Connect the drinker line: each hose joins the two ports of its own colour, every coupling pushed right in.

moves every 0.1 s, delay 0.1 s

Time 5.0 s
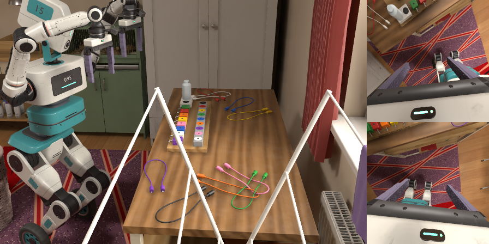C524 R410630672500600500453500412128e340585657 L433626757500600500453500412128e397587816

hold
R500498500 L500498500
R500494500e500494500 L500494500e500494500
R500489500e500487500 L500489500e500488501
R500483500e500482500 L500483500e500482501
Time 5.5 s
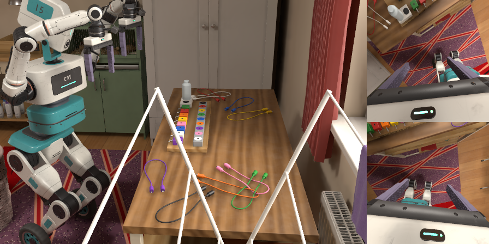C524 R410627672500600500453500412128e340583657 L433623757500600500453500412128e397584816

R500478500e500480500 L500478500e500480499
R500474500e501479502 L500474500e499478498
R500476500e501479501 L500476500e499479498
R500479501e500480500 L500479500e500479500
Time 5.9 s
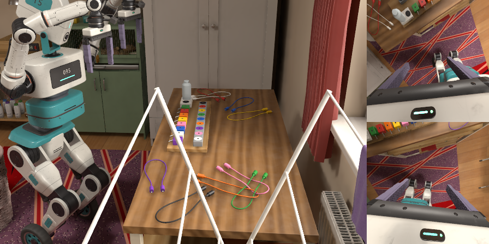C524 R410618672500600500453500412128e340576658 L433614757500600500453500412128e397577816

R500481500e500480499 L500481500e500480500
R500480500e500480500 L500480500e500480500
R500479500e500480500 L500479500e500480500
R500480500e500479500 L500480500e500480500
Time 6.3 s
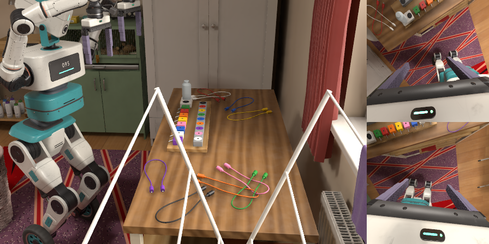C524 R410608672500600500453500412128e340565658 L433604757500600500453500412128e397566816

R500481500e500479500 L500481500e500480500
R500480500e500480500 L500480500e500480500
R500479500e500480500 L500479500e500480500
R500480500e500480500 L500480500e500480500
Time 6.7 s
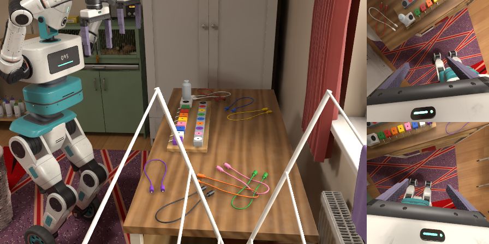C524 R410600672500600500453500412128e340558658 L433596757500600500453500412128e397560816

R500482500e500480499 L500482500e500480501
R500480500e500480500 L500480500e500480500
R500480500e500480500 L500480500e500480500
R500480500e500480500 L500481500e500480500
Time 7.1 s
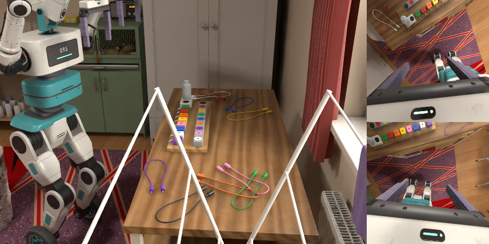C524 R410590672500600500453500412128e340547658 L433586757500600500453500412128e397548816

R500483500e499480499 L500483500e500481501
R500487500e498480498 L500486500e501482503
R500492500e498487498 L500492500e501489502
R500497500
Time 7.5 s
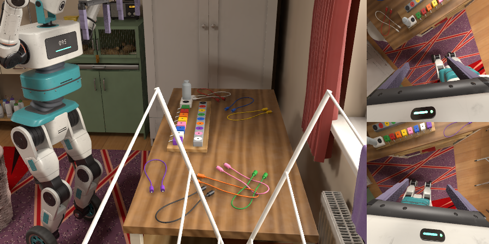C524 R410584672500600500453500412128e340539657 L433580757500600500453500412128e397541816

hold
hold
hold
R499502497502502501460 L507503509500496497460e505508511
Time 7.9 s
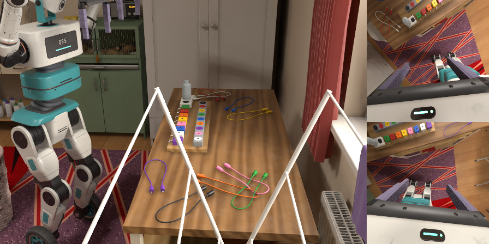C524 R410585672500600500453500412128e340539657 L433580757500600500453500412128e397541816

R497505493504504501460 L517509521499491493460e505515524
R495510488506507502460 L529519538496485488460e496521541
R492514484509510503460e494510473 L536528552495480484500e488529553
R489519481513514504460e492516462 L532538552492480483500
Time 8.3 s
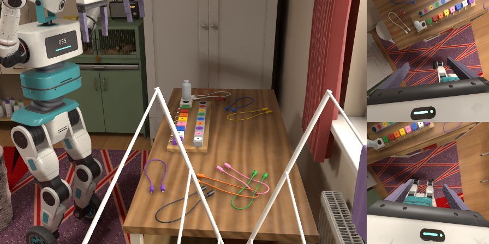C524 R408589667497600509444506417088e338542650 L444588772517599497473502404107e396551833

R486524478516517506460 L524543542490483483460
R483529477520521508460 L510538522489489485460
R480533478524524510461e478533450 L497529506488494488460
R476538481528526512500e473546444 L491519498489498490460
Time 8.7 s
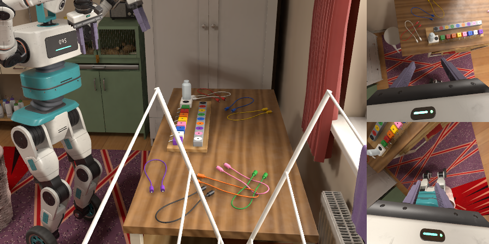C524 R401601658494592540420520443028e331553630 L449605784540591485490488401071e396579854

R475540486531528514500e465557445 L492513496491500491460
R475538493536531516500e457565451 L500514495494504493479
R476534500540532518500e449570461 L509518492497509496500
R481524503542532518500 L518526482502516497500
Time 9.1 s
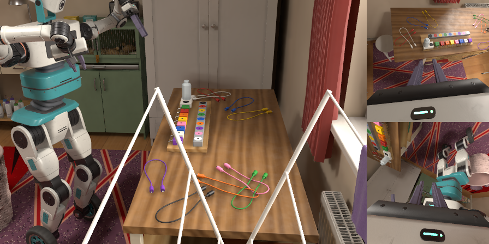C524 R390618655504557582401514495028e312580608 L449611781548583472482479404028e403604855

R488513502543532518500 L524533472507522498500
R495503496542532516500 L525536465511525497500e489447501
R499496487540532515500 L523533463512525496500e492427492
R501491475538532514500 L516524469510520496500
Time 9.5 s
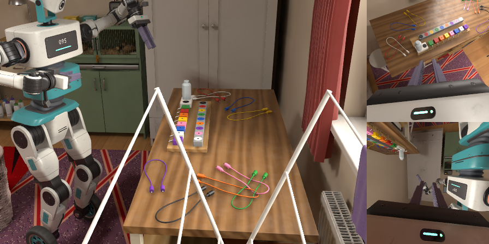C524 R387621654535511593409483537028e294597606 L459625769541586469453491412028e402595855

R503488465535532514500 L509515479506513496500
R503486455532532513500 L504507489503507498500
R501485446529532513500e449515529
R498486437526532514500e453512533
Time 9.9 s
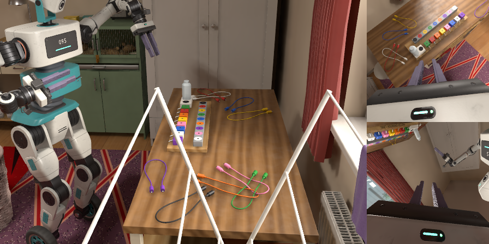C524 R388615637576480562440441555028e269609614 L462630761539587470439500421028e403577849

R495487433523532515500e458507534
R494485434521531515500
R494486438520529515500
R496486445520527513500
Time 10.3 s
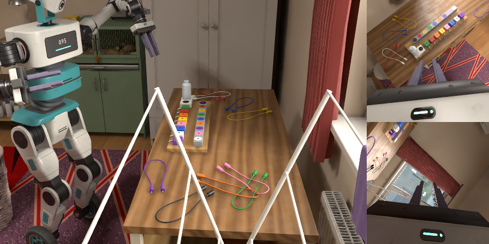C524 R386609609598487513482414548028e252611628 L462630761539587470438500421028e403577849

R498488453520525511500
R500489462519522509500
R503491471519519506500
R505493477520518505500
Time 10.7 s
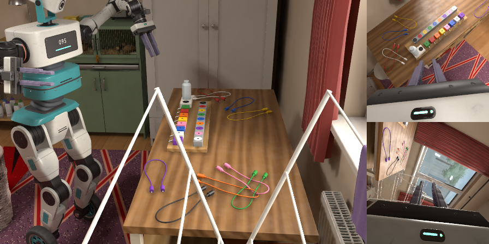C524 R385604590597505477510403522028e248599631 L462630761539587470439500421028e403577849

R507496481525519504500
R509500485530521503500
R510506493534522501500e524481485
R509513502538522499500e525497480
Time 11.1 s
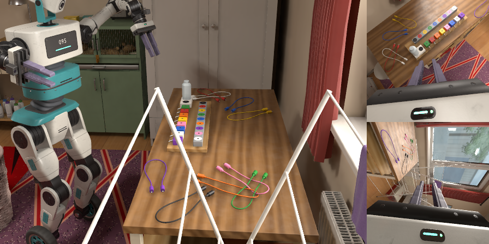C524 R389605583584528454515406470028e258581626 L462630761539587470439500421028e403577849

R507521512540521498500e525515475
R505525520540520499500e528529471
R502524523534517501500e526531474
R498522522528514502500e518508487
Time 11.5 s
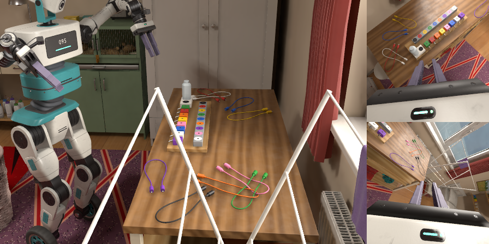C524 R391615590571555455497438421028e270590615 L462630761539587470439500421028e403577849

R496520523525513502500
R496519529526513503500
R495520533527513505500
R493519532525511506500
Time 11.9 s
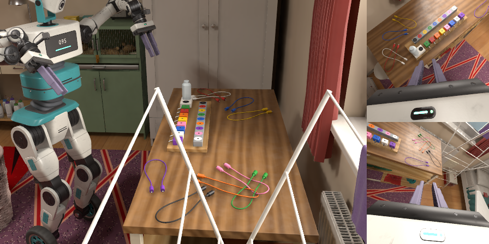C524 R389624602559574467481473406028e275580616 L462630761539587470439500421028e403577849

R492516529521509505500
R492512524516507505500
R493509519512505505500
R494505513509503504500
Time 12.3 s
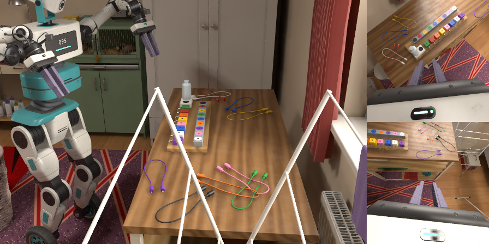C524 R386629613550585481471495404028e278574617 L462630761539587470439500421028e403577849

R496503508506502502500
R498502504503501501500
hold
hold
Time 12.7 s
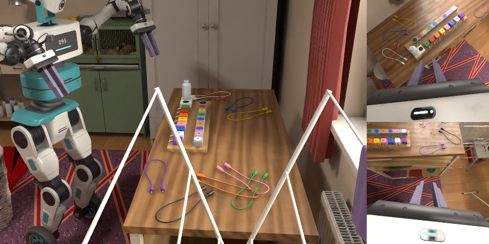C524 R385630616548587485469500405028e278574617 L462630761539587470439500421028e403577849

hold
hold
L501500503
L502499507499498500500
L502499511499497500500
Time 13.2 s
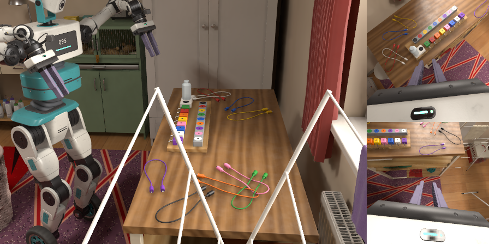C524 R385630615548587485469500405028e278574617 L463630762540587469439500420028e403579850

L503500514499496500500e495512508
L504500516499496500500e495516509
L503501516499495500500e496521510
L502503516499495501500e498524508
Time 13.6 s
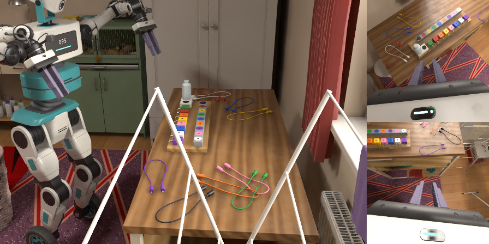C524 R385630615548587485469500405028e278574617 L464630768541586470443498418028e401584853

L501504513498496501500e500528506
L501504509498498501500e503529503
L499505505499499502500e508528499
L498505501e510528497
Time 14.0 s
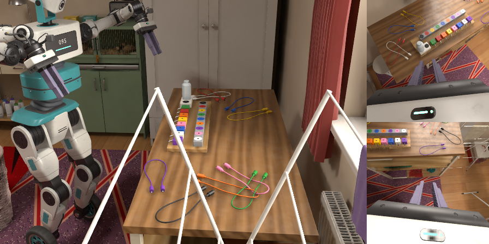C524 R385630616548587485469500405028e278574617 L464631773541586469447495415028e401597856

Re501499500 L498504495500501501500e514527492
L498503491500502501500e516524490
L498501488501503500500e518522487
L498500486502504500500e520518484
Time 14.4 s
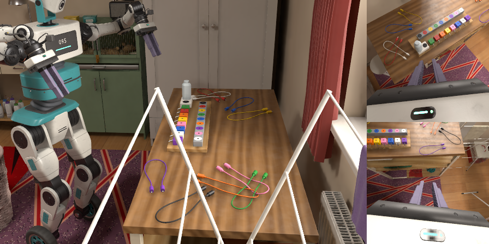C524 R385630615548587485469500405028e278574617 L463633770539586468445494416028e409611851

L498497485502504499500e520513482
L498496486502504498500e516509485
L498496488502504498500e514506486
L499495490502503498500e512503488
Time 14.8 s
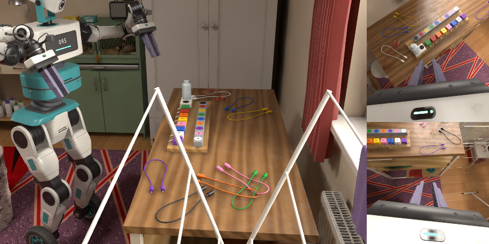C524 R385630615548587485469500405028e278574617 L462631763539586468440498420028e417615844

L499496492502502499500e510501490
L499498495
R500500500
hold
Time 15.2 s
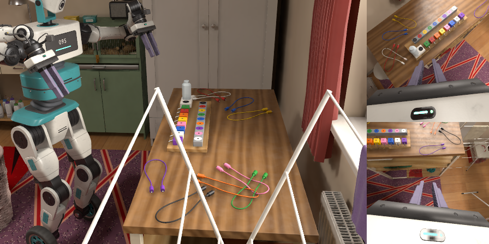C524 R385630615548587485469500405028e278574617 L462630761539587469439500421028e420615841

L500500500
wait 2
R499500499
R497499497500501500500
R495499494500502500500
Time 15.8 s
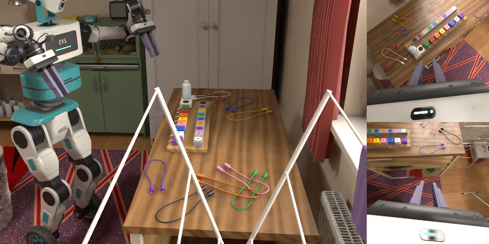C524 R384630615548587485469500405028e278574617 L462630761539587469439500421028e420615841

R492499491500503499500
R489499489501504499500
R487501488501505499500
R487502488501505499500
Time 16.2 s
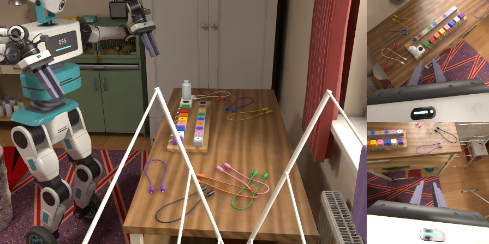C524 R380630610548586483464502407028e273583616 L462630761539587469439500421028e420615841

R488503490502504499500
R491504493502503500500
R494506496502502500500e502529494
R498506500502501500500e509536491
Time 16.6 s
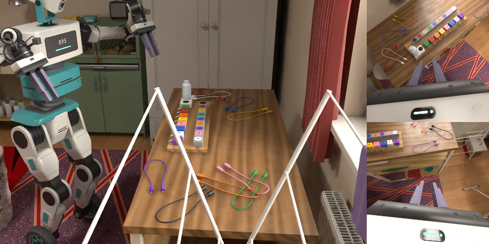C524 R376631607548586483460505409028e272593614 L462630761539587469439500421028e420615841

R502505504e514536491
R505504506501498501500e519530491 Le500498501
R508502508500497501500e522525492
R512498510498496501500e527521491 Le501501498
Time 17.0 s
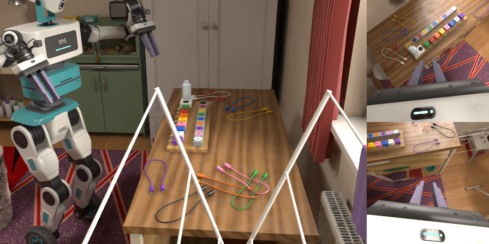C524 R377633609548586486461507408028e277607610 L462631761539587469439500421028e419615841

R512498511498496501500e528515493
R511496510497496501500e526512494
R510496509497496501500e523508495
R508496507497497501500e518506496
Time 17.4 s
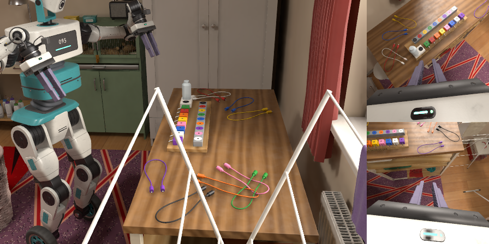C524 R382632613548587485467503406028e288614607 L462630761539587469439500421028e419615841

R506496505498498501500e513502497
R504497503
hold
hold
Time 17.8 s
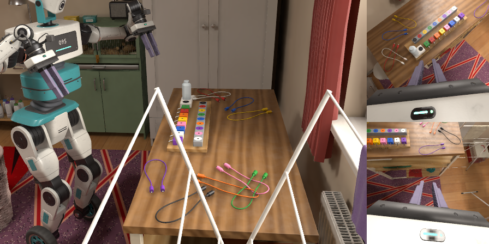C524 R385630615547587484469500405028e295616606 L462630761539587469439500421028e420616841

hold
B500500498
B500500493
B500500489
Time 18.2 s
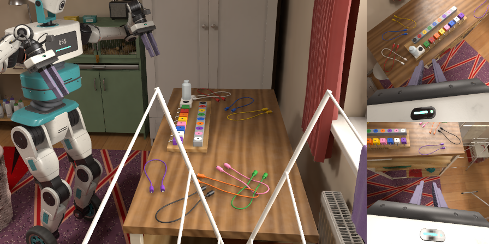C524 R384630615547587484468500405028e295616606 L462630761539587469438500421028e420616840

B500500492
B505500497
B516500500
B528500501
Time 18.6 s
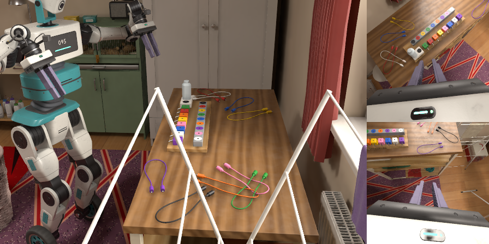C524 R384630613547586483467500406028e294616605 L464630757539586468437500422028e425616837

B539500501
B548500501
B556500500
B561500500
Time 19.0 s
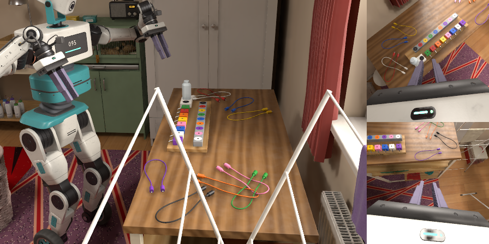C524 R402630603547587483467500406028e312616595 L482630747539587468437500422028e442616827

B564500500
B564500501
B562500501
B558500500
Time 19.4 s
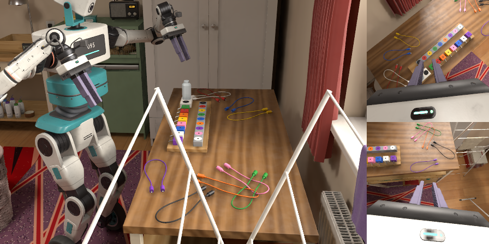C524 R424630591547587484467500406028e331616585 L504630735539587468437500422028e460616817

B552500500
B544500500
B534500500
B522500500
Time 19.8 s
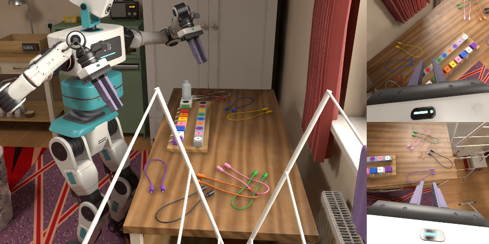C524 R444631579547587484467500406028e354616572 L525631724538587469437500422028e484616804

B510500501
L498499501500500499500 B503500506
L499499501 B502500518
B505500534
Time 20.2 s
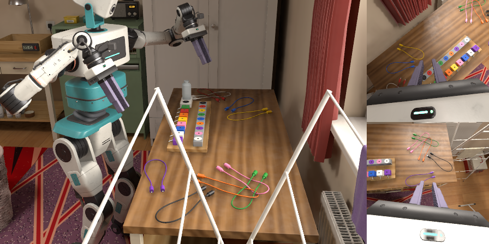C524 R449630580548587485469500405028e360616570 L526630726540587470439500421028e484616805

R502501501 L501501501 B509500549
R502500501500499500500 B511501560
L500500501 B512501567
B513501569
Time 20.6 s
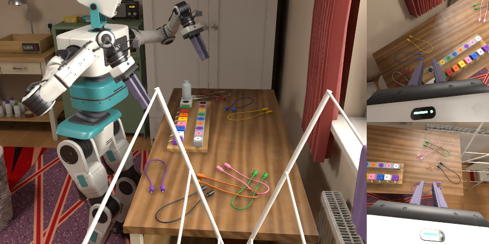C524 R474630591550587494487500401028e388616565 L525630748544587477454500411028e469616819

B512500567
R501501500 B511500561
R500500500 B509501551
B507501537
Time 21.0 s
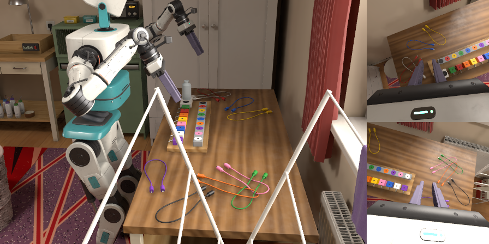C524 R499630607550587503506500400028e419616566 L519630771548586485471500404028e451616830

B504500522
R499500499 L500500499
R498500498 L500499498
hold
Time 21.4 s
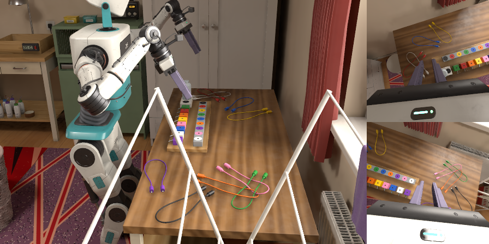C524 R504630611550587505509500400028e425616567 L517630775548587487475500403028e446616832

hold
hold
hold
R494508492499499501500
R487516484497496503500
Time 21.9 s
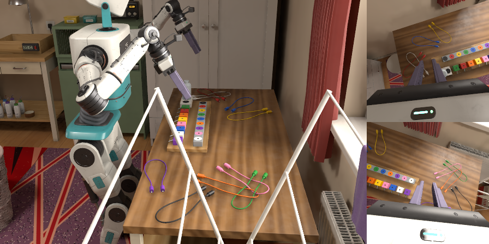C524 R503631610550587505510500400028e421615566 L517630775548587487474500403028e447616831

R480525476490489508500
R476530471483482513500
R476531471479477518500
R478528473476475520500
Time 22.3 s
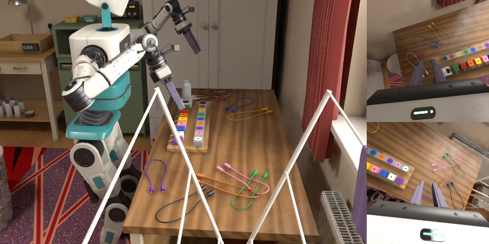C524 R494642599536593497530485406028e414612564 L517630775548587487474500403028e447616831

R480526475475474520500
R480525475475474519500e511504502
R479525475476474519500e505500501
R479525475476474520500e503496500
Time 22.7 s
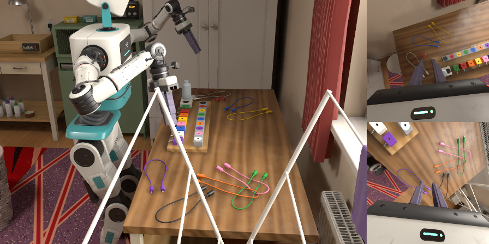C524 R486652589516595475565471430028e418615565 L517630775548587487474500403028e447616831

R480526476476474520500e502493500
R480525475476474519500e497495499
R479528476476474520500e497500499
R480532477476474520500e498505500
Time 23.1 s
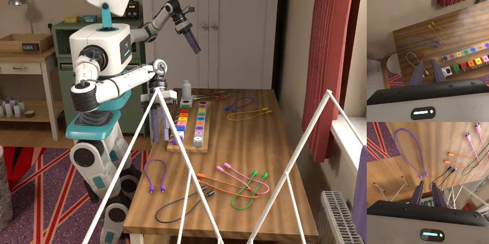C524 R476665577505581442595479478028e418613565 L517630775548587487474500403028e447616831

R483540479480478516500e496508500
R485546482485484512500
R490540488492491507500
R496529496
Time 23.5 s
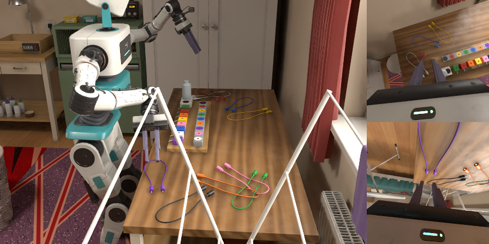C524 R469683568508564424599500510028e417618565 L517630775548587487474500403028e447616831

R499515500
R500505501
hold
R500500500500500500500
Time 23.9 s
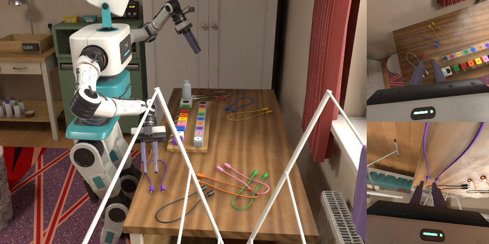C524 R469688568509564424599500511028e418619565 L517630775548587487474500403028e447616831

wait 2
R501504489
R502510479499500500500
R502517477498501500500
R502520480
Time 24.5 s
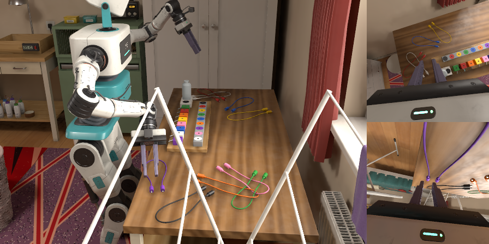C524 R469691562508563423599500511028e416618565 L517630775548587487474500403028e447616831

R501518488
R500513496
R500507500
hold
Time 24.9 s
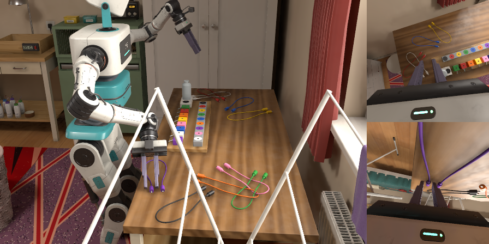C524 R469698558508562422599500511028e416620565 L517630775548587487474500403028e447616831

hold
R500501500500500500472
hold
hold
hold
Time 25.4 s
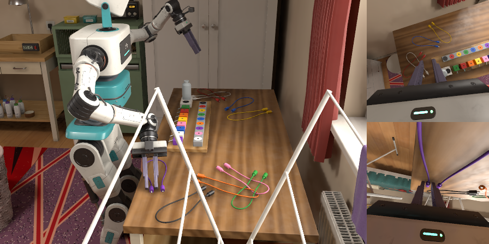C524 R470698558508562422599500511014e416620565 L517630775548587487474500403028e447616831

hold
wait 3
R499490500 L500500500500500500506
R500478501
R505463506
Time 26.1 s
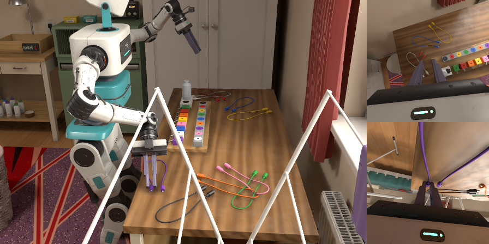C524 R469694558508562422599500511013e415618565 L517630775548587487474500403028e447616831

R509453511501501500500 L500500500
R515449517504504500500
R518451521507506501500
R516464519507506501500e522489502
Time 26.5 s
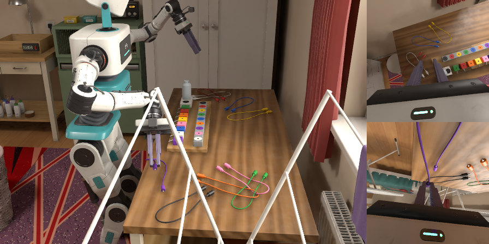C524 R475673565505567426600500506013e418615565 L517630775548587487475500403034e447616831

R511477514506505500500e521481503
R509483511506505500500e516480502
R509484511506505500500e514482503 Le500499500
R509483511506505500500e513482503 Le500499500
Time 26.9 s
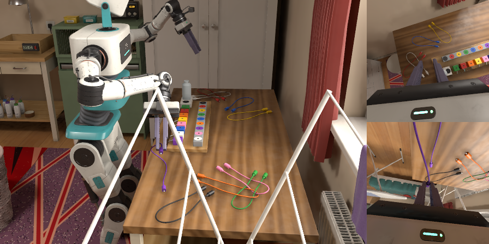C524 R480664571499574432600500498013e425607566 L517630775548587487474500403034e447616831

R513477515510508499500e514478505
R520466524517514498500e520474508
R525457532521517496500e521467511
R527454535523518495500e518462513
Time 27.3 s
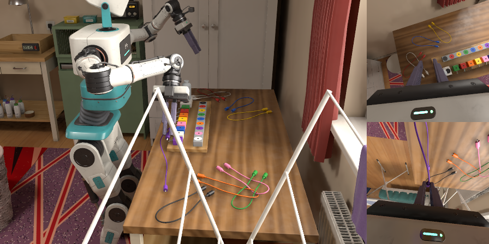C524 R488650581490587452598500480013e433595569 L517630775548587487475500403034e447616831

R527454534523519493500e512460514 L501503494
R527454534522519492500e507462514 L504506483
R527455534521518490500e505472512 L508512469500502499500
R527455534521518488500e503483508 L511518456499505499500
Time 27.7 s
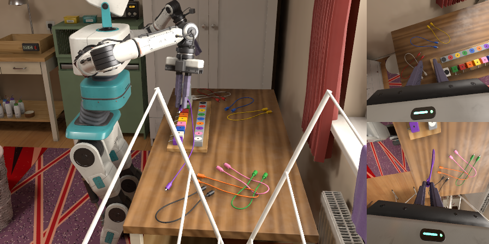C524 R500629596493599486588500453013e438580575 L519633768549586487473500404034e453619828

R528457535520519487500e502489506 L513522447498508498500
R529459536519519485500e500491504 L514522443498511497500
R531463539517518484500e500493503 L514523443498513496500
R533467541516518483500e500495502 L514523443497514496500
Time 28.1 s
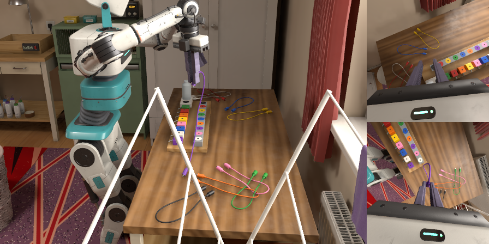C524 R512611612514598514571499430013e438575578 L525643744549584477459499409034e466627816

R535475544515517484500e504498503 L514523443497515496500
R537482547512514485500 L514523443497515496500
R539490548509511488500 L514523443497515496500
R539497548506508491500 L514523444497514496500
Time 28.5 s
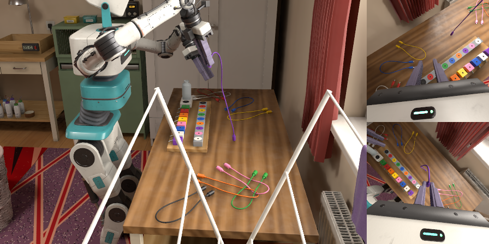C524 R526603629536590524556500417013e440574579 L530652722547581465442499418034e472633807

R538503547503505494500 L514523444497514496500
R535507543e529492528 L514523443497513496500
R528510535501500499500e525494526 L514523444498510496500
R520510524 L514523445498507497500
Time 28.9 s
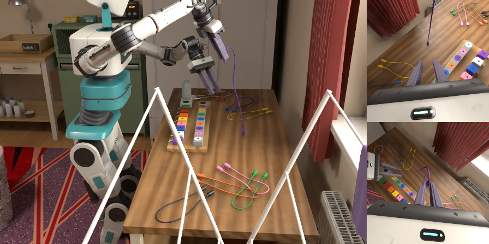C524 R542604649544586525550500414013e452571590 L536662697543577453427499432034e478640792

R511509512 L512519453499504498500
R504504504 L509514466499502499500
L506508480
R500500500 L503504493
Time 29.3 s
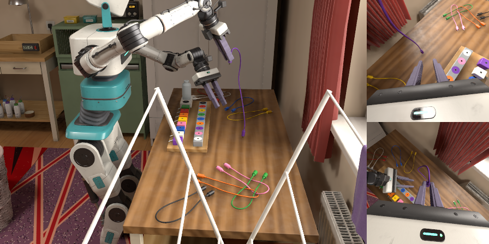C524 R546607654544586526550500414013e457571595 L541669678542576450423500436034e482644775

L501501499
hold
hold
hold
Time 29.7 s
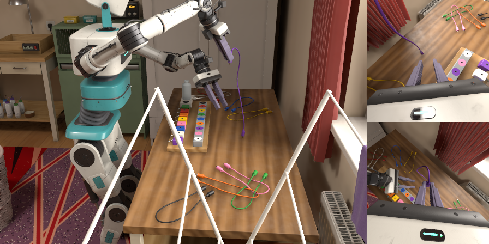C524 R546607654544586526550500414013e457571595 L541670677542575450423500436034e482644775

hold
L508509496501498502500
L516519491501496504500
L522526487502492507500
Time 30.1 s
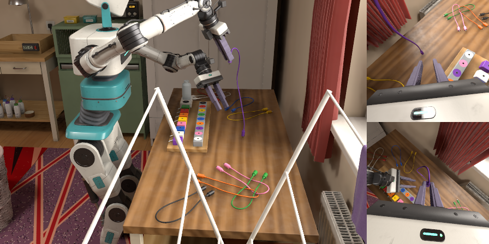C524 R546607654544586526550500414013e457571595 L544672676542577451425499434034e482644774

L526530486504488510500
L528532484504487511500
L528531484504487511500
L525528484503491507500
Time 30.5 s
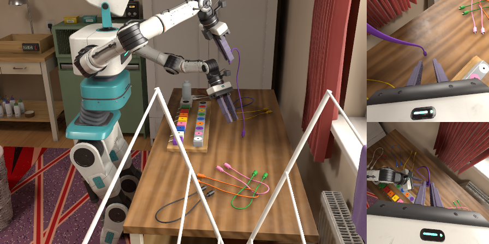C524 R546607654544586526550500414013e457571595 L555686670536585461437492423034e485641757

L522523485501495503500
L516516489
L510509493
L505504497
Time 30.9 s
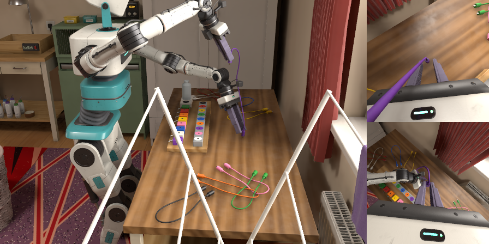C524 R546607654544586526550500414013e457571595 L563695664534587465443490418034e484634737

hold
hold
L500500500500500500466
hold
hold
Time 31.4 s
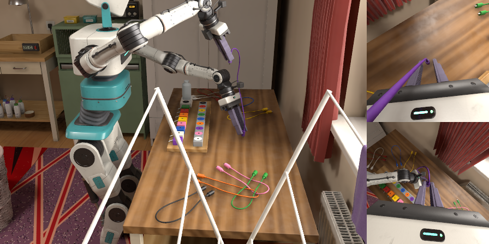C524 R546607654544586526550500414013e457571595 L564695664535587465443490418034e484633737

hold
hold
hold
hold
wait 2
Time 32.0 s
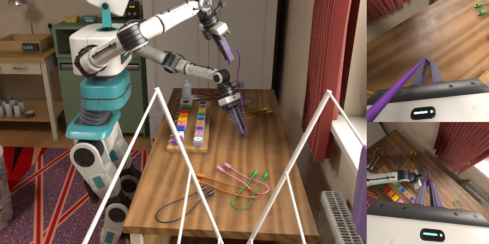C524 R546607654544586526550500414013e457571595 L564695664535587465443490418014e484633737

hold
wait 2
R494492495500506500500 L498488500
R489484489500513501500 L495475500
R485481486500524502500 L488460501501498499500
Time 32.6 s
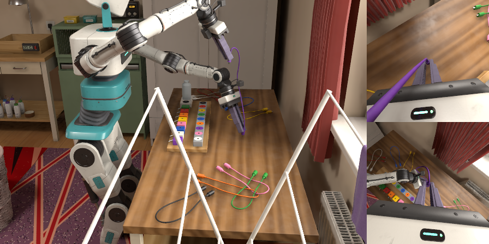C524 R544604652546586522542501409013e455569594 L563690663535587465443490418013e485633739

R484484485500534503500 L479452501501495499500
R483488485500539503500e490474513 L469453501502490499500e506495516
R483493484500541503500e492475517 L459460502502484499500
R483499482500541503500e496480518 L450472502503481499500
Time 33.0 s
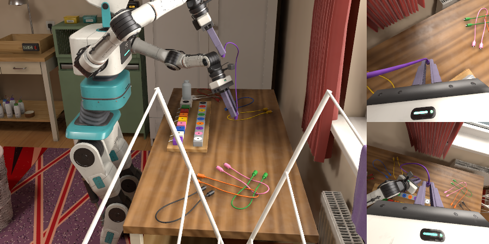C524 R536599645547588496488502401013e451559599 L550670664542587473456493411013e487632746

R483506482500541503500e500486518 L444483502503479499500
R483512483500540503500e503489519 L441493501503479499500
R484515485501537503500 L441504501504480499500
R486516487501527502500 L449520502503485500500
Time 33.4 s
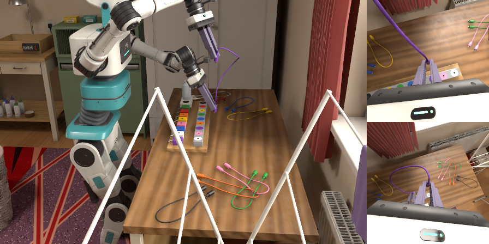C524 R529603637533590471434500425013e452554607 L525666665550586490484498401013e484636741

R488517489500517501500 L460533501502491500500
R493511493 L477535501501496500500
R498504498500502500500 L491528500
L499516500
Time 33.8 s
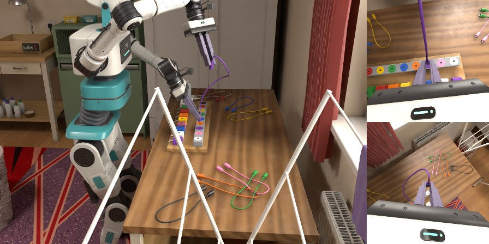C524 R526607634528590467423500436013e452554606 L514679665551586496492500400013e479645739

L500505500500500501500
hold
hold
hold
L502503500500500499500
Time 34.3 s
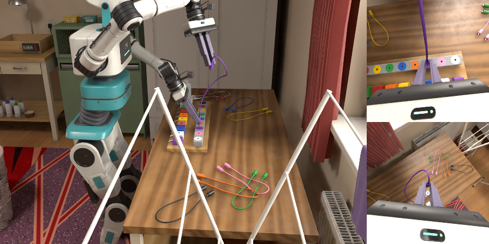C524 R526608634528590467423500436013e452554606 L514681665550586496493500400013e479645739

L502506500
L501507500500500499500
L501507500
L501507501
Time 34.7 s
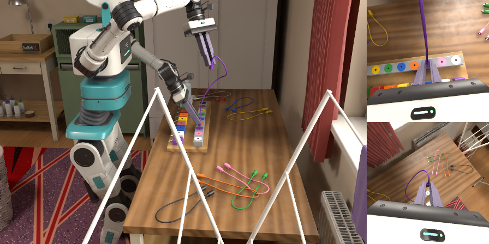C524 R526608634528590467424500436013e452554606 L515683665551586496492500400013e478646740

L500508501500500501500
L500511501
L500515502501501502500
L501519503502507503500e502503511
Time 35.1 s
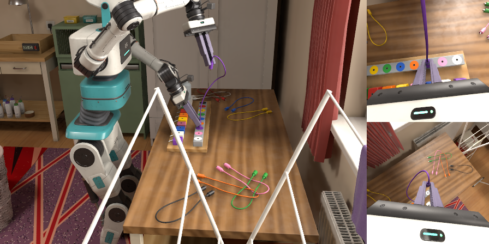C524 R525607635528590467424500436013e452554606 L515685665552585495492499400013e478647741

L501521504502514504500e504503520
L500521504502518505500
L500521504502517505500
L500519504502510504500
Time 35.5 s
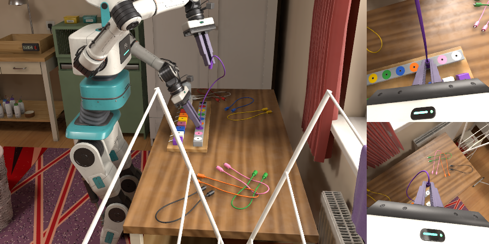C524 R525607635528590467424500436013e452554606 L515685665550585486475499403013e480647747

hold
hold
L500518503503500504500
hold
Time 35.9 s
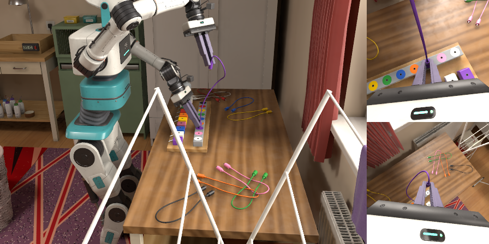C524 R525607635528590467424500436013e452554606 L515686665548585482466499406013e480647750

hold
L500518503503492504500
L500518503503484504500
L500518503502481503500
L500516503502482503500
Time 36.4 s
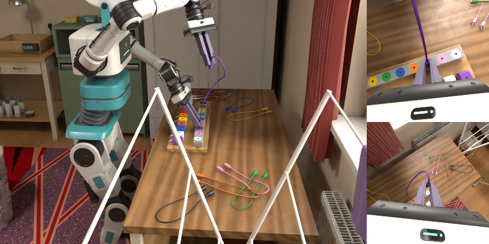C524 R525607635528590467424500436013e452554606 L515686665551586490480500402013e479648744

L500511502501489503500
L500506501500496503500
L500502500499499502500
L500499499499499501500
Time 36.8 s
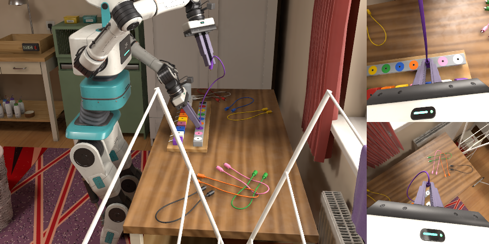C524 R526608634528590467424500436013e452555606 L515686665552586496492500400013e478648740

hold
L500498499499500500500
hold
hold
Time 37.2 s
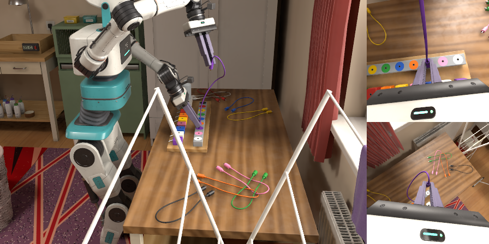C524 R526607634528590467424500436013e452554606 L515686665551586496493500400013e478648740

L500503500500500500500
L500506501501500501515
L500505501
L500503500500500501500
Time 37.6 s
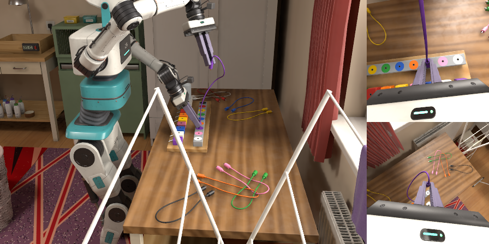C524 R526607634528590467424500436013e452554606 L515686665551586496493500400022e478648740

L501501500
hold
hold
hold
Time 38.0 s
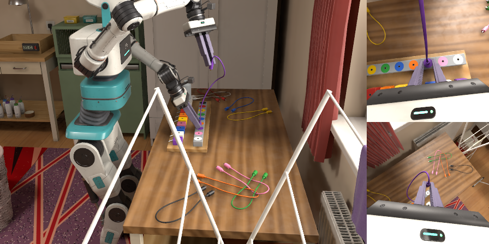C524 R526607634528590467424500436013e452554606 L515686665551586496493500400028e478648740

hold
hold
L494490500e503495500
L488477501e505491497
L481462501e507485494
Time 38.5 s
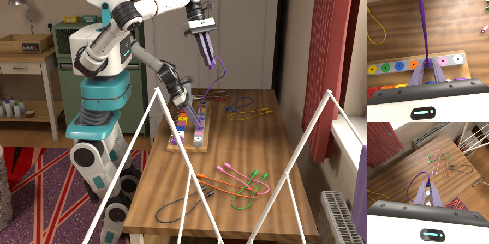C524 R526608634528590467424500436013e452554606 L513683665551586496493500400028e479646740

L476452502500500500500e515470493
L476446506e522453497
R500502500 L481447513e525439506
R501512501 L494458530501502500500e526439531
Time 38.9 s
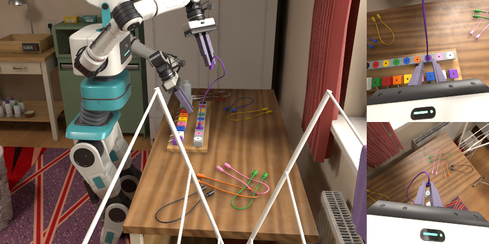C524 R526608634528590467424500436013e452554606 L504662667551586495492499400028e487627740

R502526502 L507472547501505500500e522446555
R503543504500500501500 L514482557501508501500e514452574
R503555505502500501500e507508497 L514487559500510502500e503456582
R502562504503500502500e513519495 L513489559500512502500e491473583
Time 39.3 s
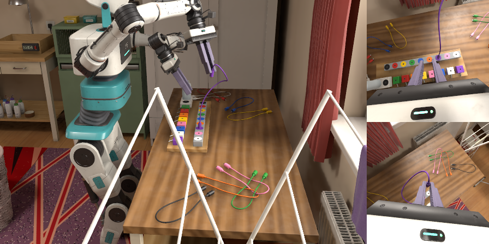C524 R527622635527590467423499436013e455558605 L507651687551585491483500401028e493606769

R498562505504500503500 L513488559501513501500e482492578
R486559506504500503500 L514488558501512501500e474501575
R471551506 L514489558501512501500e465502573
R457538506495500496500e498509493 L513489558501512500500e459508565
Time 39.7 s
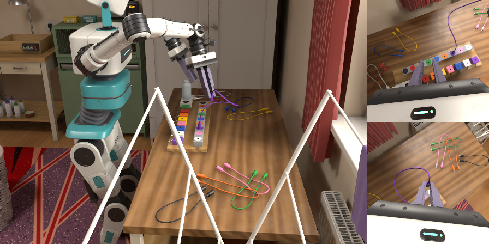C524 R523648638524593471423500436013e459567601 L512646713547586482465499406028e482604802

R449526506488500490500e500493509 L513488559501512500500
R447522506485500488500e509486527 L514489559501512500500
R448527504486500489500e521497538 L514489559501511500500
R458538503490501493500e534529529 L514489557501508500500
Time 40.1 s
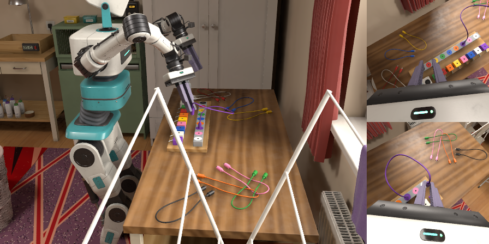C524 R501660640537582457424500435013e464564610 L518640738543586474448500415028e461606824

R471546502494501496500e537552517 L513489554501505500500
R485542501e526550508 L511492542
R494530501500500499500e514537500 L507495529
R499516500e506521497 L503497515
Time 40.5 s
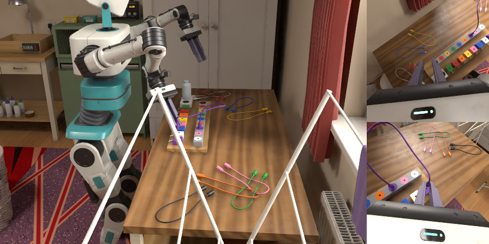C524 R491678641542576450424500436013e475584615 L523636759541586471443500418028e449606832

L501499505
L501500500500500500500
hold
hold
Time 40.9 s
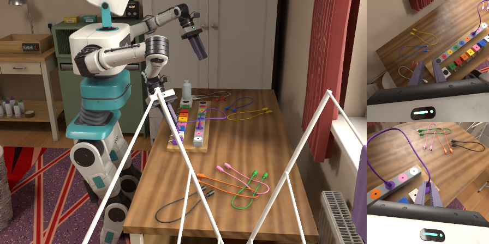C524 R491680641542576450424500436013e476586614 L524636762541586471443500418028e448605832

hold
hold
hold
R501503500e500506498
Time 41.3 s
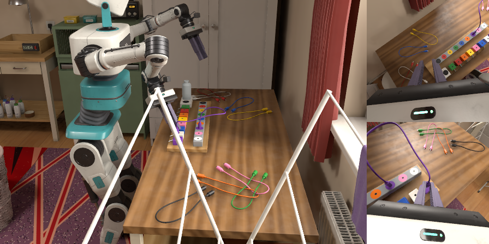C524 R491680641542576450424500436013e476586614 L524636762541586471443500418028e448605832

R503507500e501511496
R502508500e502513496 L500500500
R501507500e502512497
R500507500e502509497
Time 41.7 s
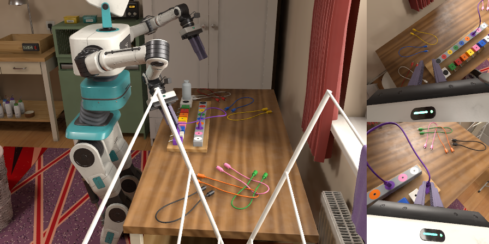C524 R491683641542576450423500436013e476590613 L524636761541586471443500418028e448606832

R499507499500500501500
R499510499501500502500
R499512499501501502500
R498514499501508502500
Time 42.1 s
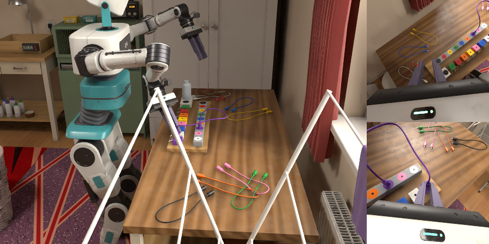C524 R491685641542576450423500436013e477593613 L523636762541586471443500418028e448605832

R498516499502515503500
R499514498502518504500
R498512499503517503500
R498512499503511502500
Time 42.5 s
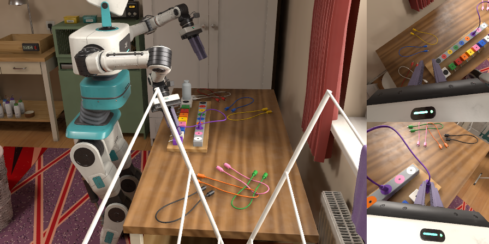C524 R491686641531576443413499451014e478596616 L523636762541586471443500418028e448605832

hold
hold
R498512498503499503500
R498512498503493503500
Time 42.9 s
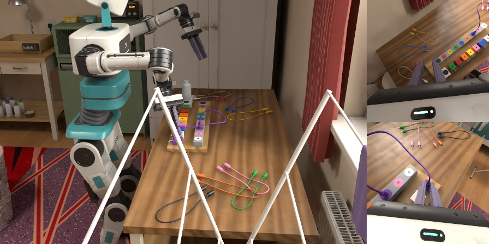C524 R491686641526576440409499459013e479597616 L523636762541586471443500418028e448605832

R499512498503485503500e496495492
R498512498503481503500e495494490
R498511498502482503500e494503483
R499508498502489502500e494510485
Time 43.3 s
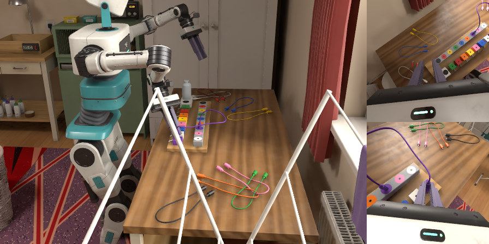C524 R491686641539576448420500440013e477595613 L523636762541586471443500418028e448605832

R500504499501496501500e497508490
R500502499e498505496
R501500499500500500500
R501499499
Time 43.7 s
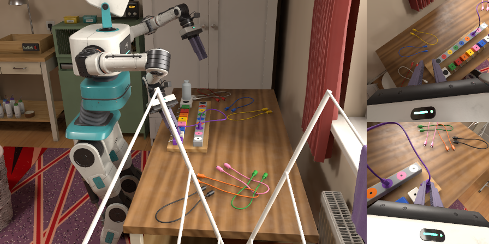C524 R491686641542576450424500436013e476597611 L523636762541586471443500418028e448606832

hold
hold
R500503499500500501500
R500505499500500501515
R500504499
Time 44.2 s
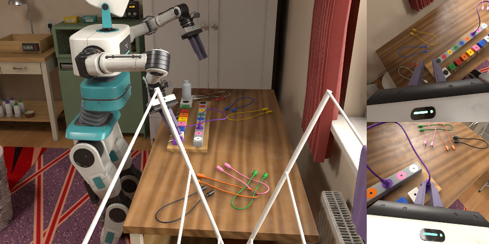C524 R491686641542576450424500436013e476597611 L523635762541586471443500418028e448606832

R500503499
R500502499
R500502499500500500500
R500500500
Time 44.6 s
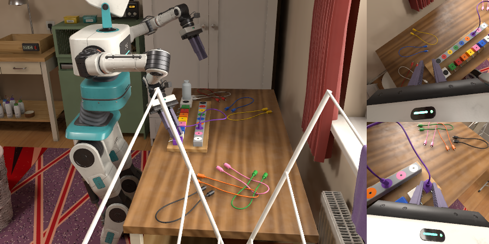C524 R491687641541576450424499436028e476597610 L524636761541586471443500418028e448606832

hold
hold
hold
R496489504 L511503496501501499500
R492475509 L524507491503503498500
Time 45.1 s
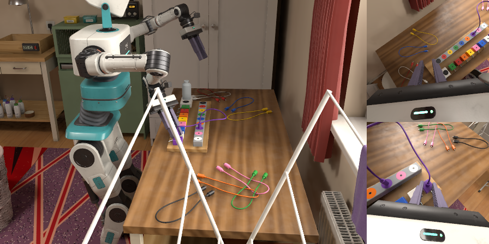C524 R491687641541576450424500436028e476597610 L524636762541586471443500418028e448606832

R489461515e500477508 L538511486508510494500
R487450518e498461514 L547514483515517489500
R492444515500497501500e488444510 L546514483521522485500
R500444509501492502500e474439496 L542512484524525484500
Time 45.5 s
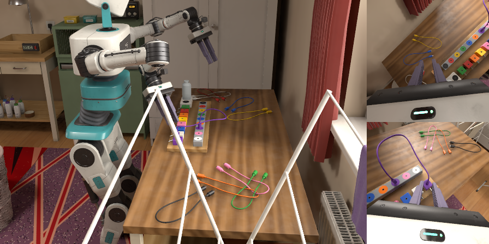C524 R486667648542576451424500435028e474580615 L541641755546586477429520432028e464608822

R511451501502479504500 L539510486527526484500
R519461495503467506500 L537509486528525485500
R522469491503463507500 L536508486528524487500
R522472492502463506500 L534508487527523489500
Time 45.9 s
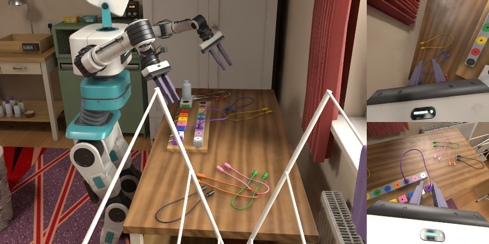C524 R490649648549580467446498416028e460570599 L556645750556582489419552471028e472608814

R523471493502464506500 L533509489528522491500
R524468492502465506500 L534509488529522491500
R523469491501474504500 L536511487531522492500e519494470
R519474493500487501500 L536513487533521493500
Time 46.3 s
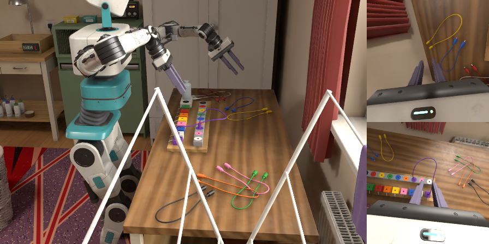C524 R500636645551586499497500400028e438579576 L571649744566575501426564523028e481608803

R513483497 L534518489534521495500
L530524490535521496500
R501499499 L524532492535520497500
L517541494536518499500
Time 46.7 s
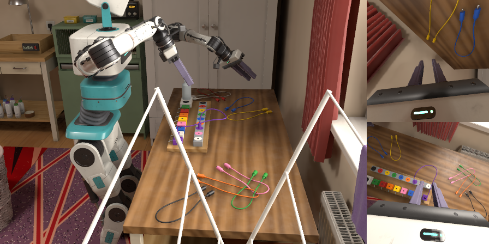C524 R506628643550587505509500400028e436579575 L587659738574565517449539577028e490608784

L510550496531515500500
L504555498524511500500e503523474
L500550501515506500500
L500536500
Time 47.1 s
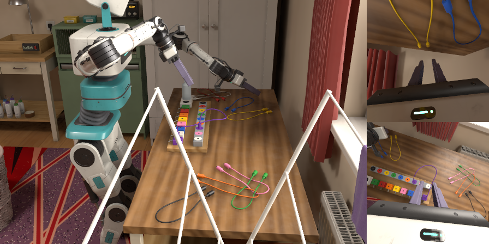C524 R506628643550587504509500400028e436580575 L590680737578556527466502594028e492618772

L500521500501501500500
L499509501
hold
hold
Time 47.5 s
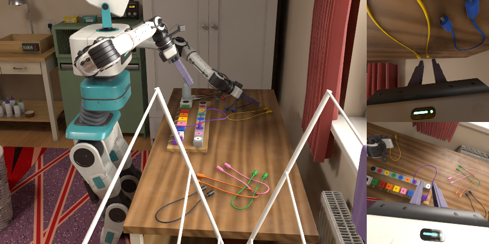C524 R506628643550587504509500400028e436580575 L590688737579555528467499595028e491621770

hold
L508503503
L516506505499499500500
L520509507499498499500
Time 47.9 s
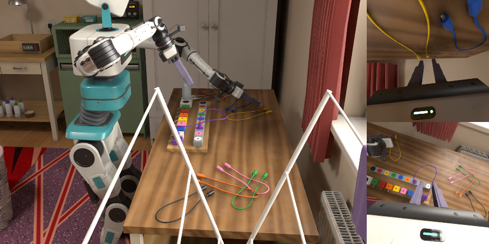C524 R506628643550587504509500400028e436580575 L594689738579555528467500594028e491622768

L522511508500497499500
L518515506
L512517503500499499500
L506514502
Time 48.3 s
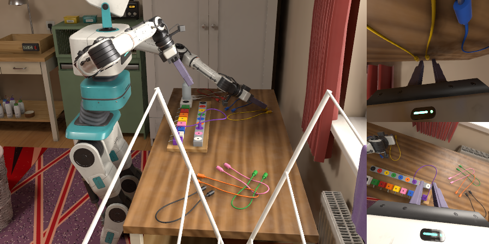C524 R506628642550587504509500400028e436580575 L601695741578554530464501593028e490629757

L502509501
L500505500500500500500
hold
hold
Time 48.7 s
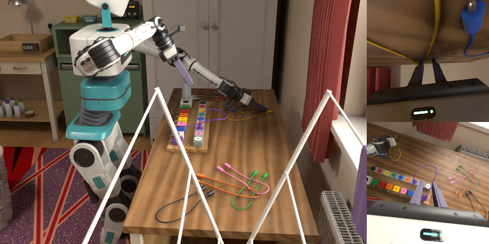C524 R506628643550587504509500400028e436580575 L602698741579554530464501593028e489631755

L500500501500500500472
hold
hold
hold
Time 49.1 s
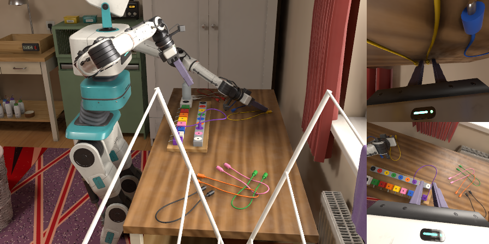C524 R506628643550587504509500400028e436580575 L602698741579554530464501593028e489631755

hold
hold
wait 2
R500500500500500500506 L500489500
L499476499
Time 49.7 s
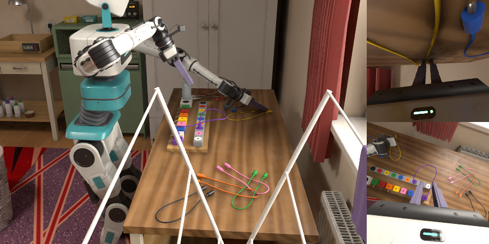C524 R506628642550587504509500400028e436580575 L602696741579554530464501593013e490630756

L497461498498499500500
L493450496494497500500e507465528
L489443493485493501500
L486443491475488501500
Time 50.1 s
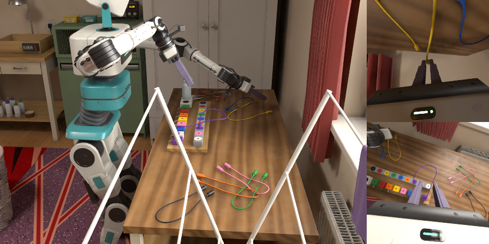C524 R506628643550587504509500400034e436579575 L599676739577557528459511591013e492616768

L485448490468484502500
L485453491465481503500
L485456490464478504500
L485458490464477506500e498482508
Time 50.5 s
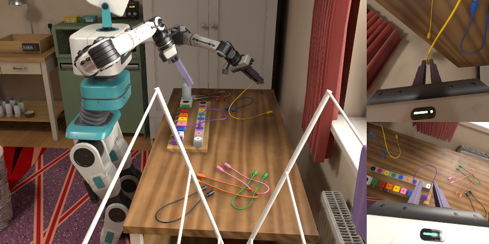C524 R506628643550587504509500400034e436579575 L593657736570569517440545566013e492609776

L485459490466476508500e499482502
R501501502 L485458490468475509500e499482498
R508505510499499499500 L484459489469474510500e500482494
R516510519498496498500 L484459490471473511500
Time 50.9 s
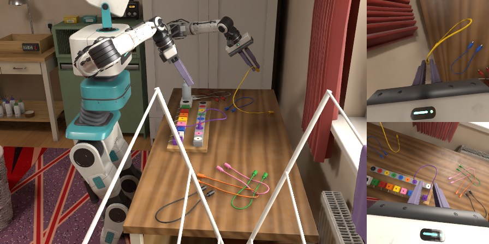C524 R507629644550586504509499400034e438579576 L585636731556583500417556504013e492599777

R525516532493488493500 L485460490472472513500
R533521541489479488500 L485459489474472514500
R536523546490474484500e532505520 L482459488476471515500
R537523547495473482500e526514515 L479458487477471516500
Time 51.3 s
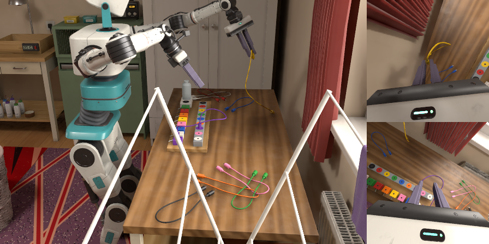C524 R518636658559580507530486406034e448578583 L579621727543590487417533456013e491592771

R536523548503480485500e525523512 L472457482481474515500
R536524547509489490500e527527515 L465460477486479513500
R534523543511499497500e530522524 L464478476492488508500
R531523539511506504500e531517533 L464498477497496504500
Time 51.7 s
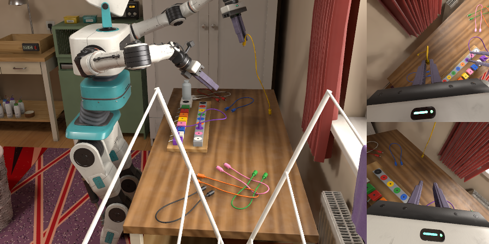C524 R534647678569568525548483414034e461586590 L566603718530592476435502424013e489580763

R528529535509510509500 L469509482
R524540530506511512500 L475511486
R517542522503509510500 L484510490
R508536510
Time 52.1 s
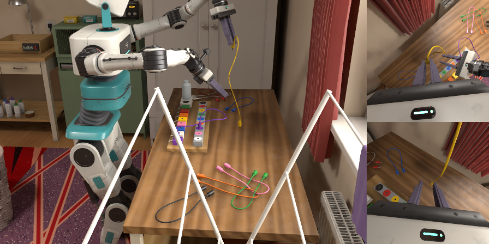C524 R546663694562575523535499406034e476596610 L554606710529593476436500423013e490587770

R502523502501501501500e503510504
R500510499
hold
hold
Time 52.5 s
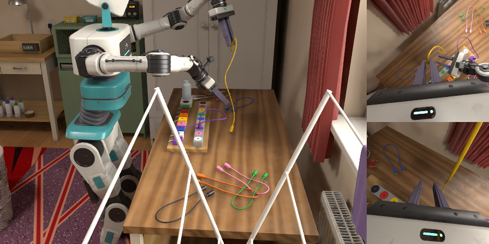C524 R546669694561576523535501406034e477599612 L553607710529593476436500423013e491587770

hold
hold
hold
hold
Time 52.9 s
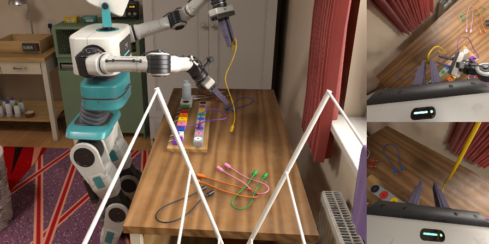C524 R546669694561576523535501406034e477599611 L553607710529593476436500423013e491587770

R500508493498502503500
R501518485495505507500
R502527478490510516500
R502530474485514524500
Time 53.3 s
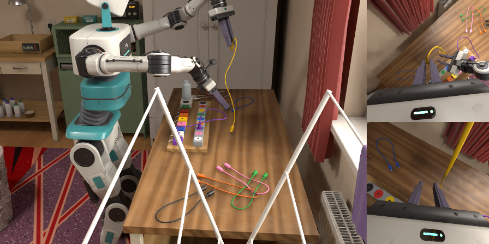C524 R547675689556581515529498404034e477600613 L553607710529593476436500423013e491587770

R502528477485514524500
R502526481486513522500
R505524482489511518500
R510524486493507510500
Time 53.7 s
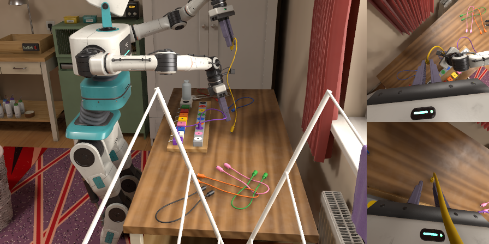C524 R548688679522597486512483402034e483606636 L553607710529593476436500423013e491587770

R514522489497503504500
R513515492
R509508495499501499466
R504503498
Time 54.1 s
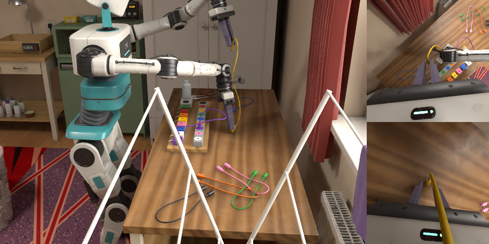C524 R553695676517597483510481402034e483612643 L553607710529593476436500423013e491587770

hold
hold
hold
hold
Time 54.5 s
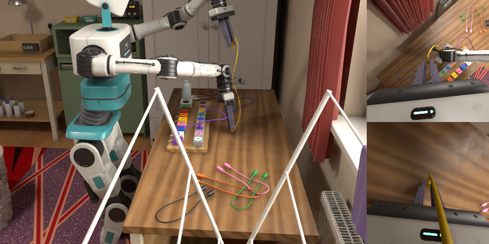C524 R553695676518597482509480402013e483612644 L553607710529593476436500423013e491587770

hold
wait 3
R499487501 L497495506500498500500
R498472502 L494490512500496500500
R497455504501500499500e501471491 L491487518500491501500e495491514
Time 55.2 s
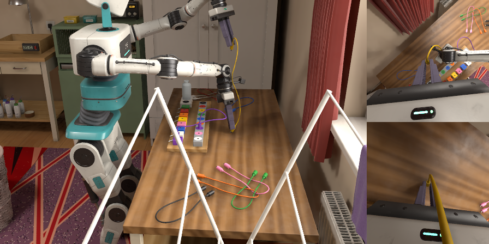C524 R553693676518597482509480402013e483611643 L553606711529593476437500422013e490587771

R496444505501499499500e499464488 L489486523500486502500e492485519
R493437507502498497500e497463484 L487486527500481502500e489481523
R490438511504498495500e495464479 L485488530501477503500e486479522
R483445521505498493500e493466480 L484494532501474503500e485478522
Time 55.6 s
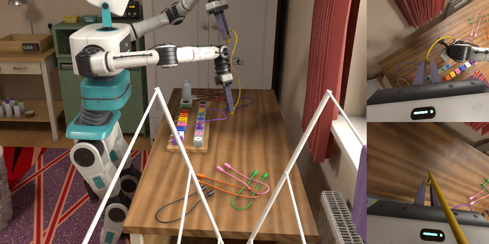C524 R551667679523596485510482402013e482593635 L548600722532593484458499409013e486579781

R475455531506497492500e492471485 L484499532501473503500e483479524
R467470541506496491500e493478491 L485506532500474503500e483483523
R462485547506496491500e495485499 L486511531500476503500e484488521
R460498550506496492500e498492507 L487514528501479503500e488496519
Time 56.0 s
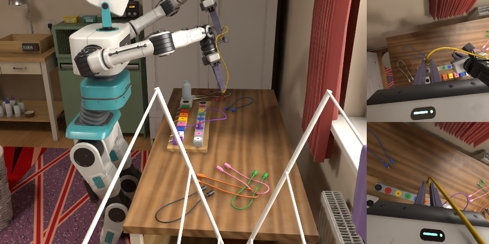C524 R539650693536593495513489401013e479583631 L541601736532595498496499400013e478571792

R461509549507496492500e501497512 L489514524501483502500e493502516
R466525543506496493500 L491512518500490501500e495505514
R472540534505496494500 L493511513500495501500
R482552522504497495500 L497506507
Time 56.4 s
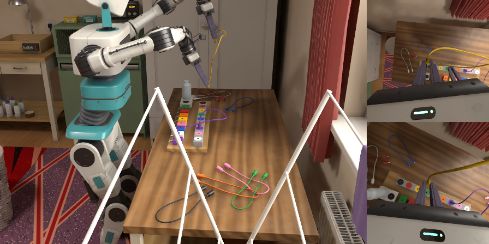C524 R523657713547588505518496402013e480585637 L536606745530595504517499402013e475573798

R491556511503498497500e507528509 L500502502
R497547504e505524506
R499532501e503517504 L500500500
R500516500
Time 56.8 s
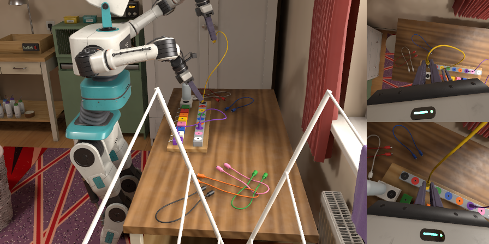C524 R519678718550586509520498402013e482595641 L536607746529596505518500402013e475573799

R500505500
hold
hold
hold
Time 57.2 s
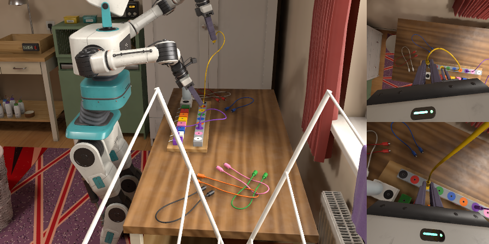C524 R519681718550586509520499402012e482596641 L536607747529596505518500402013e475573799

hold
hold
R501503500
R502507501
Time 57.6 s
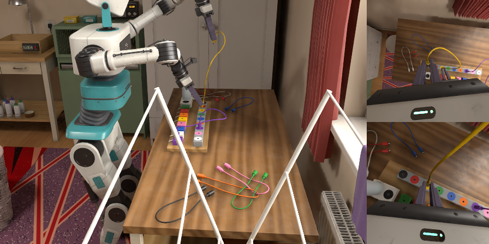C524 R519681718550586509520498402012e482596641 L536607747529596505518500402013e475573799

R502508501
R501508500
R500508500
R499508500
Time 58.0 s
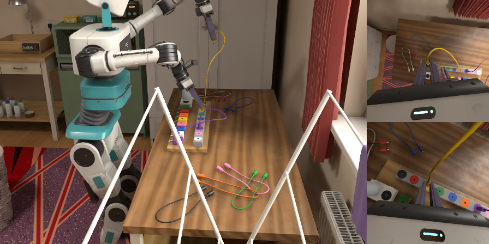C524 R520684718550586510521499402012e483599642 L536607747529596505518500402013e475573799

R498512498499500502500
R497517497499499503500
R496521496498493504500
R495524495498486505500
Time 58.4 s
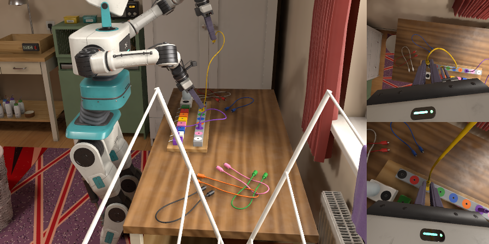C524 R520684718552585511522499403013e483599640 L535607746529595505518500402013e475573799

R495524494498482506500e500506484
R494523494497483507500e499502485
R494522494496490506500
hold
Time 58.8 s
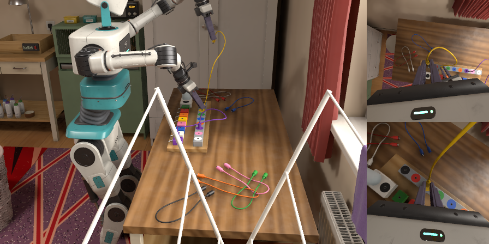C524 R521685718547585524545500411014e482599634 L535607747529595505518500402013e475574799

hold
hold
R493520493497507506500
R493521493497515506500
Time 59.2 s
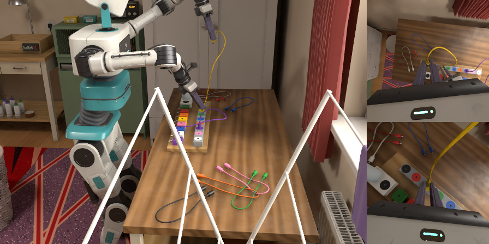C524 R521685718548585524545499411013e482599634 L535607746529595505518500402013e475573799

R493520494496519506500
R493520494496518506500
R493520494497512506500
hold
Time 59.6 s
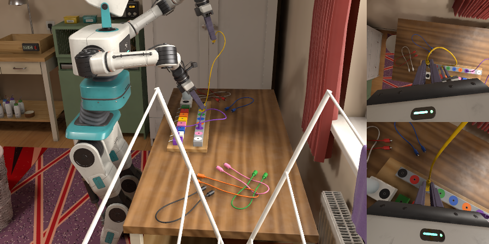C524 R521685718551585511523499403013e483600642 L535607747529595505518500402013e475573799

hold
R493520494498493506500
R493520494498486506500
R493520494498482506500e500503485
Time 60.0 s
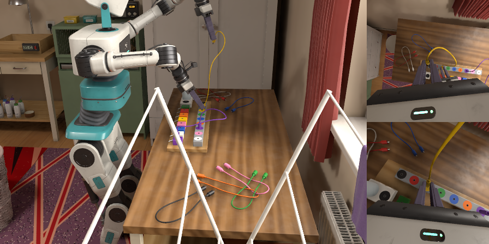C524 R521686718551585514528499404013e483600638 L535607747529595505518499402013e475573799

R493520494497482505500e499500485
R493520493496482505500
R493520493496483505500
R493519493496489505500
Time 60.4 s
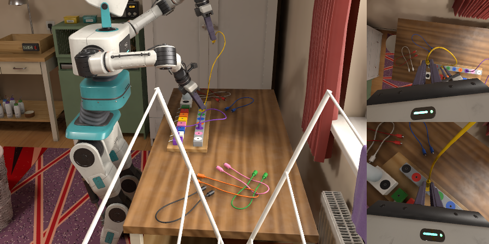C524 R521686718546585526550500414013e482599632 L535607747529595505518500402013e475574799

hold
hold
R494520492496508505500
R494520493496516505500
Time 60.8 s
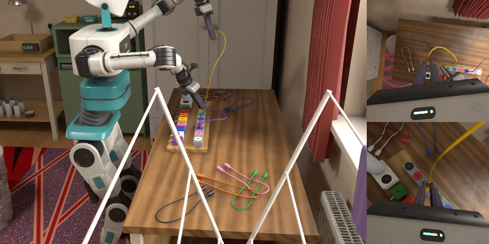C524 R521686719543585531559499419013e482599630 L535607747529595505518499402013e475573799

R493520493496520505500
R493520493496520506500
R493519494497519506500e502508524
R493519494497518506500e501506521
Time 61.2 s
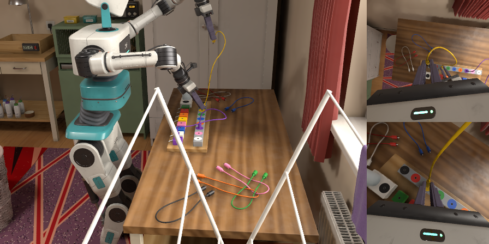C524 R521686718550585519536499407013e483600636 L535607747529595505518500402013e475573799

R493519494497511506500
hold
R492519494498502506500
hold
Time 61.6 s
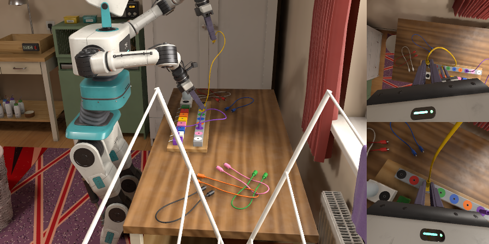C524 R521686718551585510521499402013e483600642 L535607747529595505518499402013e475573799

hold
R493519494498493505500
R493519494498485506500
R493519494497482506500
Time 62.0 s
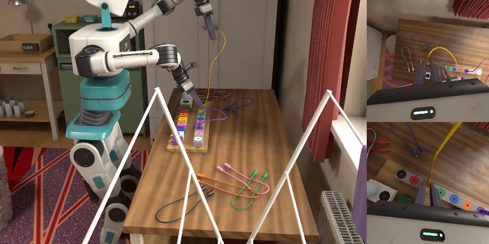C524 R521686718551585512525499403013e483600640 L535607747529595505518499402013e475573799

R493519494497482505500
R493519493497482505500
R494519493497483505500e499502490
R494519493496490505500
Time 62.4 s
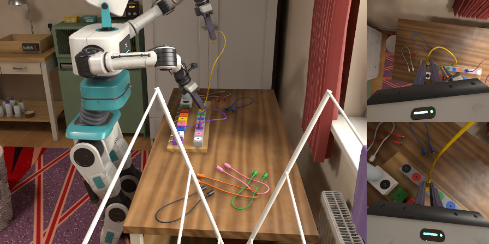C524 R521686718545585528553500415013e482599630 L535607747529595505518499402013e475573799

hold
hold
hold
R494513494496507504500
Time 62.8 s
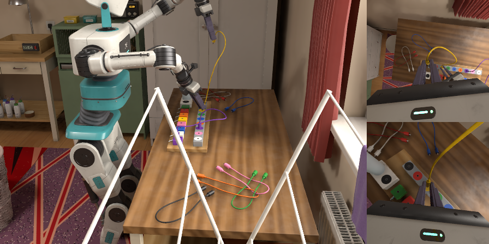C524 R521686719543585531558500419013e482598630 L535607747529595505518499402013e475573799

R495508495497515503500
R496505496497519502500
R496503497498519502500
R496502497499519502500
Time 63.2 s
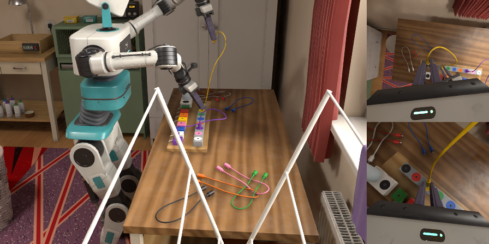C524 R521686718548585522543499410013e482599635 L536607747529596505518500402013e475573799

R496502498500518502500
R496502498500511502500
hold
hold
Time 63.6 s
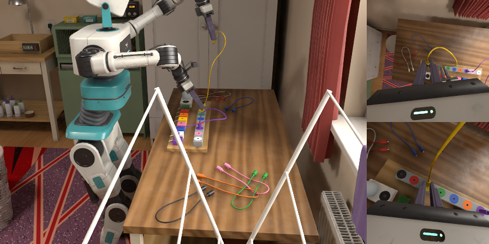C524 R521685718551585510521499402013e483600641 L536607747529596505518500402013e475573799

hold
hold
hold
R498501499500500496500e500498503
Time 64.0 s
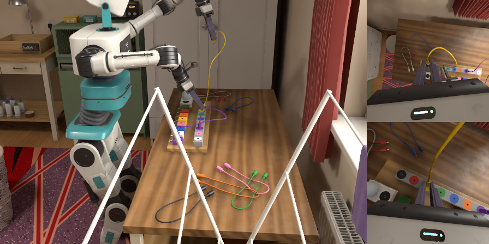C524 R521685718551585510521499402013e483600641 L536607747529596505518500402013e475573799

R499500499502500490500e500499502
R498500499502500487500
R498501499502500487500
R498501499502500487500
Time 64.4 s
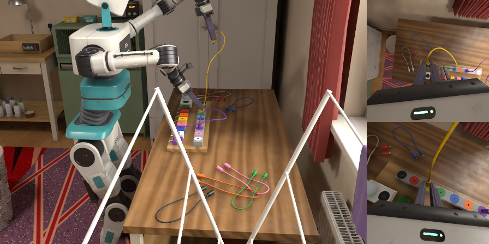C524 R520685718562577513521499402013e483601642 L535607746529596505518500402013e475573799

R498502499502500488500e500507508
R499502499501500493500
hold
hold
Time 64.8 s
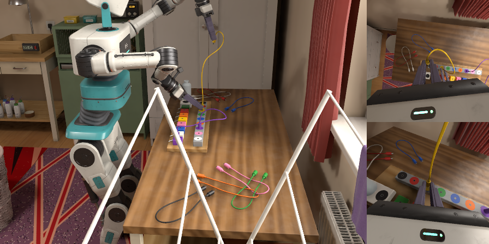C524 R519685718575565515521498402013e483603644 L535607747529596505518500402013e475573799

hold
R500503500500500500500
R499506499
R499508499499500502500
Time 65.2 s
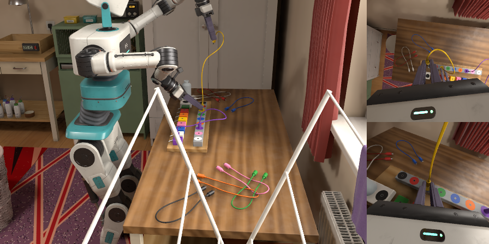C524 R519685718575564515521499402013e483604645 L535607746529595505518500402013e475573799

R499508499
hold
R500505499500500501500
R500503500
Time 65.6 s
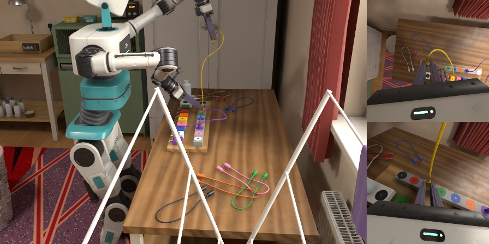C524 R519686718575564515521498402013e483604645 L535607746529595505518500402013e475573799

hold
hold
R499506499500503501500
R499509498499506502500
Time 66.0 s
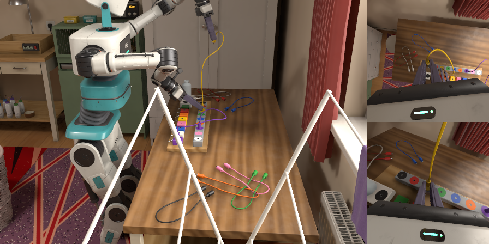C524 R519686718575564515521498402013e483604645 L535607746529596505518500402013e475573799

R498511498499509503500
R498513498499510504500
R498513498499506504500
R498512498499502504500
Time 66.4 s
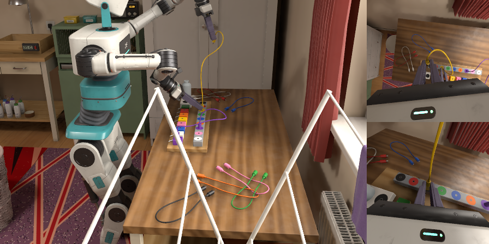C524 R519686718577563505508498400013e482608650 L535607747529595505518500402013e475573799

R499507499500501503500
R500503500500500502500
R500502500500500501500e500497501
hold
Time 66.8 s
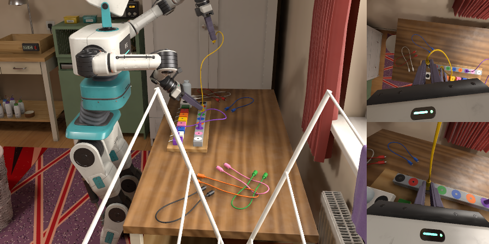C524 R519686718577564505507499400013e482607650 L536607747529596505518500402013e475573799

hold
hold
R500500500500500500500
hold
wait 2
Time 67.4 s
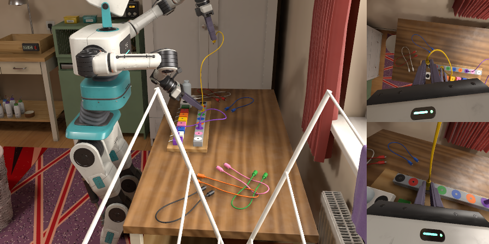C524 R519686718577563505507499400013e482607651 L536607746529596505518500402013e475573799

R500500500500500500510
R500500500500500500509
hold
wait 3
R501500500499500507500
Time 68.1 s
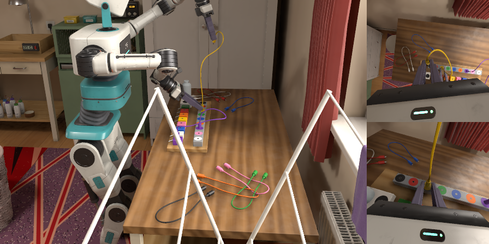C524 R519686718577563505507499400022e482607651 L536607746529596505518500402013e475573799

R501500499499501513500
R501498499500501515500
R500497500500500515500
R500497501500500514500
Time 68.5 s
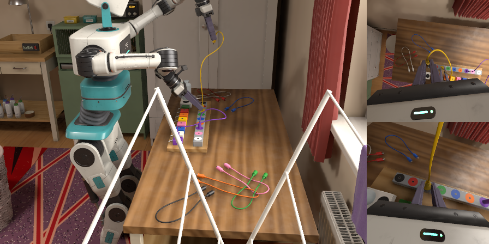C524 R520686718567574504507499400022e483605647 L536607746529596505518500402013e475573799

R500497501500500513500
R500498500500500508500
R500499500500500503500e500497501
Re500498501
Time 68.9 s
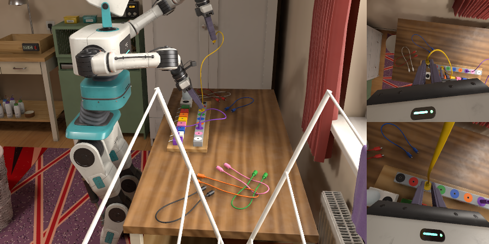C524 R520684718552585503507500400022e483603644 L536607746529596505518500402013e475573799

hold
hold
R500500500500500500478
R500500500
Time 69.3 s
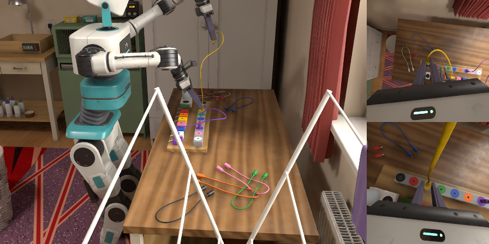C524 R520684718552585503507500400022e483603644 L536607747529596505518500402013e475573799

hold
hold
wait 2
R499507499499500501500
R499513498499499502500
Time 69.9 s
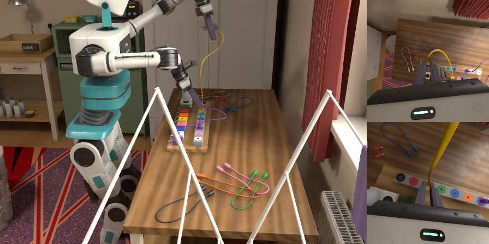C524 R520684718552585503507500400013e483603644 L536607746529596505518500402013e475573799

R498518497499493503500
R498521496499486504500
R497521496499482504500e500503481 Le499500500
R497521496499482504500
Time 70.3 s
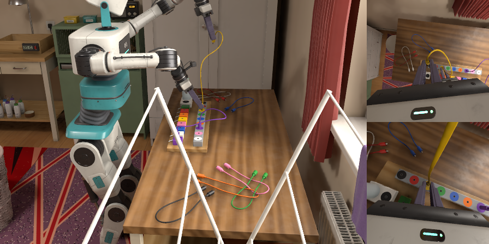C524 R520685718552585513524500403013e483603639 L535607746529595505518500402013e475573799

R497520496498489505500
hold
hold
R497519496497508504500
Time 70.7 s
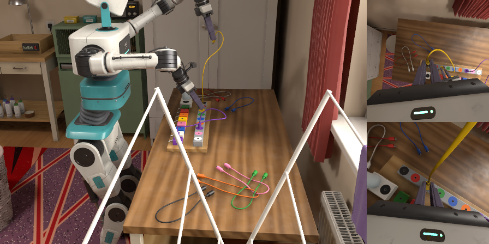C524 R520685718550585518534500406013e483602635 L535607747529595505518500402013e475573799

R497518496498516504500
R497518496498519504500
R497518496498518505500
R497517496498511505500
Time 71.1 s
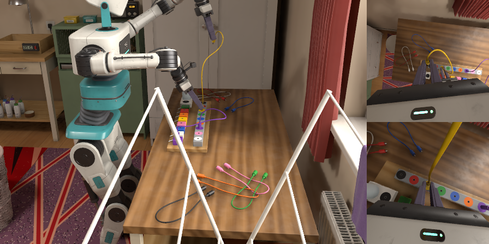C524 R520686718553585505510499400013e483604644 L535607747529595505518500402013e475573799

hold
hold
R497517496499494504500e501502492
R497517496499486504500e500500484
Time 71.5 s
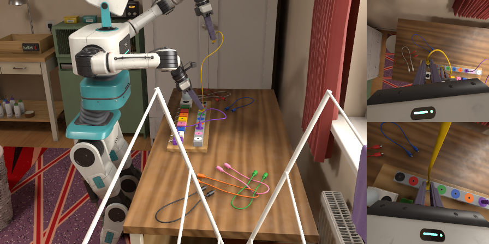C524 R520686718553585504508499400013e483605645 L535607746529595505518500402013e475573799

R497517496499482505500
R497515496498483505500
R498511497498489503500
R499506498498496502500
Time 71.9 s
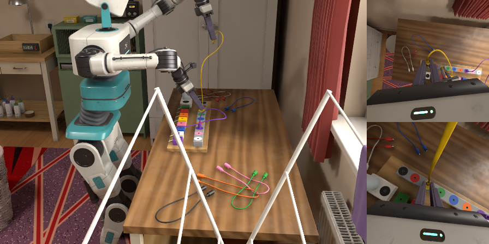C524 R520686718550585518533500406013e483603636 L535607746529595505518500402013e475573799

R500502499499499501500
R501499500
hold
hold
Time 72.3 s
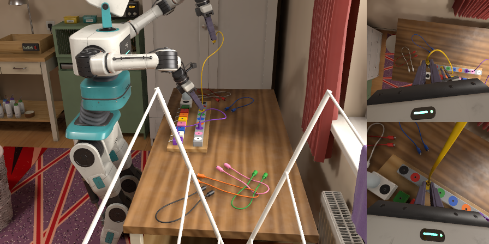C524 R520686718549586517534500406013e483602636 L536607746529596505518500402013e475573799

R501499500500500499500
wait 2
R500503499500500500500
R499507498499500501515
R500506498
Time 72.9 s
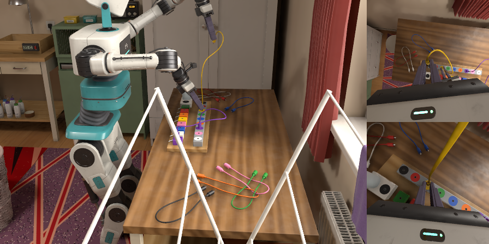C524 R520686718549585517534500406013e483603636 L535607746529595505518500402013e475573799

R500504499500500500500
hold
R499499500500500500500
hold
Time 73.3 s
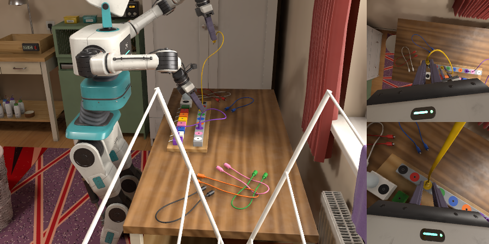C524 R520687718549586517534500406028e483603635 L536607746529596505518500402013e475573799

hold
hold
hold
R495490499e499490498
R489479497
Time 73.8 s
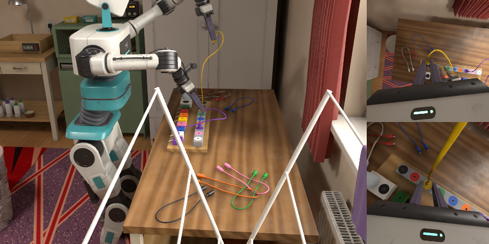C524 R519686718549586517534500406028e483603635 L536607747529596505518500402013e475573799

R483465494
R478455492 L500501498
R476450490e493467486 L499508489
R479450486e491467483 L499515478
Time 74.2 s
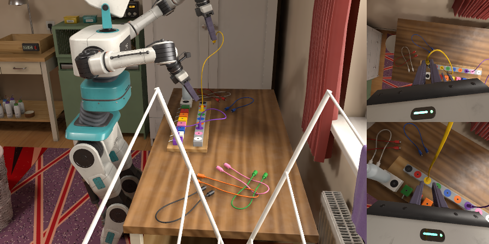C524 R511670715549585518534500406028e481594631 L536608746529596505518499402013e475574798

R488457473e487473470 L499524464
R496468458e483483455 L499533454500500501500
R502477448500499501500e478491445 L499536448
R504484444500498501500e473499442 L498536447499500502500
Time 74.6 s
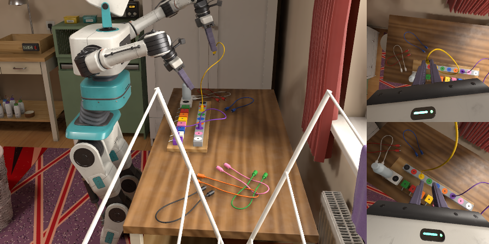C524 R507653701549585518534500406028e476582618 L535619729528596506518500402013e480575791

R503487443499498501500e468502443 L498536447499500503500
R503488442499498501500e463505446 L498536447499500503500
R503488442500498500500e458508450 L495536448499500502500
R503488443500498500500e456510456 L489535451499500502500
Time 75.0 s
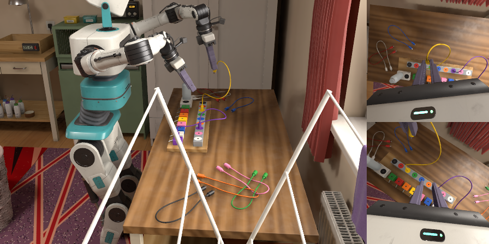C524 R508647676547586519537500407028e462583593 L534635706524597505519500402013e488579773

R503488443499498501500e455512461 L472529462499500500500
R504488443499498501500e455513467 L456521476500500497500
R503488443499498501500e456515472 L445512491501501492500
R503488443e459514478 L441507500502500488500
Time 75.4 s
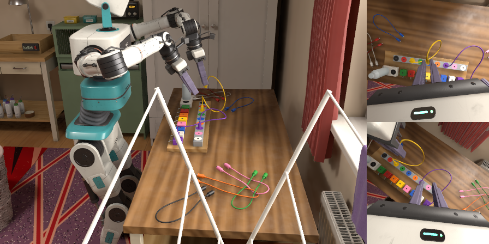C524 R510641648546586521541501409028e437590572 L517647691529595505518500402013e490582763

R503489444499499500500e464514484 L441509505502500487500
R503489448e470511489 L445516506503500488500
R503492459 L458532505503499489500
R502495472 L473547503502499491500
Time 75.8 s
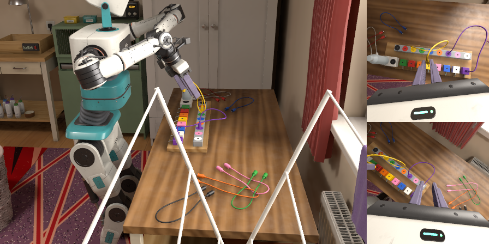C524 R511636626546586522542501409028e423595566 L494655693548588509518500402013e488579756

R501498486 L489556502501500495500
R501499496 L502556501500500497500
L512541499
L516523498500500500500
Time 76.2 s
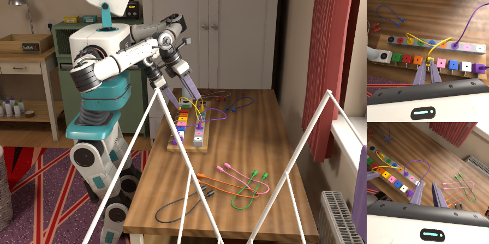C524 R511635622546587521542500409028e421596566 L493677694553584510519500402013e491590747

L511509499
L504502500
hold
hold
hold
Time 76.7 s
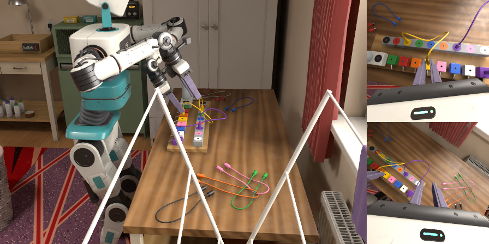C524 R511635622546587521542500409028e421596566 L496680693552585510519500402013e491592748

L498503500
L497506501
L498507501
L499507500
L500507500
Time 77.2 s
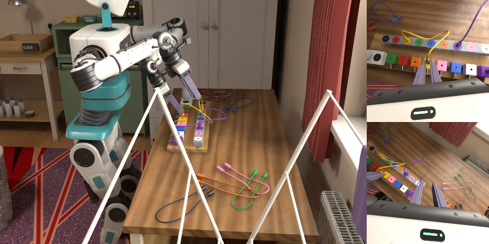C524 R511635622546587521542500409028e421596566 L495682693552585510518500402013e491594747

L500507501
L500509501500500501500
L499513502500499502500
L499515502501492503500e500507494
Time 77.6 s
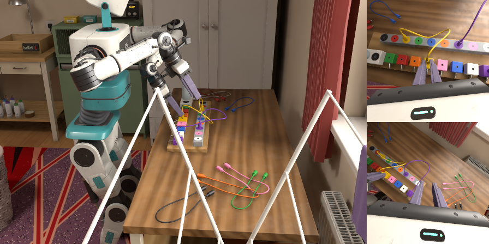C524 R511635622546586521542500409028e421596566 L495684693553584510519500402013e491595747

L499517503501485504500
L499517503501482504500
L498516503500483504500
L498515503499489504500
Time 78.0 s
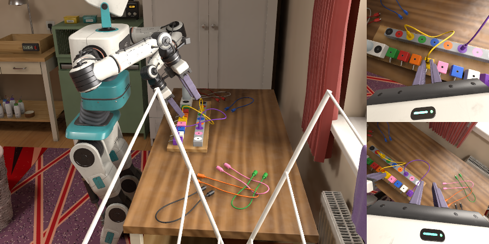C524 R511635622546586521542500409028e421596566 L495685693551584520536501407013e490597742

hold
L498513503
hold
L498512503500501504500
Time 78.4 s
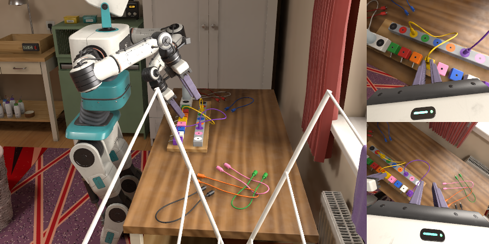C524 R511635622546586521542500409028e422596566 L495686693548584524545500411013e490599740

L498512503500508504500
L498513503500515504500
L498513503500518504500
L498512503500517504500
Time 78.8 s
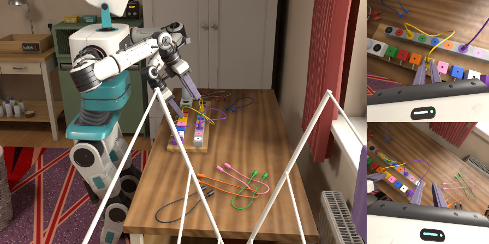C524 R511635622546586521542500409028e422596566 L495686693552584515528500404013e491597744

L499508502500511503500
R501501500 L499503501500505502500e500497503
L500500500500501501500
L500497499500500500500
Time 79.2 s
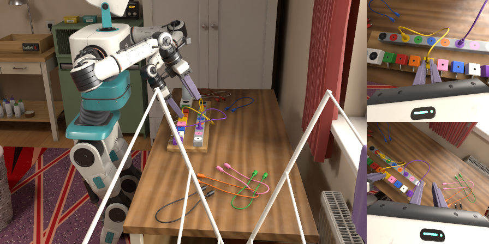C524 R511635622546587521542500409028e421596566 L495686693553585510519500402013e491596746

hold
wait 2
L500501500500500500500
L499504501500500501515
L500503501
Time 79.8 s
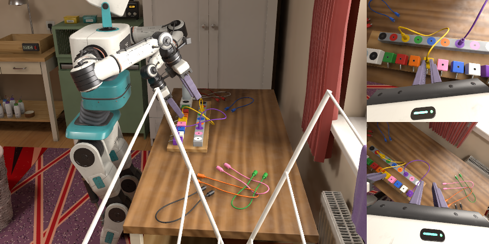C524 R511635622546587521542500409028e421596566 L495686693552585510519500402013e491596746

L500502500500501500500
L500501500
L499500500500500500500
hold
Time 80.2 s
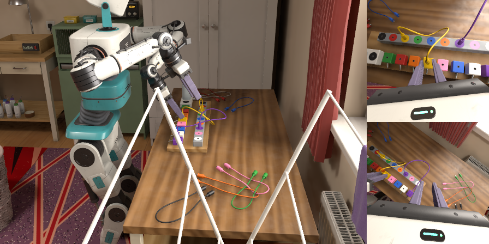C524 R511635622546587521542500409028e421596566 L495686693553585509518500402028e491596746

hold
hold
hold
L494490499500500500494
L487477498
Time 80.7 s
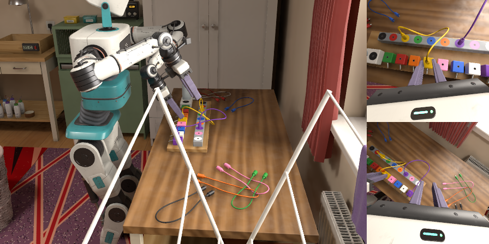C524 R511635622546587521542500409028e421596566 L494684693552585510518500402028e491595746

L480462496e495476496
L475452496
L478446499
L489447504500500500500
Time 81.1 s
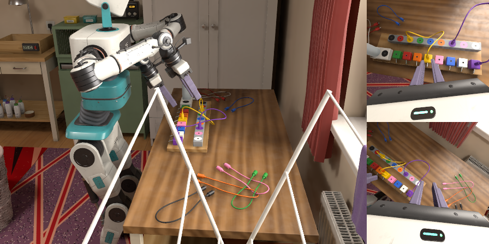C524 R511635622546587521542500409028e421596566 L486668692553585509518499402022e489587745

L515463517497500500500
L539482530495501499500
L551494536492501497500
L552498537489501496500e492508579
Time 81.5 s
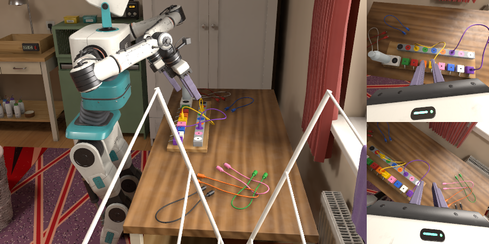C524 R511635622546586521542500409028e421596566 L495654701554584504517493402022e489580761

L551499536488499495500
L551499536488497493500
L552500537490495493500
L552500537492492493500
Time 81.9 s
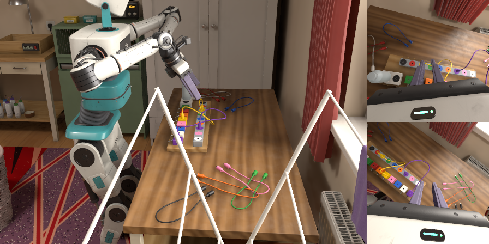C524 R511635622546586521542500409028e421596566 L520654718561578490518473406022e481588799

L552500537495490494500e484511529
L551500536498488495500e491506515
L552499536501486497500e498503505
L552500536503485499500e504502496
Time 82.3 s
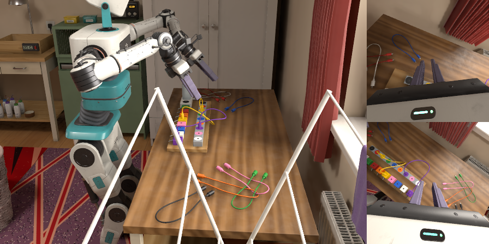C524 R511635622546586521542500409028e421596566 L543654735568574498532468411022e477592807

L551501536505485502500e510498485
L551501536507484505500e515496476
L550501535509485507500
L547506533510486510500
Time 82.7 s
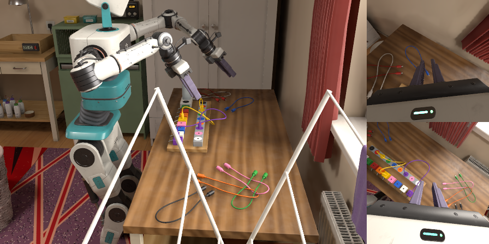C524 R511635622546587521542500409028e421596566 L563654749562576517551477417022e480591802

L542521529509488511500
L534537522507491510500
L521550513506494508500
L509555504504496505500e509528470
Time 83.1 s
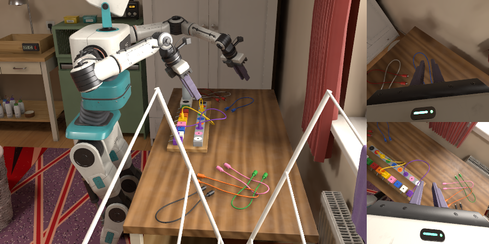C524 R511635622546587521542500409028e421596566 L580668762544582537567498426022e491600781

L502548499
L499534498
L499518498500500500500
hold
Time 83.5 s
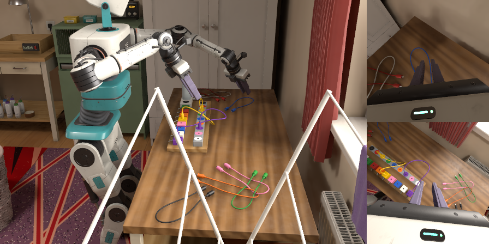C524 R511635622546587521542500409028e421596566 L581684762542582539568500427022e492608775

hold
L499500499
hold
hold
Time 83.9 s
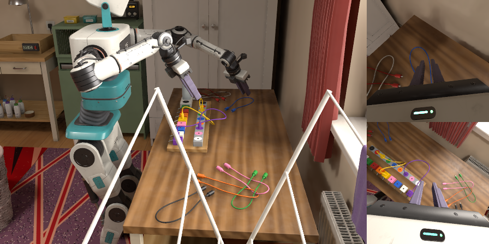C524 R511635622546587521542500409028e421596566 L580684762542582539568500427022e492608775

L504511502
L507522503
L507529502
L505528502
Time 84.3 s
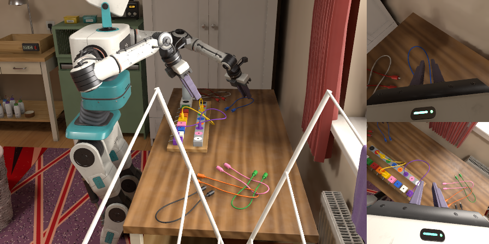C524 R511635622546587521542500409028e421596566 L582690762542582539568500427022e492611773

L503522501
L501514500
L500507499
hold
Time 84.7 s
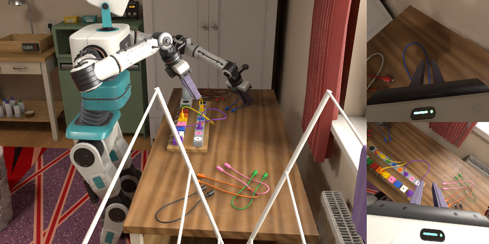C524 R511635622546587521542500409028e421596566 L583699763542582539568500427022e492618769

hold
L500500501500500500478
hold
hold
hold
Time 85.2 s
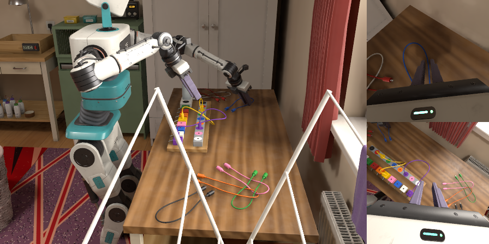C524 R511635622546587521542500409028e421596566 L583699763542582539568500427007e492618769

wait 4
L500500500500500500522
hold
hold
hold
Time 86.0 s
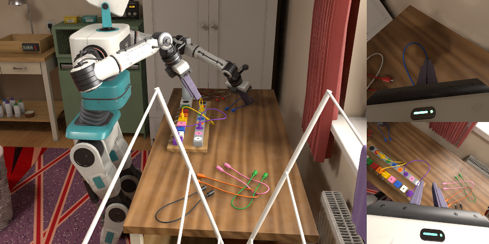C524 R511635622546587521542500409028e421596566 L583699763542582539568500427000e492618769

hold
hold
hold
hold
L500492499
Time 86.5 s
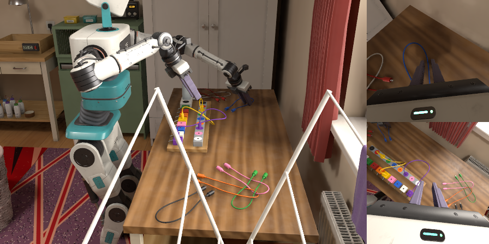C524 R511635622546587521542500409028e421596566 L583699763542582539568500427022e492618769

L499483499
L497474498e501479510
L494470497
L494473497
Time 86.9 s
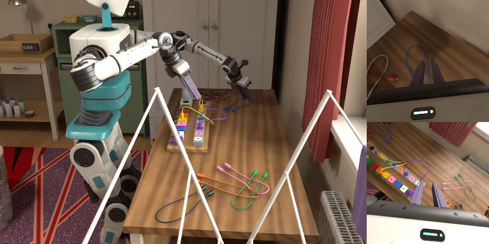C524 R511635622546587521542500409028e421596566 L582689762542582539568500427022e492611773

L494482497
L497491499
hold
L500500500
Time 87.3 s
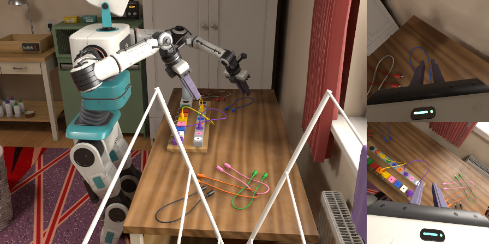C524 R511635622546587521542500409028e421596566 L581684761542582539568500427022e492608775

hold
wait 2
L503511501
L506522503500501500500
L506529503
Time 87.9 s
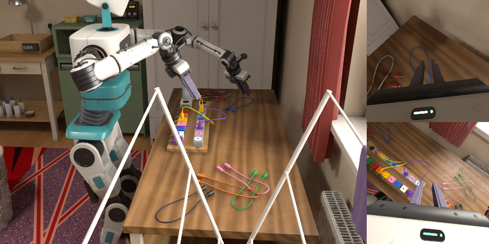C524 R511635622546587521542500409028e421596566 L581685762542582539568500427022e492609774

L505529503
L503524502
L501515501
L500507500
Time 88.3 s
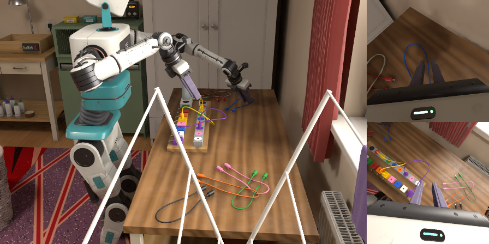C524 R511635622546587521542500409028e421596566 L583697763542582539568500426022e492617770

hold
hold
L500500500500500500478
hold
hold
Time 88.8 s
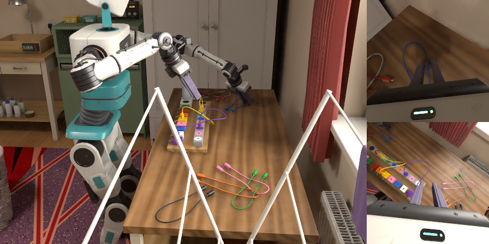C524 R511635622546587521542500409028e421596566 L583699763542582539568500426022e492618769

hold
hold
hold
hold
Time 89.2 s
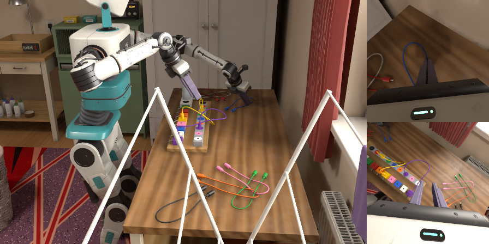C524 R511635622546587521542500409028e421596566 L583699763542582539568500426002e492618769

hold
R500500500500500500506 L500490500
L500479499
L498465494e502476507
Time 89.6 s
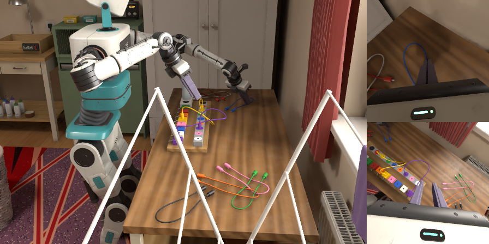C524 R511635622546587521542500409030e421596566 L583696763542582539568500426002e492617770

L495455489500502501500e502469508
L492448482500506503500
L489447476499511504500
L488449471498518505500
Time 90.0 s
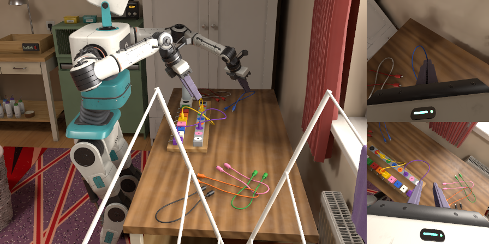C524 R511635622546587521542500409034e421595566 L581676756543583536563501422002e492605774

L487450469498523506500
L486451467498526506500e492472514
L485452465498528505500e492473511
L485453464498529504500
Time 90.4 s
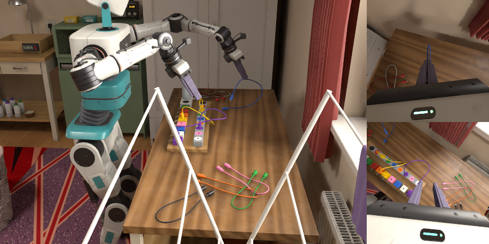C524 R511635622546587521542500409034e421596566 L574652741546588514526502403002e489590783

L485453464497529502500
L485454464497529500500
R501501501 L485454464498530499500
R506504508500499500500 L484456462498530497500
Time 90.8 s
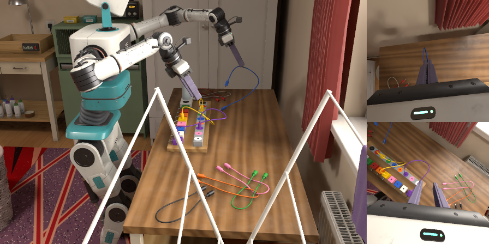C524 R511635622546587521542500409034e421596566 L568634727547588493487499401002e486585786

R513509517501498499500 L483459459498529496500e497489498
R523515527502496498500 L482465456498526495500e498489494
R530519535502494496500 L480470451498523495500e500491489
R533521540503491494500 L479482448498517495500e503494484
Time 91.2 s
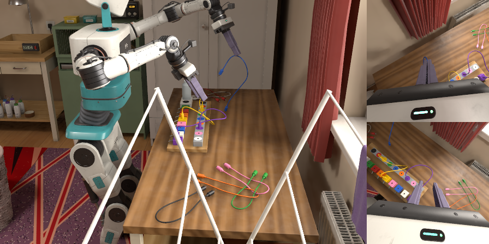C524 R521641633547585525547500412034e432594569 L559615705545584470445499417002e485579783

R533522542504490493500 L478493446498511496500e504496479
R533526541505490493500 L478503448499506498500e505497474
R531529539505490493500 L481508455e504497474
R525537531504491494500 L486510467
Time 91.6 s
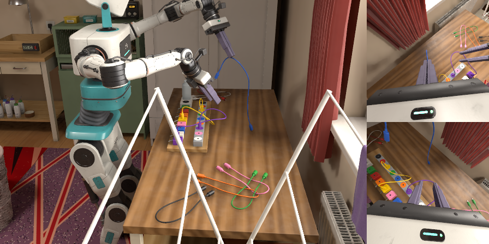C524 R534653651549578538560501420034e446598575 L550615683544582464436500423002e487578773

R518542522502494496500 L491509479
R510536511501497497500e510513506 L495506490
R503526504
R500513500
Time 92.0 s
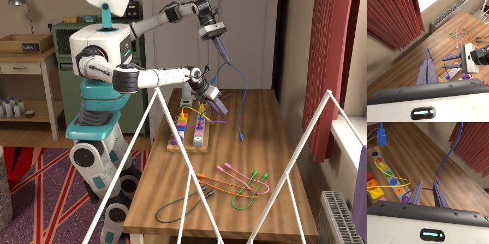C524 R539668657550576542565500424034e451604579 L547618677544582464436500423002e488578769

hold
hold
hold
hold
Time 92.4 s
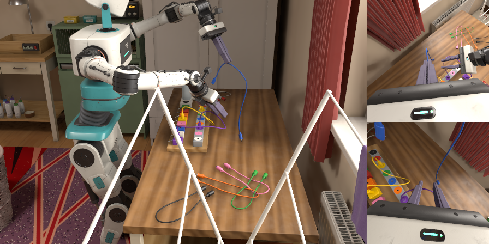C524 R539669657550575542565500424034e451604578 L548617678544582464436500423002e488578769

hold
hold
hold
R506510499497502500500
R513521498492505499500
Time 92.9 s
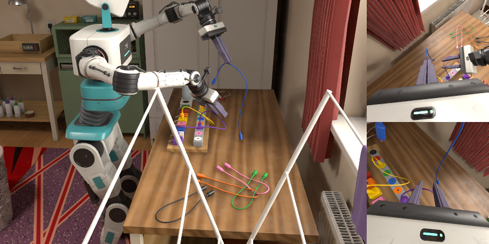C524 R540669657550576542564499423034e452604579 L547617678544582464436500423002e488578769

R518531498482510498500
R521535497473515497500
R524534497470518496500
R525532497472517495500
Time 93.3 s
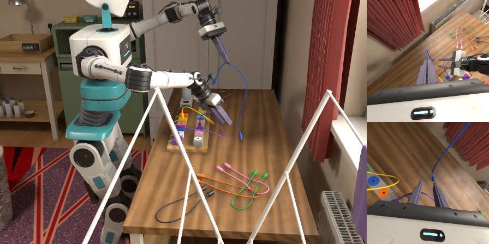C524 R548683656557582509551474418034e469606596 L547617678544582464436500423002e488578769

R525527499480511496500
R524521500490505498500e517512537
R518514499
R511509500499500500466
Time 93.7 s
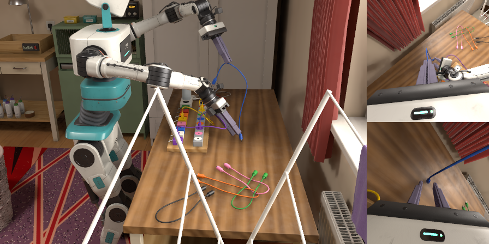C524 R557693656559578482538452421034e477611612 L548617678544582464436500423002e488578769

R504505501500500500500
R501501500
hold
hold
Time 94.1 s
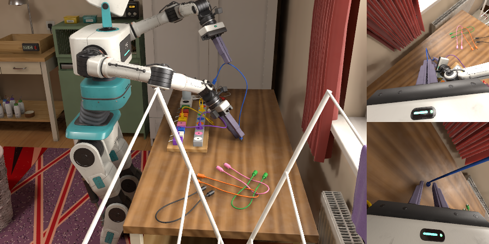C524 R560696656560578481537452421014e478613614 L547617678544582464436500423002e488578769

hold
hold
hold
R500492496 L502506504
R499481493 L504513509500501500500
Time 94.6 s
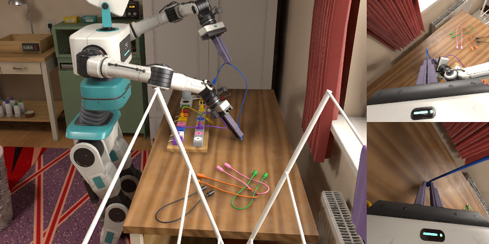C524 R560695656560578481538452421013e478613614 L548618678544582464436500423002e488578769

R498468490 L506519512499502500500
R497459489501500501500e493475483 L507522513499502499500e503509509
R496451491504500503500e490470481 L508526514499503499500e501515518
R494446495507500506500e488470481 L508530514498504498500
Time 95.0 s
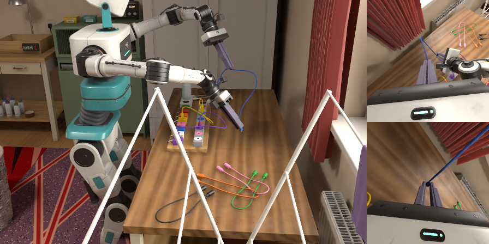C524 R559680651559579482538453420013e476605608 L550626683544582462434500425002e488582774

R493444501510499508500e488472484 L510534512497504498500
R492444505512499509500 L511536508498505498500
R493444509513499510500 L510537504498505498500
R494444512513499510500 L510537500498504498500
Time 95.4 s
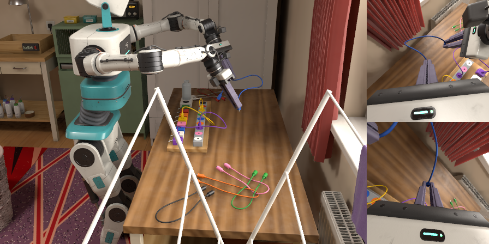C524 R556655652549587496543471415013e471593601 L555641687543579456429500430002e489592782

R496444516513499510500 L509536495498504498500
R498445518513499510500 L508534491498504498532
R499446520510500508500e506479523 L506530489499504498500e503515493
R500447521507500505500e507476528 L506524490
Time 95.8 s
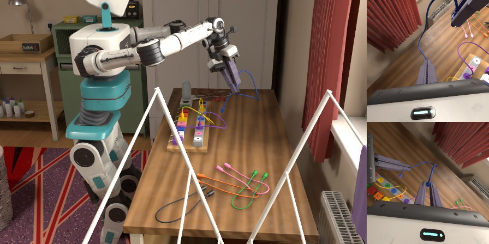C524 R554631659535592514547496412013e471586604 L558657685542576451425500434002e490602782

R501451520e505477529 L504518491499501499500
R501458518501500501500e503479529 L503515492
R501468514 L502509496
R501479509 L500503499
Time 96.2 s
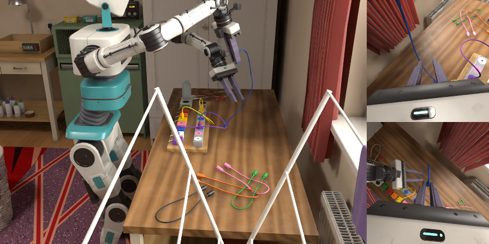C524 R554609668532593519548501412013e473575619 L560665681542576450423500436034e492607778

R501490504 L496502505
L491504511
L485507518
L482508522
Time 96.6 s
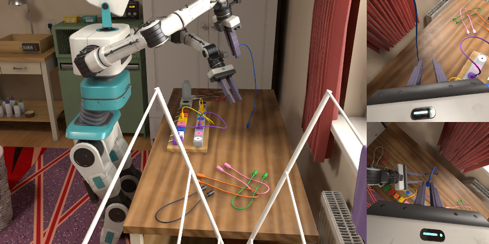C524 R555607669532593519548501412013e473574622 L556667685542575450424500436034e490607784

L485508519
L489506513
L494503506
hold
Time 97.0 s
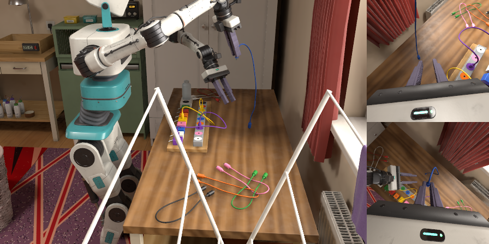C524 R555607669532593518547501412013e473574622 L551669692542575450424500436034e487608791

L500500500
hold
hold
L507509498501499501500
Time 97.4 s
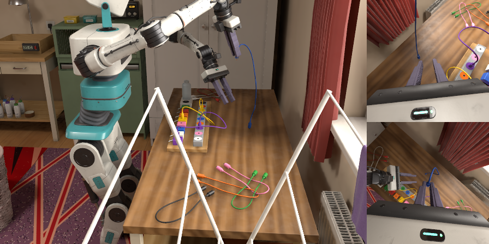C524 R555607669532593518547501412013e473574622 L551669692542575450423500436034e487608791

L515519497503496501500
L521528495508491503500
L525531495511487504500e513502453
L527533494512485504500
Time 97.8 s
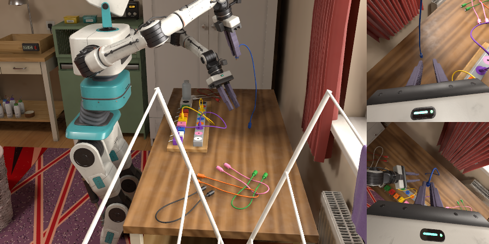C524 R555607669532593518547501412013e473574622 L560680690544582463431504427034e491611778

L527532494512486503500
L524529492508490502500
L523523491504495500500
L517516493
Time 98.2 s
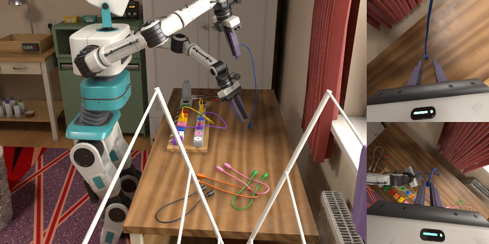C524 R555607669532593518547501412013e473574622 L569691687545587479442510419034e493615760

L510509496500499499466
L505503498
L501501499500500500500
hold
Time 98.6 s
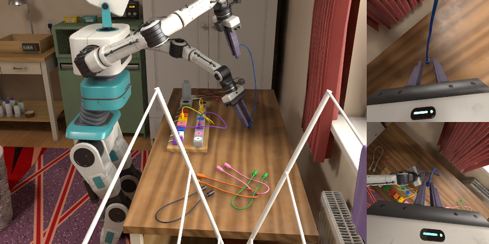C524 R555607669532593518547501412013e473574622 L573695685546587480443511418034e492619751

hold
hold
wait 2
R495494498500503500500 L499488500
R490489497500507500500 L498474500
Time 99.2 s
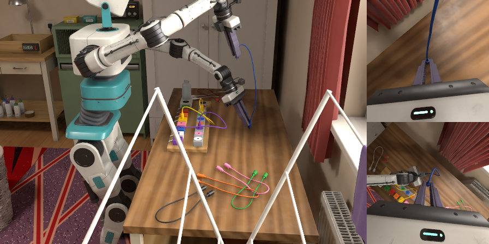C524 R555607669532593518547501412013e473573621 L573694685545587480443511419013e492618752

R486486496500512501500 L495458501e505474511
R485488496500515502500 L493447501500499500500e504468513
R485488495500519502500 L493440501499497501500e502468511
R484489495500523502500 L491440500498496502500e500466508
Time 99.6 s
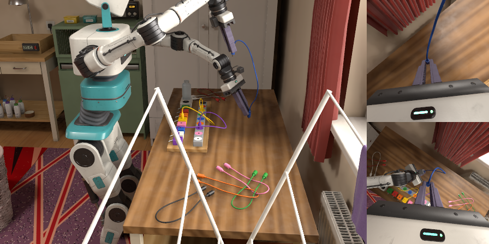C524 R549601667534593512529502404013e470569619 L571675686546587481444511418013e493605757

R482493495500525502500 L481444502498495502500e498467515
R481497494500526503500 L469451504498493502500
R481500494500526503500 L456466505497493502500
R481502495500526502500 L446482506497493502500
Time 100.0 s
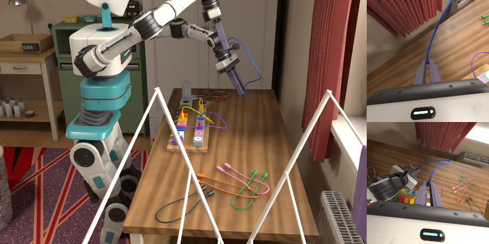C524 R541599664533594499491502400013e467565619 L561652686546587482452507413013e492593766

R482507495500526502500e495493501 L440494507497493502500e494486526
R483510494500525502500e496494501 L438499507497493502500e494487521
R485512495501521502500 L438505506497493502500e495491516
R486512496501516502500 L442512506497493502500
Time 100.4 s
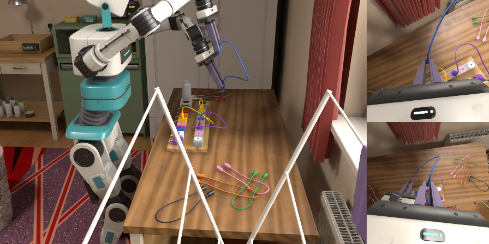C524 R533602662528595487455501411013e466563619 L535648689547587482461502408013e490587776

R488512496500512502500 L454529506498493502500
R490511497500508501500 L468545504498494502500
R494508498500504501500 L483555501
L494556499499499501500e505528494
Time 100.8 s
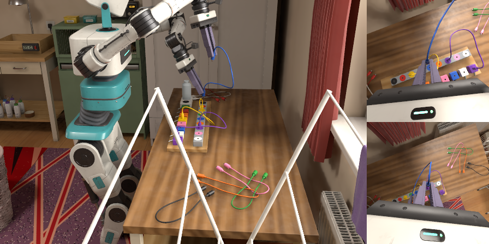C524 R529606661524596484442501419013e466563617 L518659692547587484469499405013e490591777

L499545499
L500530500
R500499500500500499500 L499515501
hold
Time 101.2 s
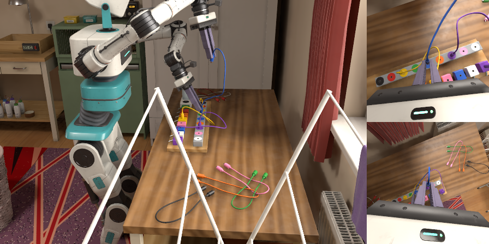C524 R528607661523596483441500419013e466564617 L517680692546587483470498405013e492602775

L500500500
hold
hold
hold
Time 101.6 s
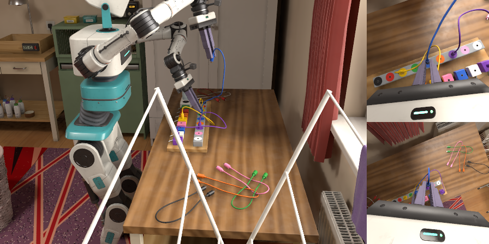C524 R528607660524596483441501420013e465564617 L517680692546587483470497405013e492602775

L500503500
L500506500
L500507500500499500500
L500506500
L500507501
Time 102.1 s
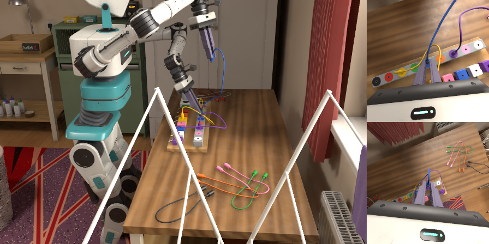C524 R528607660524596483441501420013e465564617 L517682692546587484471497404013e492604775

L499508501500500501500
L499511502501500502500
L498515503502499502500
L497519503502492503500
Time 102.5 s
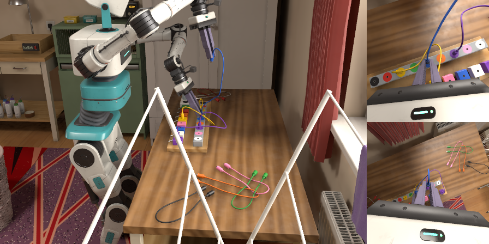C524 R528607661524596483441501420013e465564617 L517684692546587484471497404013e492605775

L496522504502485505500
L495522504502482506500e502511477
L494522504502483506500e502508480
R502501500e499500500 L494521504502489506500e501510487
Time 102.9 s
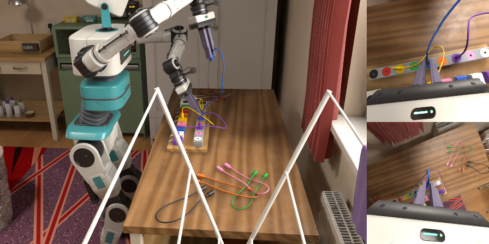C524 R528607660524596483441501420013e466564616 L517684692550586494492498400013e493606766

hold
L494519503
hold
hold
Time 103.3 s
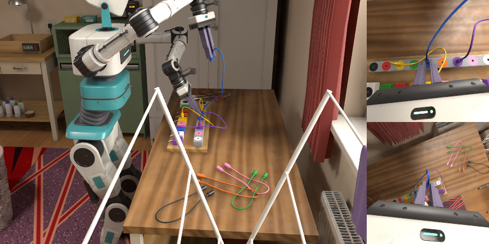C524 R528607661524596483441501420013e465563616 L517685692551586498498498400013e493607765

L494519503501506506500
L494519504501513506500
L494519504501518506500
L494518504502519506500
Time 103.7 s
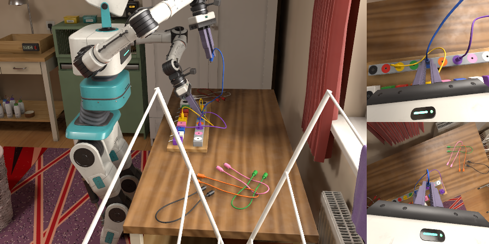C524 R528607661524596483441501419013e465563616 L517685692550586491486498401013e493607771

L494518504503513506500
L494518504503506505500
hold
hold
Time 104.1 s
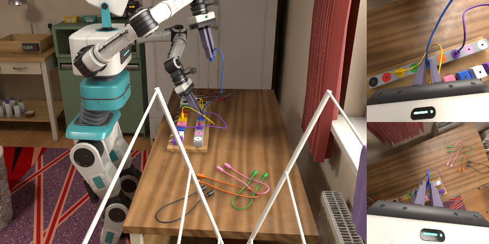C524 R528607660524596483441501420013e465563616 L517685692548586484471498404013e492606775

L494519504502492506500e502504489
L494519503502485506500e502507480
L494519503503482505500
L495519503502481505500
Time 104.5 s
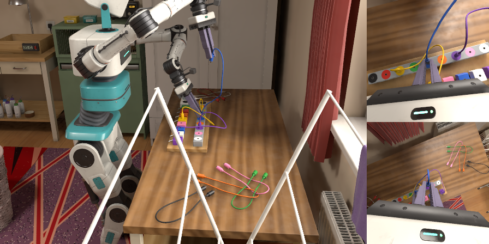C524 R528606661524596483441501420013e466562616 L517685692550586491485498401013e493607768

L495519503501481506500
L495519503501483506500
L495519503501489506500
hold
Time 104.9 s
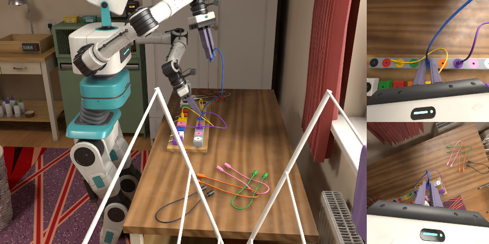C524 R528607661524596483441501420013e466562616 L517685692551586504511499401013e493609761

hold
L495519503500507506500
L495519503500515506500
L495519503501519506500
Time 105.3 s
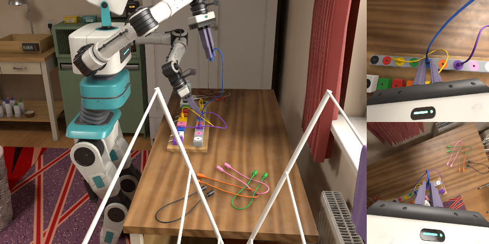C524 R528607660524596483441501420013e466562616 L517686692550586501505498400013e493609765

L495519503502519506500
L495518504502519506500
L495518504501518505500e497501519
L495518504502511505500e499501511
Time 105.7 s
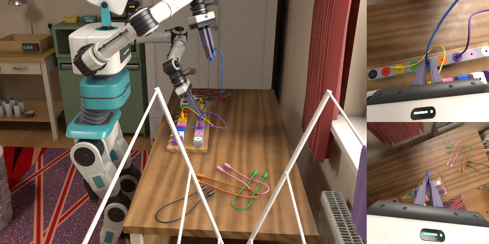C524 R528607661524596483441501419013e466562616 L517686692549587489481498402013e493608772

Re500502501 L495518503
L495518503503501505500
hold
hold
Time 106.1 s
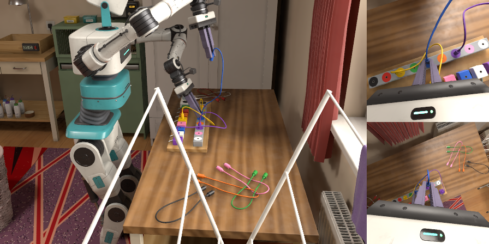C524 R528606660524596483441501420013e466562616 L517686692548586484472498404013e492606774

L495519503502493506500
L495519503502485506500
L495519503502481505500
L495519503502481505500
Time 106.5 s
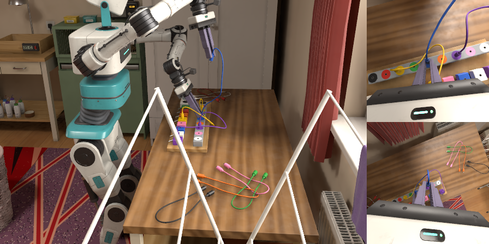C524 R528607660524596483441501420013e466563616 L517686692549587491485498401013e493608768

L496519503501481505500
L496519503501483505500
L496519503501489506500
hold
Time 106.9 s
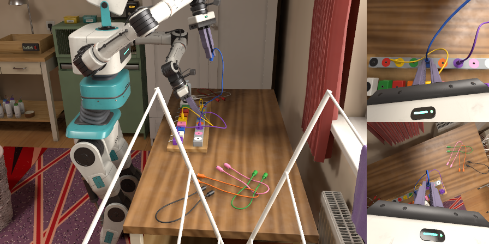C524 R527607661524596483441501420013e466563616 L517686692551586504511499401013e493610761

hold
L497513502500508504500
L498507501499515503500
L498505500499519503500e499495521
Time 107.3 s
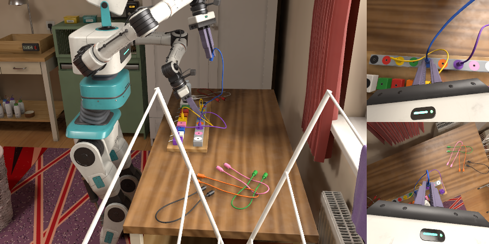C524 R528607660524596483441501420013e466563616 L517686692550586501505498400013e493609765

L499503500500519502500e499491522
L499502500500519501500
L499501499501518501500
L499501499501512501500
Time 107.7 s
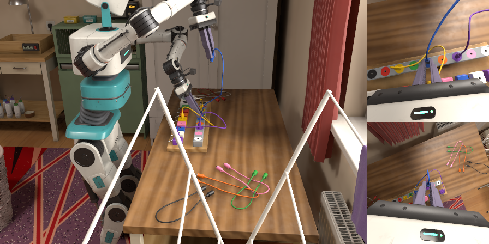C524 R528607660524596483441501420013e465563616 L517686692548587488481497402013e493607772

hold
hold
hold
L499501499500500501510
L499501499500500501509
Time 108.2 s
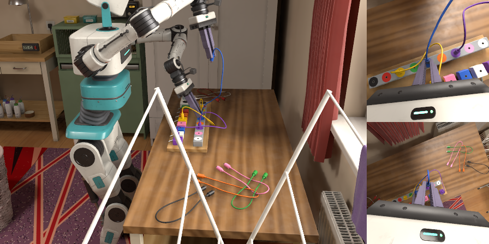C524 R528607661524596483441501420013e465563616 L517686692547587484471498404013e492606774

hold
hold
hold
hold
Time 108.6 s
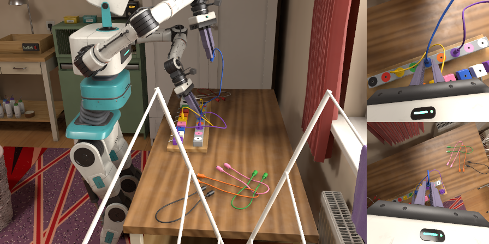C524 R528607660524596483441501420013e465563616 L516686692546587484471498404022e492606774

hold
hold
L501496501500502497500
L501493501500504495500
L500495501500503496500
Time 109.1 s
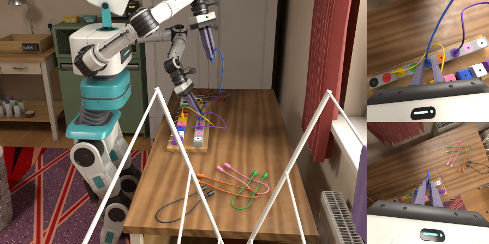C524 R528607660524596483441501420013e465563616 L517685692548586483469499405022e492606775

hold
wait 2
L501500500500500500478
hold
L500500500
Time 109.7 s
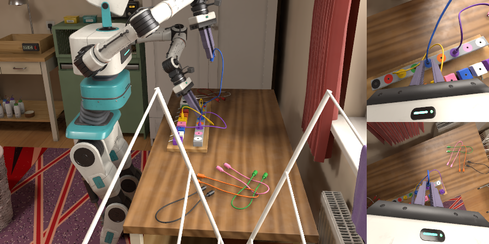C524 R528607660524596483441501420013e465563616 L517684692550585482467500406022e492605776

hold
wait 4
L499507502501500501500
L498513503502499502500
L498518504502492503500
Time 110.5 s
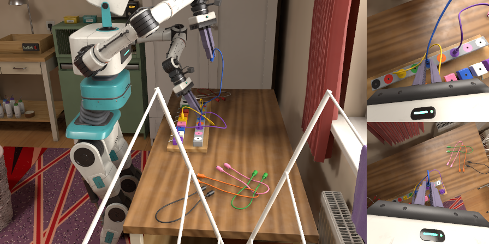C524 R528607661524596483441501420013e465563616 L517684692550585482467500406013e492606776

L497522505502485504500
L496523505503481505500e502513475
L496522505503482506500e502510477
L496522505502489506500
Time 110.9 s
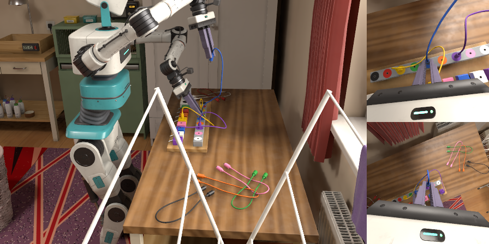C524 R528606661524596483441501420013e466562616 L517684692554584494488500401013e493608766

hold
L496520506502499506500
hold
hold
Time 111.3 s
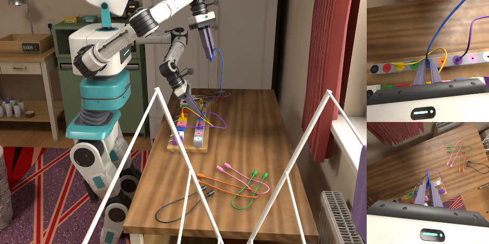C524 R527607660524596483441501420013e465563616 L517685692554584496494500400013e493608766

L496520506502505506500
L496520506502513506500
L496520506502518506500
L497520505503518506500
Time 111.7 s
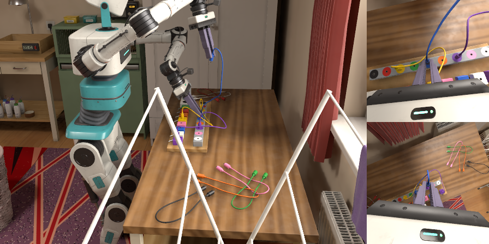C524 R528607661524596483441501419013e465563616 L517685692553584489481499402013e493608769

L497519505503512505500
hold
hold
L497518505
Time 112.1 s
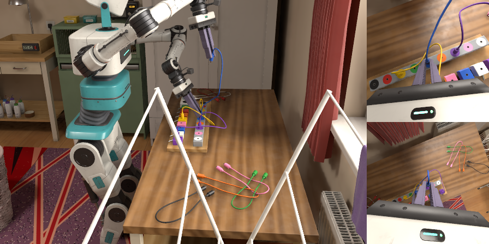C524 R528607660524596483441501420013e465563616 L517685692551584482467499406013e492607776

L497518505503499505500
L497518505503493505500
L497519505503486505500e502509481
L497519505503482505500e502510476
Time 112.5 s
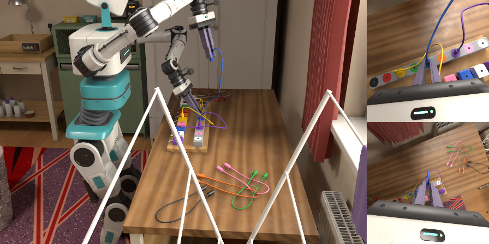C524 R528607661524596483441501419013e466562616 L517686692552584487476500403013e493608772

L497519505503481505500e502509476
L497519505502480505500
L497519505502481505500
L497518505502487505500
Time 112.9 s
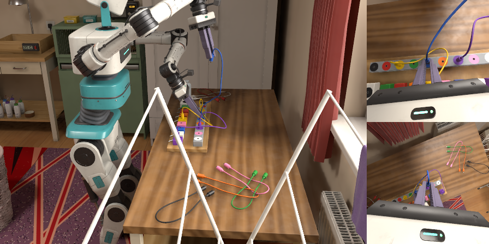C524 R528607660524596483441501420013e466563616 L517686692554584502504501400013e493610762

hold
L498518506
hold
hold
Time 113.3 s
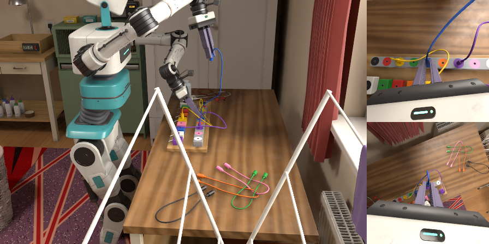C524 R527607661524596483441501420013e466563616 L517686692554584504508500400013e493610760

L498518506501505505500
L498518506501513505500
L498518506502517505500
L498518506502518505500
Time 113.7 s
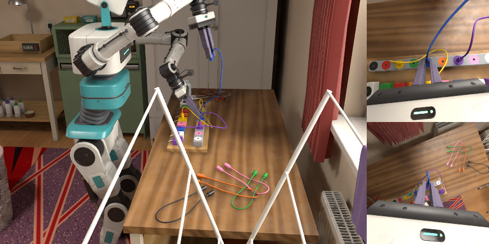C524 R528607661524596483441501419013e466563616 L516686692553584495492500400013e493610766

L499517506502518505500e498497522
L499517505502518504500
L500512504502513503500
L501507502501505502500
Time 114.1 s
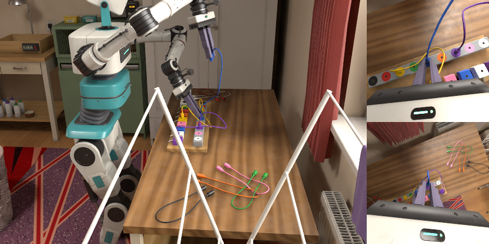C524 R528607661524596483441501420013e466562616 L516686692550585482468499405013e492607775

L502502501501501501500
L502498500500500500500
L502497499500500499500
hold
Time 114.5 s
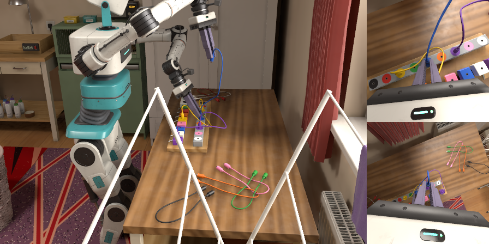C524 R528607660524596483441501420013e466563616 L516686692549585482467499406013e492607775

hold
hold
L502502501500500500500
L501506502501500500515
L501505501
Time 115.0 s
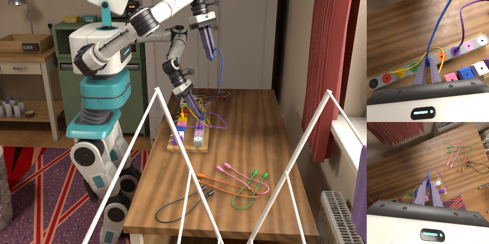C524 R528607661524596483441501420013e466562616 L516686692549585482467499406013e492607775

L502503500500500500500
L501500499
hold
hold
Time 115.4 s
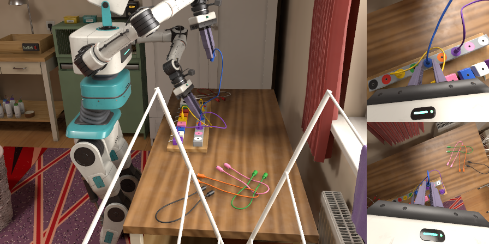C524 R528607660524596483441501420013e466562616 L517687692549585482467500406028e492607775

hold
hold
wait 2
L495490502
R500502500e500500500 L489478504e499485505
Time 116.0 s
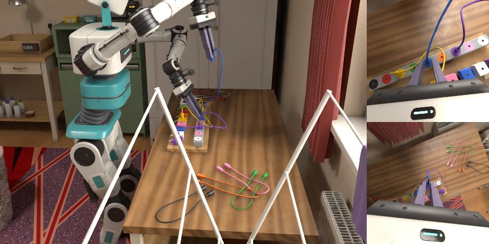C524 R528607660524596483441501420013e466562616 L517687692549585483467500406028e492607775

R500512501 L481464507e498477506
R501526502 L476454509e497472510
R503543504 L476448512e494468512
R503555505501500501500 L481447516e491468517
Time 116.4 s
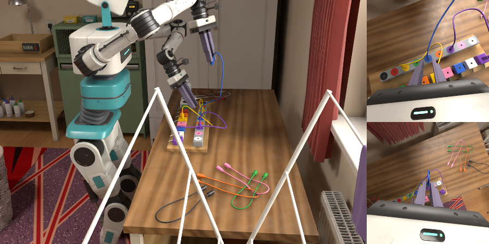C524 R528613661524596483441501420013e466564615 L509672695550585482467499406028e491598779

R500562506502500502500 L494456529501502500500e485478536
R493559507503500503500 L509466542501505500500e476487556
R475548508503500504500 L516476551500507501500e465496567
R456534508502500503500 L518481554500508501500e458503565
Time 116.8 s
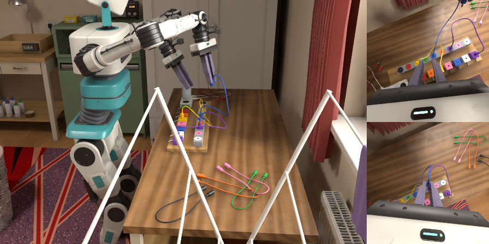C524 R528638663521597485441501420013e471574612 L506653707549585481464500407028e484588794

R444519506500500500500 L517482555501509501500e454508558
R440509506497500497500 L517483555501509501500e452510550
R441509506493501492500 L518484556501509501500e454510539
R446516505490501488500 L519484556502508500500
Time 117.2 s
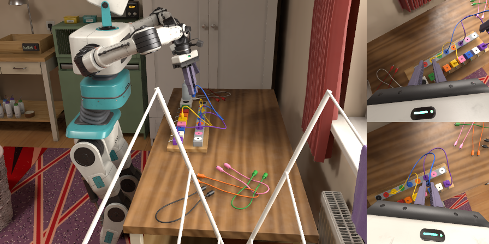C524 R503649667524596484441502420013e467573606 L515644734544586474450499413028e459592824

R459532503490500487500 L518484554501507500500
R475547501492500489500 L516485551501505500500
R491556501495500493500 L513489540
R503555500497500496500 L509493527
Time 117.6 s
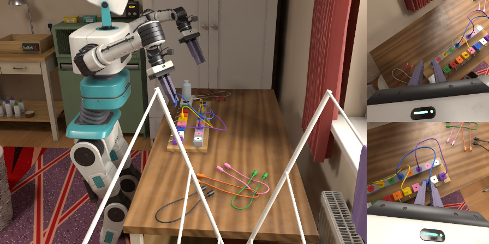C524 R487665668541587472441501419013e475578621 L522637757541586470443499418028e446597832

R511540499499500498500e511523514 L505496513
R515523499500500499500 L502499504
R511509499
hold
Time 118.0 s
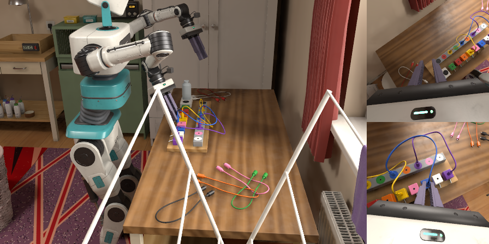C524 R492680668543585470441501420013e479585625 L524635762541586471443500418028e445597833

hold
R500500500
hold
hold
R502503500
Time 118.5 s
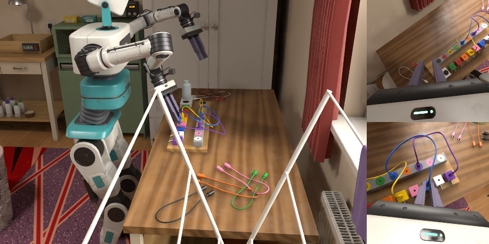C524 R493680668543585470441502420013e479585625 L524636762541586471443500418028e445597833

R503506500
R502508500
R500508500
R500507500
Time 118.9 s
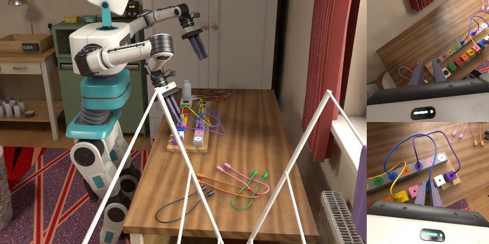C524 R493683667543585470441501420013e479586625 L524636762541586471443500418028e445597833

R500507499
R499508499501500501500
R499511498501499502500 L500500500
R498514498501492503500
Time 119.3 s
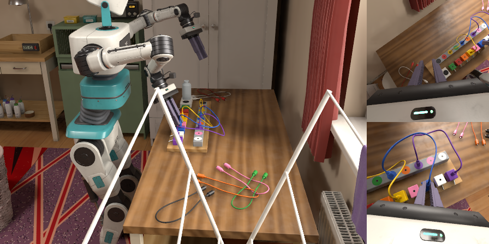C524 R493685667544585470441502419013e480588625 L523635762542586471443500418028e445597833

R498515497501485503500
R498513497501482503500e495498487
R497512497500483504500
R497511498500489504500
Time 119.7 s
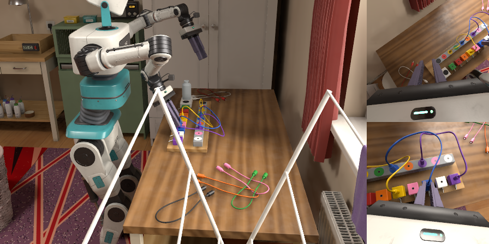C524 R493686667549585480459502409014e478587622 L523635762542586471443500418028e445597833

hold
hold
hold
R498512498501508503500
R498512498501516503500
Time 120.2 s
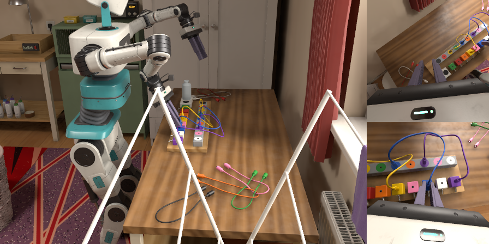C524 R493686667549585482464502407013e478586621 L523635762542586471443500418028e445597833

R498512498500519503500
R497511498501518503500
R498508499502511502500
R499504500501504501500
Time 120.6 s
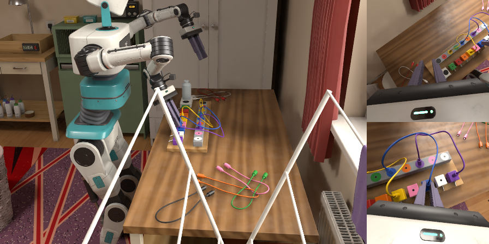C524 R493686667544585471444501417013e480589625 L523635762542586471443500418028e445597833

R499501500
R500499500501501500500
Re500497500
hold
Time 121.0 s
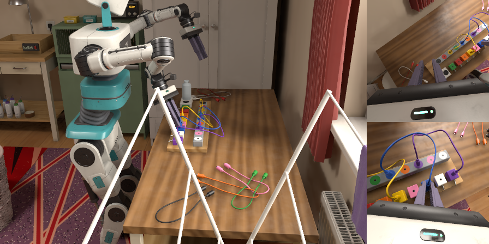C524 R493686667543585470441501419013e480590626 L524635762541586471443500418028e445597833

R500499501
hold
hold
R499502500500500501500
R499505499500500501515
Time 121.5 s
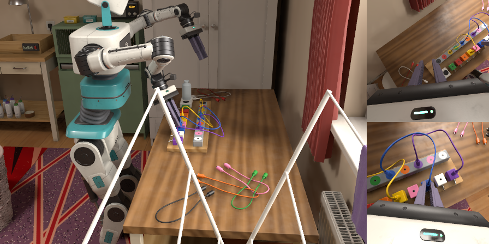C524 R493686667543585470441501420013e480589626 L524635762541586471443500418028e445597833

R499504500
R499502500
hold
hold
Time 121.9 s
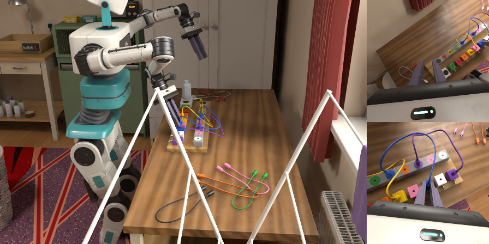C524 R493686667543585469440501420013e480589626 L524635762541586471443500418028e445597833

hold
hold
hold
hold
hold
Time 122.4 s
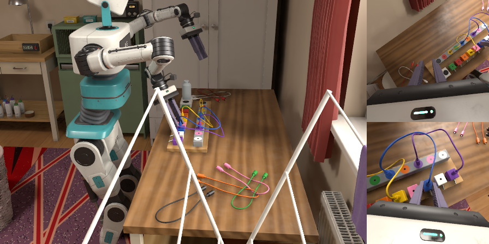C524 R493687667542585470441501420028e480589626 L524635762541586471443500418028e445597833

hold
R498490501
R496477503
R493461505e492474498
R491451505e489467496
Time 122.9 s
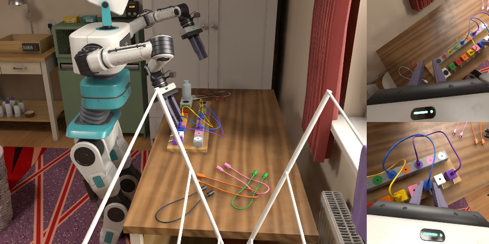C524 R492682668542585470441501420028e479587625 L524635762541586471443500418028e445597833

R492445502e485466490
R494446494500500500500e482469481
R500458475500497500500e475477461
R506471456500494500500
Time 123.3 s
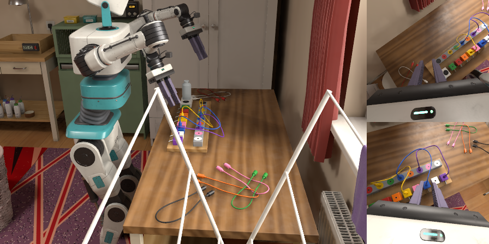C524 R489659668543585470441501419028e473572620 L524635762541586471443500418028e445597833

R509481446499490500500
R510485444499487501500
R509487445499486501500
R509487445500485500500
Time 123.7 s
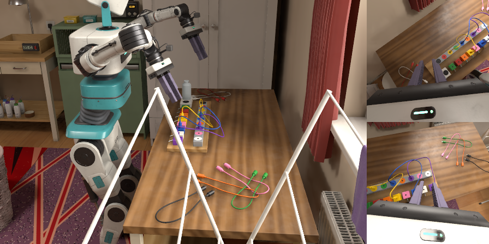C524 R493648644546586478456501410028e447575583 L524635762541586471443500418028e445597833

R509487444499485500500
R509487444499485501500
R509486445499485501500
R509486445499486500500
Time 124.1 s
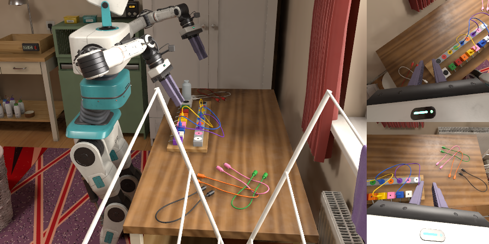C524 R496643623549586488475501403028e424588567 L524635762541586471443500418028e445597833

R509487446499490500500
R508488449499493500500
R507491460
R505494473
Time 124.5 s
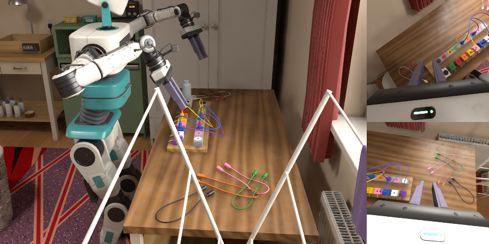C524 R500637600550586497491502400028e406601563 L524635762541586471443500418028e445597833

R502497487
R501499496
R500500500499500500500
hold
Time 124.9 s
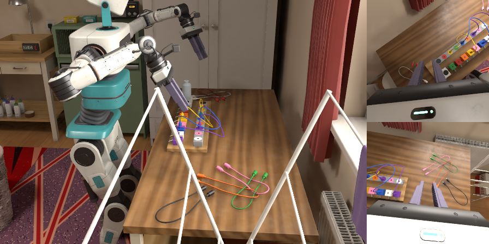C524 R501636592550586497491501400028e404602563 L524635762541586471443500418028e445597833

B500500501
B500500510
B500500526
R501499501 L500500502 B500500544
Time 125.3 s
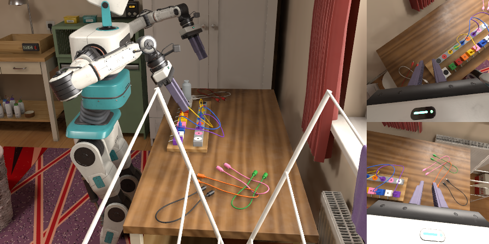C524 R502636594550586497493501400028e405602563 L523635763542586472444500417028e444597833

R501499502 B500500556
B500500561
B500500559
B500500550
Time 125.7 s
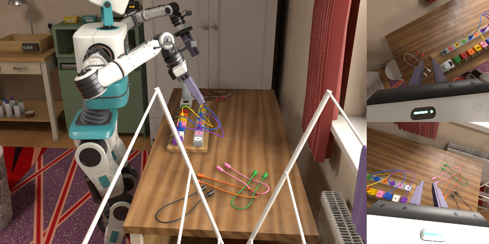C524 R518636612550586504508500400028e427602566 L512635782546586479457500410028e422597839

B500500535
B500500516
R500500498 L501500498
hold
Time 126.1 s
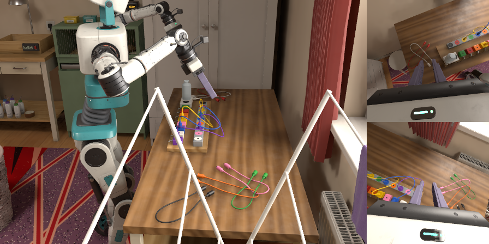C524 R528636626549587510519500402028e442602570 L502635794548586484467500405028e407597841

hold
hold
R497502489500501500494
R494505475500502501500
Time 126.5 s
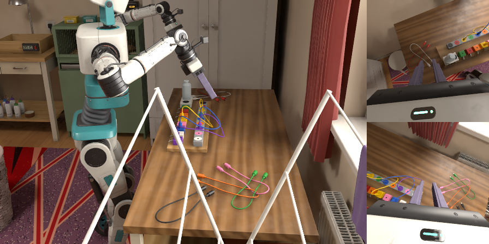C524 R527636625549586510519500402028e442602570 L503635794548586484467500406028e408597841

R490507460502507502500
R487509450503514503500
R485511444504522505500
R485511443504529506500
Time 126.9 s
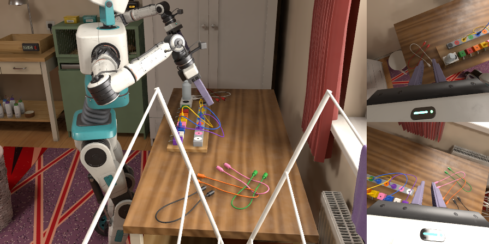C524 R523638609548587507508504400022e432609568 L503635793548586484467500406028e408597841

R486510443504535507500e491508500
R486510443503538507500e496504500
R486510444502539507500e500501500
R485510444500540506500
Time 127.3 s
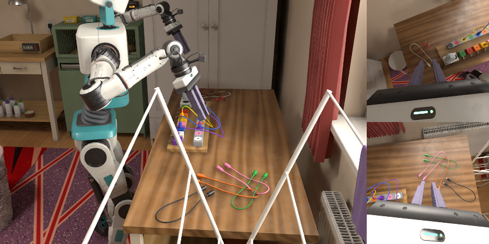C524 R516644581537592489452508413022e426613568 L503635794548586484467500406028e408597841

R486510444498540505500
R486510443496539504500
R486510443494539503500
R486511444492539502500
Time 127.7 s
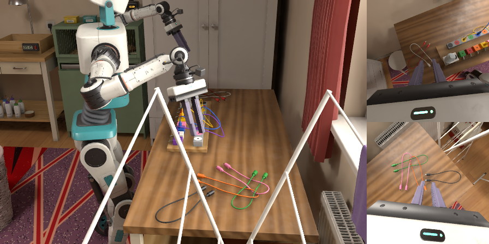C524 R511648559520594472414503448022e428611568 L503635794548586484467500406028e408597841

R487514445489538501500
R487520447488536501500
R490532456487531501500
R493545467488526500500
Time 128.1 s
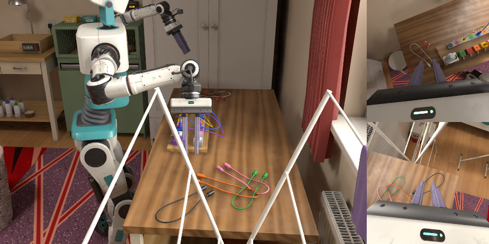C524 R504654535496589455400497504022e433608569 L503635794548586484467500406028e408597841

R496553481491518500500
R499554493494510500500
R501544499497504499500
R501530501
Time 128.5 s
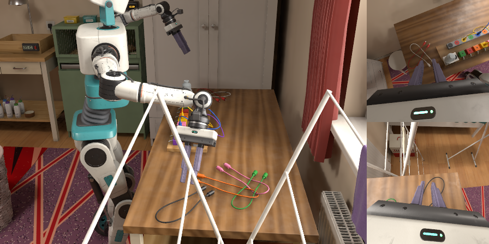C524 R502678526480582446406499534022e443606571 L503635794548586484467500406028e408597841

R500515501
hold
hold
hold
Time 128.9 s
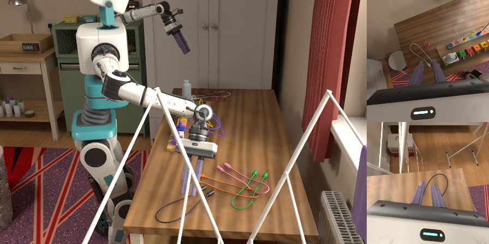C524 R502684526480582446406500534022e444606571 L503635794548586484467500406028e408597840

R501500500500500500500
hold
hold
hold
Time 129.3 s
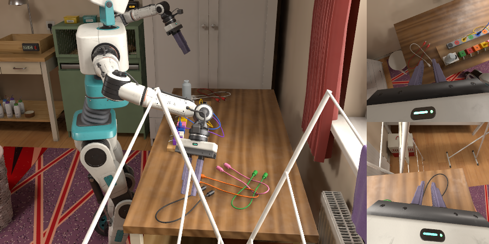C524 R502684526481582446406500534022e444606571 L503635794548586484467500406028e408597841

R499510496
R499522493
R499529492
R499530494
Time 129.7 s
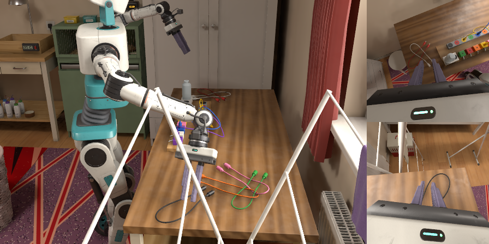C524 R502692523480582446406500534022e447607572 L503635793548586484467500406028e408597841

R499523496
R500515499
R500507500
R500502500
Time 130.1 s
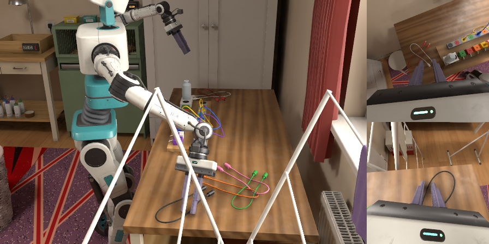C524 R501699522480582446406500534022e450608573 L503635794548586484467500406028e408597841

hold
R500501500500500500478
hold
hold
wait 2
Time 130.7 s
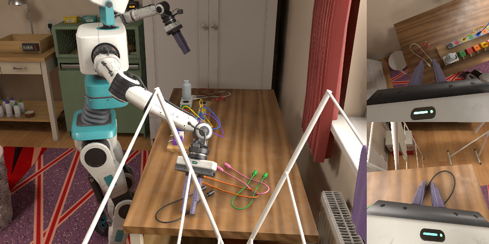C524 R501699522480582446406500534008e450608573 L503635794548586484467500406028e408597840

hold
hold
hold
R500490500 L500500499500500500506
R501478501
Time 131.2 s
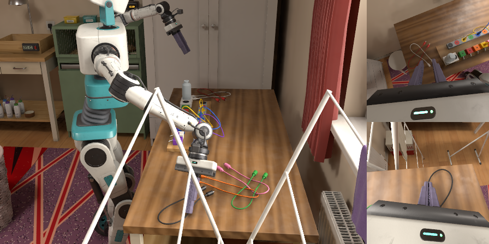C524 R501698522480582446406500534002e450608573 L503635794548586484467500406028e408597841

R503464510
R505455520501499501500 L500500501
R508453531502496502500
R511455540504494503500
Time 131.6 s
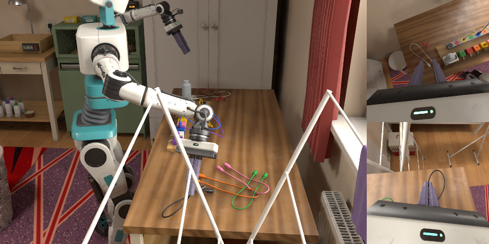C524 R504679531482583447405499531002e443606571 L503635794548586484467500406028e408597841

R513459547506491504500
R513463551508487505500
R514465553509483505500
R514466554511480505500
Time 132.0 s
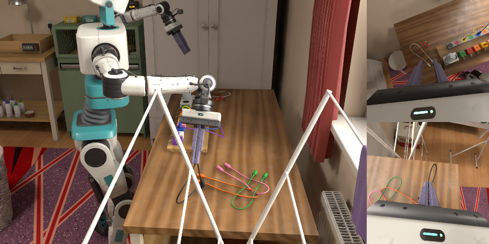C524 R510663552487587453401491512002e444604571 L503635794548586484467500406034e408597841

R514467554513477506500e511490505
R515468554513473506500e511488506
R515468555513471504500e513489505
R514467554513471503500e513488506
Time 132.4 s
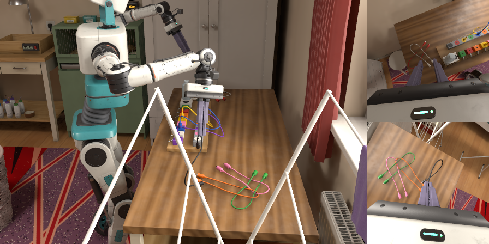C524 R515650572495593464404486477002e448601572 L503636794548586484467500406034e408597841

R514467553512471502500
R514467553511470501500
R514468553510470499500
R515467553509470498500
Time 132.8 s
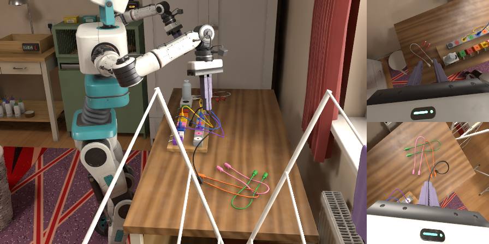C524 R521635596506598481425492435002e454595575 L503635794548586484467500406034e408597841

R515467553509470497500
R514468553508469496500e514482512
R514469553507469494500
R515470555506470492500
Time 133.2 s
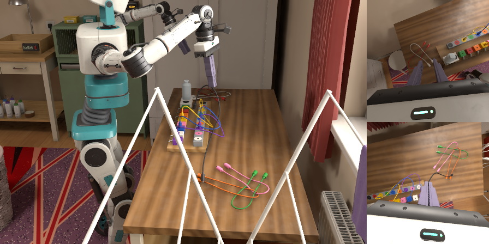C524 R527621619516599498462504408002e461589580 L503636794548586484467500406034e408597841

R515474556506470492500
R516478557505470491500
R516482558504471489500
R516485560504471488500e515492516 L501501498
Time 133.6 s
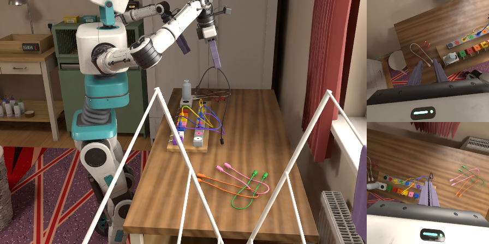C524 R535609647527595517514513402001e470582589 L503635794548586484467500406034e408597841

R516490561503472487500e515493517 L507503492
R517494561502474486500e516496518 L516507483501501500500
R517497561502477486500e518498521 L527512473503504498500
R517499561502480488500e519498524 L535515464505507496500
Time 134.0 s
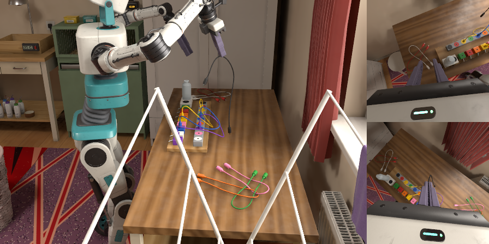C524 R542606674535588532553509416001e478580598 L510638786548586484465502407034e417595839

R517500561501484489500 L538516459504510494500
R517502561501487491500 L540516457502512493500
R517504561500491493500 L540517458499511493500
R517508560500494495500e519497543 L540518458496510494500
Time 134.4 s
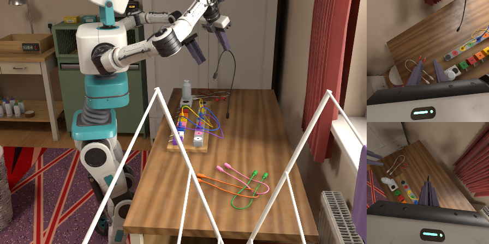C524 R548607697538583540569503428001e485579609 L524645771552583480452509413034e431595834

R515515555e516499541 L539520459493508495500e532511481
R513520546e513504536 L537524461491505496500e530514481
R510521531e509506525 L531533468492503497500
R506519517 L523540476493501499500
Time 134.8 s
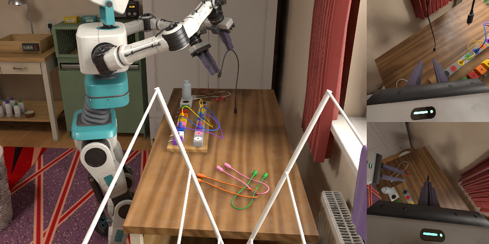C524 R554615721539582541572500431001e493579630 L542657752554577466444502417034e449602823

R503510507501500499500 L513536487
L504527496
L501514501
R499500500 L500504501
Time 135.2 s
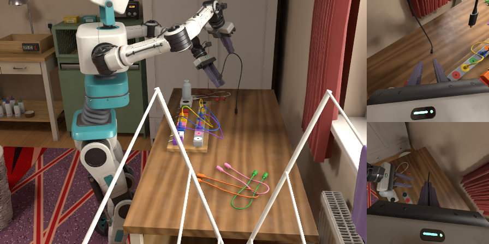C524 R555617723540582542572500431001e494581630 L545669748554576463444500417034e452609821

hold
L500500500
hold
hold
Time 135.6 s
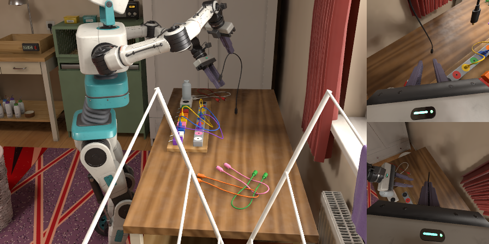C524 R555617723540582542572500431001e494581630 L546669748554576463444500417034e452609821

hold
L505508493501500500500
L512517485502500500500
L517525479504500501500
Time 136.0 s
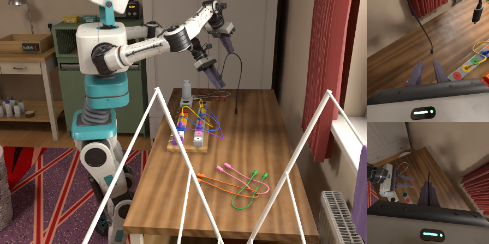C524 R555617723540582542572500431001e494581630 L547671746554576464444501417034e453609820

L519529477506499501500e526507468
L520531475507499501500e526508463
L520530476506500501500e524510461
L519529480505500501500
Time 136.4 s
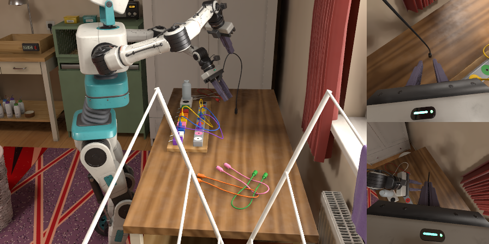C524 R555617723540582542572500431001e494581630 L556684736552580471444506417034e464613806

L517526484
L512519490
L507512495
L504505498
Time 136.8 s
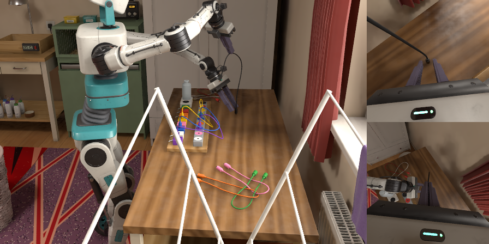C524 R555617723540582542572500431001e494581630 L562694730552581473444509418034e470619793

hold
hold
L500499500500500500466
hold
hold
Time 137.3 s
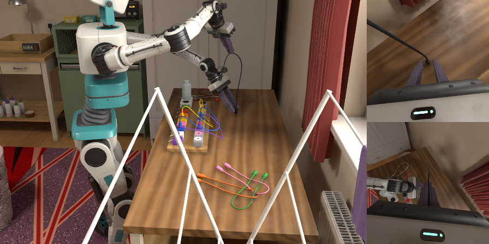C524 R555617723540582542572500431001e494581630 L563695729552581473444509418034e470620791

hold
hold
hold
hold
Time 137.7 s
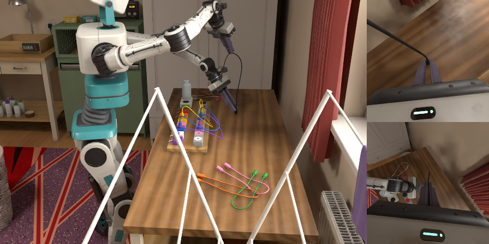C524 R555617723540582542572500431001e494581630 L563695729552581473444509418013e470620791

hold
R501507501 L499491503
R501516502500501500500 L498479506
R501522503500502499500 L497465512
R501525504501502499500 L494456518500499501500
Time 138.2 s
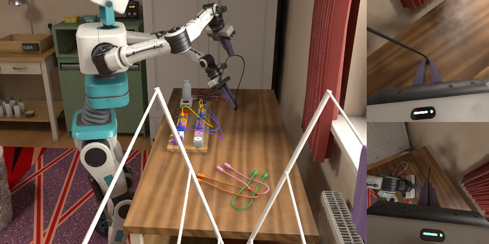C524 R555622724540582541571500430001e495582630 L562689731552581473444509418013e469618794

R501530506501503499500 L490452526500498503500e490471525
R501534508501504498500 L488452532500496505500e489469524
R500536511502504498500 L486453536501495506500
R499536513502505498500e504512508 L484455538501494507500
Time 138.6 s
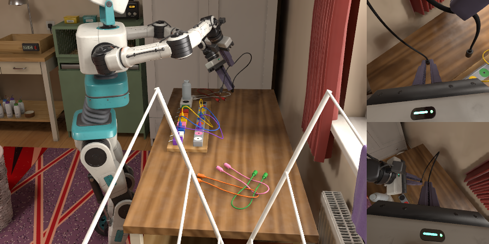C524 R556637727545580541567500426001e496589631 L557665745549584477448506415013e464603806

R499535515502505498500e504510511 L484454538500493508500
R499534516502505498500 L485452535500493508500
R499534518502504498500 L487448528500493508500
R499531518501504498533 L490445521500493508500
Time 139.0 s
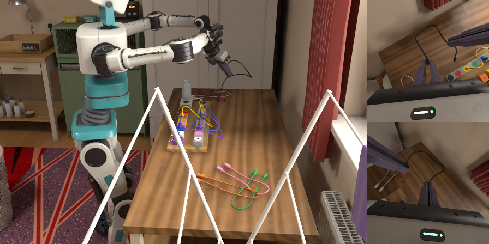C524 R555653735550577539562500421001e498595637 L550644760542589481457501410013e459593812

R499526517501503498500 L493442513500494506500e500469490
R499521515501502499500 L495440505500495504500e503468484
R499518511501502499500 L498443498500497503500e504471480
R499514509 L500450494e505475478
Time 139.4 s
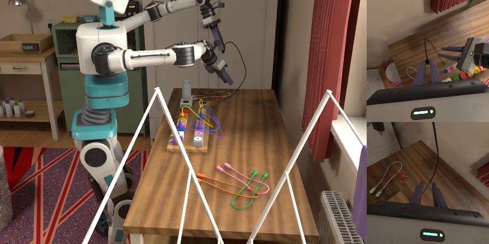C524 R555662741553576538559500419035e499599642 L548621763537591483463498407013e459583808

R499508505 L501463493
L501475495
R494502496 L501488497
R488504491
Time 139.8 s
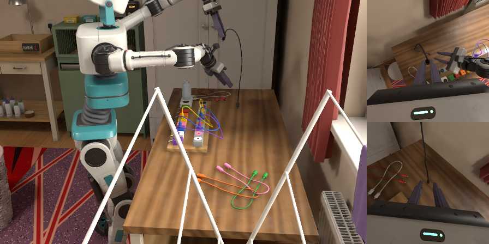C524 R553665742554575538558500419034e499602644 L548606761536592484464498407013e461574800

R482507486
R478509484e499499484
R481508486 L500500500
R486505490
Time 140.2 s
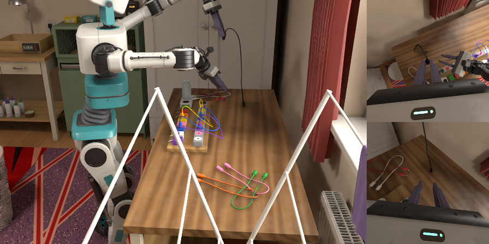C524 R545668736554575539558500419034e499602637 L548607761536592484464498407013e461574800

hold
R498501499
hold
hold
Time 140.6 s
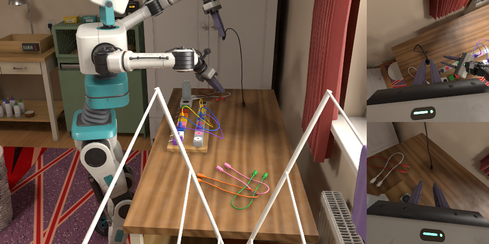C524 R543669734554575538558500419034e499602636 L548607761536592484464498407013e461574800

R500500500
hold
hold
R508507504499500500500
R517514510
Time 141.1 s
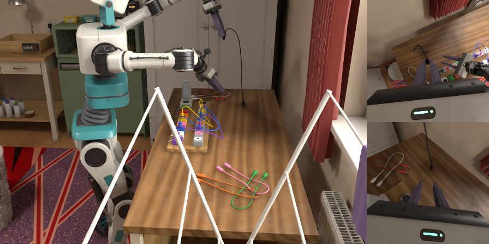C524 R544669735554575538558500419034e499603637 L548607761536592484464498407013e461574800

R524520514497500498500
R528523516495500496500
R530524517494500495500
R531525518493500495500e496513540
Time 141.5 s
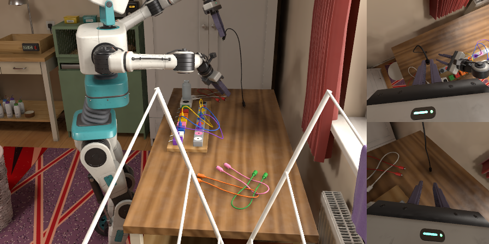C524 R555678741556576534558493419034e499609650 L548607761536592484464498407013e461574800

R530525518493500496500e493514542
R530524518494500496500e490518545
R530524516496500497500
R528520515498500498500
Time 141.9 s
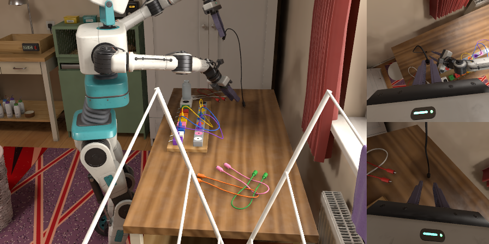C524 R568689749560575527558482420034e495617669 L548607761536592484464498407013e461574800

R521515512
R513510508
R507505503
hold
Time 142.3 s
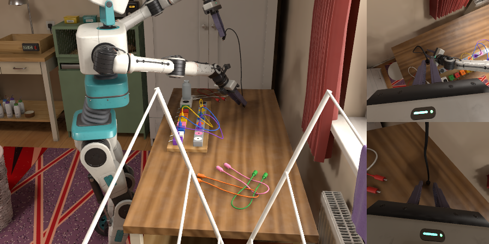C524 R576695753561575526557481420034e488623681 L548607761536592484464498407013e461574800

R500499500500500499500
R500499500500500499466
hold
hold
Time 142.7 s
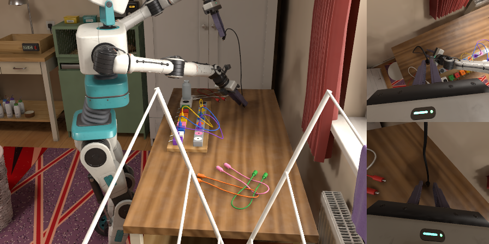C524 R576695753561575526557480420034e489623680 L548607761536592484464498407013e461574800

hold
hold
hold
hold
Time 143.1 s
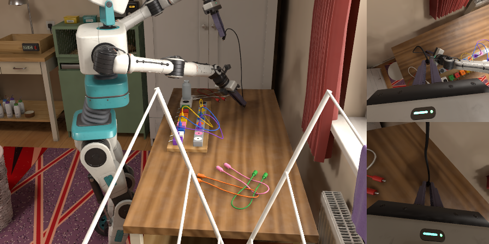C524 R576695753561575526557480420013e489623680 L548607761536592484464498407013e461574800

hold
R499489500 L498495502500496500500
R497475500 L495489504500492500500
R496458498 L493486504500488501500
R494447498500501501500e512465481 L492487504500485501500
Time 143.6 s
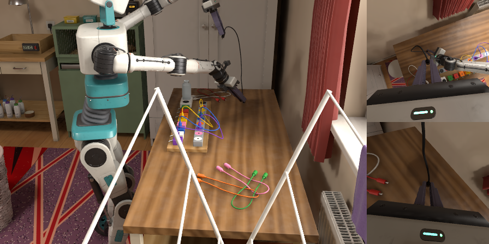C524 R575688753562574526557480420013e491620677 L547604762537592487472498404013e460573800

R493441498501502503500e509461485 L492489505500481502500
R491441499501502504500e505464489 L491490506500477502500
R483444497502503505500e504465485 L490493506500475502500
R472450495502504505500 L489497507500475502500
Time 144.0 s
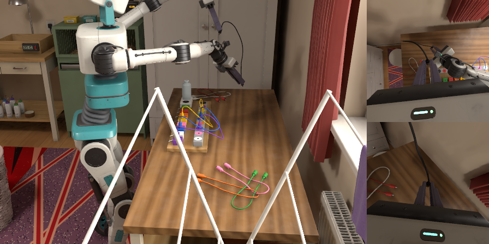C524 R572662752559576525556484419013e495604670 L543599764537593498502497400013e458568798

R459464492502505505500 L489500507500475502500
R447480490502505506500 L489503507500475502500e498492495
R442492489503505506500 L490506506499475502500e499493495
R440499489503505506500 L491509505499476502500
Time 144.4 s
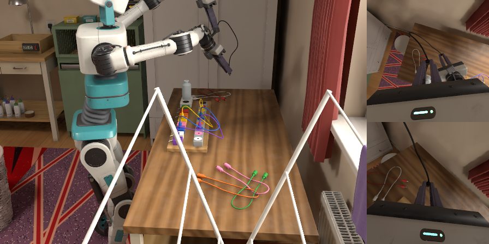C524 R549648748555580525550492414013e497590658 L538600768532594513544497410013e457564796

R440506488502505507500 L492512506500480502500
R442512489502505507500e500496491 L493513505500484502500
R454528492502505506500 L494512504500487501500
R469545494502504504500 L494511504500491500500
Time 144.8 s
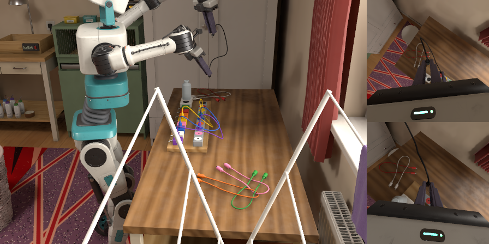C524 R526654743550583524544499410013e497589653 L535605770526595520566498425013e458565795

R484556497501502503500 L497507503500495500500
R494555500501501502500e503529504
R498544501e501521506
R500530500
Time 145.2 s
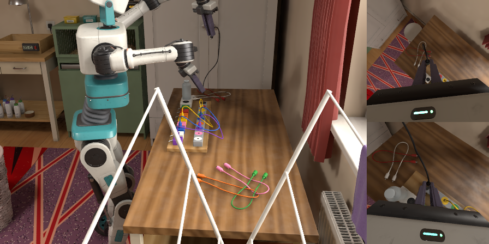C524 R521676742548584523542501409013e499601654 L534607771524595521569499428013e458566796

R500515500
R500505500
hold
hold
hold
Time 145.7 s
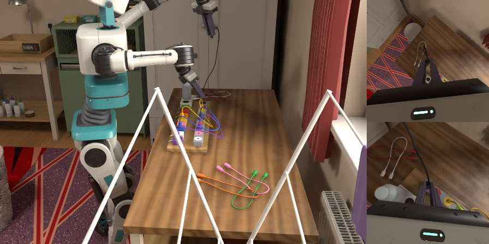C524 R521680742548584524542502409013e499603655 L534607770525595521569498428013e458566796

R501503503
R502506505
R501508504500500499500 L500500500
R500508501
R500507499
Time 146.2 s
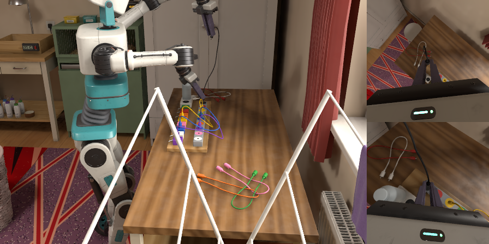C524 R522683744549584524542501409013e499605657 L534607771525595521569498428013e458566796

R500508499500500501500
R499511498
R499515497499499502500
R498519497498493503500
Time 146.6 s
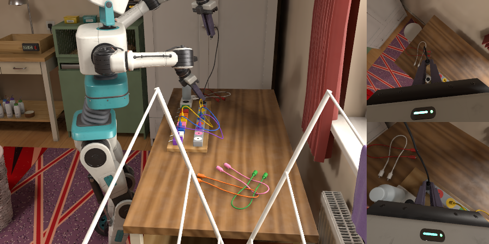C524 R522684744549584524542502409013e499606656 L534607770525594521569498427013e458566796

R498522496497486504500
R498522496498482504500e501504485
R498521496498483504500
R498519496497489504500
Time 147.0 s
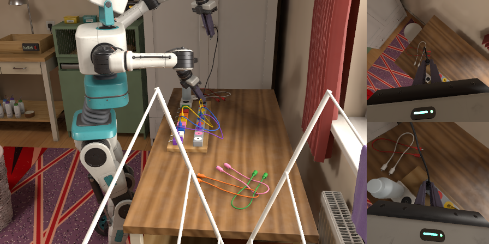C524 R522685744544583533557502418013e499606650 L533606770525594522569498427013e458565796

hold
hold
hold
R497518496497508504500
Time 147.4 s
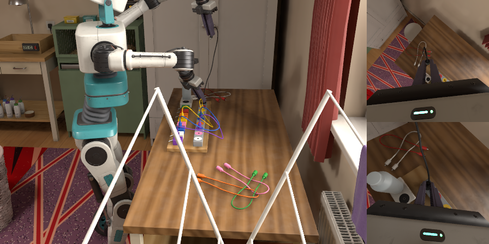C524 R522686744541583537565502424013e499606648 L533607770525594521569498428013e458565797

R497518496496516504500
R497518496496519503500
R498517496497518504500
R499511498499511503500
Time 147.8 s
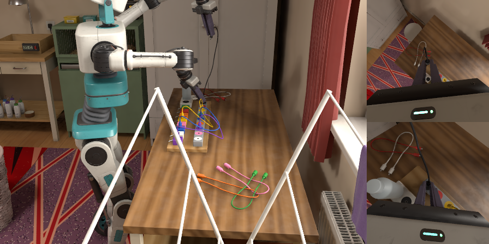C524 R522686744547583528550501414013e499607653 L533607770525594521569498427013e458565797

R499506499
R500501500500501501500
R500498501e500495502
R500497501
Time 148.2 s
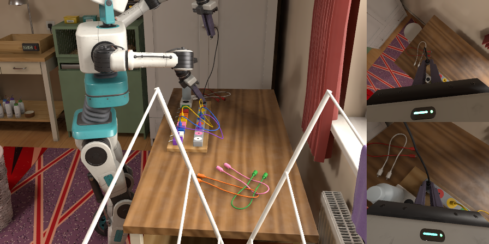C524 R522686744549584524542501409013e498607656 L534607770525595521569498427013e458565797

hold
R500497501501500500500
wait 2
R500502500500500500500
R499506499500500501515
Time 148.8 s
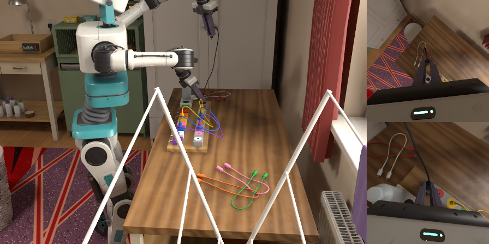C524 R522686744549584524542501409013e498607657 L534607770525595521569498427013e458565797

R500505499
R500502500500500500500
hold
hold
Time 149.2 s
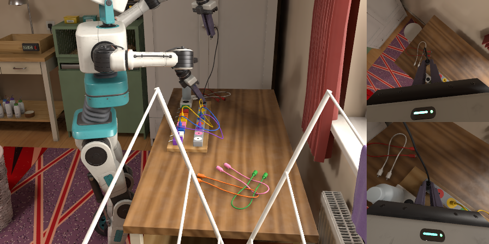C524 R522686744549584524542501409014e498607656 L534607770525595521569498427013e458565797

hold
hold
hold
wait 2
R495490497
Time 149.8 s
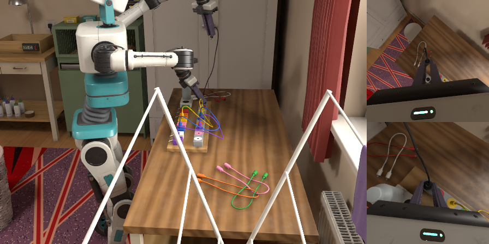C524 R522686744549584524542501409028e498607656 L534607770525595521569498427013e458565797

R489478495
R482465492
R477455489e500471491
R477450486e499467488
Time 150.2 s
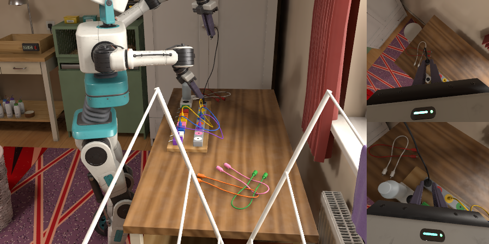C524 R516675741549584524542502409028e499599653 L534607770525595521569498427013e458565796

R479449483e498469485 L500501499
R490454471e497473472 L501509493
R501462458499501501500e495478458 L502521485
R507469450499502502500e492484449 L504533474500500501500
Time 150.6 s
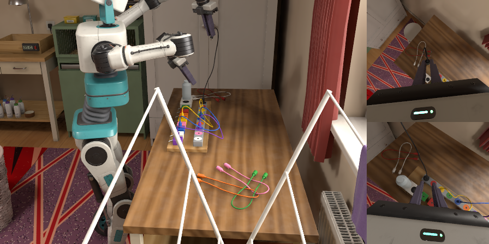C524 R509656733549584524542502409028e498589645 L534608769525595521569498428013e458565796

R508473446499503502500e488488446 L505542467499500501500
R508476445498503501500e485492445 L504548464498500501500
R508476445498502501500e480494446 L503549464497500502500
R509476444498502502500e475496446 L498548464497500503500
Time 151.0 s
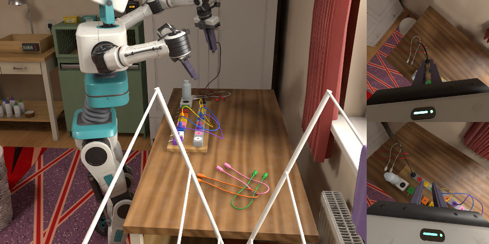C524 R513642708548585521539501408028e491584616 L536628754523595520569498428013e466574790

R509477444498502502500e472499449 L489546467497500502500
R508477446499502501500e469501453 L469535478497500502500
R507478451499502501500 L451522490498500502500
R505483461 L443510499502500498500
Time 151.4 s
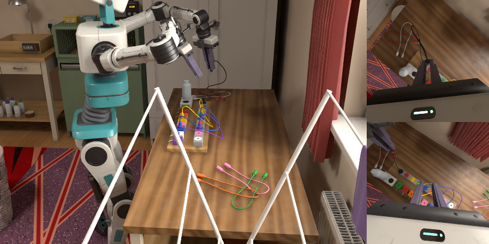C524 R517632684547586519536501407028e478584595 L527646742520597516569498428013e467579792

R504489473 L441506504507500493500
R503494486 L443510506510500490500e490485508
R501498496 L449519506511500489500e497488495
L463535505510499490500e509503484
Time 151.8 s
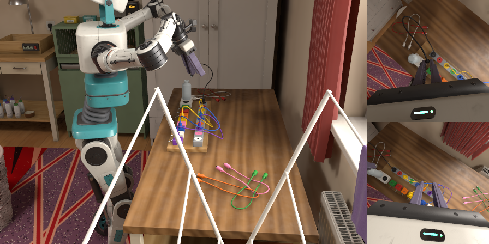C524 R518628674546587518536501407028e473586590 L505650743530592524569497427013e463575798

L479549503508499492500e517516477
L494555503505500495500
L504553504503500497500
L512537507
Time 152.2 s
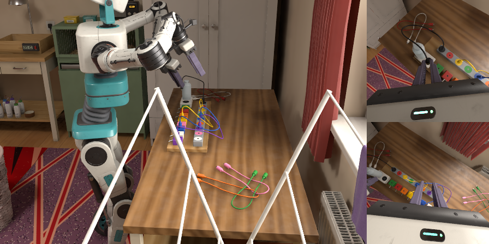C524 R518628674546587518535500406028e473586590 L495672745541584536569498427013e470584788

L516519508
L511506506
hold
L500500500
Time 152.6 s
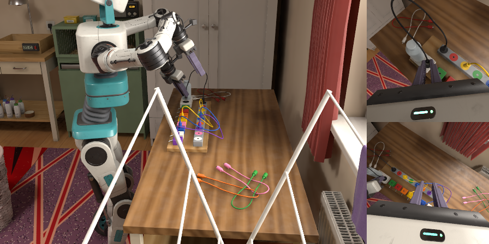C524 R518628674547587518535500406028e473585590 L500680748541584536569497428013e471588790

hold
hold
hold
hold
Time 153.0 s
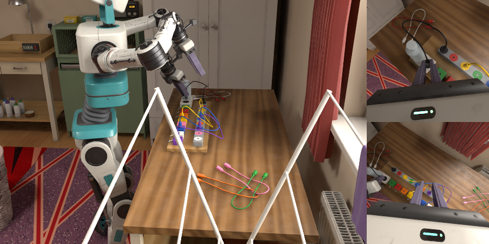C524 R518628674546587518535500406028e473586590 L500680748541584536569497427013e471588789

hold
hold
hold
hold
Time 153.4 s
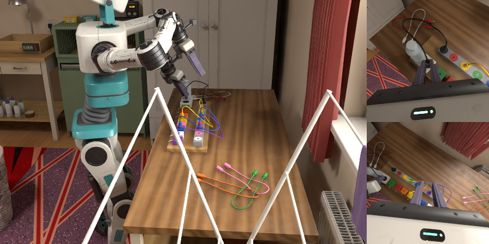C524 R518628674546587518535500406028e473586590 L500680748541584536569497427013e471588789

hold
hold
hold
hold
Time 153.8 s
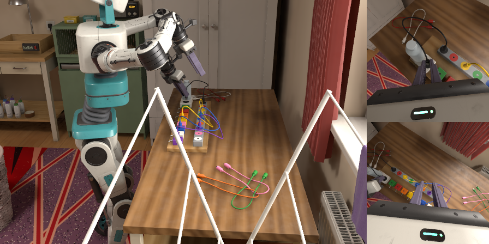C524 R518628674546587518535500406028e473586590 L500680748541584536569497427013e471588789

L499503501501500499500
L499506502
L499507501501501499500
L499507500e502502495
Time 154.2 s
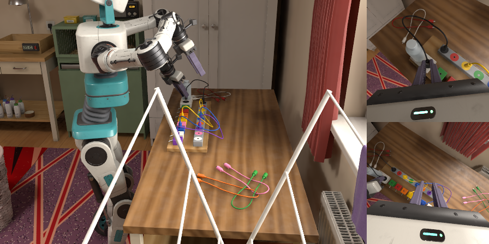C524 R518628674546587518535500406028e473586590 L499681748542583537569497427013e471589789

L499507500500500500500e501500496
L500507500e501503499
L500509501500500501500
L499512501499499502500
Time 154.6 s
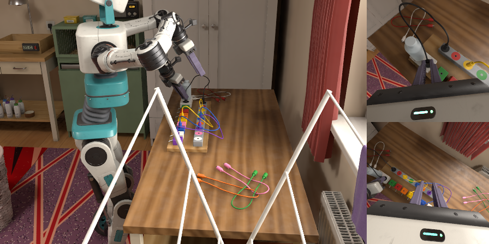C524 R518628674547587518535500406028e473585590 L499684748543582537568497427013e472590787

L498515502499492503500
L498517502499485504500
L497516502499482504500
L497513502498483503500
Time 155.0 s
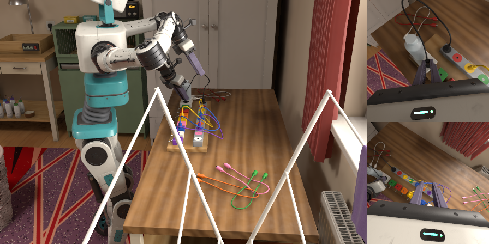C524 R517628674547587518535500406028e473585590 L499685748536582544578499438013e474594783

L497513502498489502500
hold
hold
L497513503497507503500e498500508
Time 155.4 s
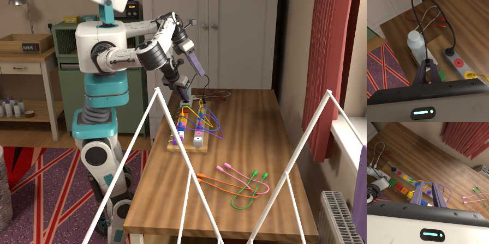C524 R517628674547587518535500406028e473585590 L499685748531582548586498448013e474595782

L497513503497515503500
L498513503497518504500
L498512503498517504500
L499508502499511502500
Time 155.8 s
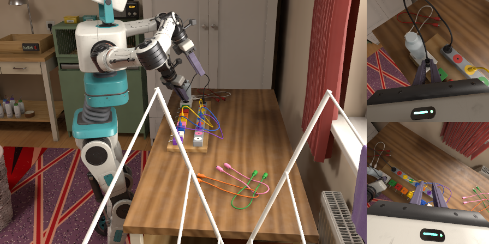C524 R517628674547587518535500406028e473585590 L499685748540582540573497432013e472592787

L500504502500504501500
L501501501
L501498501500500500500
hold
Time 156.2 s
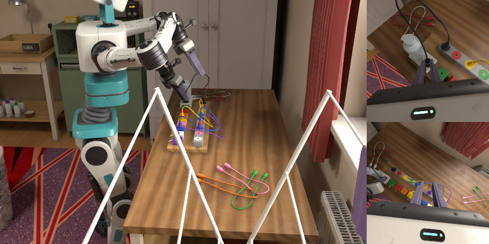C524 R518628674546587518535500406028e473585590 L499685748542583537569498427013e472591787

L501498501500500499500
hold
hold
L501502501500500500500
L500505501500500501515
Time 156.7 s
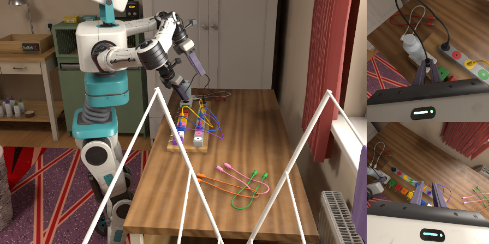C524 R518628674547587518535500406028e473585590 L499685748542583537568497427013e472591788

L500504501
L501502501500500500500
hold
L501501501
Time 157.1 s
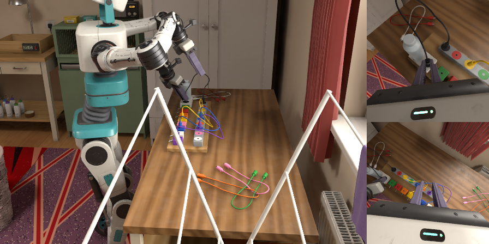C524 R518628674546587518535500406028e473585590 L499686748542583537568497427028e472592788

hold
hold
hold
hold
L495490496500500500494e499492496
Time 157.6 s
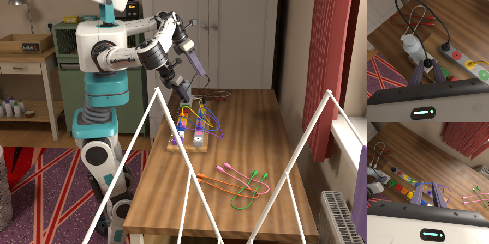C524 R518628674546587518535500406028e473585590 L499686748542583537568497427028e472592788

L489478491e499486492
L483464485e498479491
L480453483e496473491
L482448487e492470495
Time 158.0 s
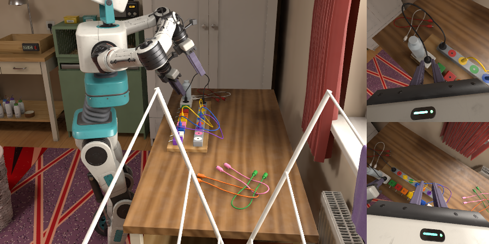C524 R518628674546587518535500406028e473585590 L493671742543583536568497427022e471583785

L488448496501501502500
L504463519501506510500
L519481540501512517500
L525493546498518522500
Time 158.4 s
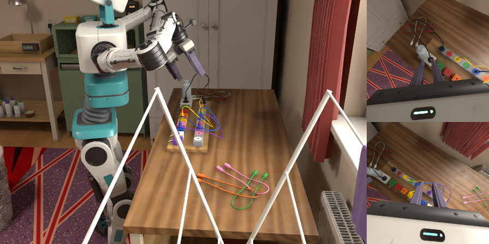C524 R518628674547587518535500406028e473585590 L492655746537586535563504423022e466575791

L523498542496523525500
L521499539492527523500
L521500538488529520500
L521500540485531515500
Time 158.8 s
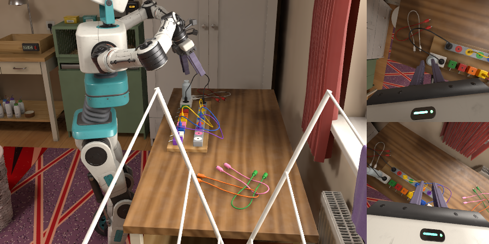C524 R518628674547587518535500406028e473586590 L503654767511599513524510403022e451583818

L522501541482532510500
L522501542481533502500e479521522
L523500543480534495500e479519519
L524502544481533487500e479520517
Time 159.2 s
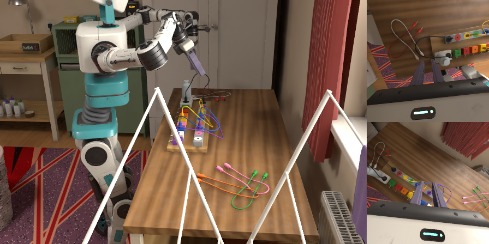C524 R518628674547587518535500407028e473585590 L513654785503598480475481405022e442592828

L524507544484530480500
L522518540489527474500
L518532534494524470500
L512544523499519472500
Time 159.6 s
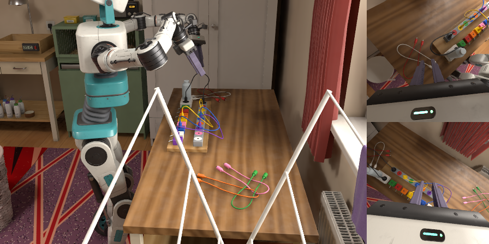C524 R518628674546587518535500407028e473586590 L521660801520589459437479425022e435600833

L507552512503512478500
L503548502503506487500e486516504
L501537499502503494500
L500521499
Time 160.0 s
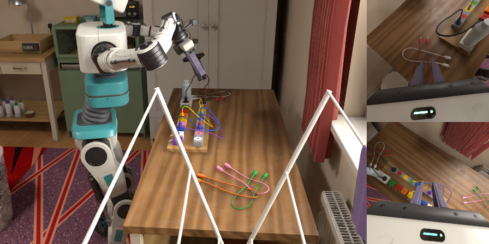C524 R518628674546587518535500406028e473586590 L524680805536582456423500436022e426610836

L499509499500500500500
hold
L500500500
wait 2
L503511498
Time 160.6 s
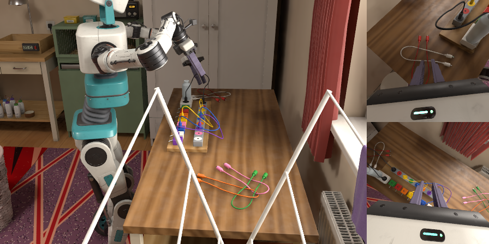C524 R518628674546587518535500406028e473586590 L524684805537582456423500437022e426612836

L505522496
L505529495
L505529496
L502523497
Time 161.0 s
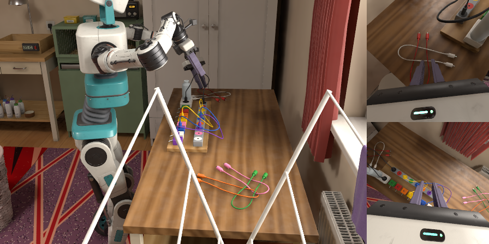C524 R518628674546587518535500406028e473586590 L525692804536582456423500437022e429616835

L501514500
L500506500
L500502500
hold
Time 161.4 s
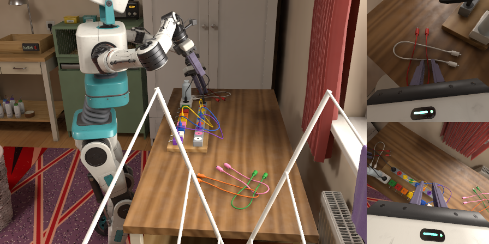C524 R518628674546587518535500406028e473586590 L526699803536582456423500437022e430619833

L500500500500500500478
hold
hold
hold
hold
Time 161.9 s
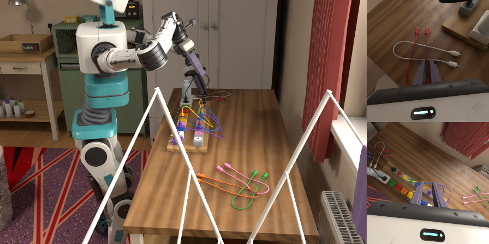C524 R518628674546587518535500406028e473586590 L526699803536582456423500437003e430619833

hold
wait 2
R500500500500500500506 L500489500
L500477500
L500465500e496481505
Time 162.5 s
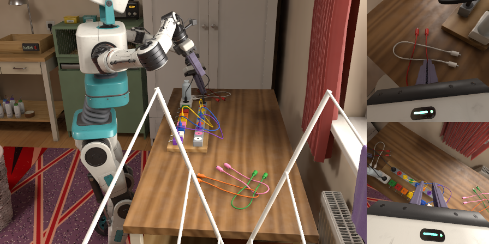C524 R518628674546587518535500406028e473586590 L526696803537582456423500437003e429617834

L500458500e495479505
L500454500500500501500
L501454500500499501500
L501454500500498500500
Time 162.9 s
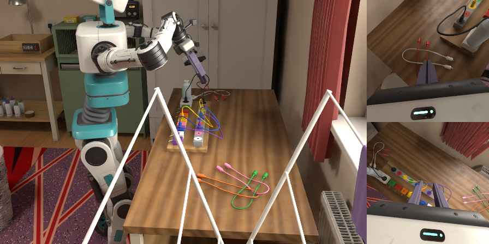C524 R518628674546587518535500406034e473585590 L526680803536582456423500436003e428611835

L500454499499497500500
L500454499500497500500
L500454499500496500500
L501455499500496500500e498483500
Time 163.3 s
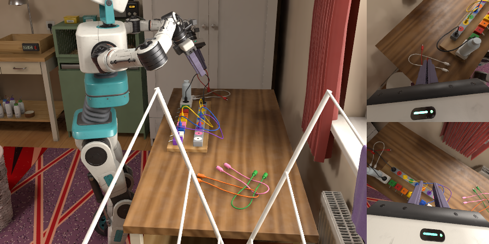C524 R518628674546587518535500406034e473585590 L526657803539582458426500433003e425603837

L501455499499495500500
L500454499500495500500
L500455500500495500500
L501454499500495500500
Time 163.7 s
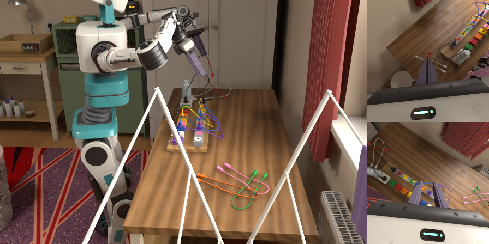C524 R518628674546587518535500406034e473585590 L526637803542582461431500427003e425597837

L501454499500495501500e507482495
L501449500500494500500e507478494
R501500501 L501443499500494500500e508476492
R503503510500499499500 L502439497500493500500
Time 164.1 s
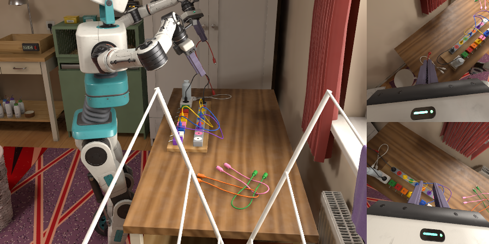C524 R518628674546587518535500406034e473586590 L527619803544582464437500422003e427590835

R506509521500498499500 L506442492500492500500
R511514534499494498500 L517463479500492500500
R514518545499489497500 L528487464500493500500
R516520550500484495500e523505528 L533512458500493500500e523494483
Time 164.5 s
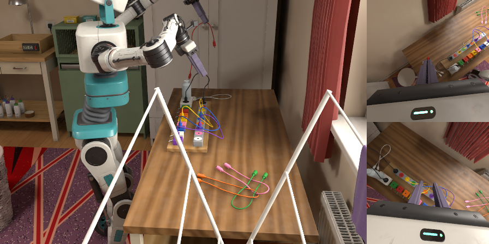C524 R521632686547586520542498409034e482586600 L532595796548582470447500415003e438578826

R516520552502480494500e519508525 L533529457500493499500e520501486
R516520553503479494500 L531536458500494499500e522506486
R516520554504481495500 L531537458500495499500e525508483
R517520553505483496500 L533535457499496500500e528507477
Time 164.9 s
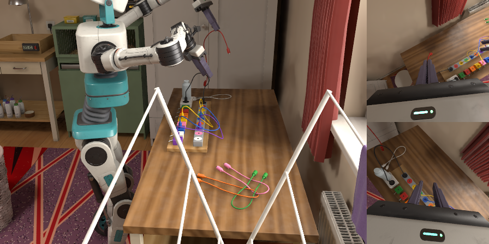C524 R527640705546582533562496422034e489588609 L544605780551582475455500411003e445579821

R516521553506484497500 L534530455e530506471
R516524551506487497500 L533522456500499499500
R515527548505490498500 L531515459
R512535540504493499500 L524511469
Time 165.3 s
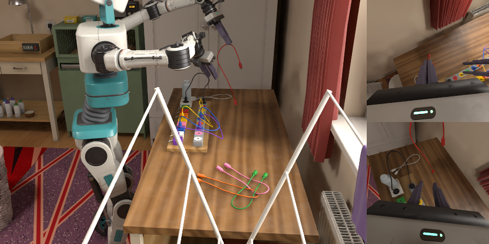C524 R535651731540577550579498439034e497599625 L560619758552582476459500409003e462582804

R509540529503496499500 L515509480
R505536515 L507506491
R502526505e500513504
R501514500e500504501
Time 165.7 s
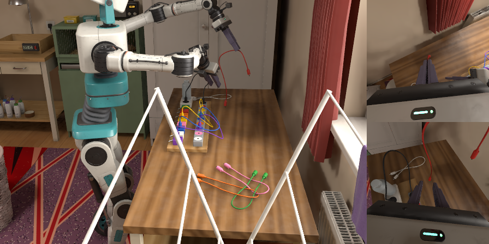C524 R538667742537576554582500443034e498608632 L566622751552582477459500409003e465583799

Re500502500
R501500499500499500500
hold
hold
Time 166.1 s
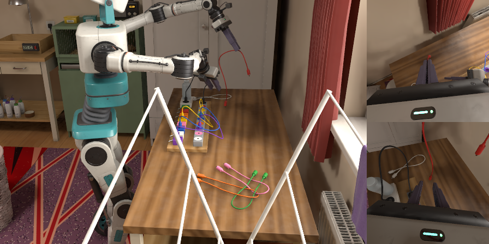C524 R538669741537575554583500444034e498608632 L566622751552582476459500409003e465583799

hold
R504509504499501501500
R510519509498500503500
R515528513495500506500
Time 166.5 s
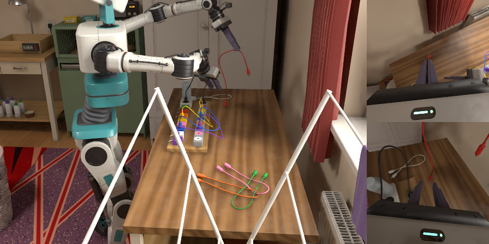C524 R540672743536576553583500444034e498610635 L566622751552582476459500409003e465583799

R518531515492500509500
R518533517491500510500
R517531517492500509500
R515528516494500506500
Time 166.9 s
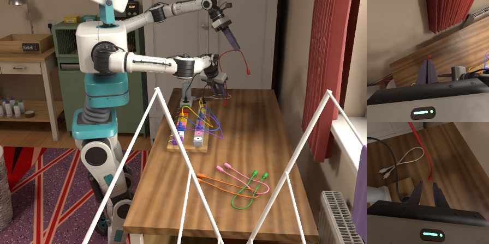C524 R547685750525586544583505444034e498615656 L566622751552582477459500409003e465583799

R514523516
R511517512
R507510507
R504504503
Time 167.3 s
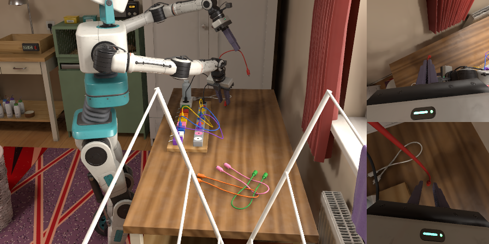C524 R552694755521589541583506444034e494620669 L566622751552582476459500409003e465583799

hold
R500500500500500500500
R500500500500500500466
hold
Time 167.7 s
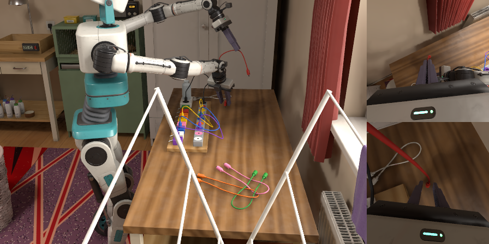C524 R553695756522589541582506444034e494620669 L566622751552582476459500409003e465583799

hold
hold
hold
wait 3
R500490497 L499505498
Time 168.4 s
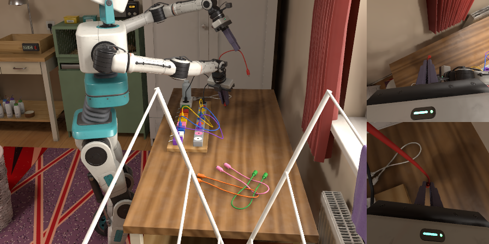C524 R553695756522588541582506444013e494621669 L566622751552582476459500409003e465583799

R501479494 L498511497
R503467487e510478482 L497515496
R504459479 L496516494499501499500
R505456468500501500500 L495520492499503499500e497507508
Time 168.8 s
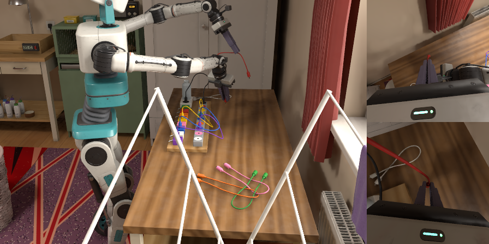C524 R553687753522588541582505444013e496615664 L565626750552582476459500409003e465585800

R505457460500502500500 L495525489499504498500
R506460455500503499500 L495527487499504498500
R506463453500504499500 L495527485499504498500
R507465451500504499500 L495525484498504498500
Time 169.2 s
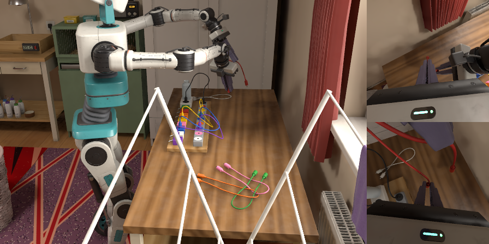C524 R556666734526588540580504440013e499603640 L563638745553580472454500411003e464591804

R507465450500504499500e495480460 L496525482498504498500
R507463452499504499500 L497524481498504498500
R506460456499505498500 L497523480499504497500
R505455462500505498500 L497522481499504497500
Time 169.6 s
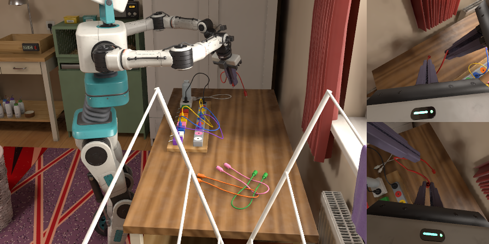C524 R559650713530587538576502435013e496595623 L561649737554578467448499414003e465597804

R504449470500504499500 L497520481499503498531
R503444480499503499500e493474495 L498517484499502499500e505506495
R502443490499502499500e495472504 L498513487
R500446499e497474511 L499509490500501500500
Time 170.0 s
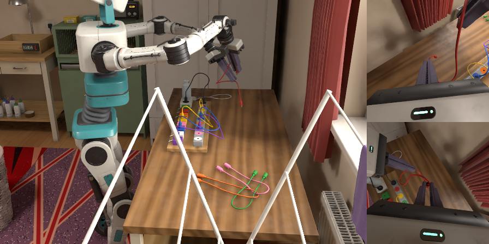C524 R561627701535587536572500431013e493585619 L560657729554576464445500417020e467600802

R499451505 L499508491500501500500
R499463506 L500505494
R499476505 L499503499
R500488503 L494505504
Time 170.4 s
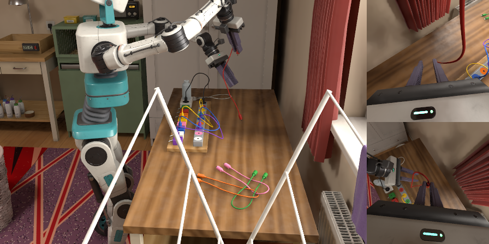C524 R560609703534587536572500431013e492578625 L560660726554576463444500417034e468601800

L488510509
L482515513
L478518516
L480516514
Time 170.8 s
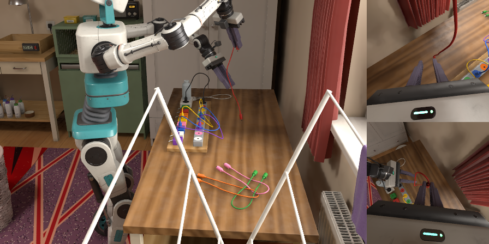C524 R560606703535587536572500431013e492577626 L554665730554576464444500417034e463603808

L485512510
L492507504
L498502501
hold
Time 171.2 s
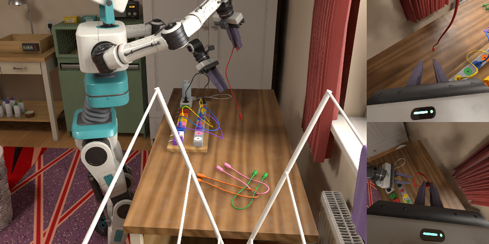C524 R560606703535587536572500431013e492577626 L548669734554576463444500417034e460605811

hold
hold
L505507495500502499500
L510515489499505498500
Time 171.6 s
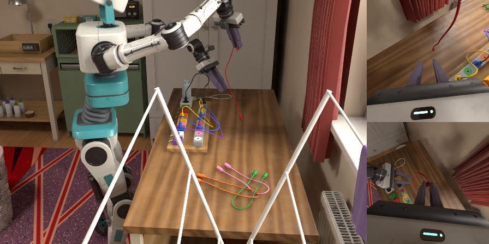C524 R560606703535587536572500431013e492577626 L549669733554576463444500417034e461606811

L514523483499513495500
L517525480499520492500
L517526482498521491500
L517523483498520491500
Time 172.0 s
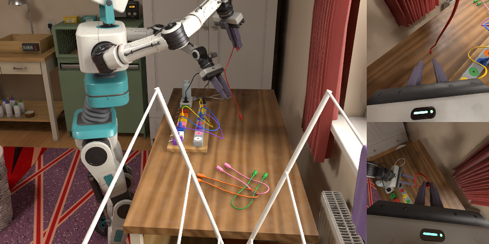C524 R560606703535587536572500431013e492577626 L554678727551572453430503429034e463613806

L517523482498519491500
L518525479499519492500
L516524479499514494500
L513519481
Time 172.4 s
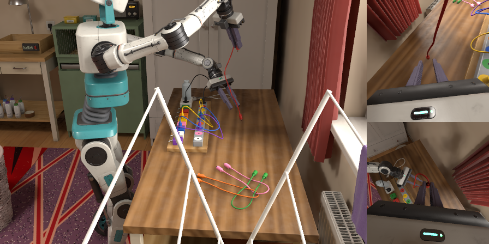C524 R560606703535587536572499431013e492577626 L563690717541564435412511454034e467632787

L510513486501501498500
L507508491501500499466
L504504496
hold
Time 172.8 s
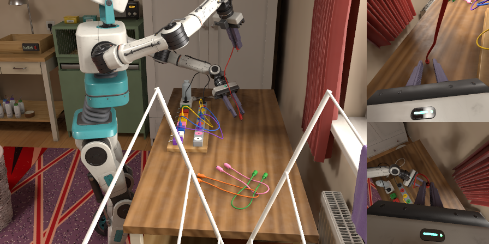C524 R560606703535587536572500431013e492577626 L566694712541563434411513457034e469633778

hold
hold
hold
hold
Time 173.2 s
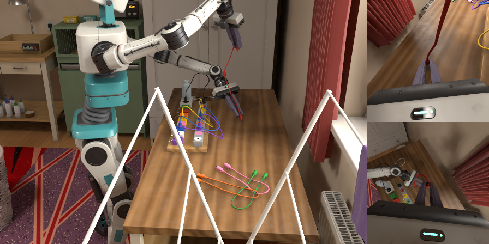C524 R560606703535587536572500431013e492577626 L566695712541563434411513457013e469633778

hold
hold
R497496500500502500500 L499489500
R493492499500503500500 L498476501
R491490499500503500500 L496461502500499500500
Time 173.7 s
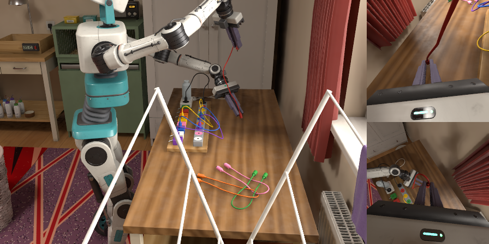C524 R559605703535587535571500429013e492577626 L566692712541563434411513457013e469633779

R491490499500504501500 L494450502500497501500
R487489499499509502500 L494445502501492502500
R482490499499514502500 L492445503502487504500e502452526
R481490498499516501500 L487449504501483506500
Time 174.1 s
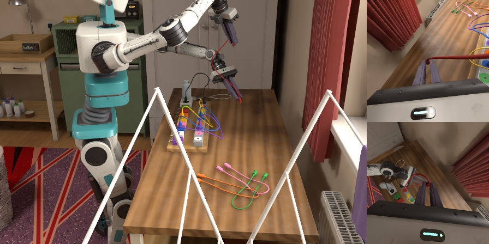C524 R553600703538588529560500420013e490572625 L564667713547565441416512446013e469616794

R482491497499515502500e493485502 L483455506501480507500
R483497498499514503500 L474465510501478507500e493462517
R483505498499515502500 L463475515501476508500e489474519
R482511498499515502500 L455484518500475508500e487481520
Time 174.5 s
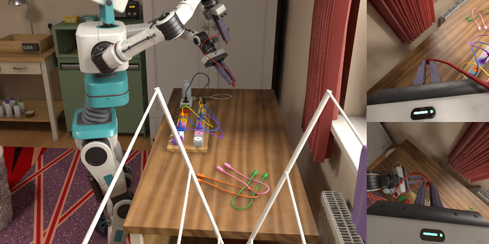C524 R545599702542589519541500409013e488567626 L552651718557571459437506423013e466599803

R482512498499516502500 L450492521499473509500
R484512498499514502500 L447500522498472509500
R488511499499509502500 L447508522498472509500
R491510500500504501500 L453519519498474509500e499498501
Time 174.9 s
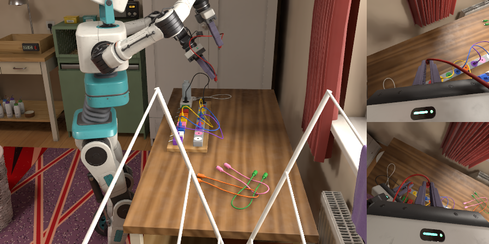C524 R539604701542590509522500402013e487566627 L530650727561577482472499404013e461594809

R493510499500502501500 L466536514498477508500
R495508499500502501500 L480550507498482506500
L492555503498489504500
Re500500499 L498549501499495502500e505526493
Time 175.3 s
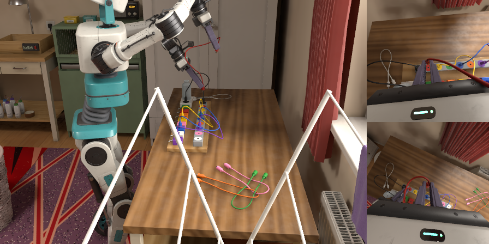C524 R536607701542590508519500402013e487566626 L520666731558582495498495400013e463599807

L499537500e503518494
L499522499
L499510499
L500502500
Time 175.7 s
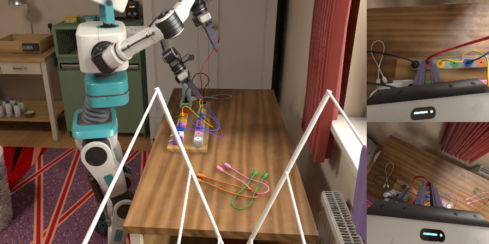C524 R536607701542591508519500402013e487566626 L520680731557582496500495400013e465608805

hold
hold
hold
hold
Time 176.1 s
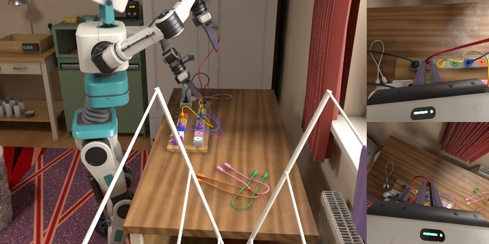C524 R536607701542591508519500402013e487566626 L520680731557582496500495400013e465608805

hold
L500503500
L500505501
L500507501
L500507501
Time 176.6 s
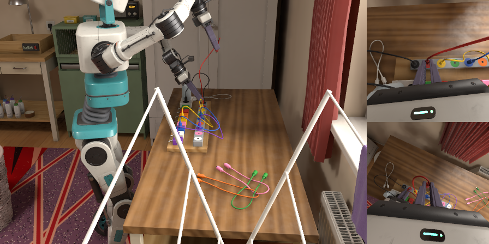C524 R536607701542591508519500402013e487566626 L520681731557582496500495400013e465608805

L500507500
L499508500500500501500
L498511501500500502500
L498515502501498503500
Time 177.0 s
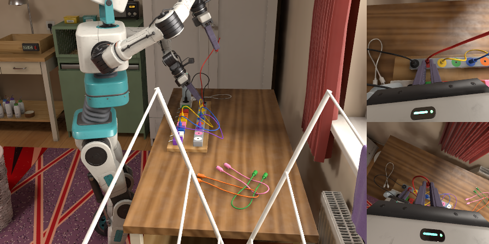C524 R536607701542590508519500402013e487566626 L520684731557582496500495400013e464610805

L497518502501492504500
L496521503501485505500
R501501500 L495517502501482504500e511509477
L495517502501482504500
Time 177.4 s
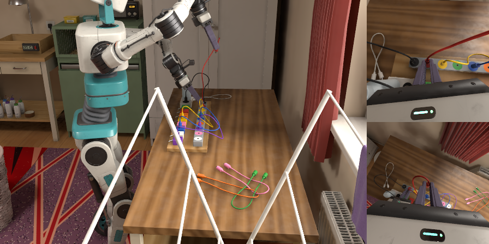C524 R536607700542590508519500402013e487566626 L520685731557582507518496402013e468613798

L495517503500488505500
hold
hold
L495518503499507505500
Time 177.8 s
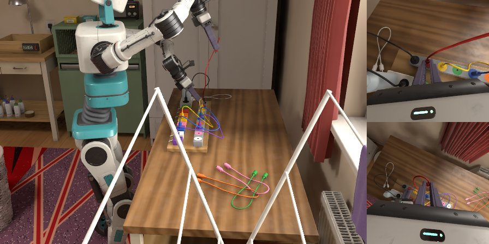C524 R536607701542590508519500402013e487567626 L520685731556582513528496404013e469614795

L495518503499515506500
L495518504500518506500
L495516504500517505500
L496511503500511503500
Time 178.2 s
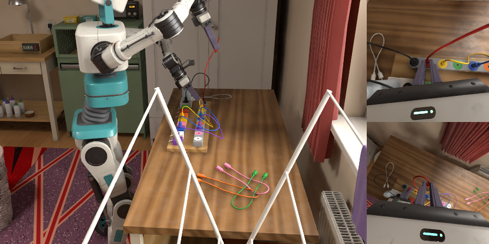C524 R536607700542590508519500402013e487567626 L520686731557582499505495400014e465612803

L498505501500504502500e498497504
L499501500500501501500e500496501
L500497499500501500500e500498500
Le500499500
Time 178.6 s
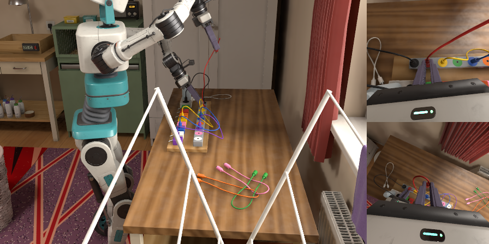C524 R536607701542591508519500402013e487567626 L520686731557582496501495400013e465611804

hold
L500497499499500499500
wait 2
L499502500500500500500
L498507501500500501515
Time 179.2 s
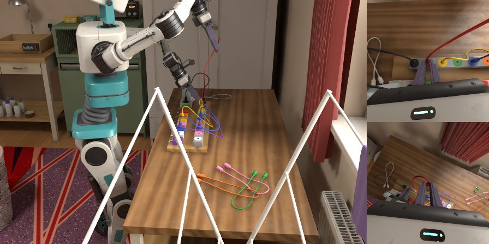C524 R536607701542591508519500402013e487566626 L520686731556582496501495400013e465611804

L498505500
L499503500
L499502500500500500500
hold
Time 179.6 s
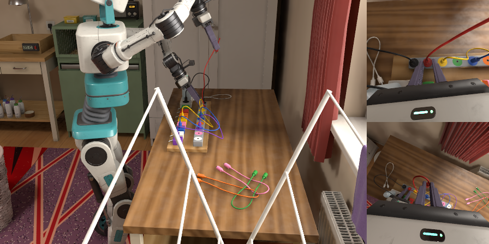C524 R536607701542591508519500402013e487566626 L520686731556583496501495400028e465612804

hold
hold
hold
hold
L494491501
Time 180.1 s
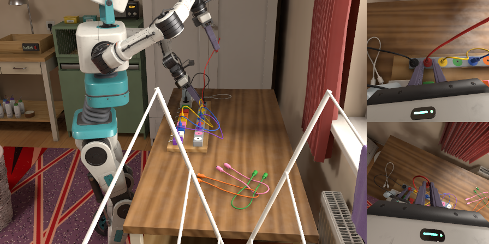C524 R536607701542591508519500402013e487566626 L520686731557582496501495400028e465612805

R500502501 L488480501e498486506
R500510504 L481467501e497478508
R500521508 L475458502e496476509
R499535514 L473453503500500501500e493474511
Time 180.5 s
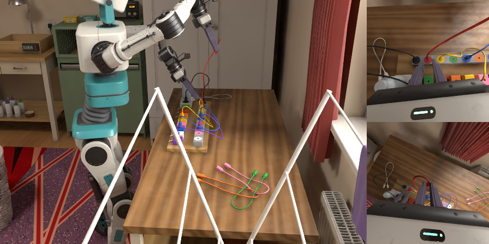C524 R536612702542591508519500402013e488568627 L512673732557582496501495400028e463604808

R499546519 L475452507e490471513
R499552521500500501500 L483456521501502501500
R496553522500500503500 L492463536501505501500
R486551522499500503500e510517518 L497472547501508502500
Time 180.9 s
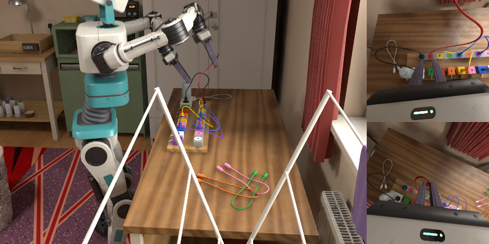C524 R535634711540591508519500402013e493576633 L504654741556583495497495400028e453594818

R474544520499500503500e507512517 L499479553502511502500
R459529515500500503500e503505512 L499482554503512502500
R448516509500500503500e500498508 L499482553503511503500
R445508506501500496500 L499482554502511503500
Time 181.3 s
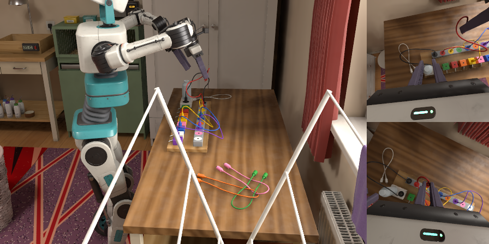C524 R522647718537593507519500402013e495579638 L504646761552585489482498402028e434593832

R446506505502500489500 L499483554502511502500
R450513505502500486500 L499483553502509501500
R456523504502500485500 L500484549502506501500
R469538503503500487500 L500488538502503501500
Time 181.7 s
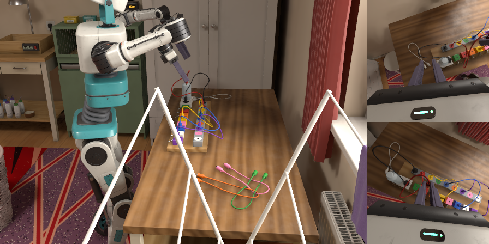C524 R499652720552585509519499402013e494576645 L503638784548586483469499405028e414596840

R483549501503500489500e502523542 L500492526
R496553500502500493500e503529532 L500496513501500500500
R505550500501500497500e504531518
R512535499e503521504
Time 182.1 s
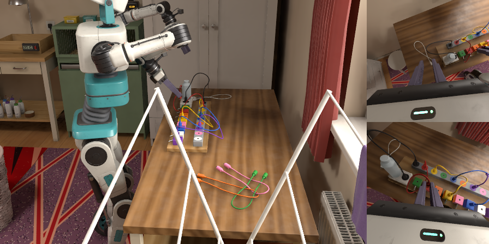C524 R494675720564576512519499402013e496588664 L503635794547587483467500406028e408597841

R515519498
R511507498500500500500
hold
hold
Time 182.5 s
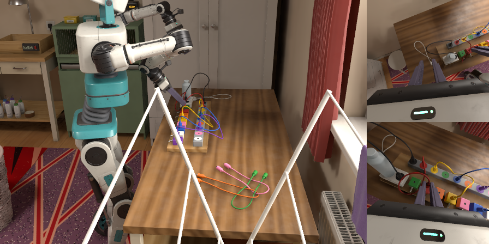C524 R498680720564576512519499402013e496590662 L503635794547587483467500406028e408597841

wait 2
R501502501
R501505501
R500507501
R500507500
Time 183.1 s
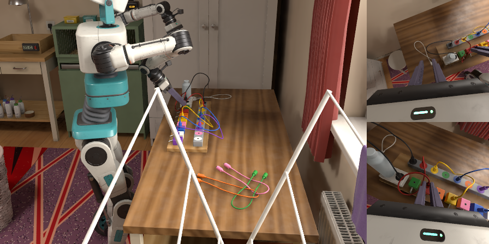C524 R498682720564576512519499402013e496592663 L503635794547587483467500406028e408597841

R500507500
R500507499500500501500
R499509498499500502500
R498512498499499503500
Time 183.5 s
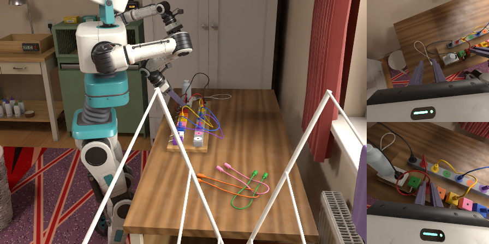C524 R499684720564576512519499402013e497593663 L503635794547587483467500406028e408597841

R498515497499493503500e502500493
R498517496499485504500
R498514496498482504500
R498513496497483504500
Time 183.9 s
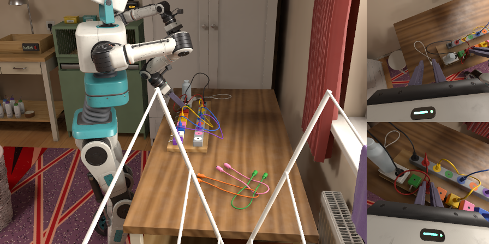C524 R498686720562576520530500405013e497592660 L503635794547587483467500406028e408596841

R498513496497489504500 L502501501
hold
hold
hold
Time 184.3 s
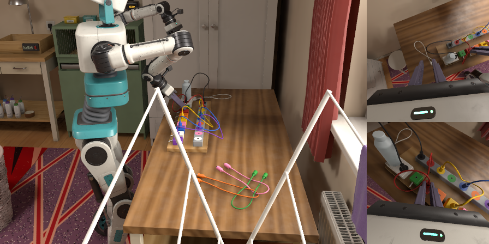C524 R498686720558576530545500411013e498590653 L503635794547587483467500406028e408596841

R499513496497508504500
R499513496497516504500e499512520
R499513496497519503500e498514524
R499512496498518503500e498513520
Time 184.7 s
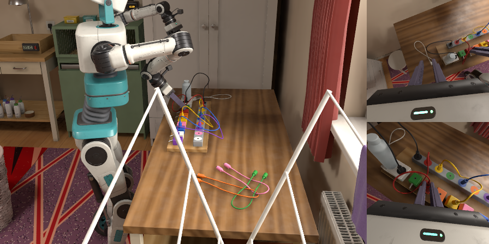C524 R498686720562576518529499404014e497593660 L503635794547587483467500406028e408597841

R499508497499511502500
R500504499500504501500
R500501499
R500499500500501500500
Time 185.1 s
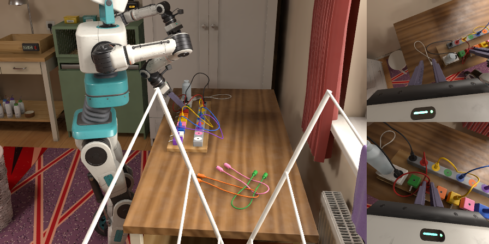C524 R498686720564576513520499402013e497594663 L503636794547587483467500406028e408597841

R500498500
hold
hold
R500502499500500500500
R499505498499500501515
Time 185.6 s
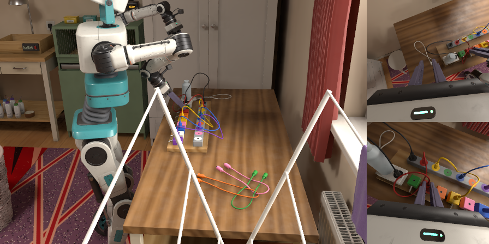C524 R498686720563576512519499402013e497594663 L503635794547587483467500406028e408597841

R500504499
R500503499500500500500
R500502499
hold
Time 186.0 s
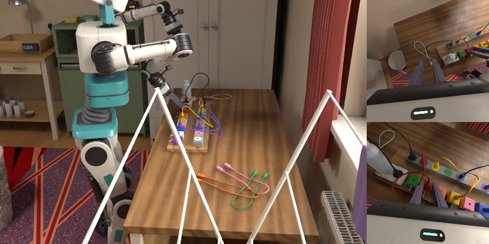C524 R498687720564576512519499402028e497595663 L503636794547587483467500406028e408597841

hold
hold
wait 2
R496488500 L511506498500500500494
R492473499e498482497 L525512495501499499500
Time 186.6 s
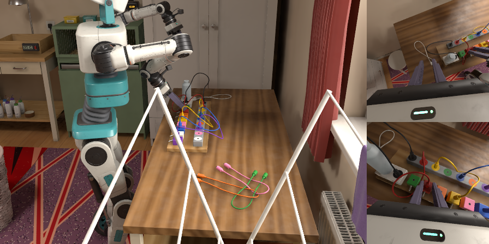C524 R498686720563576512519499402028e497593663 L504636794547587483467500406028e410597840

R489458498e496471494 L540520492502497498500e533496494
R487447495e495464489 L550525490503495497500e541497488
R491444488499501500500 L554530489503493495500e544501486
R499448479 L552535489501491495500
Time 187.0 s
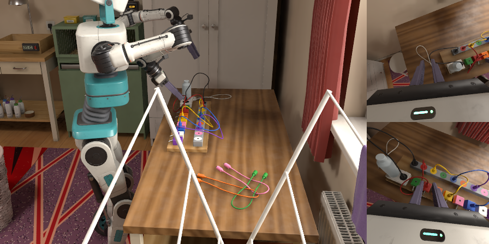C524 R493666718563576512520499402028e495579658 L522645790550586489472504404022e427596836

R511463463496503501500 L544543491498490495500
R521480448492506502500 L534552493497490496500
R526490442489509504500 L520558496496491497500
R527493441487511506500e490493452 L508559499497493498500e509523495
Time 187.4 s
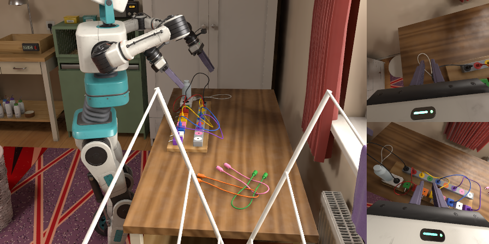C524 R499652700562578502514492401028e492572636 L539665786556583494486502401022e439604830

R527493441488512510500e486496450 L502548500498496499500e504518496
R526493441490511514500e484503447 L500533500499498499500e502513498
R525493442495509517500e480510443 L500517499
R525494443500507517500e476516442
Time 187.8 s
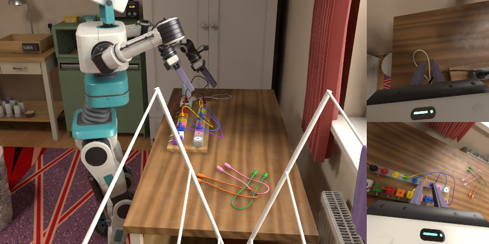C524 R509649678549585482502479402028e487572618 L540682786557582495491500400022e440609829

R525494444506505516500e470519443
R524494445510503514500e465522446
R524494446514501510500e462526452
R524494447517499506500e460528458
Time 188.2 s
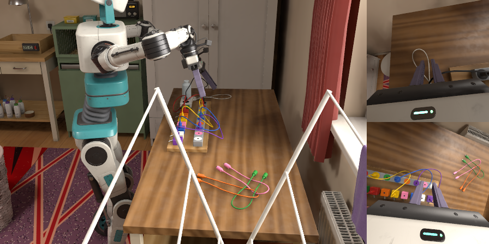C524 R520647653525596487498487401028e474580593 L540684786557582495491500400022e441610829

R524494446519498501500e457528463
R524494446520497496500
R525494445518497493500
R525494445515498491500
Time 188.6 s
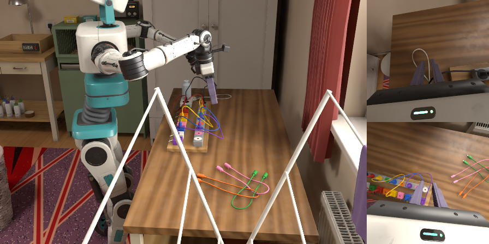C524 R531644630521596516501516401028e456593576 L540684786557582495491500400022e440610829

R525493445510499491500
R524493447506499493500
R519495458503499496500
R513497472500500498500
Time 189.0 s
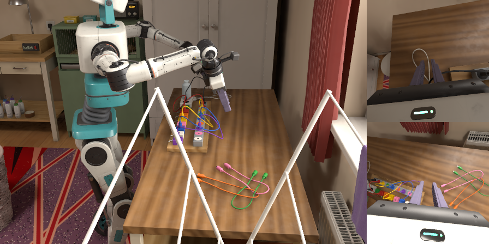C524 R541641606531589533506533406028e448598572 L540684786557582495491500400022e440610829

R507498486
hold
hold
hold
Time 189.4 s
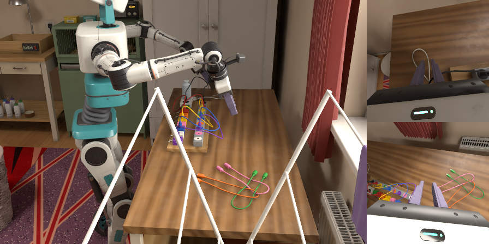C524 R545640598533588534507533406028e450598573 L540684786557582495492500400022e441610829

L503511500
L506522500
L506529500
L505529500
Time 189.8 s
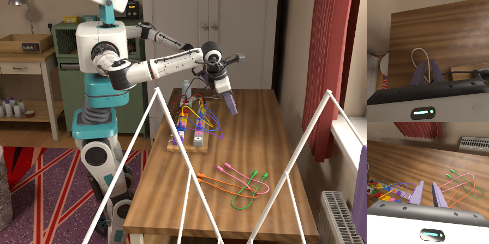C524 R545640598533588533507533406028e450598573 L542690786557582495492500400022e443614827

R500500500 L503523500
L501514499
L500506500
hold
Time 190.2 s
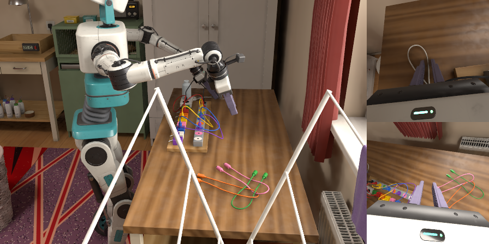C524 R545640598533588533507533406028e450598573 L543699786557582495491500400022e444617826

L500500500
L500500500500500500478
hold
hold
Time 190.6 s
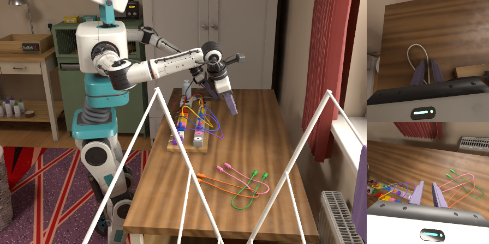C524 R545640598533588533507533406028e450598573 L543699786557582495491500400010e444617826

hold
hold
hold
R500500500500500500506 L500490500
L500478500
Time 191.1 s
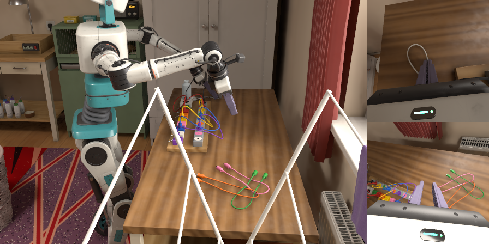C524 R545640598533588533507533406028e450598573 L543698786557582495491500400003e444617826

L501464500e498480505
R500500502 L502454499
R501501511 L503446500500501501500
R502503523498498500500 L504442501500503501500
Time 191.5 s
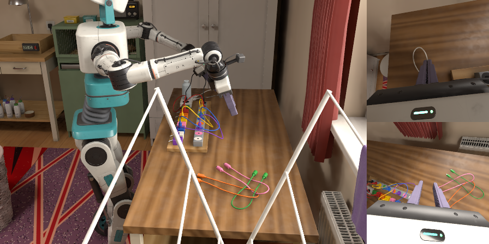C524 R545640599533588533507533406034e450598573 L544681786557582495491500400003e442608828

R503505538495495499500e507492504 L506440501500505500500
R503506550492492498500 L507440502500506500500
R504505556488487497500 L507440502500506500500
R503507557485482496500 L507440501500506500500e503477496
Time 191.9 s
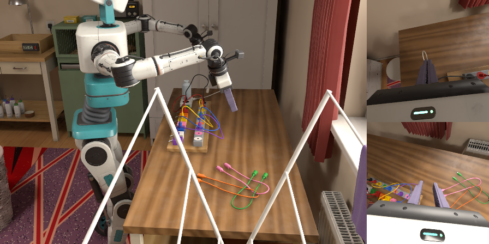C524 R546642617532591528516524404034e456594576 L546655787557582491484500401003e442599828

R504507557485478494500 L508440501500506500500e506476493
R504507557486476493500 L509440501500507500500e507477491
R504507558489475493500 L511441502500507500500
R504506560493475493500 L513445499500507500500
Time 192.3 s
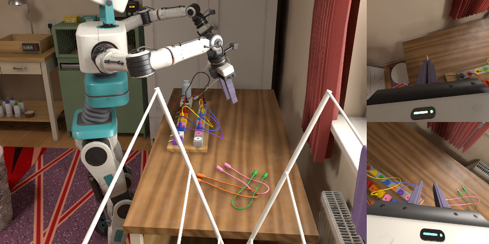C524 R548645642533593518549500413034e469588585 L550628787555582485474500403003e445588824

R504507560498477492500e521495519 L513465480500506500500
R504507559502479492500e518499517 L512486459500506500500
R504507559506481493500e517501517 L507497446501506499500
R504506560509484494500 L502500441500505499500
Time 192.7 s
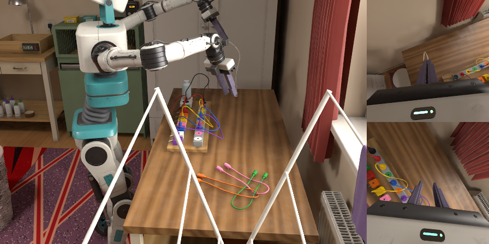C524 R549649668535590527574490434034e478587594 L555616776553582479465499407003e454583815

R504506559511489495500 L498502439500504500500
R504507559513493496500 L497503440500503500500e515493478
R505509558513497497500 L497506444e513493478
R504513556511499498500 L497507451e512495479
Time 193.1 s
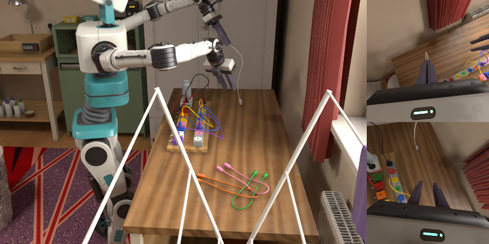C524 R551652695535581546583495445034e486591603 L554617750552582477460500408003e461581806

R504525547508501499500 L498509465
R503535535506502500500 L499508478
R502534519 L499506489
R502526506e504509507
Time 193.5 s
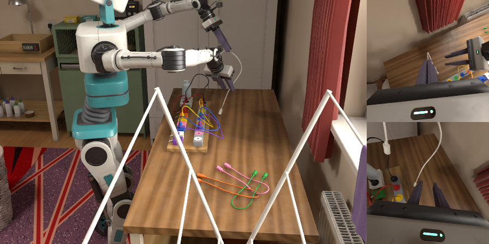C524 R552664713536576554583500445034e492598613 L553620736552582477460500409003e464581800

R501514499
hold
R500501499
hold
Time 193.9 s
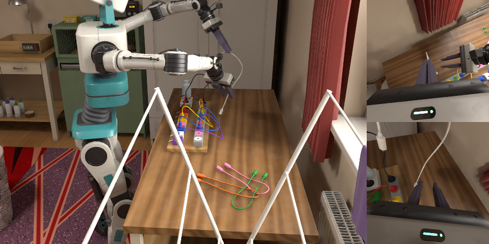C524 R552669714537576554583500444034e492599613 L553620735552582477460500409003e464581800

hold
hold
hold
hold
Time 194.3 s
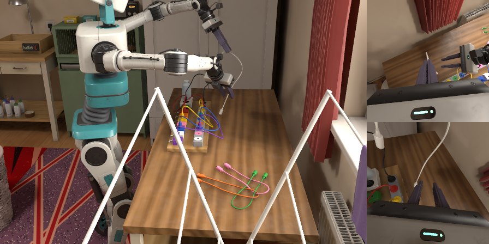C524 R552669714537576554583500444034e492599613 L553620736552582477460500409003e464581800

hold
R497508503499500503500
R493518507497499507500
R490527510492498516500
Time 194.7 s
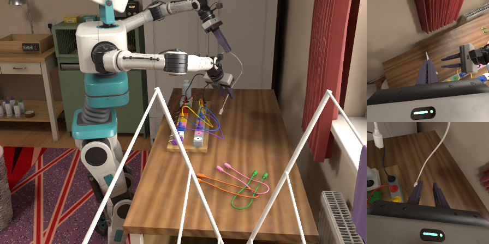C524 R552670714535576554583501444034e493599614 L553620736552582477460500409003e464581800

R488530513488497523500
R487530515487496525500
R488529515488497523500
R492526515492498517500
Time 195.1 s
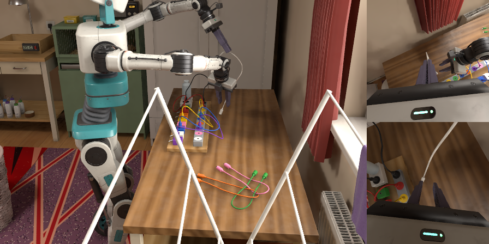C524 R546684720504592540582520446034e499607639 L553620736552582477460500409003e464581800

R496524516496499508500
R500519513499500502500
R501512508499501500466
R502506504
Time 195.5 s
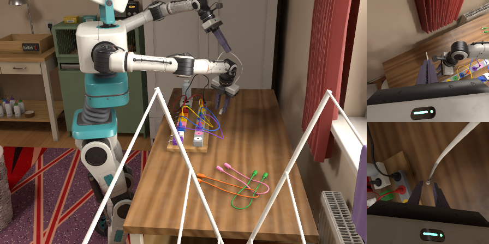C524 R544694726491593535580527446034e498613652 L553620736552582477460500409003e464581800

hold
hold
hold
R500500500
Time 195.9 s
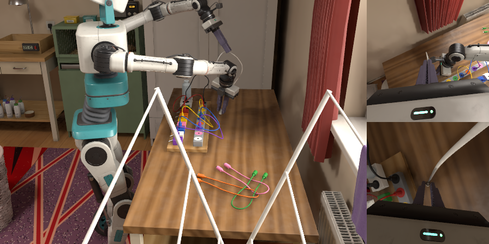C524 R544695727492594534580527446014e498614652 L553620736552582477460500409003e464581800

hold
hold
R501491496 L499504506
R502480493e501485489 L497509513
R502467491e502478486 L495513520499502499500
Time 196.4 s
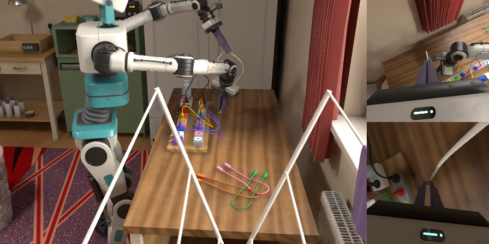C524 R545691726492594534580526446013e499611650 L553622738552582477460500409003e463582803

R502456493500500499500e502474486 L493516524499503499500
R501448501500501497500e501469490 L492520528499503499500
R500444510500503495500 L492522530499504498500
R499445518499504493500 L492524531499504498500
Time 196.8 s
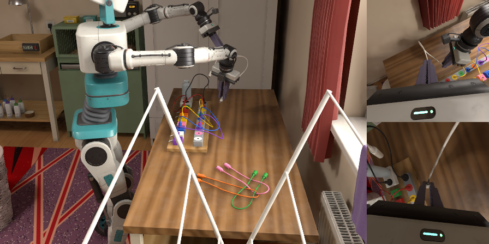C524 R545672725496594535580524445001e499601645 L550629748553581474456500410003e458587811

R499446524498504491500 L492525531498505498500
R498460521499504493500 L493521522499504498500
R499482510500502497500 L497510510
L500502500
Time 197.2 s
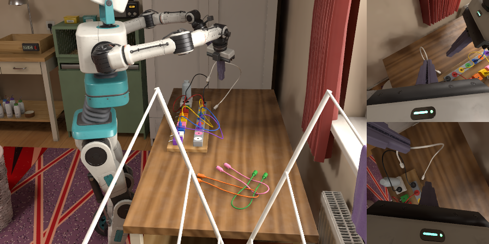C524 R545653734509594533578514439000e498588648 L547638760554578469450500413003e450595822

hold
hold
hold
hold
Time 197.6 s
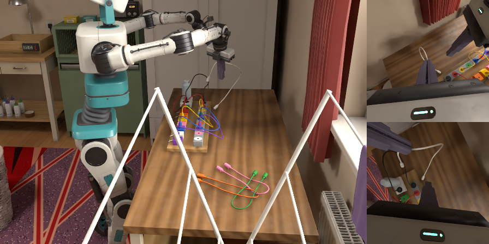C524 R545653734508594533578514440000e498588648 L547639759554578469451500413003e449595822

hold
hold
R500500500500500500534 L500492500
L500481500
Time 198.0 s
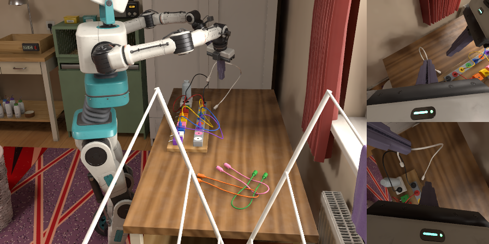C524 R545653734508594533578514440000e498588648 L547637759554578469451500413003e449595822

L501469497500499500500
R500500498 L503461492500498500500
R503500490501499499500 L508462481500495500500
R508502480504498498500 L514468469500492500500e520474471
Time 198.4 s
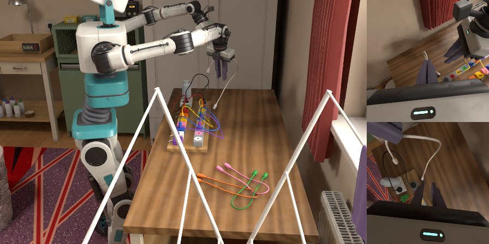C524 R545653732509594533579514440034e498588646 L549622755555578471454499411003e453588817

R513507469510496493500 L517483462501494500500
R515513461515495486500 L517497463
R514524464515499479500 L513506472
R510532474511503477500e483516445 L508507482
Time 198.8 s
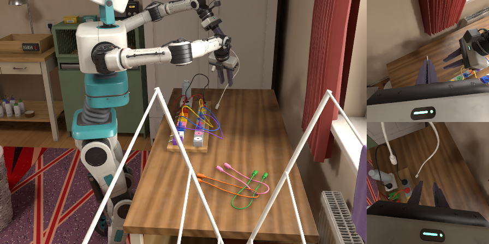C524 R551657718521585548583510446034e497593628 L555619741556579475459500409003e460583807

R502529488507503485500e490509473 L504504493
R499522498e497508492
R500513500500500499500 L500501500
R500505500
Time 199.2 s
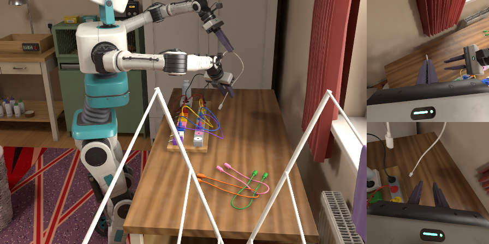C524 R552669714537575554583500444034e492599613 L557620738556579475459500409003e463584803

hold
L500499500
hold
hold
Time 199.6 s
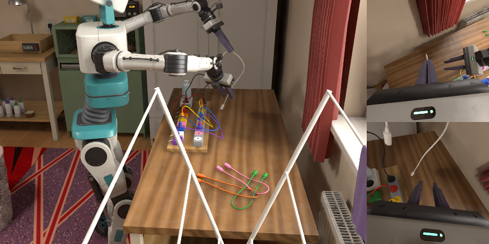C524 R552669714537575554583500444034e492599613 L557620738556579475459500409003e463584803

hold
hold
hold
hold
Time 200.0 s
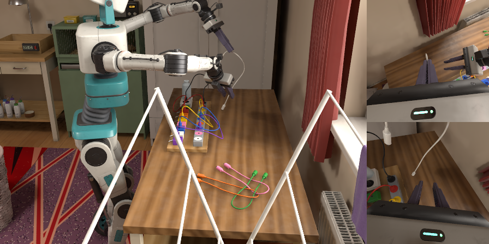C524 R552669714537575554583500444034e492599613 L557620738556579475459500409003e463584803

hold
hold
R498508509500500503500
R496518519501499506500
R494526526501499513500
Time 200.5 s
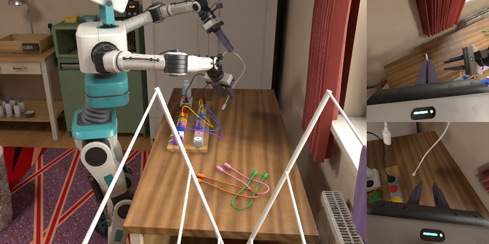C524 R552670715536576554583501444034e493600615 L557620738556579475459500409003e463584803

R493529530501499519500
R493530533502498522500
R493530533502498521500
R495529533502498516500
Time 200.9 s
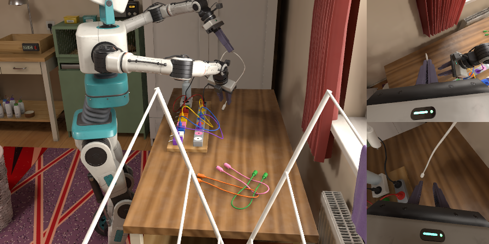C524 R549684730510582557580527446034e498614635 L557620738556579475459500409003e463584803

R499526532501499510500
R502520524
R503512514500501500466
R503506505
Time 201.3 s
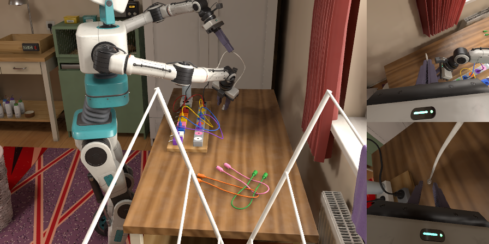C524 R548694742498582558577538448034e497622652 L557620738556579475459500409003e463584803

hold
hold
hold
hold
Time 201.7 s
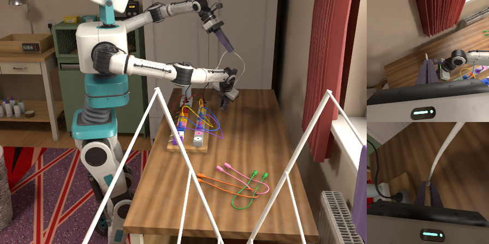C524 R548695743499582558576538448013e497622652 L557620738556579475459500409003e463584803

hold
hold
R501491497 L498504506
R502481493e504485490 L496509513
R502468489 L493513519499501500500
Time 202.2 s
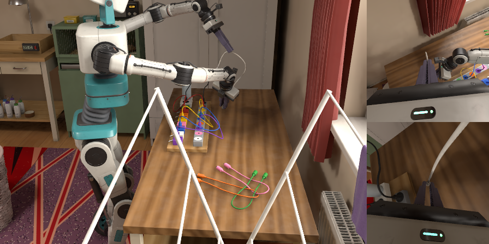C524 R549692742500582558576538448013e497621651 L556621740556579475459500409003e463584804

R501458488499500500500 L492517523499502500500
R499449491497501498500 L491520527499503499500
R496444496494503496500 L490522529500504499500
R494444501492504494500e500453496 L489524530500504499500
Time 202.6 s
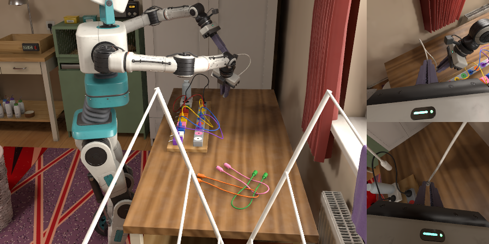C524 R549673737503583555576534445013e499610644 L553629750556578472456500410003e457590813

R493445505491504493500e498451507 L489526529499504499500
R493445509490504493500e495454517 L490530526499505499500
R493445513489505493500e491457525 L490532522499505500500
R494446515489505493500e488460532 L490534518500504500500e483514514
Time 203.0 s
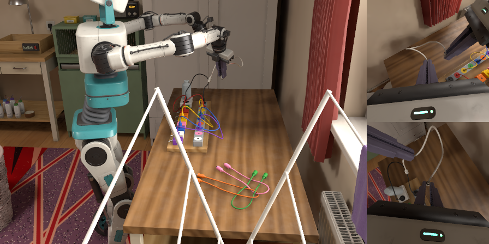C524 R545645741517590540575515435013e497585648 L547643763555576466449499414003e446599825

R494447517490504494500e485464537 L490534515500503499531e485513512
R495447519492503495500e483470540 L492532510499503499500e488513509
R495447520494502496500e481477541 L493529506500503499500
R496451520e480483539 L495523503
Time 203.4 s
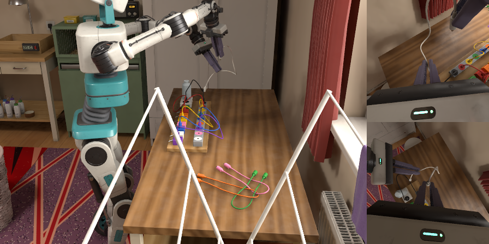C524 R543622749525593527572501431013e490571665 L544657768555575463445500417031e441605829

R496457518 L497517501
R497468513 L498509500
R499479509 L498504501
R501489505 L494504504
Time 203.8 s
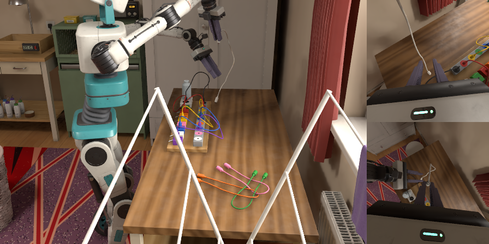C524 R541607755526593527572500431013e482568679 L542662768555575463444500417034e440607830

L488508508
L482512513
L478515515
R500500500 L480513513
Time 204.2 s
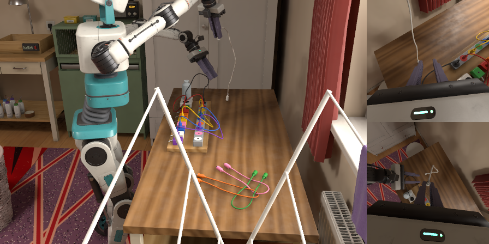C524 R542607755526593527572500431013e482568680 L536666773555575464444500417034e435608832

L485509509
L492505505
hold
hold
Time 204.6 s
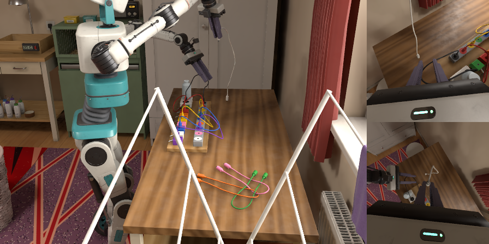C524 R542607755526593527572500431013e482568680 L531669776555575464444500417034e428609835

hold
hold
L508509500501498501500
L517519501502496503500
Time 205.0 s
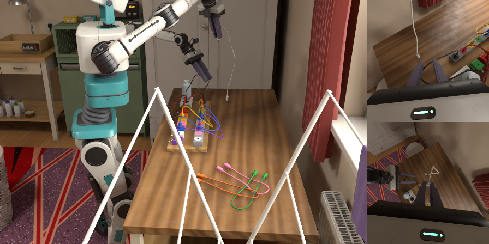C524 R542607755526593527572500431013e482568680 L531669776555575464445500417034e428609835

L524527501506492505500
L527531502509487507500
L529532502510485508500e545502470
L530531501510486508500
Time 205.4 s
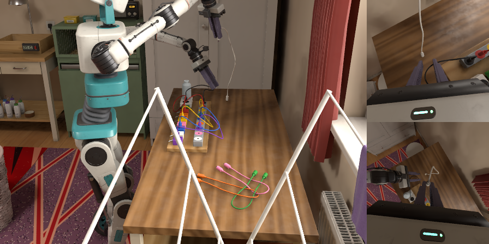C524 R542607755526593527572500431013e482568680 L542682777552583479457504410034e440612829

L528527499507490505500
L525523497503495502500
L518516498
L511509498501499500466
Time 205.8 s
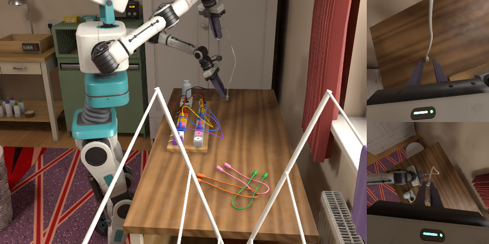C524 R542607755526593527572500431013e482568680 L554693776547588492467509406034e456615815

hold
L501501499
hold
hold
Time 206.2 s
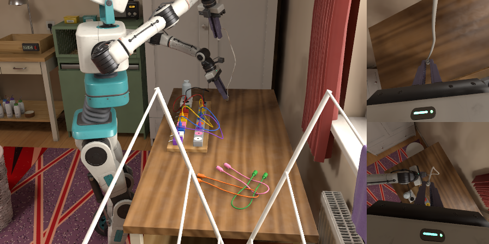C524 R542607755526593527572500431013e482568680 L555694776547588493468509406013e458616812

hold
hold
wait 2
R499498490 L499489499
R498495480 L499474498
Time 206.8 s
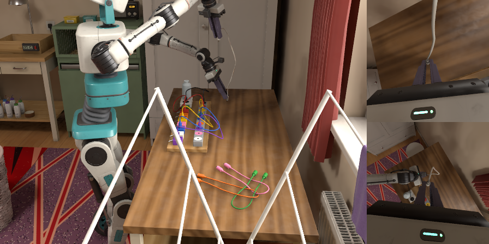C524 R541607755526593527572500431013e482568680 L555694776547588493468509406013e458616812

R498492469 L498457496
R496491462500501501500 L497446494500501500500e497472507
R496490456e504487454 L497440494499502500500
R495490453499500501500e501488454 L495439491499503500500
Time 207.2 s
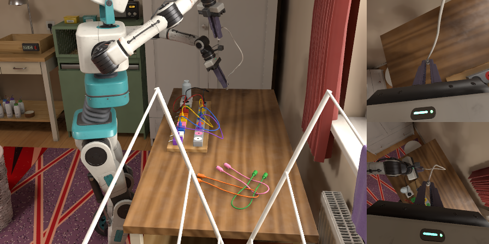C524 R540603741526593527571500430013e486564663 L554674774548587492467510406013e457608815

R495490452499501501500e500492455 L490444483499505500500
R495490452499501502500e498495458 L484452472499506500500
R496491451499501502500e497497460 L478467460498507500500
R496492451498501501500e494498461 L473483451498508500500
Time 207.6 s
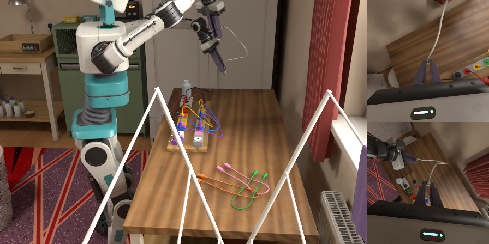C524 R538598717525593526570501429013e486560638 L547650762547587486459508409013e456596816

R496493451498501501500e492500462 L470494447498509500500
R495495450e491502462 L469498446497509501500
R496497450499501501500e490504462 L469500446497510501500
R496499450499502501500e491506465 L469500446498510500500
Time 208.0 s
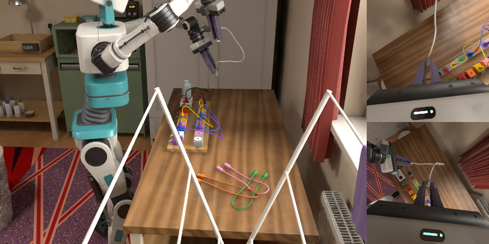C524 R536596695525594524569500428013e482561621 L534649739544587477447505415013e458594813

R496500451499502502500e489507466 L469500446498509500500
R495501451 L469500446497509501500
R495503451498501501500 L469500446497510501500
R496505451498502501500 L469500446497510501500
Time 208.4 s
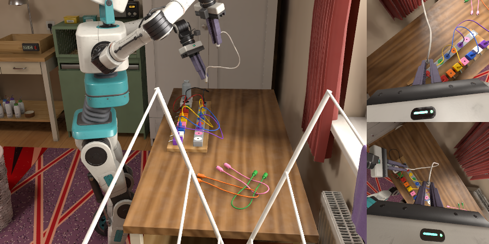C524 R535597674524594522568500427013e476565605 L521649715540586468436502423013e464594805

R496506451 L470500446498509501500
R496508451499501501500e484513473 L470500446498509501500
R496509451499501501500e482512475 L469500446497510500500
R495510452499501501500 L469500447497510500500
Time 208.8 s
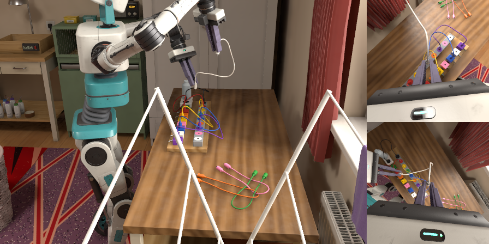C524 R533599655523595521566500425013e471570596 L509649694535585462427499432013e469594795

R495511452498501501500 L469499447498509501500e512498461
R496511453 L469500446498509501500e510496459
R496510456 L470506447498508501500
R497509461 L471514450498507501500
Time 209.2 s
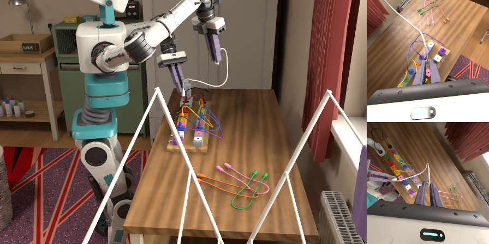C524 R531605632522595520566500425013e462579583 L494650668528584454417496444013e475593774

R498507469499501501500 L478531461498505500500
R498505478 L487546475498504500500
R499502489e497503497 L496555488e501530490
Re497500498 L505555497499502500500e500529496
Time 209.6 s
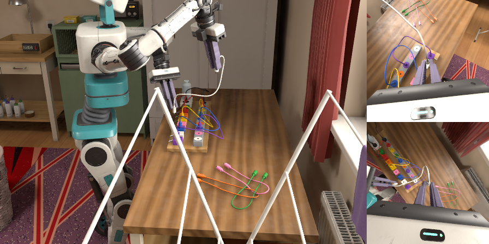C524 R530607622522596519565500424013e459583580 L487668655524584451414495449013e477604763

L512540500
L516522500500500500500
R500500500 L511508500
L504502500
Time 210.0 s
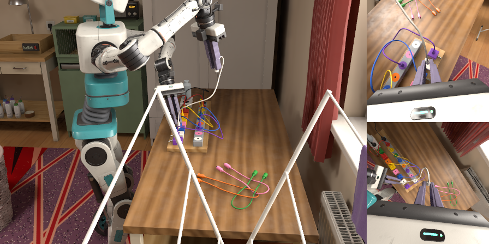C524 R530607622522596518565500424013e459582580 L492679655524584450414495450013e476610762

hold
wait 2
L499503500
L497506500
L498508500
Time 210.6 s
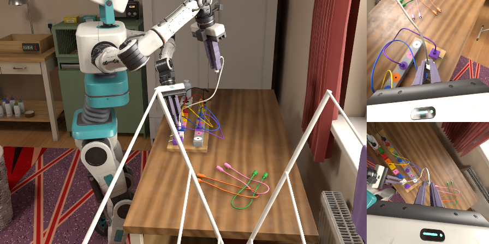C524 R530607621522596519565500424013e459582580 L492680655524584450414495450013e476611762

L499508500
L500508501
L500508501501500500500
L500510502502500501500
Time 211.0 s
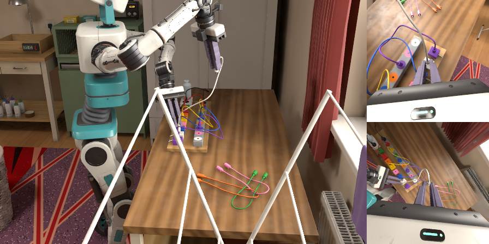C524 R530607621522596519565500424013e459582580 L492683655524583450414495450013e476613762

L500515504502501502500
L500518505503507502500
L500520506504514502500
L500517506505517502500
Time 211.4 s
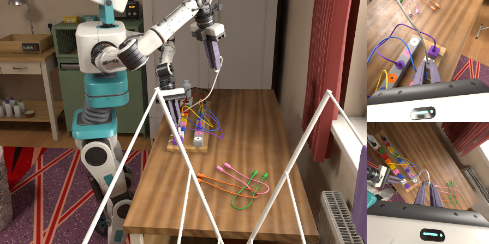C524 R530607622522596518565500424013e459582580 L492685655520583448410494457013e476614764

L500517506504517502500e500502499
L500516506504511502500
hold
hold
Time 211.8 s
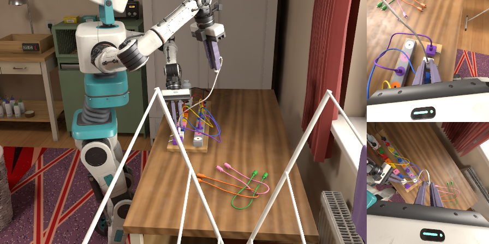C524 R530607622522596518565500424013e459582580 L492686655509583445403494475013e476614765

hold
L499517505505492502500
L499518505505484502500
L498518506505481502500
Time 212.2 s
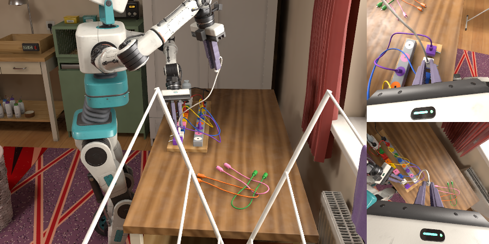C524 R530607622522596518565500424013e459582580 L492686655514583447405495468014e476613763

L499517505504482503500
L499511504503489503500
L499505502502496502500
L499501501501499502500
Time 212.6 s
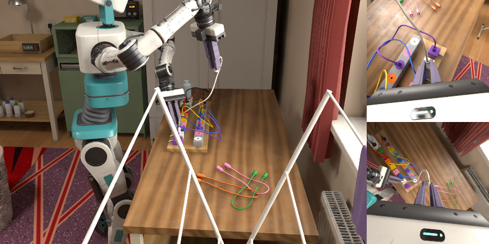C524 R530607621522596519565500424013e459583580 L492686655524583450413495451013e476613762

L499498500500499501500
hold
hold
hold
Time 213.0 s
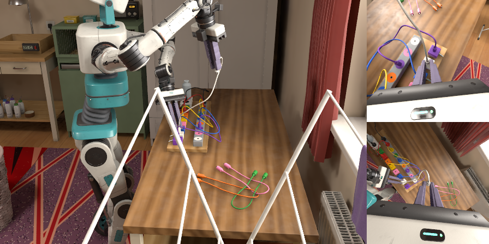C524 R530607621522596519565500424013e459582580 L492686655524583450414495450013e476613762

L499503501501500501500
L499507502502500501515
L499505502501500501500
L499503501
hold
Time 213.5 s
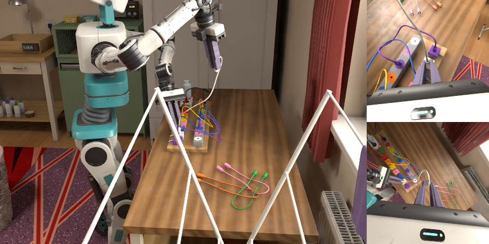C524 R530607621522596519565500424013e459582580 L492686655524583450414495450013e476613762

hold
L501500501500500500500
hold
hold
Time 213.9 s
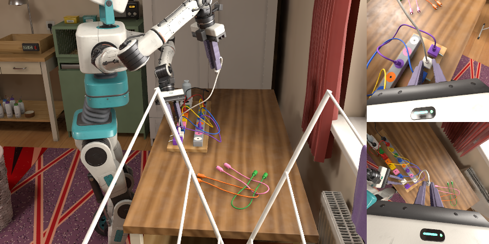C524 R530607621522596519565500424013e459582580 L491686655524584451414495450028e476613761

hold
R500510504 L498488505e501490505
R500522509 L494474511e502479513
R499536514 L491460518
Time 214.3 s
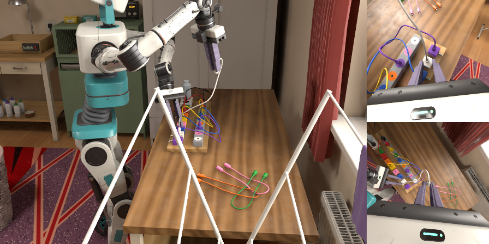C524 R530611623522596518565500424013e458584579 L491681657524584451414495450028e476609764

R498546519500500501500 L488453524
R497552521499500502500 L489449527
R496554521498500503500e503508500 L491451531
R490552521498499503500e502506500 L498462541501498501500
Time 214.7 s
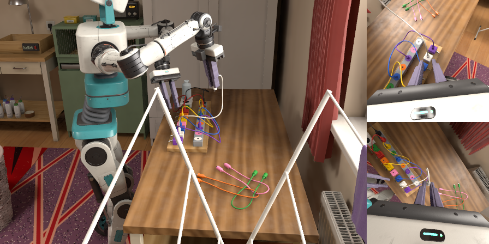C524 R529630631520597517565500424013e458589578 L486662667524584451414495449028e476600773

R482548520 L504474551501496501500
R469539514504500495500 L507483558501493500500
R462532508511500488500 L508489560501491500500e476491553
R470537503514500485500 L508491560501489501500
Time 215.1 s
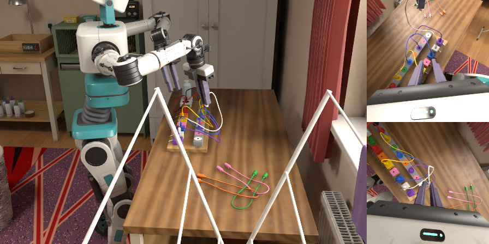C524 R517651638526594522565499424013e446600572 L489651693529584454419495441028e467591799

R484547502513500486500 L508491561502487501500
R494552502509500491500 L510492562502487501500
R498550501505500495500e481509499 L510492563502487500500
R500540500 L509492562502486500500
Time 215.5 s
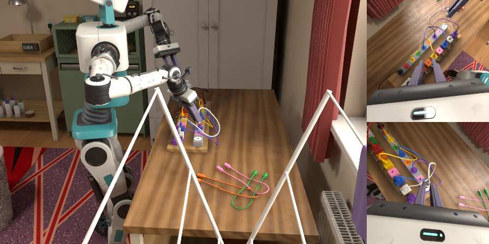C524 R513670639539586534565501424013e429609568 L492647716535585460430496429028e456591814

R500527500500500499500 L509491561502486501500e459498533
R500514499 L509491561502487501500e458499529
L509491562502487501500e458502525
R500500500 L508491561502487500500
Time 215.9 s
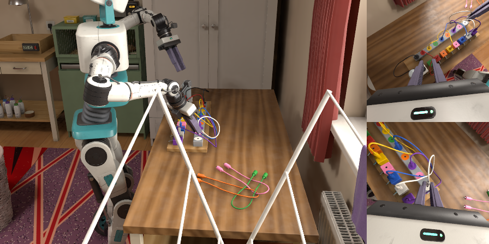C524 R513680639540585535565500424013e428609568 L496643743542586470446497416028e438591830

L508492561502487500500
L509491561502488500500
L510491561502490500500
L509491559502493501500
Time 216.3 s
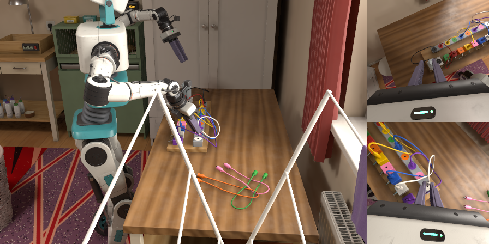C524 R513680639540585535565500424013e429609568 L500639773547586481464499407028e417595839

L508492556501496501500
L506494544
L504496530
L502498515501499499500
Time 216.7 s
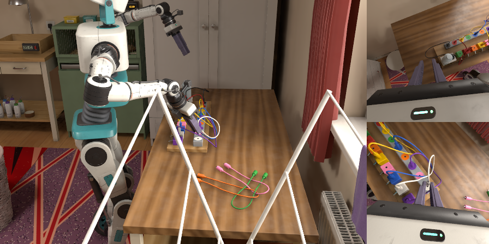C524 R513680639540585535565500424013e429609568 L502636791547587483467499406028e409597840

hold
hold
hold
hold
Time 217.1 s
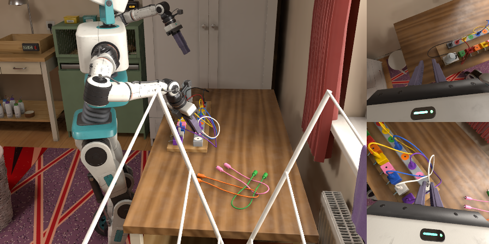C524 R513680639540585535565500424013e429609568 L503636794547587484467500405028e408597841

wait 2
R500503499
R499507499
R499508499
R500508500
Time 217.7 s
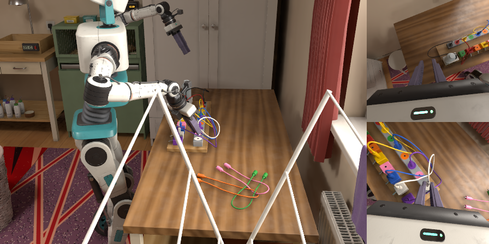C524 R512682638540585535565500424013e429609568 L503636794547587484467500405028e408597841

R500507500
R499508500500500501500
R498512499499500502500
R497515498499499503500 L501500500
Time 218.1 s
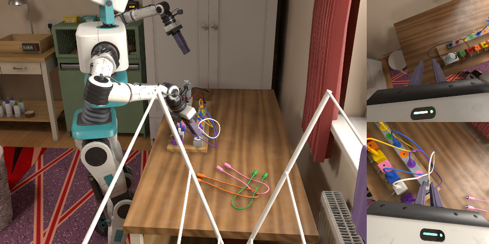C524 R512684638541584535565500424013e430609568 L502636794548586484467500405028e408597841

R496519498499492504500
R496522497498486505500
R495522497498483505500
R495521496497483505500
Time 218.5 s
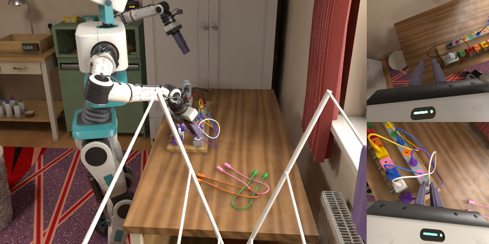C524 R513685639536584541576500434014e431608568 L502636794548586484467500405028e408597841

R495520496497489505500
hold
R495519497
R495519497496500505500
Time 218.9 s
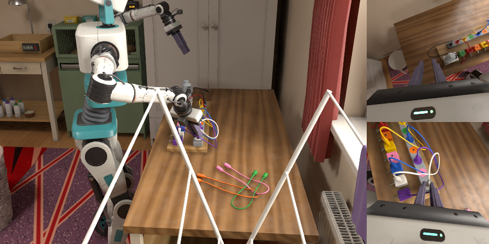C524 R513685639530584546583500445013e432607569 L502636794548586484467500405028e408597841

hold
R495518497496501505500
R494519497496507505500
R494519497497515505500
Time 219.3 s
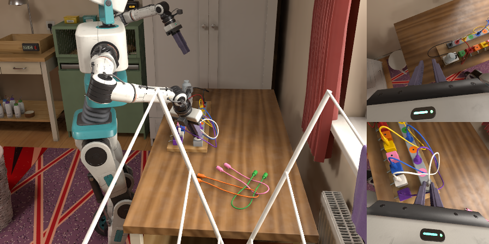C524 R513685639530584545583500444013e433607569 L502636794548586484467500405028e408597841

R494519497497518505500
R495518497497517506500
R495518497498511506500
hold
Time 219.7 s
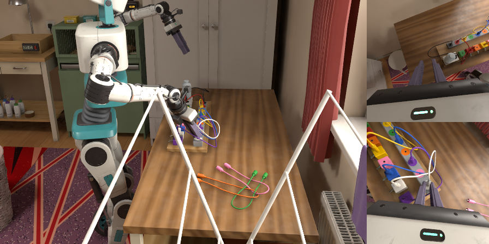C524 R513686639540584535566499425013e430608568 L502636794548586484467500405028e408597841

hold
hold
R495518497498493505500
R495519497498485505500
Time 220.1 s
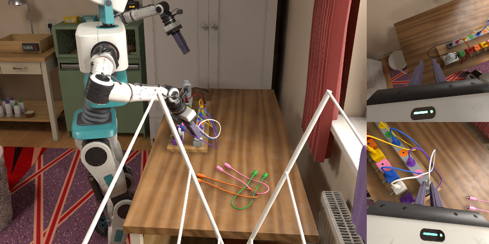C524 R513686639540584536566500425013e430608568 L502636794548586484467500405028e408597841

R495519497498482505500
R496518497497482505500
R496518497497481505500
R496517498497482504500
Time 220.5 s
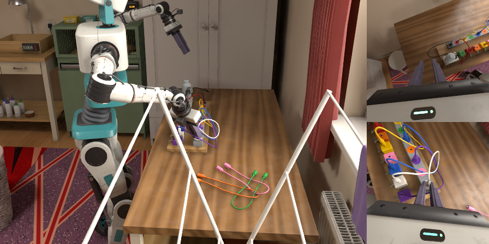C524 R513686638531584545582501442013e433607568 L502636794548586484467500405028e408597841

R496517498497489503500
hold
hold
hold
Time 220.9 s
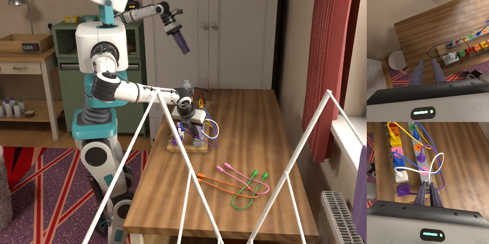C524 R513686638523584549590501456013e436606569 L502636794548586484467500405028e408597841

R495517499496507504500
R495517499496515504500
R495517499497518504500
R495516499498518505500
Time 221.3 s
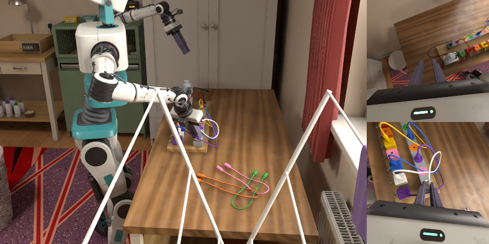C524 R512687638532585543581499441014e433607569 L502636794548586484467500405028e408597841

R495516499498518505500
R496515499498517504500
R498510500499511503500
R499505500500504502500
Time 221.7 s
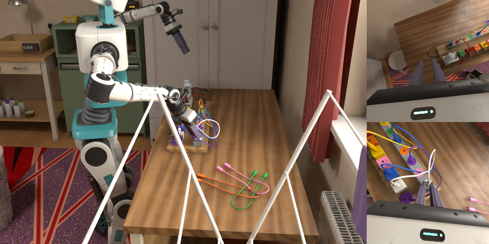C524 R512687638540585535567499426013e431607568 L502636794548586484467500405028e408597841

R500500501501501501500
R501497501501500500500
R501496502
R502496502500500499500
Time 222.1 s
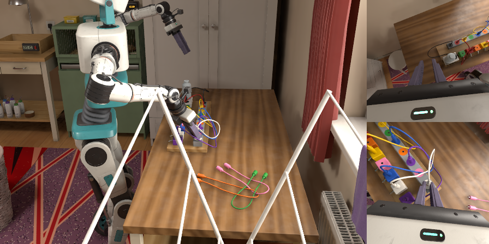C524 R512687638540585535566500425013e430607568 L503636794547587484467500405028e408597841

hold
hold
R500501501501500500500
R499505500500500501515
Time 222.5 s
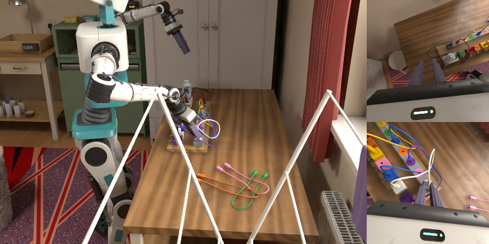C524 R512687638540585534565500424013e431607568 L503635793547587484467500405028e408597841

R500504500500500500500
R500502501
R501500501
hold
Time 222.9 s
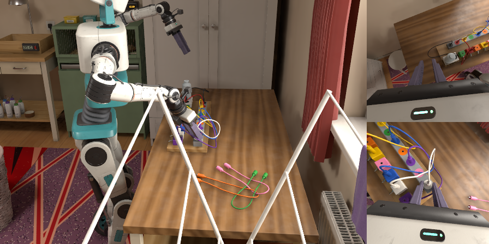C524 R512687639540585534565500424028e431607568 L503636794547587484467500405028e408597841

hold
hold
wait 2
R495490496
R490477491
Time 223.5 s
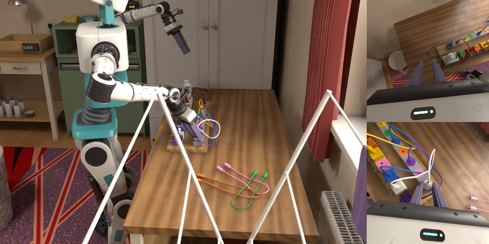C524 R512687639540585534565500424028e431607568 L503636794547587484467500405028e408597841

R484462486
R481452483
R483446482500501500500
R491445484500505500500e482508503
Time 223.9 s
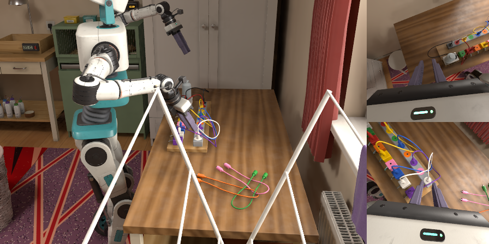C524 R505669632540585534565500424028e413609568 L503636794547586484467500405028e408597841

R512449488500517501500e513502499 Le499496500
R534454491500529502500e544490497
R546458493500532503500e563481499
R545462494499529502500
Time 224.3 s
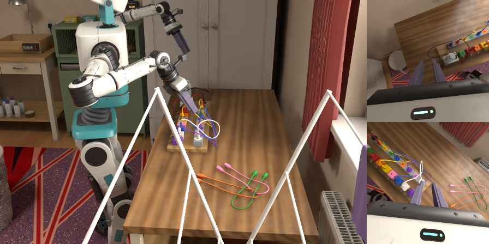C524 R511649627546585524545500411028e421609568 L503635794548586484467500405028e407596841

R535471495499518501500
R524480497
R512490498500501499500
R504497499
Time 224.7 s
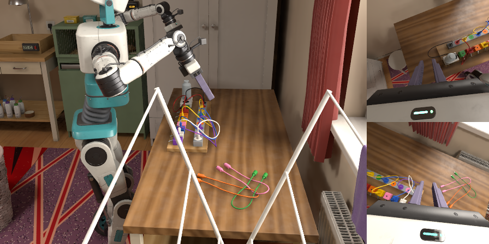C524 R527636625549587510519500402028e442601570 L503636794547587484467500405028e407596841

hold
R500500500
B500500499
B500500490
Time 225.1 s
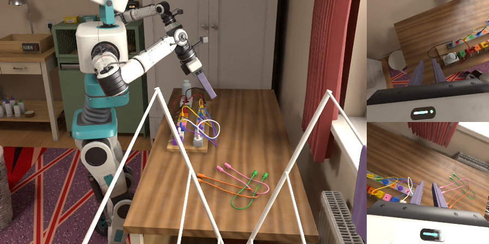C524 R527635625549586510519500402028e441601570 L503636794547587484467500405028e408596841

B500500473
R499500499 L500500499 B500500455
R499501498 L501500498 B500500444
B500500439
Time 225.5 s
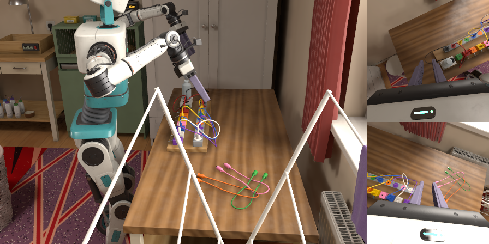C524 R517635610550586504507500400028e425601566 L513636780545587478456500410028e424596838

B500500441
R500500500 B500500450
B500500465
B500500483
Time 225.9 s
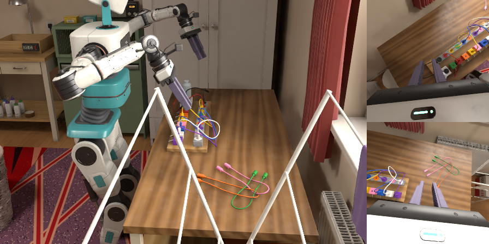C524 R501636593550586496492500400028e404602563 L524636762541587472443500418028e445596833

R501499501 L500500501
R502499502 L499500502
R501500501
hold
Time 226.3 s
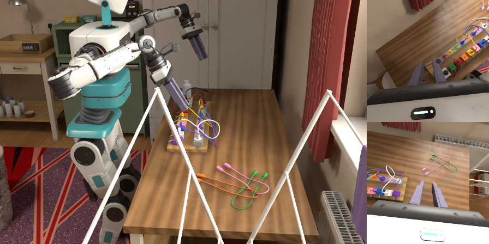C524 R501635593550586496491500400028e403601563 L524636761541587471443500418028e445596833

hold
hold
R508506494500500500494
R518513488500500499500
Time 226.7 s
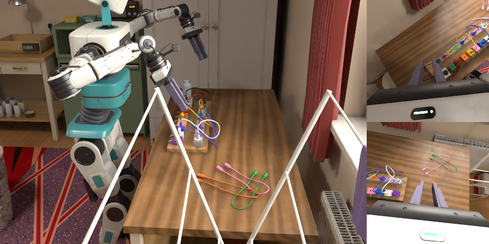C524 R502636591550586496491500400028e404601563 L524636761541586471443500418028e445596833

R528522481500500497500
R536528475499500494500
R541531472499500491500
R542532470499500489500
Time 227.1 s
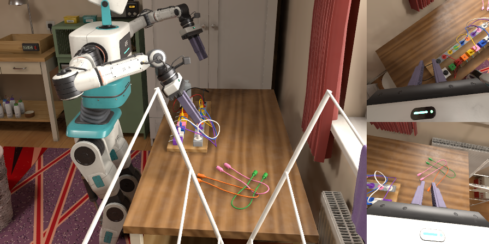C524 R515646583555583495491500400022e406602563 L524636761541587471443500418028e445596833

R542532470499500488500
R543532470499500488500
R543532470498500488500
R543532470498500488500
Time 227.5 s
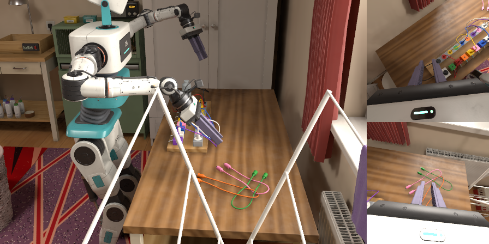C524 R536662568569572494492500400022e415604564 L524636761541587471443500418028e445596833

R542532471499499488500e531508505
R542531471499499489500e537508508
R540528472499500491500e537513512
R537525474499501494500e536524515
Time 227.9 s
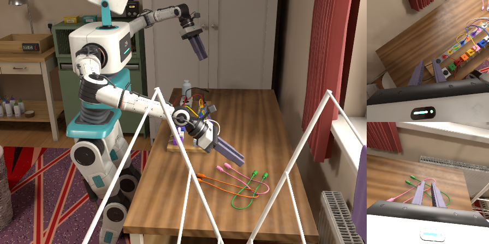C524 R551674558578562495493500400022e426607566 L524636761541587471443500418028e445596833

R530522478e530530517
R523518483e527527516
R513510490
R506503496
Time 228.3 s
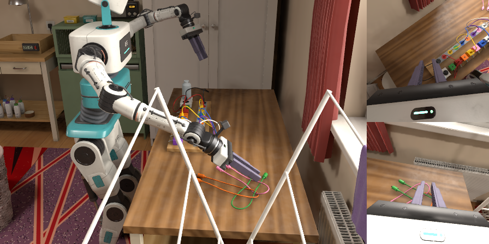C524 R563683550580559494493500400022e440618573 L524636761541587471443500418028e445596833

R501500499
hold
hold
R504510498500500499500
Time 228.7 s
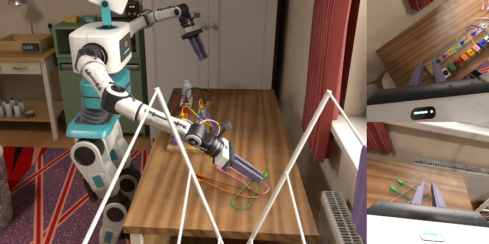C524 R564683549580559494492500400022e441619574 L524636761541587471443500418028e445596833

R508520497
R508529497
R507530497
R503525498
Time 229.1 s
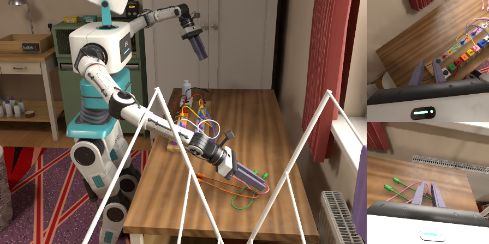C524 R567694548581558494493500400022e448629581 L524636761541587471443500418028e445596833

R501516499
R500507500
hold
hold
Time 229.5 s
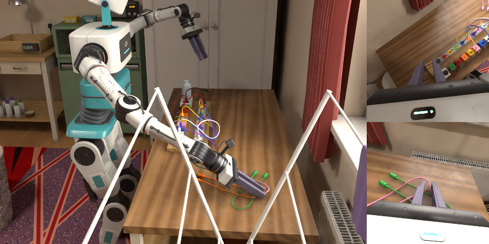C524 R567698548581558494492500400022e450632584 L524636761541587471443500418028e445596833

R500500499500500500478
hold
hold
hold
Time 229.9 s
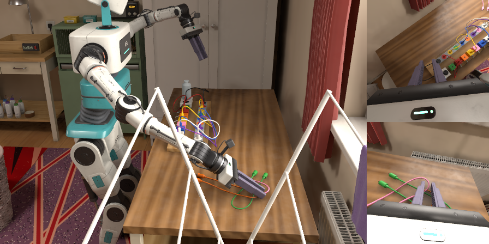C524 R567698548581558494492500400004e450632584 L524636761541587471443500418028e445596833

hold
hold
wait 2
R500489500 L500500500500500500506
R501477500
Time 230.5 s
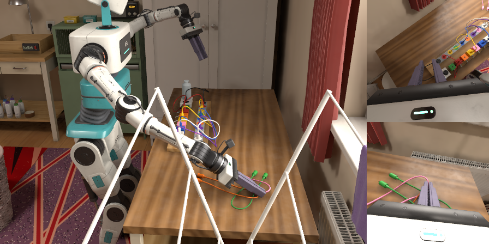C524 R567696548581558494492500400003e449631583 L524636761541587471443500418028e445596833

R500465500
R500459501e488469482
R499455501500499500500
R499455501
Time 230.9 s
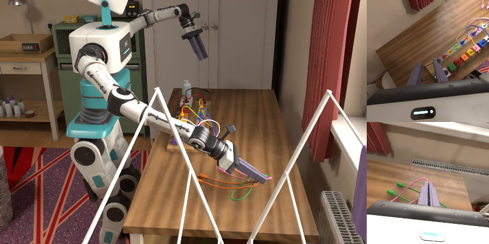C524 R567679548581558494493500400003e444619576 L524636761541587471443500418034e445596833

R500455502500498501500
R500455502500498501500
R500454501500497501500
R500454502500497501500
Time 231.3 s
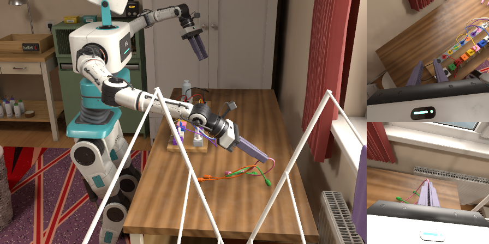C524 R567662548581559496495500400003e442612573 L524636761541587471443500418034e445596833

R500454502500497501500e501481498
R501453502500496500500e502481501
R500448501500494501500
R500442503500493502500
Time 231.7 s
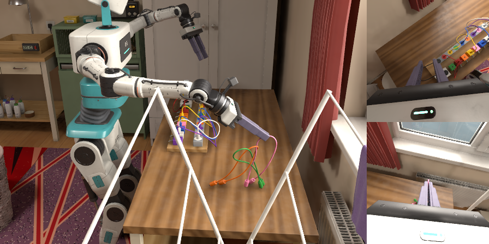C524 R567638549580560501502500400003e442602573 L524636761541587471443500418034e445596833

R500440509499493502500
R501445519499493502500
R500471536499493502500e500485502
R500500551500493502500e489497495
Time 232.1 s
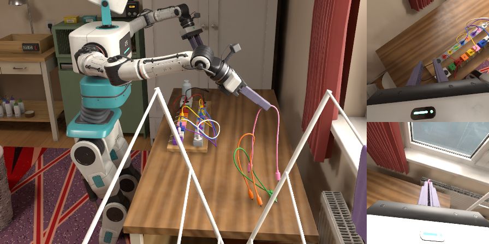C524 R567617558577563509513498401003e446593576 L524636761541587471443500418034e445596833

R499521555500493501500e487507491
R499531554500493501500e491510493
R499534555500492502500
R499534556500492502500
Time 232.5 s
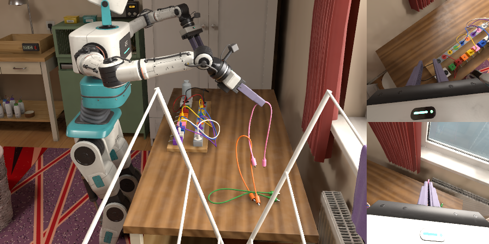C524 R566629582574565516523498403003e442597573 L524636761541587471443500418034e445596833

R499529557500492502500
R499524559500492502500
R499517561500493502500e512498507
R499511562500493502500 L501500499
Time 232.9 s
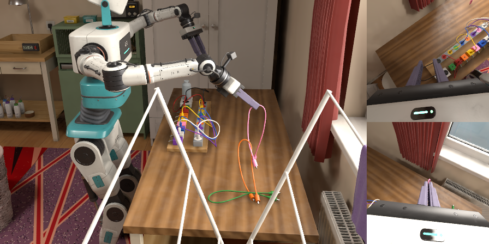C524 R566640607570567524534499406003e446599575 L524636761541587471443500418034e445596833

R499505564500492502500 L505503490
R499502564500493503500 L511507479500501499500
R499500563500493502500e523493518 L518512466499502498500
R499499563500494502500e521491519 L523515456499504497500
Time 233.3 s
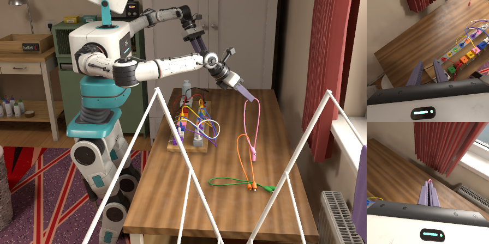C524 R566641635565569531544499410003e454597581 L528639753542586470441500419034e453595829

R499500563500495501500e524491523 L526516450498506496500
R499500564500496501500 L527516448497507496500
R499501564500497501500 L527516448496508495500
R499501563500498500500 L527517448495508495500
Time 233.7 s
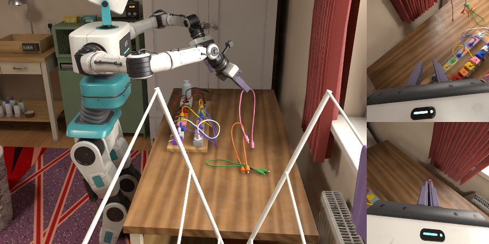C524 R565641660562571534549500413003e462594589 L538645733543583464435501424034e465595821

R499505558e522496532 L526520450495509495500e528509471
R499508552e519496531 L525523452495509495500e525512471
R499509539 L521532460495507496500e520519475
R499508525e505501511 L516540470496505497500e514522480
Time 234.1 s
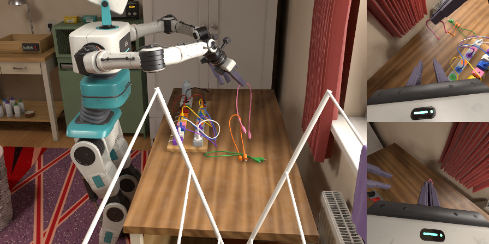C524 R565644684561571535550500413003e472592603 L549654712542578453425500433034e478599807

R500506511e504503507 L509537484
R500502504 L503527495499501499500
L501515500
L500505501
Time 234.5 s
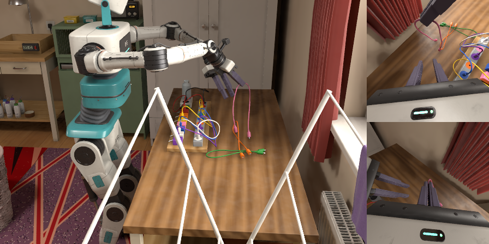C524 R565646689562570535550500413003e475593608 L553669706542576450423500436034e482607801

hold
hold
hold
hold
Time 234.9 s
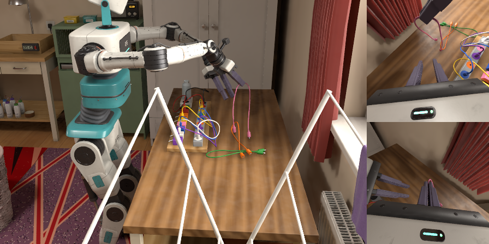C524 R565645689562570535550500413003e475593608 L553669706542575450423500436034e482608801

L500506493
L500513484499502499500
L500520476499506498500
L500523473498509498500
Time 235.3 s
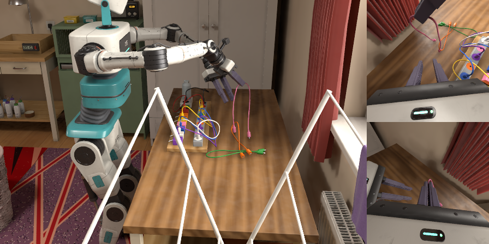C524 R565645689562570535550500413003e475593608 L553673702542575448422500438034e483610799

L499525471497510498500
L500525470497510497500
L500525470497510497500e506518477
L501524470498510497500
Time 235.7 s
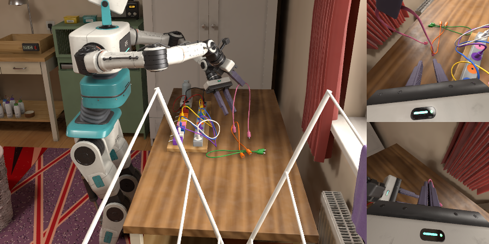C524 R565645689562571535550500413003e475593608 L552684688535571439413501451034e486618791

L503523472499507498500
L505520474
L505513481
L503507489
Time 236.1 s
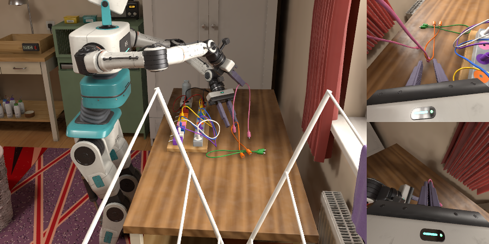C524 R565645689562571535550500413003e475593608 L554693677531570436409502458034e488625779

L502504496
hold
hold
L500499500500500500466
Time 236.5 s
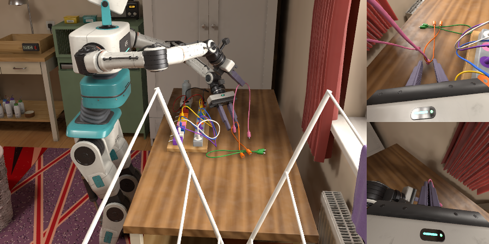C524 R565645689562570535550500413003e475593608 L555695675532570436409502458034e489627775

hold
hold
hold
hold
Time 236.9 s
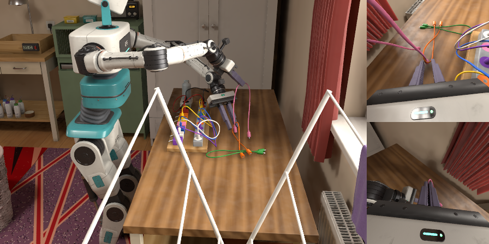C524 R565645689562570535550500413003e475593608 L555694675532570436409502458015e489627775

hold
hold
hold
R499499497500499501500 L500491502
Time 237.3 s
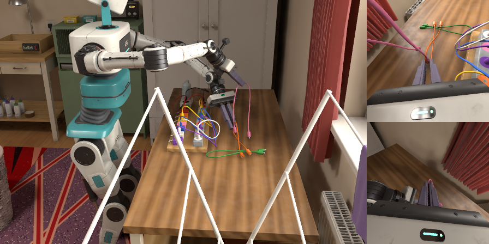C524 R565645689562571535550500413003e475593608 L555694675532570436409502458013e489627775

R498498494 L500480505
R498497493499499500500 L502467511e502480515
R498497494499498500500 L502457516501499501500e501473520
R498497493500497501500 L503452523503496502500e502466519
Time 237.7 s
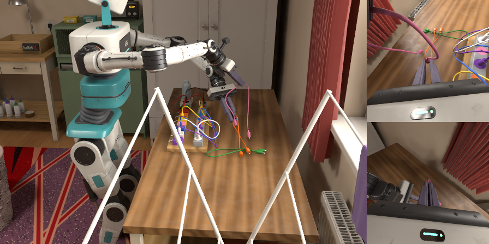C524 R564645686561571536551500414003e474593606 L555684678532570436410502457013e489622779

R498496492500497501500 L505450528506493504500
R497495490499496502500 L506451532509490506500
R496494490498495502500 L506452535510487508500
R496493490498495502500 L506451533510486509500
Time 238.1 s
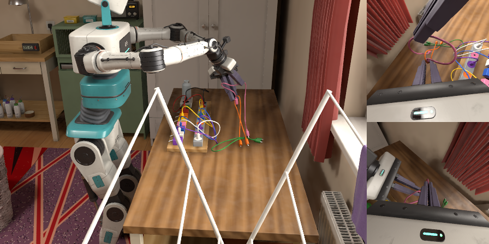C524 R563643683557573538556500417003e472593603 L557663691534578448415501447013e489606786

R496493491499495502500 L506449530510486509500e500460491
R497493493499495502500 L505447523510487509500e501459481
R497494496499496501531 L504444516509487509500
R497494499 L502442508507489508500
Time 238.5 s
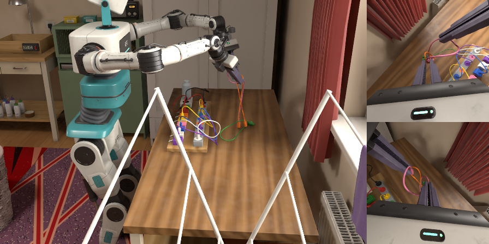C524 R561639679552575541563500422003e471592601 L560637704531590469430500429013e489586780

R497494500500499501500 L500442501505493505500
R498494501500499501500 L500446496503496503500
R498495502500499500500 L500453493e494475472
R499497501500499500500 L500465493
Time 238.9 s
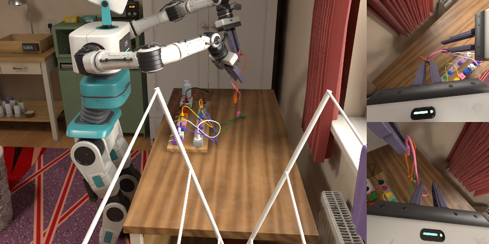C524 R560637680550576542564500423034e470591601 L560613703528593475435499424013e488574767

R499500500 L500476495
R497510498 L500489497
R493522494 L500497499
R489536490e492513485
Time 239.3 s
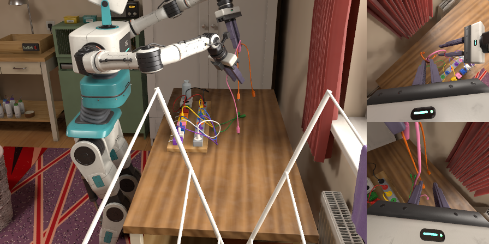C524 R559640679550576542564500423034e470592600 L560607701528593475435499424013e487571763

R485546487e490515483
R483550486
R483549487
R487539490
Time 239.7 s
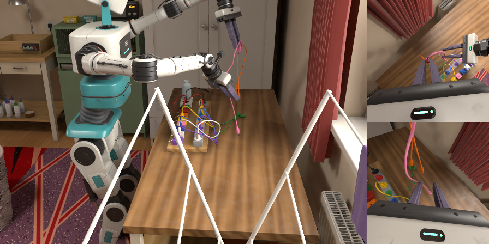C524 R552662673550575542564500423034e465601591 L560607701528593475435499424013e486571763

R491526493
R496513496
hold
R500500500
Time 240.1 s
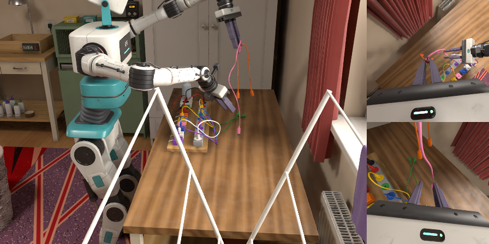C524 R549669671550575542564500423034e463605590 L560607701528593475435500424013e486571763

hold
hold
hold
hold
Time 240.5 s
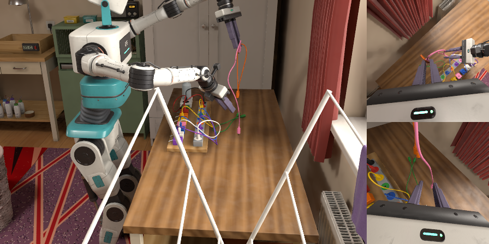C524 R549669671550576542564500423034e463605590 L560607701528593475435500424013e486571763

hold
hold
hold
hold
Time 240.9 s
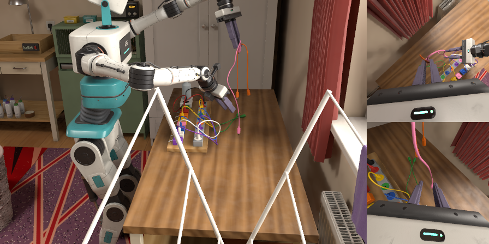C524 R549669671550576542564500423034e463604590 L560607701528593475435500424013e486571763

hold
hold
hold
hold
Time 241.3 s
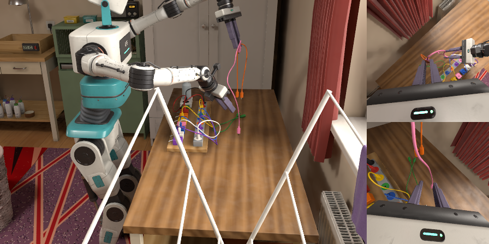C524 R549669671550576542564500423034e463604590 L560607701528593475435500424013e486571763

hold
hold
hold
hold
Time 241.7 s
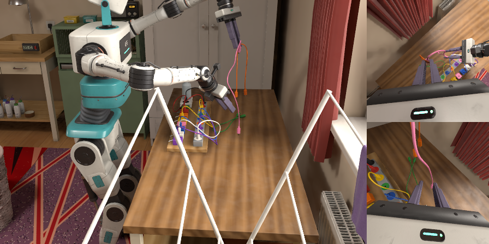C524 R549669671550576542564500423034e463604590 L560607701528593475435500424013e486571763

hold
hold
hold
hold
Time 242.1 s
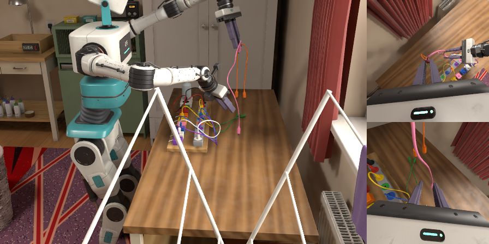C524 R549669671550576542564500423034e463604590 L560607701528593475435500424013e486571763

hold
hold
hold
hold
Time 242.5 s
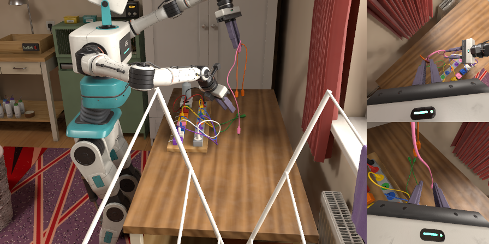C524 R549669671550576542564500423034e463604590 L560607701528593475435500424013e486571763

hold
hold
hold
hold
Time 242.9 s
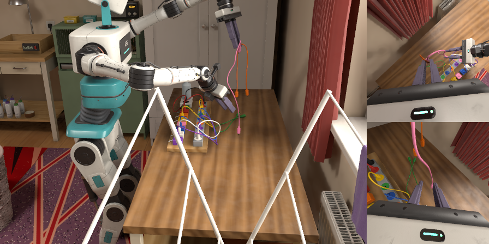C524 R549669671550576542564500423034e463604590 L560607701528593475435500424013e486571763

hold
hold
hold
R500502500499501500500
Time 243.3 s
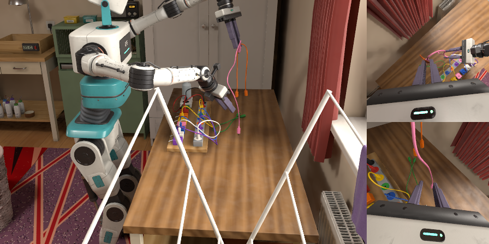C524 R549669671550576542564500423034e463604590 L560607701528593475435500424013e486571763

R503512498497503501500
R506524498493507504500e513500516
R508536497487513508500e524498532
R511540496482517509500
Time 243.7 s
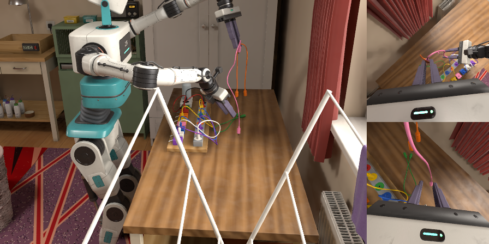C524 R551676670549581532558497419034e466605593 L560607701528593475435500424013e486571763

R515539498485515507500
R518534501490510504500
R514524501495505502500
R509514501498502501466
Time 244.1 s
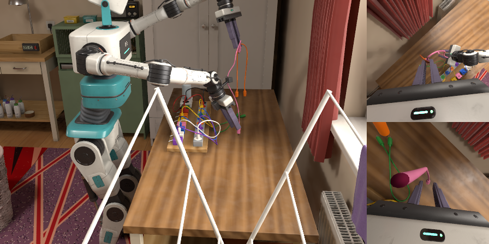C524 R558692670545589507543485411034e477608612 L560607701528593475435500424013e486571763

R505506500
hold
hold
hold
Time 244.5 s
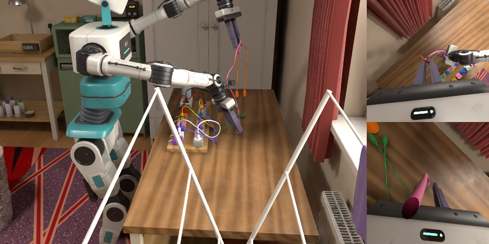C524 R559695670545589506542485411017e478611616 L560607701528593475435500424013e486571763

hold
hold
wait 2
R499489500 L497496498
R498476499 L492492495500498500500
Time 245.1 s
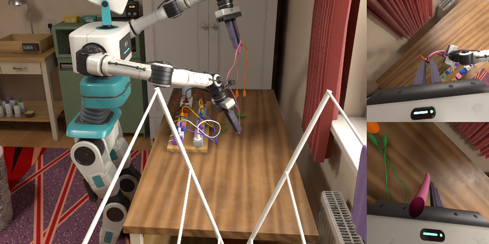C524 R559694670545589506542485411013e478610615 L560607701528593475435499424013e486571763

R496461498e498477491 L488489492500496500500
R494451498501501500500e496470489 L486488490501494501500
R493445498502504500500 L483488488501490501500
R492444497502506500500 L480487486501487502500
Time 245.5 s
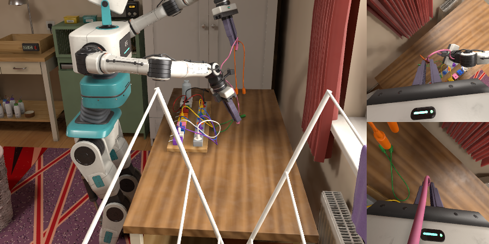C524 R558676669546589506541485410013e476598610 L554602697529593478441500419013e484567761

R486445494503509499500 L477491485501484502500
R478450491503511498500e487472483 L475496483501483502500
R465463486504511498500e481475475 L475500482501483502500
R454477482504511499500 L475503483501483503500
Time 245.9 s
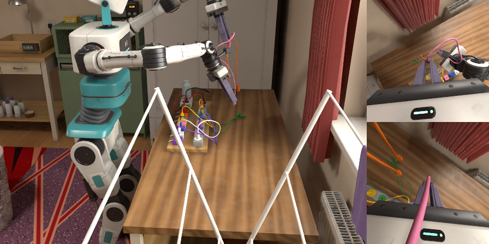C524 R552655667548588504529488405013e473590605 L546599691531594486460500409013e482563757

R448489479504512499500 L476508483500484503500
R447498479503512499500 L479512485500486502500e496495488
R447507479503512499500 L483513488501489502500
R449515480503511498500 L486511491500492501500
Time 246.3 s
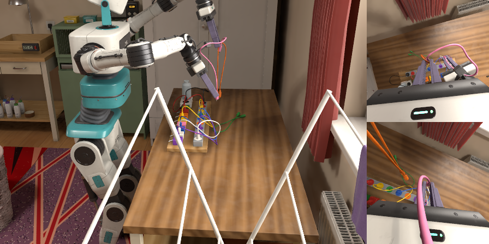C524 R527649657552586500510494401013e459586588 L535603684530595495485500401013e480561749

R462532485503510498500 L489510492500496501500
R477547492502508499500e499520494 L492508495500498501500
R489554496501505500500e506523501 L496505497
R496553500501503500500e509525504
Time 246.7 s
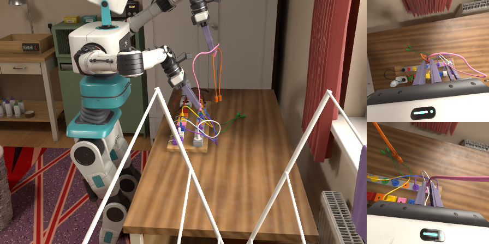C524 R514661652554584496497498400013e456591583 L530607681529596497491500400013e480561748

R499542501
R500528500
R500513500
hold
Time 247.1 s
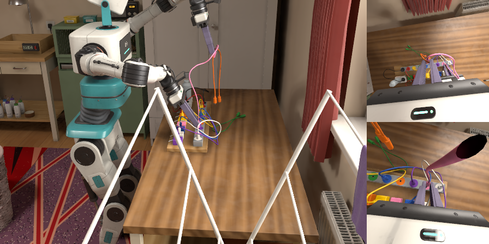C524 R513680652554584496494498400013e459601585 L530607680529596497491500400013e480561748

R500500500
hold
hold
hold
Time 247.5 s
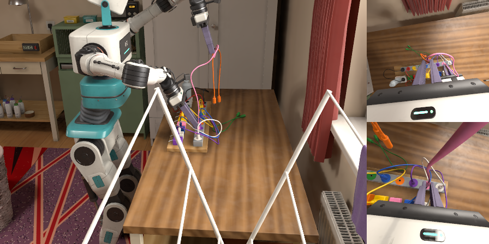C524 R513680652554584496495498400013e459601585 L530607680529596497491500400013e480561748

hold
hold
hold
hold
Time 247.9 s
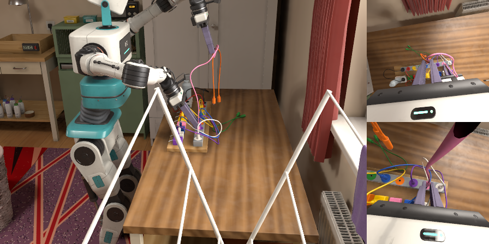C524 R513680652554584496495498400013e459601585 L530607680529596497491500400013e480561748

hold
R499493500 L507500496500501496500
R499484500 L516499492499502493500
R498475500500500501500 L523499488499504490500
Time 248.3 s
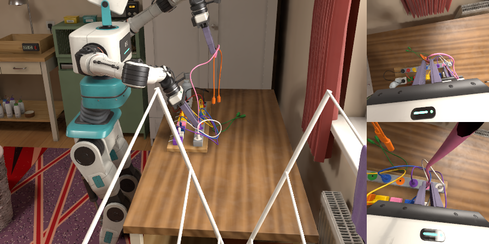C524 R513678652554584496495498400013e459600585 L532607679532595497490500401013e480561748

R498470501 L529499486498505488500
R498467500501500501500e493479497 L533499484498507487500
R499466499 L534499483498508487500
R499467499501499500500 L533499483497508487500e503504499
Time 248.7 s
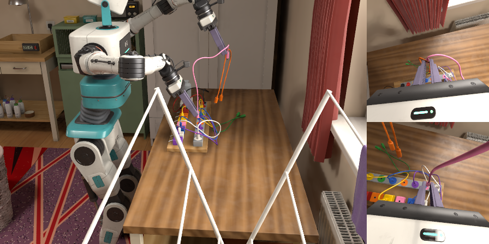C524 R512665652553585497495499400013e456594583 L545607673547588491481501402013e480563745

R498469498500498500500 L531499484496508487500
R499471497500497500500 L529499485496509488500
R499474496500497501500 L528502485497510489500
R500476491500496501500 L526509480496511490500
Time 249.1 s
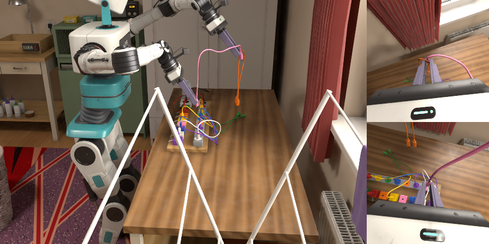C524 R511650650553585499499500400013e451586580 L560607665561576479467501406013e483568745

R502477485500495500500 L524517475495511490500
R504479479500494500500 L521526471495512490500
R506480476500493500500 L518533468495513491500e509525495
R508482475500492500500 L515538470496513492500
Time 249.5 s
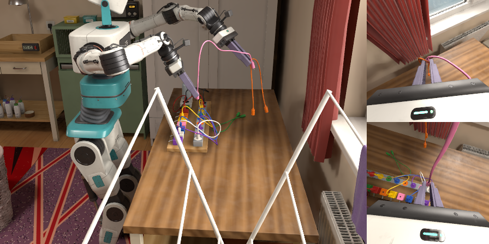C524 R512641643552585503506500400013e443586576 L568616655566566464452500412013e486575744

R510482477500492499500 L512539475496512493500
R511482482500493500500 L507539482497510496500
R513481487499494500500 L504537491498509498500
R515480492499494501500 L502536501500508500500
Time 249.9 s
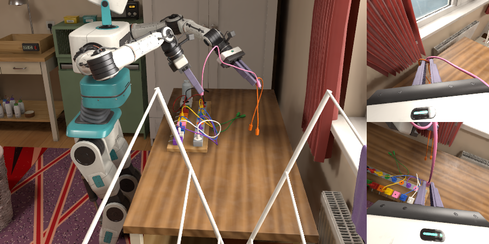C524 R518632634552585510519500402013e435588571 L573634645563559449437501423013e490591743

R517480496499494503500 L501537509501507502500e505519511
R520480499499495505500e517486512 L500538514502506503500e505517513
R521481501498495505500e521484515 L500539518503506503500e503518513
R521481504498495505500e523485518 L501538522504506504500
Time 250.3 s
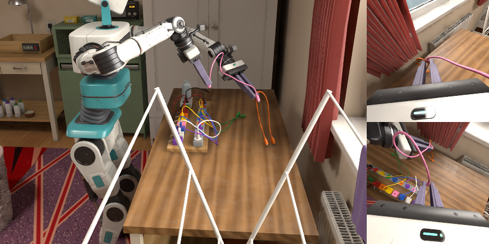C524 R526624633545588513527500404013e441582576 L573651651555562445429501429013e492599748

R520482506498495505500 L500536523505505505500
R519483508498495504500 L500534523505504504500
R516485511499496503500 L500533523505503504500
R513488514499496502500 L499530522504501504500
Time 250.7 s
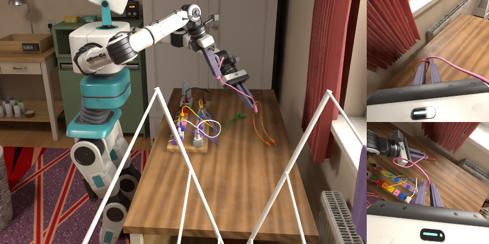C524 R533617636538591514534500406013e449578582 L573665659549569446425501434013e493605752

R512490517499496500500 L499528520504500504500
R513490522500496499500 L499526519504501503500
R514490525500495499500 L499525520504501503500
R516491529500495500500 L499524520504500504500
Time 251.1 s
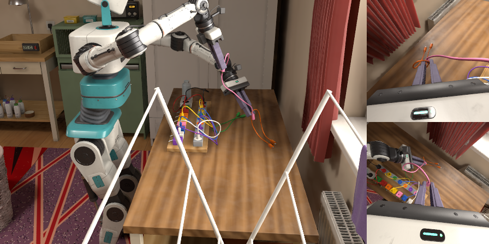C524 R539612646536592516541499409013e458574593 L573678669543575450424501435013e493612757

R518492533500495500500e519491529 L498523520505500504500e499505504
R519493536500495499500e519491533 L498522521505500503500e499504504
R520493537500496499500e519493535 L498520521504500503500e500505506
R520494537500496499500e518496537 L498518520504500504500
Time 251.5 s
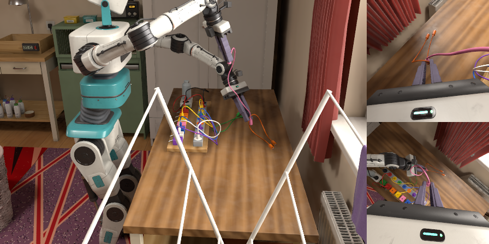C524 R548608661534592518547499412013e467571607 L572688678539580455424501435013e493615759

R519496536500496499500e516497537 L498515518504501504500
R516497531500497499500 L498512514503500503500
R513498525500498499500 L498508512503500502500
R510499518500498499500 L499506509
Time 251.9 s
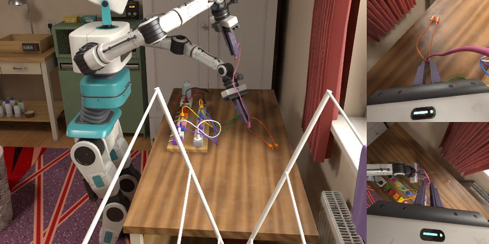C524 R555607675534592519552499414013e473570622 L571693685535584459424500436013e492617760

R507499512 L500504506501500501500
hold
hold
L499500500501500500500
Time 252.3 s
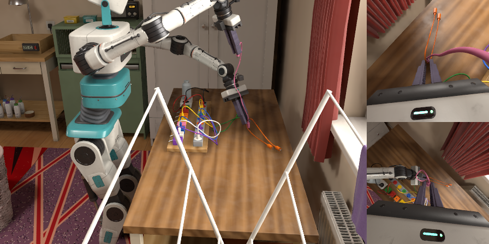C524 R556607678534592520553499415013e474570626 L571694687535584459424500435013e492617761

R500500500
L500500500
hold
L500500500500500500521
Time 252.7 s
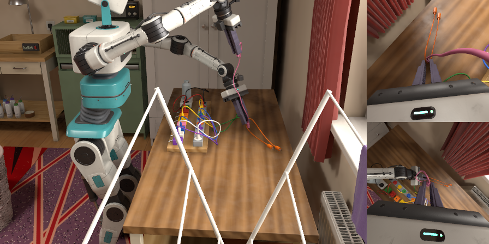C524 R556607678534592520553499415013e474571626 L571694687535585460424501436013e492617761

hold
hold
hold
hold
hold
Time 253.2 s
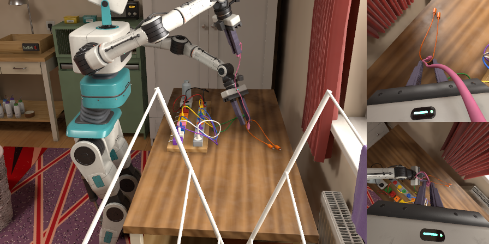C524 R556607678534592520553499415013e474571626 L571694687535585460424501436034e492617761

hold
hold
L500499500
L496491504499500500500
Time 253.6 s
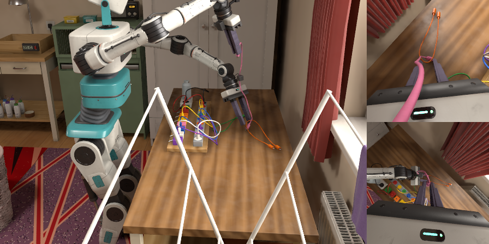C524 R556607678534592520553499415013e474570626 L571694687535585460424501436034e492617761

L492480510498500499500
L486469519496500497500
L479462525494500495500e493471558
L474461530493501495500
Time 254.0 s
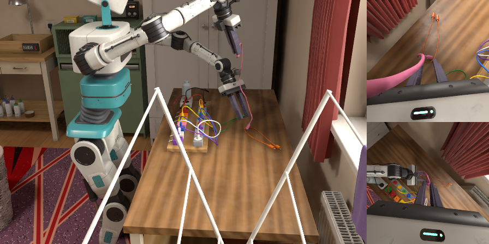C524 R556607678534592520553499415013e474570626 L567684693538582456424501435034e491608779

L472465530493501496500
L478474524496501497500
L485483516498501499500
L492491508
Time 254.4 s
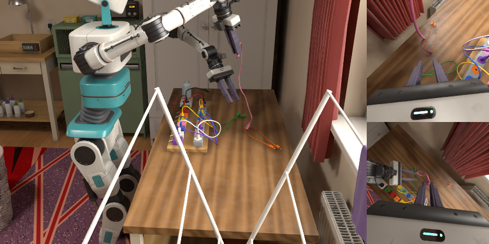C524 R556607678534592520553499415013e474570626 L557671703542576450423500436034e485602796

hold
hold
hold
L505509493499496503500
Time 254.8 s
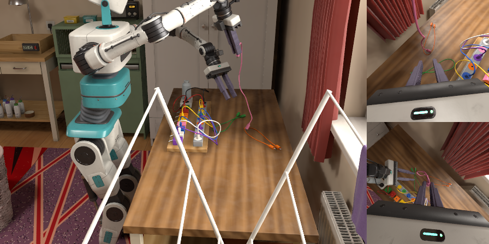C524 R556607678534592520553499415013e474570626 L555669705542575449423500436034e484601799

L509517486497491507500
L511522481494483513500
L513523479492475519500e514509465
L513524478491471523500e514511459
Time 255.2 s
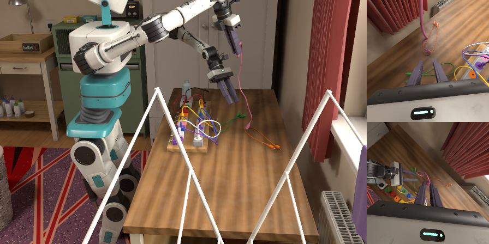C524 R556607678534592520553498415013e474570626 L559677699540578452438485423034e489606787

L513524479491470523500e510514460
L514525479491471522500e507518458
L516525479492474520500e504520453
L517524481495483513500
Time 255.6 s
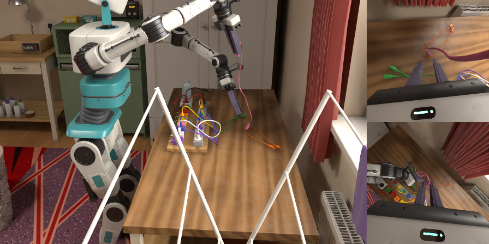C524 R556607678534592520553499415013e474570626 L564686691532584456479461410034e492611773

L517520485498492505500
L513514491499497501500
L509508495500499499466
L505504499
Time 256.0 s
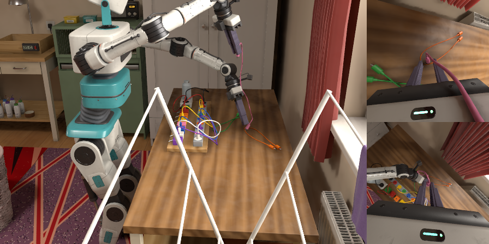C524 R556607678534592520553499415013e474570626 L570695684528586457500455411034e492619755

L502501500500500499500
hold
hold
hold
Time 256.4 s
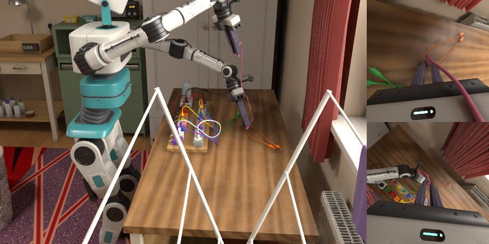C524 R556607678534592520553499415013e474570626 L571696683529586457500455411014e491620753

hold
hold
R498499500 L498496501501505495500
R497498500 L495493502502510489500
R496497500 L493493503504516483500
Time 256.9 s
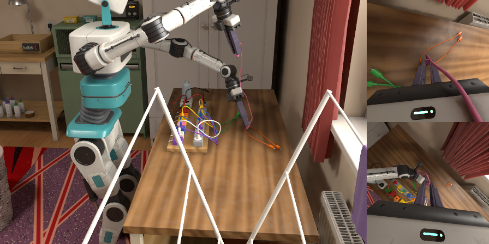C524 R556607678534592520553499415013e474570626 L571694684533584456490457410013e492618759

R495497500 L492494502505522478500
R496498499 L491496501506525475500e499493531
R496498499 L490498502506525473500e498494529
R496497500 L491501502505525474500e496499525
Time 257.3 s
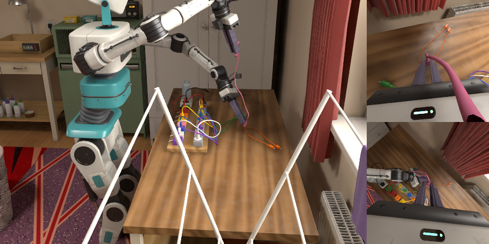C524 R554606678534592520553499415013e473570624 L567692685544575451452474416014e492616770

R496497500 L491503502505523476500
R496497500 L491505502504518482500
R496498500 L491507501503512488500
R497499500 L496503501501506494500
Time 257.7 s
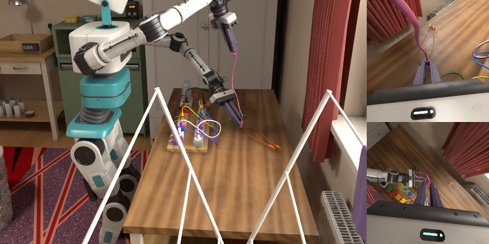C524 R552605678534592520553499415013e472569623 L563694686550563441423501436013e490618780

L499501500500502498511
hold
hold
hold
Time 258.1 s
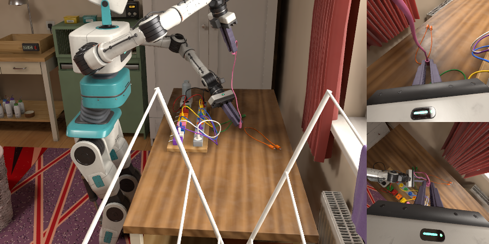C524 R552605677534592520553499415013e472569622 L563695686550562440422502438022e489619781

hold
hold
hold
hold
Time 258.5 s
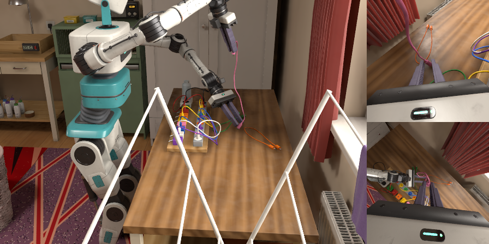C524 R552605678534592520553499415013e472569622 L563695686550562440422502438024e490619780

hold
hold
L499501499503501504504e504486492
L501501501505502506500
L502500501506503507500e507478482
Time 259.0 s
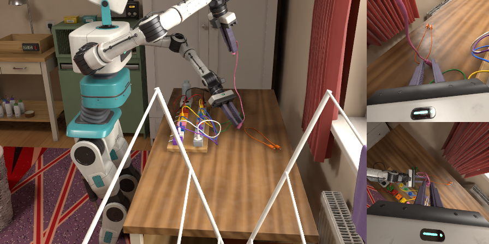C524 R552605678534592520553499415013e472569622 L562695686548564440421501438024e490617779

L501501501507503509500
L499500499508504512500
L497501499509506513500
L498500499510506513500
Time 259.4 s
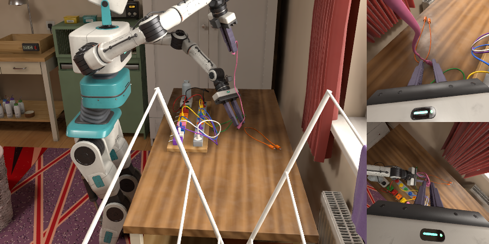C524 R552605678534592520553499415013e472569622 L563695686533578447418495443028e492614770

L499500500510505513500
L499500500510505513500
L498500500507504510500
hold
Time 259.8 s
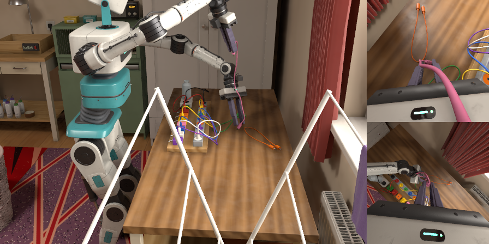C524 R552605678534592520553499415013e472569622 L562695685513589456415487449028e492616752

L500501502501500501500
hold
hold
L501500500500500499472
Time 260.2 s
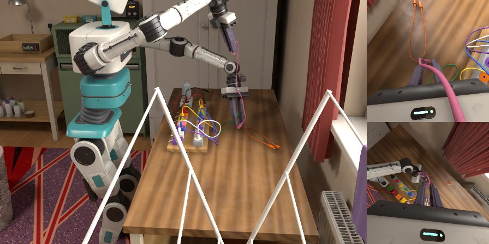C524 R552605678534592520553499415013e472569622 L562695686510590457415485449028e492617750

hold
hold
hold
hold
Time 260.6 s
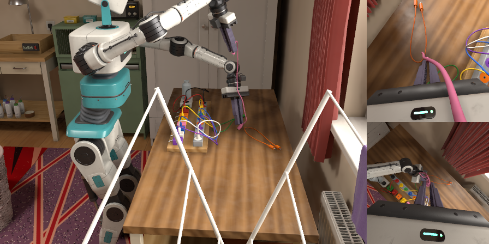C524 R552604678534592520553499415013e472569622 L562695686511590457415486449000e492616751

hold
hold
hold
hold
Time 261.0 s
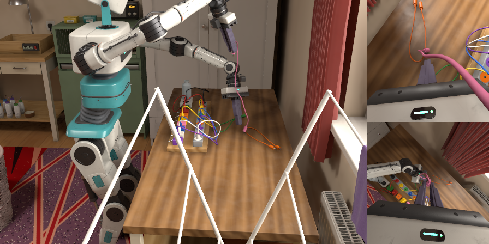C524 R552605678534592520553499415013e472569622 L562695686511590457415486449000e492616751

hold
hold
hold
hold
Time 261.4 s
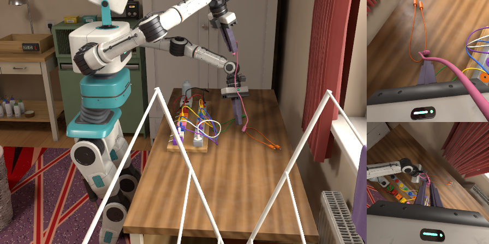C524 R552605678534592520553499415013e472569622 L562695686511590457415486449000e492616751

hold
hold
hold
hold
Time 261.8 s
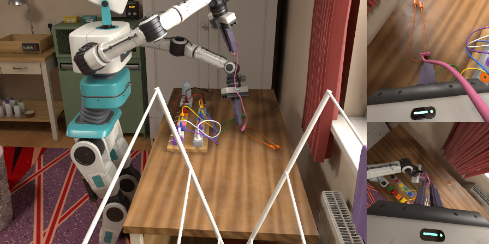C524 R552605678534592520553499415013e472569622 L562695686511590457415486449000e492616751

hold
hold
hold
hold
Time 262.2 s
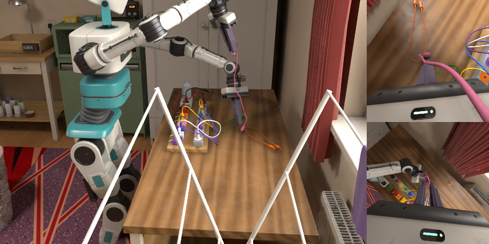C524 R552605678534592520553499415013e472569622 L562695686511590457415486449000e492616751

hold
hold
hold
L500498501500499500534
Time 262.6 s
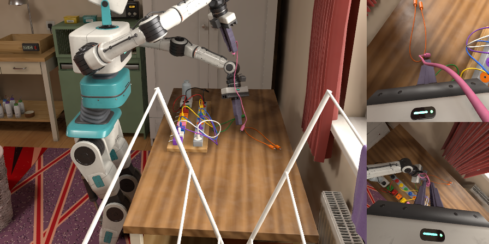C524 R552605678534592520553499415013e472569622 L562695686511590457415486449000e492616751

L498488505500498499500
R500499500500499500500 L496478510500496497500e505475537
R500497499500497500500 L491476510499492495500e503469545
R499495497500495500500e500500500 L486480507497489494500e500466541
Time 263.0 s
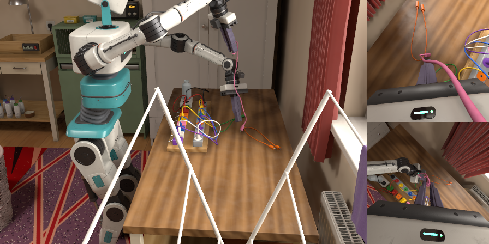C524 R552604677534592520554499416013e472569623 L561689688516589458417489445021e493607765

R499494496500494500500e499497499 L483482505497488493500e497464533
R500493496500494500500 L482482505497488493500e495462522
R500495495500492500500 L480483504497488494500e493461514
R500498493500489500500 L478484504497488494500e493469511
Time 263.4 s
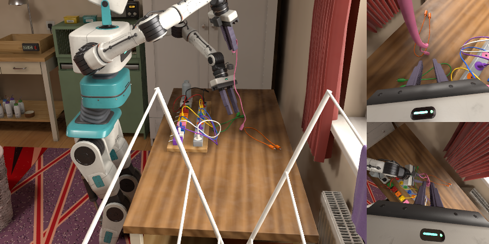C524 R552602676532592523560499420013e472568623 L555682691532585458426495433034e492595774

R500500491500487500500 L476485503497487494500e494482512
R500500491500486500500 L476485503497487493500e495496517
R500499489500483499500 L478483503497488493500e497508518
R500500485500477499500 L480482503498491495500e497507517
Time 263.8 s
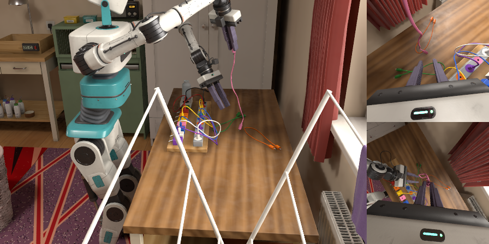C524 R552601672526592529576499435013e473570621 L544674693550578463441499419034e489587782

R499503483500477500500 L483485502499495497500
R499508487500487500500 L491493501
R500510492499496500500
R500506496 L500500500500500500500
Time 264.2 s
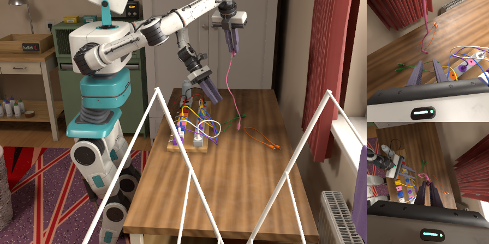C524 R551603666519592535590499456013e474573622 L538669693555576465447500415034e488588785

hold
hold
L500501500
hold
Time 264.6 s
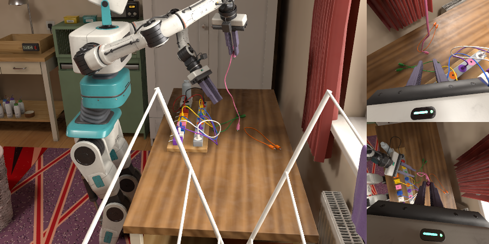C524 R551604665518592535590498457013e474573621 L538669693555576465447500415034e488588785

hold
hold
L507510497498498502500
L514521494496496505500
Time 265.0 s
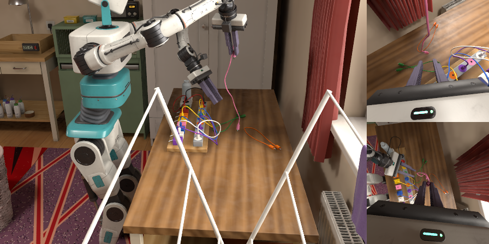C524 R551604665519592535590498456013e474573621 L539670693555576465448499415034e489589784

L520529491491493509500
L523533489486489513500
L524535488484488515500e505529489
L525533487486488513500
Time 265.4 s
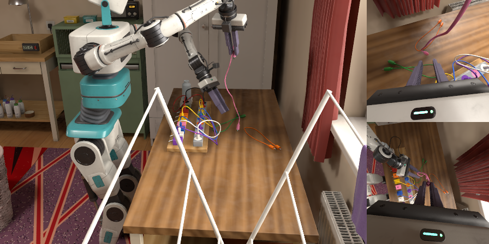C524 R551604665519592534590498456013e474573621 L549684688546578459463475411034e491601780

L525529486490492509500
L522524486495496504500
L517515489498498501500
L510508492499500500466
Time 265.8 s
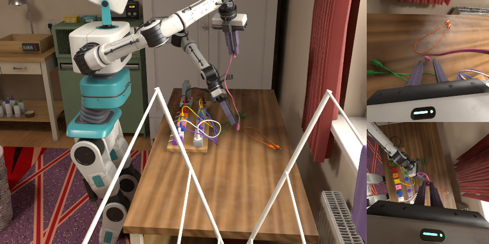C524 R551604665518592534590498456013e474573621 L557694683543578455473464411034e492609773

L505503496
R500500500
hold
hold
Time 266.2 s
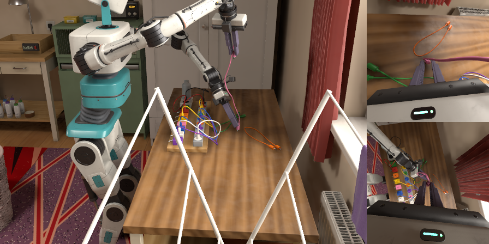C524 R551604665518592535590498456013e474573621 L560695682543578454472463411014e493611770

hold
hold
hold
hold
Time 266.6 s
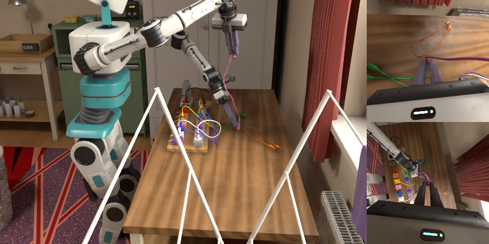C524 R551604665518592535590498456013e474573621 L559695682543578454472463411013e493611770

hold
R496495494500502500500 L498490500
R492491487500504500500 L497477499e501483504
R488487481500510501500 L497459498501500500500e500473506
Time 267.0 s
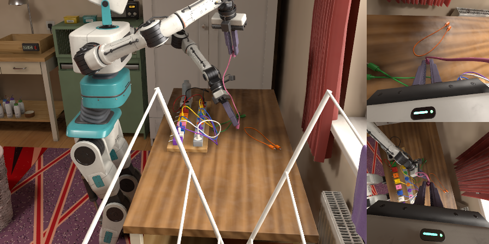C524 R551603664519592534589498455013e473573619 L559692682543578454472463411013e493611770

R485487478500516502500 L495448497502500500500e499468507
R484488476499521502500 L495442497503501499500e498465505
R482490473499525502500 L493442495505502499500e497464499
R482493472499527502500 L486444492507502499500e496463493
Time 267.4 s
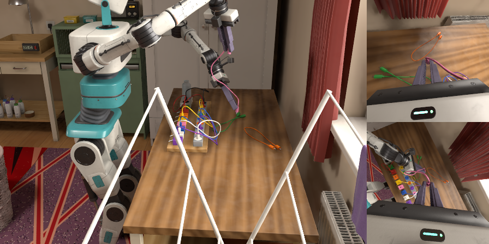C524 R544598654526593527574499433013e467570608 L557670681544579457471467410013e492597773

R482497472499528503500 L477450487509502498500e494463488
R482503473499529503500 L466463481509502497500e494466481
R483508474499529503500 L456477476509503497500e493471476
R483512474499528502500 L451490473509503497500e493476469
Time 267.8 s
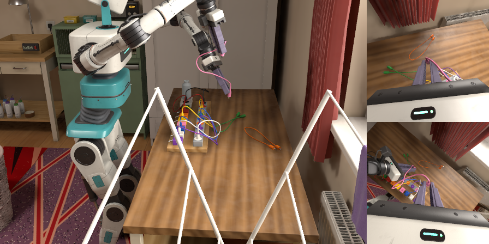C524 R536598642532594513539500408013e459568598 L545651674545582466468479408013e490582768

R484515474499526502500 L449498472509503497500e493482464
R485516476500523502500 L449506472509502497500e492486460
R486517479500518502500 L453514474509502497500e491491457
R488515483500512502500 L464531481508502497500e494504460
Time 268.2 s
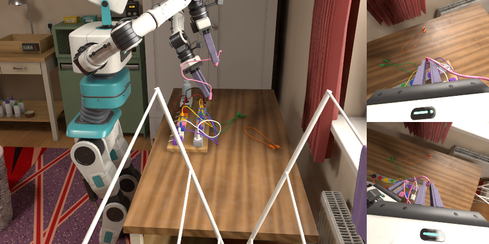C524 R529604631532595500503499400013e452569590 L523651662548584476463494407013e487573753

R492512488500506501500 L478546488506502498500e498516467
R497507494 L490554495504502499500e502524476
L497553499e504527483
R500500500 L499543500e504524489
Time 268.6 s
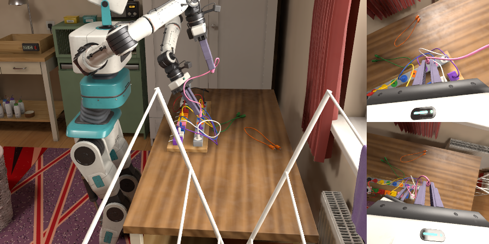C524 R527608626531595498495499400013e449571586 L515674658550584482461503408013e486581736

L500529500e505523496
L500514500e504516500
L500504501
hold
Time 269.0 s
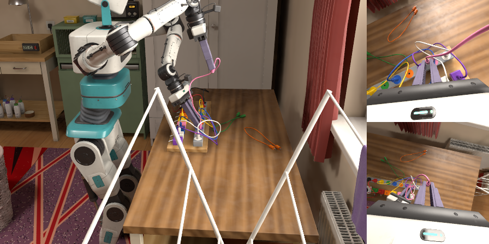C524 R527608626531595498495499400013e449571586 L515682658550584481461503408013e487587735

hold
hold
L500500500501500500500
hold
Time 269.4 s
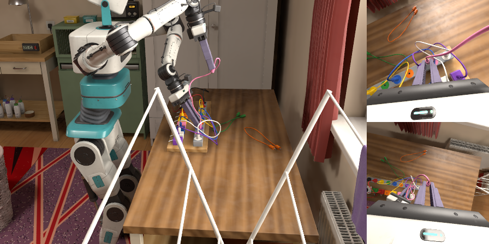C524 R527608626531595498495499400013e449571586 L514682658550585482461503408013e487587735

hold
L498501498
L495504496
L494504492
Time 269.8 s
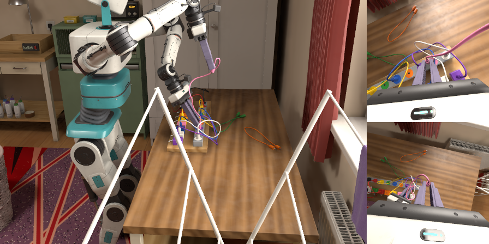C524 R527608626531595498495499400013e449571586 L514682657550585482461504408013e487588735

L496502489e499509493
L500500489e501512497
L504500492e501510498
L504501495e501507500
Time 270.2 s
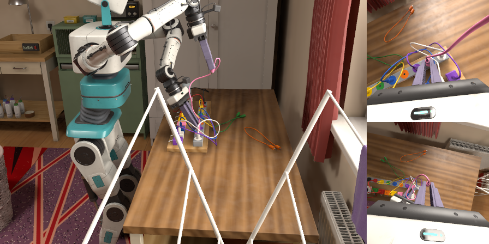C524 R527608626531595498495499400013e449571586 L513683653550585482461504408013e487591732

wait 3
L500500500
hold
hold
L498500501497500497500
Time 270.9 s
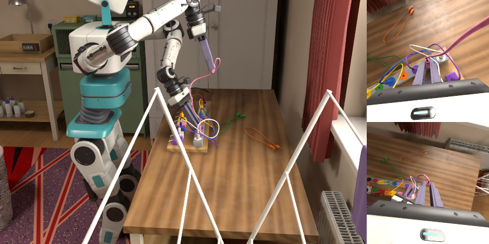C524 R527608626531595498495499400013e449571586 L514683652550585482461504408013e487593732

L497500501495500494500
L498501501
L500503501
R500500500 L500505501
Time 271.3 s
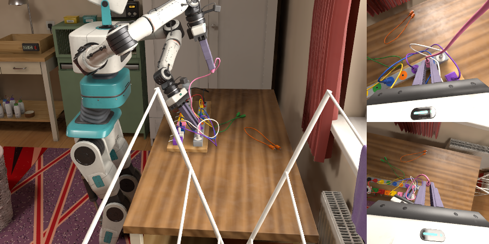C524 R526608626531595498495499400013e449571586 L513683653555581478461502408013e487593732

L500505501
L499508501
L499510502501500501500e502511502
L499510502
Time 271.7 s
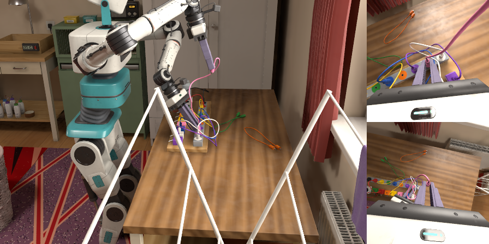C524 R526608627531595498495499400013e449571586 L513684653556580478461502408013e488595733

L499509502
L500505501
L500502500501500501500e501506501
L500501500e501506501
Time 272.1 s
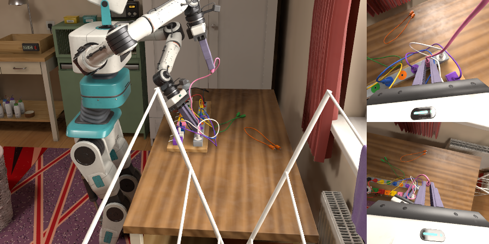C524 R526608626531595498495499400013e449571586 L513684653556580478461502408013e488596733

Le501503502
hold
hold
L500507501501500501500
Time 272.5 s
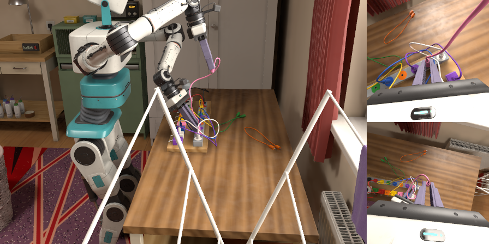C524 R526608626531595498495499400013e449571586 L513684653555580478461502408013e488597734

L499513502501501502500
L498517504502508503500
L498520504502515505500
L498520505502518505500
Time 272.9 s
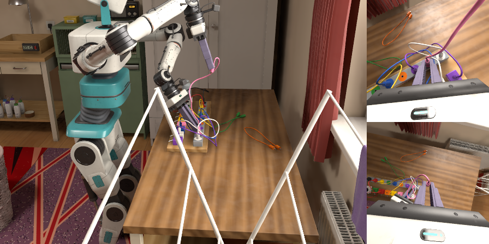C524 R526608627531595498495499400013e449571586 L513685653552580471450501413013e490598738

L498517505503517504500
L497516505504510503500e502501508
Le500502500
hold
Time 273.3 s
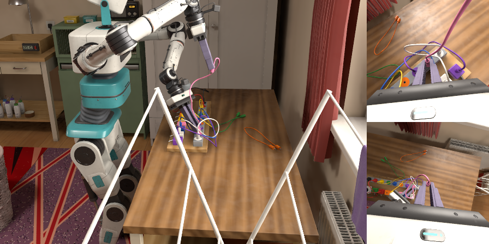C524 R526608627531595498495499400013e449571586 L513686653547580463438501422013e491597743

hold
L497516504504493504500
L497517504504485504500
L497517503503481503500e493511474
L497516503503482503500e493510477
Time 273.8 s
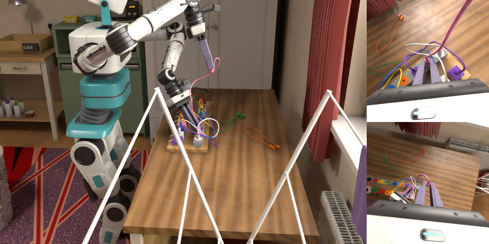C524 R526608627531595498495499400013e449571586 L513686653552580471449502414014e490598737

L498511502502488503500e495506485
L499505501501495502500
L500501500501499501500
L500498499501499500500
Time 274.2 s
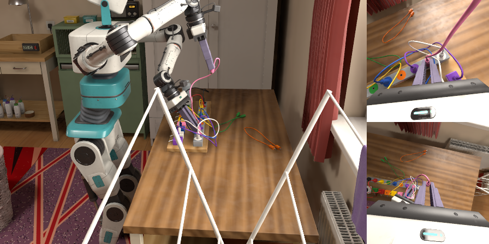C524 R526608626531595498495499400013e449571586 L513686653555580478461501408013e489599734

hold
L501498499500500499500
hold
hold
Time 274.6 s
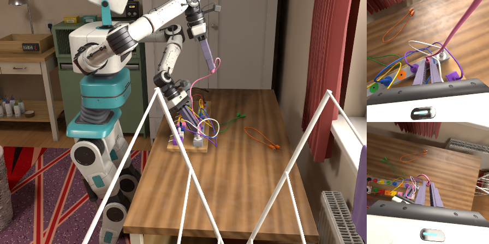C524 R527608626531595498495499400013e449571586 L513686653555581479461502408013e488599733

L500503500500500500500
L499507501501500501515
L500505501
L500503500500500500500
hold
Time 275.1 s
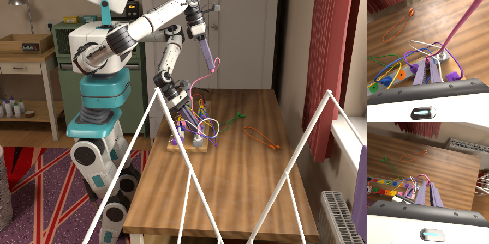C524 R526608626531595498495499400013e449571586 L513686653555581479461502408014e488599734

hold
hold
hold
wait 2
L494491502
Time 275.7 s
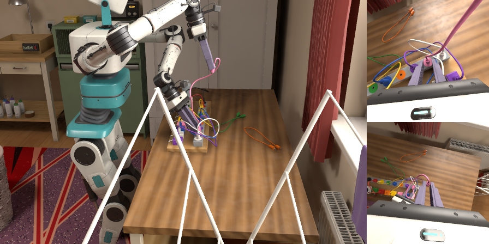C524 R526608626531595498495499400013e449571586 L513687653555581479461502408027e488599733

L487479505
L480466508e500475508
R500501502 L475457511e498467509
R501507510 L473451512e497465511
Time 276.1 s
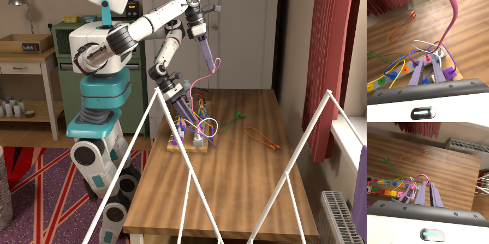C524 R527608627531595498495499400013e449571586 L505673656555581478461502408028e488589737

R502515520 L476450516e497468516
R504525532 L489457529501501501500e500472531
R505533543500500501500 L504467542e503478548
R506537549 L513477551501502501500e503485560
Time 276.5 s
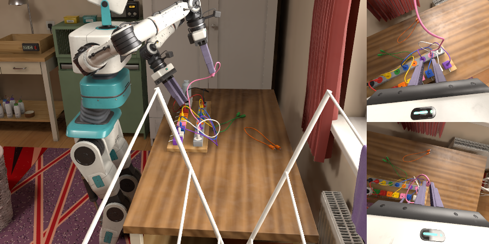C524 R528616637531595498495499400013e453572588 L499656665554581478460502408028e488579744

R506538550500500502500 L515485556501503502500e499490567
R506537549501500503500 L516488557501504502500
R505537549501500503500e526506533 L516490557501504502500
R500537549500500502500 L515490557501504502500
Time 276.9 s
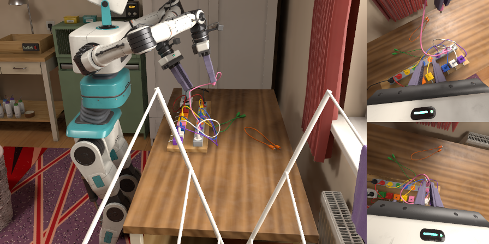C524 R530635661526596497495499400013e467575604 L506648692551583475454501411028e485575781

R490535546500500502500 L515490557501504502500
R472527536501500500500 L515490557502504502500e468508564
R455517525501500496500 L515490557502504502500e463510558
R445509513500500491500 L515489556501504502500e460514552
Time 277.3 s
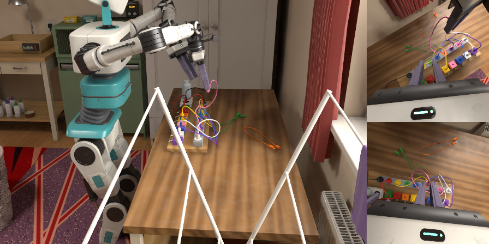C524 R519647678528596497494499400013e471576610 L513644717546584473448501414028e472579809

R443506507499500489500 L515489557501504502500
R444510505498500488500 L516489558502504502500
R448519504498501487500e502489516 L516490557502503502500
R461535503499501489500 L515490555501502501500
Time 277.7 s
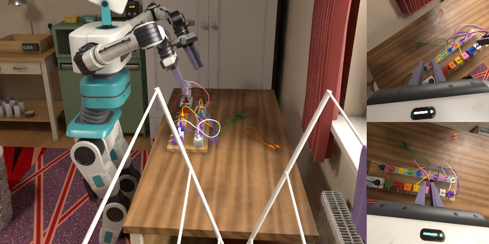C524 R495652680546589495494498400013e469571612 L519639742542586471444500417028e454587827

R477548502499500491500 L513490552501502501500
R492556501499500495500 L511493541
R503554499500500497500e517534521 L508496528
R511539498 L505498514
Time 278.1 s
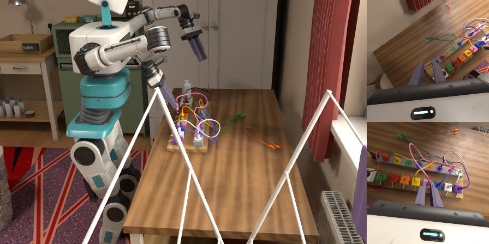C524 R490675681555584494494497400013e478582623 L524636760540587471442499419028e445593832

R515521498
R511509498
hold
hold
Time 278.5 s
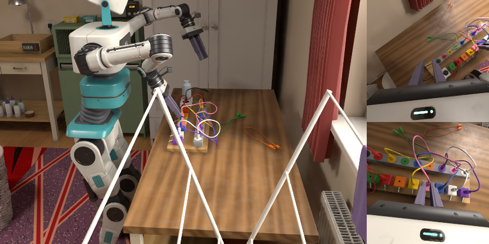C524 R494681680555584495494498400013e479586622 L524636761541587471442500418028e445593832

hold
hold
R500502501
R499504502
R499506501
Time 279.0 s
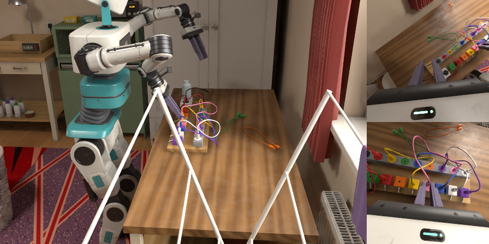C524 R494681681555583495494498400013e479587623 L524636761541587471442500418028e445593832

R499506500
R499506499
R499507499500500501500
R499509499
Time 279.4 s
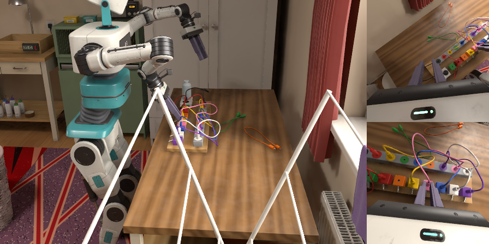C524 R494684680555583495494498400013e479589623 L524636761541587471442500418028e445593832

R499512498499499502500
R498514497499492504500e498501494
R498516496500485505500e494498484
R497514496500483504500
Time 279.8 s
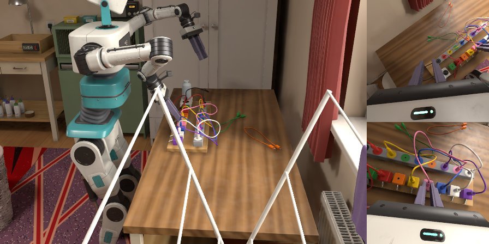C524 R494686680555584501505498400013e478588620 L524636761541587471442500418028e445593832

R497512496499483504500
R497512497498489504500
hold
R497512497
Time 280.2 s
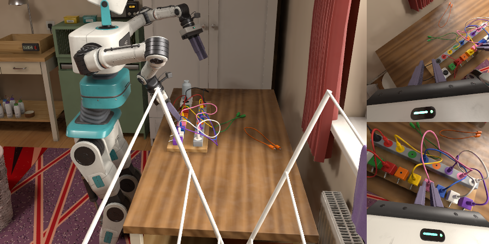C524 R494686680554583510521498402013e476587614 L524636761541587471442500418028e445593832

hold
R497512497499501504500
R497513497498508504500
R497513497498515504500
R497513497498519504500e510513524
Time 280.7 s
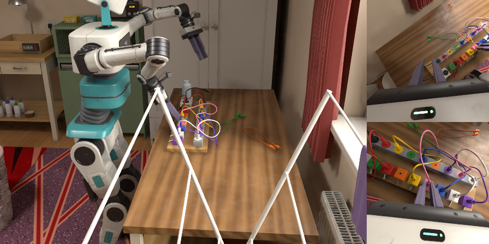C524 R494686680555583504511498401014e478588618 L524636761541587471442500418028e445593832

R497512498499518504500e508512523
R498508499499511502500
R499504500500504501500
R500501500
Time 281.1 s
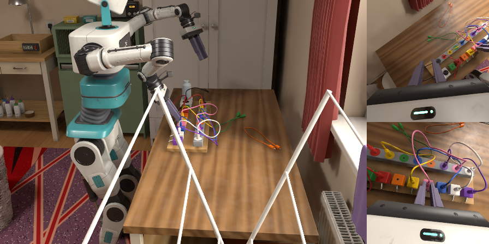C524 R494686680555583495494497400013e480590624 L524636761541587471442500418028e445593832

R500498501500501500500
hold
hold
hold
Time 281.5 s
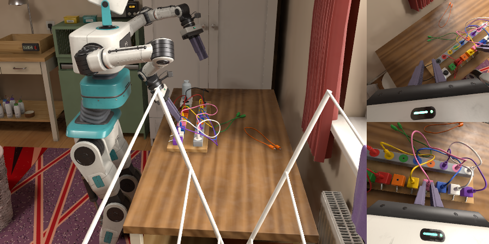C524 R494686680555584494493497400013e480590624 L524636761541587471442500418028e445593832

R499502500500500500500
R499505499500500501515
R499504499
R499502500
R500501500500500500500
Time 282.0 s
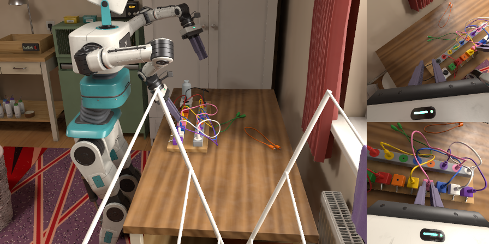C524 R494686680555584494493497400013e480591624 L524635761541587471442500418028e445593832

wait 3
L500500500
hold
hold
R497488500
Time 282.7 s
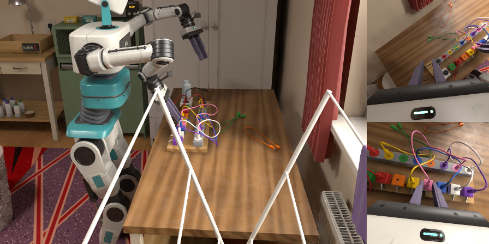C524 R494686680555584494493497400028e480591624 L524636761541587471442500418028e445593832

R494474501e496480495
R490458501e491467495
R489447500e487462489
R493443493e480462478
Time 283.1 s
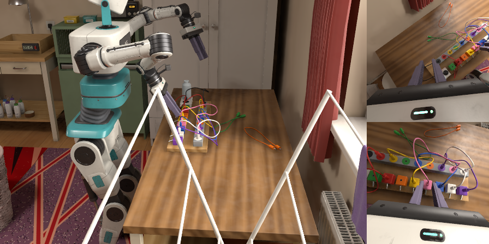C524 R491672681555584494494498400028e476578621 L524636761541587471442500418028e445593832

R500444483500499501500e471465463
R510452470500497502500e463479443
R517460460501495502500e454494431
R521465454501493503500e448506431
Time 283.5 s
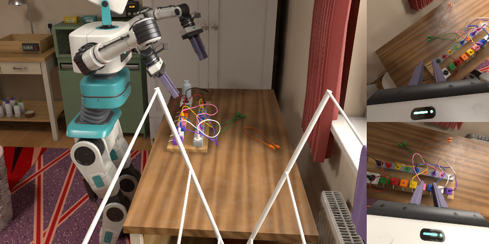C524 R492650671553585497497498400028e460569598 L524636761541587471442500418028e444593832

R522466453501493503500e448513441
R522467454501494502500e452516454
R520469456500495501500e460515468
R516475465499497501500e474510481
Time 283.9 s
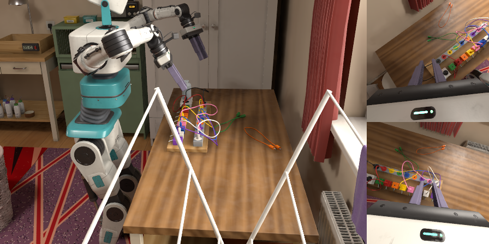C524 R502635651550587504507501400028e439575577 L524636761541587471442500418028e444593832

R511483476e486505490
R507491488499500500500e494501496
R502498496
hold
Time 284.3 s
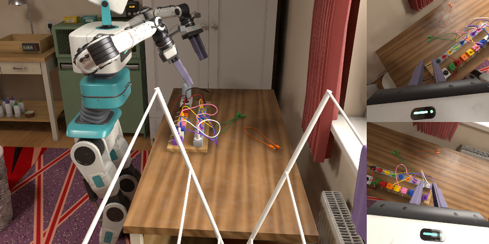C524 R506628642549587505509500400028e435577574 L524636761541587471442500418028e445593832

hold
R500500500
B500500493
B500500480
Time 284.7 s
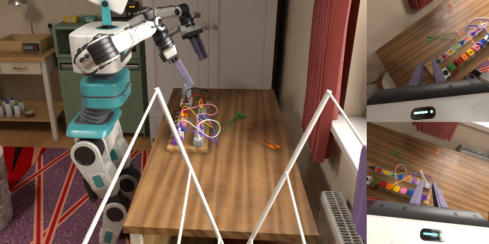C524 R506628642549587504509500400028e434577574 L524636761541587471442500419028e445593832

L500500499 B500500466
B500500453
R500500499 L500500499 B500500443
R499500499 L500500499 B500500435
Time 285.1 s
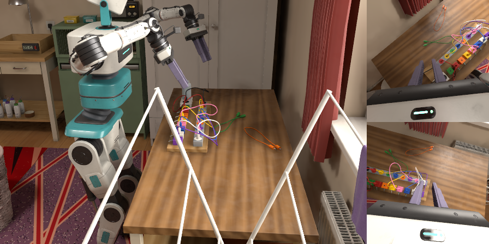C524 R498628630549587498497500400028e417577571 L530636746537587467433500426028e462593825

B500500429
L500500499 B500500426
B500500427
B500500431
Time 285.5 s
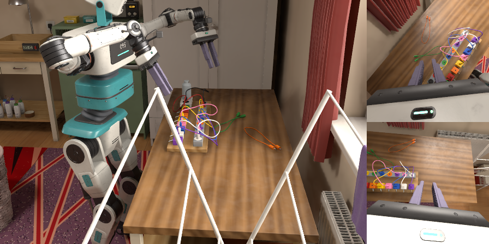C524 R480628610548587488475500403028e387577570 L536636716529587460419500442028e488592807

B500500437
B500500445
B500500456
L500500501 B500500469
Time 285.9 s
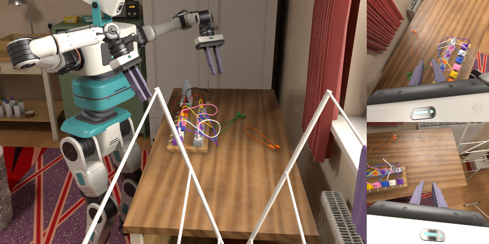C524 R462628597545587479458500409028e365577573 L537636690521587455409500458028e505592790

R501500500 B500500483
R501500501500500500500 L501500502
R501500501
hold
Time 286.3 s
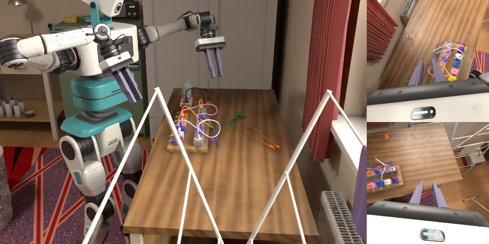C524 R457628594544587477454500411028e361577574 L536636684519587454407500462028e507593787

hold
hold
L509504492500502499500
L520507484501506496500
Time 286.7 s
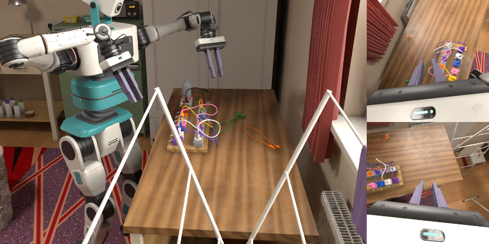C524 R457628594544587477454500411028e361577574 L538636684519586454407501463028e508592787

L529512476502515489500
L535513471502525482500
L533512473503530478500
L528510477504532475500e508500484
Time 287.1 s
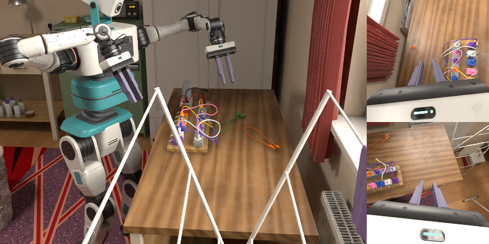C524 R457628594544587477454500411028e361577574 L550641674522584451402519489028e512592779

L524509479505532474500
L524508480505532473500
L524508481506531473500
L524508481507530473500
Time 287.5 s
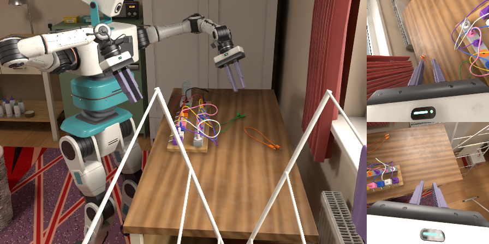C524 R457628594544587477454500411028e361577574 L560645665528579445423552536028e515593773

L523508481507530472500
L523509481507530471500e505503487
L523510481508529471500
L523511481509527470500
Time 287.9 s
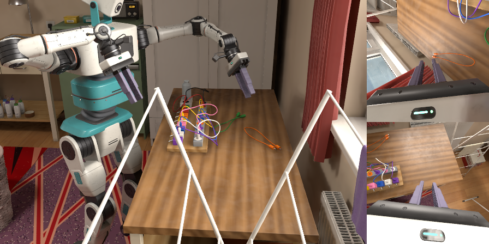C524 R457628594544587477454500411028e361577574 L572649655534571439481569570028e519595765

L521514482510527470500
L520517484510526470500
L517522487510525469500
L514526489511525468500
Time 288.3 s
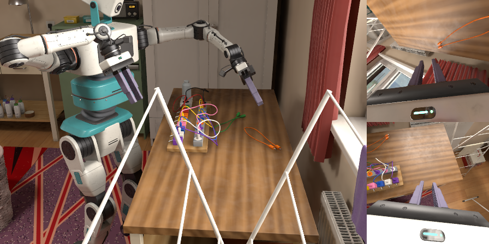C524 R457628594544587477454500411028e361577574 L580657648540564435539553575028e521600758

L511530492512524468500e502510490
L508536494512522469500
L504544497511519472500
L501551499509515478500
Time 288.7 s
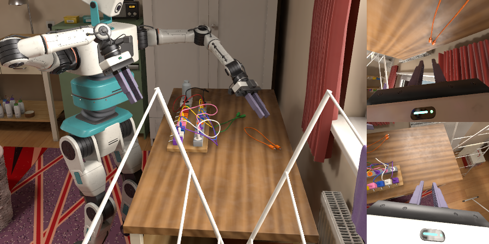C524 R457628594544587477454500411028e361577574 L584673645545557431578512561028e521607754

L500544500505509487500
L500531501
L501515501500500499500
hold
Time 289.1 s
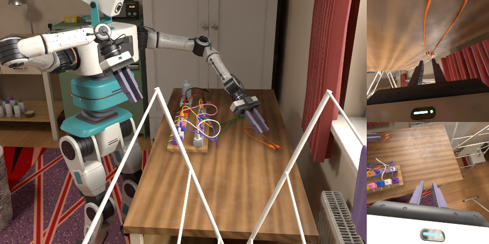C524 R457628594544587478454500411028e361577574 L584687646546555430584500555028e521616752

L501500500
hold
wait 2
L506504490
L512510481
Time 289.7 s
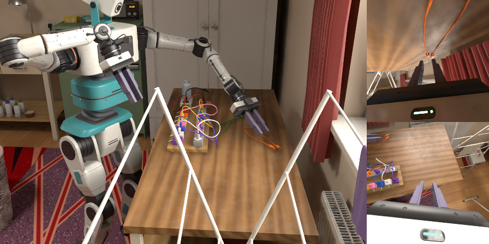C524 R457628594544587477454500411028e361577574 L584688645546555430584500555028e520618752

L515516478
L514520481
L509517488499500499500
L504513495
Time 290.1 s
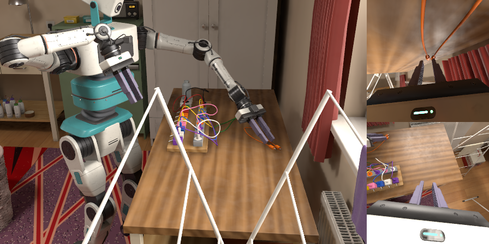C524 R457628594544587477454500411028e361577574 L590695636546554429584500554028e520619734

L501509501
hold
hold
L500503500501500500472
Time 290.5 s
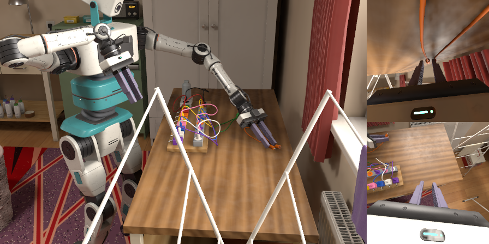C524 R457628594544587477454500411028e361577574 L591697636546553429584500554028e520621733

hold
hold
L499502501500500501500
hold
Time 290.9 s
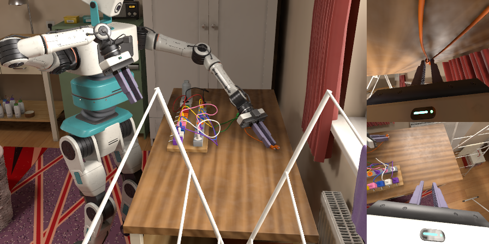C524 R457628594544587477454500411028e361577574 L591697636547553429584499555013e520621733

hold
hold
hold
hold
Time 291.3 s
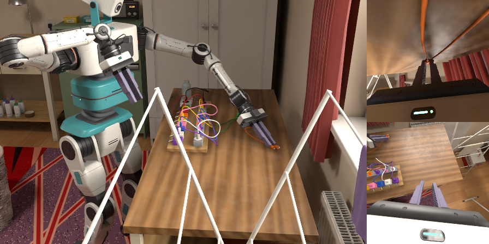C524 R457628594544587477454500411028e361577574 L591697636546553429584500555013e520621733

hold
hold
hold
hold
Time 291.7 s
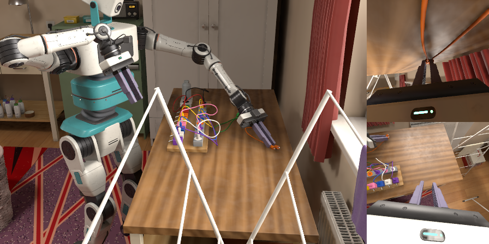C524 R457628594544587477454500411028e361577574 L591697636546553429584500555013e520621733

hold
hold
hold
hold
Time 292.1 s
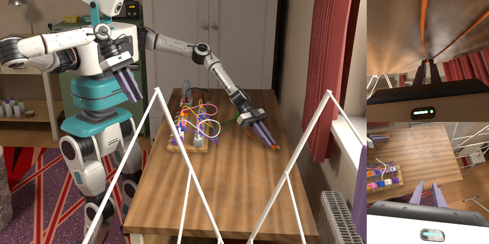C524 R457628594544587477454500411028e361577574 L591697636546553429584500555013e520621733

hold
hold
hold
hold
hold
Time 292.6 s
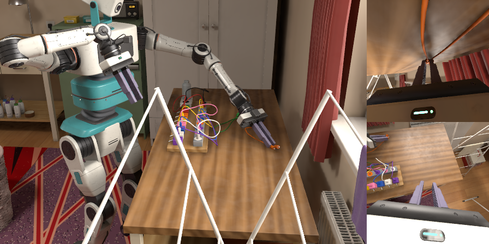C524 R457628594544587477454500411028e361577574 L591697636546553429584500555013e520621733

hold
R500500500500500500506 L498492500
L498480499
L496463498500498501500
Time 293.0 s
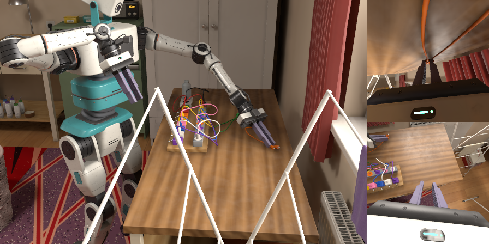C524 R457628594544587478454500411028e361577574 L591695636546553429584500555013e520618734

L491452497499495504500
L485446495495488510500e504482522
L481446493492480516500e501491519
L482451493490474520500
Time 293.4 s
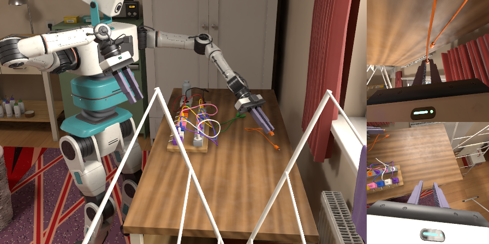C524 R457628594544587478454500411034e361577574 L586674634550555433575511565013e522610743

L483458493489470523500
L483464493489469524500
L483466494489469524500
L483466494489469524500
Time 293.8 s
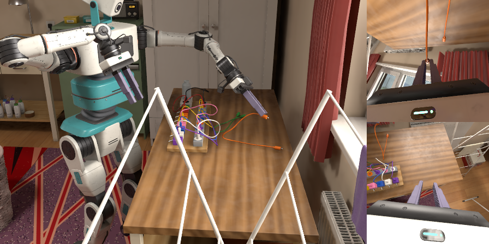C524 R457628594544587477454500411034e361577574 L578656631556564447531543585013e522606738

L483467494489469524500
L483467494489469524500e495480473
L483467494489469524500e494480471
L483466494489469524500e492481471
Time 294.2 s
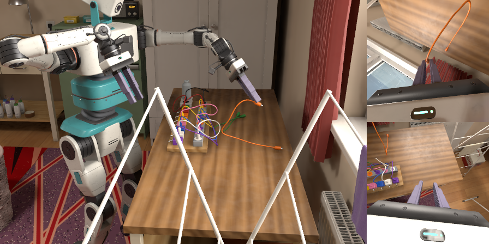C524 R457629594544587478454500411034e361577574 L571641628552576461473558577013e520598726

L483467494489469524500e490479471
L483468494489469523500
R502501500 L482466493489469523500
R510507500500499500500 L481468493489469524500
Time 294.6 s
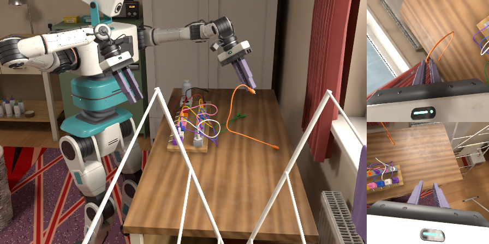C524 R457628594544587477454500411034e361577574 L564628626541586468429552547013e517591717

R520516500501497499500 L480468493488469524500
R534526501503490498500 L478467491488469523500
R544534501504483497500 L473467489489470522500
R548538500503479495500 L462470486491474520500
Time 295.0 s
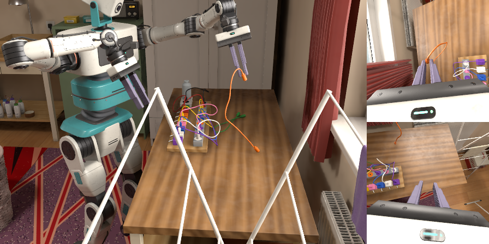C524 R466635594546587482460502408034e367579573 L555614623523592467403524499013e510583706

R549539500501477492500e522522495 L453477483493480516500
R550539501499477490500e523523496 L450490482495488509500e499498499
R550538501496478488500e526525497 L453504483498495504500e502504501
R550537501495482489500 L465510488
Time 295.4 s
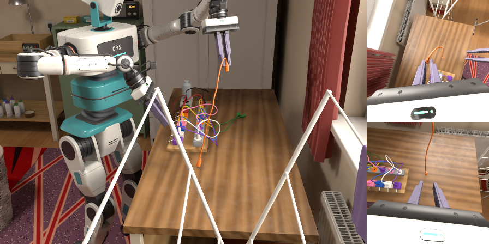C524 R490654595558581503497506400034e381591571 L533604615513592463405500468013e507579703

R547535501495487492500 L477511492
R537528501497493495500 L489507496
R525519500
R513508500
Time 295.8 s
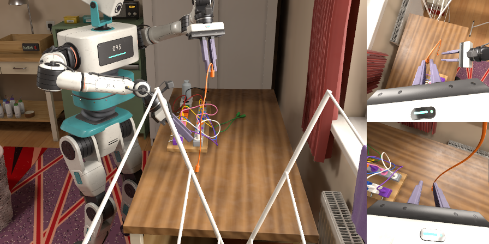C524 R507668595564576509514501401034e394599572 L525608612512592463405499467013e507581702

R504502500
hold
hold
hold
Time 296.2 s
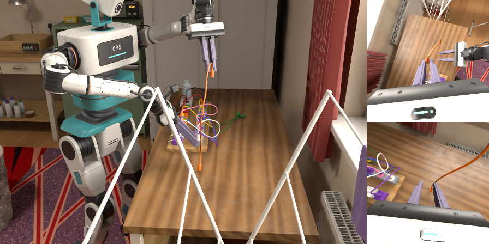C524 R509669595565575509513500401034e395600573 L525608612512592462405499468013e507581702

hold
hold
R499511497498503502500
R498524495496507506500
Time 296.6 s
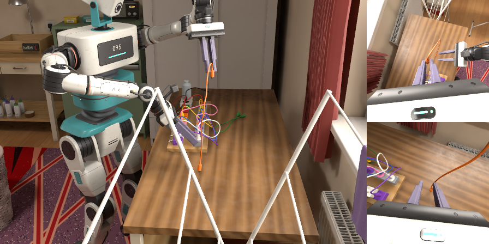C524 R509669595565575509513500401034e395600573 L525608612512592462405499468013e507581702

R498536493494513511500e527501510
R499541492492517514500e538502516
R505539491493515511500e538509518
R510534492495510507500e533512517
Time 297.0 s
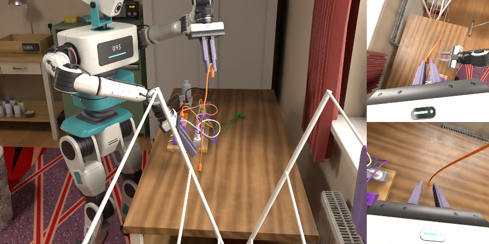C524 R509683592554584492496493400034e405601577 L525608612512592463405499467013e507581702

R510524493498505504500e521511513
R507514496499502501466
R504506498
R501502500
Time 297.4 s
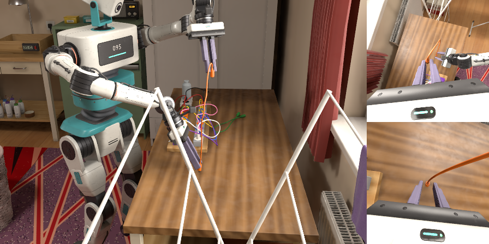C524 R513695589546587483487487402034e415606583 L525608612512592462405499468013e507581702

hold
hold
hold
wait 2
R500488501 L502497510
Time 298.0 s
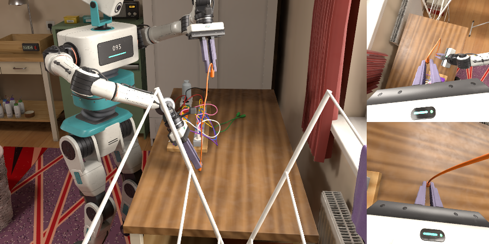C524 R513695589547587483487487402012e415606583 L525608612512592462405499468013e507581702

R500473503 L503493520500501500500
R500456505 L505490531500503501500
R500444507501499500500e492469497 L507488538501505501500
R500439507501498500500 L508488544501508500500
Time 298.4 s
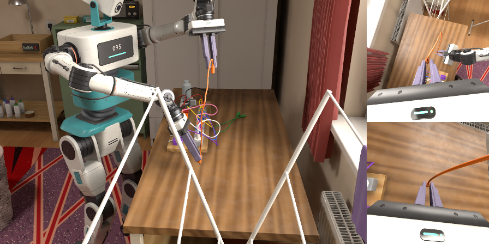C524 R513681591547587483487487402012e413597581 L527605621511592462405499470013e513582712

R500439510501497500500 L508488547502511500500
R501444522502497500500 L508490548502513500500e511499536
R502452535502496500500 L509491549502513500500e508494541
R502469549502495500500 L509494550502514500500e506493541
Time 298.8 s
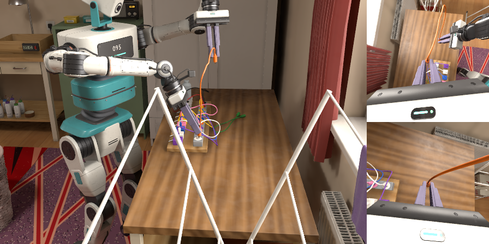C524 R513655598548587487492490401012e411585582 L530600642505593462401500487013e518582729

R502484559502495499500 L509496550502515500500e503494541
R502495563502496499500 L509500550502514500500e501495541
R502499563503495499500 L509502550502514500500e499499540
R502500564503495499500 L509505550502514500500e498501537
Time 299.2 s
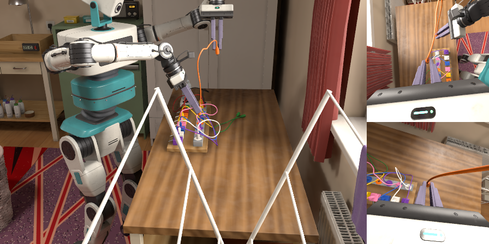C524 R514649620550586492498492400012e416582587 L534599661498593464400500505013e519580743

R502500564503495499500 L508507549502514500500e497504534
R502500564503495499500 L508509549502513500500e495505534
R502500563503495499500 L509512548502511500500e494505533
R502502563502495499500 L508512544502508500500e494507529
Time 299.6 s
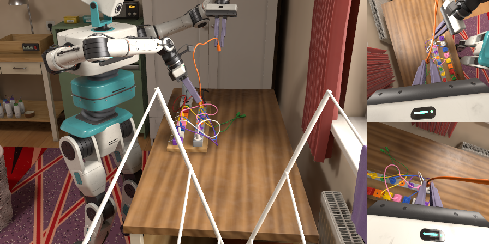C524 R515649652551586500506496400012e429580600 L538602685490594468404500528013e516583764

R501508561502495499500 L507511539501506500500e494511526
R501524550502496499500 L506510531501504500500e494509521
R501541536502497500500 L504508523
R501553519502497500500e513526511 L502504511
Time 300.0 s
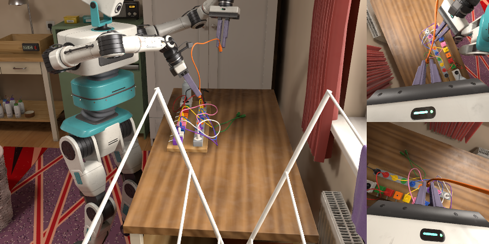C524 R515656676552585505512499401012e439585613 L540607701488594470407499536013e514587773

R500556505e508527504
R499546500
R499531500
R500515500
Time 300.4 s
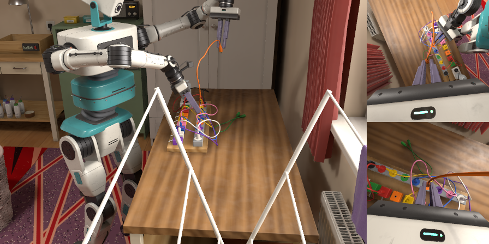C524 R515677679552585508514500401012e442595615 L541608703488595470407499536013e514587773

R500505499
hold
hold
hold
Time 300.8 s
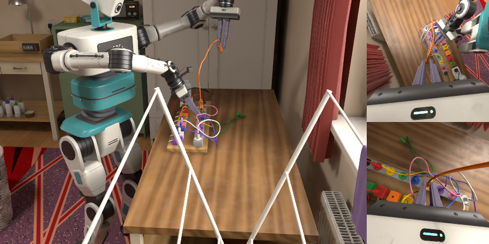C524 R515680679552585507514500401012e442596615 L541607703488595470407499536013e514587773

R498497495
R496495489
R494498487
R494503488
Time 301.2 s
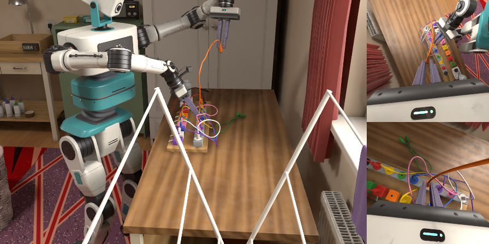C524 R514679676552585507514500401012e440595611 L541607703488595470407499536013e514587773

R497508493
R501512499
R505509506e504504507
R507503511e506500512
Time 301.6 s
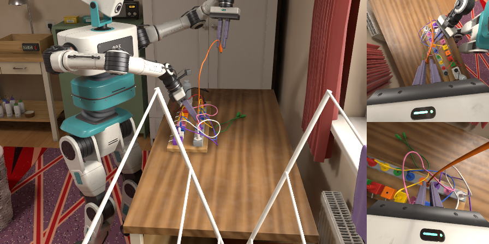C524 R513682673551585507514500401012e440597611 L541607703488595470407499536013e514587773

R507499512
R506499509
R504500505
hold
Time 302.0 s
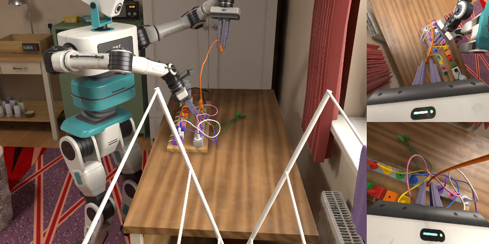C524 R516682678551585507514500401012e442597615 L541607703488595470407499536013e514587773

hold
hold
hold
R500502500500500499500
R500504501500500498500
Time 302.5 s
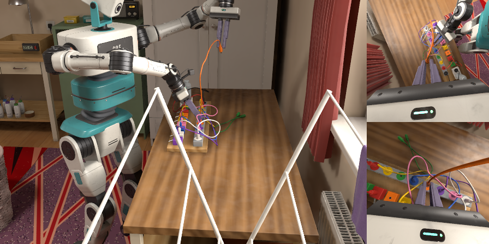C524 R516683678552585507514500401012e442598615 L541607703488595470407499536013e514587773

R500506501
R499507500
R499510499500500501500
R498514498500501502500
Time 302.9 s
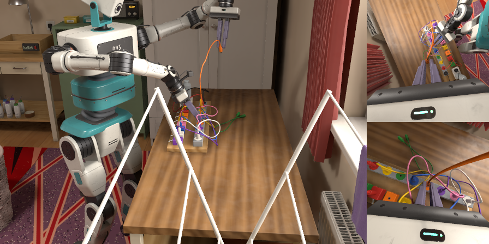C524 R516685678554584508514500401012e442599615 L540607703488595470407499536013e514587773

R497517498499508503500
R496520497499515504500
R496518497499518504500
R497516497499518504500e508506522
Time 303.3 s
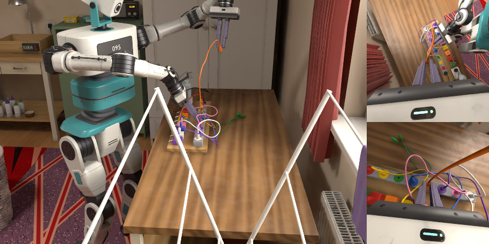C524 R516686678554584498497500400012e444602620 L540607703488595470407499536013e514587773

R497515498499512504500e506505517
R497515498500505504500 L502501500
hold
hold
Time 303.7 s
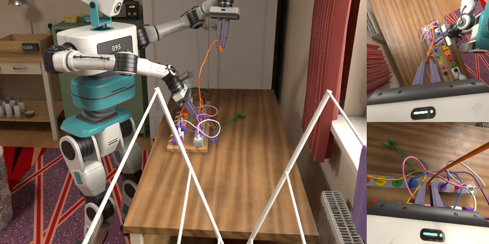C524 R516686678554584492487500401013e445602623 L540607703488595470407499536013e514587774

R497516497500493504500
R497516497500485504500
R497516497500481504500
R497515497499483504500
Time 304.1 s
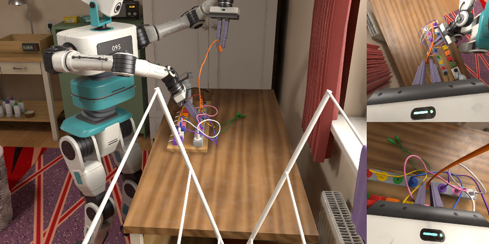C524 R516686678554584503504500400013e443601617 L540607703488595470407499536013e514587774

R498511498499489503500
R500505499500496502500
R501501500500499501500
R502497501500500500500e500495501
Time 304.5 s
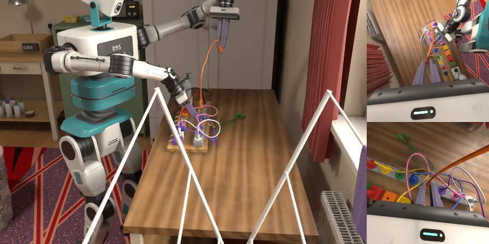C524 R516686678553584508514500401013e442601615 L541607703488595470407499536013e514587774

R502496501500500499500e500493501
Re500498500
hold
hold
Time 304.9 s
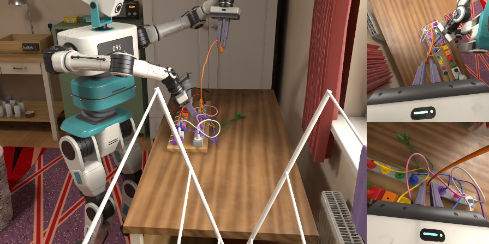C524 R516686678553584507514500401013e443600615 L541607703488595470407499536013e514587773

hold
R501501500500500500500
R500504499500500500515
R500503500
R501501500
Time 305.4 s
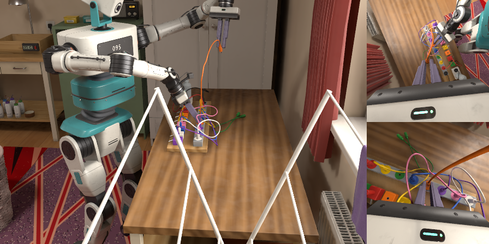C524 R516686678553584507514500401013e442601615 L540607703488595470407499536013e514587774

R501500500
hold
hold
hold
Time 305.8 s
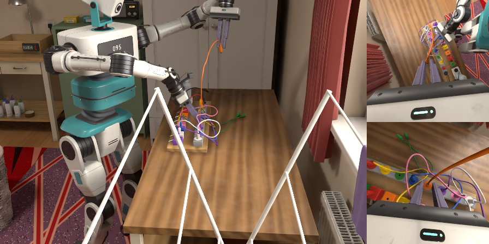C524 R517686678553584507514500401028e443601615 L541607703488595470407499536013e514587774

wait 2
R494490499 L498512501
R488478498e495482492 L496526501
R480465497e491471488 L494542502500500500500
R475455497 L492554503501500500500
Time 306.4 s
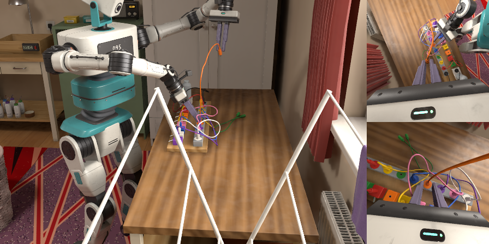C524 R514682678553584507514500401028e441597614 L540613703488595470407499536013e513589776

R473449494500500500500 L488560503502500499500
R473449490 L482558503503500499500
R473457476500502501500e473470475 L468547504504500499500
R474466462500506501500e467475470 L454534505503501499500
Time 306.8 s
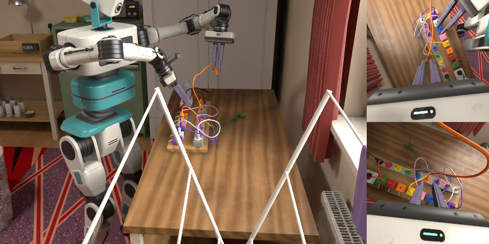C524 R501658674554584507514500401028e431580603 L533640705489596474406499535013e508599787

R473474453500509501500e464482469 L444519505500501500500
R472480449500512501500e462486471 L440510506496500502500
R472483448500514501500e460489472 L439511506490500505500
R472484448500515502500e459491475 L443518506485501508500
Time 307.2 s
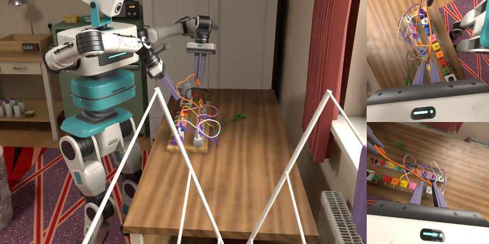C524 R491648656554584501502500400028e418574592 L512648707490596473407500536013e501601796

R472484447500515502500e457493478 L458533504484501508500
R471482447500516502500e454494479 L474548502486500507500
R472483447500516502500e454497482 L491555500490500504500
R473484448500515502500e454499485 L504554500495500502500
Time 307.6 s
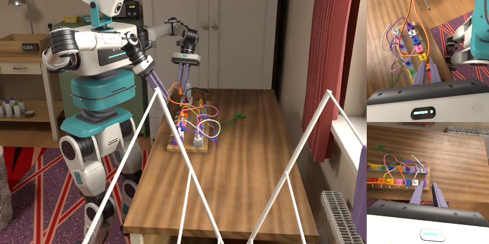C524 R477640631551585489477501403028e394571580 L492665708479585452407498536013e480603811

R472485448500514502500e453502488 L513540500
R472484448499513501500 L516522499
R472484449499510501500 L511509499500500499500
R474485452500506501500 L505502500
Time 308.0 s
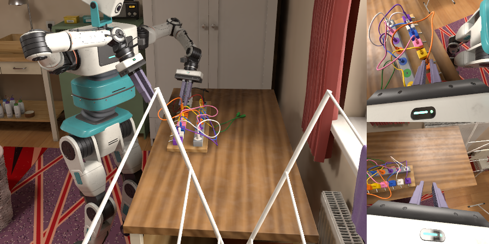C524 R467634611547586480460501408028e378573576 L497680708478583449407498537013e484603809

R480488462500503501500
R487492474
R494496487
L500500500
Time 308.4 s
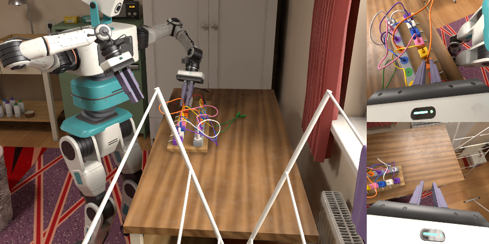C524 R457628594545587478455501411028e361579574 L498680708479583449407499537013e485603809

hold
hold
hold
hold
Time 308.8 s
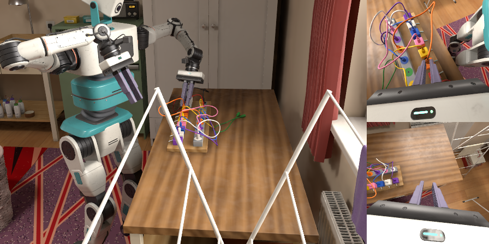C524 R457628594545587477455500411028e361579574 L498680708479583449407499537013e485603809

hold
hold
hold
hold
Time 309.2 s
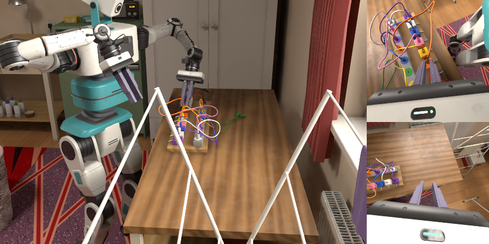C524 R457628594545587477455500411028e361579574 L498680708479583449407499537013e485603809

hold
L499503501
L498505502500500501500
L498506502
L499507501
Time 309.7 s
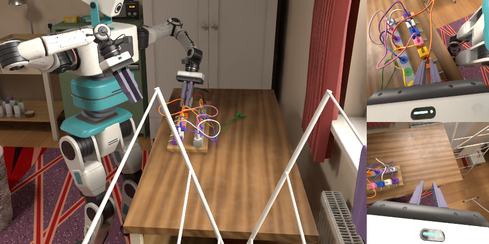C524 R457628594545586477455500411028e361579574 L497682708478583449407498537013e485603809

L499507500501500500500
L499507500
L500508501501500500500
L500512501502501500500
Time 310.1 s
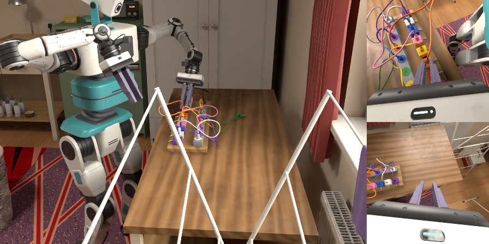C524 R457628594545586477455500411028e361579574 L497684709478583449407498536013e485603809

L500514502503508500500
R501501500 L500516503504515501500
L500516503504518501500
L499515503504517500500
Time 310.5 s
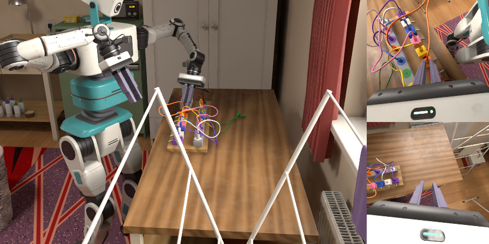C524 R457628594545586477455500411028e361579574 L497685708472583452412498547013e489604806

L499515504504511499500
L499514504
hold
hold
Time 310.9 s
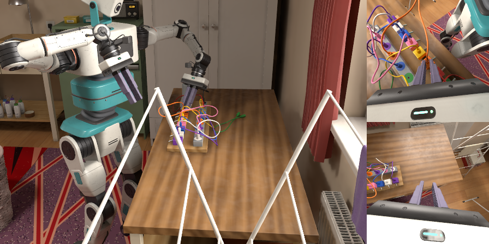C524 R457629594545586477455500411028e361579574 L498685708464583457420497560013e494605802

L498513504504493499500
L498514505504485499500
L497514505503482499500
L497513505504483500500
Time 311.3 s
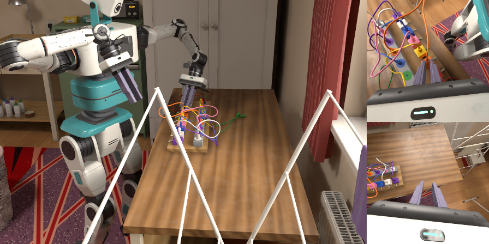C524 R457628594545586477455500411028e361579574 L497686708472583452412498548013e491604805

L498513505504490501500
L498512504504496501500
L498512504
hold
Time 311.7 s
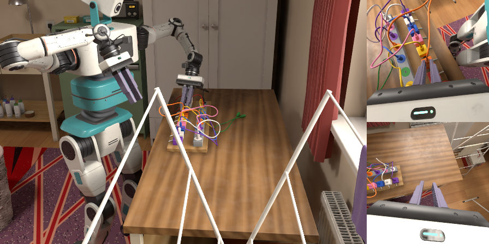C524 R457628594545586477455500411028e361579574 L497686708478583449407498536013e486603808

L498512504504501500500
L499512504504508500500
L499512504504516501500
L499512503504519501500
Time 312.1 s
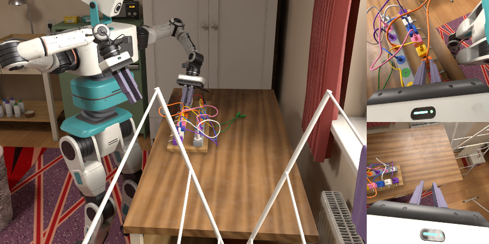C524 R457628594545586477455500411028e361579574 L498686708472583451411498546013e489604806

L499511503504518500500
L499507502502511499500
L499503502501505499500
L499501501
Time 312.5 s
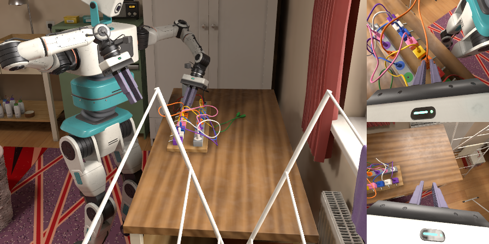C524 R457628594545586477455500411028e361579574 L498686708466583457420498560013e494605803

L499499501500501500500
hold
L500498501
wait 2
L499502501501501500500
L499505502501501501515
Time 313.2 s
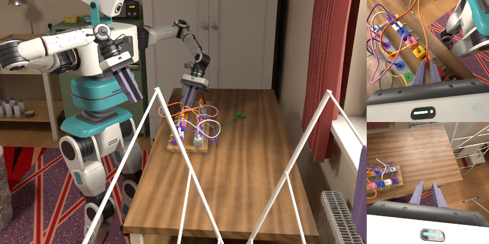C524 R457628594545587477455500411028e361579574 L498686708466584457420498560013e494605803

L499504502
L499503502
L499502501
hold
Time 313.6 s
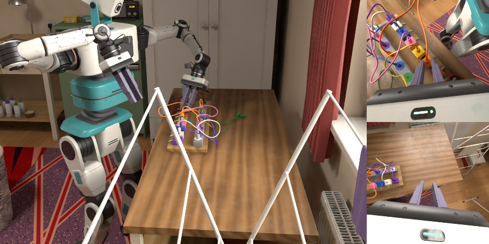C524 R457628594545587477455500411028e361579574 L498687708465583458420497561028e494605802

hold
hold
hold
hold
L503490504
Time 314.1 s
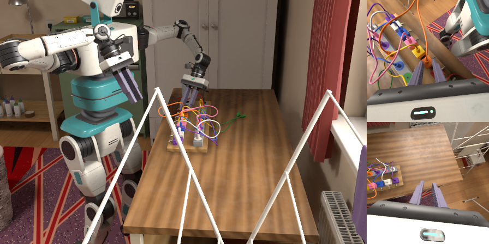C524 R457628594545586477455500411028e361579574 L498687708465584458421497561028e494605802

L506478507
L509463511
L511452513e484498512
Re499497501 L513446511500500500500e489501508
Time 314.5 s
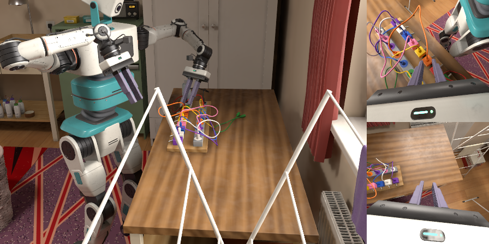C524 R457628594545587477455500411028e361579574 L501672713465584458420498561028e489604806

L516446506500497500500
L523455491500486500500
L528467476501474500500
L530474470502466499500
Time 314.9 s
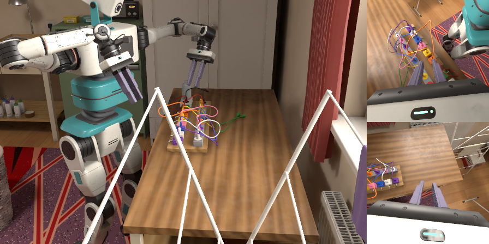C524 R457628594545586477455500411028e361578574 L509654711472584453412498548028e488604807

L530478471502463499500
L530480471501461499500
L530481471501461499500
L531480469501466499500
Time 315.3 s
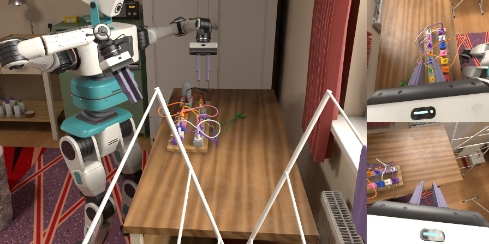C524 R457628594545586477455500411028e361578574 L524643697506586449401499487028e496602800

L531479469501472499500
L526483475500483499500e524489470
L518489483e514492481
L510494492e506494490
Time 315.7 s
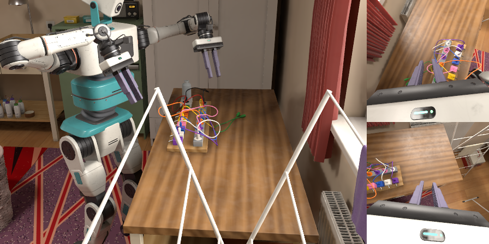C524 R457628594545587477455500411028e361578574 L534636687520586454408501462028e506599790

L503499498500500500500e502497496
L500500500
hold
hold
B500500505
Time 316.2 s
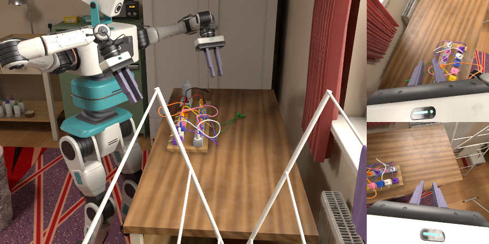C524 R457628594545586477455500411028e361578574 L536635686520586454408501461028e508597788

B500500513
L500500500 B500500521
B500500530
L500500501 B500500538
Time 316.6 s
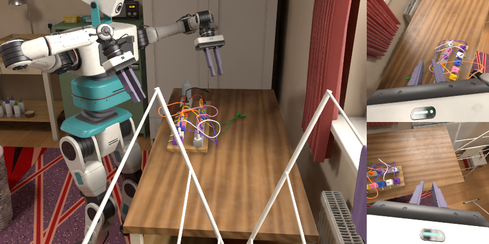C524 R462628597546586480459500409028e369578572 L536635692522586455410501457028e502597794

R501500501 B500500546
B500500553
B500500560
L500500501500499500500 B500500566
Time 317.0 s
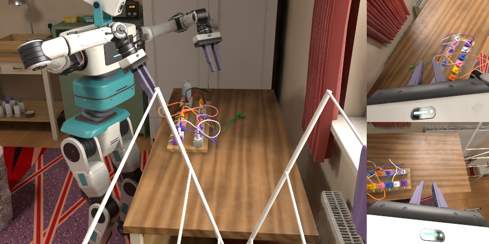C524 R475628606548587485470500404028e384578570 L537635709527586458416501446028e491597805

B500500571
B500500574
B500500577
B500500580
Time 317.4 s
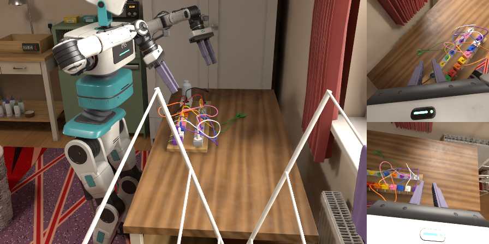C524 R494628624550587496491500400028e412578570 L532635739536586465430501429028e467597823

B500500582
B500500582
B500500581
R500500500 B500500579
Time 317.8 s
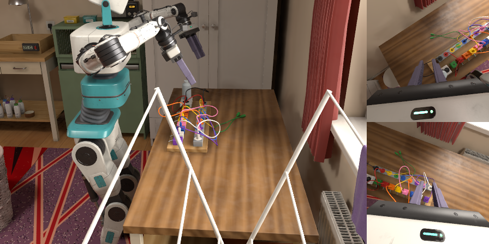C524 R510628650549587508516500401028e445578577 L519635771544586475449501414028e435597836

B500500576
B500500572
B500500568
B500500563
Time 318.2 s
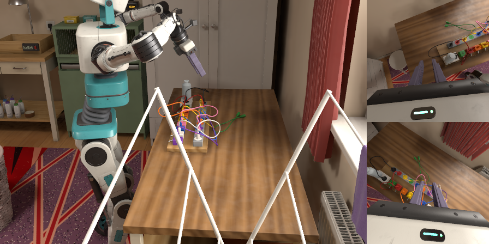C524 R520628681546587521541500409028e478578595 L497635799549586487473501404028e396598841

B500500557
B500500550
B500500543
L501500499 B500500535
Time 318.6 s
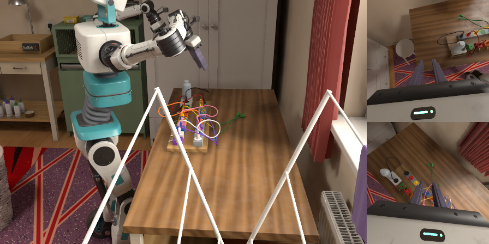C524 R521628701542587528556500417028e494578609 L479635815550586495489501401028e374598839

R500500499 B500500527
B500500518
L501500499500501500500 B500500509
R500500499
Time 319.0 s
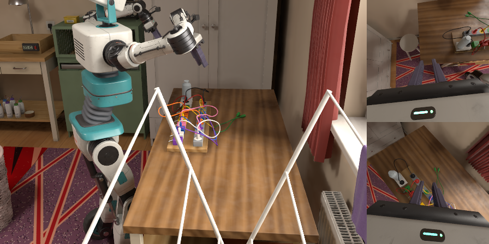C524 R521628710539587531562500421028e499578615 L471635820551586499497501400028e367597837

hold
hold
hold
R501501499500500500494
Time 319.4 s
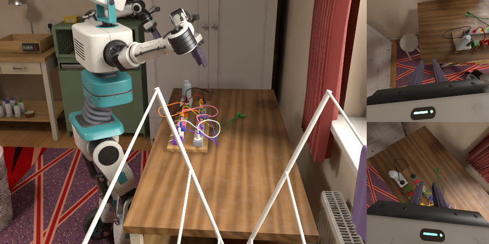C524 R521628710539586531562500421028e499578615 L471635820551586498496501400028e367597837

R507509495
R514518491501500500500
R523529486504499501500
R530537481507498501500
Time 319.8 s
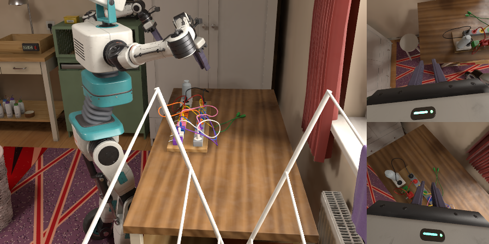C524 R527636707539586534562503422022e497585609 L471635820551586498496500400028e367597837

R532544479507499500500
R529548481506500498500
R523553486502500496500
R516557490499501495500e499513497
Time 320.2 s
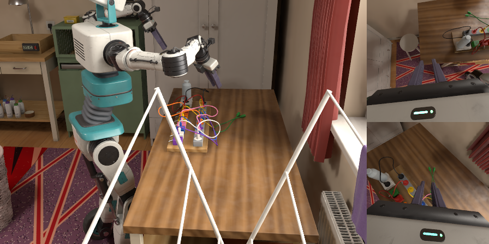C524 R538654699539583541563508423022e492596600 L471635820551586498496501400028e367597837

R509558494497500495500e506508506
R503555498496499496500
R500543500497500498500
R500530500
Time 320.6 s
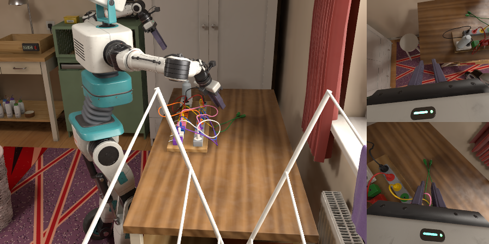C524 R542678697544582537564501423022e494601602 L471635820551586498496501400028e367598837

R499515501
hold
R500500500
hold
R500500500
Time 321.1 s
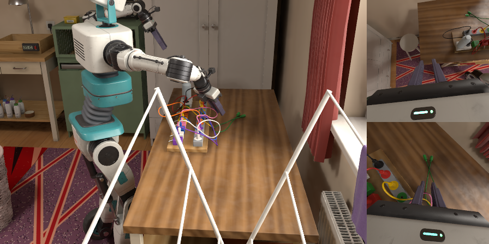C524 R542684697544582536563500423022e496603604 L471635820551586498496501400028e367598837

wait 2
R502511503
R504522505500499499500
R505529505
R503529504
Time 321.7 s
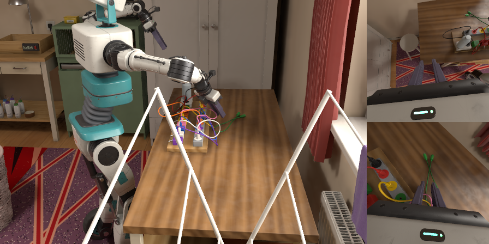C524 R543689698544582537564500423022e498604606 L471635820551586498496501400028e367598837

R501522502
R500514501
hold
R500501500
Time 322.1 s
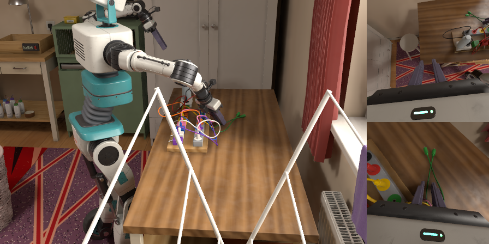C524 R543699699545582537564500423022e500608610 L471635820551586498496501400028e367598837

R500501500500500500478
hold
hold
hold
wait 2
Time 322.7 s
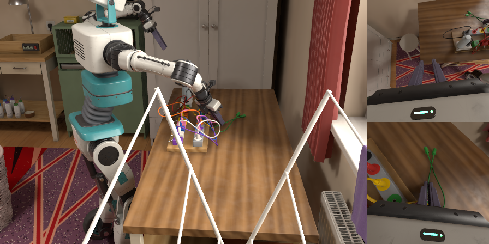C524 R543699699545582537564500423002e500608610 L471635820551586498496501400028e367598837

hold
hold
R501491500e500492499 L500500500500500500506
R501478501
R502463508
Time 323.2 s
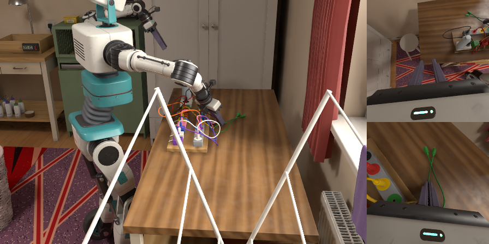C524 R544696699545581537564500423002e500605609 L471635820551586498496501400028e367597837

R503453514
R504447522499499500500
R505446530499497500500e510477516
R506448536500496500500e513475525
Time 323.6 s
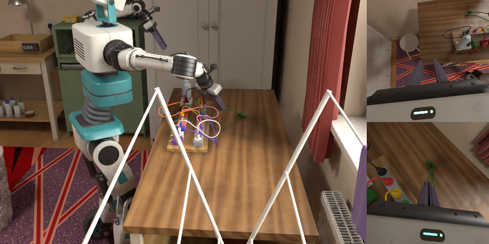C524 R545675707544582537565499424002e502597612 L471635820551586498496501400034e367597837

R507451538500496500500
R507452540500495500500
R506453541501493500500
R507453541501493500500
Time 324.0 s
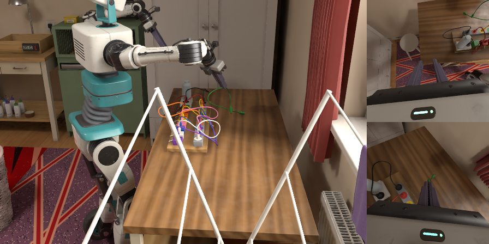C524 R548654724541582540570499429002e507588625 L471635820551586499496501400034e367597837

R507453542501494500500e507478535
R507455544500494500500e505477539
R508458546500493499500
R509463549501493499500
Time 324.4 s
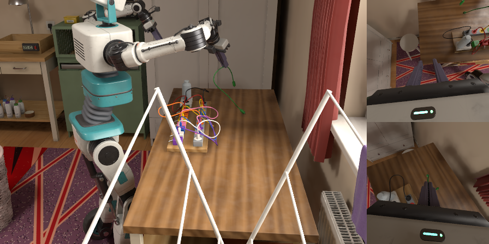C524 R550636740537582543576500435002e509581637 L471635820551586499496501400034e367597837

R509468553501494499500
R510478557501494500500
R509486560501494499500e495500562
R504494561501494499500e489502563
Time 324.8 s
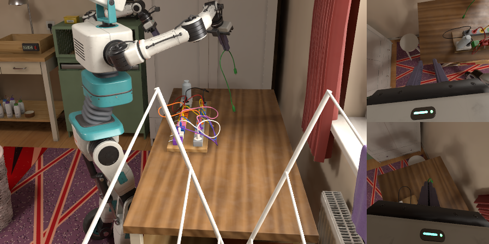C524 R554622766531582547583501445002e509577667 L471635820551586499496501400034e367597837

R495498560501494499500 L501501499
R482500557501495499500 L506507497500501499500
R470501552501496499500 L512516494500502499500
R460501545 L519528490499506496500
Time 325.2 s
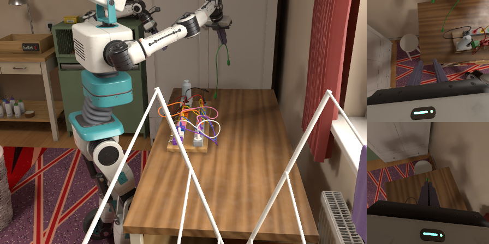C524 R549621792527582550588501452002e501580692 L473637819551586498495501400034e369598838

R454502540500499499500e479495529 L526536487498509493500
R454504535 L529540486498512491500
R459507531500499500500 L531542485498513491500
R470510523 L531541485498511492500
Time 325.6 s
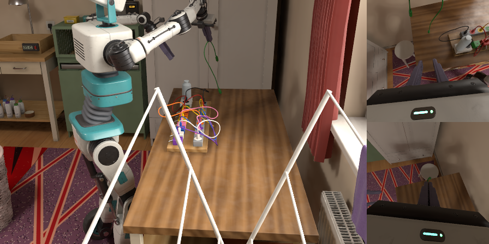C524 R531622807527582551589499454002e494579701 L483651814557581490483500401034e371602838

R481510514 L528538486499509493500
R492505506 L521529490
L514520493
R500500500 L508509496e510500500
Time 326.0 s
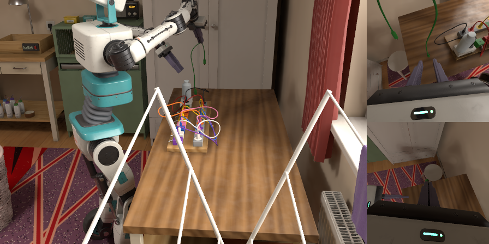C524 R522625814527582551589500454002e490580707 L495668808562576481470500405034e381608839

L503503499
hold
hold
hold
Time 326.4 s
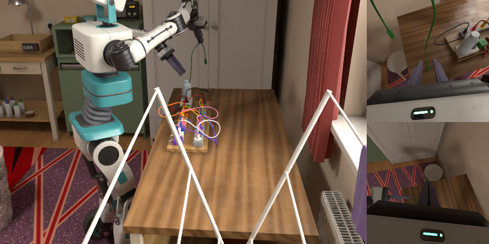C524 R522625814526582551589500454002e490580707 L496669807563576481470500404034e382608839

hold
hold
hold
L498511502501500504500
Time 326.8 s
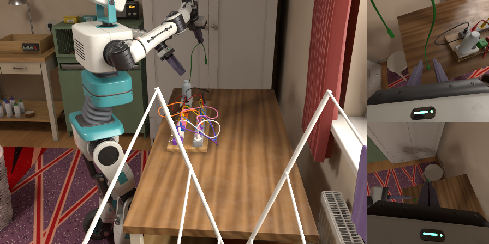C524 R522625814526582551589500454002e490580707 L496669807563576481471500404034e382608839

L497524503502501510500
R500500500 L498536503504501519500
L499541503506500525500
L504539500505500521500
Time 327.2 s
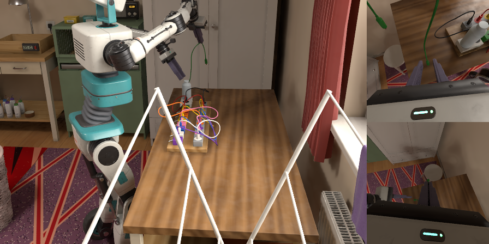C524 R522625814526582551589500454002e490580707 L495679809550585483470498405034e390609838

L509535498503500513500e542506488
L509525498502500506500
L506515499501500502466
L503507499
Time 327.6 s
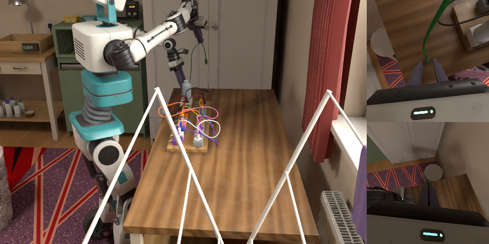C524 R522625814526582551589500454002e490580707 L498693808530595487470496405034e408611834

hold
hold
hold
hold
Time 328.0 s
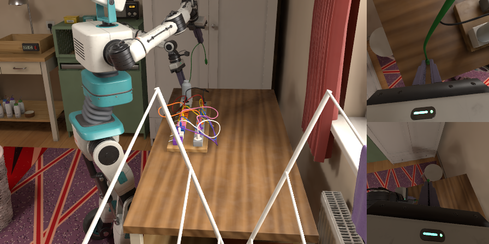C524 R522625814526582551589500454002e490580707 L499695808529595487470497405013e409612833

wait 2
R503503494 L498490504
R506507488 L497479507
R510509483501499500500 L500466509
R511511481501498500500e518499475 L503456510500499500500
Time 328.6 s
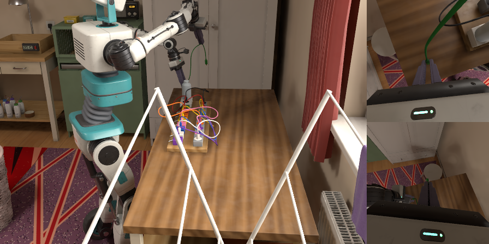C524 R523627812526582551589500454002e493580704 L498691809530595487470497405013e407610834

R513514477502497500500 L512449508500498499500
R514516474502496499500 L520446503500496497500e509478497
R515519472502495499500 L529447498500495496500e517477493
R514521473502495500500 L533449495500494496500e521479490
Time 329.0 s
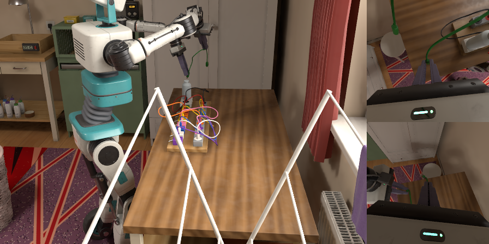C524 R529633802525580554591500458002e502581691 L503669813532594488473497404013e408602834

R514523475502495500500 L533450492499494496500e522481488
R514524477502495499500 L531449490499494495500e522480487
R512526480503496499500 L527449487500494495500e520478486
R510528483503496499532 L525447485500494495500e520476484
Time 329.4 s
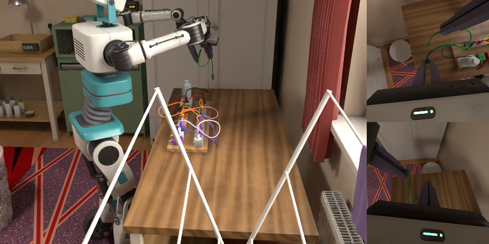C524 R536644790521577560594500466002e511588674 L519644809540591491483498402013e420591828

R508526487502497499500 L521446483500495496500e519475482
R506522491501498499500 L518446482500496497500e518474480
R503519495 L514449482
R502516497 L511455483
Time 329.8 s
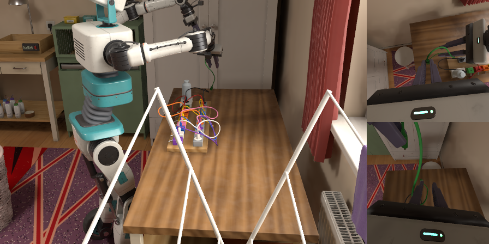C524 R539653785520575563595500470034e513593669 L527624802544589494489498401013e426582821

R501509499 L507466487
R500504498500500500500 L505477491
R498506494 L502489496
R496512487 L501497499
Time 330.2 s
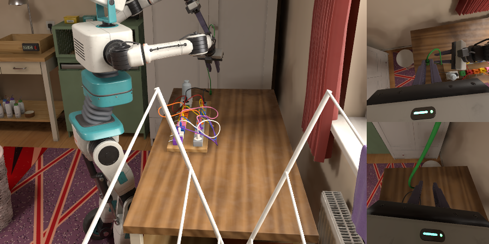C524 R539658784520575563595500470034e513595669 L530608796545589494490499401013e431575813

R493519479
R492523474
R493520476
R495515483
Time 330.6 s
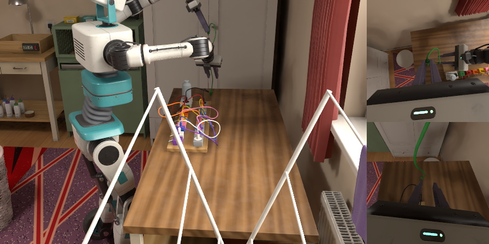C524 R536667775520575563595500470034e515598659 L531607796545589494490499401013e432575813

R497508492e500499493
hold
hold
R500500500
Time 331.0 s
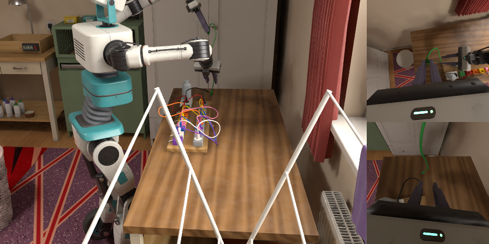C524 R535670771520575563595500470034e515598657 L531607796545589494490499401013e432575813

hold
hold
R500510508501500502500
R500520518502500504500
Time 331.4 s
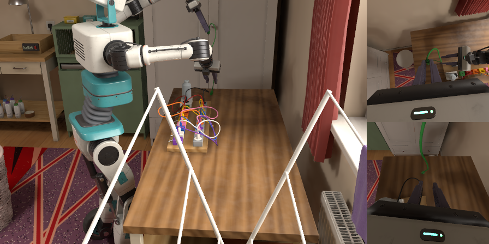C524 R535670772520575563595500470034e515599658 L531607796545589494490499401013e432575813

R499528525504500507500 L500500500
R500532529506500510500
R500534530507501512500
R500533531507501511500
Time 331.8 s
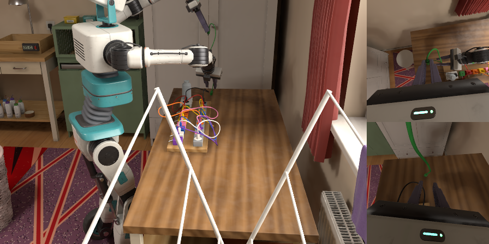C524 R535681781512574567595512471034e514609666 L530607796545589494490499401013e432575813

R502528531505500507500
R503523528502500504500
R502515521
R502508513
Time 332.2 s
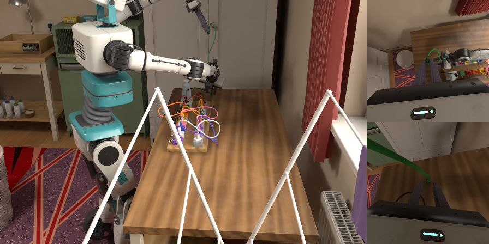C524 R535694795502570571592526472034e507626681 L530607796545589494490499401013e432575813

R502503505
hold
hold
R500500500500500500466
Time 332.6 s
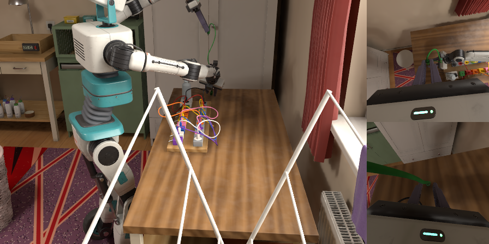C524 R536695798503570571592525471034e506627683 L530607796545589494490499401013e432575813

hold
hold
hold
hold
hold
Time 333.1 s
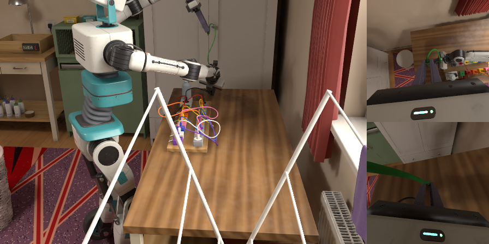C524 R536695798503570571592525471014e506627683 L530607796545589494490499401013e432575813

hold
hold
R500489499 L500497494
R499475497e509481491 L499494487
R499458495500501499500e513468486 L498492483
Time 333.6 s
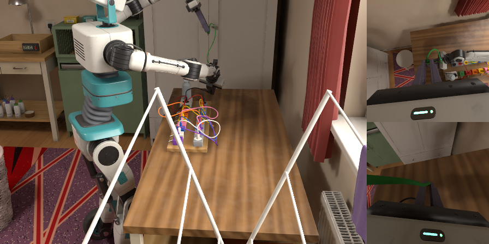C524 R536690797503570571592525471013e507623681 L530606794545589494490498401013e432574812

R499447494500502500500e513461484 L498492481501501500500
R498442494498505500500 L498491477500502501500
R497442492497508500500 L498490472500502502500
R496444483495512499500 L497490469500503502500e506489485
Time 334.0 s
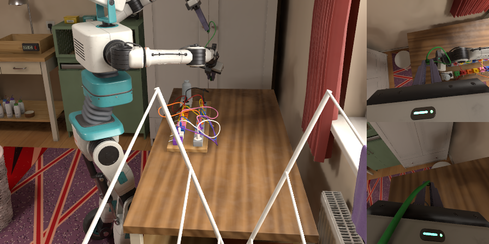C524 R535669795508571570591524465013e511610676 L530603785544590493488499401013e433572810

R495450472494516500500 L497491467501503501500
R492464459493520500500 L497493466500503501500
R489479448493521501500e495457473 L498495465500503501500
R489491442492522501500 L498498466500504502500
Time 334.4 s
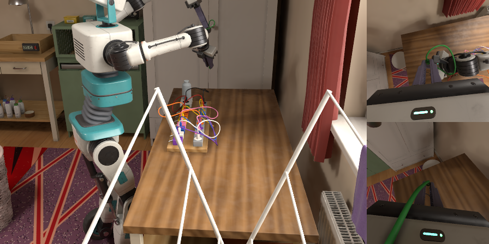C524 R532650777528577558577518438013e511582665 L528599769542591492483499401013e437567801

R488499440492522502500 L497500465500504502500
R488502440492522503500 L497502466500504502500
R488502440492522503500e494483479 L497505466501503502500
R488502439492522504500e493484480 L498507467501503501500
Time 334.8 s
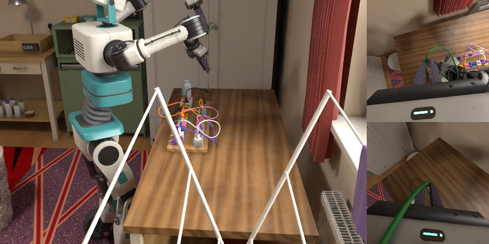C524 R527649751542583538552512416013e509574654 L527600754538592491478499403013e441566794

R488502439492521505500e493487479 L497509468500503501500
R488502439493521505500e494491477 L497510469500503501500
R488502440493521505500e494493477 L498511470500502501500
R488505440494520506500e494497475 L499510475500502501500
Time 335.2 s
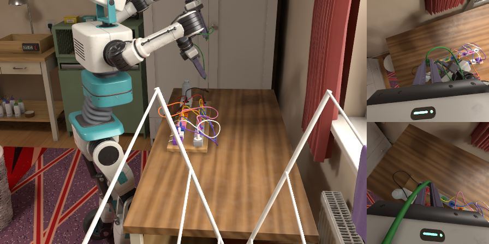C524 R522649728545587519527507404013e507570646 L526603742537593490474500403013e443567790

R488512442495519506500e495502474 L499509481
R490528454496516505500 L499507486
R494544469496512504500 L499506488
R497554485497507503500 L500504493
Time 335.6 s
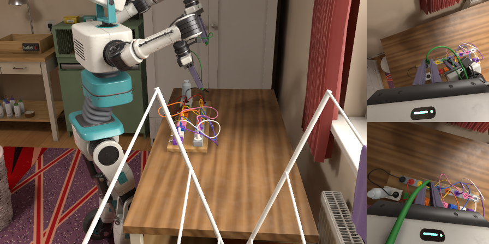C524 R518660705541591501499501400013e506573636 L526607733536593490473500404013e446568785

R499555496499504502500e513524517
R499544500e510519515
R499529500
R500515500
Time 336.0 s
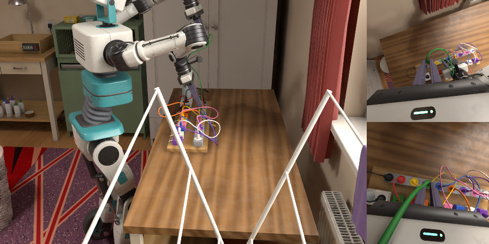C524 R518679704540592499496500400013e511582642 L526608732536593489473499404013e446568785

R500505500
L500500500
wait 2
R500502501
R501505503e502508503
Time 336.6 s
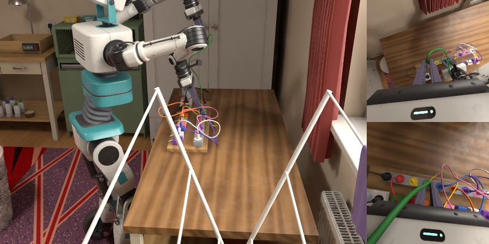C524 R518680704540592499496501400013e511583642 L526608732536593489473499404013e446568785

R501507502e503512500
R500506500e502512499
R500506499e502509498
R499507500500500501500
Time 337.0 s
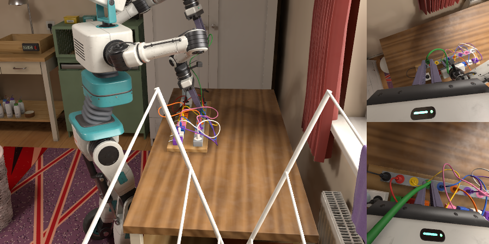C524 R518683705540592499496500400013e512587642 L526608732536593489473499404013e446568785

R499509499
R499513498499501502500
R498515497499508503500
R498517496498515503500
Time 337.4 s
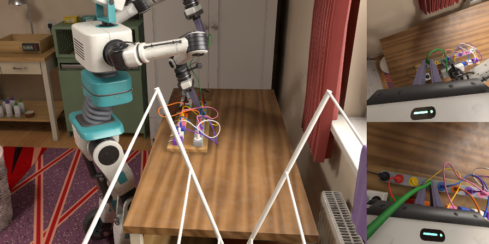C524 R518684705540592498495500400013e512588643 L525608732536593489473499404013e446568785

R498517496498518503500
R498515496499517503500
R497513496500511503500e501505508
hold
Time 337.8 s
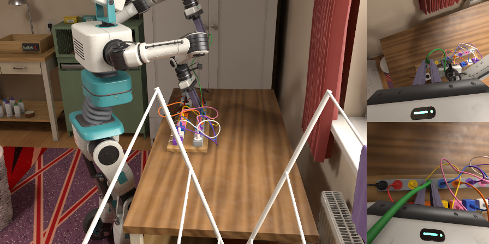C524 R518686705538592488470500405013e514590650 L525608732536593489473499404013e446568785

R497513496
R497513496499501504500
hold
hold
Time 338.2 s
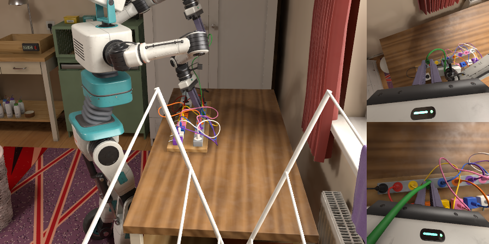C524 R518686705538592487469500405013e514590650 L525608732536593489473499404013e446568785

R497513496499493504500
R497514495499485504500
R497513495500481503500
R497512496500482503500
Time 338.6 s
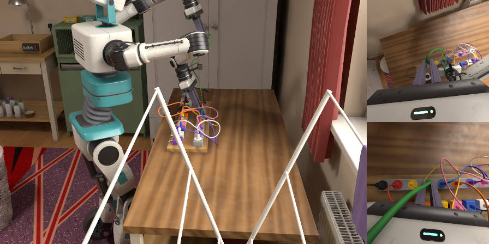C524 R518686705539592493482500402014e513590645 L525608732536593489473499404013e446568785

R498508497499489503500
R499504499499496502500
R499501500500499501500
R500499500
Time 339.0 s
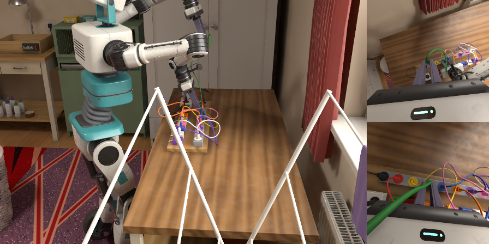C524 R518686705540592498495500400013e513590642 L526608732536593489473499404013e446568785

R500498501500499500500
hold
hold
R499502499500500501500e499498503
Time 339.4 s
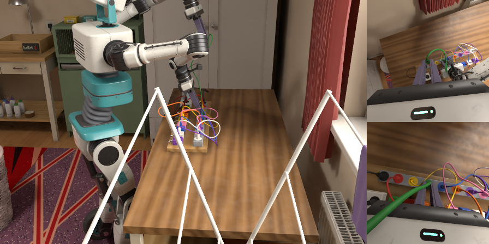C524 R518686705540592499496500400013e513590642 L526608732536593489473499404013e446568785

R498505498499500501515 Le499497499
R499504499
R499503499500500501500
R500501500
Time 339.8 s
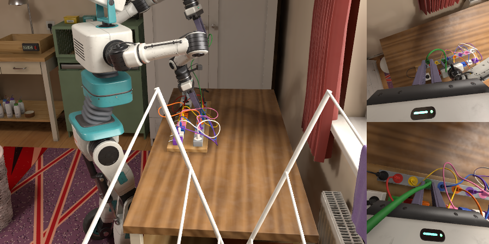C524 R518686705539592498496500400028e513589643 L526608732536593489473499404013e446567784

hold
hold
hold
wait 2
R496489500
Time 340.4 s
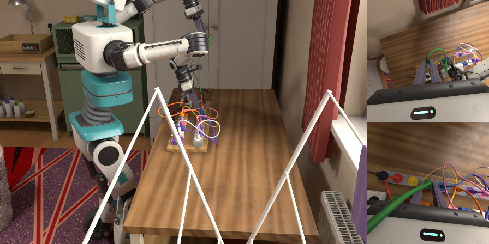C524 R518686705539592498496500400028e513589643 L526608732536593489473499404013e446567784

R491476500 L500502500
R485461501 L503512499
R481450500e491471495 L508525498
R483444496500499500500 L513541497500500501500
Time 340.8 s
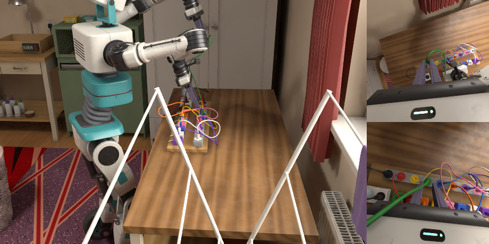C524 R513673705539592499496500400028e510580640 L527611732536593489473499404013e447570785

R487442491500497499500 L516553497
R494441487500487498500 L515560496501500502500
R500440485500475496500 L508559497501500503500e510526496
R503440485501468495500 L485548500501500503500e501515512
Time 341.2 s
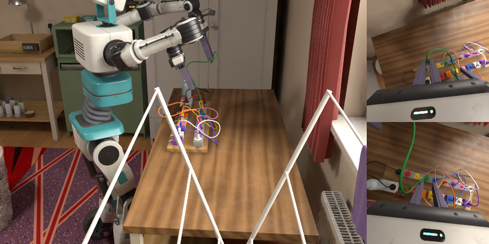C524 R509648701541591505510501401028e501573623 L533635731532594490473499404013e452582783

R502440487501466494500 L461534503501500503500e491505529
R501441489501469494500 L447518507500500500500
R502445490501475496500 L444509508499500496500
R502456492500485498500 L446508507497500492500
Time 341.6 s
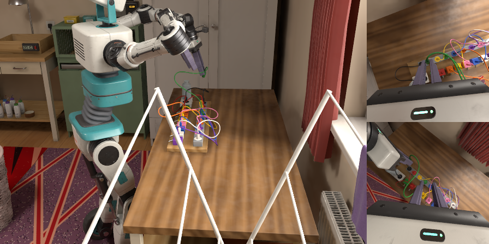C524 R509622695541587527554501416028e490579603 L516648732533594491473500404013e445582799

R502469494e493493496 L449513507496500488500
R501483498 L459528506495500486500
L472544504495501486500
R501500500 L486554500496501490500
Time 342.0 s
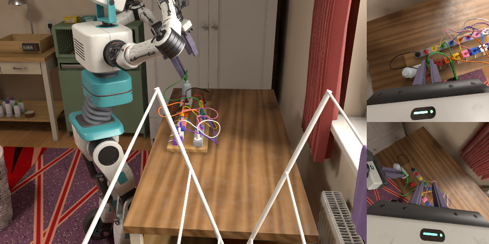C524 R509610693539587530561500421028e488577602 L496657735550585485473499404013e435587815

L499556499498500494500e505541504
L509545498499500497500e508531496
L516528498
L514512499500500499500
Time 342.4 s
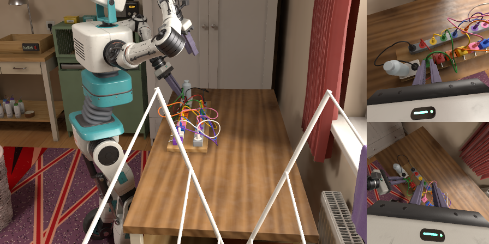C524 R510610693539587530561500421028e488577602 L495677734556581482472498404013e437600815

hold
L501500500
hold
hold
L499503499
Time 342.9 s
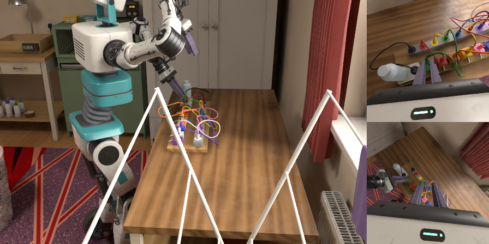C524 R510611693539587530561500421028e488577602 L499680734557580482472498404013e438602814

L497506498
L498508498
L499508499
L500508500
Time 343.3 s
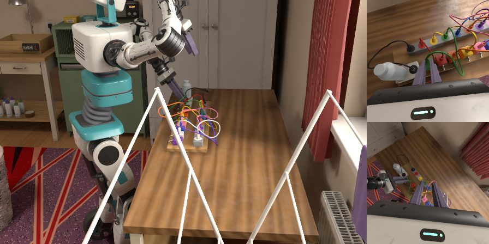C524 R510611693539587530561500421028e488577602 L498683733557580482472498404013e439605813

L499508501500500501500
L499510501501500502500
L498515502501498503500
L497518503501492504500
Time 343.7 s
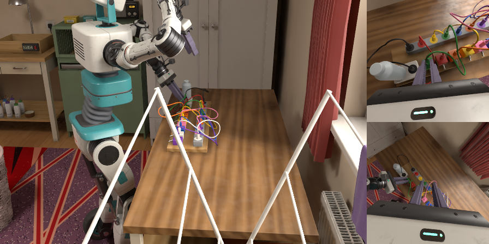C524 R509610693540587530561500421028e488577602 L498685733557580483472499404013e439606813

L496521503501485505500e512515484
L496521503501481505500e516515477
L496519503501482505500
L495516503501488505500
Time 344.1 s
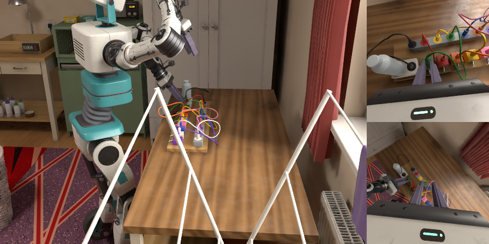C524 R509611693540587530561500421028e488577602 L498686733560580493490499401013e443610808

hold
hold
hold
L495517504500507506500
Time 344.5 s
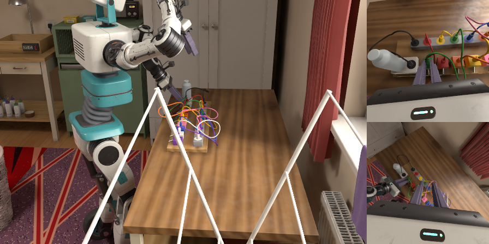C524 R509611693540587530561500421028e488577602 L498686733561580499500499400013e445611805

L495517504500515506500
L496517504500518506500
L496516504501517505500
L497511503501510504500
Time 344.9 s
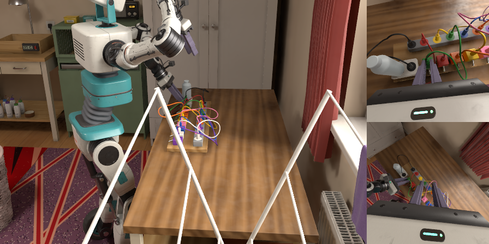C524 R509610693540587530561500421028e488577602 L498687733559580488482499402014e441609811

L498505502501504502500e499493502
L499500500500501501500
L500497500500500500500
L501496499
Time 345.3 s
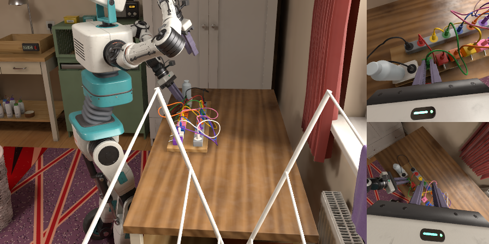C524 R510611693539587530561500421028e488577602 L498687733557580482472499404013e439607813

hold
hold
L499501501500500500500
L498505501500500501515
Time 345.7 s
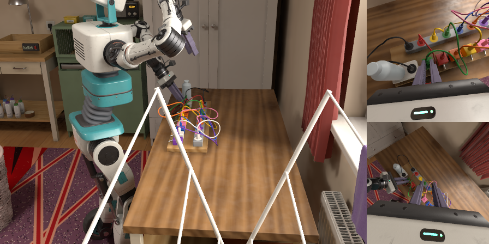C524 R510611693539587530561500421028e488577602 L498687733557581483472499404013e439607813

L499504501
L499502501500500500500
L499501500
hold
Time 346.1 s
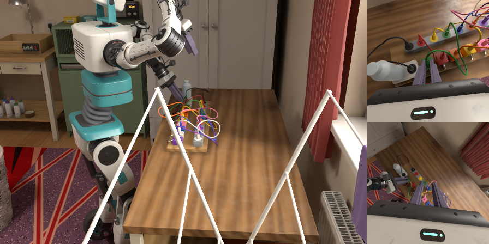C524 R510611693539587530561500421028e488577602 L498687733557580483472499404022e439607813

L500501500
hold
hold
hold
L495490501
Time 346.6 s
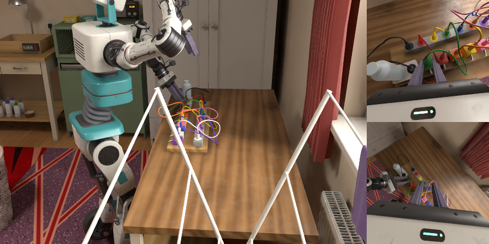C524 R510611693539587530561500421028e488577602 L498687733557581483472499404028e439607813

L490477503
L485463505e490472511
L481452507e486464511
L480447509e480462515
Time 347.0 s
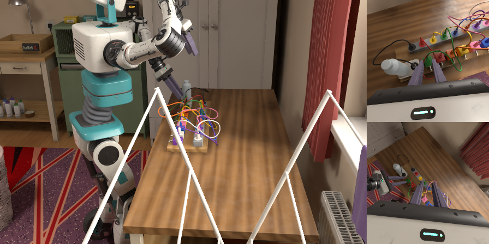C524 R510611693539587530561500421028e488577602 L492672735557580482472499404028e435596817

L479447513e474462515
R500500500 L479452524500497501500e465466519
L479458536500493502500e456473522
L478463542500489502500e452478521
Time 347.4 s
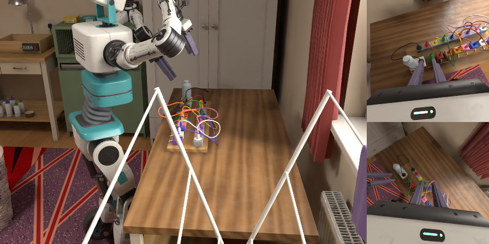C524 R510611693539587530561500421028e488577602 L483651746557581485477498403028e420582825

L476466544500486503500
L476467545501484504500
L477467546501483504500
L477468546500483504500
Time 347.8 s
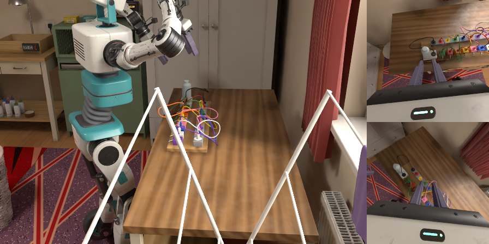C524 R510610693539587530561500421028e488577602 L473636765555583498499498400028e399576832

L476468546500483504500e456495506
L476467546501483503500
L476467546501484503500
L477468545501488503500
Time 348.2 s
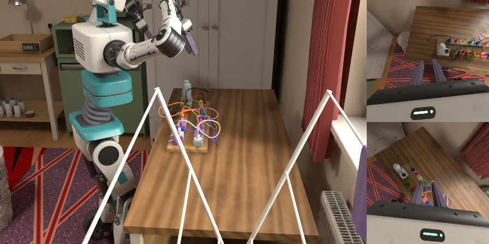C524 R510610693539587530561500421028e488577602 L462622784551586511523499403028e381576834

L479470543500492502500
L483476534500496501500
L488484523
L495492512501499501500
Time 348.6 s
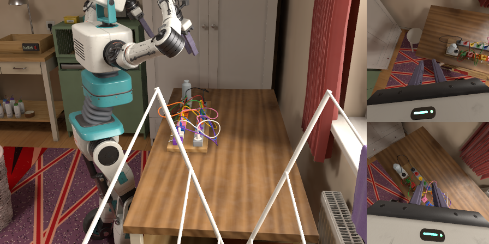C524 R510610693539587530561500421028e488577602 L454611799548586514530499404028e369581835

hold
hold
L500500500
hold
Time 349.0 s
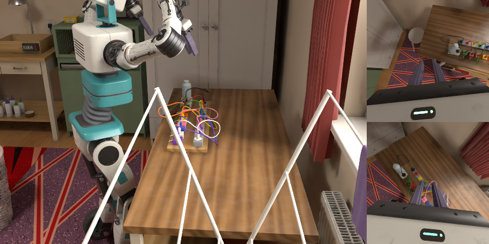C524 R510611693539587530561500421028e488577602 L454611800548587515530500405028e369581835

hold
hold
hold
hold
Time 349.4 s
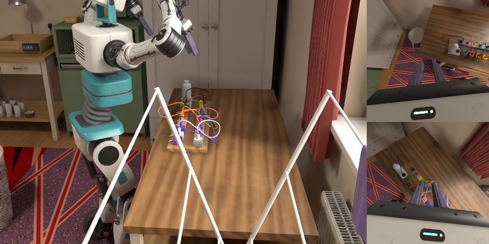C524 R510611693539587530561500421028e488577602 L454611800548587515530500405028e369581835

hold
hold
hold
hold
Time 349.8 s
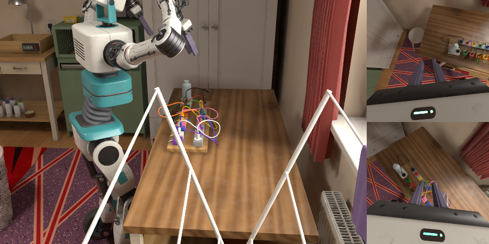C524 R510611693539587530561500421028e488577602 L454611800548587515530500405028e369581835

done
